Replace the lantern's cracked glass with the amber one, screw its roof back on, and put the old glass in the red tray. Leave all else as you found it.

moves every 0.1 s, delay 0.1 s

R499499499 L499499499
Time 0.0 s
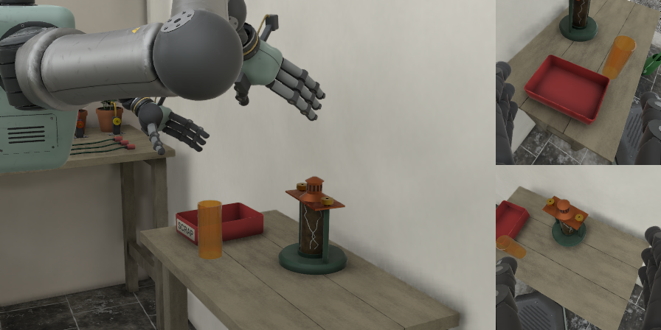C514 R515545552540569561585497448126t500425645i523574647m500574647r477574647e488515439 L460591671567553448439499421126t500576645i523426647m500426647r477426647e343557678

R499497499 L499497499
R499493499e500494500 L499492499e501493501
R499486499e500487500 L500486499e501485501
R499480499e500481500 L499480499e501480501
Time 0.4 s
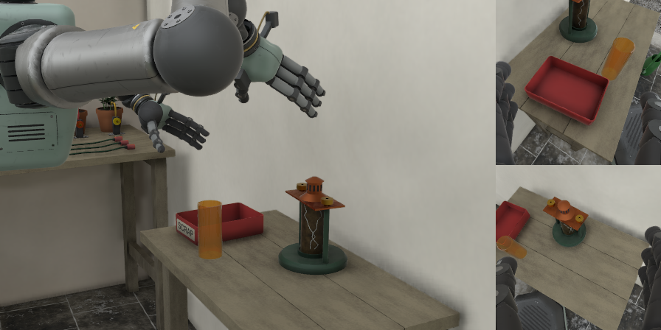C514 R515541553540569561585497448126t500425645i523574647m500574647r477574647e488512439 L460588671567553448439499421126t500576645i523426647m500426647r477426647e343554679

R499476499e501479501 L499476499e501480501
R499476499e501480501 L499476499e501480501
R499479499e501481501 L499478499e501480501
R499480499e500481500 L499480499e501480500
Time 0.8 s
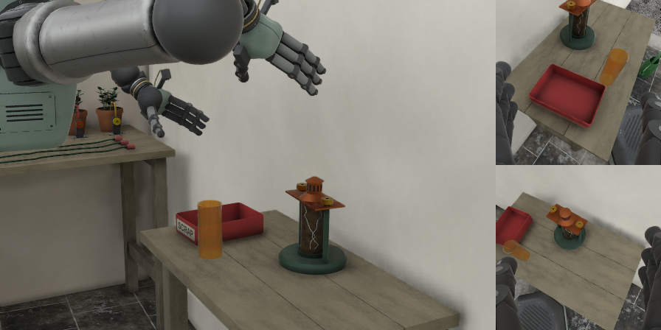C514 R515532553540569561585497448126t500425645i523574647m500574647r477574647e489503440 L460578671567553448439499421126t500576645i523426647m500426647r477426647e343546679

R499480499e500480500 L499479499e501480500
R499479498e500480500 L499479499e501479501
R499479498e500481500 L499479499e501479501
R499479499e500480500 L499479499e501479501
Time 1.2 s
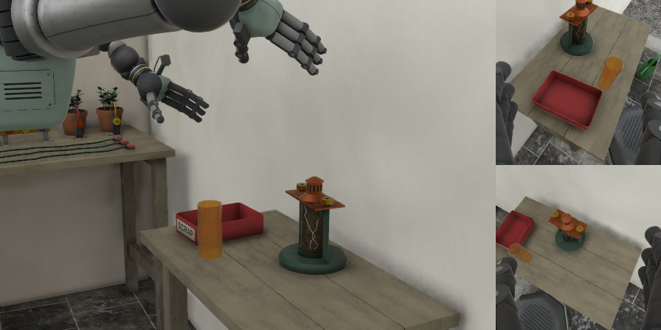C514 R515523552540569561585497448126t500425645i523574647m500574647r477574647e489494439 L460569671567553448439499421126t500576645i523426647m500426647r477426647e343537679

R499481499e500481500 L499480499e501480500
R499481499e501481500 L499480499e501479500
R499478499e500479500 L500478499e501477501
R499478499e500479500 L499478499e501478501
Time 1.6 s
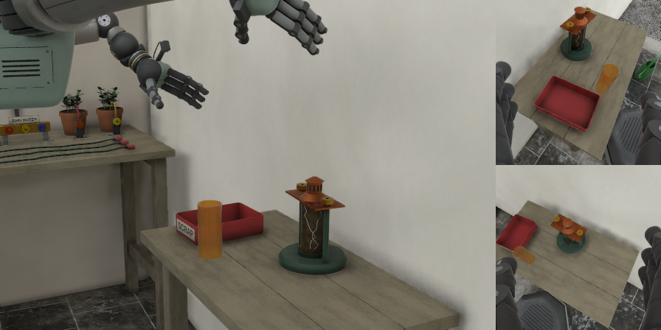C514 R515514553540569561585497448126t500425645i523574647m500574647r477574647e489485439 L460560671567553448439499421126t500576645i523426647m500426647r477426647e343528679

R499479499e500480500 L499479499e500480500
R499482499e500482500 L499481499e500480500
R499487499e500484499 L499487499e500481500
R499493499 L499494499e500489500
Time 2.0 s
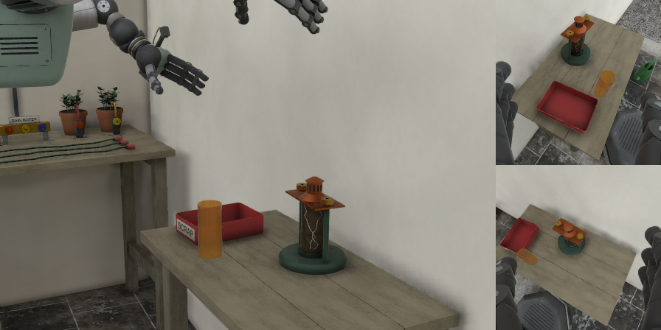C514 R515506553540569561585497448126t500425645i523574647m500574647r477574647e488477439 L460553671567553448439499421126t500576645i523426647m500426647r477426647e343519679

hold
hold
hold
R499499498
R499499498
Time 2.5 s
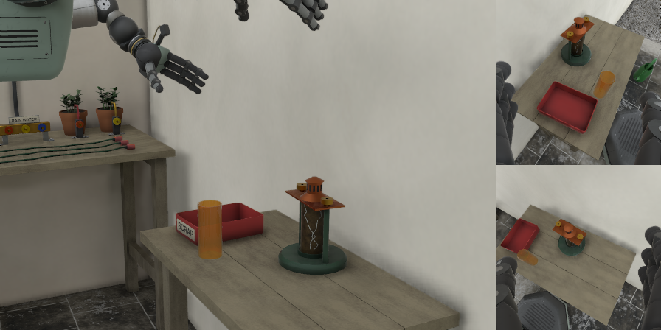C514 R515506553540569561585497448126t500425645i523574647m500574647r477574647e488476439 L460552671567553448439499421126t500576645i523426647m500426647r477426647e343519679

B501493508
B504481524
B507469539
B508465542
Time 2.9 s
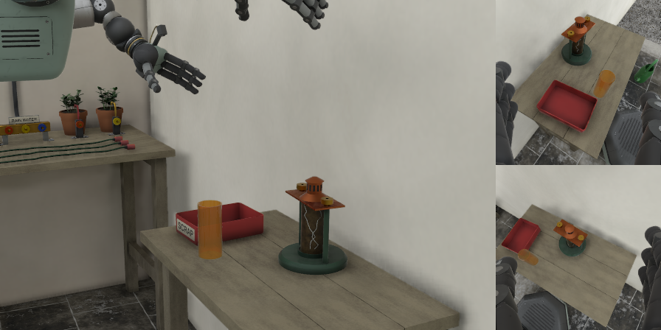C514 R517506555537569562588496452126t500425645i523574647m500574647r477574647e499477439 L456553671569552451443499418126t500576645i523426647m500426647r477426647e338519669

L503497494 B506472533
B503486517
hold
hold
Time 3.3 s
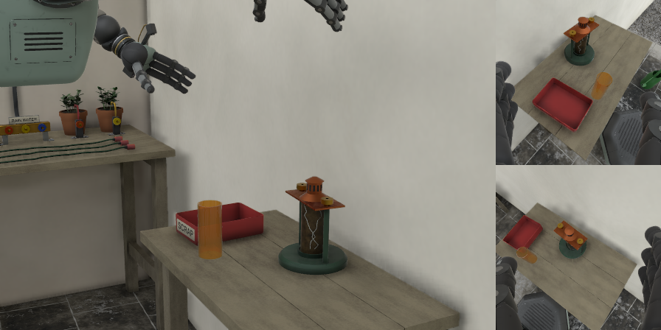C514 R525507553531569566591498459126t500425645i523574647m500574647r477574647e510476440 L454551664573554457450499414126t500576645i523426647m500426647r477426647e335519659

hold
hold
hold
hold
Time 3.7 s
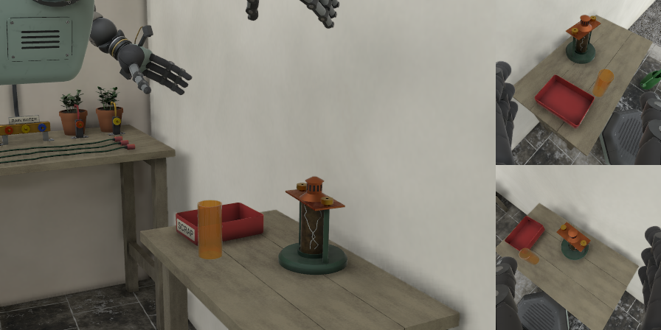C514 R521506558532569565591496459126t500425645i523574647m500574647r477574647e510476440 L451553668573552456449499414126t500576645i523426647m500426647r477426647e335519659

hold
hold
hold
hold
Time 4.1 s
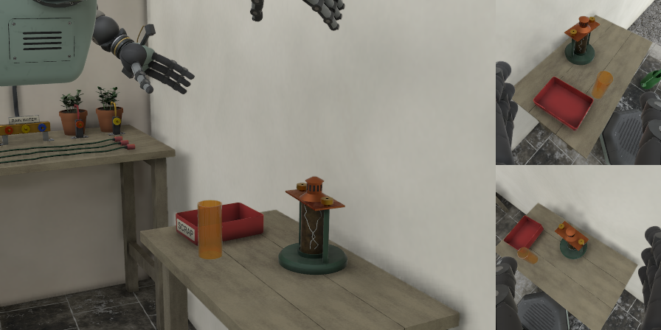C514 R523506555532569565591497459126t500425645i523574647m500574647r477574647e510476440 L452552666573553457449499414126t500576645i523426647m500426647r477426647e335519659

Li500496498r500496498
Li500487494r500487494
Li500481490r500481490
Li500477486r500477486
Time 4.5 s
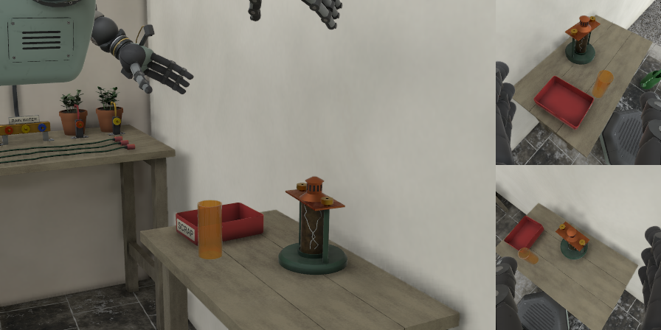C514 R522506556532569565591497459126t500425645i523574647m500574647r477574647e510476440 L452552667573553457449499414126t500576645i523418643m500426647r477418643e335519659

Li500483488r500483488
Li500490492r500490492
hold
Li500497497r500497497
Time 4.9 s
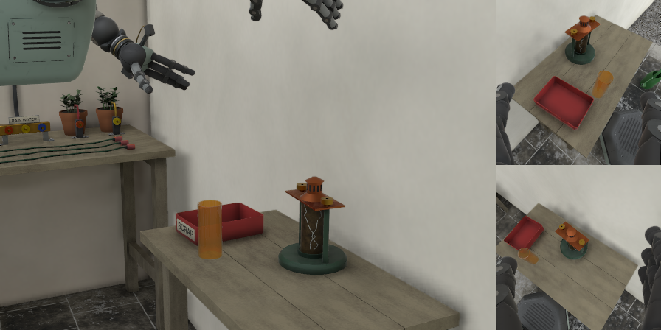C514 R522506556532569565591497459126t500425645i523574647m500574647r477574647e510476440 L452552667573553457449499414126t500576645i523400631m500426647r477400631e335519659

hold
Ri500504498r500504498
Ri500513494r500513494 Li500497497r500497497
Ri500518490r500518490
Ri500524485r500524485
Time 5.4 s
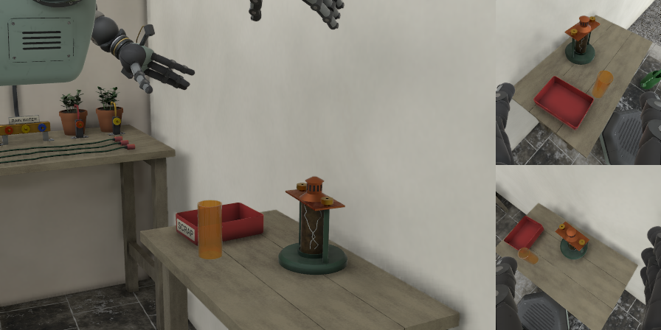C514 R522506556532569565591497459126t500425645i523581643m500574647r477581643e510476440 L452552667573553457449499414126t500576645i523400631m500426647r477400631e335519659

Ri500516489r500516489
Ri500511492r500511492
hold
hold
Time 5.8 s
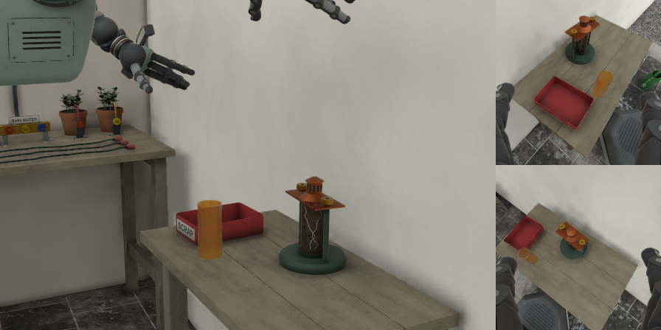C514 R522506556532569565591497459126t500424645i523601630m500574647r477601630e510476440 L452552667573553457449499414126t500576645i523400631m500426647r477400631e335519659

R500502500500502503500t500501500m500499500 L502500497505503499500t500499500i500498498m500502500r500498498
R501506501501505506500t500505500m500495500 L506502495511507497500t500495500m500505500
R503511502501509509500t500508500m500492500 L513504493519513494500t500492500m500508500
R505514504501512512500t500510500m500490500 L518506491526519492500t500490500m500509500
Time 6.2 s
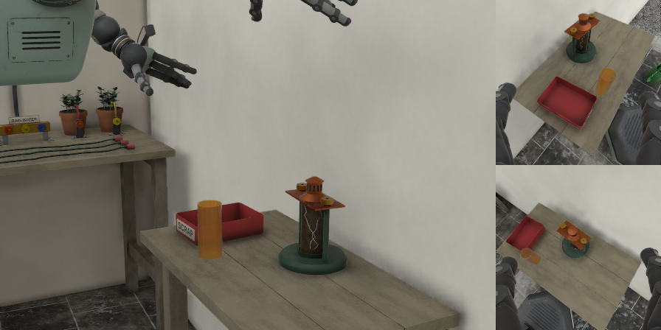C514 R523508557531570564589503454125t500427645i523603629m500570647r477603629e511477442 L454553666571555457443510418125t500572645i523400632m500430647r477400632e337516662

R506518506502515515500t500510500m500490500 L521507489531524490500t500490500m500510500
R507521506502518517500t500509500m500490500 L522508488533527490500t500491500m500511500
R507524507502521520500t500507499m500490499 L523508488534529490500t500493500m500511500
R508526508502524521500t500506499m500489499e511500520 L524508488533530490500t500494500m500511500
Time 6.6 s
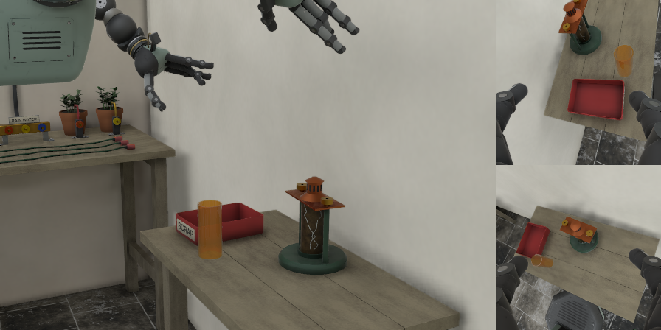C514 R526516560528576558572523435101t500439646i523603629m500558647r477603629e516479449 L464557661564565460424550459101t500561646i523401632m500443647r477401632e346501672

R509527508501525521500t500506500m500489500e510496519 L524508488532531491500t500494499m500511500
R508526508501526520500t500507500m500489500e510497522 L523508488531532492500t500493499m500511500e551431519
R508526508501526519500t500508500m500489500e510496522 L523508487529533492500t500492499m500511500e555445511
R508527508500526518500t500509500m500488500e509497523 L523508486528535492500t500492500m500512500
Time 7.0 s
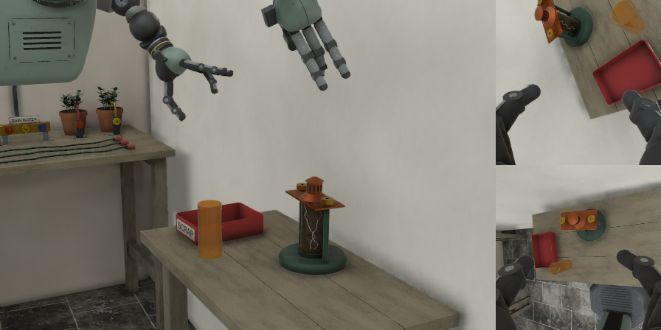C514 R530529564523584550532542415081t500445645i523603629m500544646r477603629e520477458 L474562657555576466427564525081t500554645i523401632m500456647r477401632e367474680

R509526508500527517500t500509500m500488500e509501524 L523507487527535493500t500491500m500512500
R508526508500528517500t500509500m500488500e508499525 L523508487526536494500t500491500m500512500
R508526508499527516500t500509500m500490500e508500525 L524507487525537494500t500491500m500506500
R508526509499528516500t500509500m500495500e508505528 L524508487524538495500t500491500m500505500
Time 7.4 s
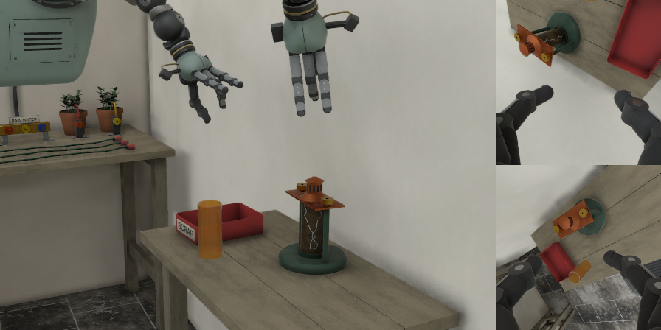C514 R534541568518590540483543411058t500455645i523603629m500531647r477603629e524477468 L485566652545584470463548579058t500545645i523401632m500469647r477401632e392460679

R508527509498529515500t500509500m500496500e508508528 L524508488523538496500t500491500m500504500
R508527508498529514500t500510500e506502529 L523508487522539496500t500489500
R508526508497529513500t500511499e505501529 L523508487520540497500t500488500e550492481
R508526509497530512500t500504499m500494499e505507531 L523508488519541498500t500496499m500508498e543506486
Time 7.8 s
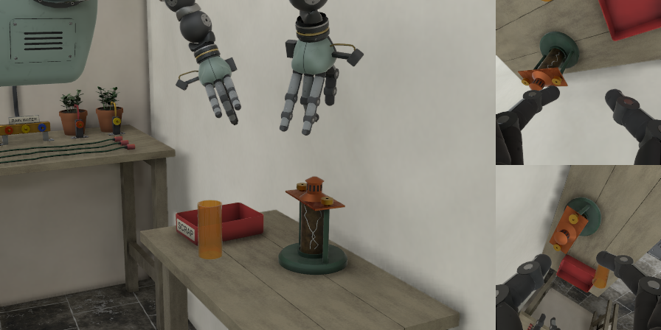C514 R538553572512595530438531427043t500465645i523603629m500526646r477602629e526478480 L495570647535591476520517596044t500535645i523401632m500474647r477401632e415453671

R507526510497530511500t500513497i500498502m500479493r500498502e504511532 L523508488518541499500t500487496i500500499m500523492r500500499e538513488
R508526511496530510500t500502500i500500499m500501500r500500499e502505533 L522508488517541499500t500498500i500497497m500499500r500497497e535519490
R508528511496530509500t500503500m500501501e501506536 L517506490513535499500t500498501i500497498r500497498e525523495
R507525511496528508500t500500501m500511503e499507535 L508502495506518500500i500495495r500495495e512516499
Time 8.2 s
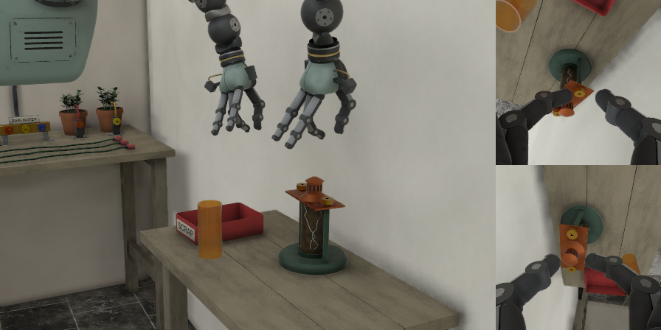C514 R542565577507598519408514462026t500473644i523601631m500517644r477601631e527482494 L505574642524596483573494568025t500526644i523402633m500483644r477402633e429460668

R503515507497518505500i500502498r500502498e499506524 Li500496496r500496496
R499504502i500502498r500502498e499500511
Re500501502
hold
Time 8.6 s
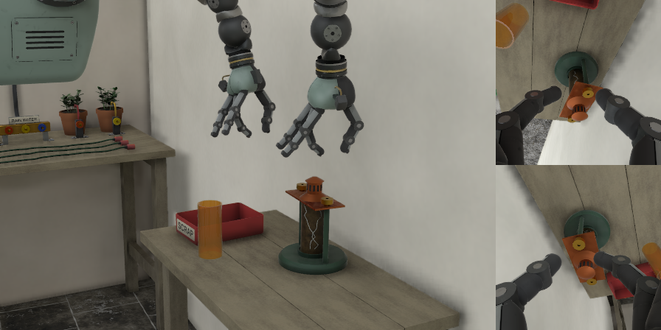C514 R543571580504599514402506482034t500473645i523598633m500524646r477598633e527483499 L507575641522596483579493561035t500527645i523398629m500475647r477398629e429462668

Ri500502498r500502498
Ri500505496r500505496
hold
L497499500500500499500
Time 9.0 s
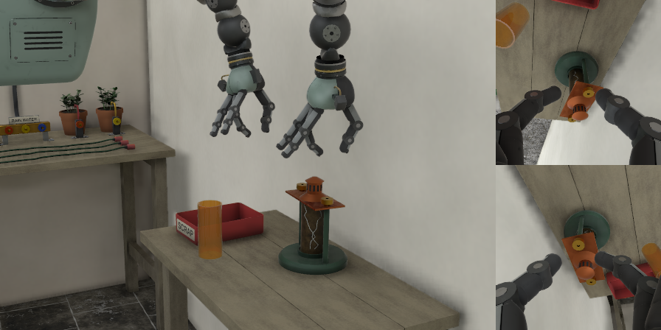C514 R543571580504599515402507482034t500473645i523598633m500525646r477598633e527483499 L507575641522596484579492561035t500527645i523398629m500475647r477398629e429462668

L492496501499500497500
Ri500502498r500502498 L485493503497500494500
L476489504495500490500
L467485507493500487500e442502523
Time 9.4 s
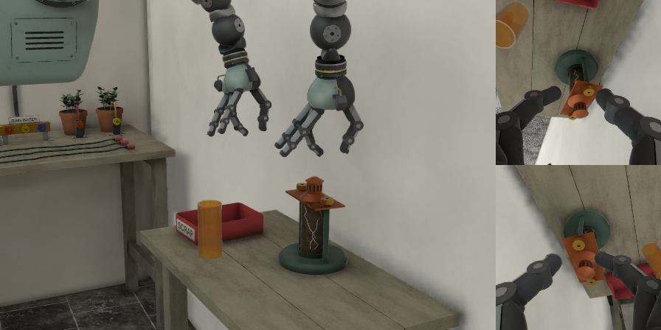C514 R543571580504599515402507482034t500473645i523601631m500525646r477601631e527483499 L503573642528594481578489561035t500527645i523398629m500475647r477398629e417462674

Ri500503498r500503498 L460483509492499484500e432499519
L458482509491499483500e422506516
Ri500502498r500502498 L459482508491499483500e420519510
L463484507491499485500e420531504
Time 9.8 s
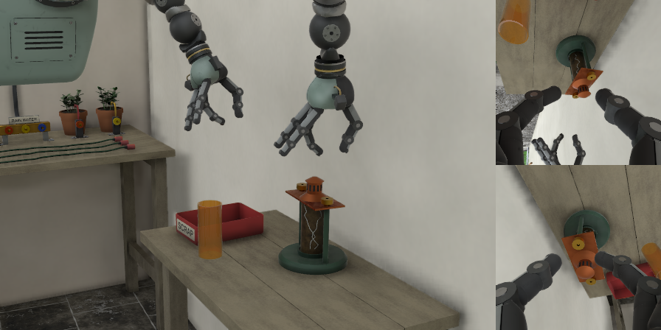C514 R543571580504599514402507482034t500473645i523602629m500525646r477602629e527483499 L486565646550582471573478565035t500527645i523398629m500475647r477398629e383465681

L470486505492500487500e428539498
L475489503494500489500e435552492
L481492502496500492500
L487494500497500495500
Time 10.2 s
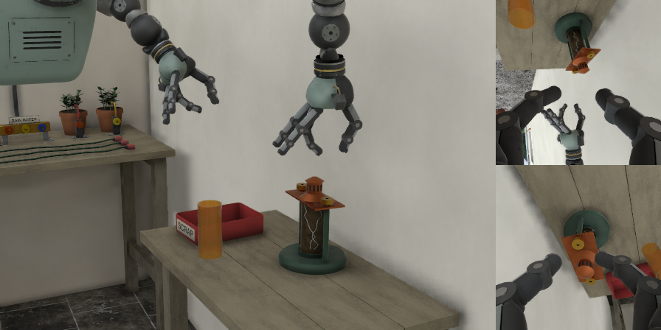C514 R543571580504599514402507482034t500473645i523603629m500525646r477603629e527483500 L474559648565567463568471568035t500527645i523398629m500474647r477398629e354488677

hold
L497499499
hold
L499499498
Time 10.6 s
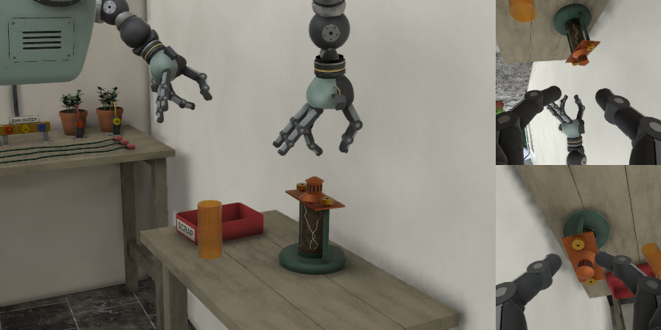C514 R543571580504599514402507482034t500473645i523603629m500525646r477603629e527483500 L472559649566564462567471568035t500527645i523398629m500474647r477398629e350495675

hold
L498498499
L498499500
L499500500e503500501
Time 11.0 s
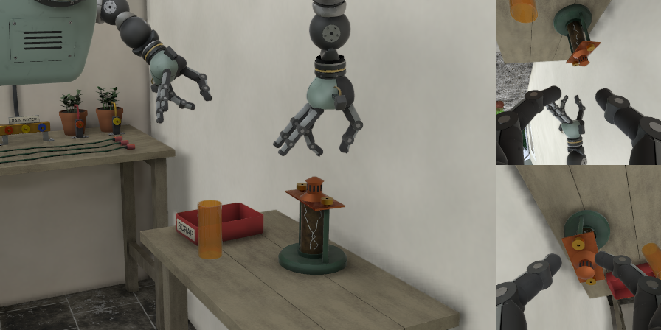C514 R543571580504599514402507482034t500473645i523603629m500525646r477603629e527483500 L472558649566564462567471568035t500527645i523398629m500474647r477398629e350495675

L499501500500499500500e502501501
L499501501e500500500
L499502501500499500500e500500500
L500502502e503502501
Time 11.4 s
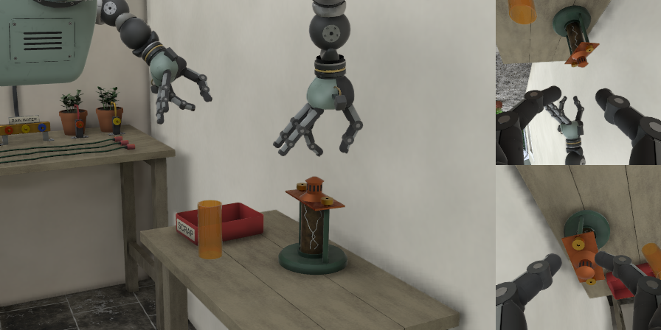C514 R543571580504599514402507482034t500473645i523603629m500525646r477603629e527483500 L472560650567564463566471569035t500527645i523398629m500474647r477398629e349497675

L499503502501499501500e503503501
L500503501e502507500
L500504500500499500500e503508500
L501505500500499500500e503508500
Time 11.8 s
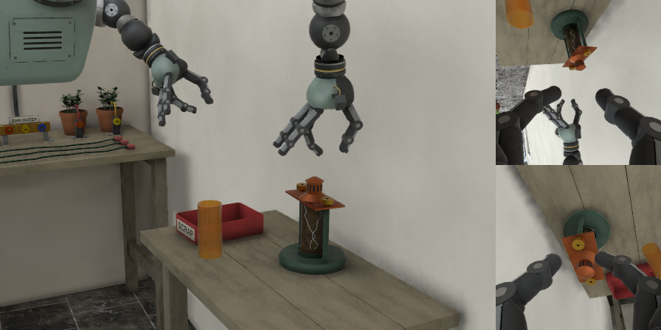C514 R543571580504599514402507482034t500473645i523603629m500525646r477603629e527483500 L473561651567565464566471570035t500527645i523398629m500474647r477398629e350500675

L502505499e507509501
L504505497501500501500e508512501
L505506495501501501500e509515501
L506506494501502501500e511516501
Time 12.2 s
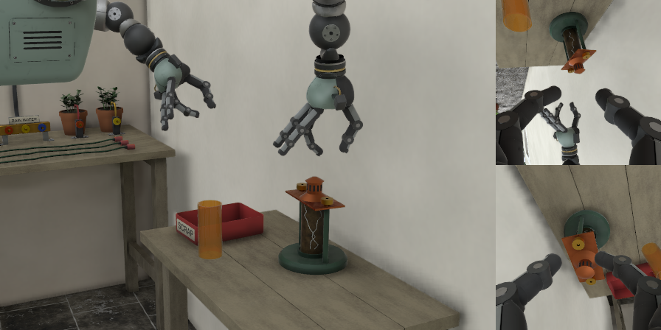C514 R543571580504599514402507482034t500473645i523603629m500525646r477603629e527483500 L475564651567566465566471570035t500527645i523398629m500474647r477398629e353504675

L507505493501502501500e512516501
L509505491502502500500e514515501
L510505489502503500500e517514502
L511505488502504501500e520512503
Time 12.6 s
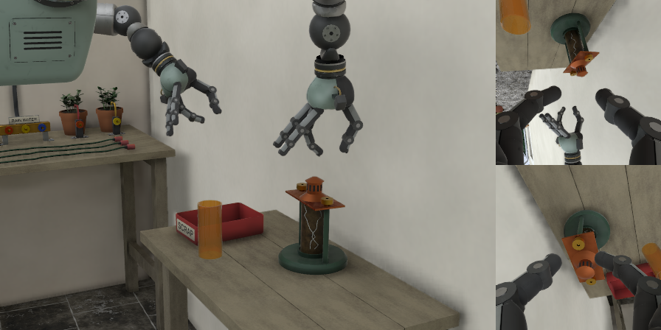C514 R543571580504599514402507482034t500473645i523603629m500525646r477603629e527483500 L479567648565567464568470567035t500527645i523398629m500474647r477398629e358509676

L511504488502505501500e522512503
L512503488503506501500e523509504
L512503487504506502500e525505505
L511502488505506502500e525504504
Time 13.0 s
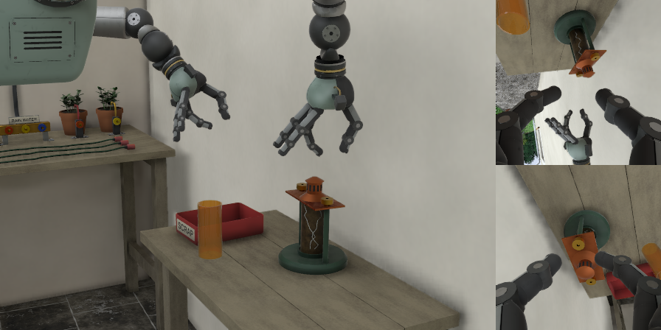C514 R543571580504599514402507482034t500473645i523603629m500525646r477603629e527483500 L484570643561569461574469560035t500527645i523398629m500474647r477398629e367512678

L511501488505506501500e524504503
L511501489506506501500e525501504
L510500491507506502500e526498504
L509499493506506502500e525495504
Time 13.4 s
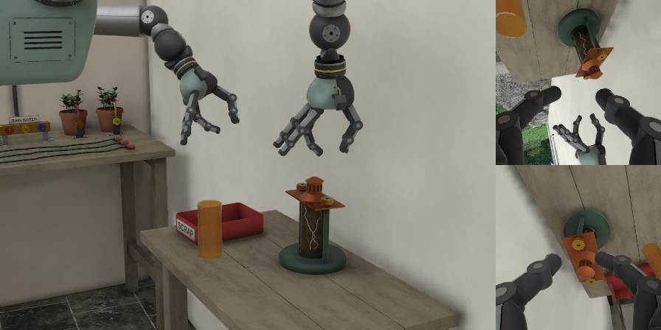C514 R543571580504599514402507482034t500473645i523603629m500525646r477603629e527483500 L489571639555574462580466550035t500527645i523398629m500474647r477398629e377512679

L508500494507506502500e523492504
L507499495507506502500e522493503
L506498497507505502500e521493502
L506498498507505501500e519492502
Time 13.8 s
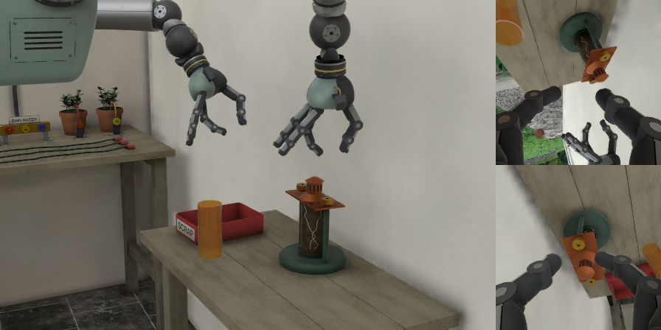C514 R543571580504599514402507482034t500473645i523603629m500525646r477603629e527483500 L493571637550579465585464539035t500527645i523398629m500474647r477398629e386508681

L505498499506504501500e516491502
L503498500506504502500e516493501
L503498501506503502500e514493501
L503498501505503501500
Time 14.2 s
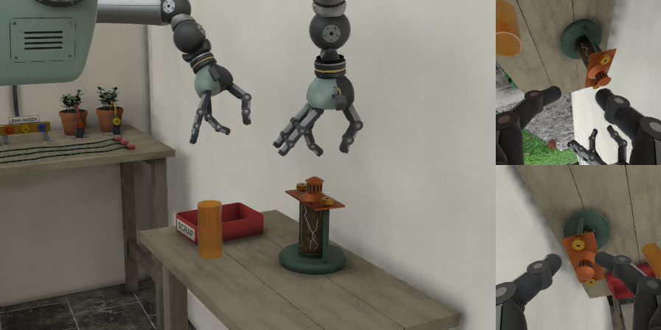C514 R543571580504599514402507482034t500473645i523603629m500525646r477603629e527483500 L495571638546583469588463530035t500527645i523398629m500474647r477398629e392505682

L502498501504502501500e511495500
L501498501503501501500
R499499499 L500498501502501500500
L499499500502501500500
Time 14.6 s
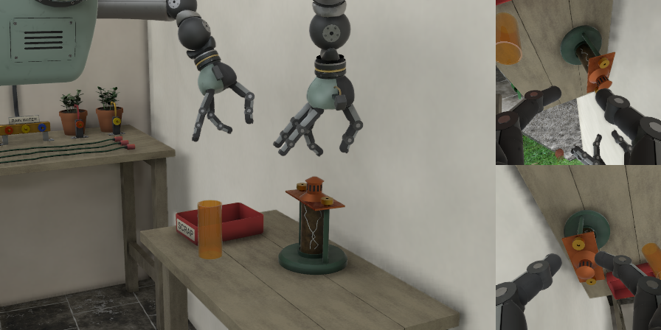C514 R543571580504599514402507482034t500473645i523603629m500525646r477603629e527483500 L496570639544586473589463526035t500527645i523398629m500474647r477398629e394503682

hold
hold
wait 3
L499498497
hold
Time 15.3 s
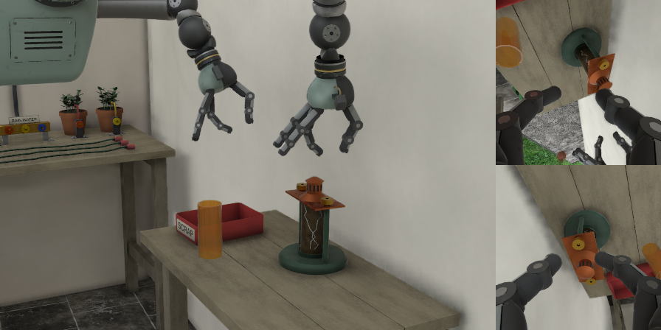C514 R543571580504599514402507482034t500473645i523603629m500525646r477603629e527483500 L496570639544586474589462525035t500527645i523398629m500474647r477398629e395503682

hold
hold
R500502499500503501500 L504501497502503501500e512498499
R502505501499507502500e499497510 L510503496505506502500
R504509503498511502500e498496517 L519506494509511505500
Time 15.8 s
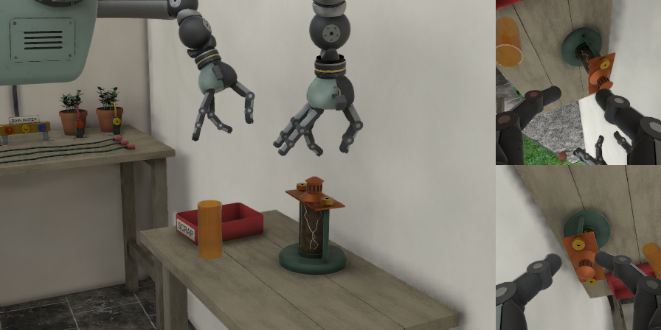C514 R543572580503599514401505485034t500473645i523603629m500525646r477603629e527482501 L497571638542587474590463521035t500527645i523398629m500474647r477398629e399502681

R504512504497514502500e498503519 L527510493513517508500
R505516507497517504500e498510523 L534512491515522510500
R505519509497519504500 L538515488515524511500e579480467
R502519513497517503500 L540517483514524512500e582468455
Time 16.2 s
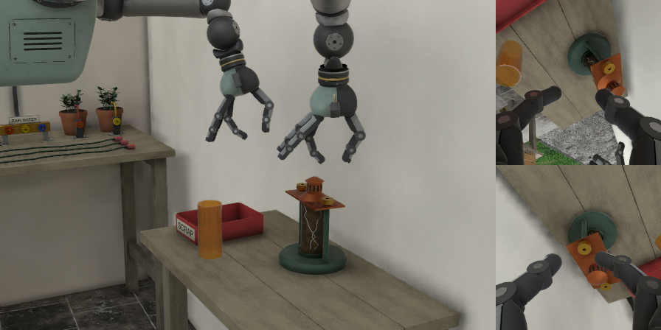C514 R545578583501600509400500508034t500473645i523603629m500525646r477603629e525485511 L510576636525595482596473489035t500527645i523398629m500474647r477398629e428498672

R498517516497512502500 L540517481513522512500e580470441
R496514516498509501500 L536516479510518509500e568479437
R496511515499507500500 L532516477506513506500e553493438
R497508511500504500500 L522512482504507503500e535503452
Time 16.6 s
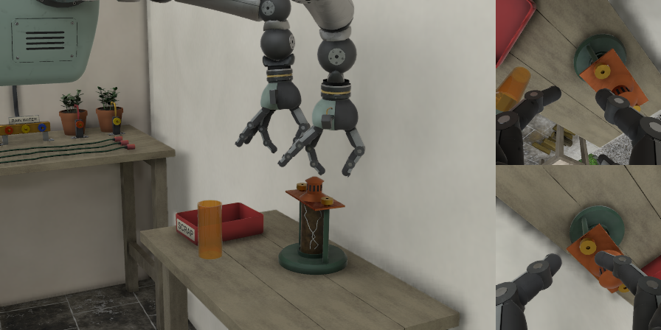C514 R545586590498600505404497526034t500473645i523603629m500525646r477603629e522491523 L527585628505600493590493457035t500527645i523398629m500474647r477398629e457489647

R497505509500502500500 L513508487502504502500
R497502505 L505504494
hold
hold
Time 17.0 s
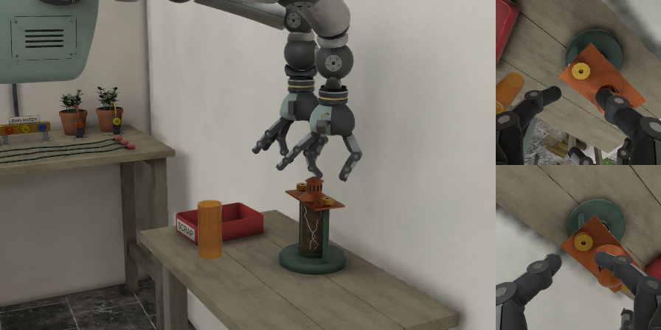C514 R544588594498600504404497529034t500473645i523603629m500525646r477603629e520492526 L532588624501600496588497452035t500527645i523398629m500474647r477398629e462490639

hold
L498499499
R499499499
hold
L497499500
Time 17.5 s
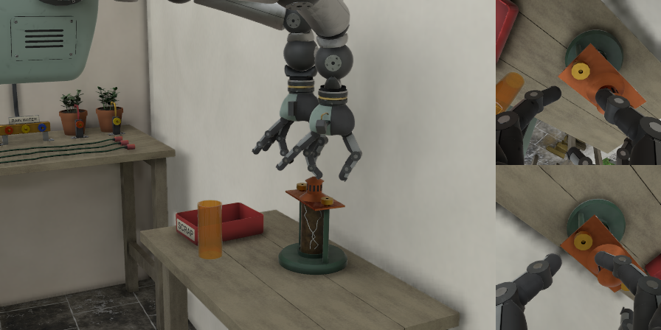C514 R545588594498600504404497529034t500473645i523603629m500525646r477603629e520492526 L532588624502600496588496452035t500527645i523398629m500474647r477398629e462490639

hold
hold
hold
R497503501500503500500 L499504498500504500500t500499500m500501500
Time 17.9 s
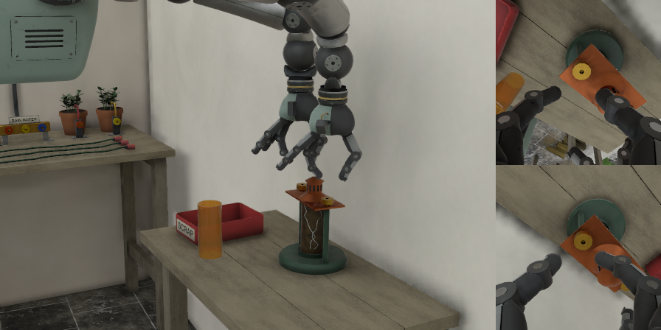C514 R545588594498600504404497529034t500473645i523603629m500525646r477603629e520492526 L532588624502600495588496452035t500527645i523398629m500474647r477398629e462490639

R496508503500507500500 L501509498500507499500
R495514504500510500500 L502516498501510499500
R495519504500510500500 L502521499501511499500
R496521502500506500500 L500522498500507500500
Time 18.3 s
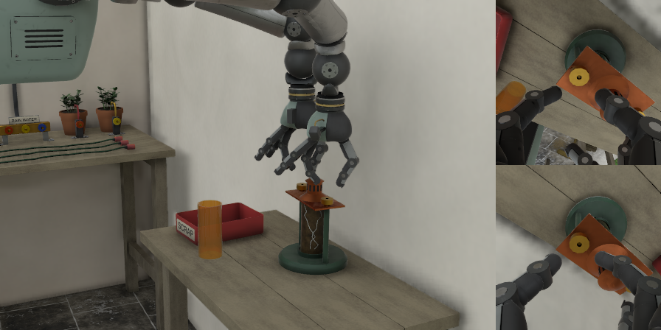C514 R543594596499600504409497541034t500473645i523603629m500525646r477603629e519496529 L533595623502600496580496440034t500527645i523398629m500475646r477398629e464494636

R498519500 L499520499
R499515499 L498516498
R499511499 L498512499
R498505499 L498506500
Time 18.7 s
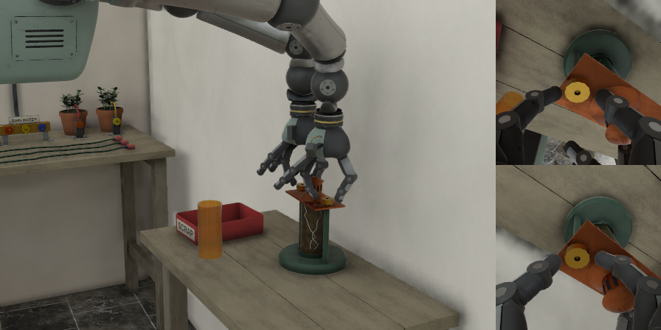C514 R543602596499600504410497543034t500473645i523603629m500525646r477603629e517501531 L534603623501600496579496439034t500527645i523398629m500475646r477398629e465499632

hold
hold
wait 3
R498498498
R497498498
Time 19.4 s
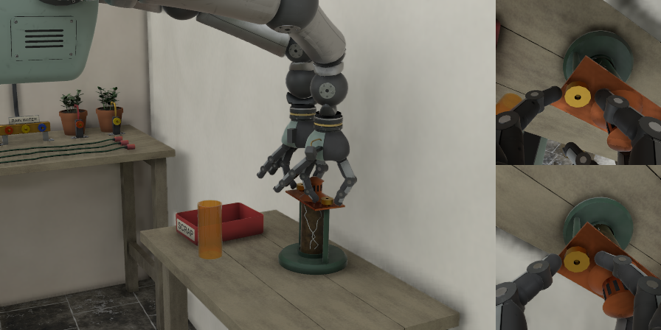C514 R543602596499600504409497542034t500473645i523603629m500525646r477603629e517501530 L534603623501600496579496439034t500527645i523398629m500475646r477398629e465499632

hold
hold
hold
R500500500t500503500m500498500 L497499499t500496500m500503500
R501501500t500505500m500496500 Lt500494500m500505500
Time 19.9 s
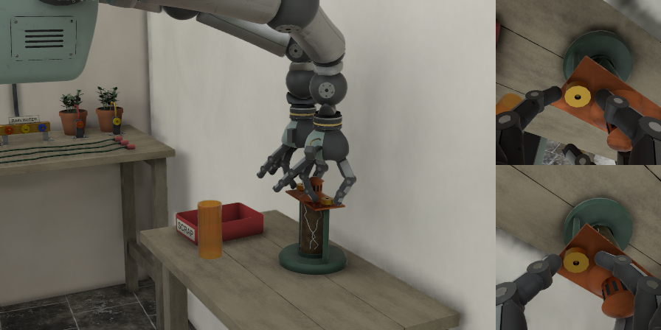C514 R543602596499600504409497542034t500473645i523603629m500525646r477603629e517501530 L534603623501600496579496439033t500526645i523398629m500475646r477398629e465499632

R500500500 L497499500
Rt500504500m500496500 Lt500494500m500505500
R499499499500499500500t500504500m500496500 L498499499500499500500t500499500m500505500
Rt500502500m500496500 Lt500498499m500501499
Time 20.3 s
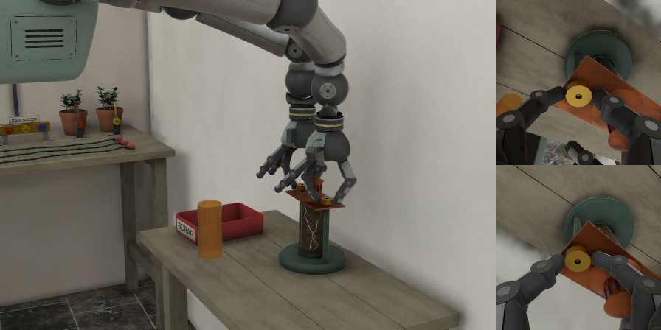C514 R543602596499600504409497542025t500478645i523603629m500520646r477603629e517501531 L533603623502600496579496439024t500522646i523398629m500480647r477398629e464499633

R498499499500498500500t500501500m500499500 L498499500500498500500t500491497i500503502m500512496r500503502
R498499499500495500500t500507498i500497503m500489497r500497503 L498499500500495500500t500484494i500505504m500522491r500505504
R499499499500486499500t500514495i500494505m500479492r500494505 L498499500500486500500t500480492i500506505m500528487r500506505
R499499499500476499500t500519492i500494505m500473487r500494505 L497499500500476501500i500506505r500506505
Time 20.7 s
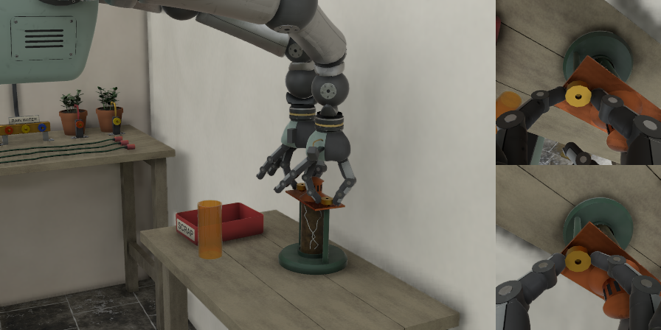C514 R543602596498600504407497536022t500479645i523602630m500519646r477602630e517501531 L533603623502600496583496445021t500520645i523401632m500481646r477401632e464500633

R499498499500463498500i500494505r500494505 L497498500500463502500t500481492i500506505m500528487r500506505
R499498499500452498500t500519492i500494505m500473487r500494505 L497498500500452502500i500507505r500507505
R499498499500448498500i500494505r500494505 L497499500500448502500i500507504r500507504
R499498499500448498500i500493505r500493505 L497498500500447502500i500507504r500507504
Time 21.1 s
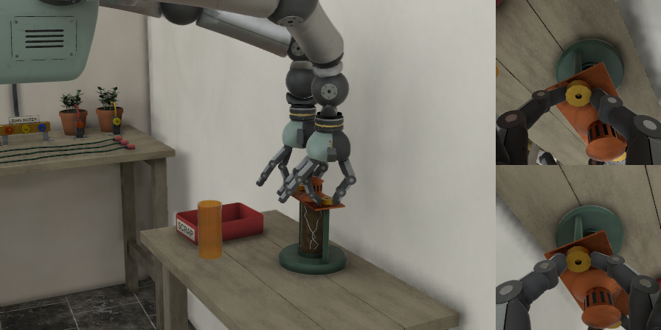C514 R543603596498600504403499476020t500480644i523595636m500518646r477595636e517496532 L534603623502600496600498502020t500520645i523408637m500482646r477408637e464504632

R500498499500448497500 L496498500499447502500i500507504r500507504
R500498499500447497500 L496499500499447502500i500506503r500506503
R499498499500447497500i500498501r500498501e498496505 L496499500500448503500i500506503r500506503
R499498499500450498500i500497501r500497501 L497498499500451503500i500505503r500505503
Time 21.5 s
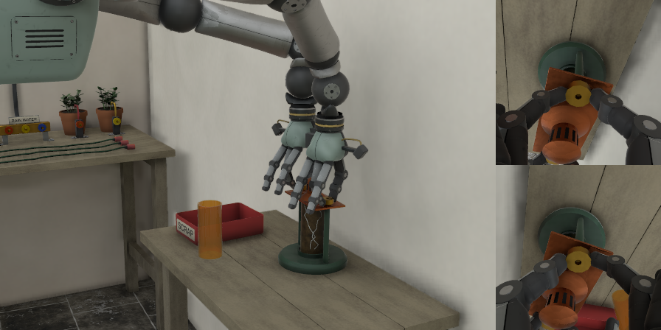C514 R543603596498600504449503414020t500480644i523589640m500518646r477589640e517492534 L534603623502600496568502573020t500520645i523416642m500482646r477416642e463508632

R499498499500470499500 L497499499500470501500
R499498499500489499500i500496502r500496502 L496499499500489500500i500504502r500504502
Ri500494503r500494503
hold
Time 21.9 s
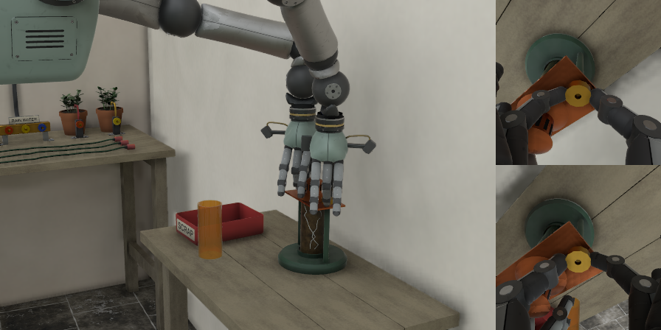C514 R543603596498600504484503401020t500480644i523585642m500518646r477585642e516490535 L534603624502600497537503593020t500519645i523421644m500482646r477421644e463509632

Rt500514495m500479492 Lt500486495m500522491
Rt500505499i500502499m500493498r500502499 Lt500495499i500499500m500508498r500499500
R499498499500501500500t500499500i500504498m500501500r500504498 Lt500501500m500499500
R499498499500502500500 L497499499499502500500
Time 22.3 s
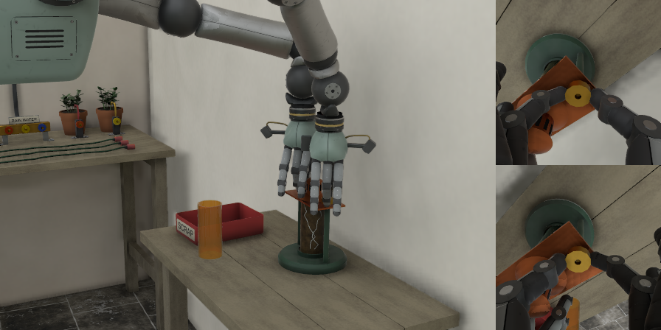C514 R543602596498600504483503401022t500479645i523582643m500519646r477582643e516490535 L533603624502600497537503593023t500521645i523421645m500481647r477421645e463509632

R499499499501504500500 L497499499499505500500
R499499499501513500500t500500499m500500499 L498499499500514500500t500500499m500500499
R498499499500524501500t500498500m500502500 L498499498501524499500t500503500m500498500
R498499498500537502500t500497500 L498498498501537498500t500504500m500497500
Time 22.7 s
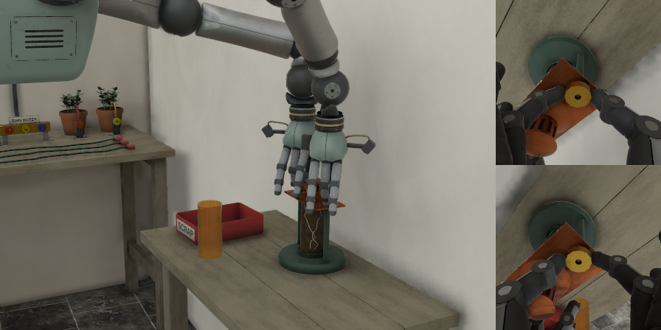C514 R543602596498600504464503407026t500478645i523584642m500521646r477584642e517492534 L533603623501600496555502583026t500522645i523421645m500479646r477421645e463508632

R499499499500547502500m500502500 L498498499500547498500
R498500499500551502500i500501499m500501500r500501499 L498499500500551498500i500495497m500499500r500495497
R498500499500551501500i500508495m500501500r500508495 L498499499500552497500i500486492r500486492
R498499498500551501500i500512492m500501500r500512492 L498499499500551497500i500486492r500486492
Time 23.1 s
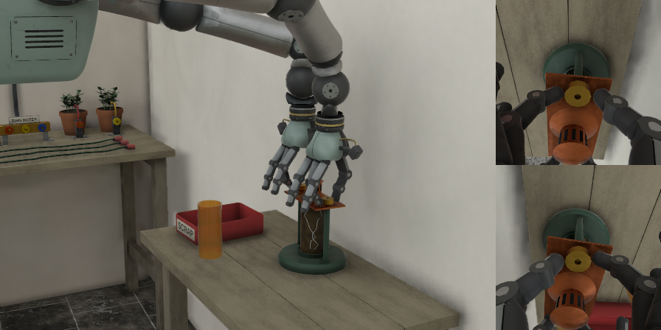C514 R543602596499600504410501456029t500475645i523586641m500522646r477586641e517498532 L533603623502600496597499523031t500525645i523416642m500477647r477416642e463505633

R498499499500552502500i500514491r500514491 L498498500501551498500i500487491m500499500r500487491
R498499499500551502500i500510493r500510493 L498498499501551498500i500489492r500489492
R498499499500548502500i500507495r500507495 L498498499501549498500i500491493r500491493
R498499498500530501500t500499500i500503497r500503497 L498499500500530499500
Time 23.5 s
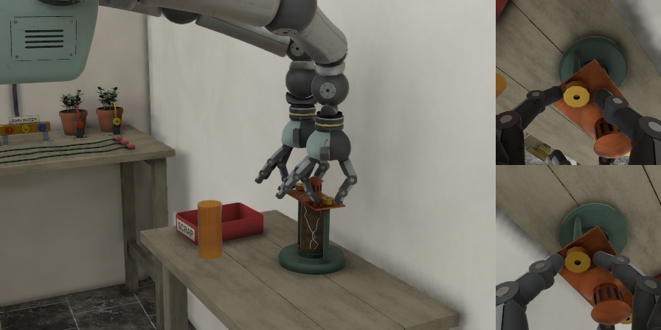C514 R544602596498600504405497530030t500475645i523601631m500523646r477601631e516503531 L533603623501600496586497449032t500525645i523401632m500476647r477401632e464500633

R498499499500510500500 L498499500500510499500
Ri500503497r500503497 Li500498498r500498499
R498499500500500500500i500503498r500503498
Li500499499
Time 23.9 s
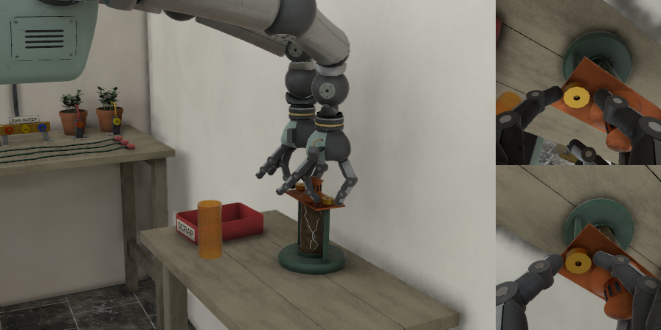C514 R544602596498600504408497539031t500474645i523600632m500523646r477600632e516504531 L533603624502600496581496442032t500525645i523398629m500476647r477397629e464500633

Ri500503497r500503497 L498499499
Rm500501500 Lr500498498
Rt500503500i500501499m500497500r500501499 L497499499t500497500m500504500r500498498
R499499500t500505500m500496500 L496499499t500495500m500505500
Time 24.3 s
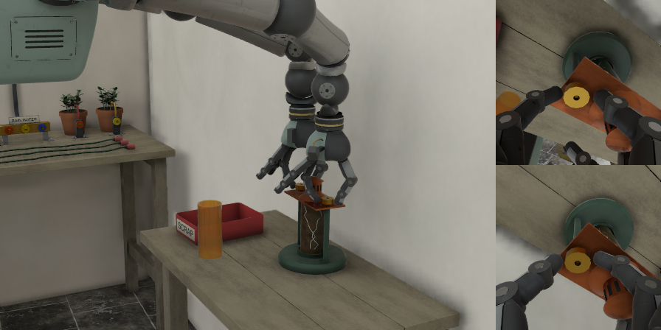C514 R543602596498600504408497539031t500475645i523602629m500523646r477602629e516504531 L533603623502600496581496442031t500525645i523397629m500476647r477399631e464500633

L496499499m500505500
R499499500500499500500t500505500m500496500 Lt500496500m500501500
R499499499500498500500t500499500m500496500 L498499499500498500500t500498500
R498498499500497499500t500502499m500498499 L498499499500497500500t500497499i500501501m500507498r500499499
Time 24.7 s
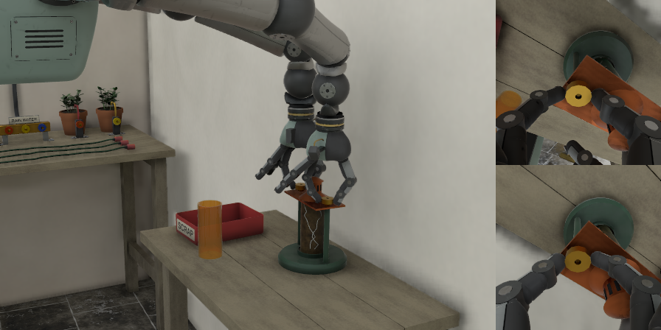C514 R544602597498600504407497538024t500478645i523603629m500520647r477603629e516504532 L533603623502600496582496443025t500521645i523397629m500479647r477399631e464500634

R498499498500491499500t500506498i500497503m500492497r500497503 L498499500500491501500t500493498i500505504m500513496r500502501
R499499498500482499500t500511496i500494505m500487495r500494505 L498499500500482501500t500495498i500506505m500510497r500506504
R499498499500469499500t500511496i500494505m500485494r500494505 L498499499500469501500t500494498i500506505m500509497r500506505
R499498499500457499500t500511497i500494505r500494505 L498499499499457501500i500506505m500510497r500504503
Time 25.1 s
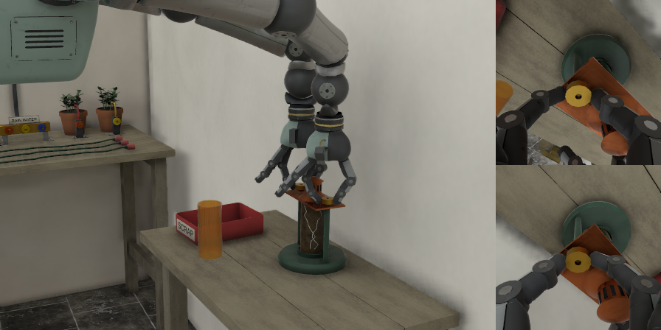C514 R544602596499600504401498511021t500479644i523598633m500518646r477598633e516502531 L533603623502600496594497467022t500521645i523403633m500481646r477407637e464501634

R499498499500450498500t500510497i500494505m500485495r500494505 L498499500499449502500t500493498i500506505m500511497r500502502
R499498499500448498500i500493505r500493505 L498498500499448502500t500492498i500507505m500512496r500502502
R499498499500448498500i500493505r500493505 L498499499500448502500t500491497i500507504m500514495
R499498499500447498500 L498499499500447502500t500490496i500507504m500515494r500502501
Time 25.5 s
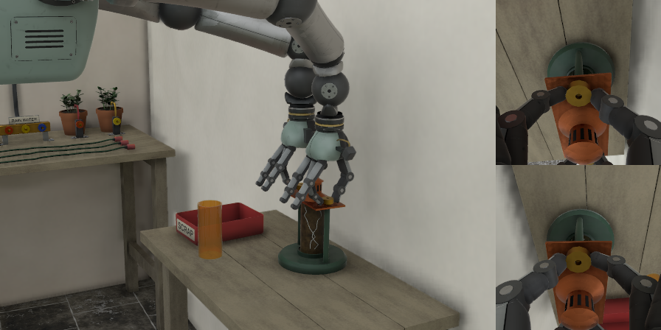C514 R544602596498600504421501438021t500480645i523591639m500519646r477591639e517497532 L533603623502600496590500543022t500520645i523411639m500481647r477410640e463506633

R499498499500447498500i500496503r500496503 L497499499499447503500i500507504m500516494r500502501
R499498499500447498500 L497499499499447503500i500507504r500504502
R499498499500459498500i500499500r500499500 L497499499500459502500t500490497i500507503r500504503
R499498499500481499500 L496499499500481501500r500505502
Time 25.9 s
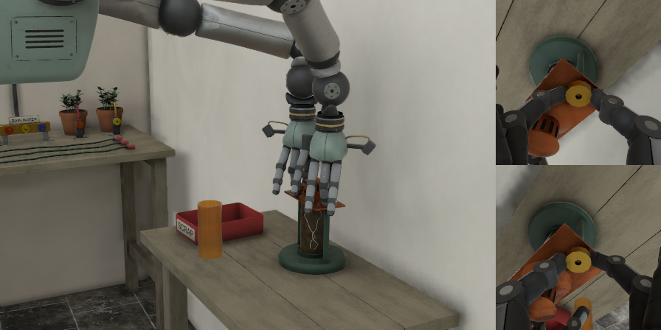C514 R543602596498600504483503402021t500480645i523587641m500518646r477587641e516492534 L533603623501600496538503592021t500521644i523419644m500482646r477414641e463509632

Li500504501r500503501
Lr500500499
Lr500503501
Rt500505499i500503498m500492498r500503498 Lt500495498m500508497r500502501
R499498499501501500500t500501500i500501500m500499500r500501500 L497499499500502500500t500500499i500499500m500501500r500501501
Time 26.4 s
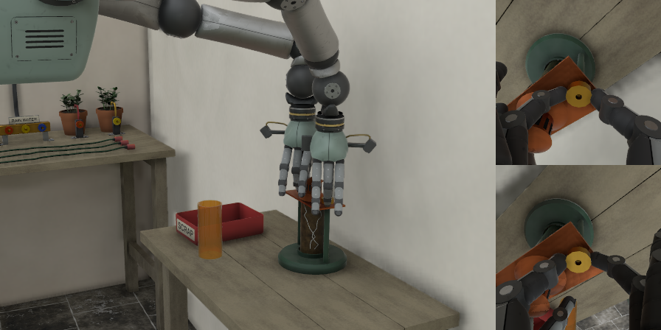C514 R543602596498600504487503401022t500479645i523583644m500519646r477583644e516492534 L533603624501600496534503594022t500521644i523423645m500482646r477418643e463509632

R499498499501506500500t500499500m500501500 L497499499500507499500t500501500m500499500r500499500
R498499498500514500500 L497499499500515499500
R498499499500527501500t500499499m500500499 L498499499500527499500t500501500m500499500
R498499499500542502500t500499500i500501499m500501500r500501499 L498498499500542498500t500501500i500498499m500498500r500499499
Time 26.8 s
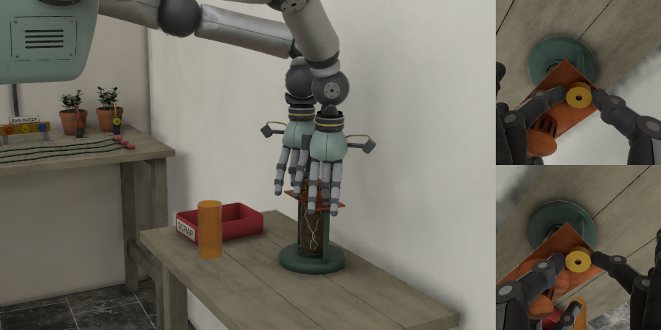C514 R543602596498600504465503406025t500478645i523583643m500521646r477583643e517494533 L533603624501600496554503584025t500522644i523422645m500480647r477417643e463508632

R498499499500551502500t500497500i500504498m500503500r500504498 L498498499501552497500t500503500m500497500
R498499498500554502500i500503498r500503498 L498499499501555497500t500503500i500499499
R498500498500555501500t500498500i500507496r500507496 L498499499501555498500t500502500i500495498m500498500r500496498
R498500498500556501500i500511492r500511492 L499498499500555498500i500487493r500490494
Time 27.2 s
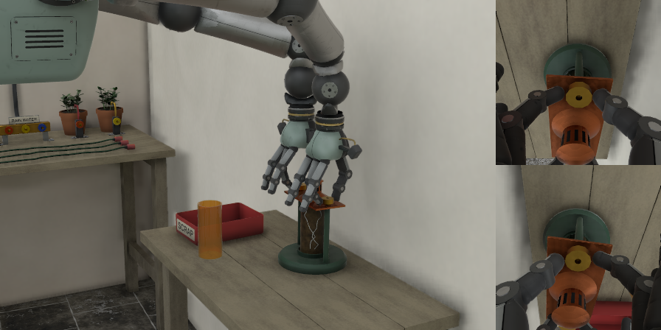C514 R544602596499600504408500460030t500475645i523587641m500523646r477587641e517500531 L533603624502600496598499518030t500525644i523420643m500477647r477416642e463505633

R498499499500555502500i500513491r500513491 L499498499500555498500i500484490r500486491
R499499499500554502500i500511492r500511492 L498498499501555497500i500485490r500487491
R498500499500542501500i500507494r500507494 L498499499501542498500i500490492r500490493
R497499499500520501500 L497499500500519499500i500493495
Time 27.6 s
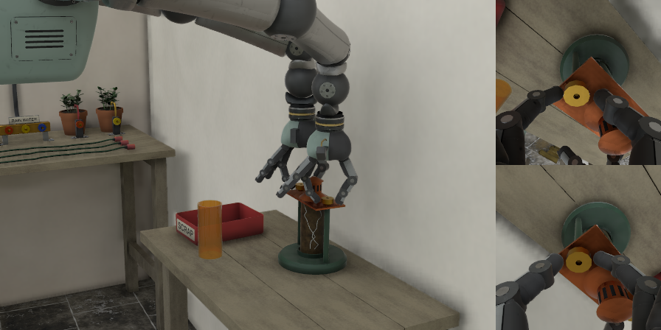C514 R544602596499600504406498535031t500475645i523600632m500523646r477600632e516505531 L533603623502600496584497445031t500525644i523402633m500477647r477400632e464500633

L498498500500505500500i500496497r500497498
Ri500502499 L498499500r500498498
Rr500501499 Li500499499
R499499500t500504500m500497500 Lt500497501m500504500
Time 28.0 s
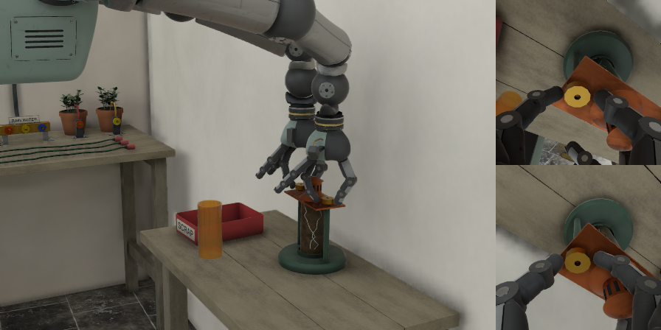C514 R543602596498600504408497538031t500475645i523603629m500523646r477602630e516505531 L533603623501600496581497442031t500525644i523398630m500477647r477398630e464500633

R499499501t500505500m500496500 L497499500500499500500t500496501m500505500
R499499501t500505500m500496500 Lt500496500m500505500
Rt500501500m500496500 Lt500495500m500506500
R498499499500499499500m500495500 L498499499500498500500t500494500m500501500
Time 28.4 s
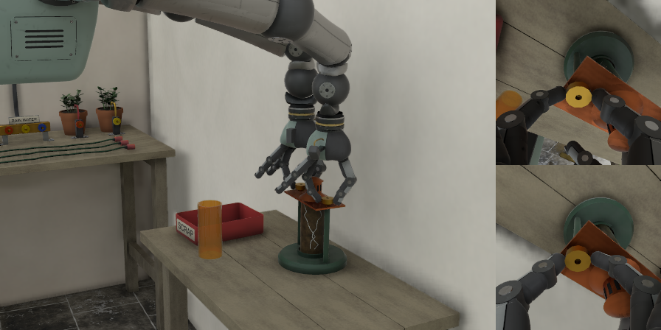C514 R544602597498600504408497538024t500478645i523601630m500520647r477602629e516505532 L533603624501600496582497442024t500522645i523399631m500480647r477398629e464500633

R498499499500497499500t500503499m500498499 L498499499500497500500t500497499m500504498
R499499499500491500500t500508497i500499500m500492497r500497503 L498499499500491500500t500494498i500501500m500511496r500503503
R499499499500481500500t500512496i500496503m500487495r500494505 L498499499500482500500t500491496i500504503m500518493r500506505
R499498499500469499500t500512496i500493505m500485494 L498499499499469501500t500490496i500507505m500518493r500506505
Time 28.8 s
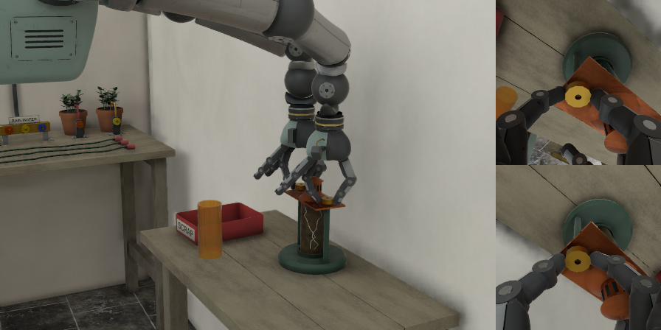C514 R544602597498600503403498524022t500479645i523598633m500519646r477600631e516504532 L533603623502600496589497455022t500520645i523403634m500481647r477400631e464501634

R498498499501457498500i500494504r500494505 L498498499499457502500t500490496i500506504m500518493r500506505
R498498499500450498500i500496503m500485494r500494505e500487505 L498498499500451502500i500503502r500506505
R499498499500448498500r500493505 L498498499500448502500i500501500r500507505
R499498499500448498500i500501499r500494504 L498498499499448502500r500506504
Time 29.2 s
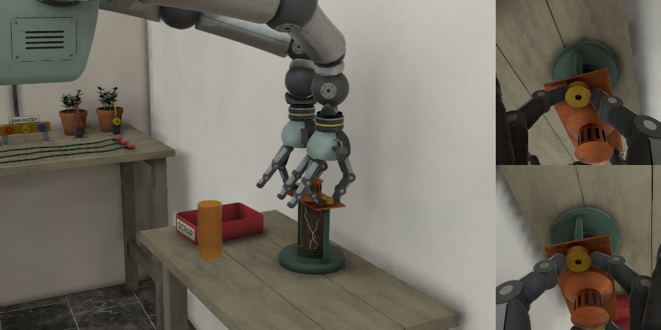C514 R543602597498600504411500455021t500480645i523588640m500519646r477593637e517499532 L533603623502600496597499524021t500520645i523413641m500481647r477407637e463505633

R499498499500448498500 L498498499499447502500
R499498499500448498500r500495503 L498499499500448502500i500497498r500505503
R499498499500447498500i500502499r500495503 L498498498500448502500
R499498499500459498500 L498498498500459502500r500505503
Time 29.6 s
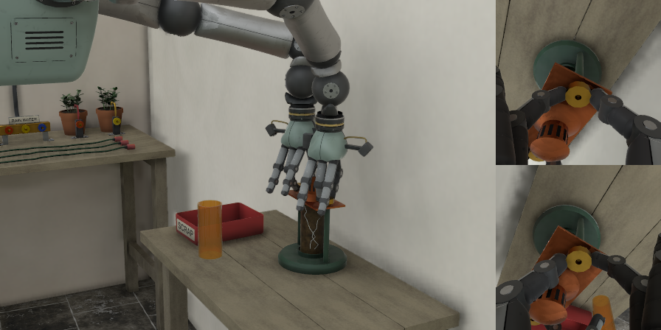C514 R543602596498600504470503405021t500480645i523586642m500519646r477587641e517494534 L533603624502600496550502586021t500520645i523415643m500482646r477413641e462509633

R499498499500481499500r500496502 L498499499499481501500
L498498499500495500500
hold
Rr500497501
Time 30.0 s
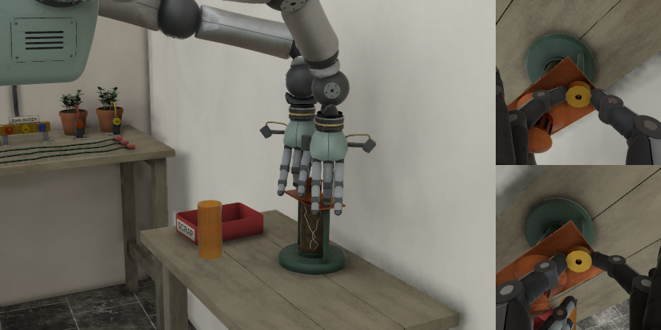C514 R543602596498600504487503401021t500480645i523588641m500519646r477582643e516492534 L533603624501600496534503594021t500520645i523415642m500482646r477416643e462510632

hold
Rt500505499m500492498r500499500 Lt500495498i500498499m500509497
Rt500501500m500499500r500502499 L498498498500501500500t500499500i500499500m500501500
R499498499501506500500t500499500m500501500 L498499498500506500500t500501500m500499500
R499498499501514500500 L498499499500514499500
R499499498500526501500t500499499m500500499 L498499499500527499500t500501500i500501500m500499500
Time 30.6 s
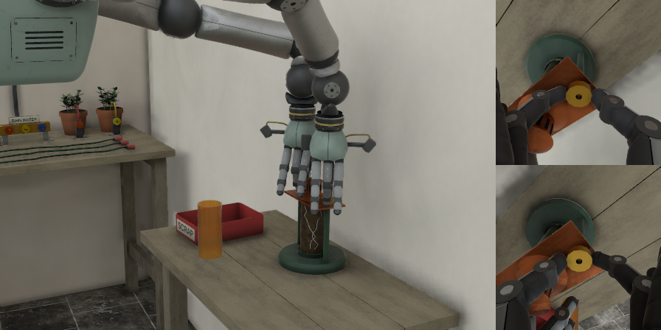C514 R543602597499600505480504402025t500479645i523588641m500521647r477582643e517493533 L533603623501600496540503591024t500522645i523415642m500480647r477416643e462509632

R499500498500542502500t500499499m500500499 L498499499500542498500t500501500i500500501m500499500r500499499
R498500498500552502500t500497500m500502500 L498498499500551498500t500504500m500496500r500498499e504488497
R498499498500555502500m500502500 L497499500501555498500
R498499499500555502500i500503498m500501500r500505497 L498498500501555497500t500502500i500497498r500496498
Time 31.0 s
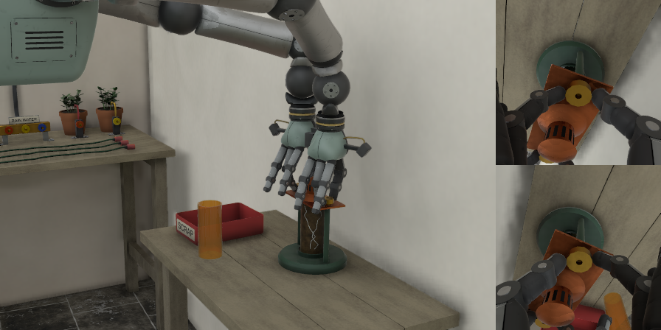C514 R543602596498600504425502434028t500477644i523588640m500523646r477582643e517499532 L533603623501600496588501548029t500524645i523414642m500478647r477415642e463505633

R498500499500555502500t500498500i500506495r500511493 L498498500501555497500i500493495r500491494
R498500499500555502500i500509493r500513492 L498499500501555498500i500488491r500491494
R498499499500555501500i500507495r500512492 L498499499500555498500i500490493r500492494
R498499498500543501500i500507495r500509493 L498499499500543498500i500491494r500493494
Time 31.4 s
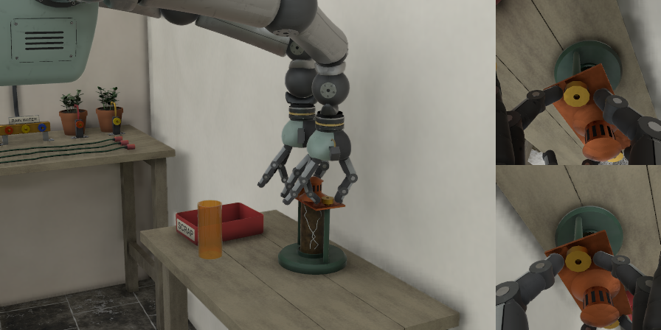C514 R544602596498600504401498511030t500475645i523592638m500523646r477593636e516504531 L533603623501600496594497467032t500525645i523410639m500476647r477406636e464500633

R498499499500520501500i500504497r500507494 L498498500500520499500i500489491r500493494
Ri500504496 Li500492493r500492493
Ri500504496 Li500493494
Rr500502499 Li500496496
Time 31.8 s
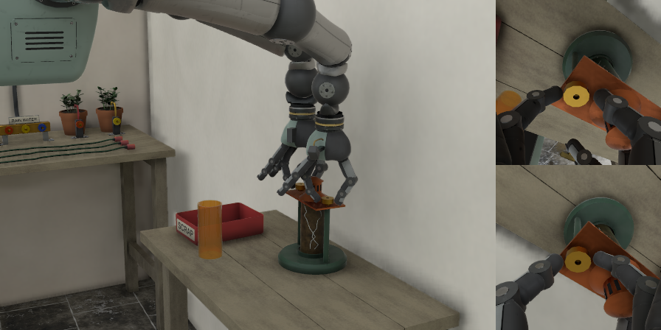C514 R544602596498600504408497539031t500475645i523597634m500523646r477601630e516506531 L533603623502600496581496442032t500525645i523402633m500476647r477400632e464499633

Ri500506495 Li500496496
Rt500501500m500499500 Lt500498500m500503500r500498498
Rt500504500i500506495m500496500 L497499500t500495500m500506500
L496499500
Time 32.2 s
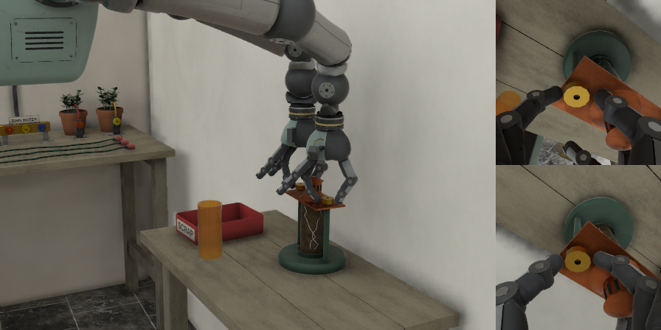C514 R544602596498600504408497538030t500475645i523601631m500523646r477603629e516506531 L533603623502600496581496442030t500525645i523401632m500477647r477399631e464499634

Rt500504500m500496500 Lt500495500m500506500
R499499499500499500500t500502500m500496500 L497499499500499500500t500498500m500501499
R499499499500498500500t500500501m500501500 L498499499500498500500t500496498i500497497m500507497r500498498
R498499499500495499500t500504499i500499500m500494498r500499501 L498499499500495500500t500492497i500500499m500513495r500501501
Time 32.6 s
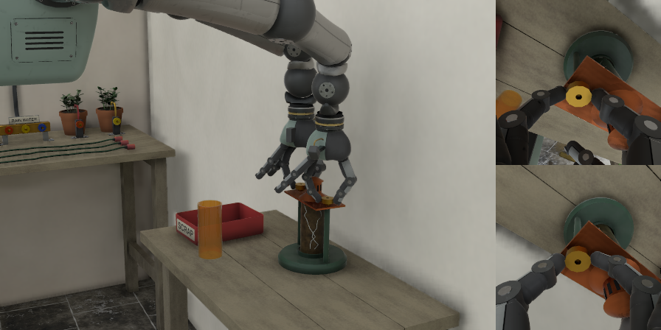C514 R544602596498600504407497538024t500478645i523602629m500520647r477603629e516505531 L533603624502600496582496443024t500522645i523401633m500480647r477400631e464499634

R498499499500486499500t500508497i500496503m500488496r500496503e499494505 L498499499500486500500t500489496i500503503m500517494r500505504
R498499499500476499500t500511496i500494505m500484494r500493506 L498499499500476501500i500505504m500517494r500507505
R498498499500463499500i500494505 L498499499500463502500i500505504r500507505
R499498499500452499500i500494505r500494505 L498499499500452502500i500505503r500507505
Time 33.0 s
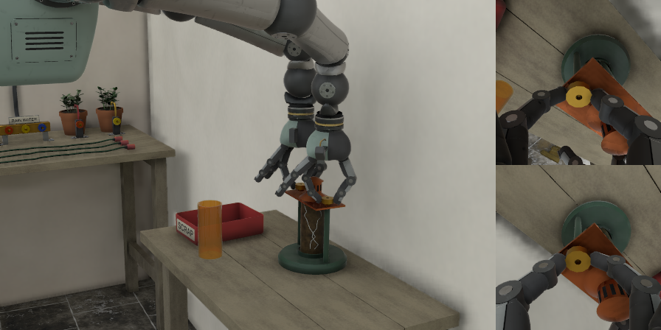C514 R544602596499600504401498510021t500479645i523598633m500518646r477598633e517502531 L533603624502600496595497468021t500521645i523406636m500482646r477406636e464502634

R499498499500449498500t500511496i500494505r500494505 L498499499500449502500i500504503r500507504
R499498499500448498500i500493505r500493505 L498499499499448502500r500507504
R499498499500448498500i500493504 L498498499499448502500r500506503
R499498499500447498500 L498499499499447502500r500507504
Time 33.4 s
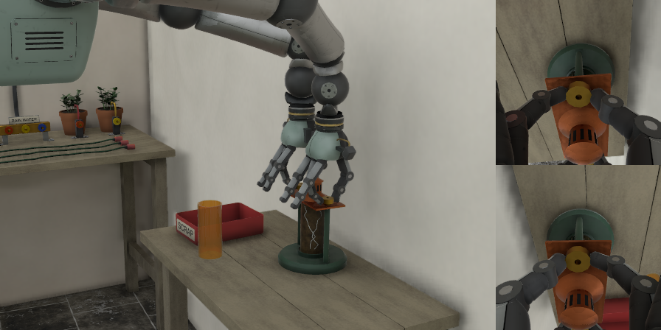C514 R543602596498600504422501438021t500479644i523591639m500518646r477590639e517497532 L533603624502600496590500543021t500520645i523411640m500482646r477414641e463506634

R499498499500447498500t500510497i500495503m500485495 L498499499500447502500
R499498499500451498500i500493504 L498498498500451502500r500505503
R499498499501470499500 L498499498500470502500
R498498499501489499500 L498499499500489501500
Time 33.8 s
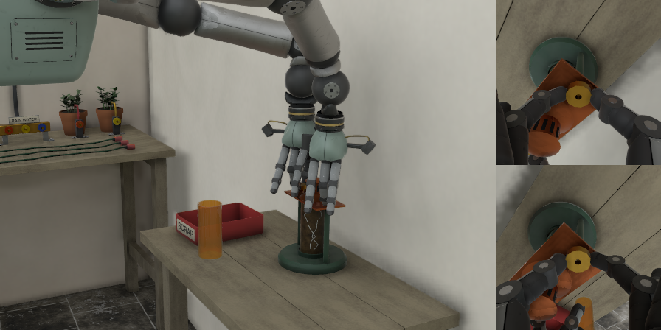C514 R543602596498600504483504401021t500480645i523583643m500518646r477586642e517493534 L533603624502600496538503593021t500520644i523411640m500482647r477420645e463509632

hold
R499498499500500500500
hold
hold
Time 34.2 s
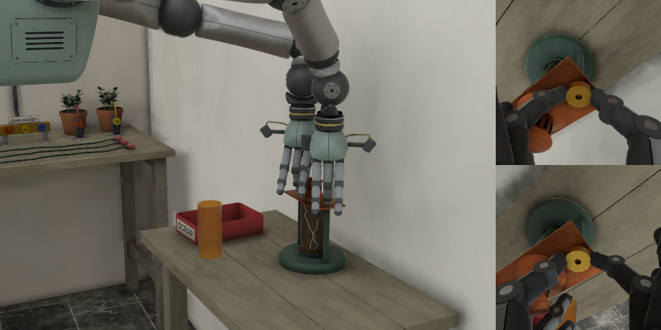C514 R543602596498600504488504401021t500479645i523581644m500518646r477586642e517492534 L533603624501600496534503594021t500520644i523411640m500482647r477421645e463509632

Rt500508497i500499500m500489496r500502499 Lt500492498m500512496r500499499
R499498499500501500500t500503499m500496499r500501500 Lt500497499m500504499r500500499
R499498499500502500500t500499500i500501500m500501500 L497499499499501500500t500501500m500499500r500500501
R499498499500504500500i500501500r500499500 L497499499499504500500r500500501
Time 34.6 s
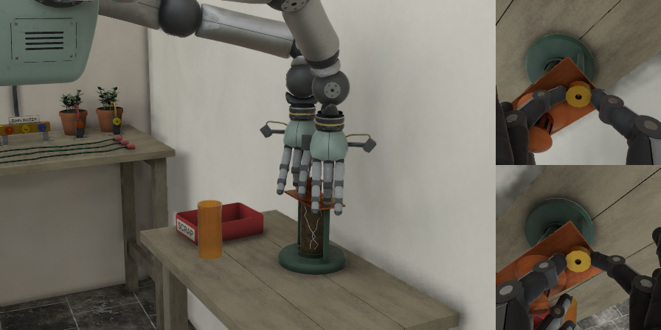C514 R543602596498600504486504401023t500479645i523580644m500520646r477586642e517492534 L533603624501600496535503594023t500521645i523411640m500481647r477421645e463509632

R498499498500513500500t500499500 L498499498500513499500t500501500
R498499498500524501500t500499500m500500499 L498499498501524498500t500501500m500499500r500499499
R498499499501537501500t500497500i500501499m500502500r500504497 L498499499500538498500t500503500m500497500r500499499
R498500499500548501500t500497500 L498499499500548498500t500504500
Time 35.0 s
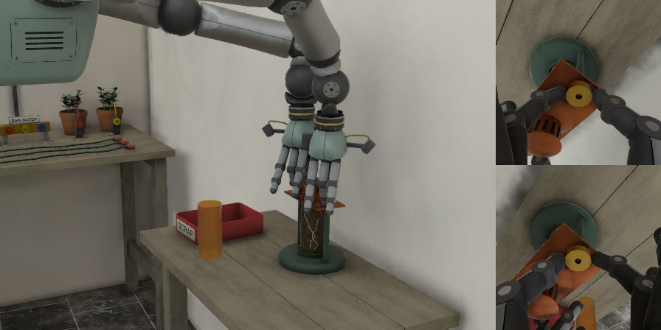C514 R543602596499600504453503412026t500477645i523581644m500521646r477581645e517495532 L533603624502600496566502575026t500523645i523411640m500479647r477424647e463508633

R499500498500552502500m500502500 L498498499501552498500r500498499
R498500498500552502500i500509495r500510494 L498498500501552498500t500501500i500495496m500498500r500489493
R498499498500552502500i500514492m500501500r500515490 L498499499501552498500i500491493r500481489
R498499499500553502500i500513491r500512492 L498499499501553497500r500476484
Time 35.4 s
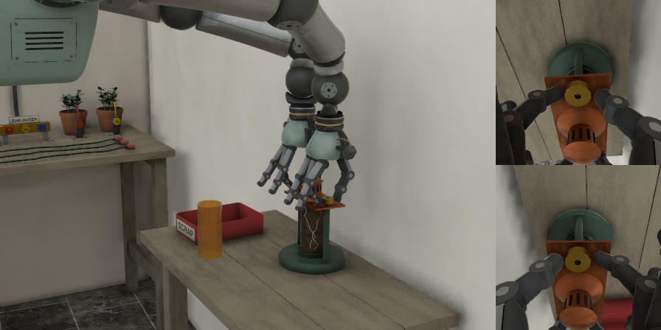C514 R543602596498600504404500472030t500475645i523589640m500523646r477588640e517501531 L533603623501600496600499506031t500526645i523409639m500477647r477419645e464504633

R498499499500553501500i500511492r500512491e496510503 L498499499500553498500i500493495
R497499499500549501500i500504496r500508494 L498498501500550498500r500490492
R499499499500530501500i500505496r500507494 L498498500500531498500i500496497r500495496
R499500499500511501500i500505495 Li500495496r500496497
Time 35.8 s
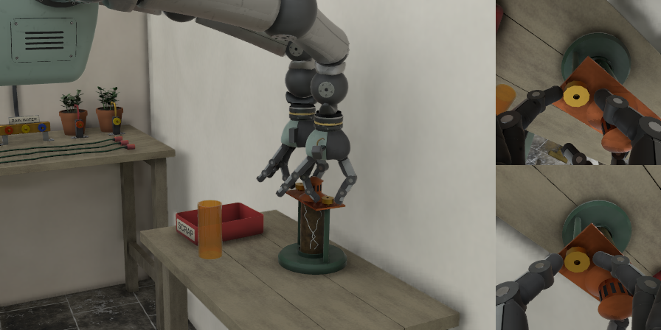C514 R544602596499600504407497537031t500475645i523598633m500523646r477600632e516505530 L533603623502600496582496443032t500526645i523403634m500476647r477405636e464500634

R498499500i500505496 L497500499500501500500i500495495
Lr500496497
Ri500504497 L498499499i500496497r500496496
Ri500502498 Li500498498r500496496
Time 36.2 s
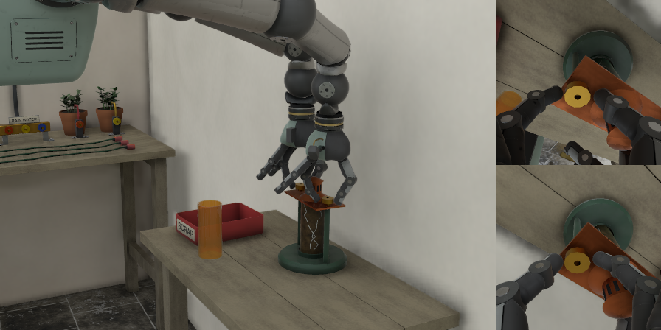C514 R543602596498600504408497538031t500475645i523602630m500523646r477602630e516505531 L533603623502600496581496442032t500526645i523401632m500476647r477401633e464500634

Rt500504500m500498501 Lt500497500i500497497m500505499
R500498500t500506500m500496501 L497499500t500495500m500506499
hold
Rt500506500m500494500 L497498500500499500500t500496500m500499500
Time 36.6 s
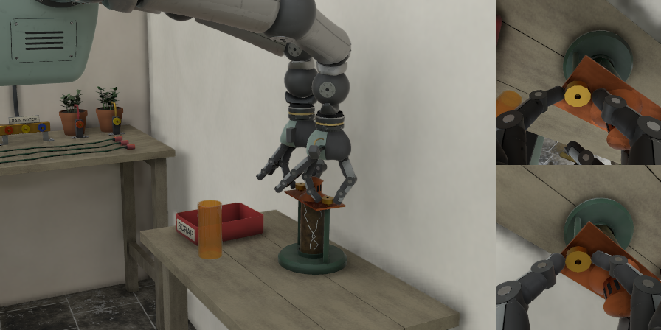C514 R544602596498600504408497538025t500478645i523603629m500521647r477602630e516505531 L533603623502600496581496442025t500522645i523398629m500480647r477402633e464500634

R498499499500499499500t500502499m500496498 L498498499500498500500t500501500m500501500
R498499499500497499500t500506497i500497503m500490496r500499501 L498499499500497500500t500496499i500501501m500507498r500497497
R499499499500491500500t500510496i500494505m500484494r500495504 L498499499500491500500t500492498i500505504m500513496r500500499
R499499499500482500500t500511496i500494505m500483494r500493506 L498499499500482501500t500489496i500506505m500517494r500503503
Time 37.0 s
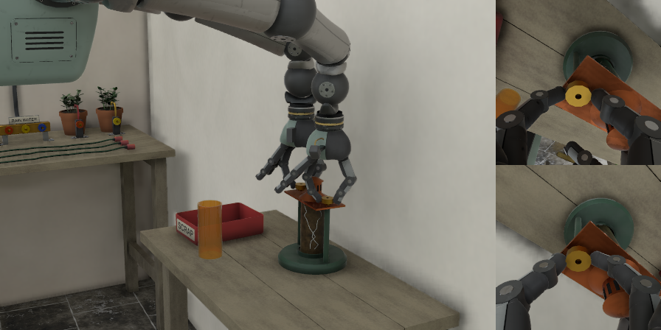C514 R544602596499600504405497532022t500480645i523601631m500519646r477601631e516504531 L533603623502600496585496448022t500521645i523399630m500481646r477403634e464500634

R498498499500469499500i500494505r500494505 L498499499500470501500i500506505r500505504
R499498499500457498500i500494505r500494505 L498498499500457502500t500490496i500506505m500516494r500505503
R499498499500450498500i500494505r500493505 L498498499499449502500i500507505r500505503
R499498498500448498500i500493505 L498499499499448502500i500507505r500504502
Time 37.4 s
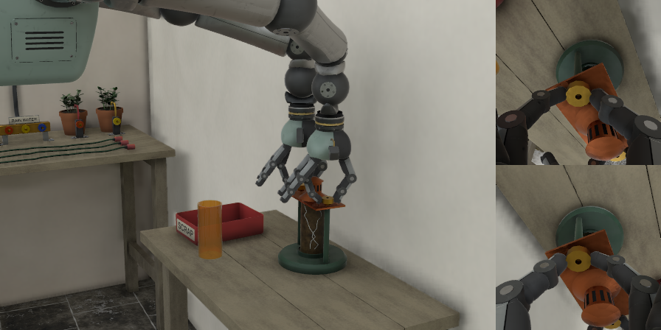C514 R544602596499600504404500473021t500480645i523594637m500519646r477593637e517501532 L533603623502600496600499505021t500520644i523407637m500482646r477410639e463504634

R499498499500447498500 L498499499500447502500t500490497i500507504r500507504
R499498499500448498500r500496502 L498498499500447502500i500507504r500507504
R499498498500447498500 L498498499499447502500i500507504r500507504
R499498498500448498500i500498501r500496502e498486508 L498499498499448502500i500507504r500506503
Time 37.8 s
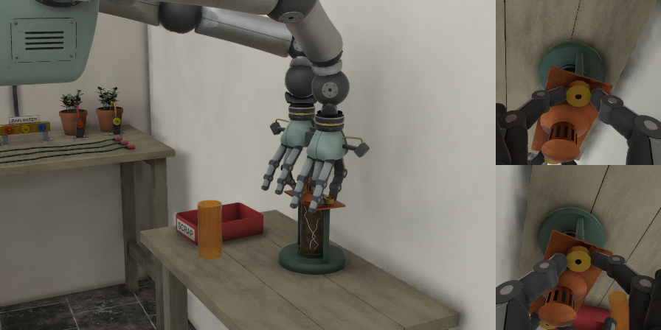C514 R544602596498600504452503412021t500480645i523589640m500519646r477587641e517496533 L533603624502600496566502575021t500520644i523415642m500482646r477417643e462508633

R499498499500459498500r500495503 L498499498500459502500
R499498499500480499500t500511496i500498501r500494503 L497498498500480501500
Ri500497502 Li500503501r500503501
hold
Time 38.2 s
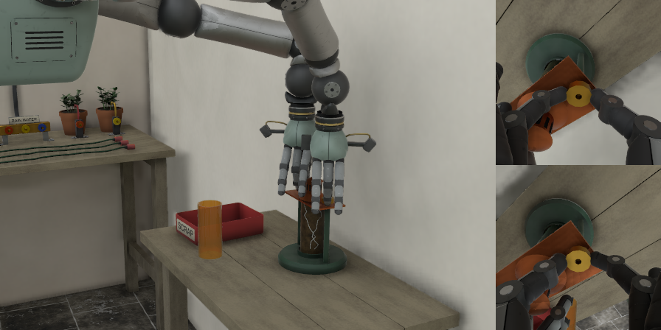C514 R543602596498600504488503401021t500480645i523586641m500519646r477581644e517492534 L533603624502600496533503594021t500520645i523420644m500482646r477421645e462509633

Ri500497501r500497501
Rt500505498i500499500m500492497r500499500 Lt500495498m500508497r500499500
Rt500501500i500502499m500499500r500501500 Lt500499500i500499500m500500501
R499498498501501500500t500499500m500501500r500502499 L498499498500502500500t500501500m500499500
R499498498501502500500 L498499499500503500500
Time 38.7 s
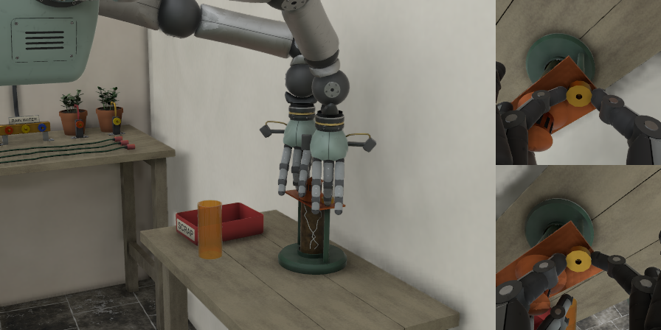C514 R543602596498600504487504401024t500478645i523586642m500520647r477581644e517492533 L533603623502600496535503594024t500522645i523421645m500481647r477421645e462509633

R499499499500508500500t500499500m500501500 L498499499500508500500t500501500m500499499
R498499499500518501500 L498499499500518499500t500501500
R498499499500531501500t500497500m500503500 L498499499500531498500t500503500m500497500
R498500499500543501500 L498499500500543498500
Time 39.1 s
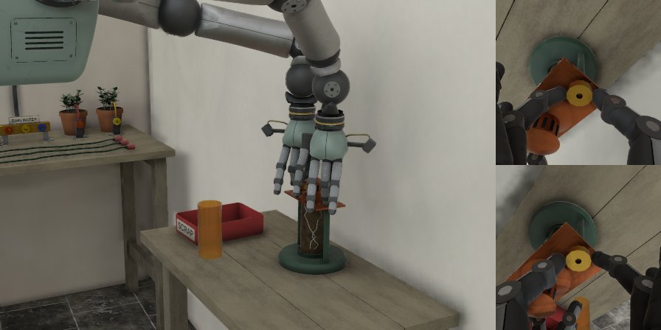C514 R544602596499600504460503408027t500477645i523586642m500522647r477581644e517494533 L533603623502600496559502581027t500523645i523421645m500479646r477421645e462508633

R498500499500550502500i500501499r500502499 L498499499501550498500
R498499498500553502500i500507495r500511494 L498498499501552498500i500489494r500489494
R498499498500554502500i500512491r500516490 L498498499501554498500i500484490m500499500r500483490
R498499498500553502500i500513490r500515490 L498499500500553498500i500483489m500499500r500483489
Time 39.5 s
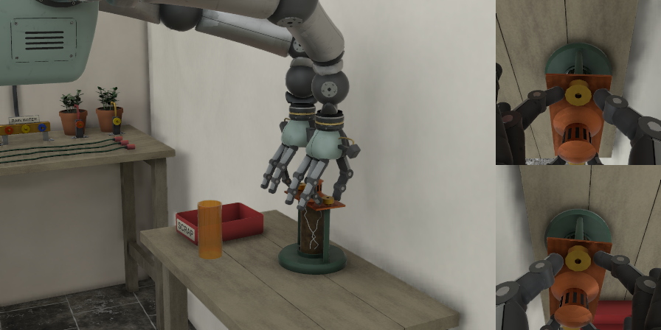C514 R544602596499600504407500463031t500475645i523592638m500523647r477590639e517500531 L533603623501600496599499515030t500525645i523412640m500477646r477412640e463504633

R498499499500552501500i500510492r500511492 L498499500500552498500i500488492m500499500r500489492
R498499500500553501500r500507494 L498499500500553497500i500491493r500492493
R498500499501540501500r500505496 L498498500501541498500r500494495
R498499499501520501500 L497498500501520499500i500497497
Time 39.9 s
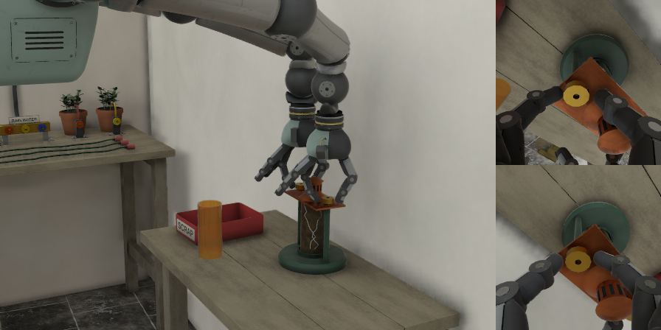C514 R544602596499600504406498534031t500475645i523601630m500524647r477601630e517505530 L533603624502600496584497446031t500525645i523400631m500477646r477400631e464500633

Ri500501499
Li500498498
Li500496497
R499499500t500504500m500496500 L498500500t500496500i500497497m500503500
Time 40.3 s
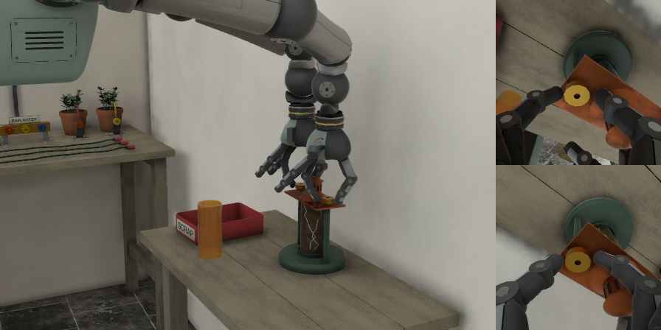C514 R544602596498600504408497538031t500475645i523602629m500524647r477603629e517505530 L533602623502600496582497442031t500525645i523399631m500477646r477398629e464500634

R499500500t500506500m500494500 L497501499t500495500i500498498m500505500
R499500500 Lt500495500
R499500500500499500500t500506500m500494500 Lt500495500m500505500
R499499499500498500500t500503499m500495499 L498499499500499500500t500498499m500503499
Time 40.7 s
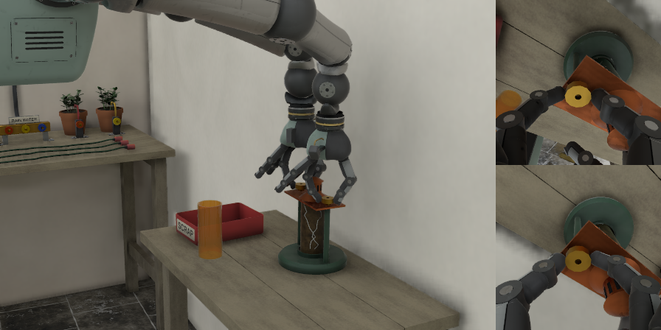C514 R544602596498600504407497538023t500479646i523602629m500520647r477603629e516505531 L533603623502600496582497442024t500521645i523397629m500480647r477398629e464500634

R498499499500497500500t500507497i500496503m500489496r500498502 L498499500500497500500t500495498i500503502m500509497r500501501
R498500499500491499500t500511496i500494505m500483493r500494505 L498499500499491500500t500491497i500506505m500515495r500505504
R498499499500482499500t500511496i500494505m500483493r500493506 L498499499499481501500t500490496i500506505m500516494r500507506
R498498499500469499500t500512496i500494505m500483494r500493505 L498499499500469501500t500489496i500506505m500516494r500506505
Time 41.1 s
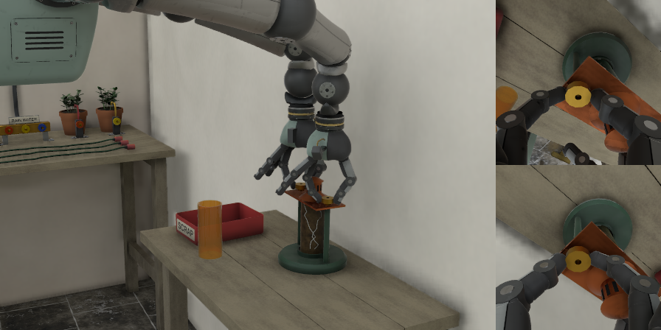C514 R544602596499600504403498523021t500479645i523597633m500518647r477598633e516505531 L533603623501600496590497456022t500521645i523402633m500481646r477401633e464501634

R499499499500457498500i500494505r500494505e500488508 L499499499500457502500i500506505r500506505
R499499499500450498500i500493505r500493505 L498499499499450502500i500507505m500516494r500506505
R499498499500448498500i500493504r500493504 L498498499500448502500i500507504r500506504
R499498499500448498500i500493504r500496503 L498499499500448502500i500507504
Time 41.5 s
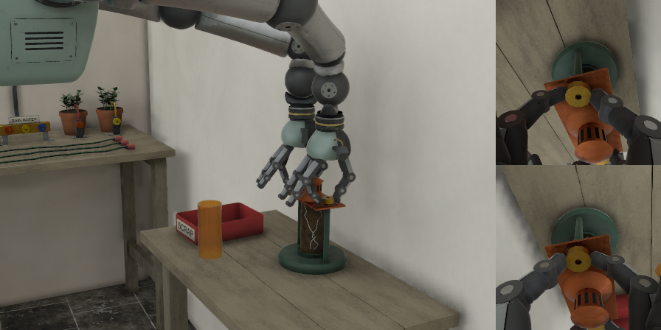C514 R544602596498600504411501454021t500480645i523590639m500518647r477589640e517499532 L533603623502600496597500525021t500520644i523410639m500481646r477409638e463505633

R499498499500448498500i500493504m500483493 L498499499500448502500i500507504r500504502
R499498499500448498500i500493504r500503498 L498499499499448502500i500507504r500505503
R499498499500448498500 L498499499499447502500i500507504r500506503
R499498499500460498500i500495502 L498499499500459502500i500506503r500506503
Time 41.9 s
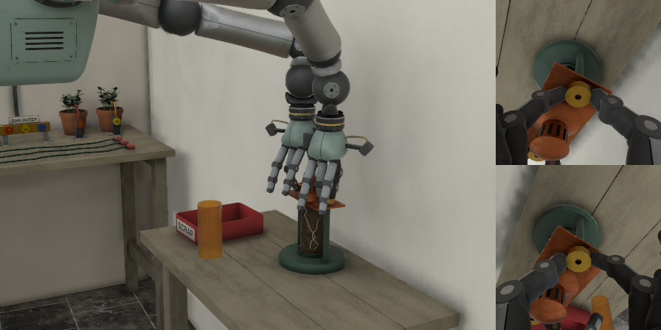C514 R543602596498600504470503405021t500480645i523582643m500519647r477588640e517493534 L533603624502600496550503587021t500520644i523418643m500481646r477414642e462509633

R499498499500480499500r500499500 L498499499500480501500
Ri500497501 Lt500491497i500503501m500514495r500505502
Rr500497501 Lt500495499m500509497
Rr500495503 Lt500496499i500498499m500507498r500501501
Rr500494503 Lt500495499m500509497r500499500
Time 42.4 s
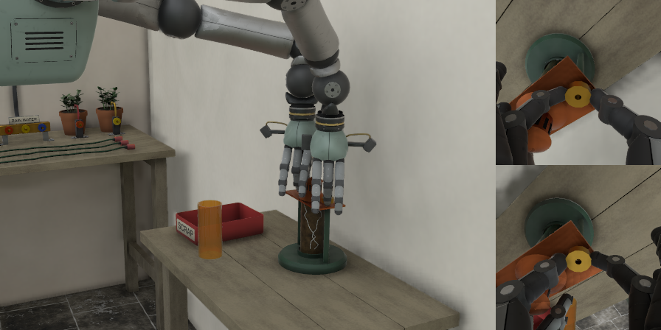C514 R543602596498600504487503401021t500480645i523578645m500519647r477586641e516492534 L533603624501600496534503594022t500520645i523423645m500481646r477421644e462510632

Lt500493498i500498499m500511496r500499500
Lt500492498i500501500m500512496r500502500
Rr500497501 Lt500491497m500514495
Lt500492498m500512496r500502501
Lt500491497m500514495
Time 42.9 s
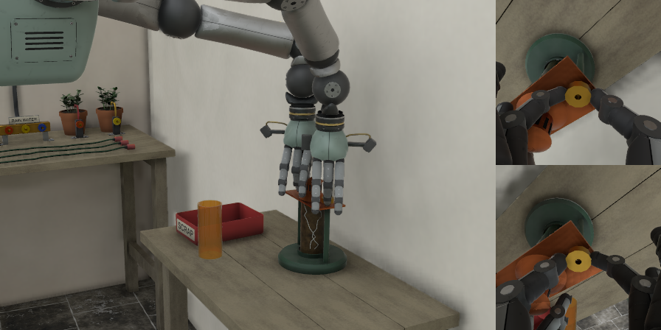C514 R543602596498600504487503401021t500480645i523578645m500519647r477578645e516492534 L533603624501600496534503594022t500520645i523422645m500481646r477422645e462510632

Lt500495498m500509497
Rt500509497m500487496r500499500 Lt500496499m500508498
Rt500503499m500495499r500500501 Lt500498499m500503499
Rt500499500m500501500r500501500 L498499498500501500500t500500501m500499500
R499498499501501500500 Lt500501500r500500499
R499498499501504500500t500499500 L497499498500504500500m500499500
R499499499500513500500t500499500m500500499 L497499499500513499500t500501500
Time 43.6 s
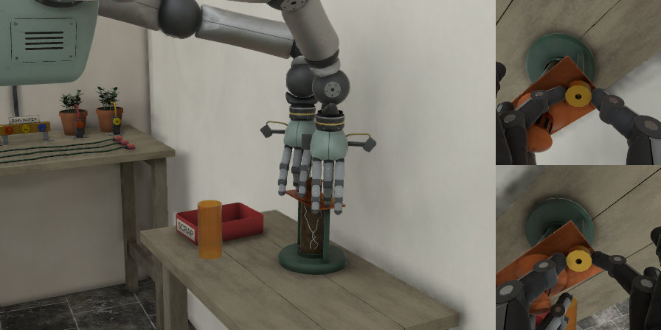C514 R544602596498600504486504401025t500478645i523578645m500521647r477579645e517492533 L533603624501600496535503593025t500522645i523422645m500480647r477423645e463509632

R499499499500524501500t500497500m500502500 L498499499500524499500t500503500i500498499m500497500r500497499
R498499499500537501500t500496500m500503500 L498499499500537499500
R498500498500548501500m500503500 L498498499501548498500
R498500498500552502500 L498498500501552497500i500490495r500491495
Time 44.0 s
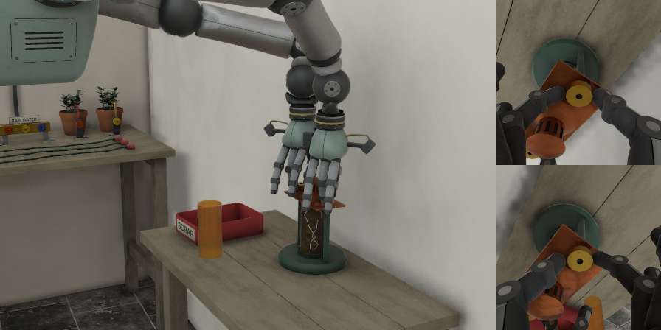C514 R544602597499600504445503417030t500476645i523578645m500523647r477579645e517496532 L533603623501600496572502569030t500524645i523421644m500477647r477420644e463507632

R498500498500553502500i500512494m500500499r500511494 L498499500500553497500i500487493r500485491
R498499499500553502500i500514492r500516490 L498499500500553498500i500483490r500484490e505488495
R498499499500553502500i500514492r500517489 L498499500501553498500i500486490r500487491
R498499499500553502500i500513491r500513491 L498498499501553498500i500491493r500491493
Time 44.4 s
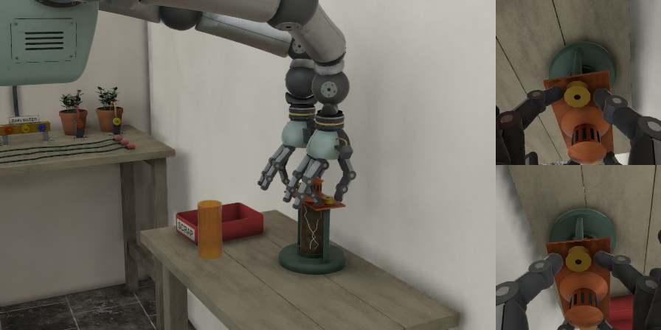C514 R544602596498600504402499481032t500474645i523589639m500524646r477590639e517502531 L533603623501600496600498496031t500525645i523405635m500477647r477405635e464502633

R498499499500550501500i500510493m500500501r500509493 L498499499500550498500i500496496
R498499499500531501500i500508494r500505496 L498498499500531498500
R498500499500511500500i500505496r500502498 L498498500500511499500
R498499499r500503497 L498499500r500499499
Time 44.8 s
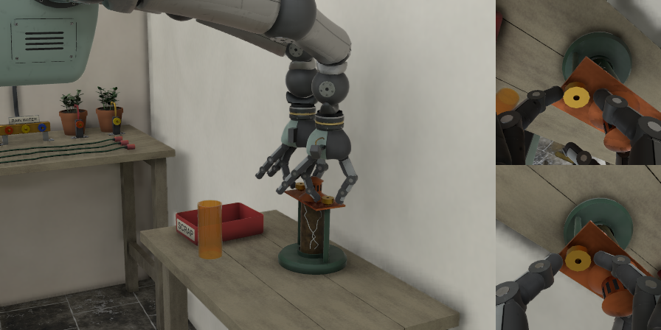C514 R544602596498600504408497538032t500474645i523601631m500524647r477600632e516505531 L533603623502600496581496442031t500525645i523402633m500477647r477398630e464499633

Li500493494
Rt500503500m500497500 Lt500498500i500495495m500502500
Rt500506500m500494500 L497499500t500495500i500496496m500505500
L496499500t500495500m500505500
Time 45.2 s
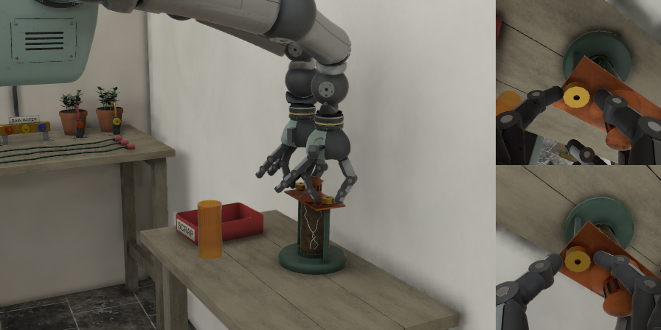C514 R544602596499600504408498538029t500475645i523602629m500522647r477600632e516505531 L533603623502600496581496442030t500524645i523399630m500477647r477398629e464499634

R499499500500499500500t500506500m500494500 L497499500500499500500t500495500m500506500
Rt500503499m500496499 Lt500499500m500502500
R498499499500498500500t500506497i500499501m500490496r500501499 L497499499500498500500t500495498i500501501m500508497r500501501
R498499499500495500500t500510496i500495504m500484494r500498502 L498499499500495500500t500491497i500504504m500514495r500506505
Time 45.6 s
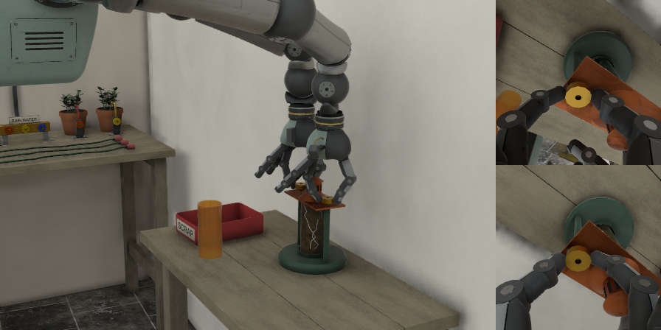C514 R544602596499600504407498537023t500479646i523602629m500519647r477600632e516505531 L533603623502600496582496443024t500522645i523398629m500480647r477398629e464499634

R499499499500486500500t500512496i500492506m500483493r500495504 L498499499500486501500t500489496i500506505m500517493
R499498499500476499500t500512496i500493505r500494505 L498499499500476501500i500506505r500506505
R498498499500463498500i500494505r500494505e499490503 L498499499500463501500t500489496i500506505m500517494r500506505
R498498499500453498500i500493504m500483493r500494504 L498498499500453502500i500506505r500507505
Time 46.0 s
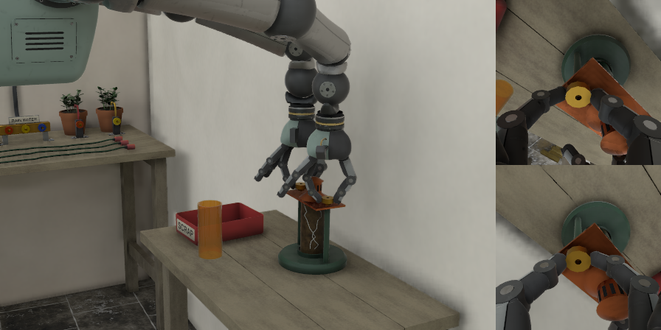C514 R544602596499600504401498510021t500480645i523595635m500518647r477594636e517503531 L533603624501600496595497468021t500520645i523403634m500481646r477404634e464502634

R498498499500448498500i500493504 L498499499499448502500i500507505r500507505
R498498499500448498500i500493504 L498499499499448502500i500506504r500507504
R499498499500448498500i500493504 L498499499500448502500r500507504
R499498499500447498500 L498498499500447502500i500505503r500507504
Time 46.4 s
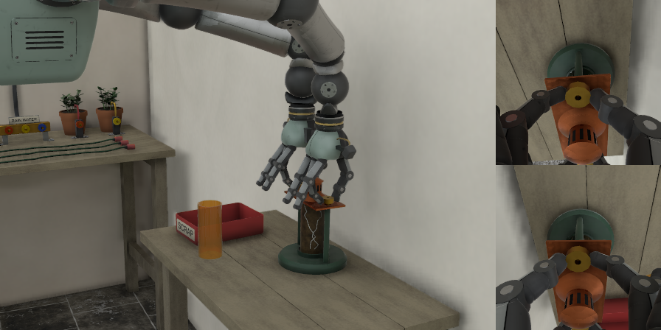C514 R544602596499600504422502438021t500479645i523587640m500518646r477585642e517497532 L533603624501600496590501544021t500520645i523411640m500481647r477412640e463506633

R499498499500448498500i500493504m500483494 L498499499499448502500i500505503r500507504
R499498499500452498500 L498499499499452502500
R499498499500469499500 L498499498500470501500
L498499498500489501500
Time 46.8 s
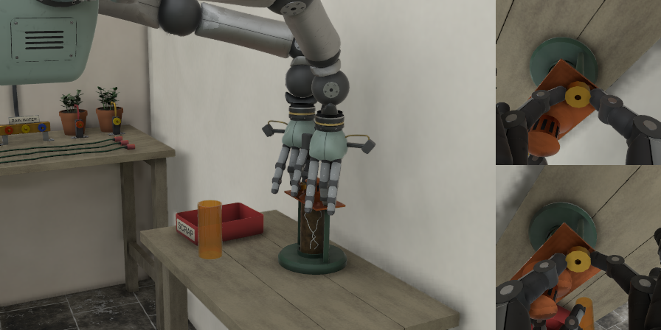C514 R544602596499600504484504401021t500480645i523580645m500518647r477585643e517493533 L533603624501600496538503592021t500520644i523415642m500481647r477419644e462509632

L498498499500498500500
Li500502501m500517493r500501500
R498498499
Rt500508497i500499500m500487495r500503498 Lt500492497i500501500m500513495
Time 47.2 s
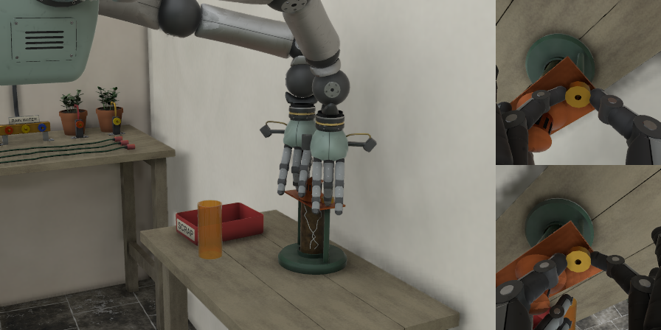C514 R543602596498600504487504401021t500480645i523579645m500518647r477585643e517493533 L533603624501600496534503594021t500520644i523417643m500481647r477421645e462509632

Rt500503499i500499500m500495499r500501499 L498499498t500497500i500499500m500505499r500499500
Rt500499500i500501500m500501500r500501500 L498499498500501500500t500501500i500498499m500499500
R499498499500501500500i500501500 L498499498500502500500
R499499499500504500500t500499500r500502499 L498499499500504500500t500501500m500499500
R498499499500513500500m500500499 L498499499500513499500m500499500
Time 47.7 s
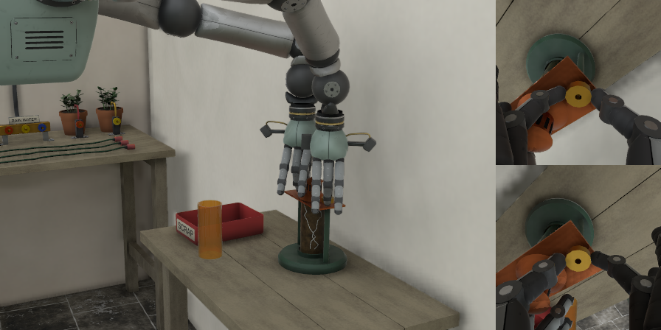C514 R544602596498600504486504401025t500478645i523579645m500520647r477584643e517493533 L533603624501600496536503593025t500522645i523416643m500480647r477420645e463509632

R498499498501524501500t500497500i500504498m500503500r500504498 L498499499500524499500t500503500m500497500
R498499498501538501500t500496500m500504500 L497499499500537499500t500504500
R499499499500548502500 L497498499501548498500
R499500498500552502500t500499500i500507496m500502500r500506496 L498498500501552497500t500501500i500493495m500498500r500491495
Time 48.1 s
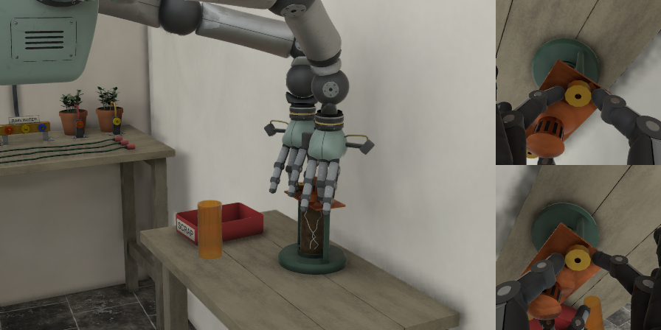C514 R543601596499600505445503417030t500475645i523582644m500523647r477586642e517497532 L533603623501600496572502569030t500524645i523416642m500477647r477420645e463507632

R498500499500553502500i500512493r500509493 L498499500500553497500i500489492r500488493
R498499499500553502500i500512492r500507495e497511503 L497499500500552498500i500488492r500488492
R498499499500553502500i500510493m500499500r500510492 L498498500501553498500i500489492m500500499r500490493
R498499499500553501500r500510492 L498499499501553498500i500492494r500490492
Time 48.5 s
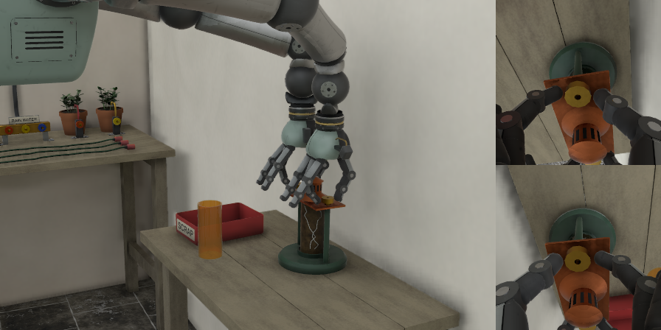C514 R543602596498600504402499482032t500474645i523594637m500524647r477591639e517502530 L533603624501600496600498496032t500525645i523404635m500476647r477408638e464503633

R498499499500549501500i500506495r500508494 L498499499501549498500i500496496r500491493
R498499499500531501500 L498499499500531498500i500496497
Ri500504497r500504497 L498498500500511499500r500496497
R498499499500501500500r500504496
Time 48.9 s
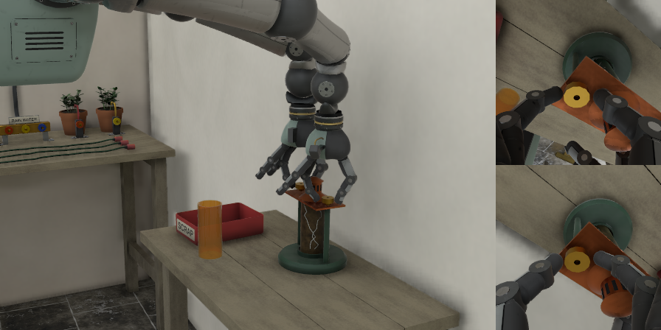C514 R544602596499600504408497538031t500475645i523597634m500524647r477599633e517505530 L533603623502600496581496442031t500525645i523399631m500476646r477398630e464500634

Ri500504496
R499499499t500503500i500503497m500498500 L498499499t500498500m500501500
R499499500t500506500m500494500 L497499499t500495500m500504500
R500500501 L496499499t500495500
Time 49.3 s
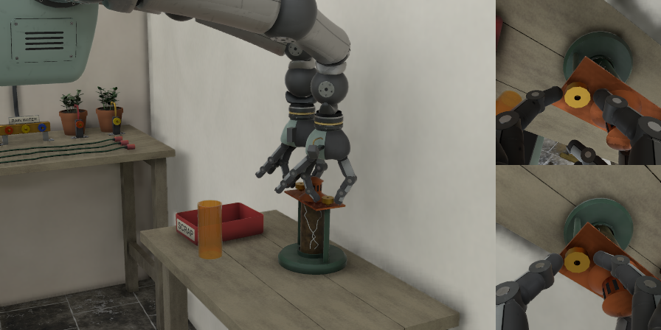C514 R544602596499600504408497538029t500476645i523601630m500523647r477599633e516505531 L533603623502600496581497442030t500524645i523397629m500476646r477398630e464500634

Rt500506500m500494500 L496499500500499500500t500495500m500504500
R498499500500499500500t500503499m500496499 Lt500499500m500504500
R498499499500498500500t500506497i500498502m500490496r500502498 L498499499500498500500t500500499m500504500
R498499499500495500500t500510496i500494505m500484494r500499501 L498499499500495500500t500497499m500502500
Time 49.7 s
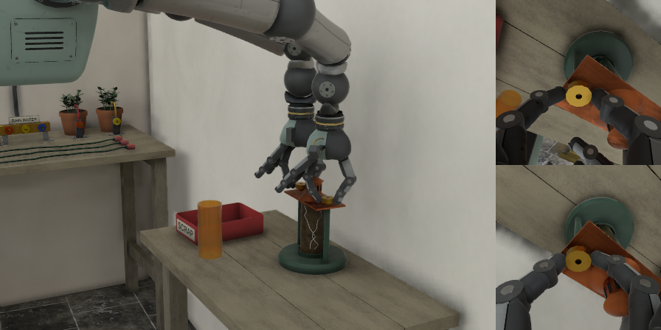C514 R544602596499600504407497537023t500478646i523602629m500520647r477598633e516505531 L533603623502600496582497443024t500522645i523397629m500480647r477398630e464500634

R498499499500486499500t500512495m500483493r500496503 L498499499500487501500t500492498i500503503m500507498r500501501
R499499499500476499500t500512496i500494505r500495504 L498499499499476501500t500489497i500506505m500514495r500504504
R499498499500463499500i500494505r500494504 L498499499499463501500t500488496i500506505m500516494r500508506
R498498499500452498500i500493505r500494504 L498499500500452502500t500488496i500506505m500516494r500508506
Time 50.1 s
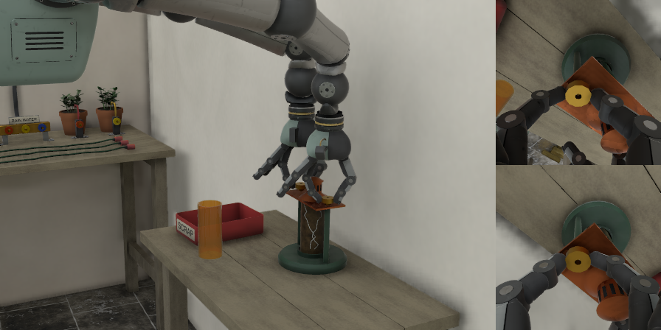C514 R544602596498600504401498511021t500479645i523596635m500518646r477594636e516503531 L533603623502600496595497468021t500520645i523401632m500481646r477401632e463502634

R498498499500448498500i500493505 L498499500500448502500i500506505m500516494r500506505
R499498499500447498500i500494504r500495503 L498499499500447502500i500506505r500507504
R499498499500448498500i500494504r500495503e498486506 L498499499499448502500i500507505r500507504
R499498499500447498500 L498499499499447502500i500504503r500506504
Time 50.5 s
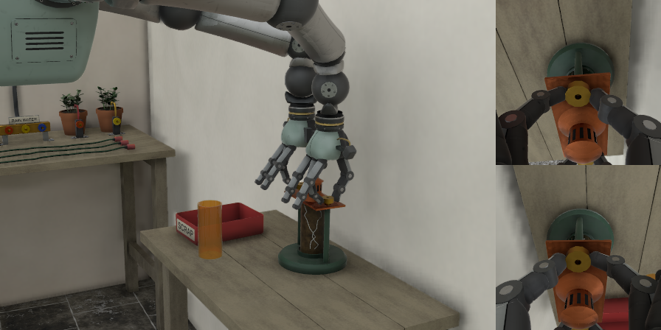C514 R544602596499600504422501438021t500479645i523588640m500518646r477588641e517497532 L533603623502600496590500543021t500520645i523408638m500481646r477410639e463506633

R499498499500447498500r500496502 L497499499499447502500r500507504
R498498499500451498500 L497499499500452502500
R498498499500470499500 L497499498500470502500
R498498499501489499500r500497501 L498499498500489501500r500504502
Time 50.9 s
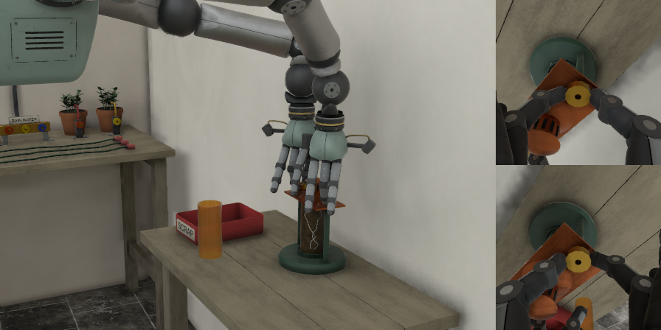C514 R543602596498600504484504401021t500479645i523585642m500518646r477583643e517492534 L533603624502600496538503592021t500520645i523410640m500481646r477418643e462509633

R499498499
R499498499500500500500r500497501
Rr500497501
hold
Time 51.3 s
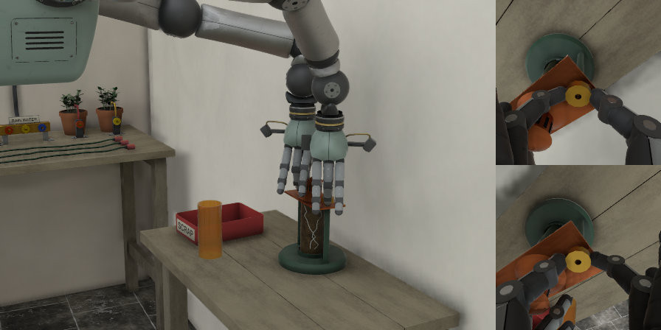C514 R543602596498600504488504401021t500479645i523585643m500518646r477580644e517492534 L533603624501600496534503594021t500520645i523411640m500481646r477420645e463509632

Rt500509497m500487496 Lt500492497m500512495r500501500
Rt500503499m500496499r500501500 Lt500497499m500504499
R499498499501501500500t500499500m500501500 Lt500501500m500499500r500499500
R499498499501502500500 L497499498500502500500r500499500
R498499499500504500500t500499500 L497499499500504500500t500501500m500499500
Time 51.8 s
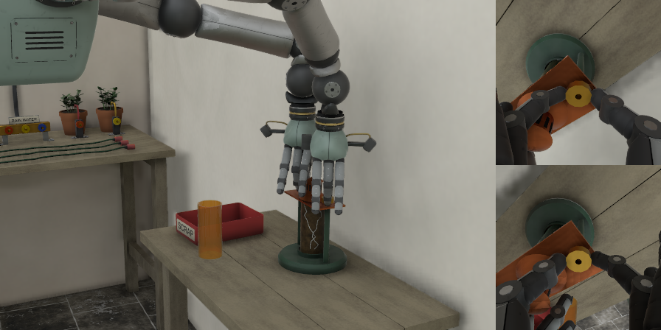C514 R544602596498600505487504401025t500478645i523585643m500521647r477579645e517492533 L533603623501600496535503594024t500522645i523411640m500480647r477420645e463509632

R498499499500513500500t500499500m500500499 L498499499500513499500m500499500
R498499499500524501500t500497500m500502500 L498499499500524499500t500502500m500497500
R498499499500537502500t500497500m500503500 L498499499500538498500t500503500m500497500
R498500498500548502500 L498499499500548498500t500503500
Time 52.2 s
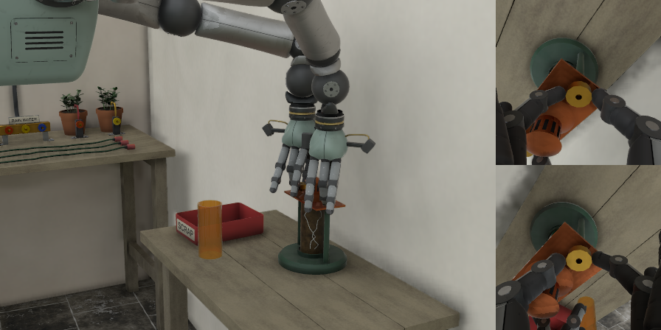C514 R543602597498600504453503412028t500476645i523585643m500522647r477579645e517495532 L533603623501600496566502575028t500524645i523411640m500478647r477420645e463508632

R499500498500553501500i500506496r500508496 L498499500501552498500i500497498r500495497
R499500498500553502500i500509494r500514492 L499498499500552497500i500494495m500499500r500488493
R498499498500553502500i500510493r500516489 L497498499500553498500r500483489
R498499499500553502500i500510493r500513491 L497498500501553498500
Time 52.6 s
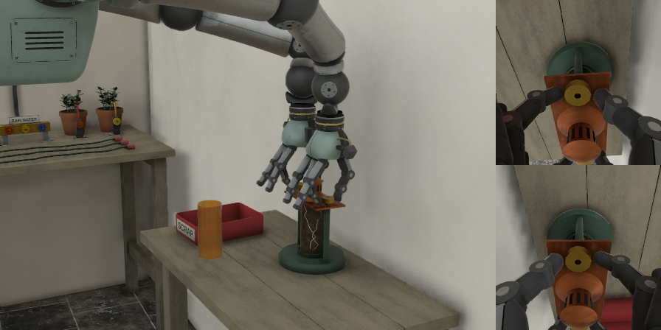C514 R544602596499600504404500473031t500475645i523592638m500524647r477591638e517501531 L533603623501600496600499506031t500526645i523408638m500477647r477410639e463504633

R498499499500552501500i500509493r500510492 L498498499501553497500i500489491r500489491
R498499499500549501500i500507494r500507495 L498499500501550498500r500493494
R498499499500530501500 L498499500500530499500r500495496
R498500499500511501500i500502498r500502498 Li500494494r500497498
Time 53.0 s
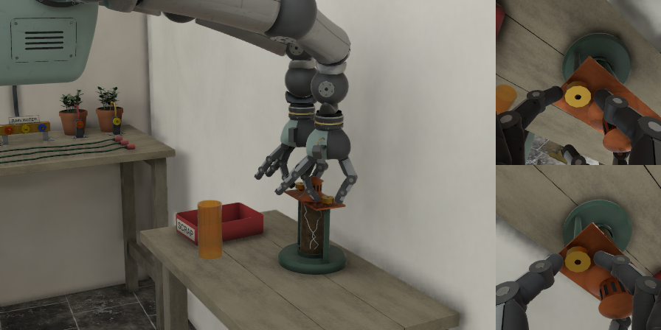C514 R543602596499600504407497537031t500475645i523600632m500524647r477602630e516505530 L533602623501600496582497443032t500526645i523401632m500476647r477399630e464500633

Ri500504497 L498499500500501500500
Rr500501499
Ri500502498r500502498 Li500498498
Ri500501499
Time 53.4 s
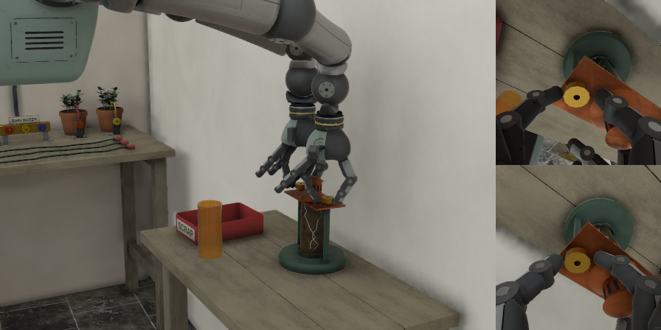C514 R544602596498600504408497538031t500475645i523603629m500524647r477599632e516506531 L533602623501600496581497442032t500526645i523402633m500476647r477398629e464500633

Rr500504496 Li500498498
Rr500504496
R498499499
Li500498498
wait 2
R499499499t500504500m500496500r500503497 L497499499t500496500i500494494m500504500
Rt500506500m500495500 L496499499t500495500m500505500
R499499500m500495500 L496499500t500495500m500505500
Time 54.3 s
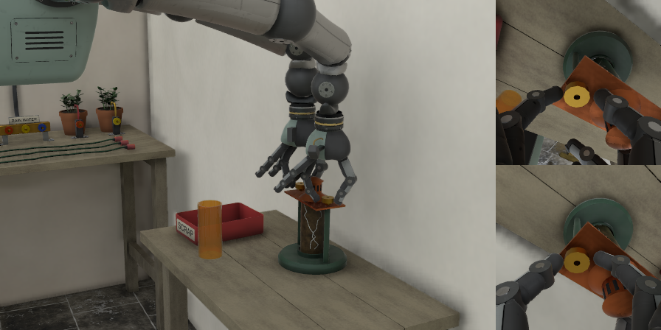C514 R544602596498600504408497538028t500476645i523603629m500522647r477599632e516506531 L533603623501600496582497442029t500524645i523403634m500478647r477398629e464500634

R499499500500499500500t500501500m500495500 L497499500500499500500t500495500m500506500
R498499499500498500500t500502499m500498499 L498499499500498500500t500498499m500503499
R498499499500495499500t500506498i500498502m500492497r500503498 L498499499500495500500t500494498i500497497m500509497r500502501
R499499499500486499500t500511496i500494505m500487495r500499500 L498499499500486500500t500490496i500501500m500515494r500505504
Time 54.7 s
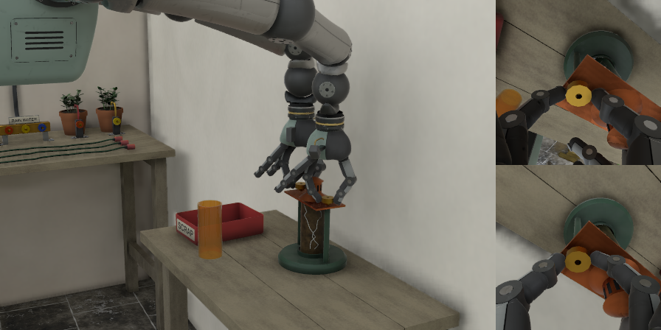C514 R544602596498600504407497536024t500478645i523603629m500519647r477599633e516505531 L533602623501600496583497444024t500522645i523402633m500480647r477398629e464500634

R498498499500476499500t500513496m500484494r500496503 L498499499500476501500t500489496i500504503m500516493r500506505
R498498499500463499500t500511496i500494505r500494505e499490503 L498499499499463501500t500488496i500504503m500517494r500506505
R498498499500452498500t500511496i500494505r500494505 L498498499499452502500i500503502m500516494r500506505
R498498499500448498500i500494505r500493505 L498498500500449502500i500501501r500507505
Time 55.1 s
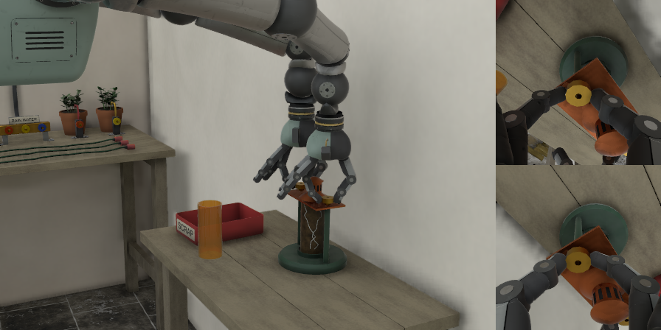C514 R544602596499600504400499492021t500480645i523596634m500518646r477596635e517501531 L533603623502600496599498486021t500521645i523410639m500482646r477404635e463504634

R498498499500448498500i500493505 L498499500500448502500r500507505
R498498499500448498500r500495503 L498499500499448502500i500499499r500507504
R498498499500448498500r500495503 L497499499499447502500r500506503
R498498498500447498500i500498501r500495503 L497499499500446503500
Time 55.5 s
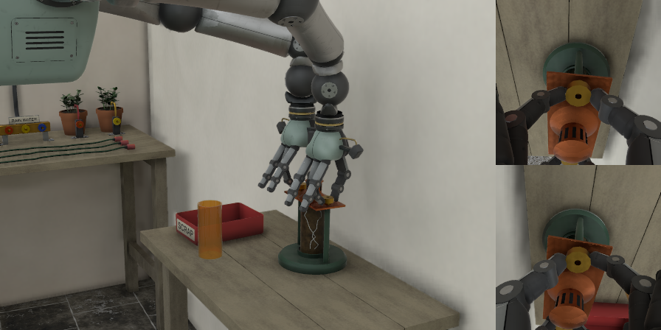C514 R544602596499600504436503423021t500480645i523589640m500518646r477588640e517496532 L533603623502600496580501560021t500520645i523412641m500481646r477413641e462508633

R498498498500451498500i500498501r500495503 L497499499500452503500i500498499r500506503
R498498498500469499500i500497502 L497498499500470501500r500506503
Ri500496502 L497498499500489500500
Lr500504502
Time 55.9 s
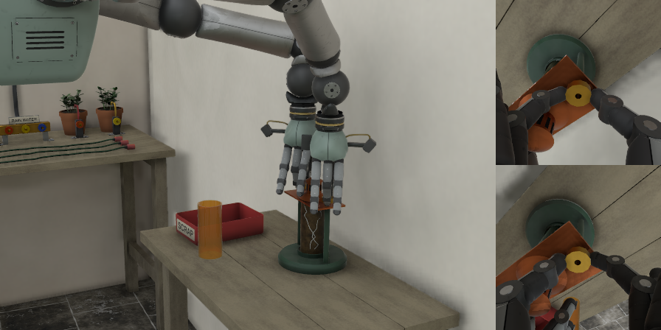C514 R543602596498600504488504401021t500479645i523587641m500518646r477584643e517493533 L533603624501600496534503594021t500520645i523413641m500481646r477419644e462509632

hold
Rt500509497m500488496 Lt500492498m500513496
Rt500503499i500501500m500496499 Lt500497499i500501500m500504499r500499500
R498498499t500499500m500501500 L497499498499501500500t500501500m500499500
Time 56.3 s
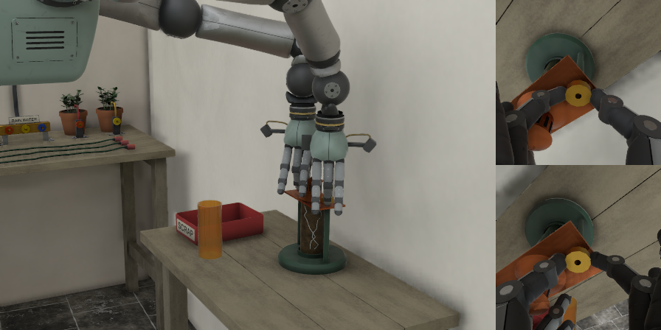C514 R543602596498600504487504401022t500479645i523584643m500518646r477583643e517493533 L533602624501600496534503594022t500521645i523412641m500481647r477422645e462509632

R498498499500501500500 L497499498499502500500r500499499
R498498499500504500500m500501500 L497499499500504500500t500501500i500497498
R498499499500513500500t500499500m500501500 L497499499501513499500m500499500
R499499499500524501500t500497500m500503500 L497499499500524499500t500503500m500497500
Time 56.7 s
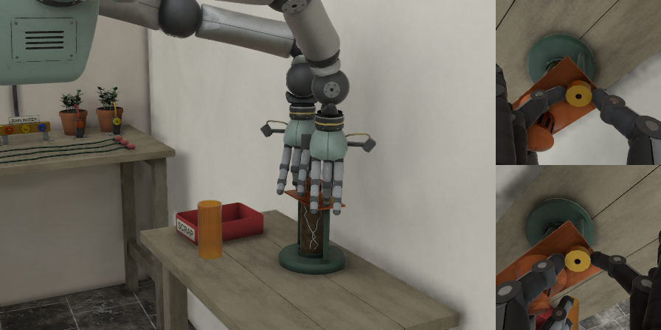C514 R543602596499600504478504402025t500477645i523585643m500520647r477583643e517493533 L533603623501600496543503590025t500522645i523416643m500480647r477421644e462509632

R498499499500538501500m500503500 L498499499500537498500
R499499499500548501500 L499498499500547498500t500503500
R499500498501552502500i500507495r500509494 L498498500501552498500t500501500i500494496r500492496
R499499498501553502500i500508495r500511493e499511500 L498498499501554497500i500489492r500487493
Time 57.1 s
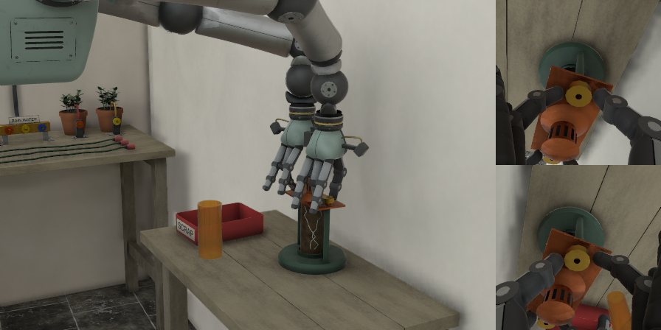C514 R543602596499600504423502436031t500475645i523585642m500523647r477585642e517499531 L533602623501600496589501545031t500525645i523415643m500477647r477419643e463506632

R499499498500554502500i500514490r500512492 L498499499500554497500i500490493r500486492e504488499
R498499500500553502500i500512491r500511491 L498499500500553498500i500486489r500487491
R497500499500553502500i500509493r500509493 L498498500501553498500r500489492
R498499499500549501500 L498499499501549498500i500492494r500492494
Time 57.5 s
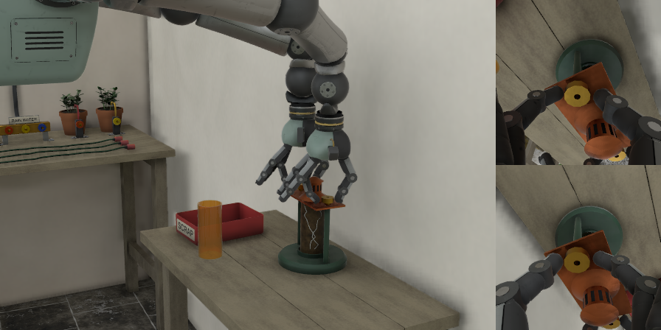C514 R543602596499600504401498512031t500474645i523600632m500523647r477599632e517503530 L533602623501600496594498466031t500525645i523406636m500477647r477402633e464501633

R498499499500530501500i500503497r500504497 L498499499500530498500r500495496
R499499499500511500500 L498499499500510499500
Ri500503497 L498499500500501500500i500496496
R498498499 Li500496496
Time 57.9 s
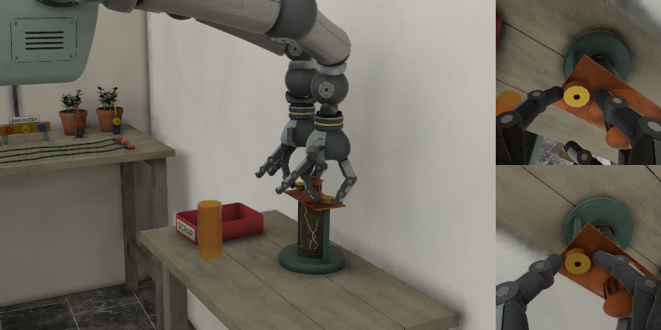C514 R543602596499600504408498539031t500474645i523600632m500523647r477603629e517505530 L533603623501600496581497442031t500525645i523401633m500477647r477398630e464499633

hold
Li500498498
R499499499t500503500i500503497m500498500 Lt500498500i500496496m500503500
R500499500t500506500m500495500 L497499500t500495500m500506500
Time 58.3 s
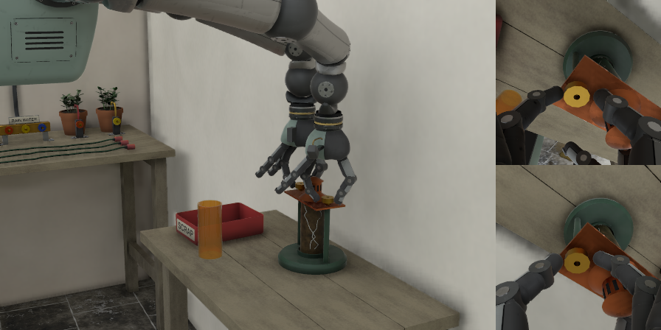C514 R543602596499600504408498538030t500475645i523600632m500523647r477603629e517505530 L533603623501600496581497442030t500525645i523403634m500477647r477398630e464499633

L496499500
R499499500500499500500t500506500m500495500 L497498499500499500500t500495500m500501500
Rt500503499m500497499 L498498499t500499500m500502499
R499499500500498500500t500506498i500502498m500491497r500498501 L498499499500498500500t500496498i500496496m500508497
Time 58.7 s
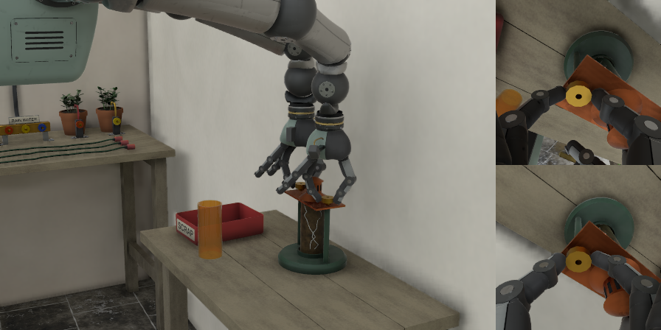C514 R544602596499600504407498538024t500479646i523599632m500520647r477603629e516505530 L533602623501600496582497443024t500521645i523402634m500480647r477398630e464499634

R498499500500495500500t500510496i500498501m500485494r500495504 L498499499500495500500t500492497i500499499m500515495r500503503
R498499499500486500500t500511496i500495504m500483494r500494505 L498499499500487500500t500489496i500502502m500519493r500507506
R498499499500476499500t500512496i500494504m500483494r500494505 L498499499500476501500i500505503r500508506
R498498499500463498500i500496503r500494505 L498498499500462501500i500505503r500507506
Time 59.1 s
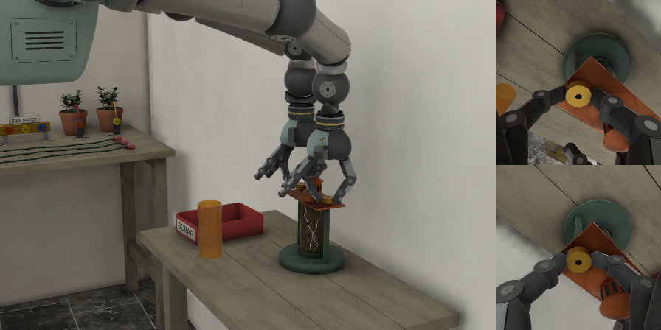C514 R544602596499600504402498518021t500480645i523592638m500519646r477597634e516504531 L533603623501600496592497461021t500520645i523406636m500482647r477403634e464500634

R498498499500453498500i500498501r500493505 L498498499499453502500i500505503m500517494r500506505
R499498499500448498500r500493505 L498499499499449502500i500507504r500507504
R498498499500447498500i500501500r500493504 L498499499500448502500i500507504r500505503
R498498499500447498500r500494504 L498498499500448502500i500507504
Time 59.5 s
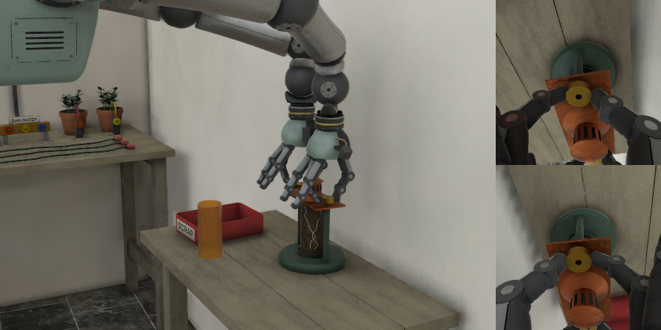C514 R544602596499600504416501445021t500480645i523586642m500519646r477589640e517499531 L533602623501600496594500535021t500520645i523413641m500482647r477414642e463505634

R498498499500448498500 L498498499500448502500i500507504
R499498499500447498500i500499500r500495503e497485508 L498499499499447502500i500507503
R499498499500452498500i500497502r500498501 L498499499499451502500
R499498499500470499500 L498499499500469501500
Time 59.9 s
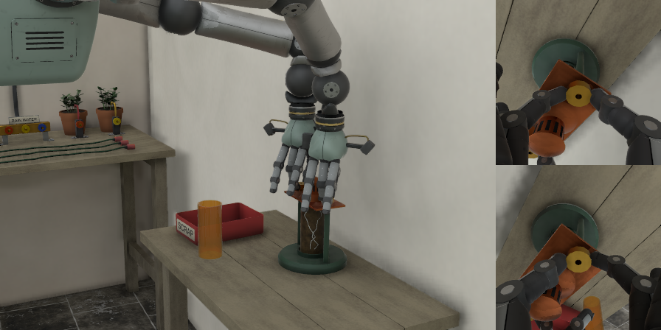C514 R544602596498600504478504402021t500480645i523587641m500519646r477583643e517493533 L533602623501600496543503590021t500520644i523422645m500482647r477416643e462508633

R498498499500489499500i500496502r500499500 L498499499500489501500
Ri500499500
hold
Rt500509497i500499500m500488496r500499501 Lt500493498m500513496r500496497
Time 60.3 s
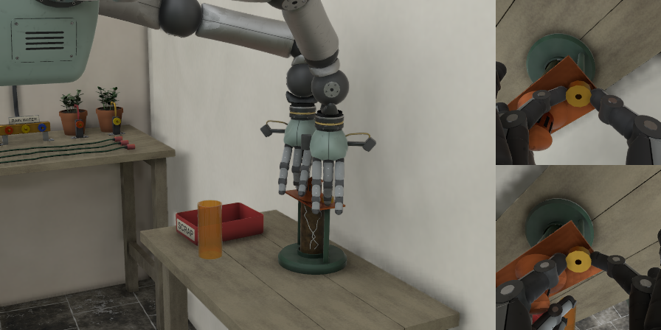C514 R543602596499600504488504401021t500480645i523584642m500519646r477582643e517492533 L533602623501600496534504594021t500520644i523422645m500482647r477416643e463509632

Rt500503499i500499501m500496499r500500501 L497498499500501499500t500498499m500504498r500499499
R499499499500501500500t500499500m500501500r500501500 Lt500501500m500499500r500499500
R499499499500502500500 L498499499500501500500
R499498498500504500500t500499500r500499500 L498499498500504500500t500501500
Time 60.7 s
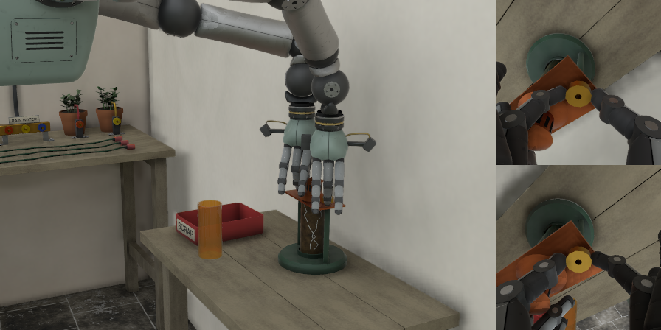C514 R543602596499600504487504401025t500478645i523584643m500521647r477582644e517492534 L533602624501600496535503594024t500522645i523422645m500480647r477417644e462509632

R499499498501513501500t500499500m500500499r500497501 L498499499500513499500t500501500m500499500
R498499499501524501500t500497500m500503500r500497501 L498499499500524499500t500503500i500495498m500496500r500496498
R498499499500538501500t500496500r500505497 L498499499500538499500t500504500
R499500498500548502500 L498498499501548498500t500503500e505489496
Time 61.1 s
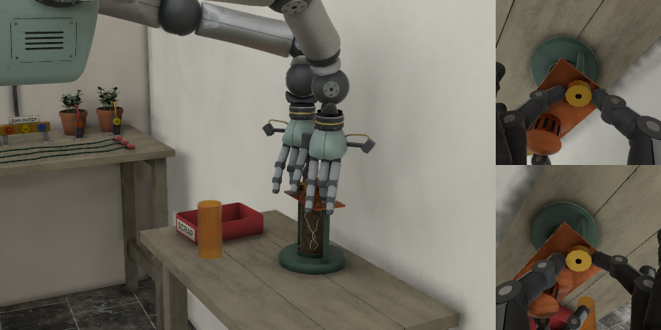C514 R543601596499600504453503412029t500476646i523584643m500523646r477574648e517495532 L533602623501600495566503575029t500524645i523419643m500477647r477414642e463507632

R499500498500551502500i500507495m500501500r500518489 L498498500501551497500t500501500i500491495r500493496
R498499498500553502500i500513491r500519488 L497498500501552498500i500487492r500494496
R497499499500553502500t500500499i500514490r500518488 L497499500500553498500i500485490r500489492
R498499499500552502500i500512491r500512492 L498499499500553498500i500489492
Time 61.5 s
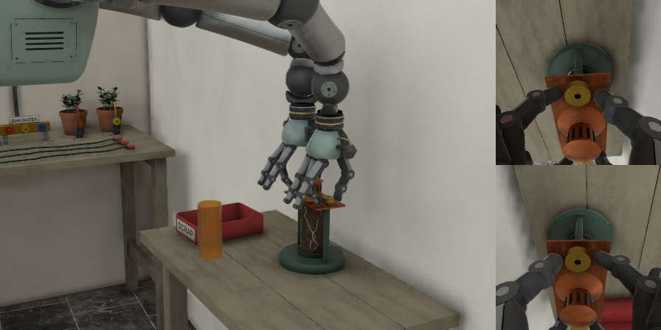C514 R544601596499600504404500472032t500474645i523594636m500523646r477589640e517501530 L533602623501600496600499506032t500525645i523407636m500476647r477407638e464502633

R498500499500553502500i500508494r500513490 L498499500501553498500i500492494r500494495
R498499499500550501500i500505496r500511491 L498499499501549498500i500495496r500495496
R498499499500530501500r500507494 L498499499500530498500i500496497
R499499499500511500500r500503497 L498498499500511499500
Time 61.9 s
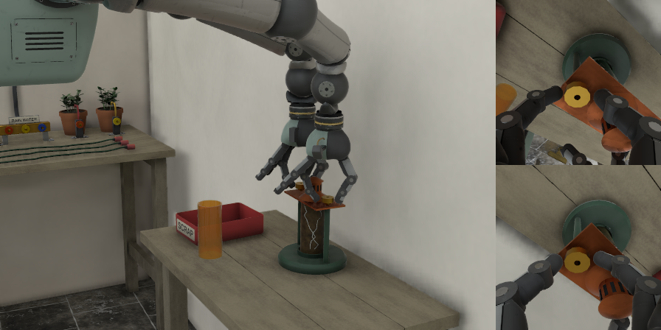C514 R543602596499600504407497537031t500474645i523602630m500523646r477601631e517505530 L533602623501600496583497444032t500525645i523398630m500476647r477401633e464498633

Rr500502498 Lr500496496
hold
Rt500501500m500499500 Lt500499500m500503499
R499499500t500504500m500495500 L497500500t500495500m500506499
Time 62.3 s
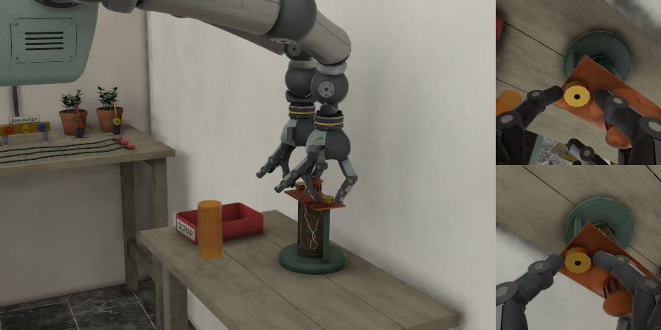C514 R544602596499600504408498538031t500474645i523602629m500523646r477600631e517505530 L533602623501600496582497442031t500525645i523397629m500477647r477401632e464498633

R499498501500499500500
Rt500504500m500495500 L497500499m500505500
R498499499500499500500t500504500m500495500 L497499499500499500500m500499500
R498499499500498500500t500501500m500497499 L498499499500498500500t500497499i500501501m500506498r500497497
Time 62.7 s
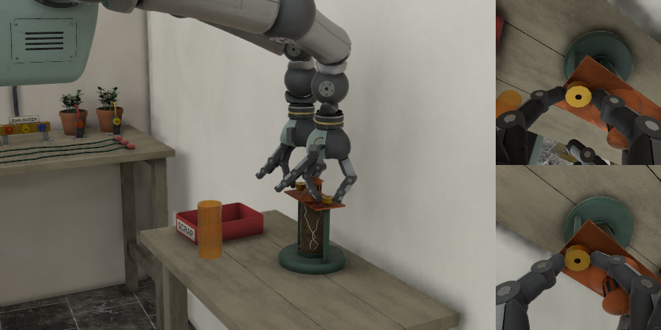C514 R544601597499600504407498537024t500478645i523602629m500519647r477600631e516505531 L533602623501600496582497443025t500522645i523397629m500480647r477401633e464498634

R499499499500496500500t500505498i500499501m500492497r500501499 L498499499500495500500t500493498i500504503m500512496r500500499
R499499499500487499500t500509497i500495504m500486495r500497502 L498499499500486500500t500490496i500507506m500517494r500503503
R498499499500476499500t500510497i500492506m500484494r500494505 L498499500499476501500i500506505r500505504
R498499498500463499500t500510497m500484494r500493505 L498499499499463502500t500490496i500506505r500505503
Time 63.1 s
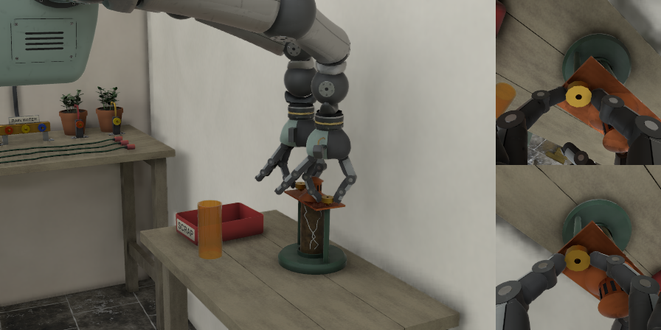C514 R544602597499600504402498518021t500479645i523598633m500518646r477595635e516504531 L533603623501600496592497461022t500521644i523403634m500482646r477405636e464500634

R499499498500452498500t500510497i500494505m500484494r500495503 L499499499500453502500i500506505r500505503
R499498498500449498500i500493504r500496502e500486506 L499499499500449502500t500490497i500507505r500505503
R499498499500448498500i500493504r500494504 L498499499500448502500r500507504
R499498499500447498500i500493504r500493504 L498499499500447502500
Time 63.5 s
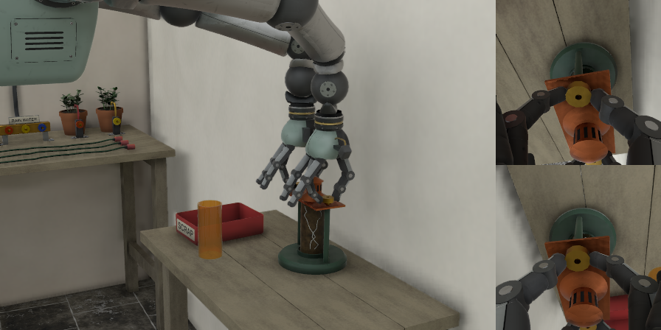C514 R543602596499600504416501445021t500479645i523589639m500518646r477589639e517498532 L533602623501600496594500535021t500521644i523412640m500482646r477412640e463504633

R500498499500448498500i500493504r500493504 L498499500499448502500r500507504
R500498499500448498500 L498499499499448502500
R499498499500452498500i500493504r500496502 L498499499500451502500m500516494r500505502
R499497499500470499500 L498497499500470501500
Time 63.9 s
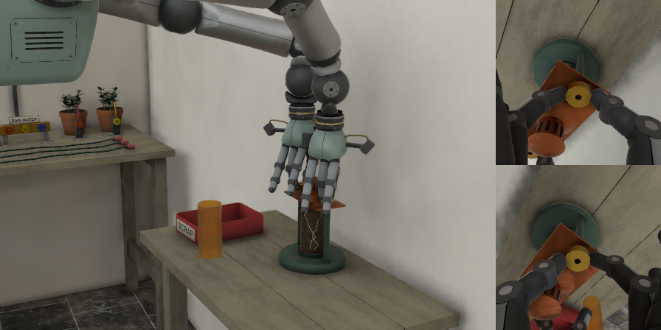C514 R543601596498600504478504403021t500479645i523582643m500518646r477582643e517493533 L533602624501600496543503590021t500520644i523414642m500482646r477419644e463508633

R499496499i500496502r500497501 L498496499500490500500
R499495500 L498495499r500502501
R498495499r500497501 L498495499500500500500
hold
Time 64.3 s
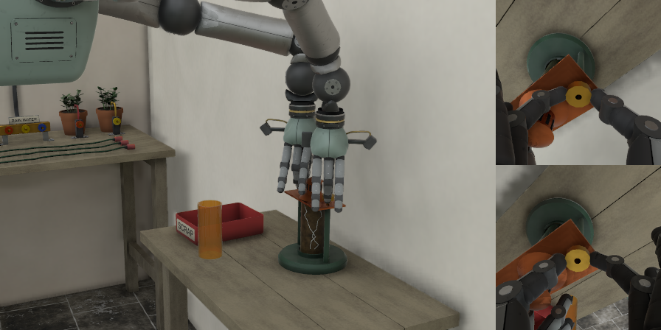C514 R543600596498600504487504401021t500479645i523578645m500518646r477579644e517491533 L533601623501600496534503594021t500521644i523414642m500482646r477422645e462508633

hold
L498498499
hold
hold
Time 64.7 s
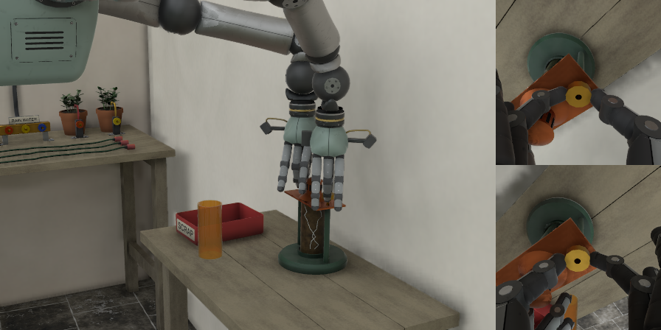C514 R543600596498600504486504401021t500479645i523578645m500518646r477578645e517491533 L533601623501600496534503594021t500521644i523414642m500482646r477422645e462507633

hold
R499493499 L497494499
R498487499 L497489500
R493482495500507500500 L494483505500501500500
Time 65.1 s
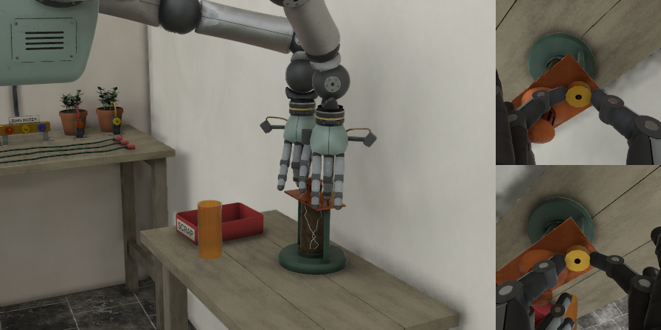C514 R543597596498600504487504401021t500479645i523578645m500518646r477578645e518489532 L533599623501600496534503594021t500521644i523414642m500482646r477422645e462507634

R487481489500517500500 L489482511500502500500e495486516
R478489481499531500500 L482487519500503500500e488485525
R469500475499542501500 L476496525500505499500e484487531
R467506474499547501500 L473506529500506499500e482490530
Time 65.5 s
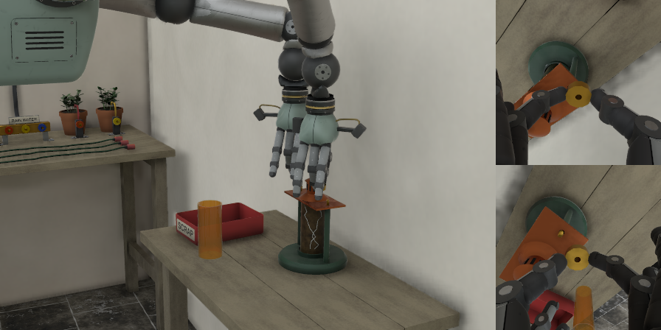C514 R535593589500600503447503415020t500479645i523578645m500517646r477578645e522488522 L527594631502600496539503592021t500521644i523414642m500482646r477422645e456501646

R469509475499549501500 L474515529500506500500e482493523
R473516478499549501500e503520485 L478525523500506500500e489503513
R479523483499548501500 L484531516501506499500
R486531489499548500500 L490538509501506499500
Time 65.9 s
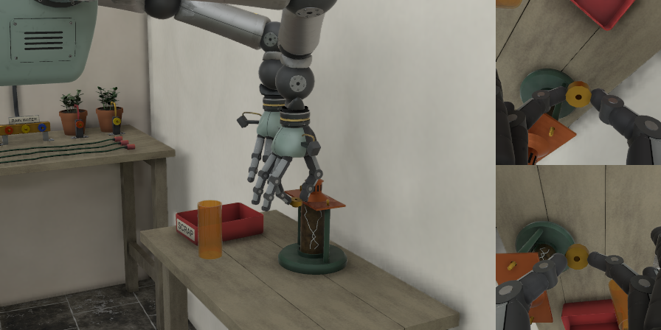C514 R524600580500600501404500473020t500479645i523578645m500517646r477578645e524497513 L517604641502600496547502588021t500521644i523414642m500482646r477422645e449501655

R491539493499547500500 L495543505500505500500
R496545496499545500500 L498543501500504500500
R498548498500541499500 L499542500501503499500
R499548499500529499500 L499540498
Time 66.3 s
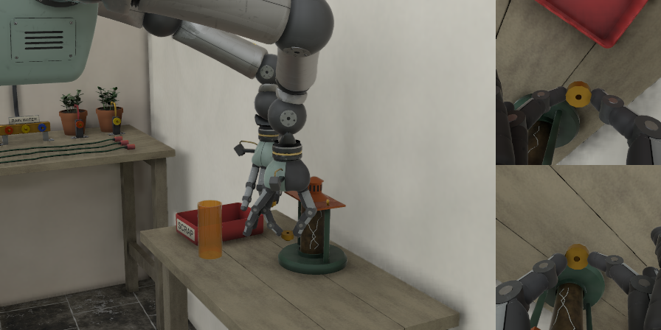C514 R522620578500600498408501539020t500479645i523578645m500517646r477578645e520513515 L516624643502600497553502585021t500521644i523414642m500482646r477422645e451512648

R499545499500516499500 L498538498500501499500
R499538499500507499500 L498531499
R499529499 L499524499
R500519499 L499515499
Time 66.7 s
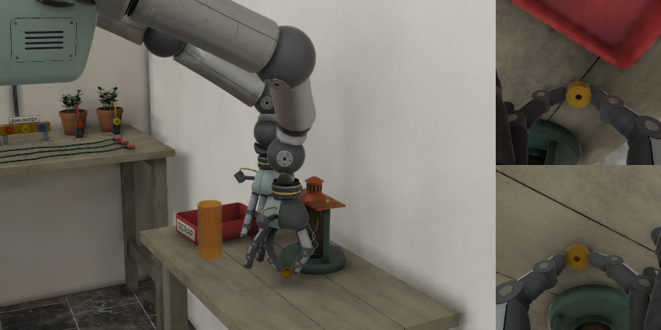C514 R522637578500600497415501553020t500479645i523578645m500517646r477578645e514524519 L516638643502600496554502584021t500521644i523414642m500482646r477422645e454522639

R499511499 L498509499
R499504500
L498500498
hold
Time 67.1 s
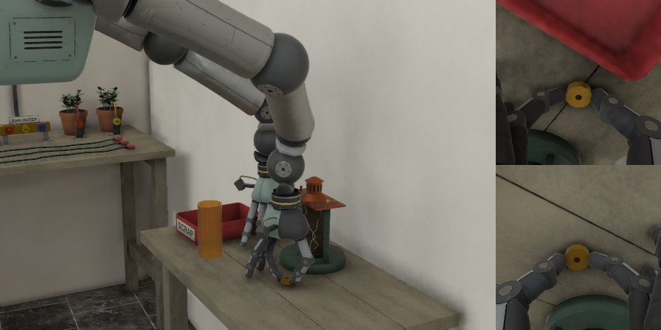C514 R522639578500600498415501553020t500479645i523578645m500517646r477578645e513525520 L516641643503600497554501584021t500521644i523414642m500482646r477422645e454524635

hold
R499503499500500500500t500508497m500489496 L499500500t500493498i500498499m500512496
Rt500503499m500496499e499499503 Lt500498499i500499500m500504499
Rt500499500m500500501 Lt500501500m500499500
R499501499m500500501 L498499499
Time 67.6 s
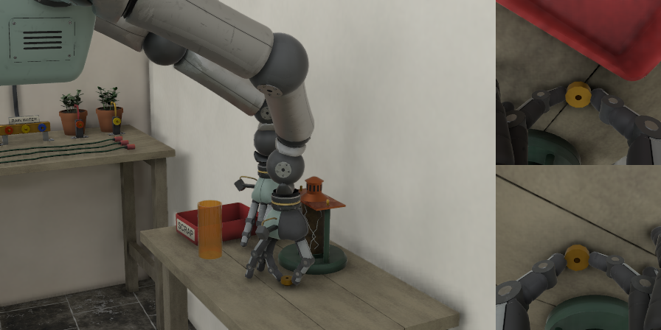C514 R522640578501600498415502553022t500478644i523578645m500518646r477578645e513525520 L517641643503600497554501584022t500521644i523413641m500481646r477422645e455525635

R499495499t500499500m500501500 L498494499t500501500
R499487499t500499500 L498487500t500502500m500500499
R498472500501501500500t500497500m500503499 L498473500t500504500i500498499m500497500r500498499
R498458499502505499500t500493500i500508496m500508500r500508496 L497461499500498500500t500508500i500493495m500492500r500491495
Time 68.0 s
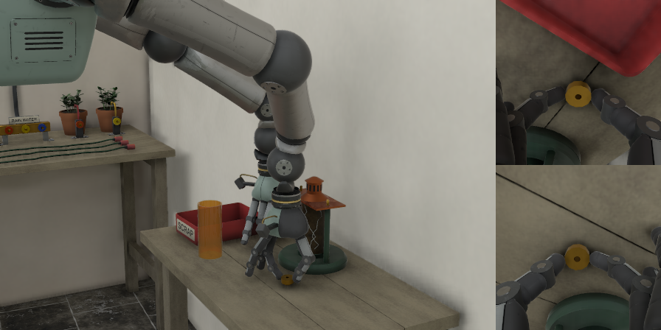C514 R522636578500600498415501553025t500477645i523578645m500519646r477578645e516522518 L517638643503600497554501584026t500523644i523414642m500479646r477422645e453520642

R498452498505517499500t500490500i500514492m500511500r500516491 L498453499497490499500t500510500i500494496m500490500r500486492
R497452498509529499500t500488500i500517490m500512500r500517490 L497452499494480499500t500512500i500490492m500488500r500486492
R498456498512537499500i500513491m500509500r500516490e511489464 L498456501491471499500t500512500i500489491m500488500r500487492
R498460498513541500500t500495500i500511492r500510493 L499462500488465499500t500513500i500490492m500488500r500490493e481490523
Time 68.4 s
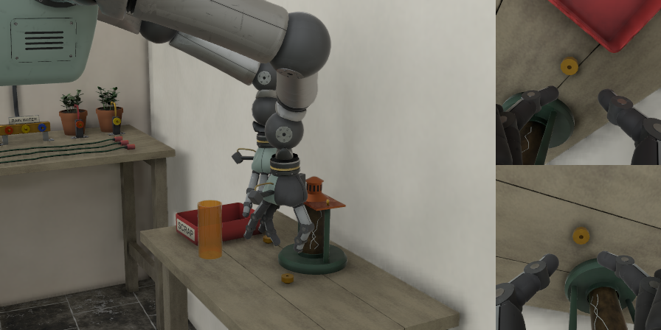C514 R522616578503600507436497577046t500467645i523594637m500531646r477593637e522515503 L516618643506599492535506594047t500533644i523406637m500468646r477409638e445511656

R498462499514542502500i500505496r500507495 L498468500486462500500t500513500m500488500r500491493
R499464500515542504500i500507494 L498472501485462502500t500512500m500489500
R500468501516541506500i500504496r500502498 L497476501484462504500t500508500i500499499
R501472504517541507500 L497477500483462505500
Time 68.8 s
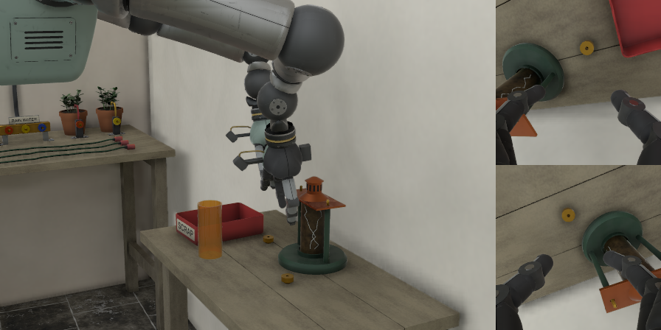C514 R522599578510597524494477597052t500464645i523601631m500534646r477601631e523515488 L516604643514596476479526594075t500547645i523398629m500455647r477398630e435510664

R502477506517540509500i500501499 L497481499483462506500
R504481509518539511500e496505481 L497484499482464507500
R506485512519539513500r500503497 L497488499481464509500i500498498
R506490514519537514500 L497490499481465511500
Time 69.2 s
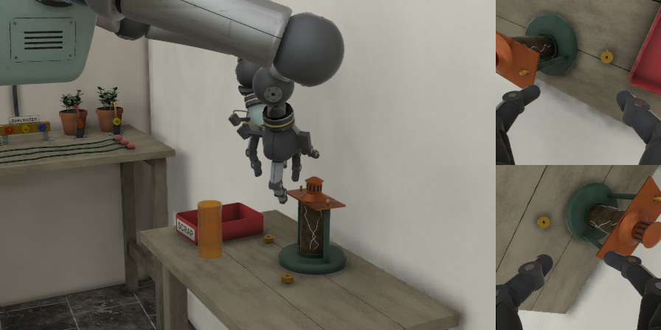C514 R524590582516590541553458573053t500464645i523603629m500534646r477601631e521518479 L516596643523589461431543558080t500549645i523399631m500452646r477398629e427515669

R508494516519536515500 L496492498480467512500
R509497518520536517500 L496492498479468513500
R510500519521535519500 L496492499478468514500
R510503520521533520500e487522495 L496491499478469515500
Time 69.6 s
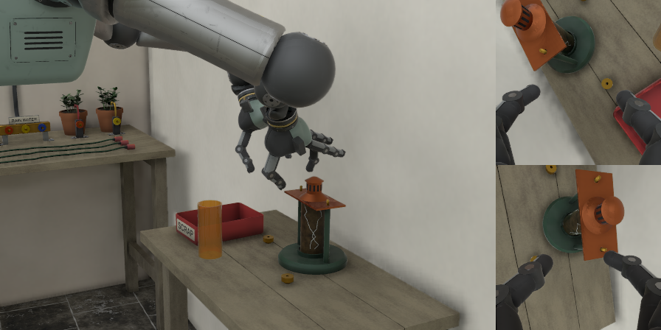C514 R528587590521581555591463520053t500464645i523603629m500534646r477601631e516527475 L515592642529580448407536503080t500550645i523399631m500452646r477398629e421520669

R509503520521531520500e487522498 L496492498478471516500
R508502519519527518500e486522499 L497492498479474516500e495507499
R506502513515519514500e489517501 L498494498484481512500
R504501508510512509500 L498496499489488508500
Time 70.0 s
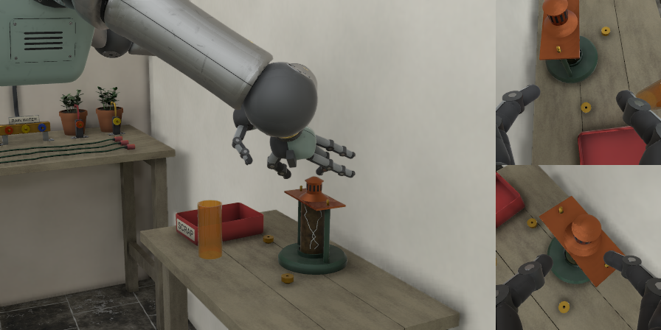C514 R533588599525570567596492471053t500464645i523603629m500534646r477601631e511535474 L514589642536569438410508457080t500550645i523399631m500452646r477398629e417524669

R502500503505505504500 L498498498495494504500
hold
hold
R498499499500500500500
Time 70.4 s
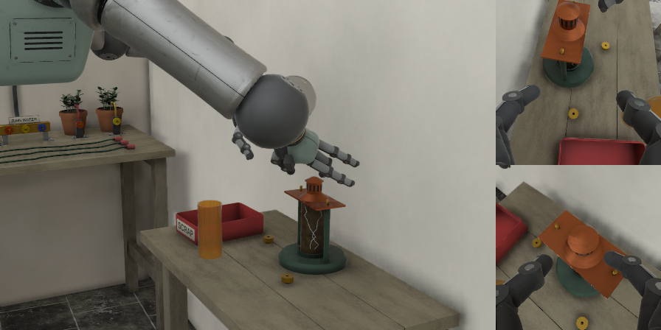C514 R534589601526567569594500465053t500464645i523603629m500534646r477601631e510537474 L514588642538567436414500449080t500550645i523399631m500452646r477398629e416525669

hold
hold
R501502502t500501500m500499500r500502498
R503506505t500505500m500496500
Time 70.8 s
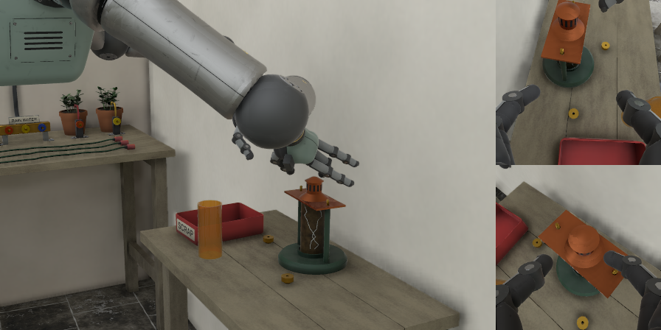C514 R534589601526567569593500464053t500464645i523603629m500534646r477601631e510537474 L513589642538567436414500450080t500550645i523399631m500452646r477398629e416525669

R505510508t500503500i500499501m500495500r500501499
R506514509500500499500t500501500i500500499m500500501r500502498
R506515510i500500499m500500501
R506514510t500505499i500499501m500494499r500502498
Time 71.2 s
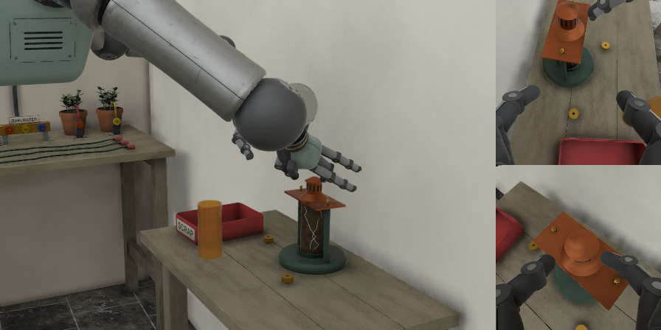C514 R536594605526567569594500465047t500466645i523602630m500531647r477600632e509539479 L514589642538567436414500450080t500550645i523399631m500452646r477398629e416525669

R505511508t500501500i500501500m500498500r500503497
R503508505t500502500m500496499
R501504502m500502500
hold
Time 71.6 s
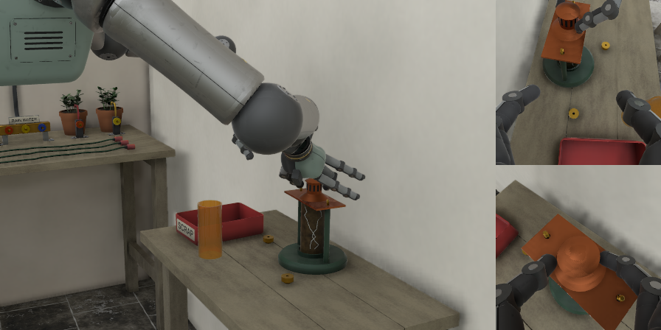C514 R539599608526567569594500465042t500468644i523603629m500528646r477599632e508541483 L514589642538567436414500450080t500550645i523399631m500452646r477398629e416525669

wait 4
R500499499
hold
R500499499
hold
hold
Rt500503500m500497500
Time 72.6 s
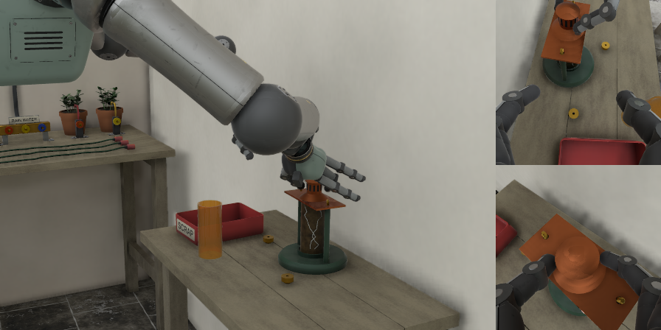C514 R539599608527567569593500464043t500469644i523602629m500529646r477599633e508541483 L514589642538567436414500450080t500550645i523399631m500452646r477398629e416525669

Rt500504500m500496500
R500499498t500504500
Rt500504500m500496500
Rt500504500m500496500
Rt500504500m500496500
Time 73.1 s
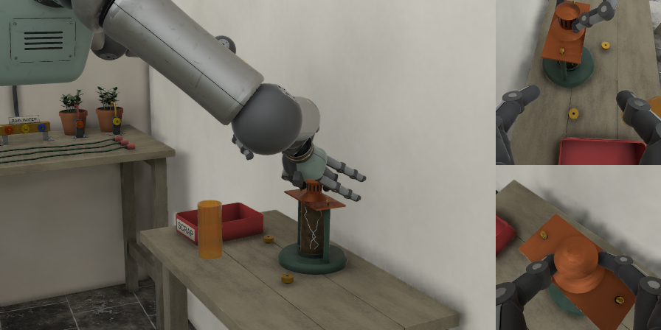C514 R539599608527567569593500464034t500473645i523602629m500525646r477599633e508541482 L514589642538567436414500450080t500550645i523399631m500452646r477398629e416525669

Rt500499500m500496500
R499499499t500499500m500500501
Rt500506499i500499501m500491498r500502498
Rt500513497i500496504m500483494r500499500
R499495499t500517495i500492506m500477491r500496503
R499490499t500515495i500493506r500495504
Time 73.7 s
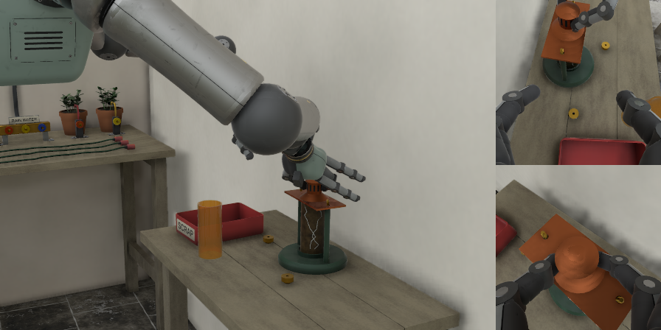C514 R539599608527567569593500464028t500476645i523598633m500522646r477595636e508541482 L514589642538567436414500450080t500550645i523399631m500452646r477398629e416525669

R500485500t500516495i500494505m500476491r500496503
R500483498i500493505e506492500 L499499498
R503478493i500494504r500498501e507489495 L503500494
R506476486e506489489 L508502488
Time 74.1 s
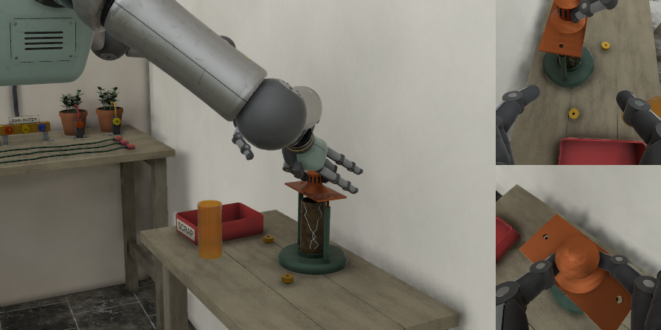C514 R539592607527567569593500465028t500476645i523590639m500521646r477590639e510538481 L514589641538567436414500450080t500550645i523399631m500452646r477398629e417525669

R515485472i500496503r500498501e504488478 L516506478500499500500
R522495459i500495503r500496502e501488469 L523509469500497500500
R525500453i500496502r500495503e498488466 L528511462500497500500
R526500453501500500500i500499500r500495503e497487467 L530512460500497500500
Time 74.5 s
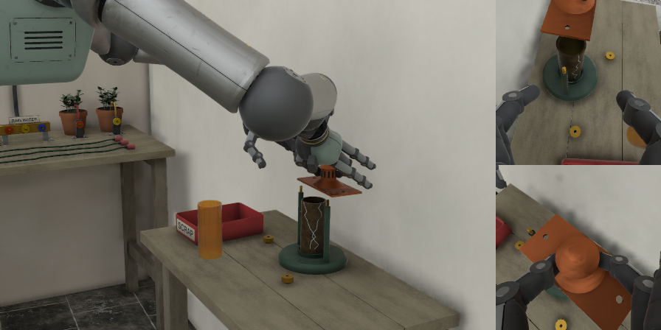C514 R548588592527567569593500464028t500476645i523585642m500521646r477586641e511533468 L524593629539567436415499447080t500550645i523399631m500452646r477398629e424529663

R524501456i500499500r500495502e497487471 L528511462501497500500
R520501462i500497502r500497501 L524510467
R513500473i500495502r500497501 L517507477500498499500
R508499484r500496502 L510504486
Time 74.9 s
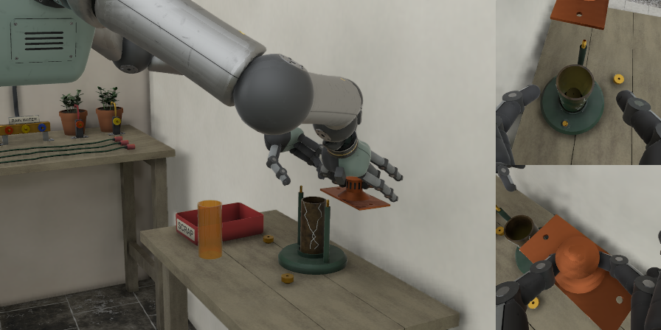C514 R557589576527567570593500465028t500476645i523583643m500521646r477581644e509528457 L535598615541567438417500445080t500550645i523399631m500452646r477398629e433532654

R503499493 L503501494
Ri500497501
hold
hold
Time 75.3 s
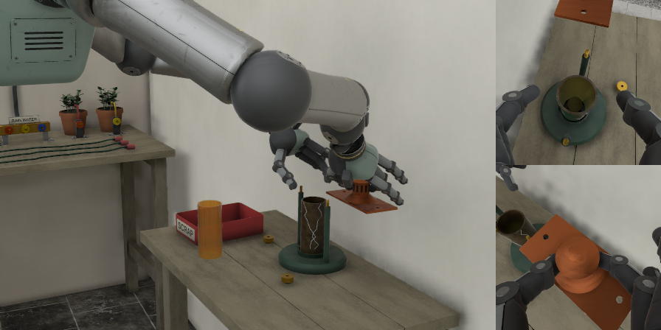C514 R559589574527567570593500465028t500476645i523578645m500521646r477578645e509527456 L537598614542567438417500444080t500550645i523399631m500452646r477398629e434533653

R498498500
hold
R498498500
R497498501
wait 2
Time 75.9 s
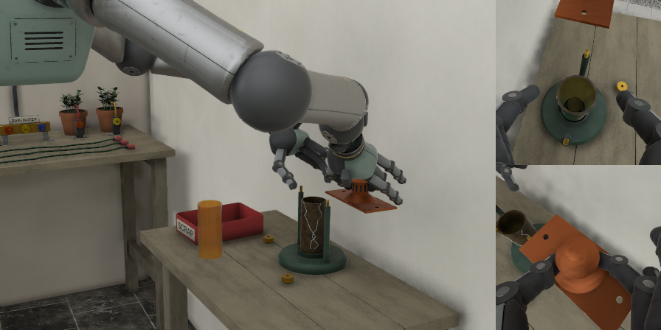C514 R558589574527567570593500464028t500476645i523578645m500521646r477578645e509527456 L537598614542567438417500444080t500550645i523399631m500452646r477398629e434533653

hold
L500503499t500499500i500498498m500501500
L501509497t500495500i500499499m500508500r500501501
L502517495t500499500i500498498m500502500r500500499
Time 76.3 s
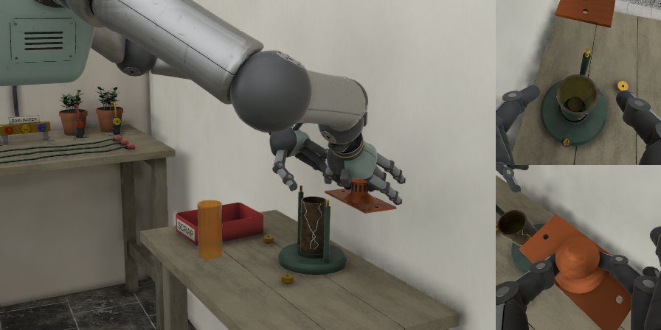C514 R558589574527567570593500464028t500476645i523578645m500521646r477578645e509527456 L537600613542567438417500444077t500549645i523399631m500454646r477398630e435533652

L502524495t500496500i500498498m500506500
L501525495t500500501i500497497m500498500
L500522498
L499517499t500501500r500498498
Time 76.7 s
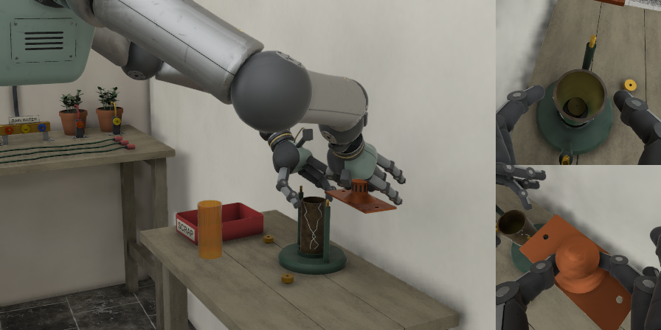C514 R558589574527567570593500464028t500476645i523578645m500521646r477578645e509527456 L539611612542567438417500444074t500547645i523400631m500456647r477401633e439535646

L498512500
L498505500r500498498
hold
Lr500498498
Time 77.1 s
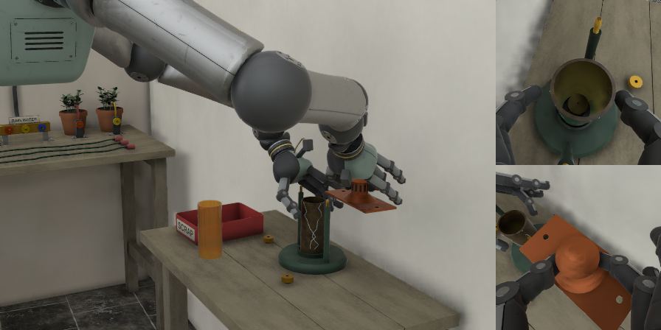C514 R558589574527567570593500464028t500476645i523578645m500521646r477578645e509527456 L539614612542567438417500444075t500548645i523400631m500455646r477404635e441535644

hold
Lt500499500i500498498m500502500r500494495
Lt500496500m500505500
hold
Lt500496500m500505500r500497497
Lt500496500m500505500
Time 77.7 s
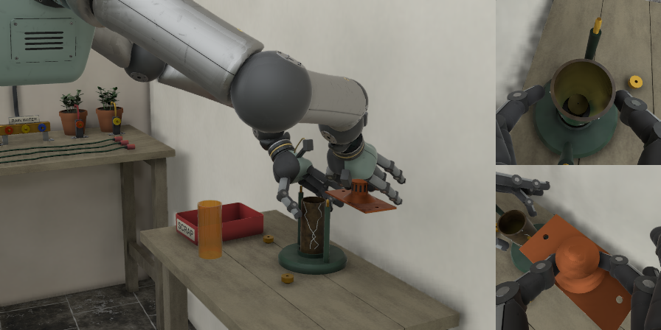C514 R558589574527567570593500464028t500476645i523578645m500521646r477578645e509527456 L539614612542567438417500444068t500545645i523400632m500459646r477398630e441535644

Lt500495500m500505500
Lt500495500m500505500
Lt500495500m500505500
Lt500495500m500505500
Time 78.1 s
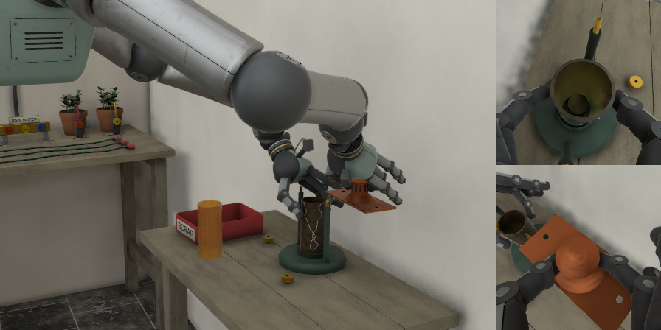C514 R558589574527567570593500464028t500476645i523578645m500521646r477578645e509527456 L539614612542567438417500444058t500540645i523401632m500464647r477401632e441535644

Lt500495500m500505500
Lt500495500m500505500
Lt500498500
Lt500493499i500499499m500512498r500499499
Lt500488498i500503502m500519495r500502502
Lt500487497i500506504m500520494r500505504
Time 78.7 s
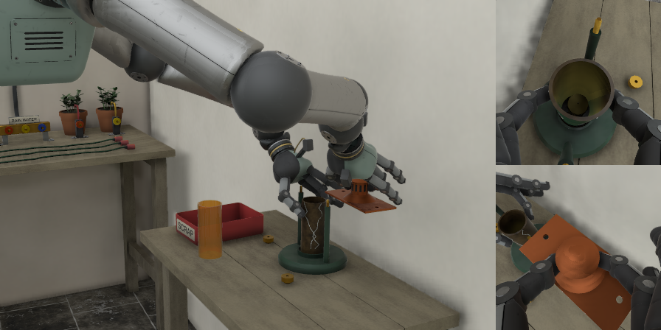C514 R558589574527567570593500464028t500476645i523578645m500521646r477578645e509527456 L539614612542567438417500444051t500537645i523401633m500468647r477401633e441535644

L498494500t500485497i500506504m500521494r500506505
L498486500i500503502r500506504
L498475500i500501500r500505504
L498464500i500499499
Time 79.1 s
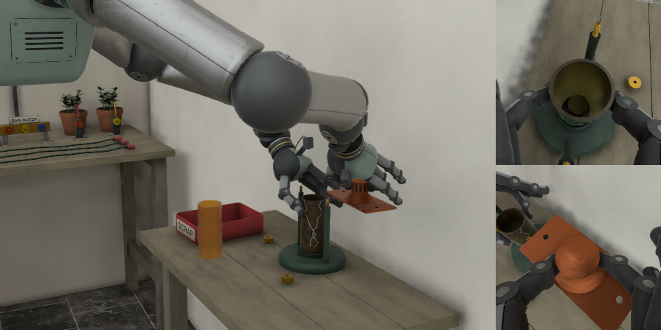C514 R558589574527567570593500464028t500476645i523578645m500521646r477578645e509527456 L539611612542567438417500444049t500536645i523412641m500469646r477409639e438535647

L497455499
L498450500
L499448500e499483515
L498448501
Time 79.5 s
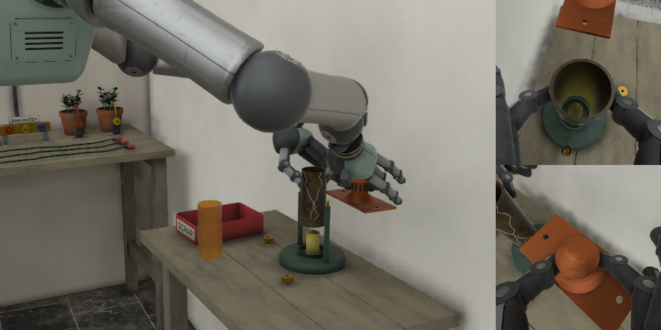C514 R558589574527567570593500465028t500476645i523578645m500521646r477578645e509527456 L539591612542567439417500444049t500536645i523416643m500469646r477411640e434530655

L492451505500499500500i500496497r500501501
L485456511500497500500
L473471521500496500500
L463487528500494501500
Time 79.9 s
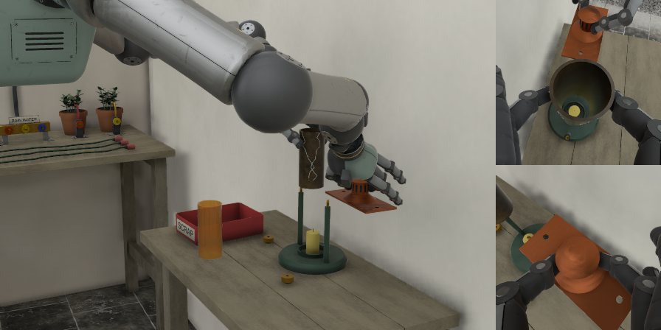C514 R558589574527567570593500465028t500476645i523578645m500521646r477578645e509527456 L535571615544567440419500441049t500536645i523416643m500469646r477412641e426527663

L459496532500493501500
L459500532500493500500
L459501532500493500500
L460501532500493500500e453494515
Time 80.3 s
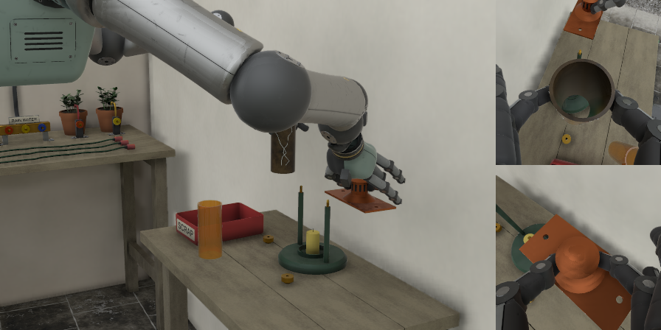C514 R558589574527567570593500465028t500476645i523578645m500521646r477578645e509527456 L517570629549568446426500433049t500536645i523416643m500469646r477413641e405528671

L460501532500493500500
L460501531499493500500
L460503531499493500500
L461506530500493499500
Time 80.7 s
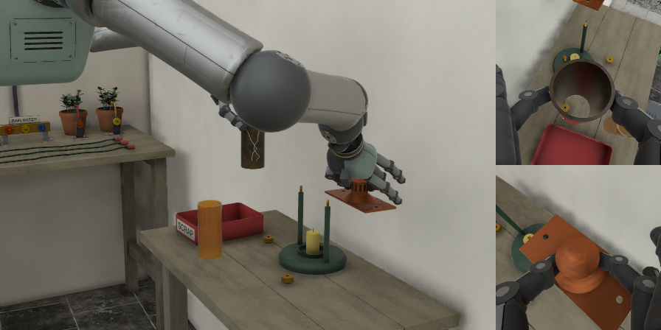C514 R558589574527567570593500465028t500476645i523578645m500521646r477578645e509527456 L500571643555568451434500425049t500536645i523416643m500469646r477413641e383523676

L463514528500493499500
L467524525500493500500
L476535518500493500500
L485543511500494500500
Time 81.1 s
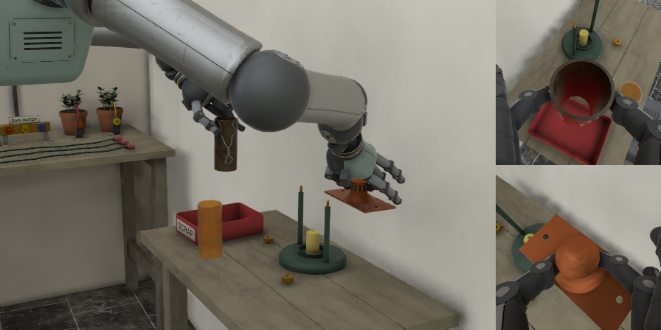C514 R558589574527567570593500464028t500476645i523578645m500521646r477578645e509527456 L485579655560567457442500418049t500536645i523416643m500469646r477413641e367519675

L492545504500496500500
L497540500500497499500
L499528498
L498516498500499500500e505507498
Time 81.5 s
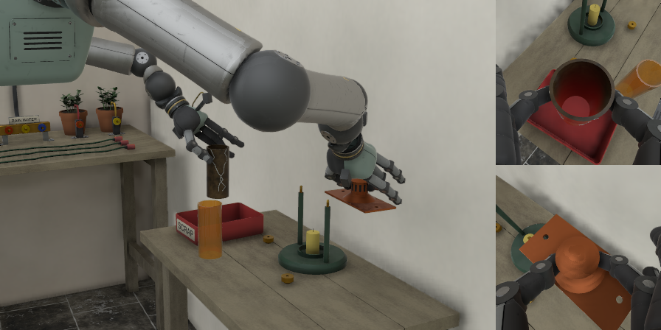C514 R558589575527567570593500464028t500476645i523578645m500521646r477578645e509527456 L483598658563567460447500415049t500536645i523416643m500469646r477413641e366525672

L499506499
L499501500
hold
hold
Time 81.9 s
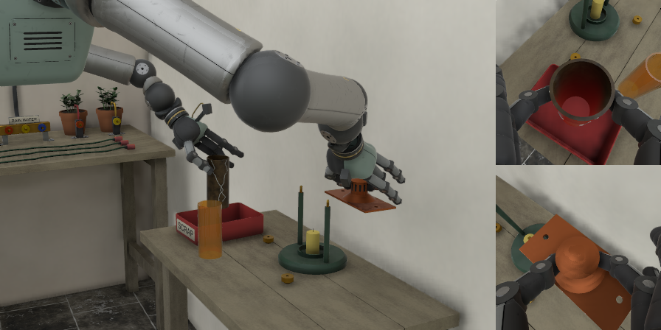C514 R558589574527567570593500464028t500476645i523578645m500521646r477578645e509527456 L483601658563567461448500415049t500536645i523416643m500469646r477413641e367526672

hold
hold
hold
L500498498
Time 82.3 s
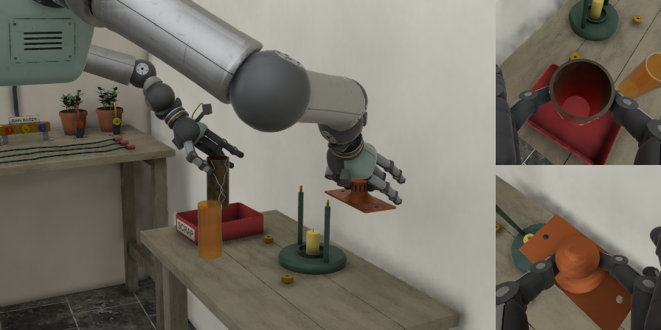C514 R558589574527567570593500464028t500476645i523578645m500521646r477578645e509527456 L483601658563567461448500415049t500536645i523416643m500469646r477413641e367526672

hold
hold
hold
L500504501
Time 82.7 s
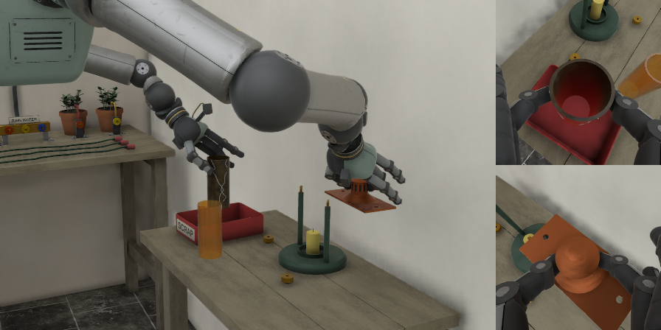C514 R558589574527567570593500464028t500476645i523578645m500521646r477578645e509527456 L483601657563567461448500415049t500536645i523416643m500469646r477413641e367526672

L501511502
L501522501
L501530500
L500529500
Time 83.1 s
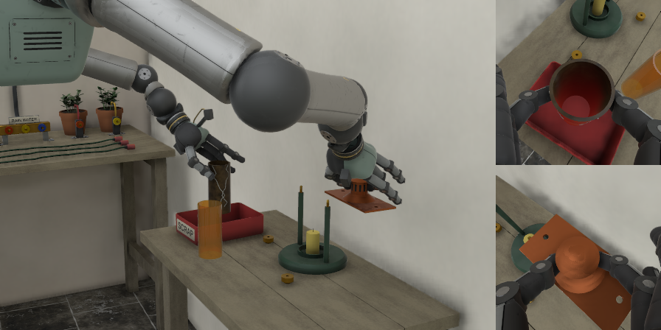C514 R558589574527567570593500464028t500476645i523578645m500521646r477578645e509527456 L483608658563567461448500415049t500536645i523416643m500469646r477413641e370531670

L499523499
L498515499
L499509499
L499503499
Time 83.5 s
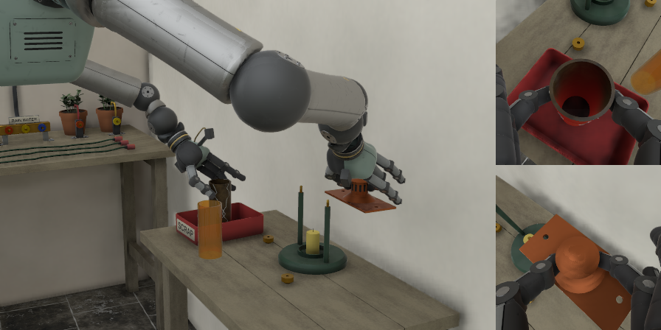C514 R558589575527567570593500464028t500476645i523578645m500521646r477578645e509527456 L484618658563567461448500415049t500536645i523416643m500469646r477413641e373535668

L499500499
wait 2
Lt500489498i500496497m500515496
Lt500496499i500498499m500505499
Lt500501500i500499500m500499500r500499500
Rt500516494m500477491
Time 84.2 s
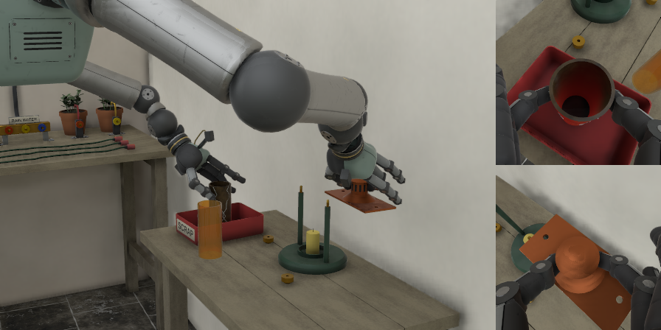C514 R558589574527567570593500464028t500476645i523578645m500521646r477578645e509527456 L484618658563567461448500415051t500537645i523417644m500468646r477413641e373535668

Lt500501500
Lt500501500m500499500
L499494499t500503500i500497498m500496500r500498499
R499498499 L499487499t500507500i500492495m500491500r500493496
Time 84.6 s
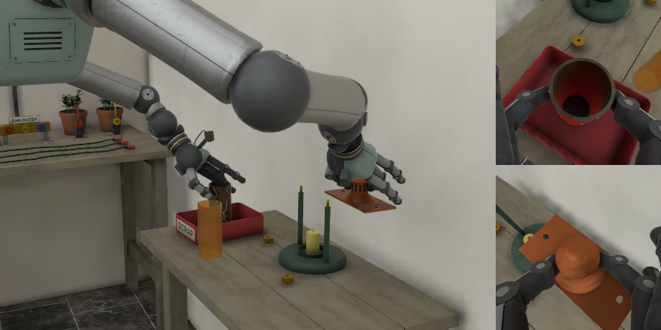C514 R558589574527567570593500464028t500476644i523578645m500522646r477578645e509527456 L484618658563567461448500415054t500538645i523416643m500467646r477412641e372535668

L499475500t500510500i500487491m500489500r500490493
L499465498t500511500i500487491m500488500r500494495
L497461488500501501500i500491493m500492500r500496496
L495466477501502501500t500503500i500493494r500496497
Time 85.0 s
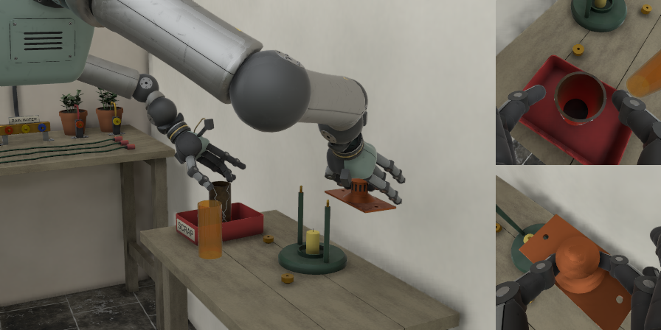C514 R558589575527567570593500464028t500476644i523578645m500522646r477578645e509527456 L483607658563567461448500415075t500548645i523404635m500455647r477406636e368529671

L492480464501503501500t500501500i500496497e492490503
L490495455501504501500i500496497r500494495e495497500
L489503452501504502500e498505497
L489504453501504502500r500496497
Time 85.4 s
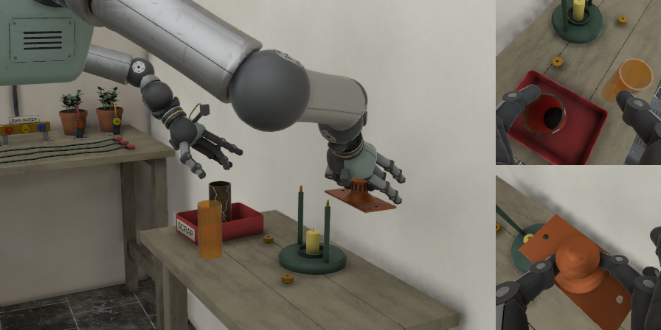C514 R558589574527567570593500464028t500476644i523578645m500522646r477578645e509527456 L480600641560569459444500417080t500550645i523399630m500452647r477402634e365526671

L490503457501504501500i500498498
L491504462501504501500
L494504474501503501500r500497497
L496505486
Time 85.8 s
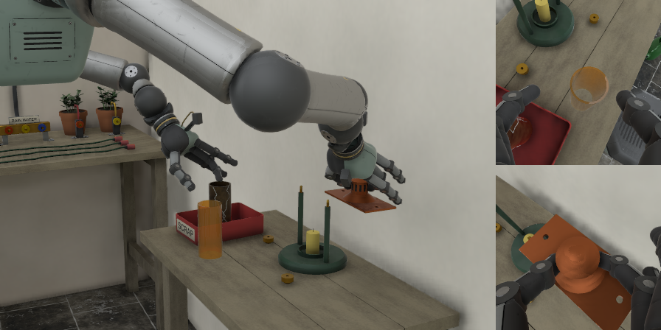C514 R558589574527567570593500464028t500476644i523578645m500522646r477578645e509527456 L476602624556571457439500421080t500550645i523399631m500452647r477399631e365530669

hold
hold
L499499500
hold
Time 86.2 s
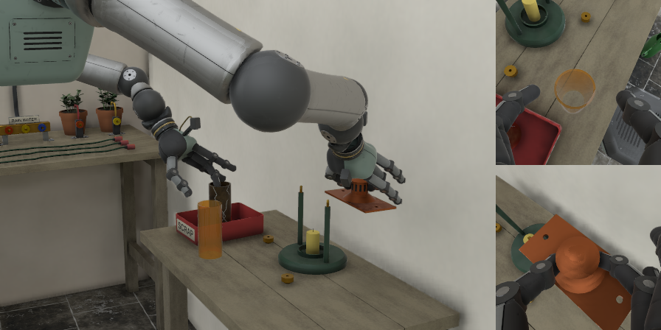C514 R558589574527567570593500464028t500476644i523578645m500522646r477578645e509527456 L476604622555571457439500421080t500550645i523399631m500452647r477398629e365531669

L499500499t500499500i500498498m500502500
L501504498t500498500m500503500
L504509497t500494500i500501500m500510500r500503503
L507516497t500498500i500498498m500501500r500499500
L508522496t500495500i500498498m500507500r500501501
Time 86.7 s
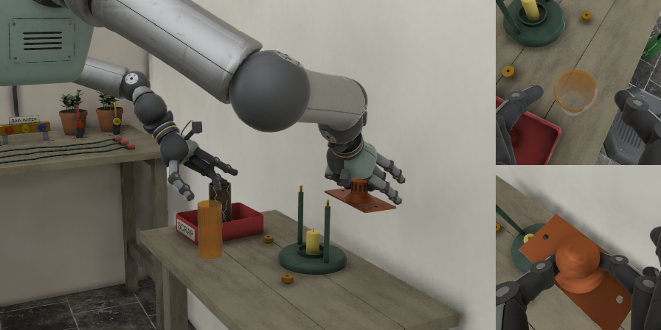C514 R558589574527567570593500464028t500476644i523578645m500522646r477578645e509527456 L478608621555571457439500421071t500546645i523402633m500458647r477398630e367534667

L505524496t500501500m500496500r500499499
L502522498i500496496m500497500
L500517499
L499512499
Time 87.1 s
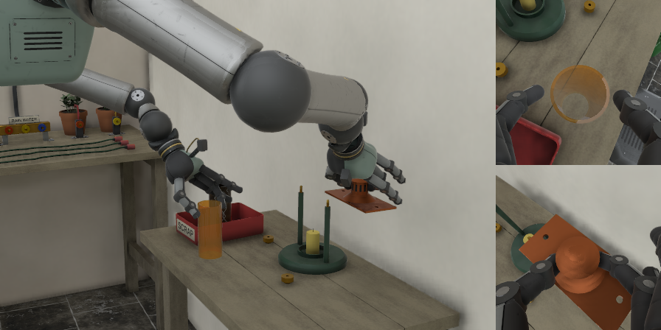C514 R558589574527567570593500464028t500476644i523578645m500522646r477578645e509527456 L480618620555571457439500421073t500547645i523401633m500456647r477399631e370540663

L498506499
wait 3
Lt500497500m500503500
Lt500495500m500505500
hold
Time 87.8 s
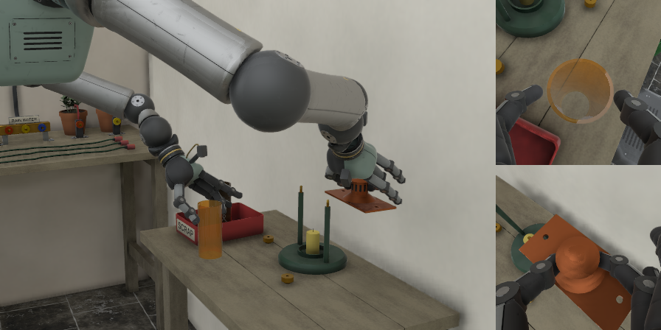C514 R558589574527567570593500464028t500476644i523578645m500522646r477578645e509527456 L479619620555571457439500421072t500546645i523401633m500456647r477399631e370541663

Lt500495500m500505500
Lt500496500m500505500
Lt500495500m500505500
Lt500495500m500505500
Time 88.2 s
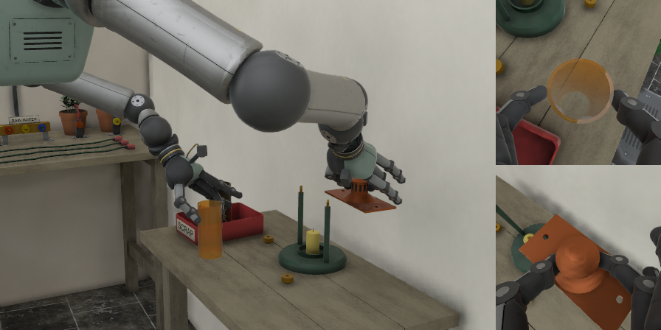C514 R558589574527567570593500464028t500476644i523578645m500522646r477578645e509527456 L479619620555571457439500421061t500541645i523401633m500462647r477399631e370541663

Lt500495500m500505500
Lt500495500m500505500
Lt500495500m500505500
Lt500498499m500504499
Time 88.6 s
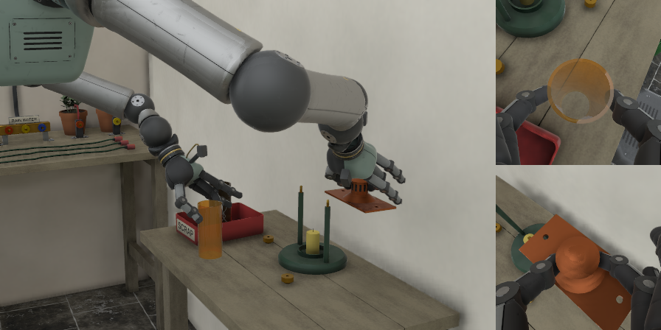C514 R558589574527567570593500464028t500476644i523578645m500522646r477578645e509527456 L479619620555571457439500421052t500536645i523401633m500466647r477399631e370541663

Lt500493499i500498498m500511498r500501500
Lt500488497i500501501m500519495r500504503
Lt500487497i500504503m500520495r500506505
L499496499t500485497i500505504m500521495r500506504
L499491500i500506504r500504503
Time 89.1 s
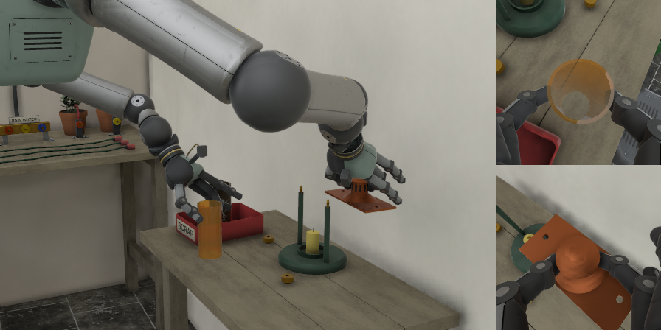C514 R558589574527567570593500464028t500476644i523578645m500522646r477578645e509527456 L479619620555571457439500421050t500535645i523405636m500468646r477407637e370541663

L500481500500501500500i500506504r500503502
L500469499500502500500
L500458500i500505503
L499452500500502500500t500487497i500505503r500499499
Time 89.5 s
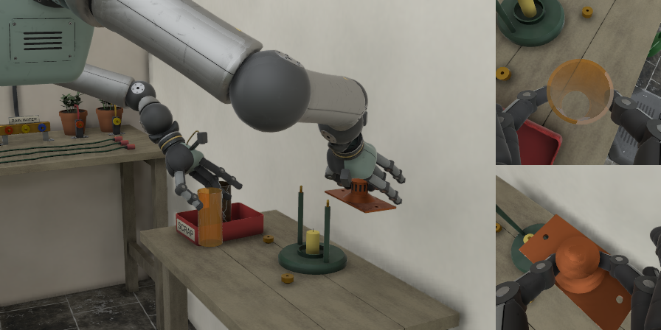C514 R558589574527567570593500464028t500476644i523578645m500522646r477578645e509527456 L480607620555572456438500422050t500535645i523411640m500468646r477412641e369536667

L500450500500503500500
L501450500500503500500i500504502r500498499e506479514
L507451499500503500500
L515454497500503500500
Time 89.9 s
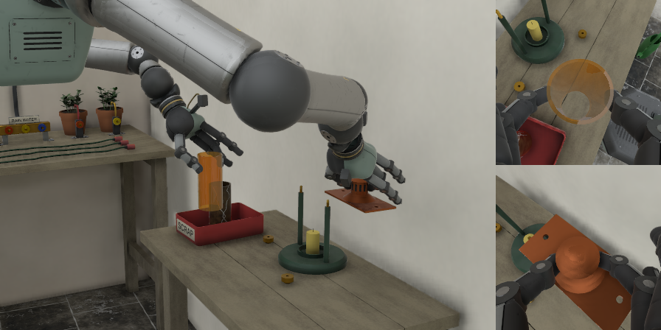C514 R558589574527567570593500464028t500476644i523578645m500522646r477578645e509527456 L481586620553572454435500424050t500535645i523417643m500468646r477414642e371527672

L526460495500504500500i500503501
L536470494500505500500
L543481493500505500500i500503501
L547491492500505500500i500503501
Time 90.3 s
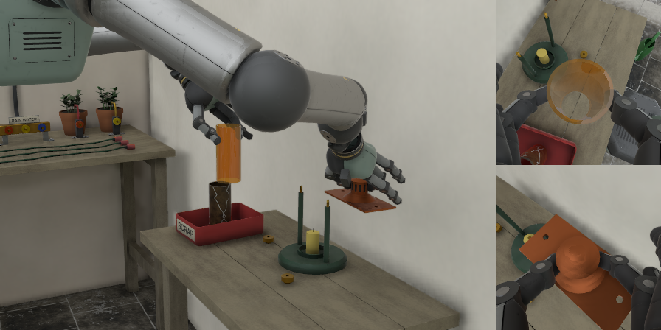C514 R558589574527567570593500464028t500476644i523578645m500522646r477578645e509527456 L496572618550572451430500429050t500535645i523420644m500468646r477412641e389530672

L547497491500504500500
L548499491500504500500
L547500492500504500500
L547501492500504499500
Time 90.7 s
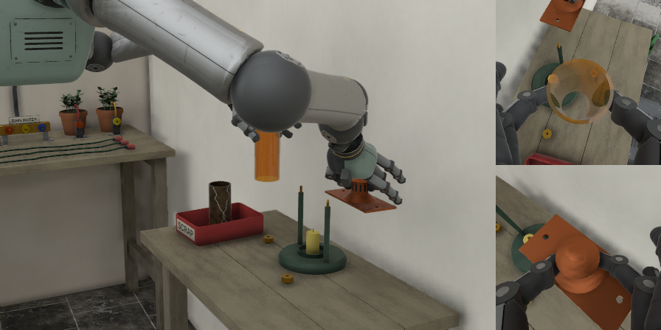C514 R558589574527567570593500464028t500476644i523578645m500522646r477578645e509527456 L518572615546572447425499434050t500535645i523422645m500468646r477412641e413532666

L544501492500503499500
L541500493500503499500
L532500495501502500500
L520500497501501500500
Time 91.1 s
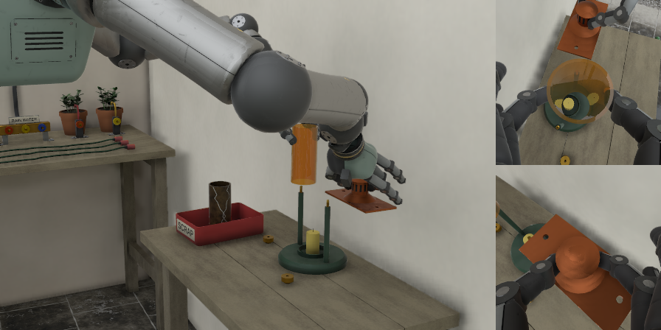C514 R558589574527567570593500464028t500476644i523578645m500522646r477578645e509527456 L536573612543572445422499438049t500535645i523422645m500468646r477412641e432528659

L509499499
L501498500500500499500
hold
hold
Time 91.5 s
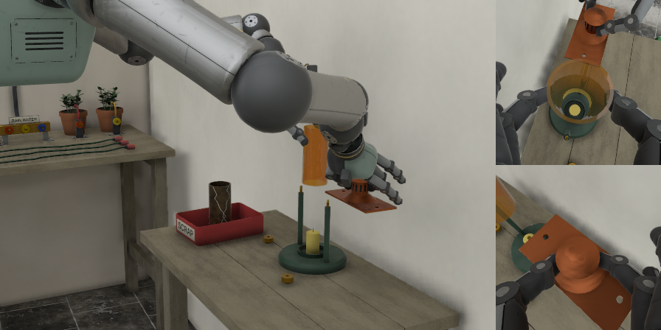C514 R558589574527567570593500464028t500476644i523578645m500522646r477578645e509527456 L539573611543572445421500438049t500535645i523422645m500468646r477412641e434527657

hold
hold
hold
L498500500
hold
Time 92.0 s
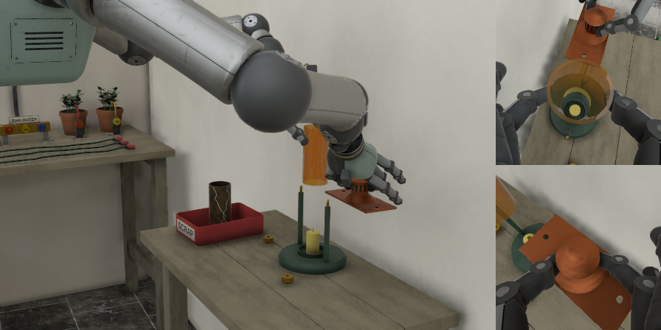C514 R558589574527567570593500464028t500476644i523578645m500522646r477578645e509527456 L539573611543572445421500438049t500535645i523422645m500468646r477412641e434527657

hold
hold
L498505500
L499514499
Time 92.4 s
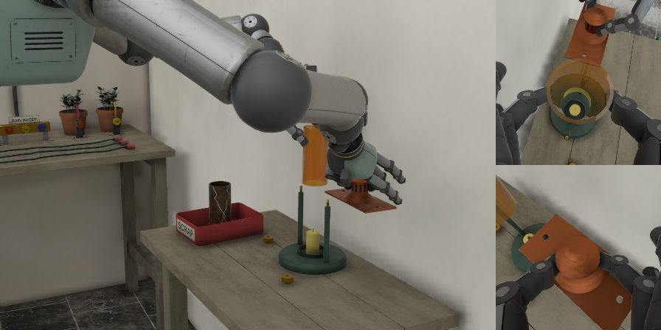C514 R558589574527567570593500464028t500476644i523578645m500522646r477578645e509527456 L539574612543572445421500438049t500535645i523422645m500468646r477412641e434527657

L498528498
L498539499
L498546499
L498548500e505509489
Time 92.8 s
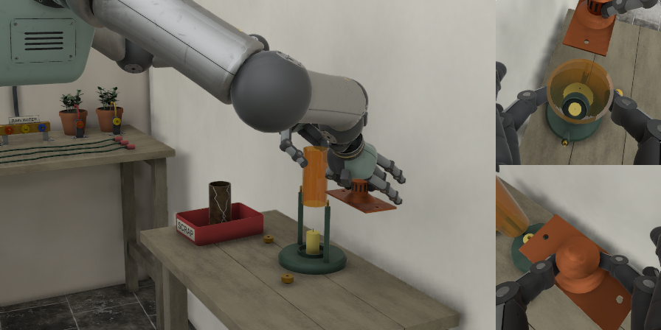C514 R558589574527567570593500464028t500476644i523578645m500522646r477578645e509527456 L539591611543572445421500438049t500535645i523422645m500468646r477412641e434533653

L498543500e507507488
L498535500e508507488
L498526499e508506489
L498516500
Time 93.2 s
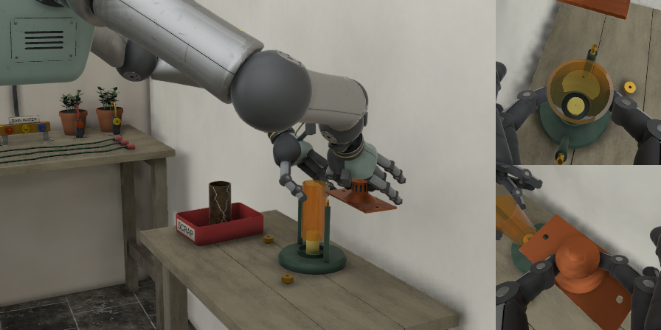C514 R558589574527567570593500464028t500476644i523578645m500522646r477578645e509527456 L539607611543572445421500438049t500535645i523422645m500468646r477412641e435536649

L498508501
hold
hold
hold
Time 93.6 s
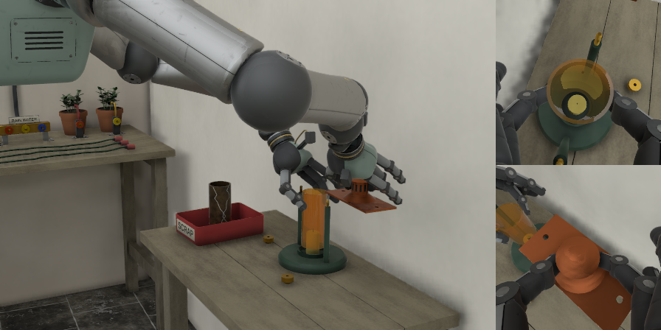C514 R558589574527567570593500464028t500476644i523578645m500522646r477578645e509527456 L539610611543572445421500438049t500535645i523422645m500468646r477412641e435537648

hold
L498502499
L497505499500500501500
L497507499
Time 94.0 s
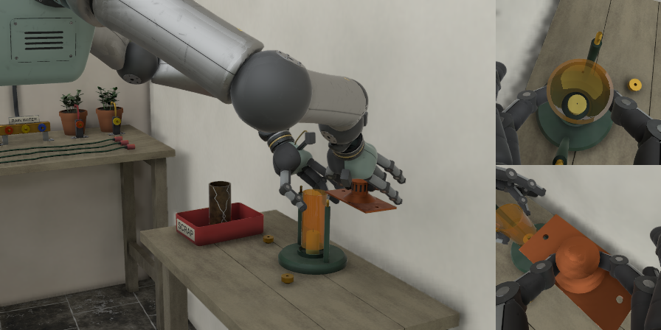C514 R558589574527567570593500464028t500476644i523578645m500522646r477578645e509527456 L538611611543572445421500438049t500535645i523422645m500468646r477412641e436537647

L498507500
L498508500
L498506500
hold
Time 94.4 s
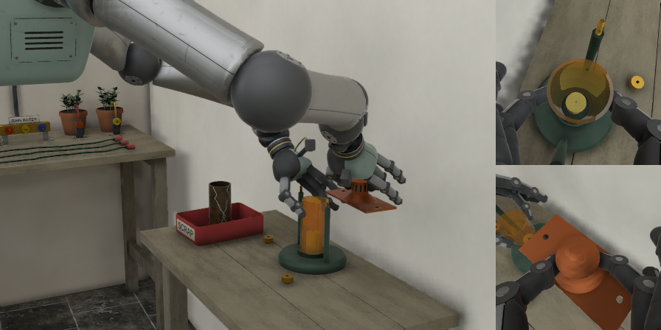C514 R558589574527567570593500464028t500476644i523578645m500522646r477578645e509527456 L539615611543572445421500438049t500535645i523422645m500468646r477412641e437537646

L498500500
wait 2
Lt500490498m500516496
Lt500497499m500506499r500499500
L498500499t500501500m500499500
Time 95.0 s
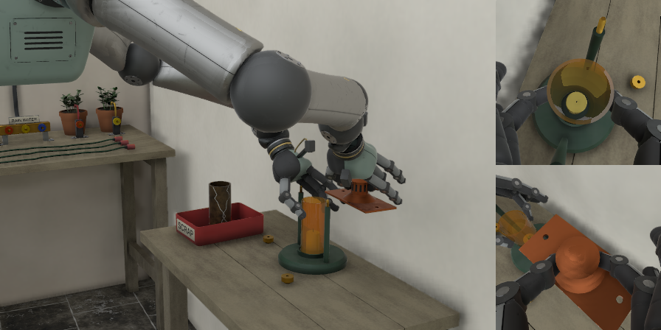C514 R558589574527567570593500464028t500476644i523578645m500522646r477578645e509527456 L539615611543572445421500438050t500535645i523422645m500468646r477412641e437538646

hold
Lm500499500
L498499500t500501500m500499500r500501501
L498494500t500503500m500497500r500502502
L498486500t500507500i500492496m500493500r500496497
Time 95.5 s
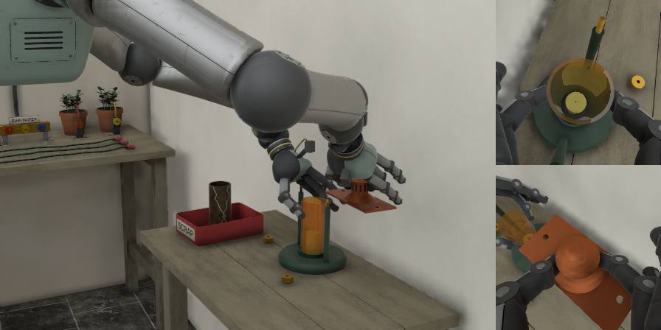C514 R558589574527567570593500464028t500476644i523578645m500522646r477578645e509527456 L538614611543572445421500438055t500537645i523422645m500465646r477412641e437538646

L499473500t500510500i500486493m500490500r500492494
L498462501501501499500i500486492m500491500r500491494
L496455504503504497500i500487491r500490492
L493456508507510495500i500488491m500498500r500492493
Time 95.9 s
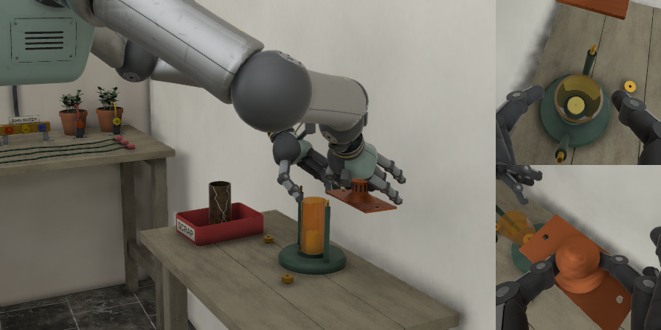C514 R558589574527567570593500464028t500476644i523578645m500522646r477578645e509527456 L538600611543573446420503440073t500546645i523408637m500455646r477404635e433535652

L489467516515520491500r500494495
L484483522521529487500i500494495r500496497
L481492525523533486500
L481495525522535487500
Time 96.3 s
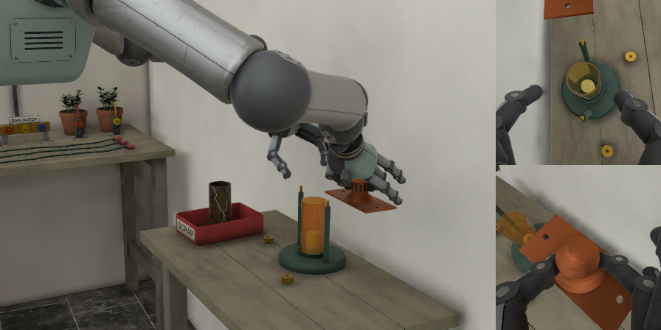C514 R558589574527567570593500464028t500476644i523578645m500522646r477578645e509527456 L532591620536580453407530479074t500547645i523398630m500455646r477397629e432525660

L481496525522536488500e501473513
L481496525521537488500
L482497525520537490500
L483498523519537491500
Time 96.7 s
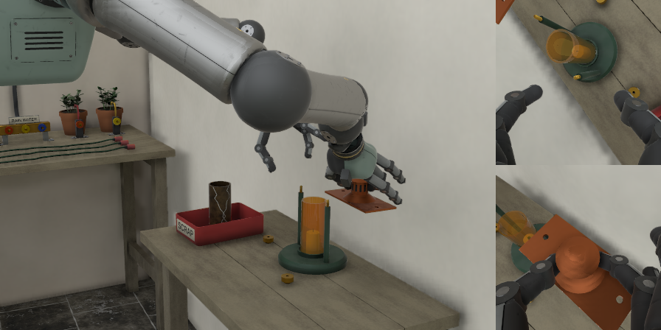C514 R558589574527567570593500464028t500476644i523578645m500522646r477578645e509527456 L524590631527589462419542541075t500547645i523398629m500455646r477398630e431515665

L485501521518539492500
L486506519517540493500
R496498505 L488510515516540494500
R492498512 L490514511515540495500
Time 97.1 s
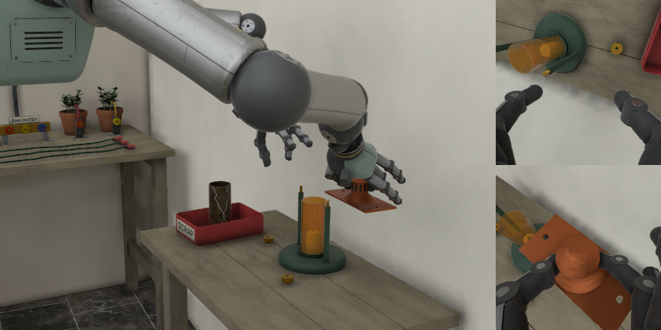C514 R558589575527567570593500464028t500476644i523578645m500522646r477578645e509528456 L518593640518595473463532587075t500547645i523398629m500455646r477398630e433508667

R486498523 L493519508514541497500
R480498533 L496523505514541498500
R476498540499501500500e506511532 L498527502512541499500
R474498544e506511537 L498531500511542500500
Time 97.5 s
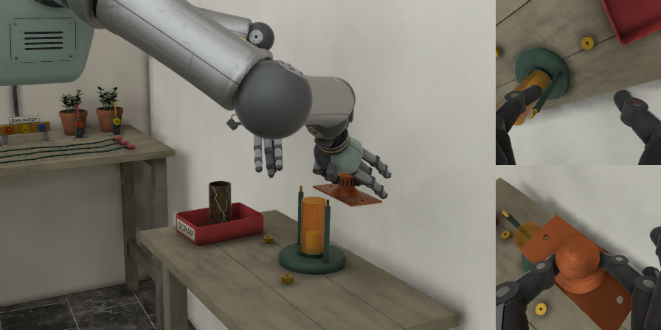C514 R550589588527567569593500464028t500476644i523578645m500522646r477578645e510532466 L516603643508598484524513596075t500547645i523398629m500455646r477398630e442507661

R475497544e504511538 L499535499510541501500
R474499542499500499500e502512538 L499539498509539502500
R480503532e500510531 L499539498506527502500
R486509521 L498537498503515501500
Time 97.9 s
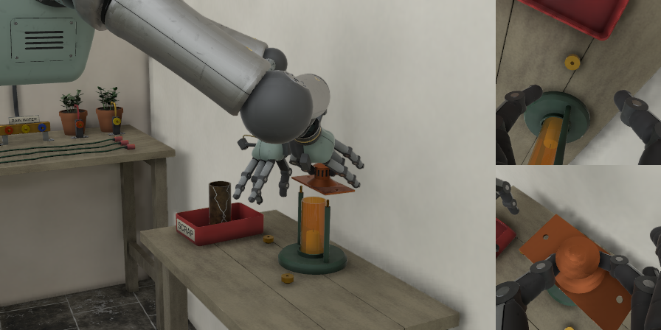C514 R540590606528568568593499464028t500476644i523578645m500522646r477578645e511537480 L516620643499600495570504571075t500547645i523398629m500455646r477398630e452511648

R493512509 L498527499501506500500
R496511502 L498516499
L498506500
L498501499
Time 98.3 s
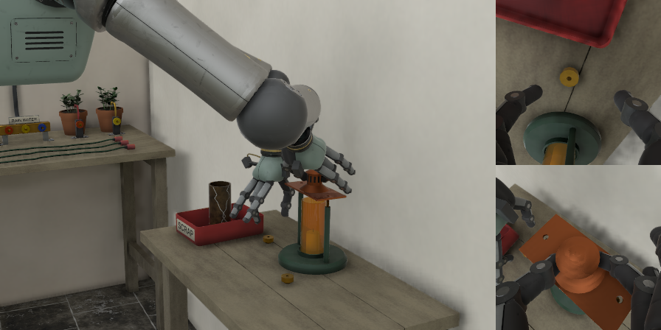C514 R539594609528568568593499464028t500476644i523578645m500522646r477578645e509539483 L516629643499600496574504567075t500547645i523398629m500455646r477398630e454516643

R499499499
hold
hold
hold
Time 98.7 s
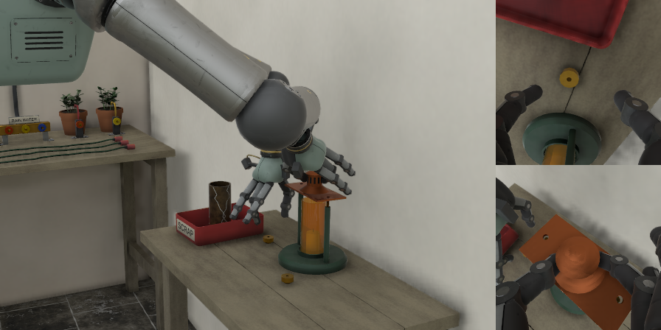C514 R539595609528568568593499464028t500476644i523578645m500522646r477578645e509539483 L517629643499600496574504568075t500547645i523398629m500455646r477398630e454516642

hold
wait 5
R498500499
R498502499
R499504499
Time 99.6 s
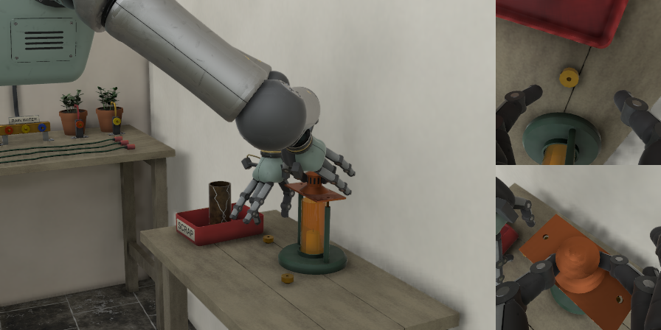C514 R539595608528568568593499464028t500476644i523578645m500522646r477578645e509540483 L517629643499600496574504568075t500547645i523398629m500455646r477398630e454516643

R499504500
R499505499
R499505499
R499504499
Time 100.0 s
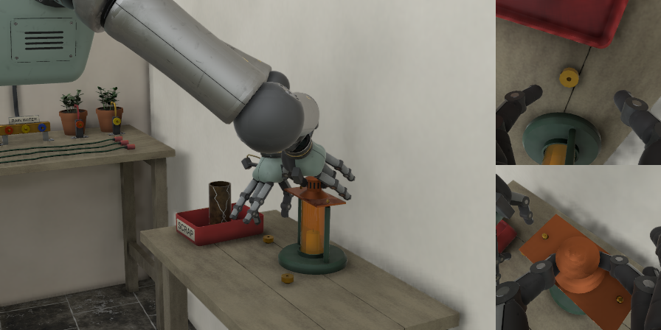C514 R539598608528568568593499464028t500476644i523578645m500522646r477578645e508541483 L517629643499600496574504568075t500547645i523398629m500455646r477398630e454516643

R498501500
hold
L497499499
R499499499
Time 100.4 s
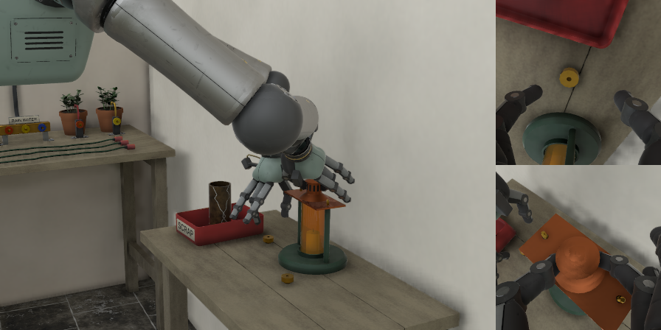C514 R539599608528568568593499464028t500476644i523578645m500522646r477578645e508541483 L516629643499600496574504568075t500547645i523398629m500455646r477398630e454516643

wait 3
R499499500t500509498m500488497 Lt500496500m500504500
Rt500499500m500499500 Lt500493500m500507500
Rm500501500 Lt500490500m500510500
R499499499500501500500 Lt500488500m500511500
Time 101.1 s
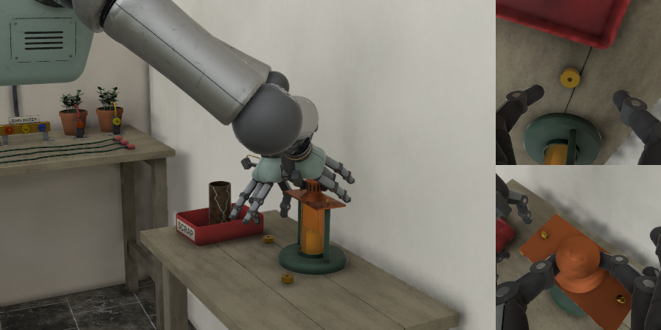C514 R539599609528568568593499464030t500475645i523578645m500523647r477578645e508541483 L516629643499600496574504568066t500543645i523398629m500459646r477398630e454516643

Rt500499500 Lt500488500m500511500
R499499499500500500500m500500499 Lt500498500i500500501m500504500
R498494497t500495500i500502499m500505500r500502499 Lt500493499i500503502m500511498r500502501
R496487493t500490500i500512494m500510500r500513493 Lt500498500i500499500m500502500r500499499
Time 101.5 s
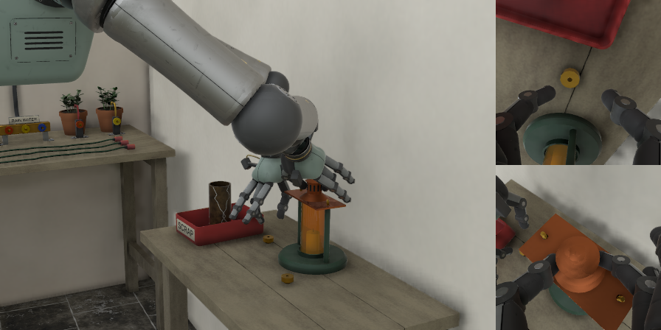C514 R539599608528568568593499463033t500474645i523578645m500524647r477578645e508541483 L516629643499600496574504568047t500534645i523398629m500469647r477398630e454516643

R493478487498498498500i500517491r500516491e507489489 Lt500499500m500501500r500499499
R491473482496494495500t500495500i500514492m500505500r500515491e510483486 Lt500494500i500501501m500507499r500498498
R490478479489485488500i500512491r500512491e513478490 Lt500499500i500499500m500499500r500497497
R488488478482476482500i500509493r500510492e515476497 Lt500498500i500501500m500503500r500498498
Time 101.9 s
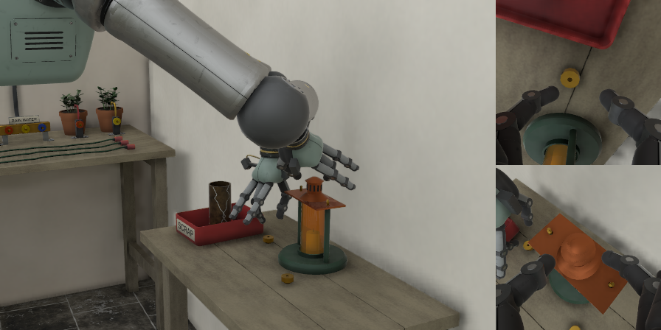C514 R536589602528569567595491470049t500466645i523593637m500533647r477594637e512534477 L516629643499600496574504568037t500530645i523398630m500475646r477400632e454516643

R487493479479470479500i500507494e516475503 Li500499499m500496501r500496496
R487496480478467479500i500504496e515475507 L499499500
R488497480478466481500e514476509 Lr500497498
R488497480479466482500r500501499e512478511
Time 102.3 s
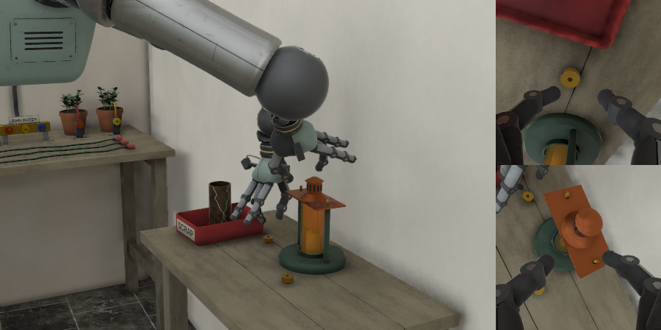C514 R531587592524580555589460521049t500466645i523599632m500533647r477602630e518523478 L516629643499600496574504568039t500529645i523400632m500473646r477401632e454516642

R487498481480465484500i500502498e511479512 Lr500497497
R488499482480464485500 Li500496496
R489501483480463486500i500502498
R490505485481462488500
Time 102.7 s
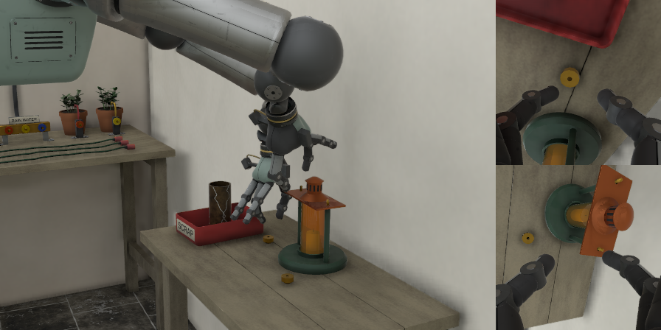C514 R526587584519589541551455573049t500466645i523597634m500533647r477602629e522515482 L516629643499600496574504568040t500529645i523400631m500472647r477398629e454516642

R492510488482461490500i500502498
R494515491482461491500i500503497
R495519494482460493500e504492527
R496523496483459495500e502494530
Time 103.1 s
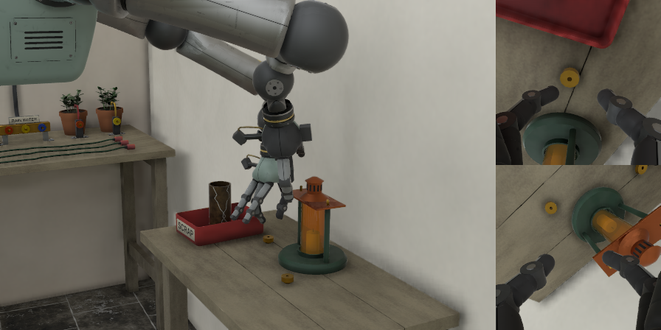C514 R522593578513596525493475597049t500466645i523595636m500533647r477602629e524511491 L516629643499600496574504568040t500529645i523400631m500472647r477397629e454516642

R498527498484460496500i500505496e500498531
R499531500485459498500e497502534
R500536501486460500500e494505536
R500540500488464500500i500504496e492508535
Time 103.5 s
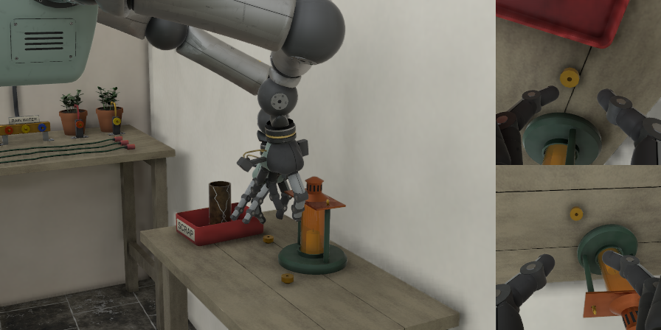C514 R522606578506599509436497577049t500466645i523598633m500533647r477602629e523512505 L516629643499600496574504568040t500529645i523400631m500472647r477397629e454516643

R500542499492475500500i500504496
R499540499496488500500
R499530499499496500500i500503498
R499517499
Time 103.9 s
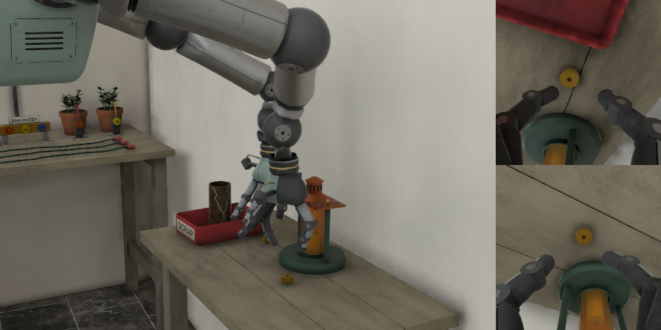C514 R522624578504600500416503554049t500466645i523599632m500533647r477602629e519518513 L516629643499600495574504568040t500529645i523400631m500472647r477397629e454516643

R499508499i500504496
Ri500502498
hold
hold
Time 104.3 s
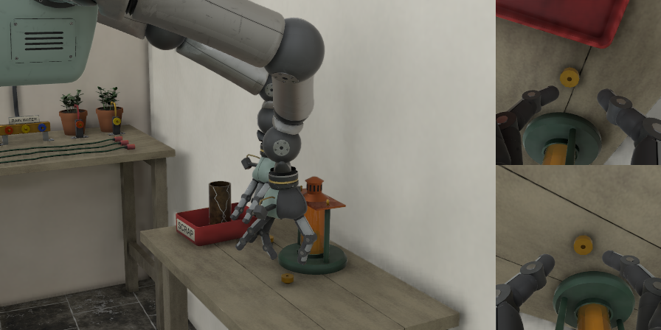C514 R522628578504600500416503554049t500466645i523602629m500533647r477602629e518519514 L516629643499600496574504568040t500529645i523400631m500472647r477397629e454516643

R499503501t500503500m500496500 L497501497500505500500i500498498m500501500
R500508503t500505500m500495500 L496504495500510500500t500497500m500506499r500501501
R500513503m500495500 L495511492500515499500t500499500m500501500r500500501
R500516504t500505500m500495500 L495517490500518499500t500498500m500503500
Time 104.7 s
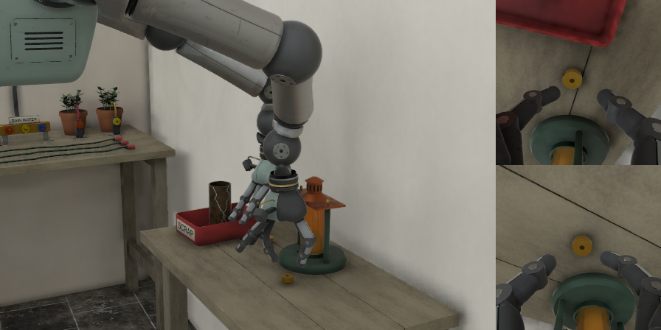C514 R522631579504600500416503554042t500469645i523602629m500529647r477602629e517521516 L515631641499600496582503557035t500528644i523401632m500475646r477397629e454517642

R499516504t500502500m500496499 L496518492500513500500t500493499i500499499m500510498r500504503
R499516503t500508498i500496503m500488497r500496503 L497517496501506500500t500499500i500497497m500501500r500501500
R499513501t500501500i500501500m500499500r500501500 L498514498i500496496m500497501r500497498
R499509500t500506499i500499501m500492499r500499501 L498510499i500496496r500496496
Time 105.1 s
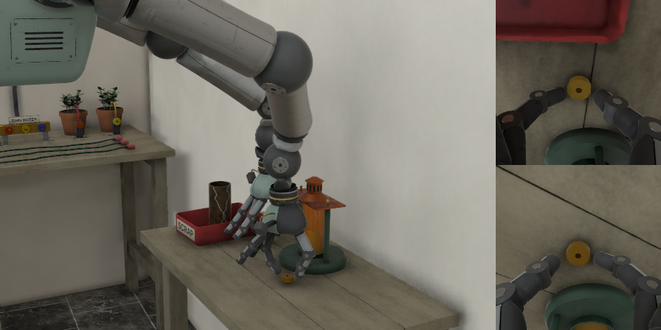C514 R522639581504600500416503554029t500474644i523600631m500521645r477600631e514525519 L515639639498600496589503546030t500525644i523402633m500478646r477401633e456522635

R499505500t500499501i500502498m500505502r500502498 L498505500
R499501499m500504501 Lm500499500r500498498
hold
Lt500502501
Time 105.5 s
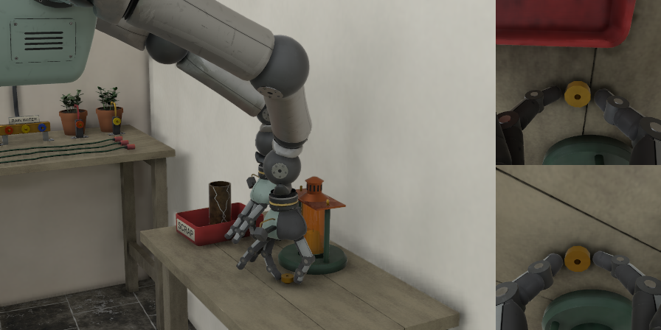C514 R522640581504600501416503554033t500474645i523602629m500525647r477602629e513526519 L515641639499600497589503546034t500526644i523402633m500475647r477397629e456524634

Li500496496
hold
Rt500504500m500496500 L497499499t500498501i500495496m500504500
Rt500505500m500495500 L497498499499501500500t500496501m500505500
Rt500505500m500495500 Lt500495500m500505500
Rt500505500m500495500 L497499499500500500500t500494500m500505500
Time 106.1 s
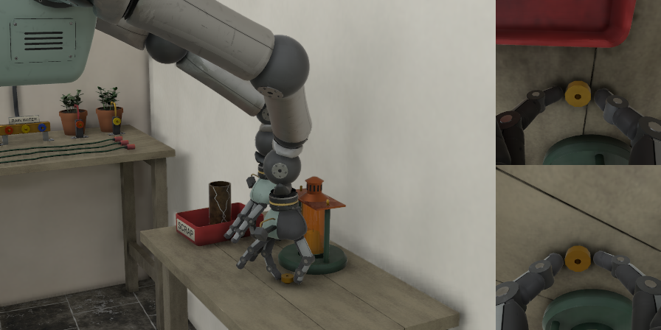C514 R522640581504600501416503554027t500477645i523602629m500522647r477602629e513526519 L515641639499600496589503545029t500525645i523399631m500478647r477397629e456523635

Rt500505500m500495500 Lt500494500m500505500
Rt500501500m500499500 Lt500494500m500505500
Rt500504498i500499501m500493497r500499501 Lt500497499i500499499m500505498r500501501
Rt500508497i500497503m500486495r500497503 Lt500493497i500502501m500511495r500504504
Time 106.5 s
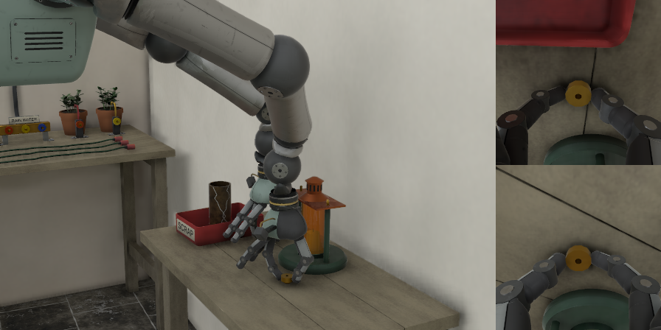C514 R522640581504600501416503554024t500479645i523602629m500520647r477602629e513526519 L515641639499600496589503546023t500521646i523398630m500480648r477397629e456523635

R499497500t500511496i500494505m500483493r500494505 L497497499t500490496i500505504m500517493r500506505
R499491500i500494505m500484494r500494505 L497491499t500489496i500507506r500506505
R499479499t500511496i500494505m500484494r500494505 L498481500t500489496i500506504m500516494r500506505
R499467499500499500500i500494505r500494505 L499471500500499500500i500504503r500506505
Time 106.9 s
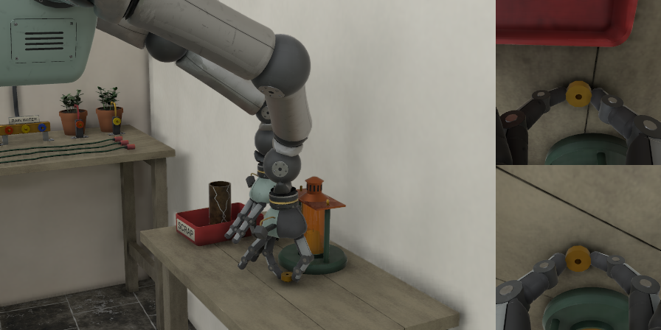C514 R522637581504600501416503554021t500480645i523597634m500518646r477597634e515524518 L514639639499600496589503546021t500521645i523406637m500482646r477403634e455520639

R500458499500491500500i500493505r500493505 L498463499500497500500i500503502r500507505
R499452499499478501500i500493504r500493504e514467495 L498458499500495500500i500505503r500506504e497473520
R499449499499467501500i500493504r500493504e514461497 L498456499500491500500i500503502e497472518
R500449500499459501500i500493504r500493504 L498455499500488500500i500503502r500504503
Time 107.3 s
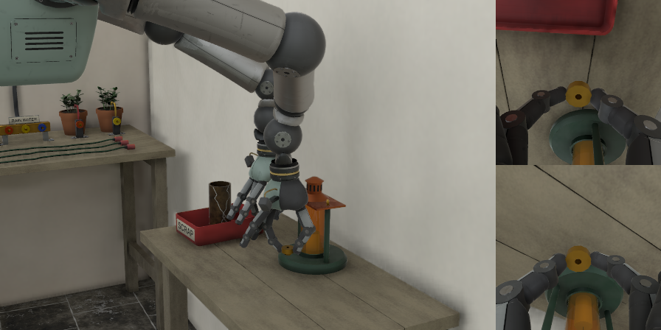C514 R522618581503600502406503533021t500480644i523588640m500518646r477589639e521510514 L514622639499600496586503551021t500520645i523412640m500482646r477411639e452508650

R501451500498454501500i500493504r500493504 L500455499500486500500i500503502r500505503
R504452502498453501500i500493504r500493504 L502454497499484501500i500502501r500504502
R509457506499451501500 L505455493499482501500r500500499
R516466510499451500500i500496502r500496502 L510460489500481500500r500501500e508480496
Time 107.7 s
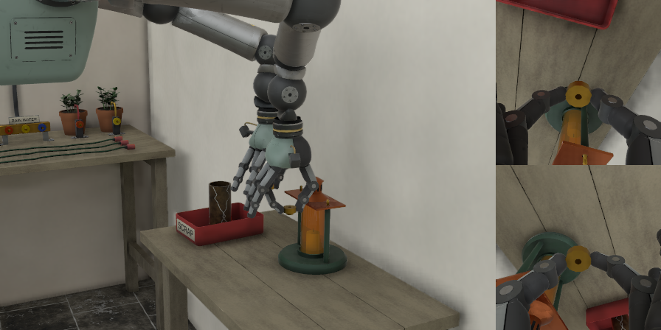C514 R524597582501600502406502465021t500480644i523581644m500518646r477581644e525494513 L515603638500600496572503569021t500520645i523414642m500482646r477415642e449499655

R525478515500452500500 L517469484500481500500i500502501r500504502e515482486
R533487521500452500500 L524478478500480500500r500506503e523485475
R535495522500457500500 L526488476500482500500e526492469
R533498521500464500500 L526496476500485500500i500502501r500504502
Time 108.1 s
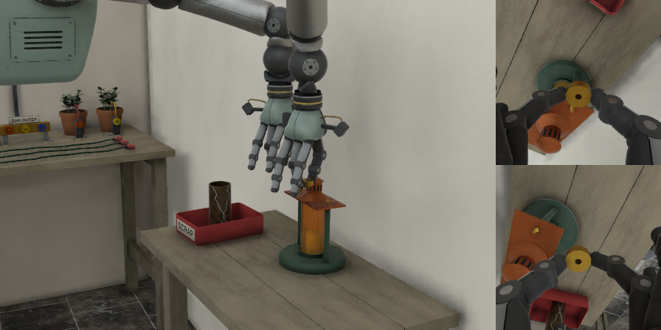C514 R535589589499600503453502412021t500480644i523578645m500518646r477578645e522486523 L524591631501600496549503587021t500520645i523416643m500482646r477419644e457492647

R525500516501473499500 L521500480500489500500
R515500511501483499500 L512501486500493500500
R507499505500491499500 L505499491t500489496i500502501r500501500
R501499501500496499500 L500499496500499499500
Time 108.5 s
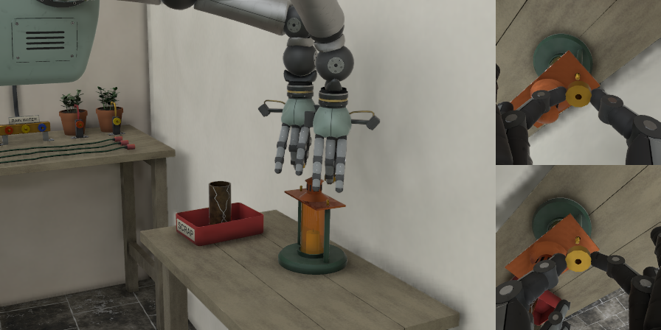C514 R546590596497600504486503401021t500480644i523578645m500518646r477578645e518486532 L533591623501600496535504593021t500520645i523417643m500482646r477422645e463494638

hold
hold
hold
hold
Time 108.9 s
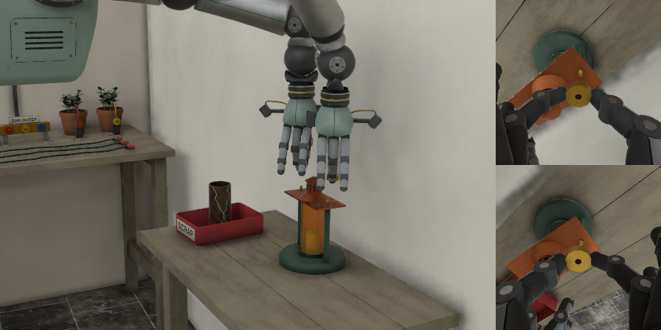C514 R546590596498600504488504401021t500480644i523578645m500518646r477578645e518486532 L533591623502600496535503594021t500520645i523418644m500482646r477422645e462494638

hold
R498500498
hold
hold
hold
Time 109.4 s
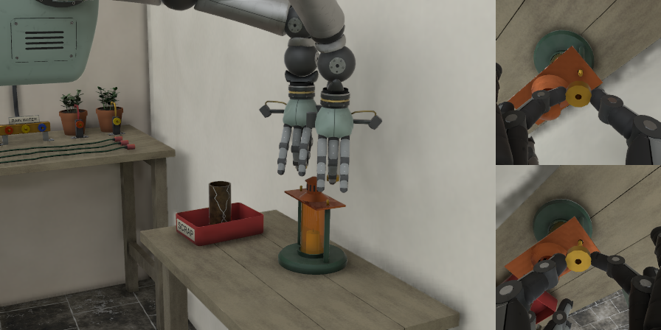C514 R546590596498600504488504401021t500480644i523578645m500518646r477578645e518486531 L533591623502600496535503594021t500520645i523418644m500482646r477422645e462494638

R496503499500501500500 L499503500
R492507499 L499509500
R493511499 L499513499
R495513499501501499500 L499515499
R497514499 L498514500
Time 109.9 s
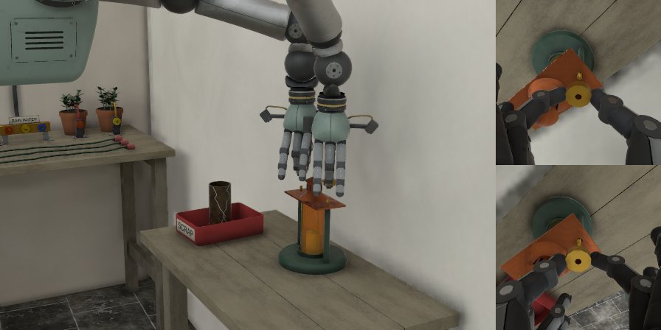C514 R544594596498600504487503401021t500480644i523578645m500518646r477578645e518489531 L533595623502600496535503594021t500520645i523418644m500482646r477422645e463497636

R499513499500500500500 L498512500
R498510499 L498509500
R498507500 L497507499
R499505500 L498505499
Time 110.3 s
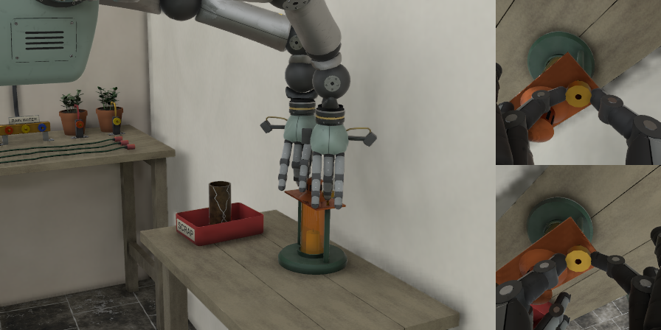C514 R543600596498600504487504401021t500480644i523578645m500518646r477578645e517492533 L533601624502600496535503594021t500520645i523418644m500482646r477422645e463500635

R498505499 L498504499
R498503499
hold
R499499499
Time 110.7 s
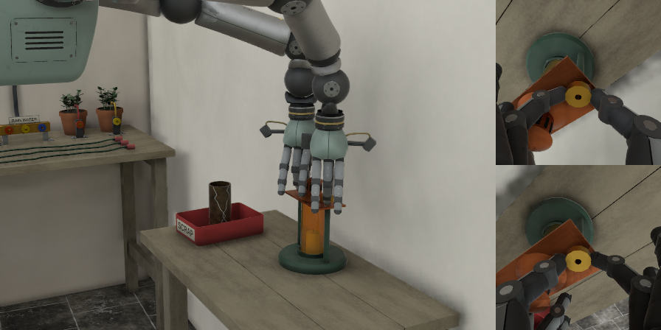C514 R543602596498600504487504401021t500480644i523578645m500518646r477578645e517494533 L533603623502600496535503594021t500520645i523418644m500482646r477422645e463501634

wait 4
R499497499
hold
hold
R499498499500503500500 L498499499501503500500
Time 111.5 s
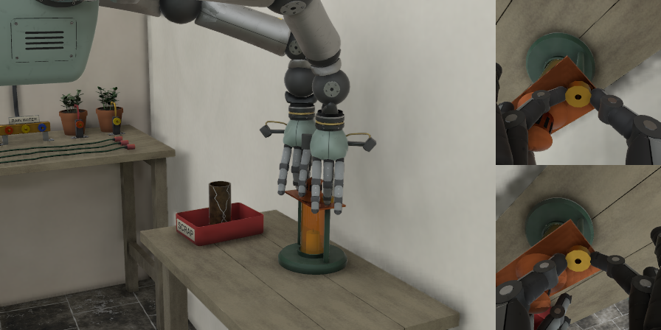C514 R543602596498600504487504401021t500480645i523578645m500518646r477578645e517494533 L533603623502600496535503594021t500520645i523418644m500482646r477422645e463501634

R499497499500507500500 L498500499501507500500
R498499499500515500500 L499500499500515500500
R498500499500525501500 L499499499500525499500
R499500499500537501500 L499499499501537498500
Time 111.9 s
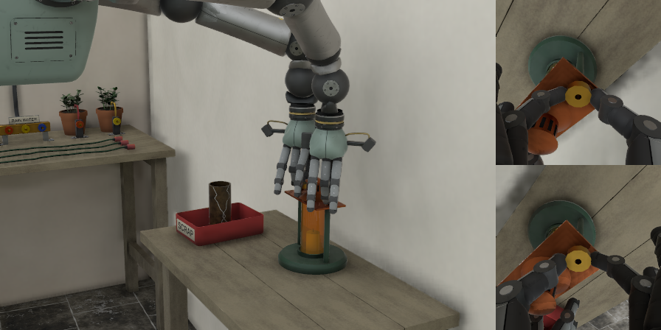C514 R543601596498600504464503407021t500480645i523578645m500518646r477578645e517495533 L533603623502600496555503583021t500520645i523418644m500482646r477422645e464500633

R499499499500547501500 L499500499501547498500
R499499498501551502500 L499499500501551498500
R499500498501552502500 L499499500501552498500
R499500499500552502500 L499499499501552498500
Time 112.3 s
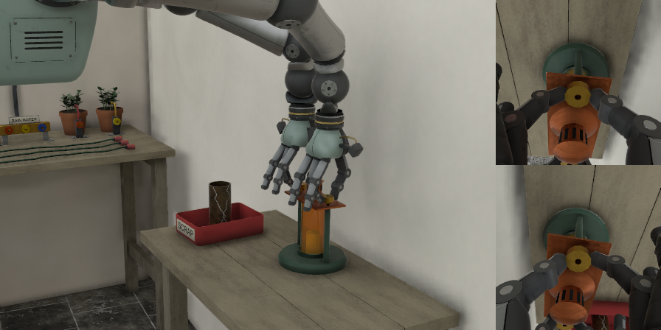C514 R544601596498600505411501455021t500480645i523578645m500518646r477578645e517501531 L533603623501600496597500524021t500520645i523418644m500481646r477422645e465495632

R498499499499552502500 L499500499501552498500e502497494
R498499499500551502500 L499499500500552498500e500503496
R498499499500547501500 L499499500500548498500
R498500499500530501500 L499500499500530498500
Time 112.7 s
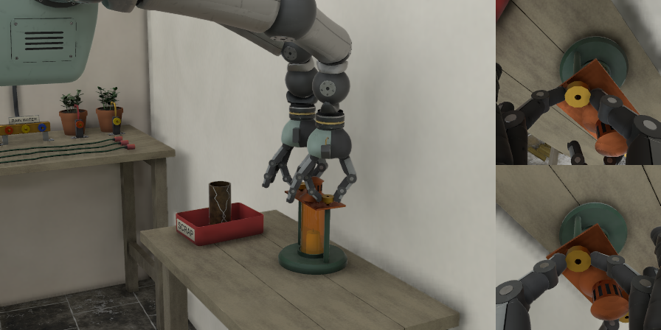C514 R544601596498600504404497529021t500480645i523578645m500518646r477578645e516506530 L533603623501600496587497450021t500520645i523418644m500481646r477422645e466493632

R498499499500511500500
L499499500500501499500
hold
hold
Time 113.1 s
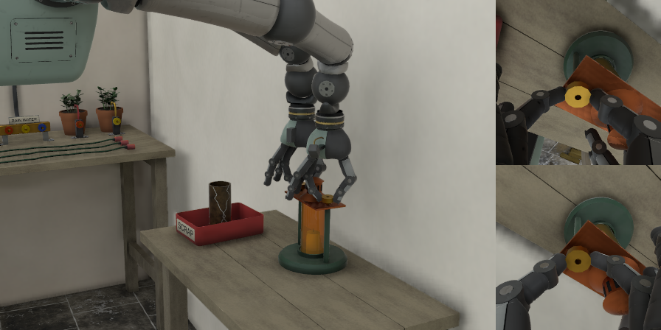C514 R544601596499600504408497538021t500480645i523578645m500518646r477578645e516506530 L533603623501600496581497442021t500520645i523418644m500481646r477422645e466492632

Rt500508498m500488496 Lt500492497i500501500m500513496
Rt500503499m500496499 Lt500497499m500504499
R498499499500498500500t500499500m500501500 L500499499500498500500t500501500i500499500m500499500
R498499499500496500500 L500499499500495500500i500499500
R498499499500487500500t500499500m500501500 L499500499500486500500t500501500
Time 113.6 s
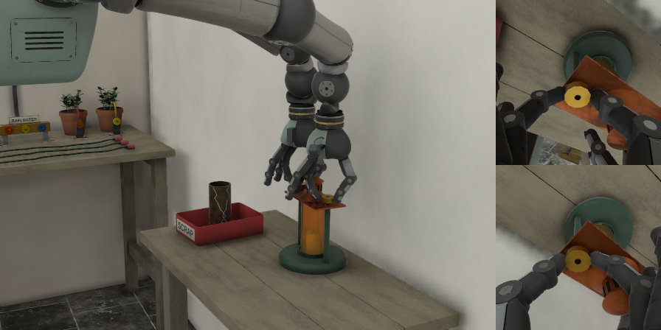C514 R544601596499600504407497536024t500478645i523578645m500520647r477578645e516506531 L533603623501600496582497443024t500520645i523418644m500479647r477422645e466493632

R498498499500476499500 L498500500500475500500t500502500m500501500
R499498499500463499500t500498500m500503500e499490506 L498500499499463501500t500504500m500499500
R499498499500453499500t500498500 L497500499499453502500m500498500
R499499500500449498500t500498499 L497499499499449502500
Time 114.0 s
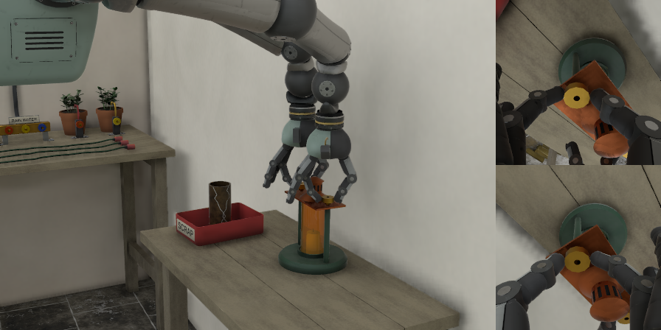C514 R544601596498600504400498493027t500476645i523578645m500521647r477578645e517502531 L533603623502600496599498484028t500523645i523418644m500478647r477422645e465497633

R499499499500449498500t500499500i500510495r500510495 L498499499499449502500i500499499r500498499
R499498499500449498500i500514492m500501500r500514492 L498499499499449502500t500501500i500490493r500488494
R499498499500449498500i500518489r500514492 L497499499500449502500i500484490r500486492
R499499498500449498500i500515489r500513491 L497499500500449502500i500487491r500486492
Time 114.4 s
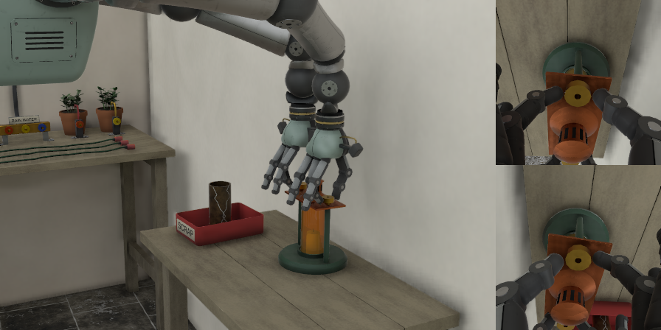C514 R544601596498600504433502425030t500475645i523588640m500523647r477588640e517497532 L533603623502600496581501558031t500525645i523414641m500476647r477416642e464502634

R499499499500452498500i500510492r500511491 L498499500499452502500i500489492r500487491
R499498499500471499500r500508493 L498500499499471502500r500490492
R498499499500490500500i500503498 L498499499500490501500i500493494r500492494
Rr500503498 Li500496496
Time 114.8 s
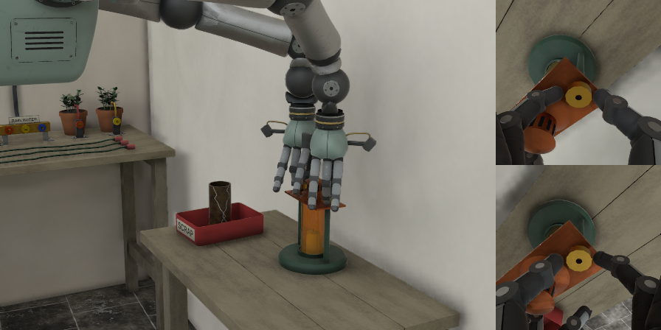C514 R544601596498600504483503402031t500475645i523597634m500523647r477600631e517494533 L533603623501600496539504592031t500525645i523401632m500476647r477401632e464505632

Ri500504496
R499499499i500504497 Li500498498
Li500496496
Rt500504500m500496500 Lt500497500i500496497m500504500
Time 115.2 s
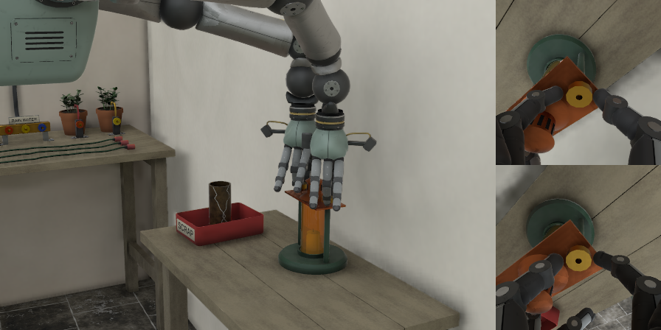C514 R544601596498600504483504402031t500475645i523601630m500523647r477603629e517494533 L533603623501600496538503592031t500525645i523401632m500476647r477398629e464505633

R498500499t500505500m500495500 L498498499t500495500m500505500
Rt500505500m500495500 Lm500505500
Rt500505500m500499500 L497498499t500495500m500505500
R499499499500502500500t500503499m500495498 L497498499500502500500t500501500m500502500
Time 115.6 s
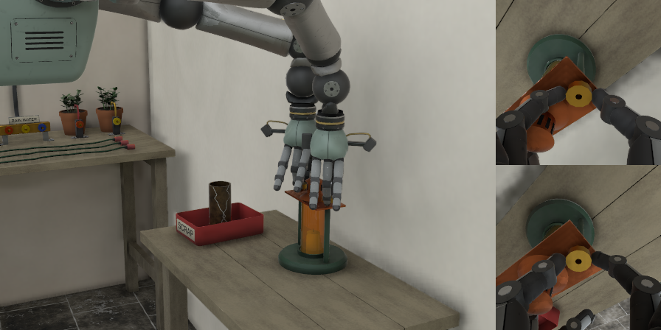C514 R544601596498600504483504402024t500479645i523602629m500520647r477602629e517494533 L533603623501600496538503592024t500522645i523398629m500480647r477398629e463504633

R499500499500503500500t500506498i500496504m500489496r500498502 L498499499500503499500t500496499i500501501m500506498r500501501
R498500498500509500500t500510496i500494505m500482493r500494505 L498499499500509499500t500492497i500505504m500512495r500504503
R498499498500519500500i500494505m500483494r500492506 L498499500500518499500t500488496i500506505m500516494r500506505
R498499499500531501500t500510496i500494505r500493506 L498499500501531499500i500506505r500506505
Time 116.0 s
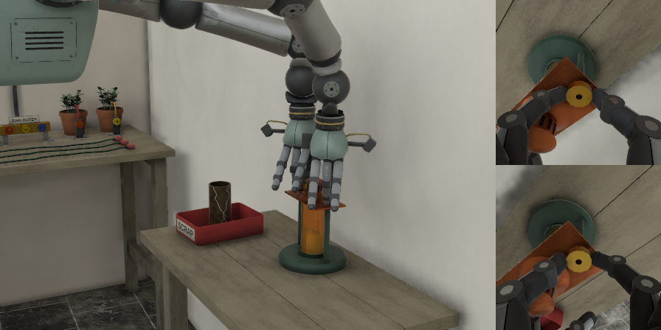C514 R544602596498600504472503404021t500480645i523598633m500519646r477599633e517495533 L533603623502600496548503588022t500522645i523400632m500482646r477400632e463504633

R498499499501542502500i500494505r500494505 L498498499501542498500t500489496i500506505m500516494r500506505
R498499499501549502500i500493505r500493504 L498498499501549498500i500506505r500506505
R498499499500551502500 L498498500501551498500i500507505r500507505
R498499499500550501500 L499498500500551498500
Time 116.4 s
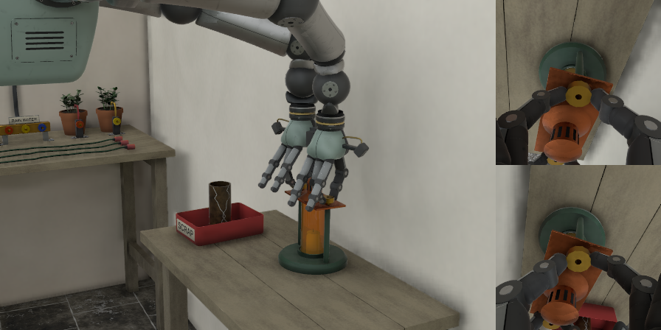C514 R544602596498600504420501440021t500480645i523591639m500519646r477590640e517501531 L533603623501600496591500541021t500521645i523407637m500482646r477407637e464500633

R498500499500551501500i500496503 L499498500500551497500
R498500499500552502500i500495503 L499498500501552497500i500504502r500503502
R498499499500551502500i500497502e495509504 L499498500501552498500
R497499499500540502500i500499500 L499498499501540498500i500504502r500503502
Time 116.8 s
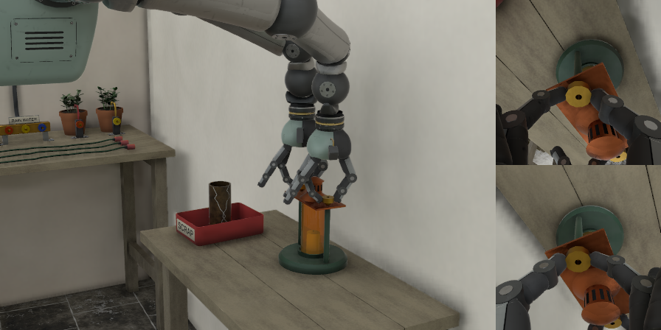C514 R544602596499600504401498514021t500480645i523586642m500518646r477584643e516505530 L533603623501600496593498464021t500521645i523413641m500482646r477412640e465495632

R498499499500519501500i500499500 L499498499500518498500i500505503r500501501
hold
R497499499i500497502 L499498499500500500500i500504502r500499499
Ri500496502m500485495
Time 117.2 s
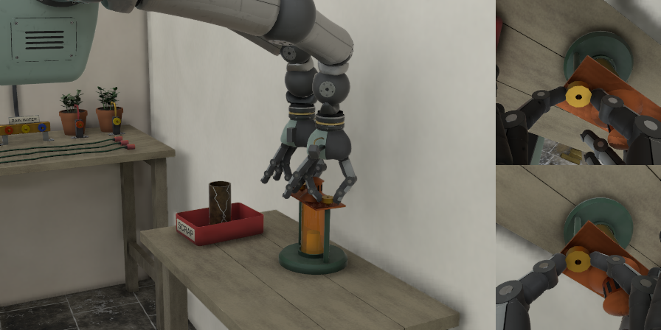C514 R544602596498600504408497539021t500479644i523585642m500518646r477584643e516506530 L533603623502600496581497441021t500521645i523418644m500482646r477413641e465493632

hold
Rt500505499i500499500m500492498r500503498 Lt500495498i500499500m500508497
Rt500500501i500503498m500499500r500501500 Lt500501500m500501500r500497498
R498499499500499500500t500499500m500501500 L498498499499499499500m500499500
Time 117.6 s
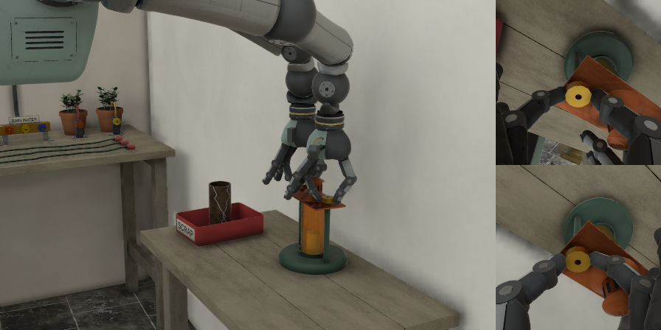C514 R544602596498600504408497539022t500478645i523582643m500519646r477583644e516506530 L533603623501600497581497441023t500521645i523418644m500481646r477417644e466493632

R498500499500498500500 L498499499499498500500t500501500
R498500499500492500500t500500499i500501500m500501499 L498499500500491500500t500501500
R499500499500482499500t500499499i500502499m500502499 L498499499500481501500t500502500i500499499m500499500r500495497
R499499499500469499500t500498500i500503498m500503500r500503498 L498500499500470501500t500503500m500497500
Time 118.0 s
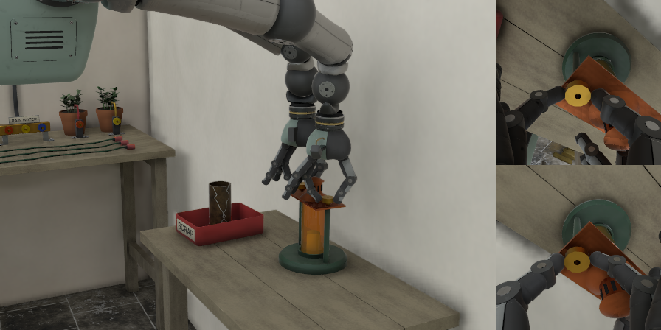C514 R544602596498600504403497526026t500477645i523585642m500520646r477584643e516505531 L533602623502600496589497454026t500523645i523418644m500479647r477417644e465494633

R499498499500457499500t500497500 L498500499499458502500
R499498499500451498500t500498500r500502499 L497499500499450502500t500501500m500498499
R499499499500450498500t500499500i500507496m500501500r500508495 L497499500500448502500i500492495m500499500r500493495
R499498499500449498500i500510494m500501500r500510493 L497499499500448502500t500501500i500487492r500491493
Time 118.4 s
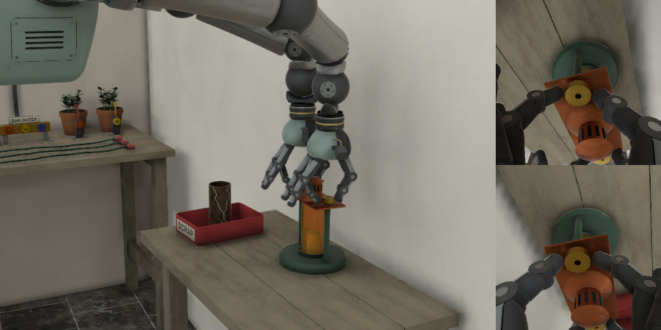C514 R544602596498600504410500457030t500475645i523588640m500522646r477588640e517501531 L533603623502600496597499523030t500525645i523416642m500476646r477413641e464499633

R499499499500449498500i500511492r500510492e498486506 L498499500499449502500i500487491r500487490
R499499499500449498500i500509493r500508494 L497499500499449502500i500489492r500488491
R499498499500449498500i500504496m500501500r500507494 L497499499500448502500i500492493r500492493
R499498499500460499500r500507494 L498499499500459502500i500494495r500496496
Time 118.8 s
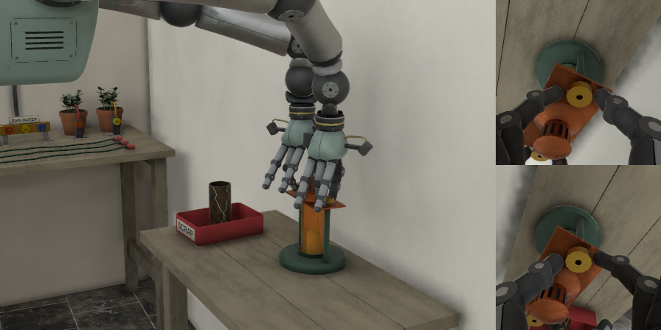C514 R544602596499600504466503406031t500475645i523599632m500523646r477597634e517495533 L533602623502600496553502585032t500525645i523401632m500476647r477403634e463504634

R498499499500481500500i500503497r500506494 L498500499500481501500r500495496
R499499499r500504496 L498499499500496500500i500498498r500495496
Ri500502498r500504496
Rr500502498
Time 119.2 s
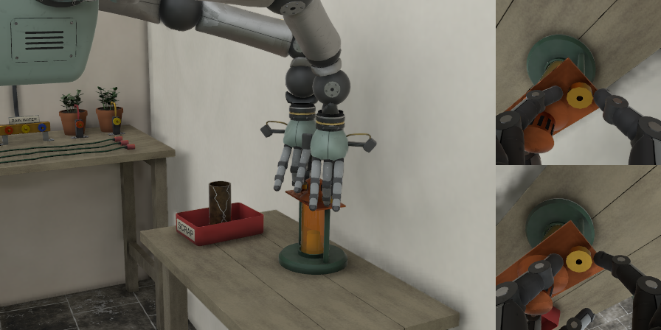C514 R544602596498600504482503402031t500475645i523602629m500524646r477599633e517494533 L533603623502600496538503593032t500525645i523398629m500476647r477397629e463505633

Rt500503500m500497500r500504496 Lt500497500m500504500
R498499498t500504500m500496500 L499498499t500495500m500505500
Rt500504500 Lm500505500
R499499498500501499500t500504500m500496500 L499498499500501500500t500495500m500505500
R499499499500502500500t500499500m500496500 L498499499500502500500t500501500m500505500
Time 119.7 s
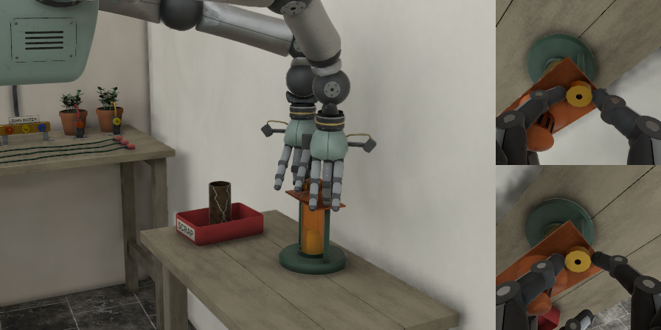C514 R544602596498600504482503402025t500478645i523602629m500521646r477598633e517494533 L534602623501600496538503592025t500522645i523398629m500480647r477397629e464505632

R499499499500503500500t500501500m500498500 L498499499500503500500t500497499m500505498
R498499499500509500500t500505498i500498502m500493497r500503498 L498499499500509499500t500493498i500503503m500510496r500503503
R498499499500518500500t500510497i500496504m500487495r500499501 L498499500500518499500t500488496i500506505m500515494r500506505
R499500499500530501500t500511496i500494505m500485494r500496503 L498499500501530499500i500506505m500515494r500506505
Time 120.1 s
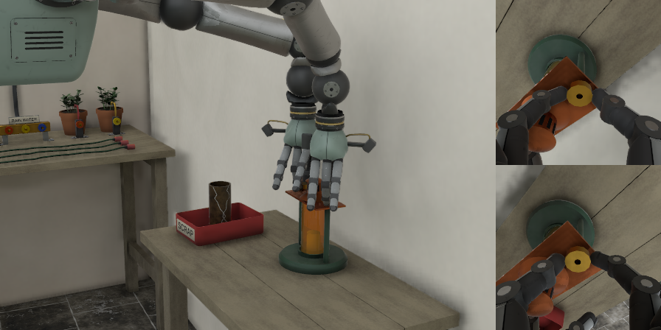C514 R543602596498600504471503404023t500478645i523602630m500519646r477599632e517495533 L534602623502600496548503588022t500522645i523399630m500482646r477399630e464504632

R499499499501542502500t500511497i500494505r500493506 L498498499501542498500t500489496i500506505m500516494r500506505
R498499499501549502500i500494505m500485495r500493505 L498498499500550498500i500506505r500506505
R499499499500552501500i500493505r500494504 L498498500501552498500i500507505r500506505e505488495
R498499499500551501500i500493505 L498499500501552497500i500507505r500506504
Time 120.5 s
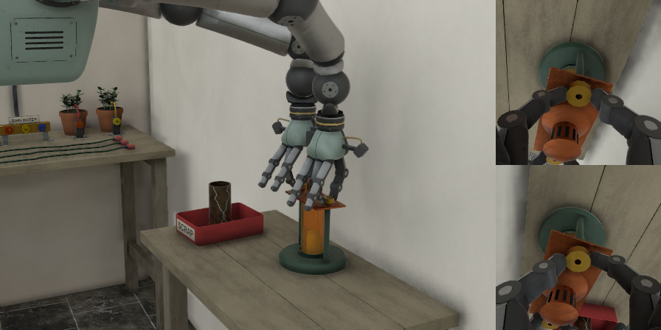C514 R544602596498600504419501441022t500479644i523595635m500519646r477591639e517500531 L533603623501600496591501540021t500520645i523406636m500482646r477406636e464500632

R498500498500551502500i500493504 L499498500501552497500i500507504r500504503
R498500498500551502500i500493504 L499498499501551498500i500506504r500503502
R498500499500551502500i500493504r500503498 L499499499501552498500i500505503r500503502
R498500499500540502500i500493504 L499498499500540498500i500504502r500501501
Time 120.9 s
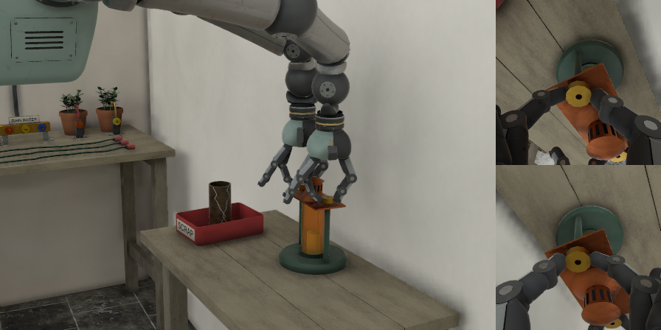C514 R544602596499600504401498514022t500479645i523586641m500519646r477585643e516505530 L533603623501600497593498464021t500520645i523414641m500482646r477411640e465495632

R497499498500519501500i500493503 L498498499500519499500
R497500499500504500500
Li500503501
R498499499500500500500
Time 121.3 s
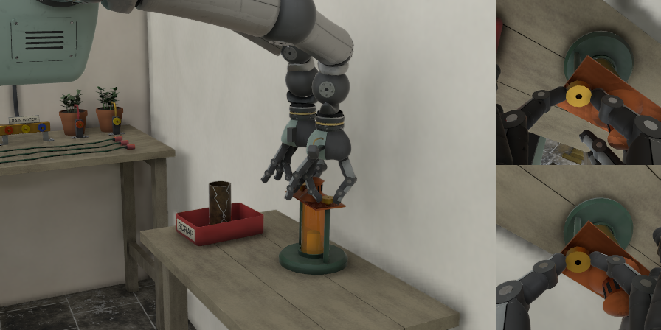C514 R544602596498600504409497540022t500479645i523579644m500519646r477585643e516506530 L533603623501600497580497440021t500521645i523418643m500482646r477412641e466493632

Li500503501
Rt500505499m500492498r500502499 Lt500495498i500501500m500509497
R497500499500499500500t500499500m500499500r500501500 Lt500499500i500498499m500501500r500499500
Rm500501500 Lt500501500m500499500
R498499499500498500500 L499499499500498500500
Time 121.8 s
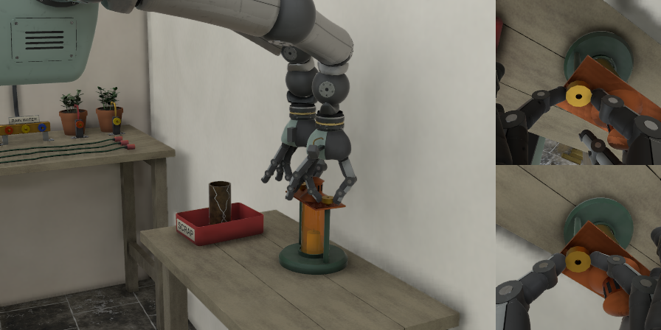C514 R544602596498600504408497540024t500478645i523578644m500519646r477585642e516506530 L533603623501600497581497441023t500521645i523420644m500481647r477413641e466493632

R498499499500491500500t500499500m500501500r500499500 L498499500500492500500t500501500m500500499
R498500499500481499500i500502499m500502500r500500501 L498499500499482500500t500501500m500500499r500501501
R498500499500470499500t500498500i500503499m500503500 L498499500499469501500t500503500m500497500
R499499499500458499500t500498500 L498499499500457502500r500501501
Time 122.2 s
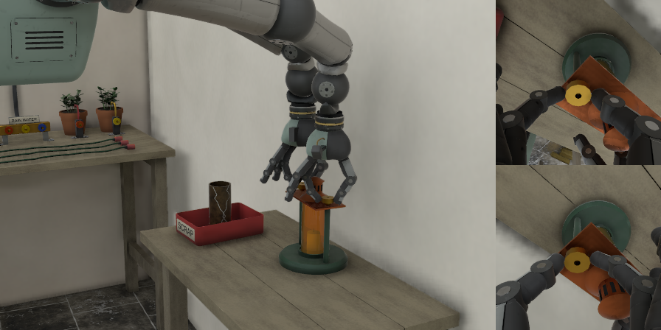C514 R543602596499600503402498521027t500476645i523579644m500521647r477586642e516505531 L533602623502600496591497458026t500523645i523419643m500479646r477412641e465495633

R499498499500451499500r500501499 L498499499500451502500m500498500r500500501
R499498499501449498500i500503498r500505497 L497500499499449502500i500490494r500493495
R499498499501449498500i500512493r500510493e501487505 L497500500499448502500i500487492m500499500r500490493
R499499499500449498500i500516490r500514490 L497499500500448502500i500487491r500493495
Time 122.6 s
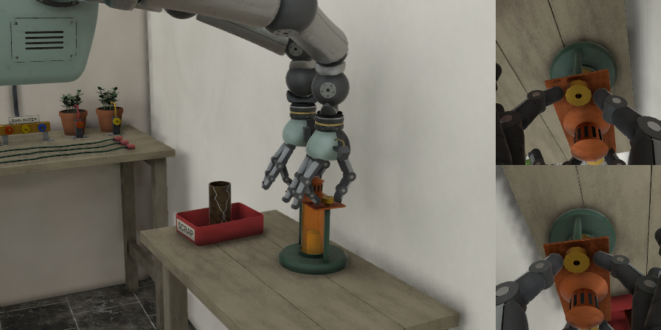C514 R543602596498600504413501450031t500475645i523583643m500523647r477585643e517500531 L533603623502600496595500530030t500525645i523414641m500477646r477411640e464501633

R499498500500449498500i500515490r500510493 L497499500500448502500i500490493r500490492
R499498499500449498500i500510493m500501500r500508494 L498499499499448502500i500492495
R500499498500460498500i500506495r500510492 L498499499499460502500r500493494
R499499499500481499500i500504497r500507494 L498499499500481501500i500496497
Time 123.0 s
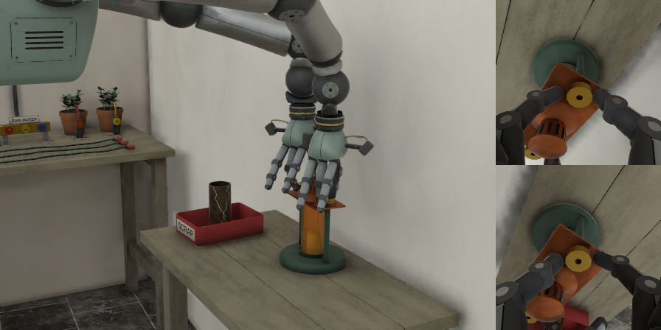C514 R544602596498600504471504404031t500475645i523600631m500523647r477595636e517495532 L534602624502600496548503588031t500525645i523401632m500476646r477402633e463505633

R498499499500496500500r500506494 L497499499500495500500r500496496
R499499499500500500500i500503497 Li500498498
Ri500502498r500504496 Lr500496497
Ri500502498r500502498 Lr500497498
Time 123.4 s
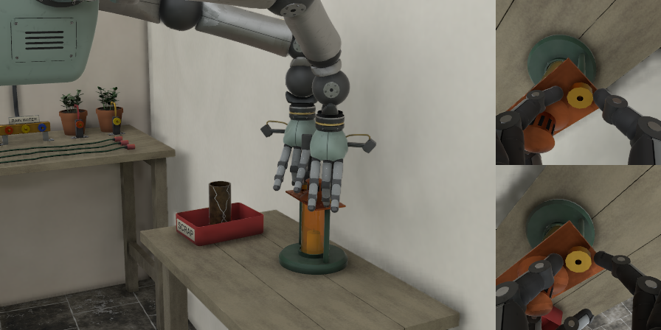C514 R544602596498600504480504402032t500475645i523601631m500524647r477599633e517494533 L533603623502600496539503592031t500525645i523398630m500476646r477401632e463505633

Ri500503497 Lr500497497
Rt500502500i500502498m500498500r500504497 Lt500498500m500501500r500499499
R498498499t500505500m500495500 L500499500t500495500m500505500
Rt500505500 L501498500t500495500
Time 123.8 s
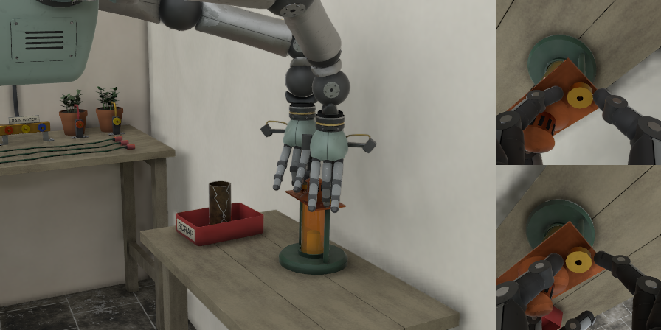C514 R544602596498600504480504402030t500475645i523600631m500523647r477599633e517494533 L533603623502600495539504592030t500524645i523397629m500477646r477399631e463505633

Rt500505500m500495500 L499498499501501500500t500495500m500505500
R498499498500501500500t500505500m500499500 L498499499t500499500m500501500
R498499498500502500500t500503499m500496498 L498499499500502500500t500496499i500502502m500507498r500499499
R499499499500505500500t500506497i500500499m500490496r500499500 L498499499500505500500t500492497i500506505m500512496r500503502
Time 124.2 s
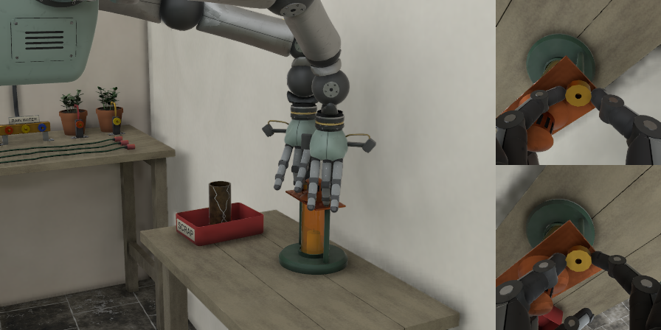C514 R543602596498600504479504402024t500479645i523600632m500520647r477601631e517494532 L534602624501600496540503591024t500522645i523397629m500480647r477399631e464505631

R499500499500514501500t500510496i500497503m500484494r500496503 L498499499500514499500t500490496m500515494r500506505
R498499499500524501500t500511496i500494504m500484494r500493505 L497499499500524499500i500506505r500507506
R498499499500536501500i500494504r500495504 L497498499500536498500t500490497i500506505m500515495r500505504
R498499498500546501500i500494504r500497502 L498498499501546498500i500507505m500516495r500504503
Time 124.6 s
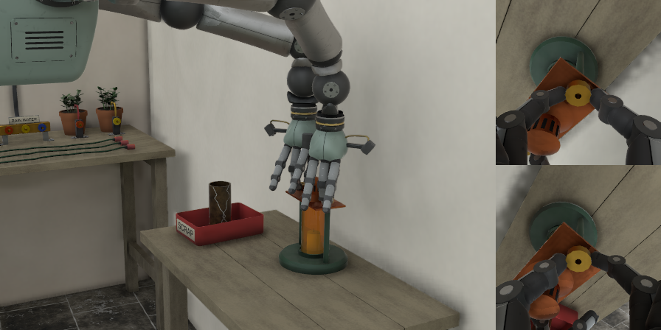C514 R543602596498600504453503412021t500480645i523594636m500519646r477592638e517497532 L534603623501600496564502577021t500520645i523404634m500481646r477407637e464503632

R498499498500550501500i500493504m500485495r500499501 L497498500501551498500t500489496i500507505m500516494r500503502
R498499498500551502500i500493504 L498498500501552498500i500506504m500517494r500503502
R498499499500551502500i500493504r500498501 L498499500501551497500i500506504e505488497
R498499499500551502500i500493504 L498498500501552497500r500502501
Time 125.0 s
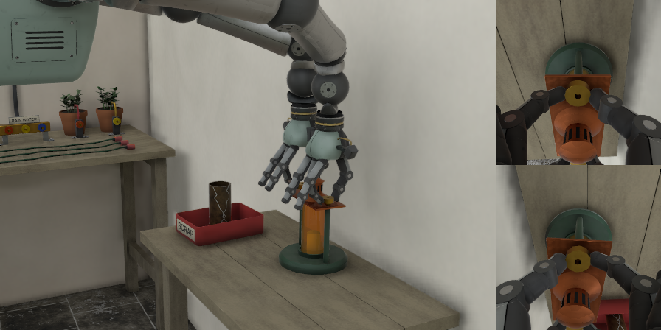C514 R544602596498600504405500468021t500480645i523586641m500518646r477590639e517503531 L534603623501600496599499511021t500519645i523411640m500481646r477411640e465498632

R498499499500550501500i500493504 L498498501501552498500
R498499498500547501500r500497502 L498498500500548498500
R497499498500530501500r500496502 L498498500500529498500r500503502
L499498500500510499500
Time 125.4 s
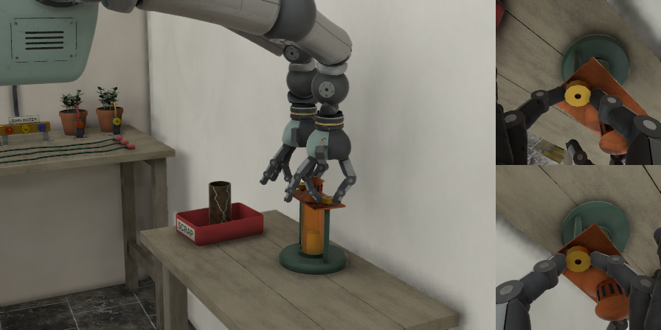C514 R544602596499600504407497537021t500480645i523580645m500518646r477587641e516507530 L533603623501600496582497442021t500520645i523415642m500481646r477413641e466493632

hold
Ri500499500r500497501
R498499499t500508497m500489496 Lt500492498m500513496r500499500
Rt500503499m500496499r500500501 Lt500497499m500504499
Rt500499500i500501500m500501500r500502499 Lt500501500m500499500
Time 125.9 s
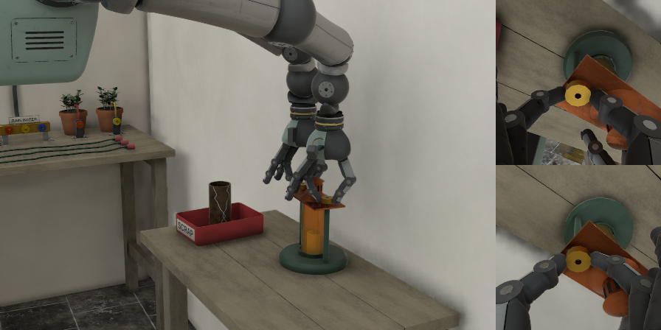C514 R544602596498600504409497541021t500480645i523578645m500519646r477582643e516507530 L534603623501600496580497440022t500520645i523415642m500481646r477414642e466493631

R498499499500498500500 L498499500500499499500
R498499499500496500500t500499500m500501500r500502498 L498499500500496500500r500498499
R498499499500487500500t500499500r500502498 L498499500500487501500t500501500m500499500
R498499499500475499500t500497500m500503500r500503498 L498499499500476501500t500503500m500497500r500498499
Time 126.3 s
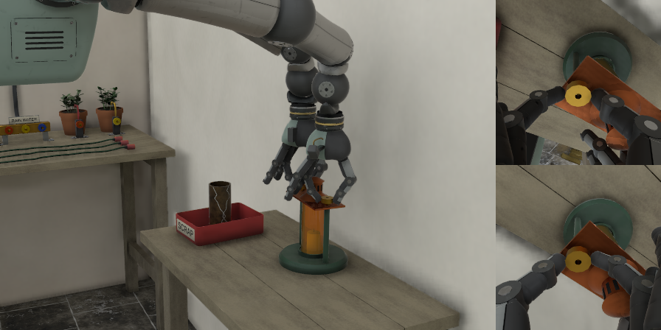C514 R544602596498600504407497536025t500478645i523579645m500520647r477581645e516506530 L534603623501600496583497444025t500522645i523415642m500479647r477415643e466494632

R499499499500463499500t500497500r500504498 L498499499499463501500t500503499r500500499
R499499500500455498500t500497500e499489504 L497499499499453501500i500497498r500498498
R499498500501451498500i500507496r500512492 L497500500500450502500t500502500i500491494r500491494
R499499499500449498500t500499500i500513492r500515490 L498499500499449502500i500490493
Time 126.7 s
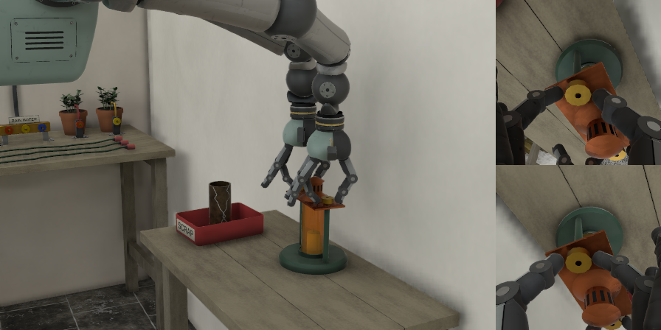C514 R543602596499600504402499479030t500475645i523579645m500523647r477583644e517502531 L534602623502600496600498500031t500524645i523414642m500476647r477416643e465498633

R499499498500449498500i500514492 L498499498499449502500i500490493r500485489
R499498499500450498500i500513491 L497499499499449503500i500491493r500491493
R499499499500450499500i500511491 L497500499499449503500i500492494r500495496
R499499500500453499500i500505496r500504497 L497499499500452502500r500496497
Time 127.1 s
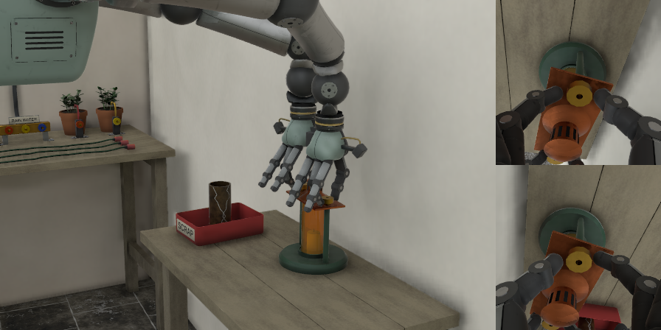C514 R544602596499600504445503417031t500474645i523595635m500523647r477596635e517497532 L534602624501600496571502570032t500525645i523402633m500476647r477403634e464504632

R499499499500471499500r500504496 L497499499500470501500i500497497r500496497
R498498499500490499500 L497499499500490500500r500496496
Ri500504496r500504496 Lr500497497
Ri500504496r500504497 Lr500496496
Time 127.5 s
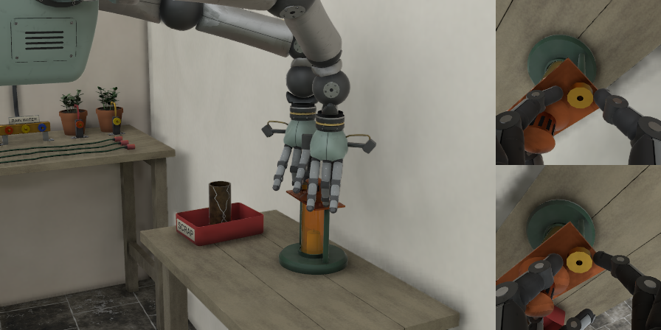C514 R543602596498600504478503403031t500474645i523599632m500523647r477596634e517495532 L534603623502600496542503591032t500525645i523398629m500476647r477401632e463505633

Rt500502500m500498500r500506495 Lt500498500m500502500r500496496
Rt500505500m500495500r500506495 L499499500t500495500m500505500
R498499498m500495500 L500499501t500495500
R498499498500501500500t500505500m500495500 Lt500495500m500505500
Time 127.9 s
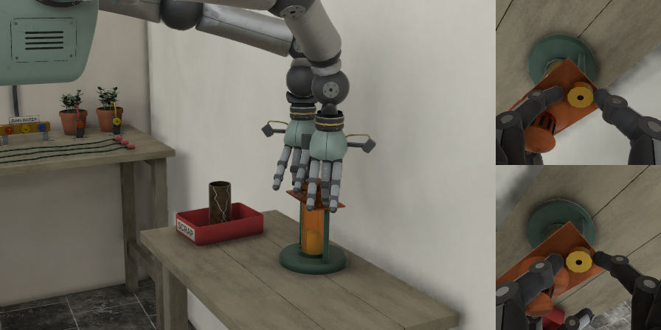C514 R543602596498600504477504403026t500477645i523599633m500521647r477601630e517495532 L534603624502600496542503591027t500523645i523398629m500479647r477401633e464505632

Rt500501500m500499500 L499498499500501500500t500495500m500502500
R498499499500502500500t500504499i500503497m500493498r500499500 L498499499500502500500t500498499m500504499
R498499499500505500500t500508497i500500499m500487495r500496503 L498499498500505500500t500495498i500503503m500510496r500498498
R498499499500514501500t500511496i500497503m500483493r500494505 L498499498500514499500t500491497i500506505m500516494r500501501
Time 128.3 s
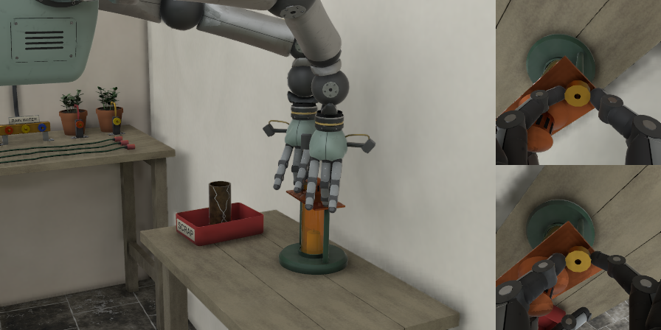C514 R543602596498600504474503403023t500478645i523598633m500519647r477601630e517495532 L534603624501600496544503590023t500521645i523398629m500480647r477402633e464505631

R499499499500524501500i500495504r500494505 L498498499500524499500t500490496m500517493r500504503
R499499499500536501500t500511496i500495503m500484494r500494505 L497498499501537498500t500489496i500506505m500516494r500505504
R499499499500546501500i500495503r500494505 L497498499501547498500i500506505r500506504
R499499499500550501500i500496503r500493505 L497498499501550498500i500507505r500506504
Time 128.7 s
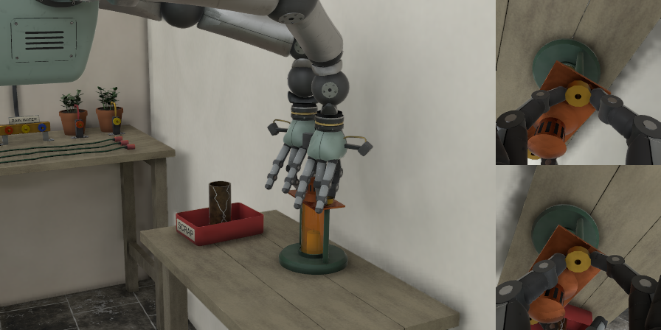C514 R543602596498600504436502423021t500479645i523592638m500518646r477595636e517499531 L534603624502600496578501562021t500520645i523404635m500481646r477406637e464502632

R499499499500551501500i500493504r500493504 L498499499501551498500i500507505
R498499499501550502500 L498498500500551498500r500505503
R498499499501551502500i500497502r500495503 L497498499500552498500i500505503r500505503
R499499499500551502500i500496502r500493504 L498498499501552497500
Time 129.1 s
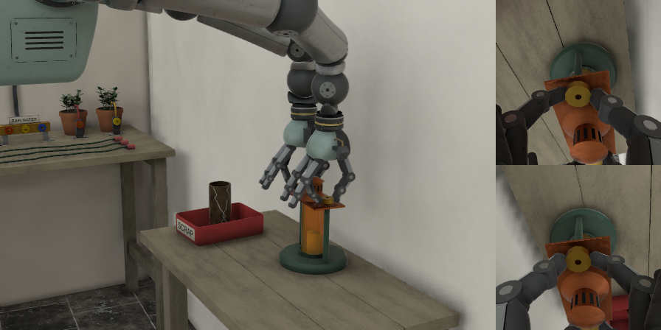C514 R543602596498600504401499489021t500480644i523584642m500518646r477587641e517505530 L534603624501600496599498490021t500520645i523411640m500481646r477412641e465497632

R498499499499547501500e495505507 L498498500501549497500r500504502
R498499499500529501500t500510497i500498501r500496502 L498498500500530498500i500502501
R498499499500510500500i500498501r500498501 L498498500500510500500i500503501r500503501
R498499499500502500500 Lr500503501
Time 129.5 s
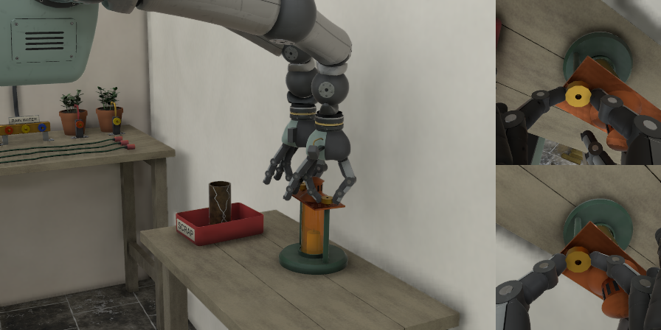C514 R544602596498600504409497542021t500480644i523582644m500518646r477581644e516506530 L534603624502600496578496438021t500520645i523415642m500481646r477417643e466494632

Li500503501r500503501
Rt500508498m500488496r500499500 Lt500492497i500502501m500512496
Rt500503499i500501500m500496499 Lt500497499i500499500m500504499r500499500
R498499499500499500500t500499500m500501500r500501500 L498498499500499499500t500501500m500499500r500498499
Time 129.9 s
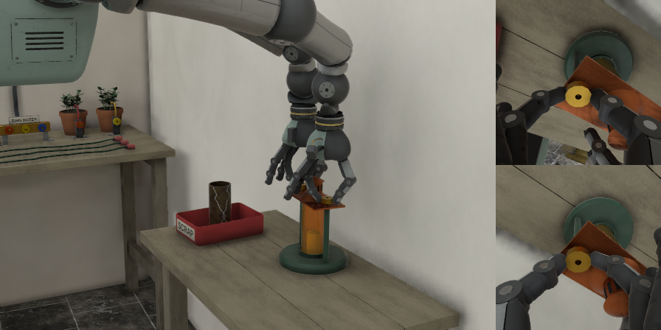C514 R544602596498600504410497543022t500479645i523581644m500519647r477579644e516506530 L534603624501600496578497438022t500521645i523418643m500481646r477420644e466494631

R498499499500498500500 L498498499500498499500
R498499499500496500500t500499500 L498499500500496500500t500501500
R498499499500487499500t500499500m500501500 L498499500500487501500m500499500
R499499499500476499500t500497500m500503500 L498499499499476501500t500503500m500497500
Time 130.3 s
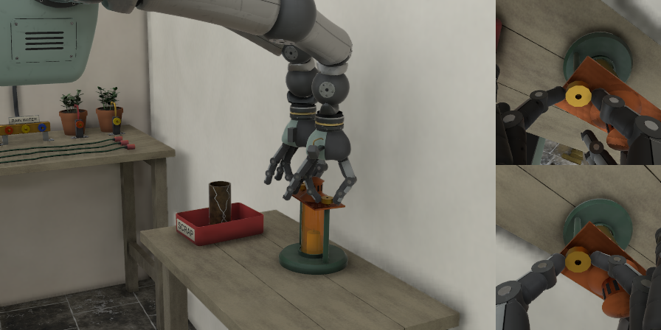C514 R543602596498600504406497533025t500478645i523582644m500520647r477581644e516505530 L534603624501600497584497446025t500522645i523417643m500479646r477418643e466495632

R499499499500464499500 L498499499499464501500
R499499499500454499500 L497500500499454502500
R498499499500450498500i500506496r500507496 L497500499500449502500i500492495r500491495
R499498499500450498500i500508495m500501500r500514491 L497499499500448502500i500489493r500487492
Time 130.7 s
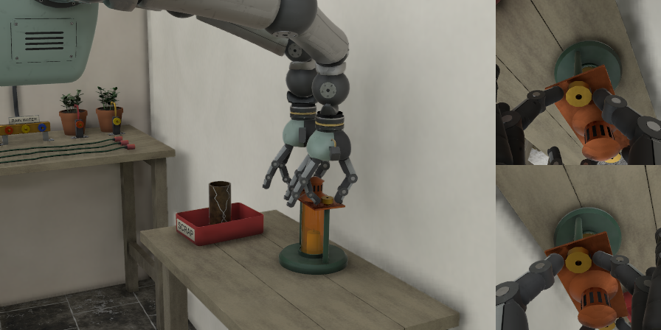C514 R544602596499600504404500471030t500475645i523583644m500523647r477582644e517502531 L534603624502600496600499508030t500525645i523416642m500477646r477417642e465499633

R499499498500450499500i500514490r500514491 L498499499499449502500i500485489r500487491
R499498499500449498500i500514490r500513490 L498499499499449502500i500489492r500489492
R498499499500449498500r500508493 L497499499500449502500i500491493r500492494
R499499499500454499500i500507494 L497499500500453502500
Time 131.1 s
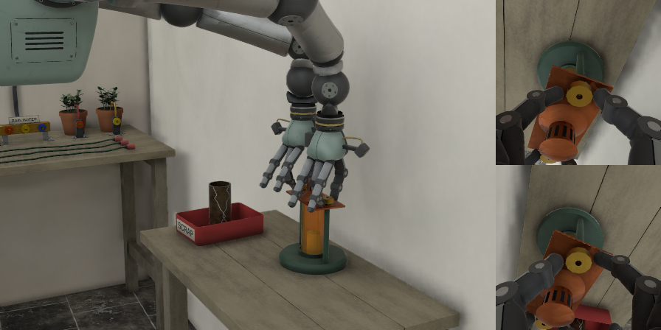C514 R543602596499600504451503413031t500475645i523599633m500524647r477597634e517497532 L534603623502600496566502575031t500525645i523400632m500477646r477402633e464504633

R499499499500471499500i500504497r500502498 L497499500499470501500r500496497
R498498500500490499500r500503497 Li500499499
R498499499500498500500i500503497 L498499499500499500500
Lr500499499
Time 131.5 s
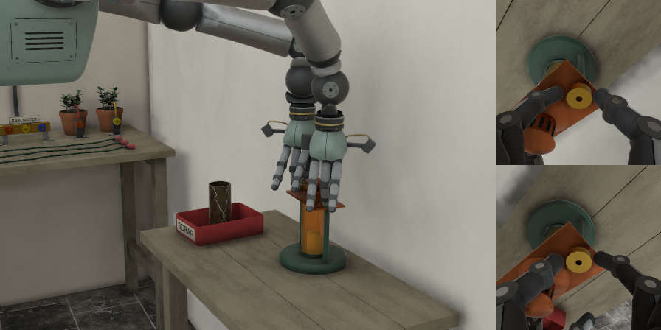C514 R543602596498600504476503403031t500475645i523602630m500524647r477595636e517495533 L534603624502600496544503590031t500525645i523398630m500477646r477398629e463506633

Ri500501499r500505496
Rt500501500m500498500r500508493 Lt500498500m500501500
Rt500505500m500495500 L499498499t500494500m500505500
R498498499500501500500m500495500 L500498498
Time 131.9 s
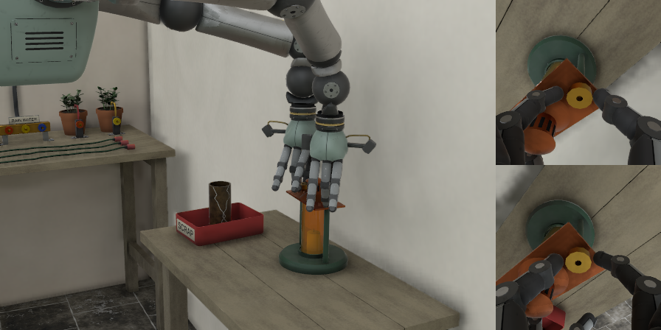C514 R543602596498600504476503403028t500476645i523603629m500522647r477599633e517495533 L534603624502600496544503590028t500523645i523399631m500478646r477397629e463506632

Rm500495500 L500498498500501500500t500497500m500505500
R498499498501501500500t500501500m500498499 Lt500500499m500505500
R498499498501502500500t500504499i500498502m500492497r500502498 L498498498500502500500t500495498i500499499m500506498r500501501
R499499499500505500500t500508497i500494505m500486495r500499501 L498499499500505500500t500491497i500502501m500511496r500505504
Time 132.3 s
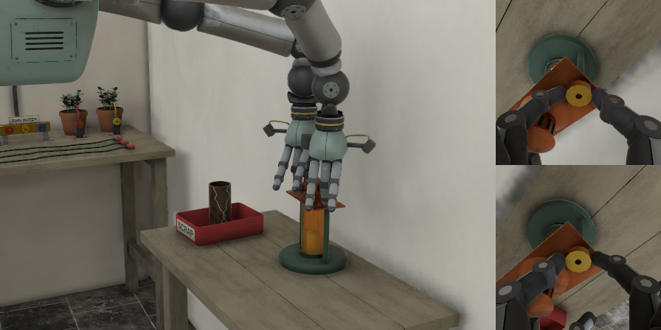C514 R543602596498600505474504404024t500478645i523603629m500520647r477599632e518495532 L534603623501600496545503589024t500522645i523399631m500481647r477397629e464505631

R499499499500513500500t500511496m500484494r500496504 L498499499500514499500t500487496i500505504m500515494r500506505
R499499499500524501500i500494505r500494505 L498498499501524498500i500507505r500506505
R499499500500536501500i500494505m500484494r500494505 L498498499501536498500t500488496i500505504m500515494r500506505
R499499500500545501500i500494505r500494504 L498498499501546498500i500503502r500506505
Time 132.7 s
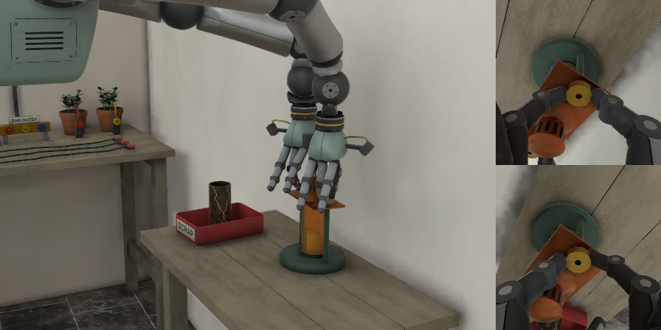C514 R543602596498600504442502418021t500479644i523596635m500519646r477594637e517498531 L534603624501600496574502568021t500520645i523409639m500482646r477404635e464504632

R499499499500549502500t500510497i500493505 L498498499501550498500i500501501m500516494r500507505
R499498499500550502500 L498498499500550498500r500507504
R499499499500550501500 L498498499500550498500i500502501r500507504
R498499500500551501500i500497502 L498498499501551498500i500501501r500507504
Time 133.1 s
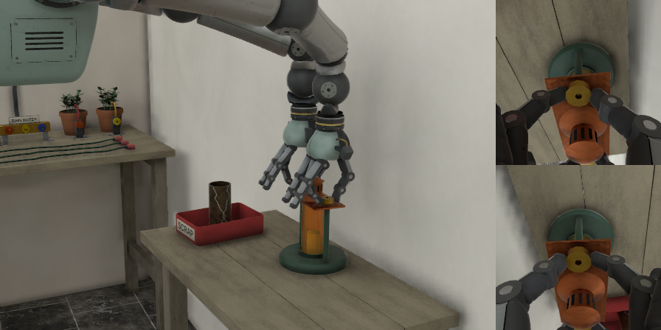C514 R544602596498600504402499480021t500480644i523589640m500519646r477585643e517503531 L534603623501600496600499498021t500520645i523411640m500481646r477413640e465499632

R498499499500551501500 L497498499501551497500i500501501r500507504e504486497
R498499499500546501500 L498499499500547497500i500502501r500507503
R498499499500528501500 L498498499500529499500i500501500
Lr500504502
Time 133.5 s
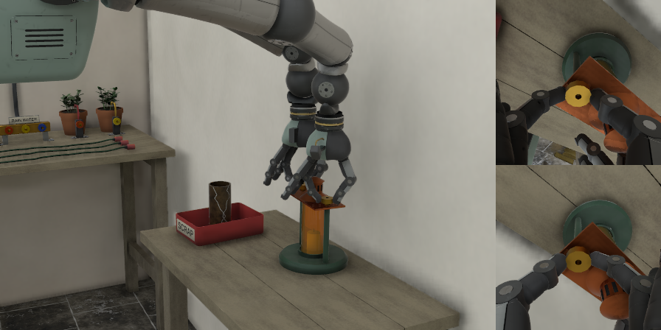C514 R544602596498600503409497541021t500480644i523587641m500519646r477584643e516507531 L534603623501600496579497439021t500520645i523415643m500481646r477421644e466494631

R498499500501502500500
L498498499500500499500
R498499499
hold
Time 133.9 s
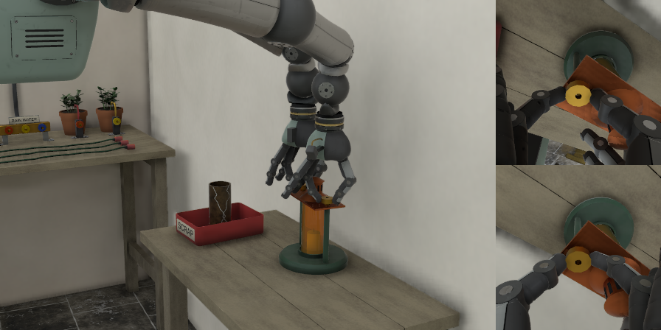C514 R544602596499600504410497543021t500480644i523587641m500519646r477584643e516507530 L534603623502600496578497438021t500520645i523417644m500481646r477422645e466494632

Rt500507498m500488496r500504498 Lt500492498i500495497m500512496
R498499499500499500500t500502499m500496499r500501499 Lt500497499i500498499m500504499
Rt500499500m500501500r500499500 L498498499500499500500t500501500i500500501m500499500
R499499500500499500500r500499501 L498499499500498500500i500501501
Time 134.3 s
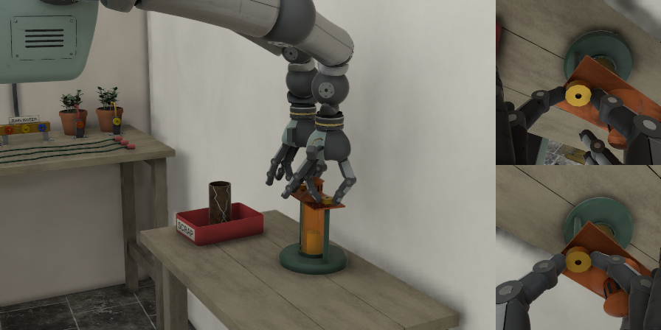C514 R544602596498600504409497542023t500478645i523587641m500519647r477585642e516507530 L534603623501600496579497438023t500521645i523416643m500480647r477423646e466494632

R499499499500496500500m500501500 L498499499500496500500t500501500
R498499499500487500500t500499500m500501500 L498499499500487500500i500502501m500500499
R498499499500476499500t500497500i500503498m500503500r500502499 L498499500499476501500t500503500i500497498m500498500r500495498
R499499500500464498500t500496500m500503500r500503498 L498499500499464501500t500504500m500497500
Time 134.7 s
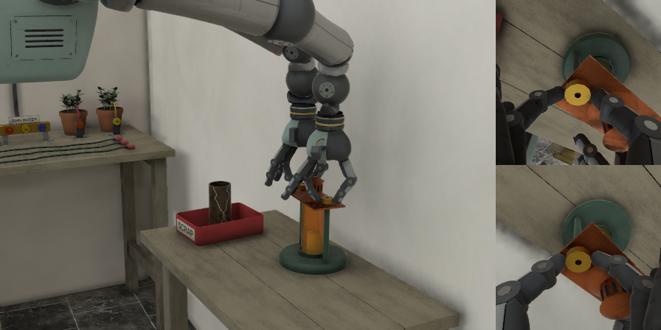C514 R544602596498600504403497524027t500477645i523587641m500521647r477585642e516506530 L534603623502600496589497455026t500522645i523417644m500478646r477422645e465495632

R499499499500454498500 L498500500500454502500
R499498499500450499500t500499500i500506495r500507495 L497500499500450502500i500490494m500499500r500489493
R499498498500449498500i500508494r500510493 L497499498499449502500i500488492r500488493
R498499499500449498500i500509493r500514490 L497499500499449502500i500489492r500487492
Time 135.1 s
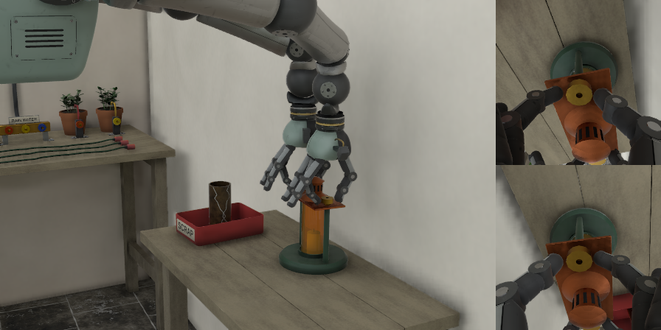C514 R544602596498600504412501453031t500475645i523593637m500524647r477590639e517501531 L534603623502600496596500527032t500525645i523408638m500476647r477411639e464500632

R498499499500450498500i500509493r500510492 L497499500499450502500i500491493r500489492
R499499499500450498500r500507494e499486508 L498499500500449502500i500494495r500494495
R499499498500453498500r500506494 L498499499500453502500i500496496
R499498499500470499500i500502498r500507494 L497499499500471501500r500496496
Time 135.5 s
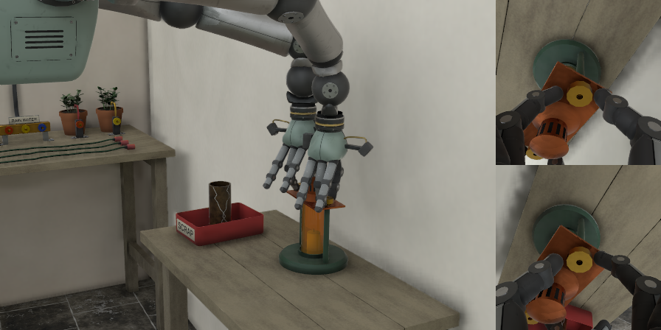C514 R544602596499600504467503406031t500475645i523602630m500524647r477597634e517495532 L534603623502600496553503585032t500526645i523399631m500476647r477402634e464505632

Ri500501499r500505495 L497498499500489500500i500498498
R499499499500499500500 Lr500496496
Lr500498498
Rt500501500m500498500 Lt500497500m500502500r500495495
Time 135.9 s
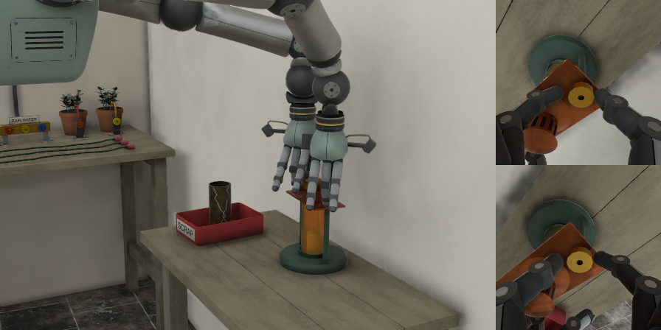C514 R544602596498600504476504403031t500475645i523602629m500524647r477602629e517495533 L534603623502600496544503590032t500526645i523400632m500476647r477403634e463505633

R498499498t500504500m500494500 L499499500500501500500t500494500m500505500
R497499498 L500500500r500494495
R497499498500501500500t500504500m500494500 Lt500500499m500505500
Rt500504500m500500499 L498499499500501500500t500498499m500501500
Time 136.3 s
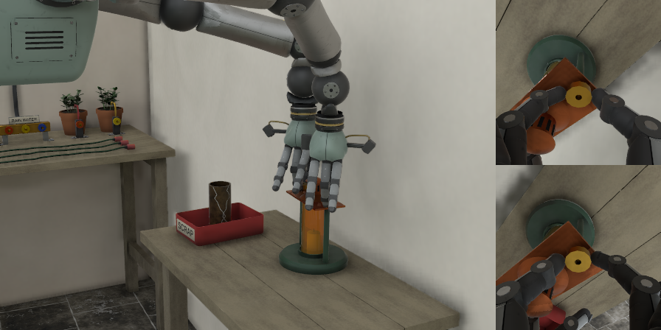C514 R543602596498600504476504403025t500477645i523602629m500520647r477602629e517495532 L534603624502600496545503589025t500522645i523400631m500480647r477400631e464505631

R499499499500502500500t500502499m500495498r500500501 L498499499500502500500t500494498i500499499m500507498r500499499
R499499499500505500500t500506498i500496503m500488496r500498502 L498499499500505500500t500489497i500502501m500512495r500503502
R498499499500514500500t500510497i500494505m500482494r500494505 L498499499500514499500t500488496i500505504m500516493r500507506
R499499499500524501500t500510497i500494505r500494505 L498498499500524499500i500506505m500516494r500506505
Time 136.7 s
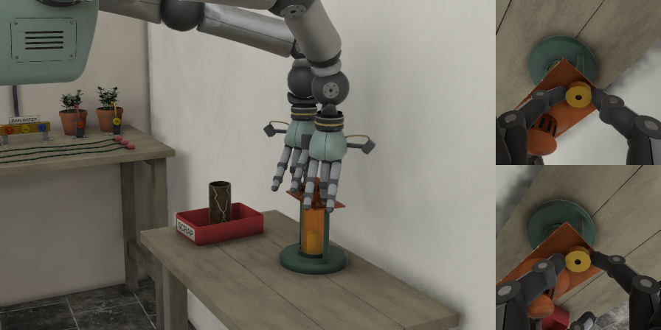C514 R543602596498600504466503406022t500478645i523599632m500518646r477600631e517495532 L534603624501600496554503584022t500521645i523404635m500481646r477401632e464505631

R499499499500536501500t500511497i500494505r500494505 L498498499501536498500i500505504r500506505
R499499499500546501500i500494505r500494505 L498498499501546498500i500503502r500506505
R499500499500550502500i500493505r500493505 L498498499500549498500i500503502r500506504
R499500499500551502500i500493504m500483494r500493504 L498498499500550498500
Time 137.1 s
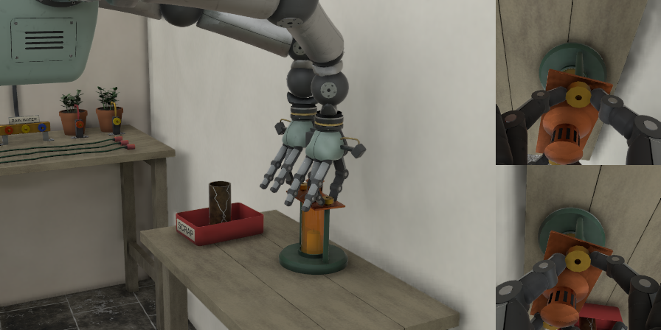C514 R543602596498600504416501445022t500479645i523592638m500518647r477593637e517500531 L534603624501600496594500535021t500520645i523410639m500481646r477409639e465502631

R498499499500550501500i500496503r500493504 L498498499501550498500i500503502r500502501
R498499499500550501500i500495503r500493504 L498498499501550497500
R498500499500550502500i500495503r500493504 L498498499501550497500
R498500499500547502500t500510496i500498501r500493504 L498498499501547498500e504487494
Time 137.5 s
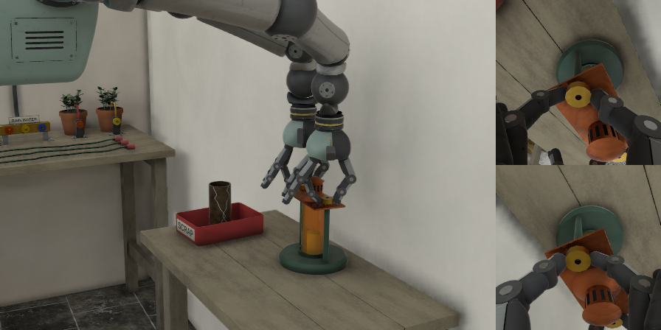C514 R544602596498600504402498518021t500479645i523586642m500518647r477585642e516505530 L534603624502600496592497461021t500520645i523412641m500481646r477416643e465497632

R498499498500529501500i500498501r500493503 L498498499500529499500
R498500498500510500500 L498498499500510499500
Lt500491497m500513495
Ri500498501 Lt500494499m500508498
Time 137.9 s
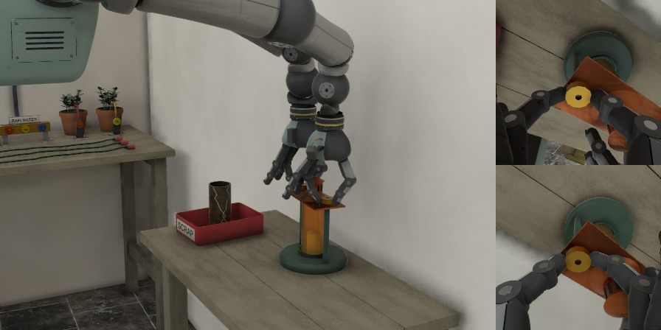C514 R544602596498600504410497543021t500479644i523584643m500518647r477578645e516507530 L534603624502600497579496438021t500520645i523413641m500481646r477416643e466494632

Rt500507498m500487496 Lt500495499m500507498r500496498
Rt500503499i500499500m500496499 Lt500498499m500503499r500499499
Rt500499500i500501499m500501500 L498499499500499500500t500500499m500501500r500501500
R498499499500498500500 L498499499500498500500m500500499r500501501
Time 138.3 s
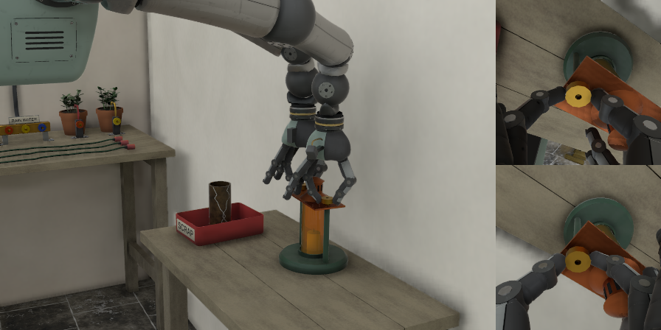C514 R544602596498600504410497543023t500478644i523583643m500519647r477577645e516507530 L534603624502600496579496439024t500522645i523413641m500480646r477415643e466494632

R498499499500496500500t500499500m500501500 L498499499500496500500t500501500m500499500
R498499499500487499500t500499500i500501500 L498499499500487501500t500501500
R498499499500476499500t500497500i500502500m500503500r500502499 L498499500499476501500t500503500i500497498m500498500r500498499
R499499499500463499500t500497500 L498499499499464501500t500503500m500498500r500497498
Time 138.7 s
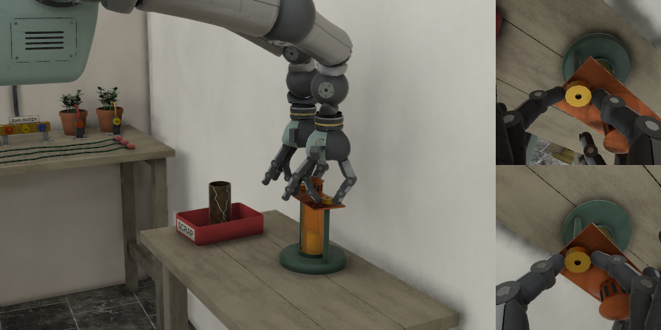C514 R543602596498600503403498523027t500476645i523585642m500521647r477578645e516506530 L534603623502600496590497456027t500523645i523412641m500478646r477415642e465496632

R499499500501454499500i500501499r500503499 L498499500500454502500t500502500
R499498499500450498500t500499500i500508494m500502499r500511494 L497499500500450502500i500493495r500493495
R499499498500450498500i500509493r500514492 L497499499499450502500i500492494m500499500r500487491
R499498500500449498500i500511492m500501500r500514492 L497500499499449502500t500501500r500488491
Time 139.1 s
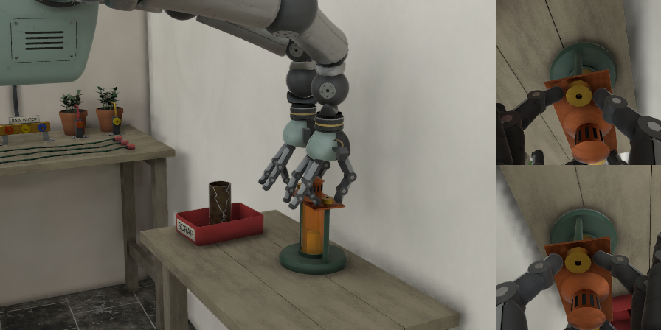C514 R544602596499600504412501453031t500474645i523588641m500523646r477587640e517502531 L534603623502600496596500526030t500525645i523406636m500477646r477410639e464500633

R498499500500449498500i500513490r500511493e498485507 L498500499500449502500i500495496r500493494
R499498499500450498500i500513489r500509493 L498499499500450502500r500496497
R499498498500452499500i500510491r500507494 L497499499499452502500i500496497r500496496
R499499499500470499500i500506495 L497499500499470501500i500496496
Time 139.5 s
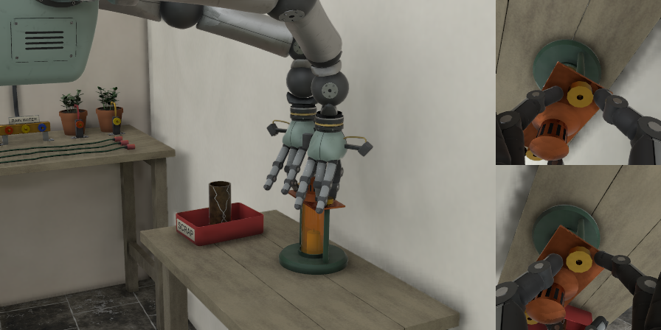C514 R543602596498600504468503405032t500474645i523597634m500524647r477600632e517495532 L534603623502600496552503586031t500525645i523401633m500476646r477405636e464505632

R498500499500490500500i500505495 Li500496496r500496497
R498499499i500503497 L498498499500499500500r500495496
Ri500504496
Rt500501501i500504497m500498500 Lt500498500m500501500r500494495
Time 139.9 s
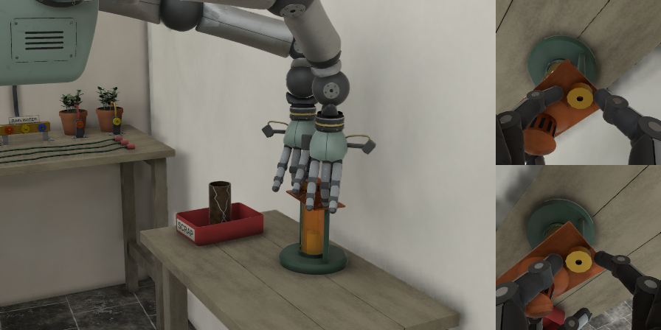C514 R543602596498600504477503403032t500474645i523598633m500524647r477602629e517495533 L534603623501600495544503590031t500525645i523401633m500476646r477402633e463505632

Rt500504501m500494500 L499499500t500495500m500505500
R499498498t500505500 L500498500
R499498498500501499500t500506500m500494500 Lt500495500m500505500
Rt500506500m500499500 L498498498501501500500t500499500m500501500
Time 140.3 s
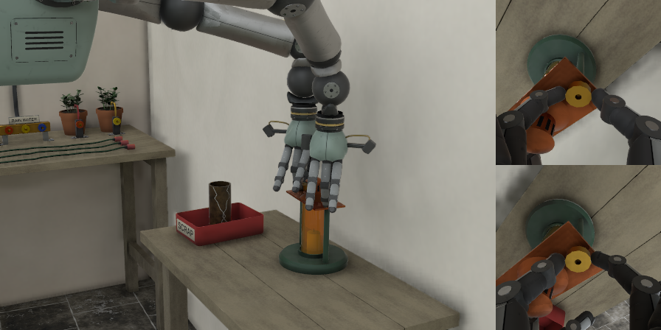C514 R543602596498600504476503403024t500478645i523602630m500520647r477602629e517494532 L534603624501600496544503590025t500522645i523401633m500480647r477398630e464505631

R498499499500502500500t500503499m500495498 L498499498501502500500t500496499i500497497m500506498
R498499499500505500500t500506498i500497502m500489496r500497503 L498499499500505500500t500492497i500499500m500512496r500503503
R499499499500514501500t500510496i500494505m500482493r500494505 L498499499500514499500t500489496i500503502m500516494r500507506
R499499499500524501500i500494505m500482493 L497498499500524499500i500506504r500508506
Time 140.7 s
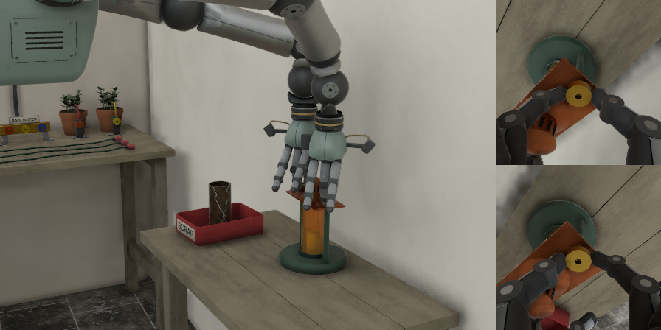C514 R543602596498600504466503406022t500479645i523600632m500519647r477600631e517495532 L534603624501600496554503584022t500521645i523402634m500481646r477400632e464505631

R499499499500536501500t500511496i500494505m500482493r500494505 L497498499500536498500t500489496i500506505m500516494r500507506
R499499499500546501500i500494505r500494505 L497498499501546498500i500507504r500506505
R498499499500550501500i500493505r500493505 L497498499501550498500i500507504r500507504
R498499499501550502500i500493504r500493505 L498498499501551498500i500507504r500505503
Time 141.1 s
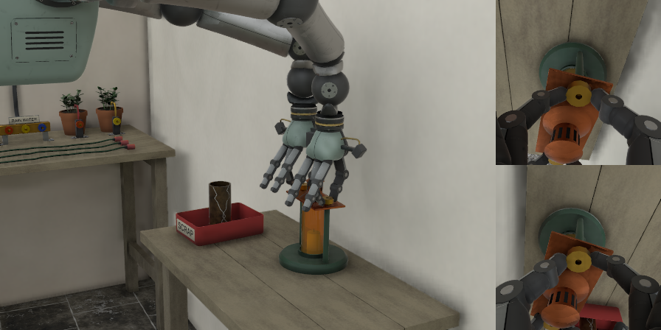C514 R543602596499600504416501445021t500480645i523593637m500519647r477593637e517500531 L534603623501600496594500535021t500521645i523411639m500482646r477409639e465502632

R499499499501550502500 L498498499500550498500i500507504
R498499499500551502500i500494504r500495503 L498498499500550498500i500507504
R498499499500550501500i500493504r500497502 L498498500501550497500i500507503
R498499499500547501500 L498498500501547497500
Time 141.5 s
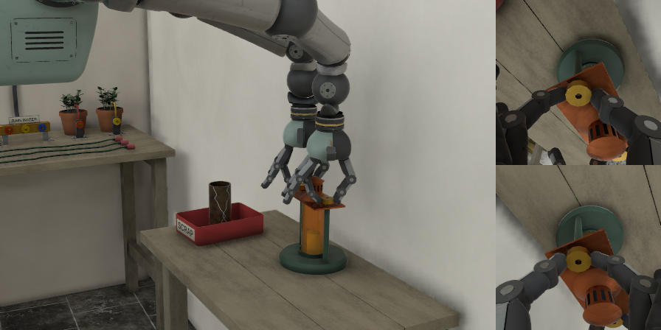C514 R544602596499600504402498518021t500480645i523585642m500519647r477587641e517505530 L534603623501600496592497461021t500521645i523419644m500482646r477416643e465497632

R498499499500529501500i500497501r500498501 L498498500500529498500
Ri500497501r500499500 L498498499500510499500
R498499499500501500500 L498498499500501500500
Ri500497501r500498501 L498498499500500500500
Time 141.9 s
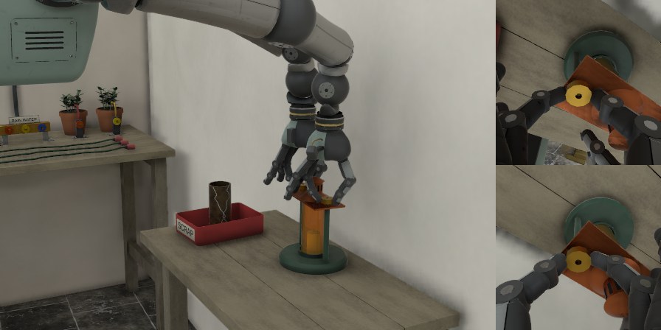C514 R544602596499600504410497543021t500480645i523580644m500518647r477585642e516507530 L533603623502600496578497438021t500521645i523422644m500482646r477416643e465495632

Rr500496502
Rt500508497m500486495r500497502 Lt500492497i500501501m500512496r500496497
Rt500503499i500501500m500495499r500501500 Lt500497499i500501500m500504499r500499499
Rt500499500m500501500r500503498 L499498499500499500500t500501500i500500499m500499500r500499500
R498499499500499500500 L498498499500498500500i500499500
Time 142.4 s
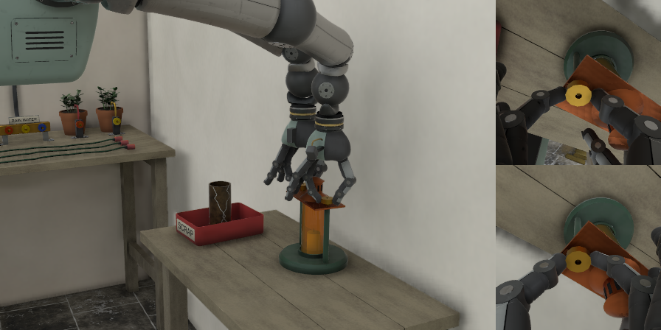C514 R544602596499600504410497542023t500479645i523579644m500519647r477584643e516507530 L534603623501600496579497438024t500521645i523423645m500480646r477419645e466495632

R498499499500496500500t500499500m500501500r500501499 L498499499500496500500t500501500i500499500
R499499499500487500500 L498499500500487500500t500501500m500500499
R499499499500476499500t500497500m500503500 L498499500499476501500t500503500i500496498m500498500r500496498
R498499500500464499500t500496500m500504500 L498500500499464501500m500497500
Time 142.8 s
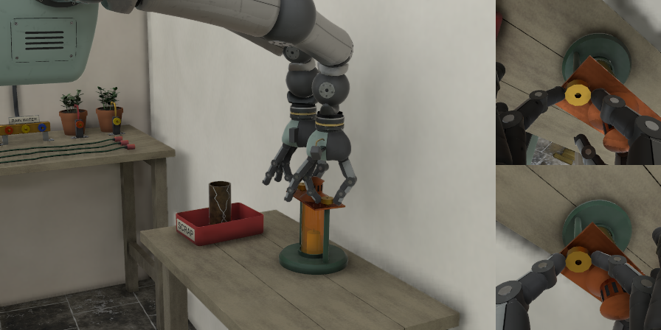C514 R544602596498600504403498523026t500477645i523580645m500521647r477585642e516506530 L534603623502600496590497456027t500523645i523421644m500479646r477415643e465496632

R499499499500455498500t500497500 L497500499500455502500m500498500
R499498499500451498500i500509495r500506496 L497499499500451502500i500489494r500493495
R498498498500450499500i500514492r500512492 L497499499499450502500i500487492r500491494
R499498499500449498500i500516490r500513491 L497499500499449502500i500487492r500486490
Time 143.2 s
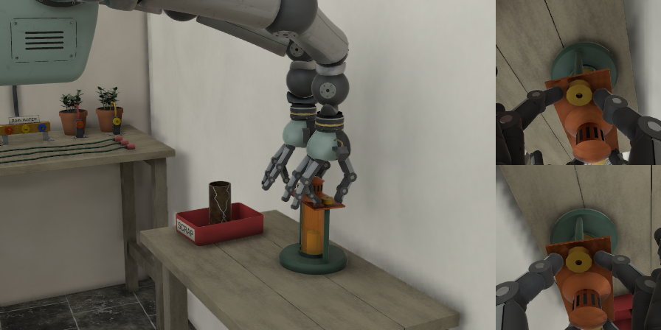C514 R544602596498600504411500454032t500475645i523586641m500524647r477590639e517502531 L534603623502600496597499525030t500525645i523410639m500477646r477411640e464501633

R499499499500450498500i500513491r500511492e499487509 L497499500500450502500i500489492
R499499500500451498500i500510492m500499500r500507494 L497499499500450502500i500492494r500493494
R499498499500454498500 L498499499499454502500i500495496r500494494
R498499498500471499500 L498500500499471501500r500496497
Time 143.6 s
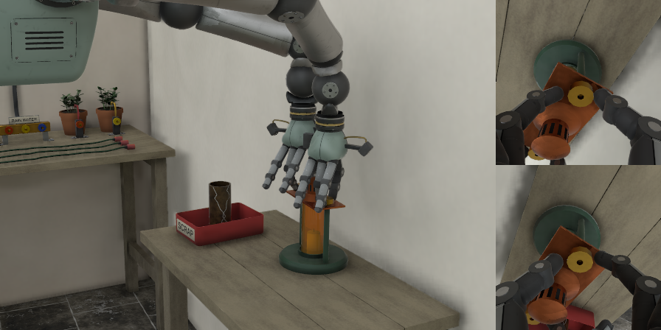C514 R544602596499600504465503406032t500475645i523600631m500524647r477601631e517496532 L534603623502600496554503584031t500525645i523399630m500477646r477403634e464505632

R498499499i500502498r500502499 Li500499499
R499499499500499500500 L497499499500499500500r500496496
R499499499i500501499 Lr500497497
Rt500502500m500497500 Lt500498500m500501500
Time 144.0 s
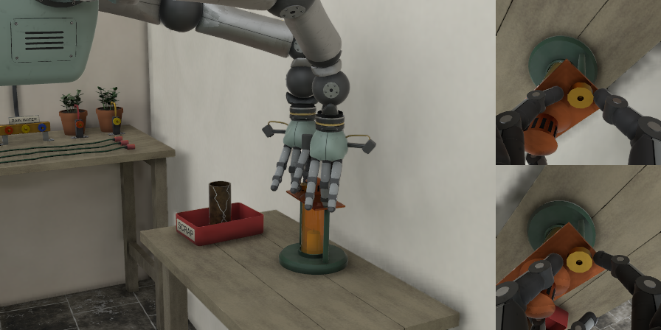C514 R544602596498600504474503404031t500475645i523602629m500523647r477603629e517495533 L534603623502600496546503589031t500525645i523399631m500477646r477399630e463506632

Rt500506500m500494500 L499498499t500495500i500498498m500504500
R498499499m500494500 L500498500
R497499498500501500500t500506500m500499500 Lt500499500m500504500
R498499499t500506500 L498499498501501500500t500501500m500504501
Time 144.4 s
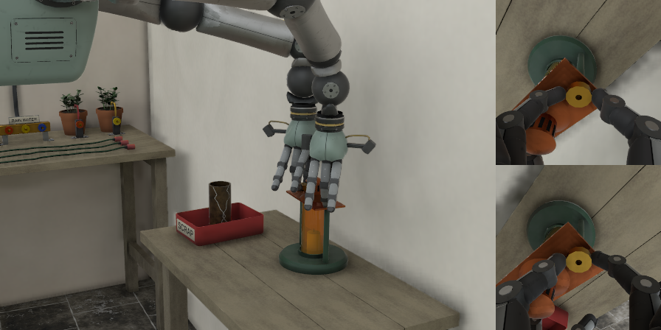C514 R543602596498600504473503404024t500479645i523602629m500520647r477603629e517495532 L534603624501600496547503588025t500522645i523400631m500480646r477398629e464506632

R498499499500502500500t500504498i500499501m500492497r500499501 L498499498501502500500t500497499m500503499
R498499499500505500500t500507497i500496503m500485495r500496504 L498498499500505500500t500492498i500500499m500508497r500503503
R498500498500514501500t500510495i500494505m500480492r500494505 L498499499500514499500t500488496i500503503m500513494r500506505
R499499499500524501500i500494505m500482493r500493506 L498499499500524498500t500488496i500506505m500514494
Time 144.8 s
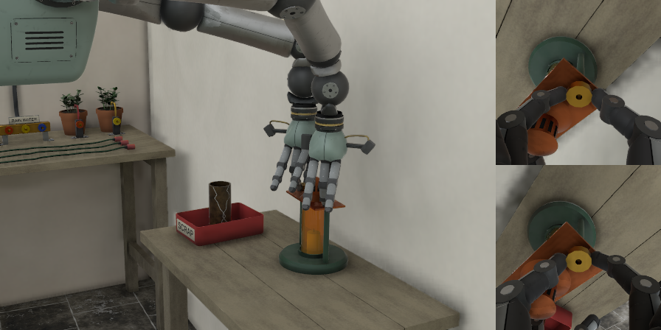C514 R543602596498600504463503407021t500480645i523599632m500519647r477599632e517496532 L534603624501600496556502583022t500521645i523402633m500482646r477400631e464505631

R498499499500536501500t500511496i500494505r500492506 L497498499500536498500i500506505m500515495r500506505
R498499499500545501500i500493505m500483494r500494504 L497498499501545498500i500506505r500506505
R499499499500548501500i500493504 L497498499501548498500i500505504r500507505e505489496
R498499499500550501500i500493504r500495503 L498498499501550498500r500507505
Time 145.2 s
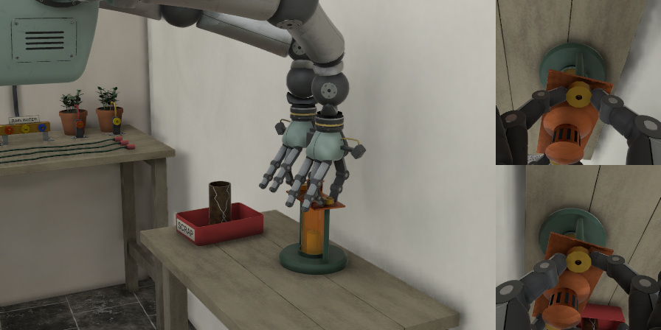C514 R543602596498600504416501446021t500480645i523591638m500519647r477590639e517501531 L534603624502600496594500534021t500521645i523409639m500482646r477407637e464501632

R498499499501550502500i500493504r500494503 L498498499501550498500
R498499499501549502500i500494504r500494503 L497498499500550498500i500501501r500505503
R498499499500549502500i500494503r500495503 L498498499500550498500r500503502
R498499499500546501500i500494503r500494503 L498498499501547498500
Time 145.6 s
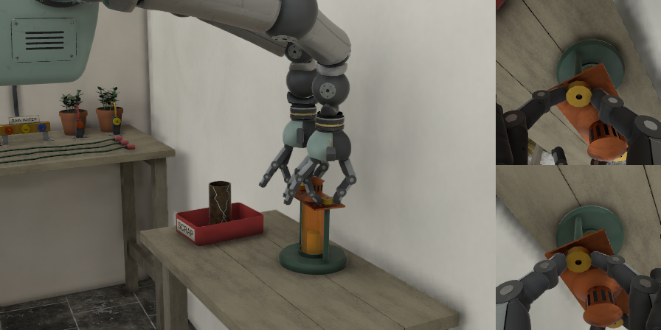C514 R544602596498600504402497518021t500480645i523584642m500518647r477584642e516506530 L534603624501600496592497460021t500521645i523411640m500482646r477413641e465496632

R498499499500529500500i500494503 L497498499501529498500r500502501
R498499499500511500500 L497499499500510499500r500501500
L498498499
Lr500502501
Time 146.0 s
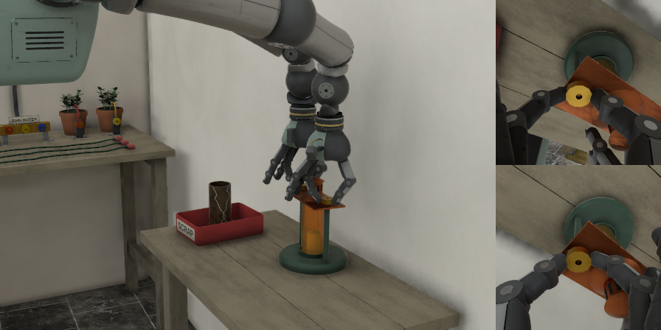C514 R544602596499600504410497543021t500480645i523578645m500518647r477579645e516507530 L534603624501600497578497438021t500521645i523412641m500482646r477415642e465494632

Lr500504502
hold
Rt500505498m500491497 Lt500494498i500499500m500508497r500501500
Rt500499500m500499500 Lt500501500m500501500r500497499
R498499499500499500500m500501500 L498499499500498500500m500499500
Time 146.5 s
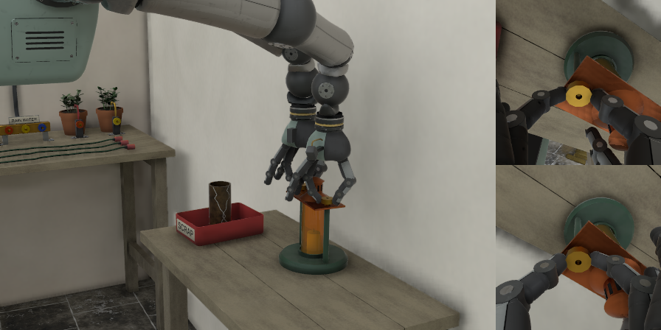C514 R544602596499600504410497543021t500479645i523578645m500519647r477579645e516507530 L534603624501600497578497438022t500521645i523413641m500482646r477418643e465494632

R498499499500498500500 Lt500501500r500498499
R499499499500492500500t500499500m500501500 L498499499500492500500t500501500m500499500
R499499499500482500500m500501500 L498499499499481500500
R498499499500470499500t500496500m500504500 L497499499499469501500t500503500m500498500
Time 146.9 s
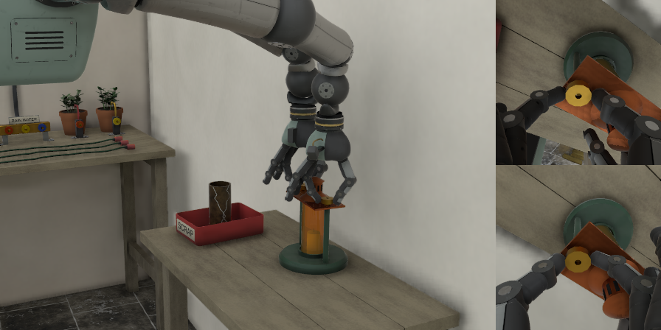C514 R544602596498600504406497534025t500478645i523578645m500521647r477579645e516506531 L534603623502600497584497446026t500523645i523412640m500479646r477416642e465495632

R498499499500459498500t500497500 L497499500499459502500t500502500m500498500
R499499499500452498500 L498499499500453502500m500498500r500499499
R499498499500451498500i500509495r500509495 L498499499500451502500t500501500i500494496r500493495
R498499499500451499500i500514492r500514492 L497500499499451502500i500490493m500499500r500488492
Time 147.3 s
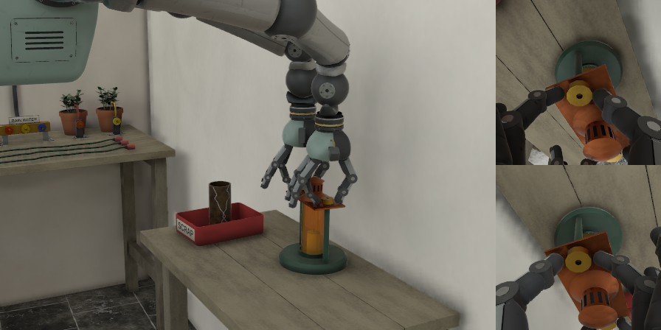C514 R544602596499600504404500472031t500475645i523578645m500524647r477579645e517503531 L534603623502600496600499506029t500524645i523412640m500477646r477415642e464500633

R499499499500451499500i500514492r500516490e498487507 L497499500499451502500i500490492r500487491
R499499499500451498500i500512492r500514490 L498499500500451502500i500493494r500490493
R499498499500451498500i500509493r500510492 L497499500500451502500i500496496r500494495
R499499499500462499500i500508494r500507494 L497499499500463502500i500497498r500496497
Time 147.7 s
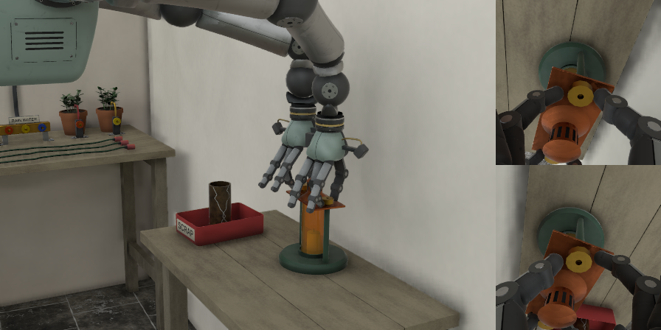C514 R543602596498600504449502414032t500475645i523594636m500524647r477597634e517497532 L534603623502600496569502572031t500525645i523404635m500477647r477401632e464505633

R499499499500482499500 L497499500500483501500
L498499499500496500500i500496497r500496497
Ri500503498r500501499 Li500495496r500497497
hold
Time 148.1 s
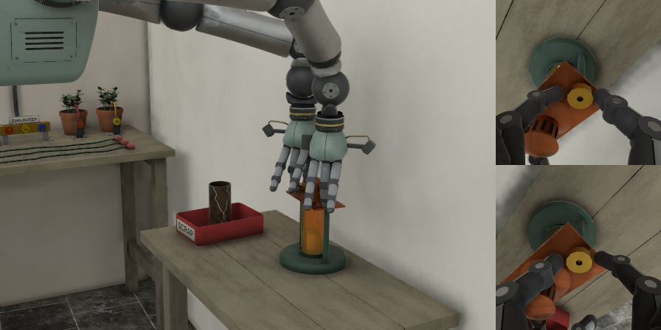C514 R544602596499600504472503404032t500475645i523600631m500524647r477602629e517496533 L533603623501600496549503587031t500525645i523401632m500477647r477399630e464506632

Rr500501500 Lr500499499
hold
hold
hold
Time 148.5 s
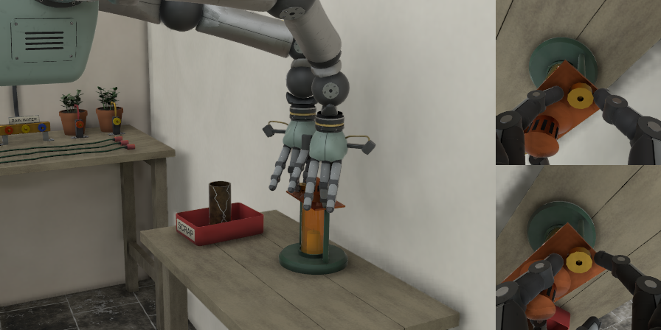C514 R543602596498600504472503404032t500475645i523603629m500524647r477603629e517496533 L533603623501600496549503587031t500525645i523398629m500477647r477397629e464505632

R498499499t500503500m500495500 L499498499t500496500m500503500
R497499499t500505500m500494500 L500498500t500494500m500505500
R497499498500501500500m500494500 L500499500
Rt500505500m500494499 L499499499500501500500t500494500m500505500
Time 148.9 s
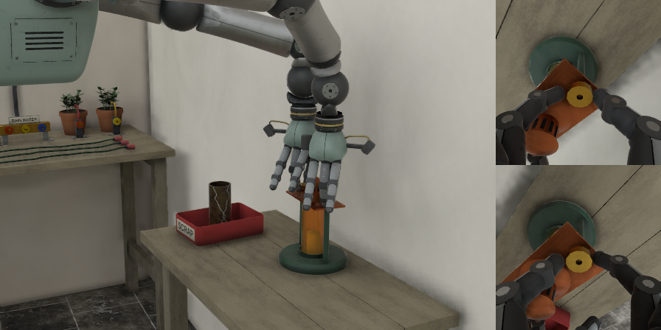C514 R543602596498600504471503404025t500477645i523603629m500521647r477603629e517496532 L534603624501600496549503587025t500522645i523398629m500480647r477397629e464505631

R499499499500502500500t500502499m500496498 L498499498500502500500t500498499m500503499
R499499499500505500500t500506498i500498502m500490496r500498502 L498499499500505499500t500494498i500502502m500509497r500503503
R499499499501514501500t500510496i500494505m500484494r500495505 L497499499500514499500t500490496i500506505m500515494r500506505
R499499499501524501500t500510496i500494505m500483494r500492506 L497499499500524499500t500489496m500516494r500506505
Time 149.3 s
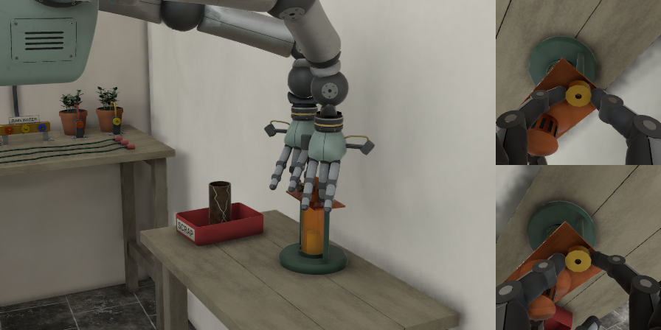C514 R543602596498600504465503406022t500479645i523602630m500519646r477602630e517496532 L534603624502600496555503583022t500520645i523398630m500481647r477398630e464505631

R499498499500536501500t500510496i500494505r500493506 L498498498501535498500t500488496i500506505m500517494r500506505
R498498499500544501500i500494505r500494505 L497498499501544498500i500506505m500516494r500506505
R498499499500548501500t500510497i500494505r500493505 L497498499500548498500t500489496i500506505r500506505
R498499499500549502500i500494504 L498498499500549498500i500506504r500507505
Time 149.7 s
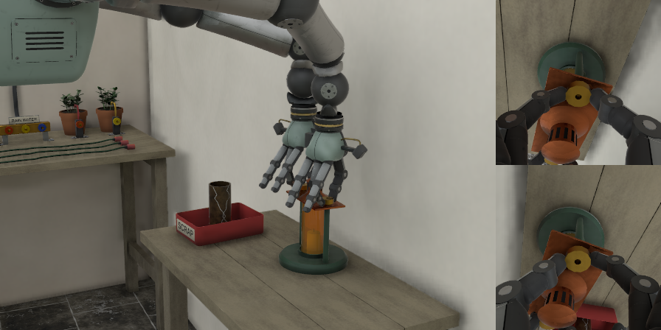C514 R543602596499600504420501440021t500479644i523594636m500518646r477594637e517501531 L534603624501600496591500541021t500520645i523406636m500482646r477405636e464502632

R498498499500549502500 L497498499501549498500
R498499499500548502500i500497502r500496502 L497498499501548498500i500503502
R498499499500548501500i500495503r500496502 L497499499501548498500i500505503r500502501e505488494
R498499499500545501500r500495503 L497498499501545498500
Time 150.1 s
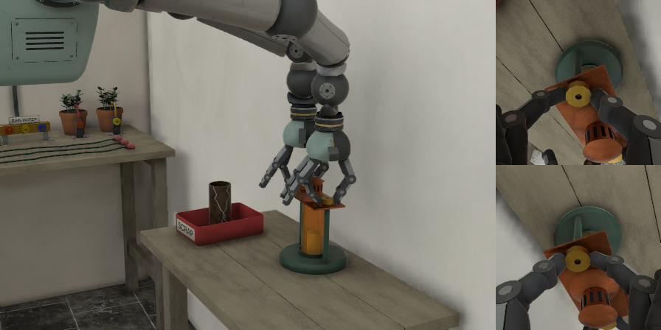C514 R543602596498600504401498510021t500479645i523589640m500518646r477587641e516506530 L534603623501600496595498468021t500520645i523411640m500482646r477411640e465496632

R498499498500528501500i500497502r500495503 L498498499500528498500i500503502r500503501
Ri500497501 Li500502501r500504502
R497499499500501500500 Lr500505502
L498498499500500500500r500505503
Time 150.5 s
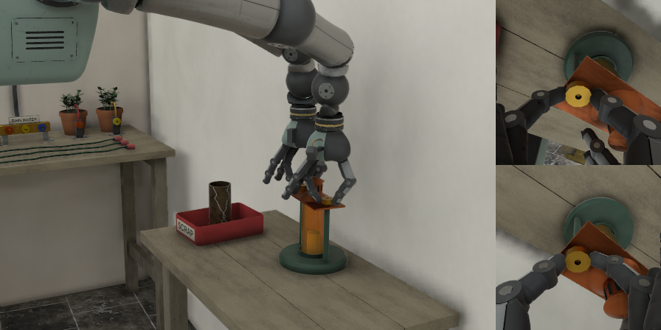C514 R544602596498600504410497543021t500479645i523584643m500518646r477582644e516507530 L534603623502600496578496438021t500520645i523415642m500482646r477415642e466494632

Ri500496502 Li500501501r500505502
Li500502501r500505502
Li500501500r500503501
Li500499499r500502501
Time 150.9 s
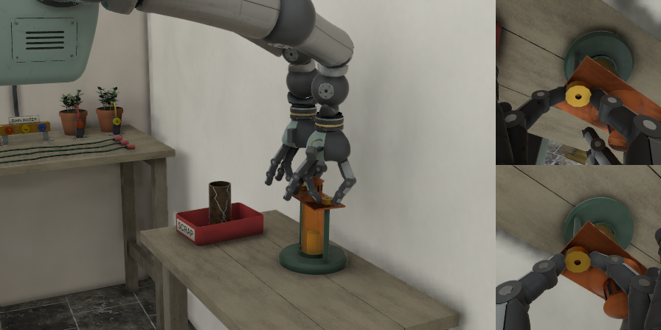C514 R544602596498600504410497543021t500479645i523580645m500518646r477581644e516507530 L534603623501600496578497438021t500520645i523418644m500482646r477422645e466494632

Rt500505498m500492497 Lt500494498i500498499m500508497r500499500
Rt500501500i500501499m500499500 Lt500499500i500499500m500501500
R498498499500499500500t500499500m500501500 L498498499500499500500t500501500m500499500
R498499499500498500500 L498499499500498500500t500501500
R498499498500492500500t500499500i500501500m500501500 L497499499500492500500t500501500
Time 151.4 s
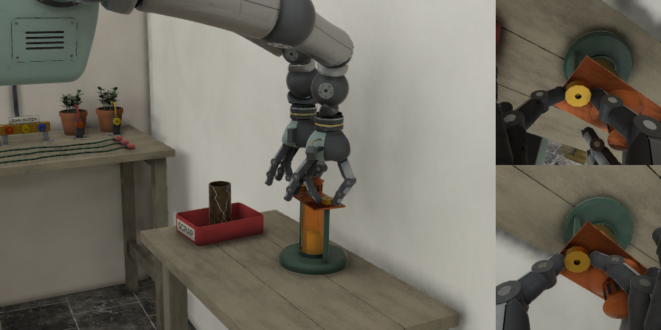C514 R543602596498600504409497542024t500477645i523580644m500519647r477581644e516507530 L534603623501600496579497439024t500521645i523416643m500480647r477421645e466494631

R498499498500482499500m500501500 L497499499500482500500t500501500m500499500
R499499499500470499500t500497500m500503500 L498499500499470501500t500503500m500497500
R499499499500459499500 L498499500499459502500
R499499500500453498500 L498499500500453502500t500503500i500498499r500497498
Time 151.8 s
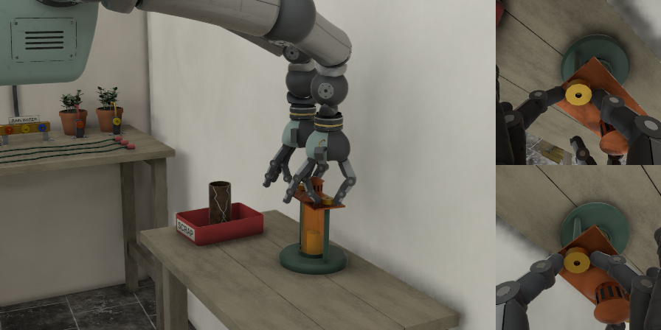C514 R543602596498600504400498508028t500475645i523581644m500521647r477581644e516505531 L534603623502600496595497469028t500523645i523416643m500478646r477421645e465497632

R499498500500452498500t500499500i500510494m500502500r500510494 L497499500500452502500i500491494r500487493
R498498499500451499500t500501500i500516490r500516490 L497500500500451502500r500486492
R499498499500451499500t500501500i500517489r500515490e498487505 L497500499499451502500i500488491r500487491
R499499499500452498500i500512491m500501500r500512491 L497499499499452502500i500489491r500490493
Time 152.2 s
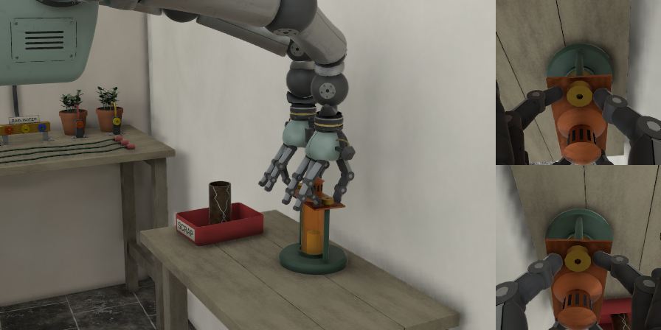C514 R543602596498600504420501439031t500474645i523592638m500523647r477592638e517500532 L534603623501600496591500541031t500525646i523411640m500476646r477409638e464502632

R499499499500452498500i500507494 L497499500500452502500i500491493r500491492
R499499499500463499500i500504496r500505496 L498499499500463501500r500493494
R499499499500482499500 L498499499500482501500
Rr500502498 Lt500500499i500496496
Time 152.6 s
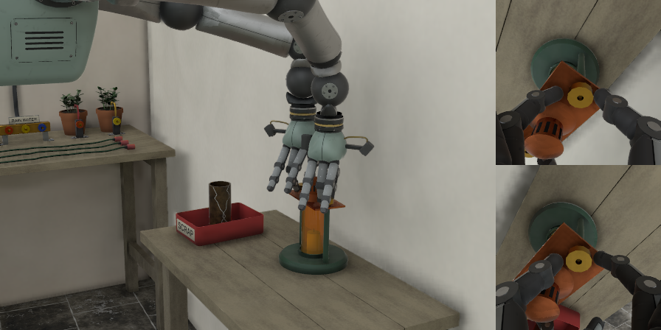C514 R543602596498600504469503405031t500475645i523601630m500524647r477601631e517496533 L534603623502600496551503586031t500525645i523402633m500476646r477399630e464505632

Ri500501499 L498499499500500500500i500496496
Rr500502498
R498499498t500504500m500496500r500502498 Lt500496500m500503500
Rt500505500m500494500 L499498499m500505500
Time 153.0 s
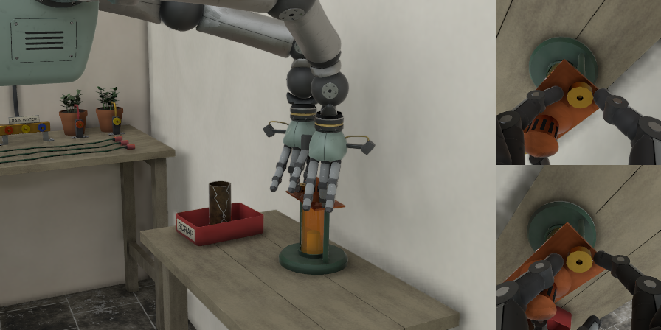C514 R543602596499600504470503405031t500475645i523602629m500524647r477601631e517496533 L534603623501600496550503587031t500525645i523402633m500476646r477398629e464505632

R498498498t500505500 Lt500496500
R499498498501501500500t500505500m500494500 L499498499500501500500t500495500m500505500
R499499498500502500500t500503499m500495498r500502498 L498499499500502500500t500499500m500502500
R499499498500503500500t500507498i500497502m500489496r500500499 L498499499500503499500t500496499i500497497m500506498r500501501
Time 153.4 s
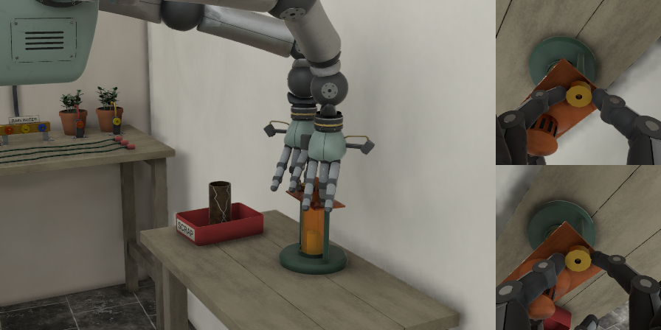C514 R543602596499600504470504405024t500478646i523602629m500520648r477600631e517496532 L534603624501600496551503586024t500522645i523402633m500480647r477398629e464505631

R499499499500509501500t500511496i500495504m500484493r500497503 L498499499500509499500t500493497i500499499m500512495r500503503
R499499499500518501500i500494505m500484494r500494505 L497499499500518499500t500489496i500503502m500517493r500506505
R499499499500530501500t500512496i500494505m500483494r500494504 L498498499501530499500i500505504m500516494r500506505
R499499499500541501500i500494505r500494504 L498498499501541498500i500505504r500506505
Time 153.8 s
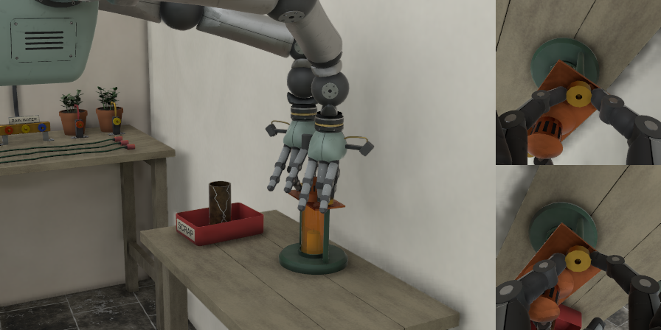C514 R543602596498600504451503413022t500479645i523597633m500518647r477595635e517498531 L534603624501600496567502574021t500521645i523406636m500482646r477402633e464504631

R499499498500546501500i500493504r500495503 L498498499501546498500i500503502r500506505
R498499498500548501500i500493504r500493504 L498498499500547498500r500507505
R498499498500548502500i500493504r500493504 L498498499500547498500i500502501r500507504
R498499499500548502500i500494503r500493504 L497498499501548498500i500503502r500506504
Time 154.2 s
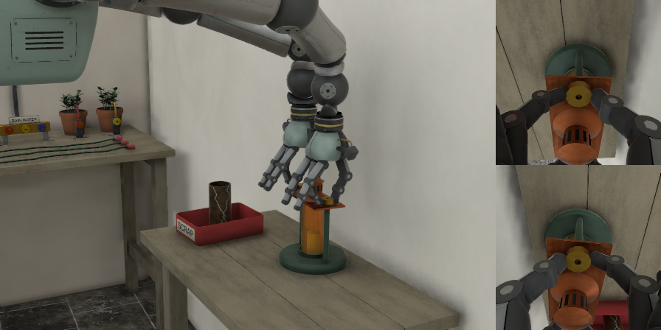C514 R543602596499600504406500465021t500479645i523589639m500518647r477587640e517503530 L534603624501600496599499514021t500521645i523410639m500482646r477409638e465500632

R498499499500548501500i500495503r500494503 L497498499501548497500i500504502r500507504
R498499498500548501500i500496503r500495502 L498498499501548497500i500504502r500507504
R498499498500537501500 L498498499500537498500r500504502
R498499498500517501500i500495503r500497501 L498498499500517500500i500504502r500503501
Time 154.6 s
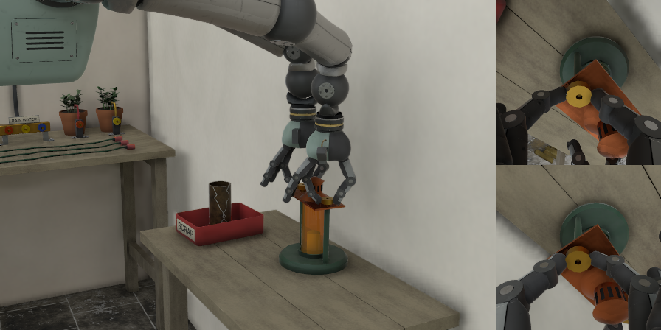C514 R544602596499600504406497535021t500479645i523584642m500518647r477580644e516507530 L534603624502600497584497446021t500521645i523415642m500482646r477417643e465495632

L498498499500504500500
Ri500495502 Li500504502r500503501
R497499499500500500500 Li500503502r500503501
hold
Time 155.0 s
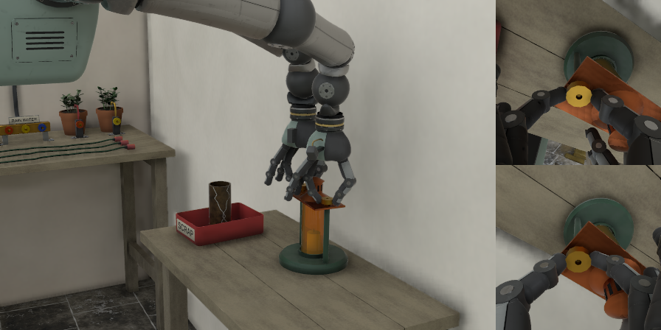C514 R544602596498600503410497543021t500479645i523578645m500518647r477578645e516507530 L534603624501600496579497439021t500521645i523419644m500482646r477421644e465495632

hold
Li500500499
hold
L498498498
Li500502501
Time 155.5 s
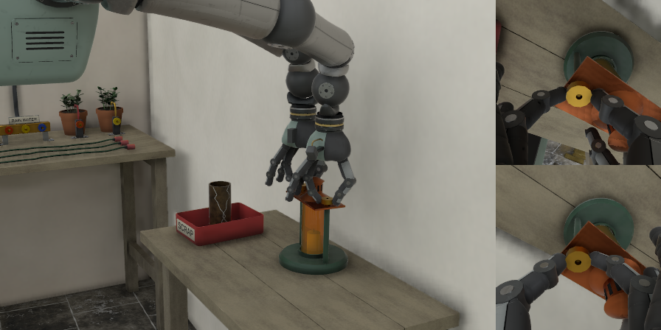C514 R544602596498600503410497543021t500479645i523577645m500518647r477578645e516507530 L534603624501600496579497439021t500521645i523420644m500482646r477422645e465495632

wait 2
Rt500506498m500491497 Lt500495499i500501500m500508498
R498499499501499500500t500499500m500499500 Lt500501500i500498499m500501500
R498499499501498500500m500501500 L497498499500499500500i500498499m500499500
R498499498500496500500 L497498499500496500500
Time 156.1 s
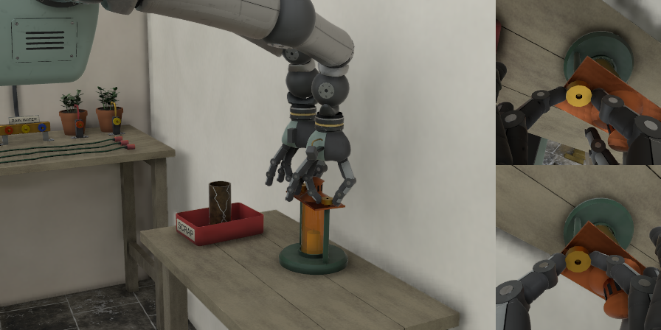C514 R544602596498600504409497542023t500478645i523577645m500519647r477578645e516508530 L534603623501600496579497439024t500522645i523421645m500481646r477422645e465495632

R498499498500487499500t500499500m500501500 L498499499500487500500t500501500m500499500
R498499499500476499500m500501500 L498499499500476501500
R499499499500467499500t500496500m500504500 L498499499500467501500t500502500m500498500
R499499500500460499500t500496500e498489507 L498499500499460501500
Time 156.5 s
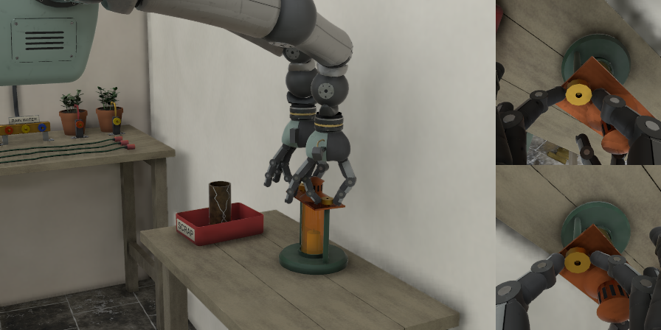C514 R543602596498600504401498517026t500477645i523577645m500521647r477578645e516506530 L534603623501600496592497462026t500523645i523420644m500479646r477422645e465497632

R499499499500457498500t500497500i500506497r500506497 L497499501499458502500i500493496r500493497
R499498500500456498500t500499500i500509495r500509496 L497500500500457502500t500501500i500486492m500498500r500485492
R499498499500456499500t500501500i500516491r500515492 L498499499500456502500i500484491r500484491
R498499499500456499500i500515491r500514492 L497499499499457502500i500490493r500488493
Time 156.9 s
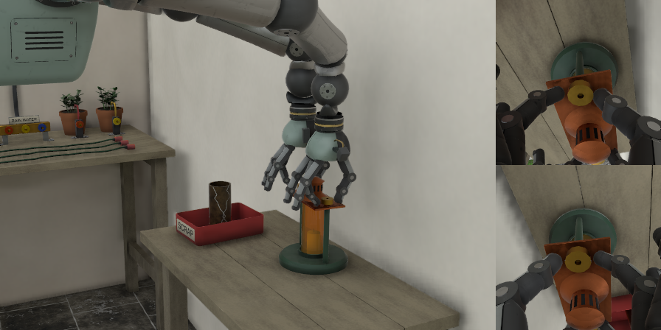C514 R543602596498600504411500454032t500474645i523583642m500524647r477585642e517501531 L534603623501600496597500525030t500525645i523411639m500477647r477412640e464502632

R499499499500456498500i500513492r500512491 L498499499500457501500i500495496
R499499499500459498500i500508494r500509493 L497499500500460501500i500497498r500497498
R499498499500475499500i500505496 L497499500500476501500
R498499499i500503497r500504497 L497499500500491501500
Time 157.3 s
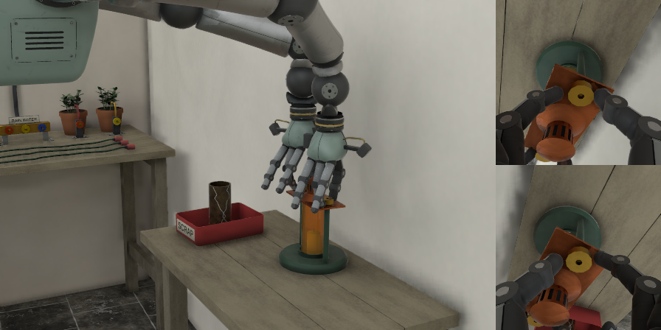C514 R543602596499600504454503411032t500475645i523599633m500524647r477600632e517497532 L533603623502600496566502575031t500525645i523402633m500477647r477404635e463505633

Ri500503498 Li500500499r500499498
Rr500501499 Li500499499r500499499
R499499499500500500500t500503500i500504496m500497500 L498499499t500498500i500495496m500502500r500494495
Rt500506500m500494500 L500499499t500495500m500505500
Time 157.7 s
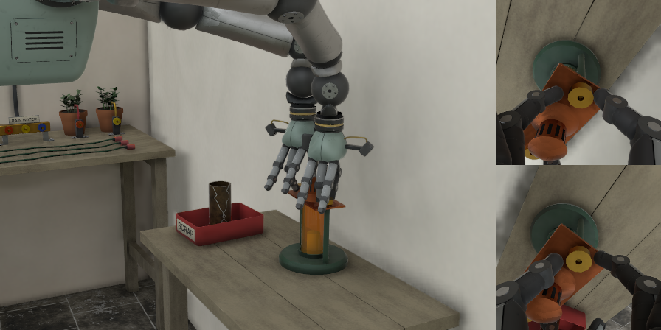C514 R543602596498600504457503410031t500475645i523600632m500524647r477602630e517497532 L533603623501600496563502577031t500525645i523404635m500477647r477403633e464505632

R498499498 L501500499t500495500
R498499498500501500500t500506500m500494500 L500500499500501500500t500494500m500505500
Rt500503499m500495498 Lt500500499m500502500
R499499499500502500500t500510496i500497503m500485494r500499500 L498499499500502499500t500494498i500499499m500510497r500501501
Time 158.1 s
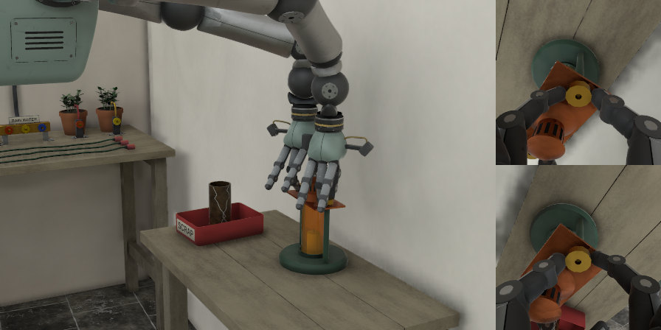C514 R543602596498600504456503410023t500479646i523602629m500520648r477601631e517497532 L534603624501600496564502577023t500521645i523399631m500480647r477397629e465505630

R499499499500505500500t500516493i500494505m500476489r500496503 L498499499500505499500t500488495i500502502m500519492r500504504
R499499499500514500500t500518492i500494505m500474488r500494505 L498499499500514499500t500482493i500506505m500525488r500507506
R499498499501524501500i500494505m500474488r500495504 L498498499500524499500i500507506r500507506
R499498498501533501500t500517493i500494505r500496503 L498498499500533499500i500508506m500525489r500507505
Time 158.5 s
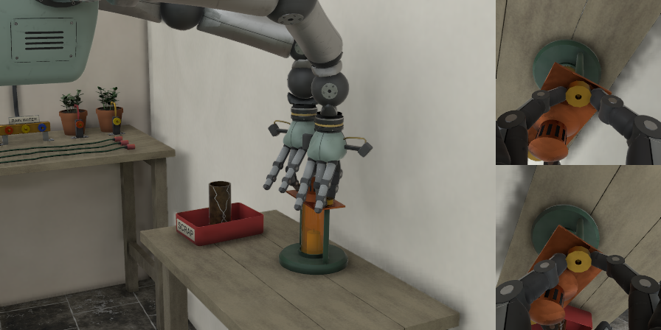C514 R543603596498600504443502418020t500480645i523597634m500518647r477594637e517499531 L534603623501600496575502566020t500520644i523403634m500482646r477402633e464504631

R499498498500540501500i500493505r500496502 L497498499501539498500r500507505
R498498499500543501500i500493505r500497502 L497498499501542498500i500504503r500506504
R498498499500543501500i500493504r500498501 L497498499501543498500r500507504e504489496
R498498499500543501500i500494504r500495503 L497498499500542498500
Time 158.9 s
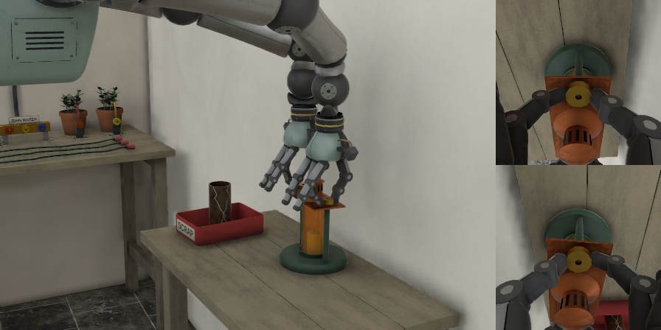C514 R543602596498600504406500465020t500480645i523590639m500518647r477590639e517503530 L534603623501600496599499513020t500520644i523412640m500482646r477410639e465500631

R498498499500544501500 L497498499500542498500r500506503
R498498499500543501500i500495502 L497498499501542498500r500506503
R498498499500540501500i500498501r500497502 L497498499501540498500r500506503
R498498499500525501500 L497498499500525499500
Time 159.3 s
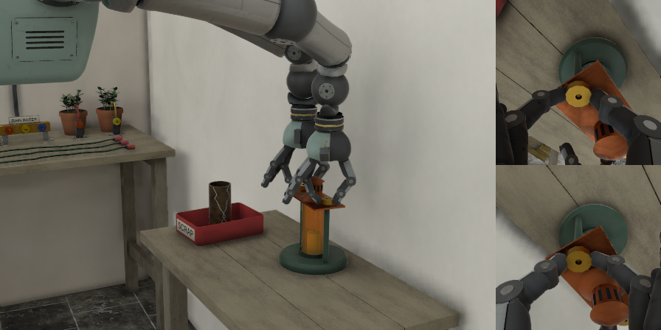C514 R544602596499600503404498529020t500480645i523583643m500518647r477585642e516507530 L534603623501600497587497451020t500520644i523411640m500482646r477417643e466495631

Ri500497501 Lr500504502
R498498500i500497501r500500499
L498498499500500499500
R498498500501500500500i500497501r500500499
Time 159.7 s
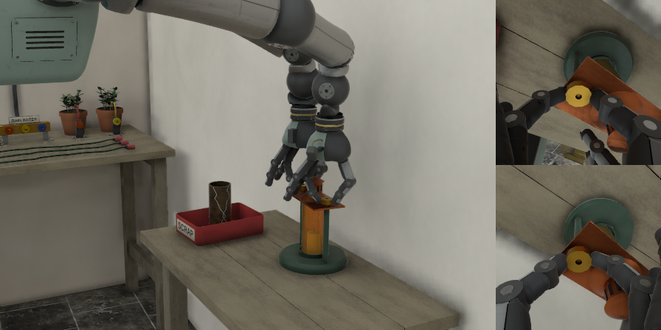C514 R544603596498600503409497542020t500481644i523580644m500518647r477583643e516507530 L534603623501600496579497439020t500520645i523411640m500482646r477422645e466495632

Rr500496502
Rr500494503
Rt500513496m500480492r500496502 Lt500487496m500519493
Rt500504499i500501500m500493498r500501499 Lt500496499m500507498
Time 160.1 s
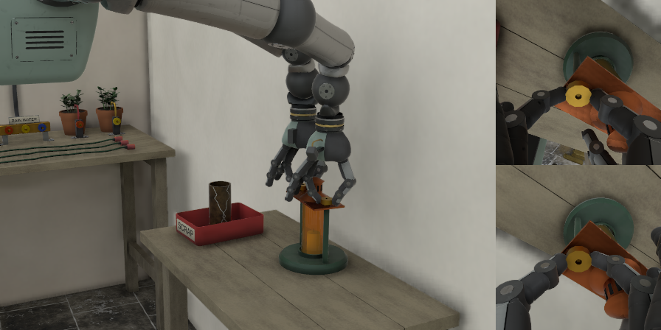C514 R544603596498600504410497543020t500481644i523578645m500518647r477579645e516507530 L534603623502600496579496439020t500520645i523411640m500482646r477422645e466495632

R498498499500499500500t500499500m500501500r500504498 L498498499500500500500t500501500m500500501
R498498499500498500500 L498498499500499500500m500499500
R498499499500497500500t500499500 L498499499500498500500t500501499
R499499499500495499500m500500499 L498499500500498500500m500500499
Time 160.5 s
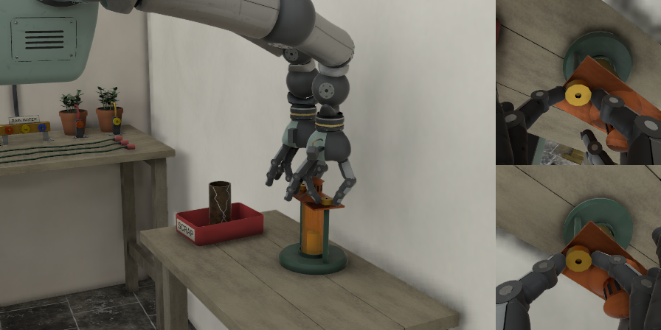C514 R544602596498600504409497540025t500478645i523579645m500521647r477582643e516507530 L534603623502600496581497441025t500522645i523411640m500480647r477422645e466495631

R499499499500490499500t500498500m500502500 L498499500500498500500t500503499m500498499
R499499499500475499500t500496499m500503499 L498499500500495500500t500503500
R498498499500463499500m500503500 L498499500500492500500t500502500m500498500
R498499499500472499500t500499500m500501500 L497499500500494500500i500496497r500492496
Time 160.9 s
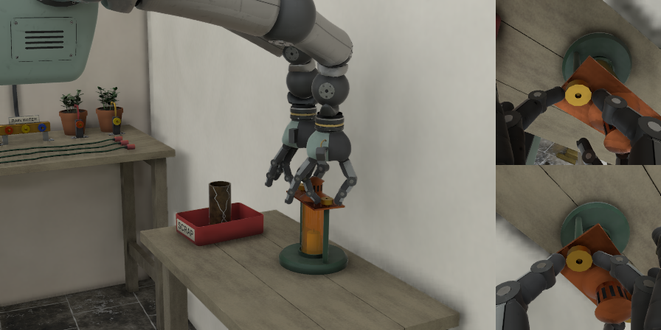C514 R544602596498600504400498507030t500476644i523579645m500523646r477582643e516505530 L534603623502600496585497447029t500524644i523411640m500478646r477422645e466495632

Ri500510495m500501500r500509495 Li500491493r500486492
Rt500500501i500514492r500513492 Lt500501501m500499501r500484491
Ri500514492r500513491 Li500494495r500487491
Rt500499500i500511492r500512491 Lr500489491
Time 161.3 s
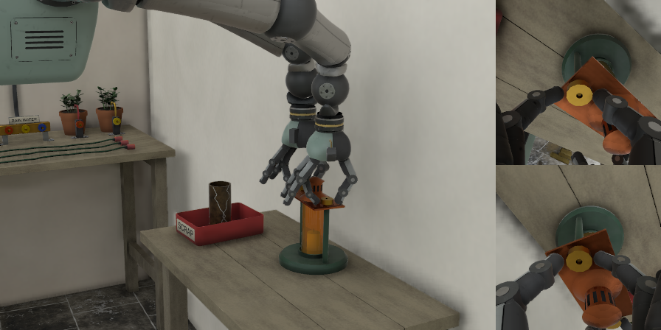C514 R544602596499600504400499498031t500475645i523591638m500524646r477593636e516505530 L534603623502600496586497448031t500525645i523407637m500477647r477405636e465495632

Ri500509493 Li500490492r500495496
Ri500508493r500506495 Lr500492493
L498500500
Li500496496r500496496
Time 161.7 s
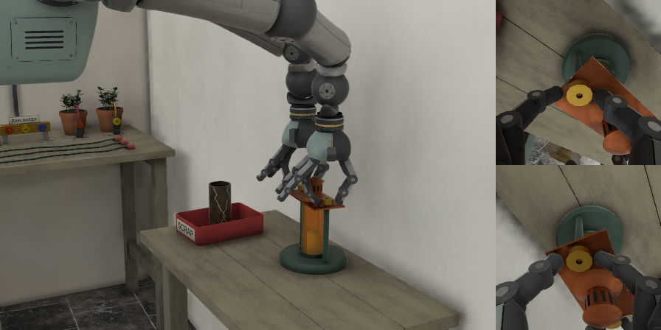C514 R544602596499600504400499498032t500475645i523601630m500524646r477602630e516505530 L534603623502600496586497448031t500525645i523400631m500477647r477400632e465495632

Li500497498r500497497
Lm500499500r500497497
hold
R498498499t500503500m500497500 L499499499t500496500i500499499m500504500r500497497
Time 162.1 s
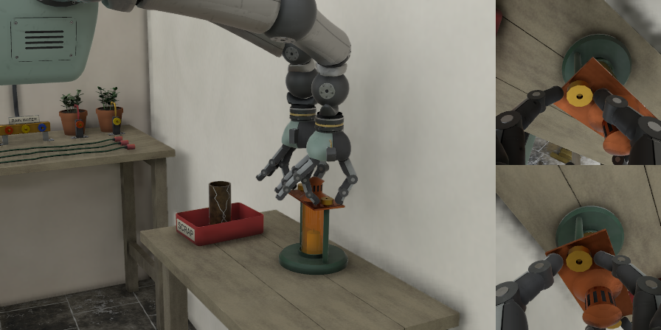C514 R544602596499600504400499498032t500475645i523602629m500524646r477602629e516505530 L534603623502600496586497448031t500525645i523398629m500477647r477400632e465495632

Rt500505500m500495500 Lt500494500m500505500
R498498499 L499498499m500505500
Rt500505500m500495500 Lt500494500m500506500
R498499499500501500500t500502500m500495500 L499499500500502500500t500496499m500506498r500497497
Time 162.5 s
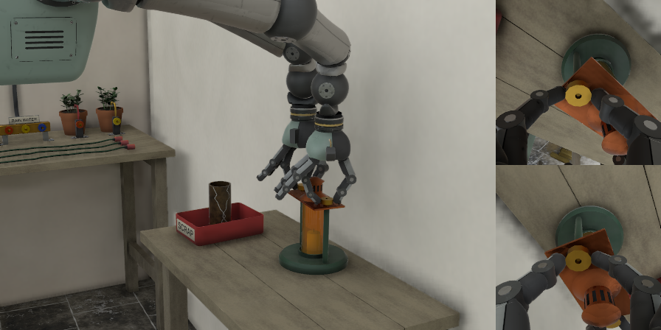C514 R543602596499600504400499498024t500478645i523602629m500520647r477602629e517505530 L534603623502600496586497448024t500521646i523397629m500480647r477401632e466495631

R498499499500503500500t500504499m500494498r500499501 L498499500500503500500t500491496i500505504m500516494r500499499
R498499499500505500500t500510496i500496504m500485494r500496504 L498499500500503499500t500485493i500506505m500524489r500502502
R499499499500507500500t500516493i500494505m500477489r500494505 L498499500500503499500t500483493i500506505m500526488r500505504
R499499499500518501500t500517493i500494505m500476489r500494505 L498498500500505500500t500483493i500506505m500526488r500506504
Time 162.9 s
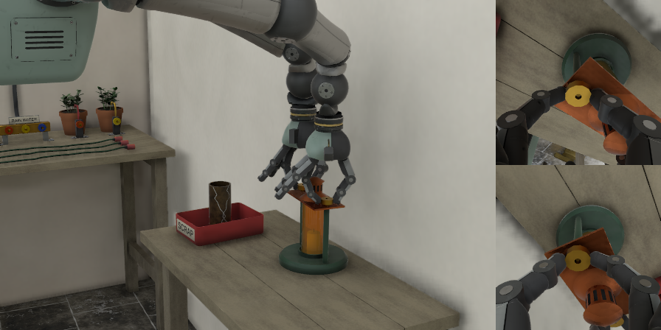C514 R543602596499600504400498505021t500480645i523600632m500518646r477600632e516505530 L534603623502600496583496445020t500520645i523403633m500482646r477404635e465495632

R499499500500535501500t500517493i500494505m500475489r500494505 L497498500500508500500i500506505r500506504
R499498499500535501500i500494505r500494505 L497498500500508499500i500507505r500505504
R498498499500518500500t500516494i500493505r500493505 Li500507504r500507504
hold
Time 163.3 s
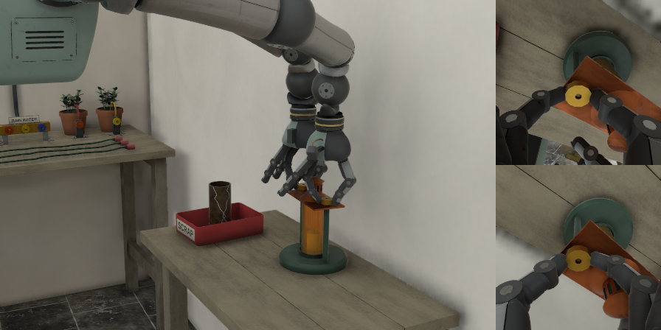C514 R544602596498600504411497545020t500480644i523592638m500518646r477592638e516508530 L534603623502600496578496437020t500520645i523411639m500482646r477411640e465494632

R498498499500500500500 Li500506504r500504502
Ri500496503r500496502 Li500507504r500505502
Ri500495503r500495503
Li500503501r500505502
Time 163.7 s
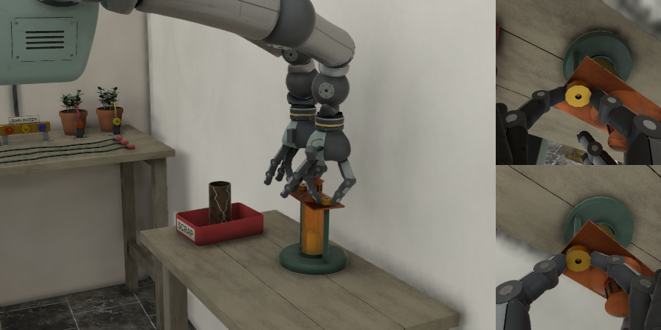C514 R544602596498600504411497545020t500480644i523587641m500518646r477587641e516508530 L534603623502600496578496437020t500520645i523418643m500482646r477418643e465494632

Ri500499500r500495502 Li500502501r500504502
R498498500i500499500 Li500503501
Ri500498501r500497501
Ri500496502r500496502
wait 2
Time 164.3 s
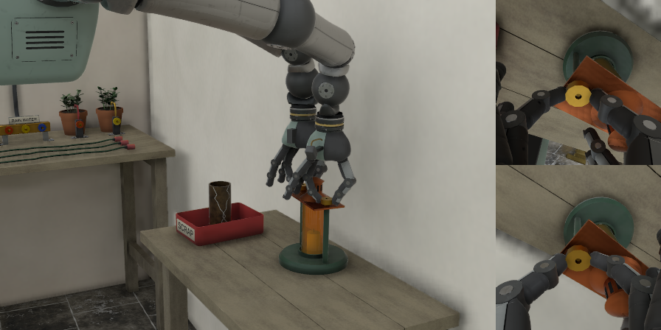C514 R544602596498600504411497545020t500480644i523581644m500518646r477579645e516508530 L534603623502600496578496437020t500520645i523422645m500482646r477422645e465494632

Rt500508497m500487495r500500499 Lt500491497m500513495
Rt500501500i500502499m500499500r500502499 Lt500501500m500501500
Rt500499500m500501500 Lm500499500
R498497500 L498497500
R498492499t500499500m500500499 L498493499t500500499m500499500
R498485499m500501500 L497486499m500499500
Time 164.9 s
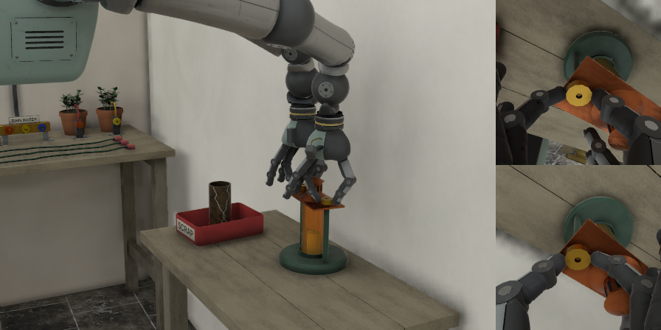C514 R544601596498600504411497545025t500478645i523583643m500520646r477580644e516507530 L534602623502600496578496437025t500522645i523422645m500480647r477422645e465494632

R497474497501500499500t500496499i500501499m500505500r500501499e508483493 L496473500500500499500t500504500i500498499m500495500r500498499
R497467494503500499500t500492500i500510494m500509500r500511493e513477483 L493466501499500497500t500508500i500488493m500492500r500487493
R494473487508500499500i500513491m500508500r500514492 L486473504497500493500t500508500i500483491r500486492
R492482481513500498500i500513491r500513492 L481482507495501488500i500484490m500495500r500486492e465494553
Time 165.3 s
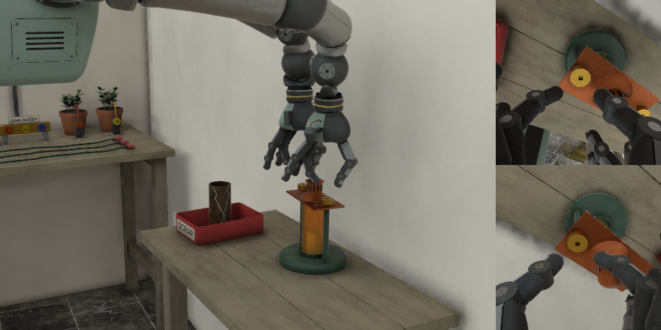C514 R543589594500600510410496544037t500472645i523590639m500527646r477589639e522500520 L531591624508600494577491437037t500528645i523412640m500474647r477413640e460484643

R491488476517500496500i500511492r500510493 L477487508494500484500t500503500i500487491r500487491e453503559
R490491473519500495500r500509493 L474490509493500482500i500495496r500489492
R489493472519500495500t500499500i500505496 L472493509493500481500r500493494
R489494471520500495500 L471494510492500481500i500496496
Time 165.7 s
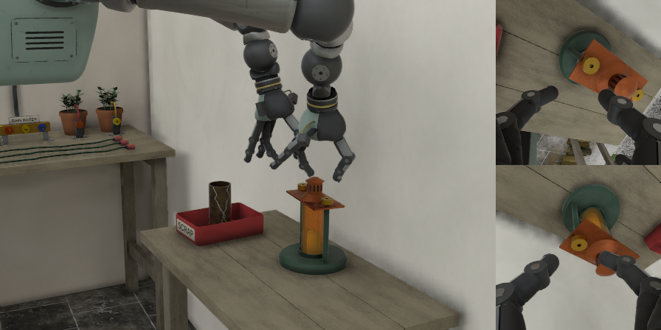C514 R540585583508593535410491543041t500470645i523602630m500529646r477600631e526504486 L521586628533593485571465439041t500530645i523401633m500471647r477399631e436486668

R490493473520499496500r500502498 L473494508492501481500i500496497r500499499
R491495474518499496500 L474495508493501482500r500496497
R494496480515500496500 L479496507495500486500
R495497487510500497500 L487497504496500491500r500498498
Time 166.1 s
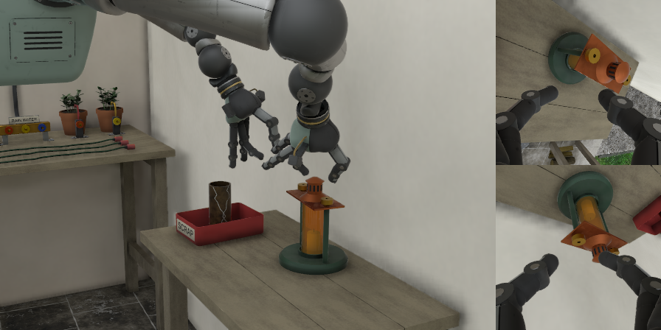C514 R537582573514580558409487540041t500470645i523602629m500529646r477602629e518508458 L511584631555580477559443443041t500530645i523398630m500471647r477398630e411491680

R498498493505500499500 L493499502498500495500
R499500497502500500500
R500500499501500500500
R499500499
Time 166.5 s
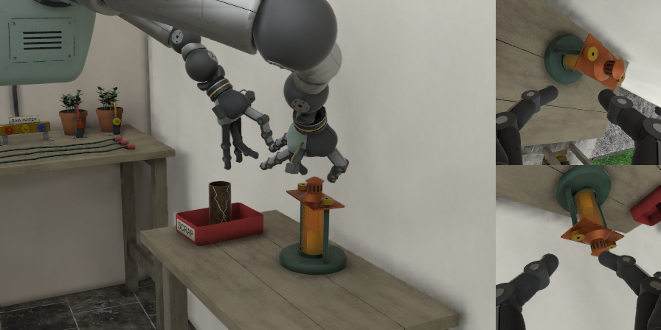C514 R536582572515577562409486539041t500470645i523602629m500529646r477602629e516509454 L510583632559577476557439444041t500530645i523398629m500471647r477398629e407493681

hold
hold
hold
R500500499 L499499500
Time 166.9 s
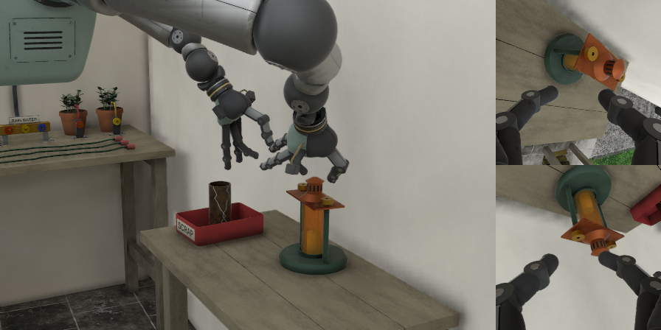C514 R536582571515577562409486539041t500470645i523602629m500529646r477602629e516509454 L509583632559577476557439444041t500530645i523398629m500471647r477398629e407493681

hold
hold
hold
hold
R499500503497497498500t500503500m500497500 L502500498500500502500t500497500m500504500
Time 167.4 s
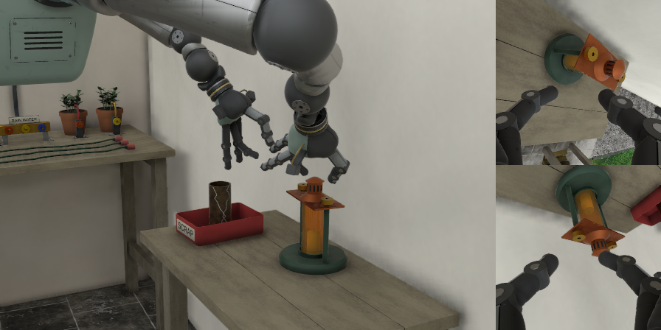C514 R536582571515577562409486539041t500470645i523602629m500529646r477602629e516509454 L509583632559577476557439444041t500530645i523398629m500471647r477398629e407493681

R501501507494494497500t500502500 L506501497501499505500m500505499
R504502513489488495500t500508498i500498502m500488497r500497503 L512502495502499509500t500492498i500504503m500513496r500504503
R505504518485483492500t500502500i500500499m500499500r500501500 L518503493503499513500t500498500i500500499m500501500r500499500
R506504522482479491500t500505499i500499500m500494499r500499501 L522505492505498516500t500496499i500500501m500505499r500500501
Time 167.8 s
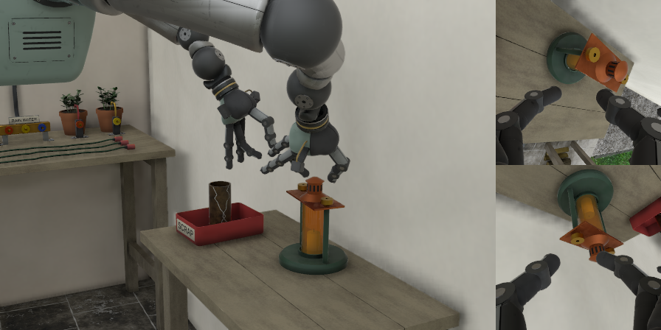C514 R537583575512583555404496527031t500474644i523602630m500522645r477601630e521507466 L513584631551583477563446444029t500526644i523400631m500479645r477400631e419490677

R506505522480477492500t500499501i500502498m500504502r500501499 L523505491506497517500t500501501i500497498m500495502r500498498
R506505522481476494500i500502498 L522505490506497517500
R506504523481475495500m500503501 L523504490506497518500r500499499
R506504523481475497500i500504496 L523506490506497518500r500498498
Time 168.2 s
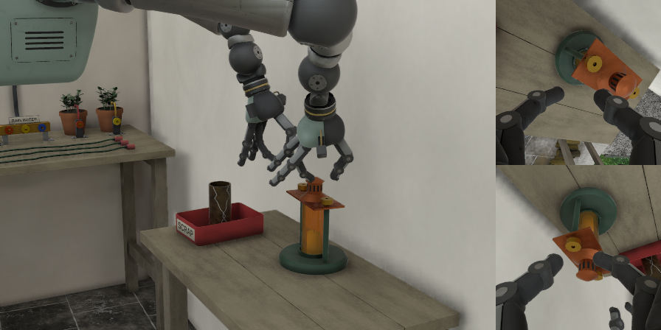C514 R540587585506594533401509491032t500474645i523599632m500524647r477602629e526501494 L523588627529595486576469443032t500526645i523397629m500476646r477401632e443487662

R506506522482475498500i500504496 L522509490506497517500
R506511520484477499500 L518514491505497514500r500496497
R505515518486480500500 L514516492504498511500
R502521511491487500500 L507519495503499506500r500497497
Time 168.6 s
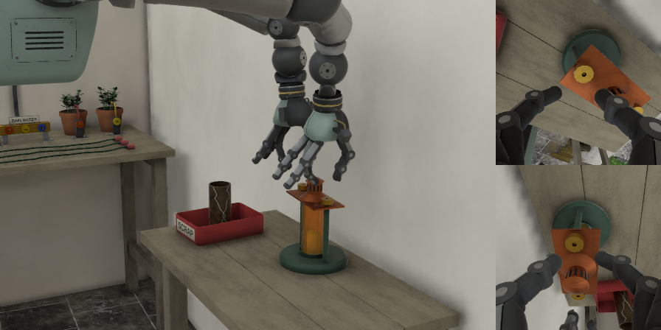C514 R543592594499600509411503454033t500474645i523599633m500525647r477602629e520498525 L532593624505600494583492445034t500526645i523397629m500475647r477399631e463491638

R500523503 L502521499
R498521499 L498519500
R498514498 L498513499
R499507498 L498506499500500500500
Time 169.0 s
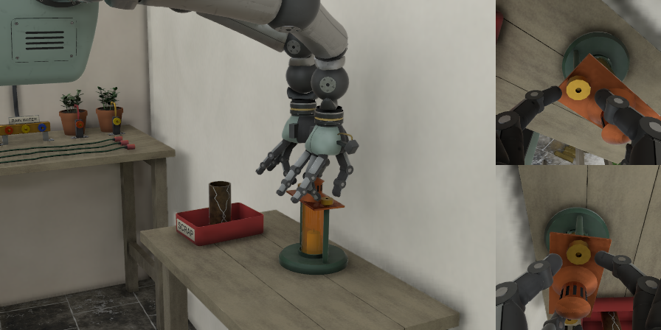C514 R543601596498600504415501447033t500474645i523599633m500525647r477602629e517502530 L534602623502600496584496445034t500526645i523397629m500475647r477397629e465497633

L499501500
hold
hold
Rt500502500m500498500 L498499500t500498500m500502500
Rt500505500m500495500 L498499501t500495500m500505500
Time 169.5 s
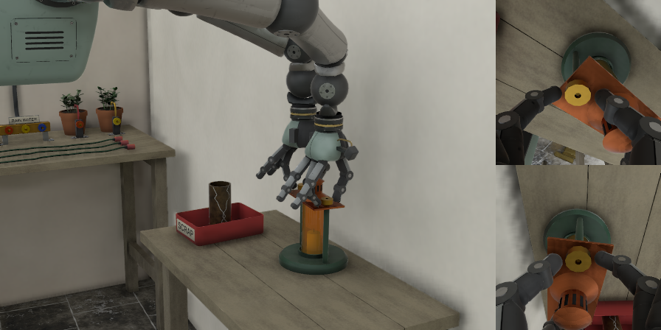C514 R543602596499600504415501448033t500474645i523599633m500525647r477602629e517503530 L534603623502600495584496445034t500526645i523397629m500475647r477397629e465497632

R499499499500501500500m500495500 L498499500500501500500
Rt500505500m500495500 L498499500t500495500m500505500
R498499500500502500500t500505500m500495500 L498499500500502500500t500495500m500505500
R498499500500504500500t500505500m500500499 L498499500500503500500t500498500m500505500
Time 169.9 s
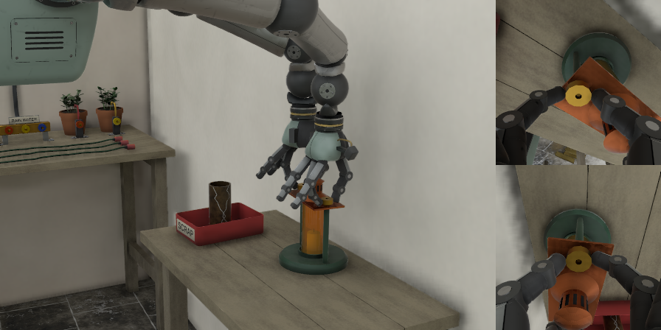C514 R543602596499600504414501449024t500478645i523599633m500520647r477602629e517503530 L534603623502600495583496444024t500522645i523397629m500480647r477397629e465497632

R498499499500510501500t500503499i500504497m500494498r500499501 Lt500495498i500501501m500508497r500501501
R498499499501519501500t500508497i500501499m500485495r500495504 L497499500501502499500t500490496i500504504m500516493r500506505
R498499500501534501500t500513494i500497502m500477491r500494505 L497499499500503499500t500485494i500507506m500522490
R498499500500547501500t500514494i500494505m500477490r500494505 L497499499500504500500i500507506r500506505
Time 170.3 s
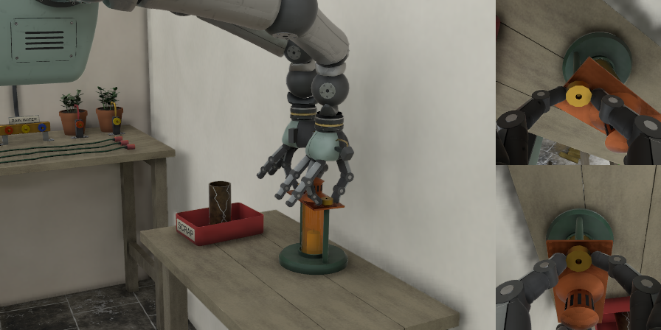C514 R543602596498600504405500469021t500480645i523600632m500519646r477600631e517505530 L534603624502600496581496441021t500521645i523399631m500482646r477400631e465497633

R498499500500553502500t500515494i500494505r500494505 L497499499500504500500t500485494i500506505r500506505
R498499500500550502500i500494505m500477491r500494505 L497498499500503500500i500507505r500506505
R498499500500531501500i500494504r500493505 L497498499500502500500i500506504r500507505
R498499500500512500500r500493504 Li500505503r500507504
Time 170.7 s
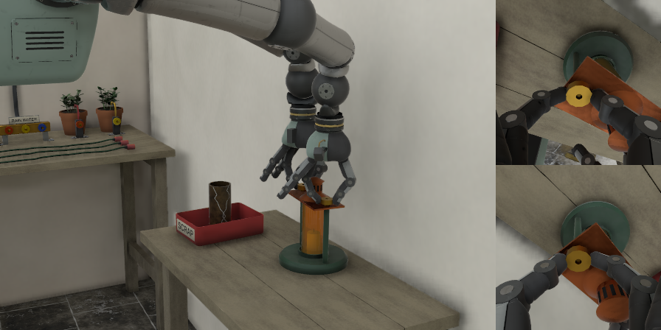C514 R544602596498600504409497540020t500480644i523593637m500518646r477593637e516509530 L534603623502600496578496437021t500521644i523408638m500482646r477407637e465496633

Li500505503r500505503
Ri500495503r500494503 Li500506503r500506503
Rt500511496i500496502m500483493 Li500506503r500506504
Rt500504499i500499500m500494498r500500501 Li500505503r500506503
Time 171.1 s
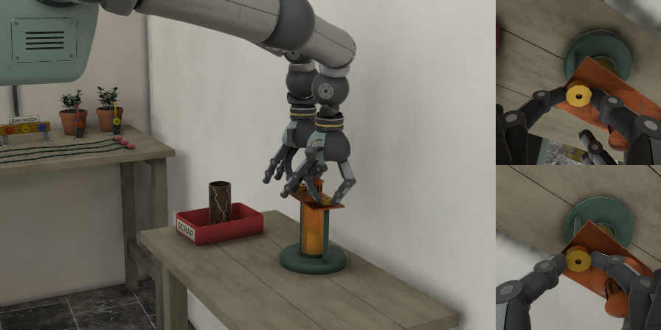C514 R544602596498600504411497545020t500480644i523588641m500518646r477585641e516509530 L534603623502600496578496437021t500521644i523415642m500482646r477414641e465496633

Rt500499500i500503498m500501500r500503498 Li500505503
R498499500500498500500r500503498
R498499500500496500500t500499500 Li500502501r500502501
R498499499500494499500m500501500 Lr500503501
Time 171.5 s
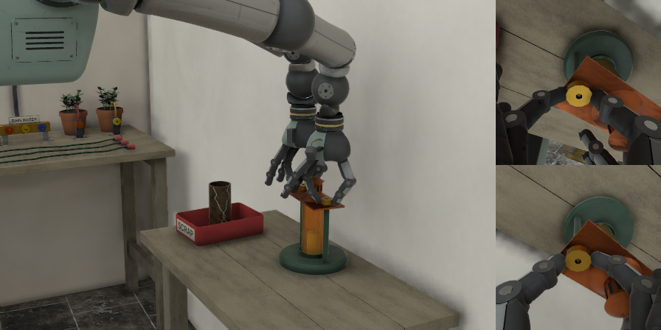C514 R544602596498600504410497543024t500478645i523589639m500520647r477587640e516509530 L534603623502600496578496437021t500521644i523420645m500482646r477420644e465496633

R498499499500488499500t500497500m500503500
R498499499500471499500
R498498499500459499500
R498498499500471499500i500506496r500507495
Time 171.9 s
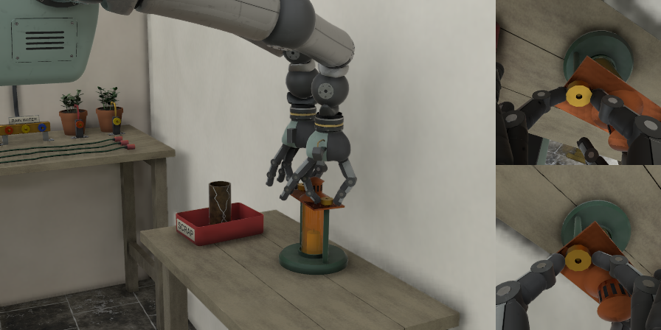C514 R543603596498600504401498512029t500476645i523589639m500523647r477588640e516507530 L534603623502600496578496437021t500521644i523420645m500482646r477423645e465496633

R499498499500489499500t500499500i500510493m500501500r500511493
R498499498i500510492r500511492
Ri500507494r500508494
Rt500502500i500504496m500498500r500505495
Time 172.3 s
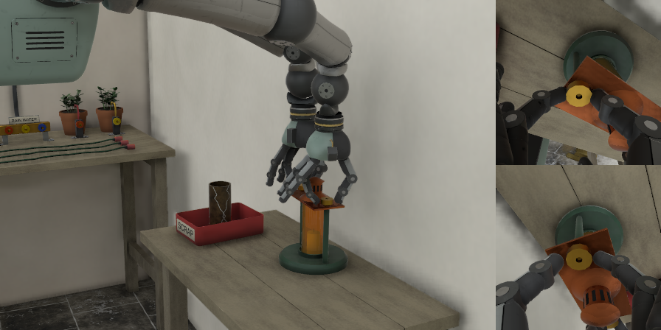C514 R544602596499600504400499494031t500475645i523598633m500523647r477598633e516506530 L534603623502600496578496437021t500521644i523420645m500482646r477423645e465496633

R497499498t500505500m500495500
R497499497500501500500m500495500r500502498
Rt500505500m500495500
R498499498500501500500t500501500m500499500
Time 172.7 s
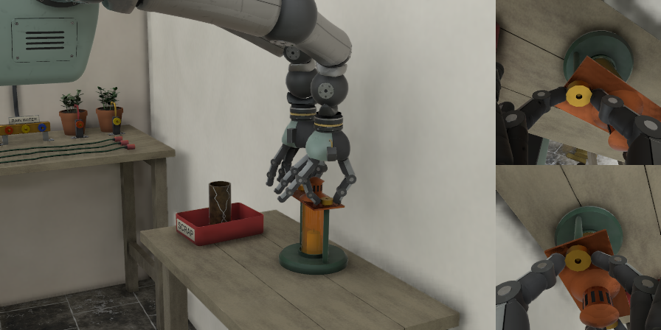C514 R543602596499600504400499495024t500478645i523598633m500520647r477602629e517506529 L534603623502600496578496437021t500521644i523420645m500482646r477423645e465496633

R498499498500502500500t500506498i500503497m500490497r500498502
R498499498500504500500t500512495i500500499m500481492r500495504
R498499498500506500500t500516493i500497503m500476489r500494505
R499499499500512500500i500496503r500494505
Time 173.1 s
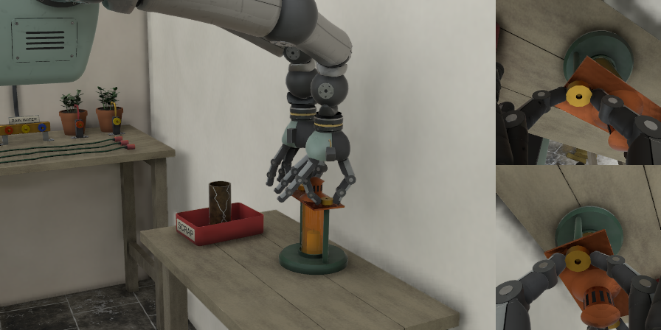C514 R543602596499600504400499499021t500479645i523596635m500518646r477600631e517507529 L534603623502600496578496437021t500521644i523420645m500482646r477423645e465496633

R499499499500528501500t500516494i500496503m500476490r500494505
R499498499501540501500i500496503r500493505 L497499500
R498498498500529501500t500513496i500495503m500480492r500493504
R498499498500511500500t500514495i500497502m500477490r500493504
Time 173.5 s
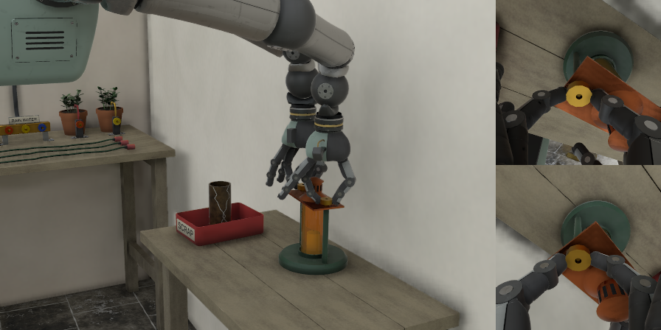C514 R543602596499600504408497540020t500480644i523591638m500518646r477592637e516509529 L534603623502600496578496437021t500521644i523420645m500482646r477423645e465496633

Rt500515494i500498501m500476489r500493504
Ri500497502r500493504
Rt500512496i500498501m500482493r500496502 Lt500488496m500516494
Rt500504499i500499500m500493498r500501499 Lt500496499m500505499
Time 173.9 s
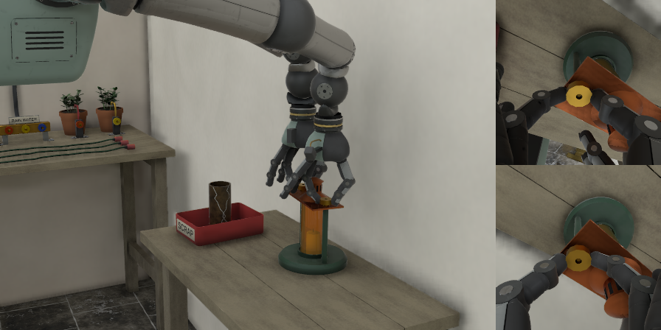C514 R543603596499600504410497544020t500480644i523587641m500518646r477584642e516509529 L534603623502600496578496437021t500521645i523420645m500482646r477423645e465496633

Rt500499500i500502499m500500501r500505497 Lt500501500m500499500
Rm500501500
R499498499t500499500 L498498500t500501500
R499493500t500499500m500500499 L498493499m500499500
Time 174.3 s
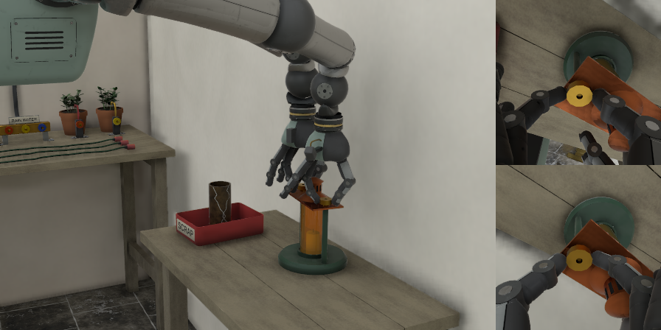C514 R543602596499600504410497544025t500479645i523589640m500521647r477588640e516509529 L533603623502600496578496437025t500523645i523420645m500481646r477423645e465496633

R498486499t500496500m500501499e502490502 L498485499t500502500m500497500
R498474498501500500500t500493500i500504497m500506499r500505497e506484494 L496474500500500499500t500507500i500493496m500493500r500492496
R497467495503500499500t500492500i500508494m500508500r500508495e512478484 L493467501499500497500i500487492m500492500r500484491
R494472488508500498500i500507495r500509494 L486472504497500492500i500486492r500483490
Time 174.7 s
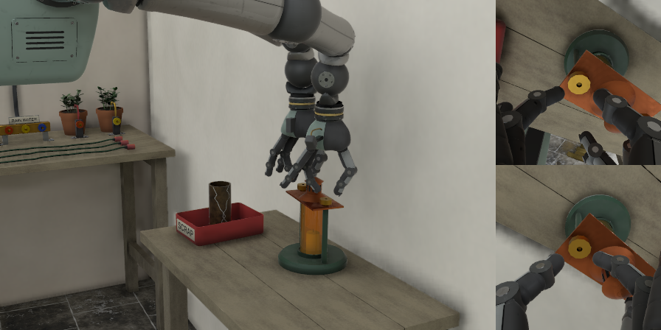C514 R543593595500600506410497544035t500473645i523591639m500526646r477592637e520502524 L533593624504600495577494437035t500528645i523414642m500475646r477416642e462489639

R491482481513500497500t500496500i500506495r500508494 L480482507495501488500i500487491m500496500r500484489e464494553
R491488476517500497500i500504497r500507495 L477487509494501484500i500489492e454502558
R490491474519500496500i500504497r500505496 L474490509493500482500t500501500r500493494
R489494472520500495500i500505496e496521422 L472492509492500481500i500495496r500496497
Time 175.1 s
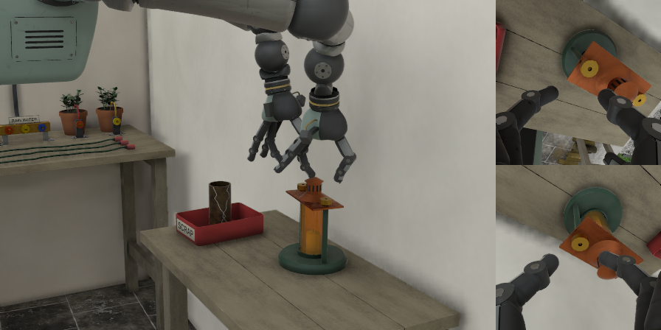C514 R541586586506596529410492543041t500470645i523596635m500529646r477602630e526505494 L524587627526596487573472438041t500530645i523400632m500471646r477400631e442488664

R489493471520500495500r500501499 L472493509492500480500r500497498
R490494472519500495500i500504496r500503497 L473495508493500481500
R491494475518499496500i500504496 L474496508493500483500
R494496480515499497500r500503497 L479496507494500486500
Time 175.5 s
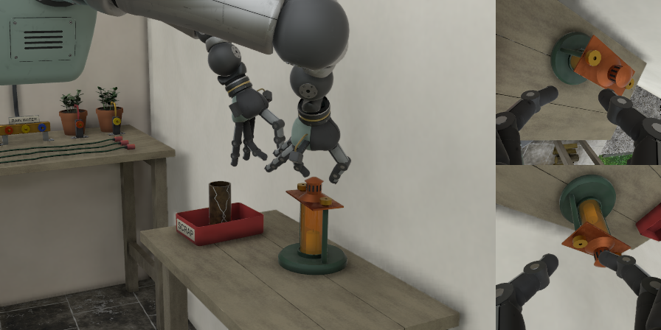C514 R537583575513583554409488540042t500470645i523599633m500529646r477601631e519511462 L513584631551583478562446443042t500530645i523398630m500471646r477397629e415493679

R496498486510500497500r500503497 L487497505496500490500
R498498493506500498500 L494499502498500495500
L497500501
R500500499
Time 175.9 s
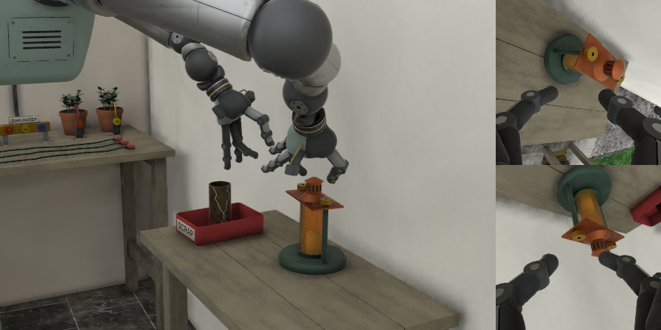C514 R536582571515576563409487539042t500470645i523599633m500529646r477600631e514511453 L509583632559577475557439445042t500530645i523398630m500471646r477397629e405495681

hold
hold
hold
hold
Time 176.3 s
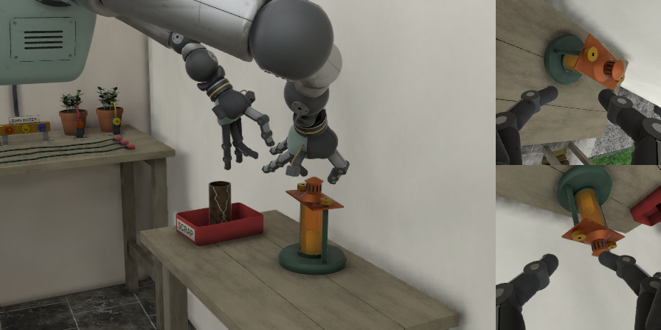C514 R536583571515576563409486538042t500470645i523599633m500529646r477600631e514511453 L509583632559577475557439445042t500530645i523398630m500471646r477397629e405495681

hold
hold
hold
hold
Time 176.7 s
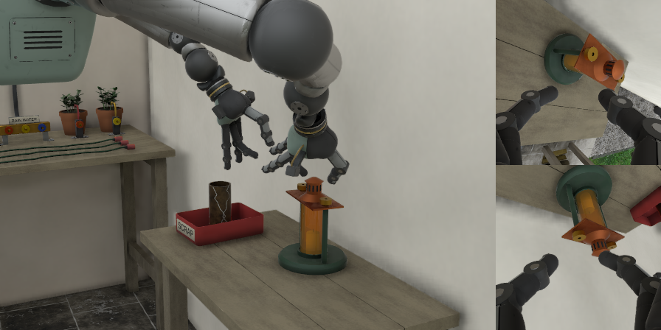C514 R536583571515576563409486538042t500470645i523599633m500529646r477600631e514511453 L509583632559577475557439445042t500530645i523398630m500471646r477397629e405495681

hold
hold
hold
hold
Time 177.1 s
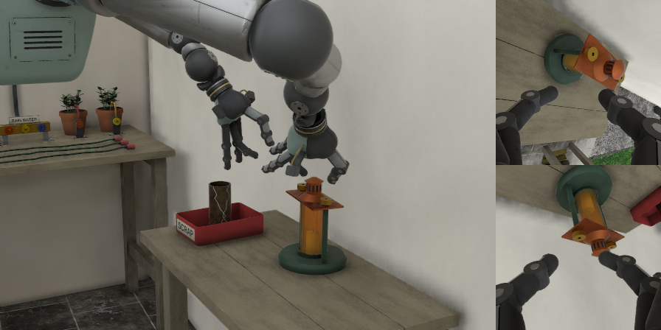C514 R536583571515576563409486538042t500470645i523599633m500529646r477600631e514511453 L509583632559577475557439445042t500530645i523398630m500471646r477397629e405495681

done
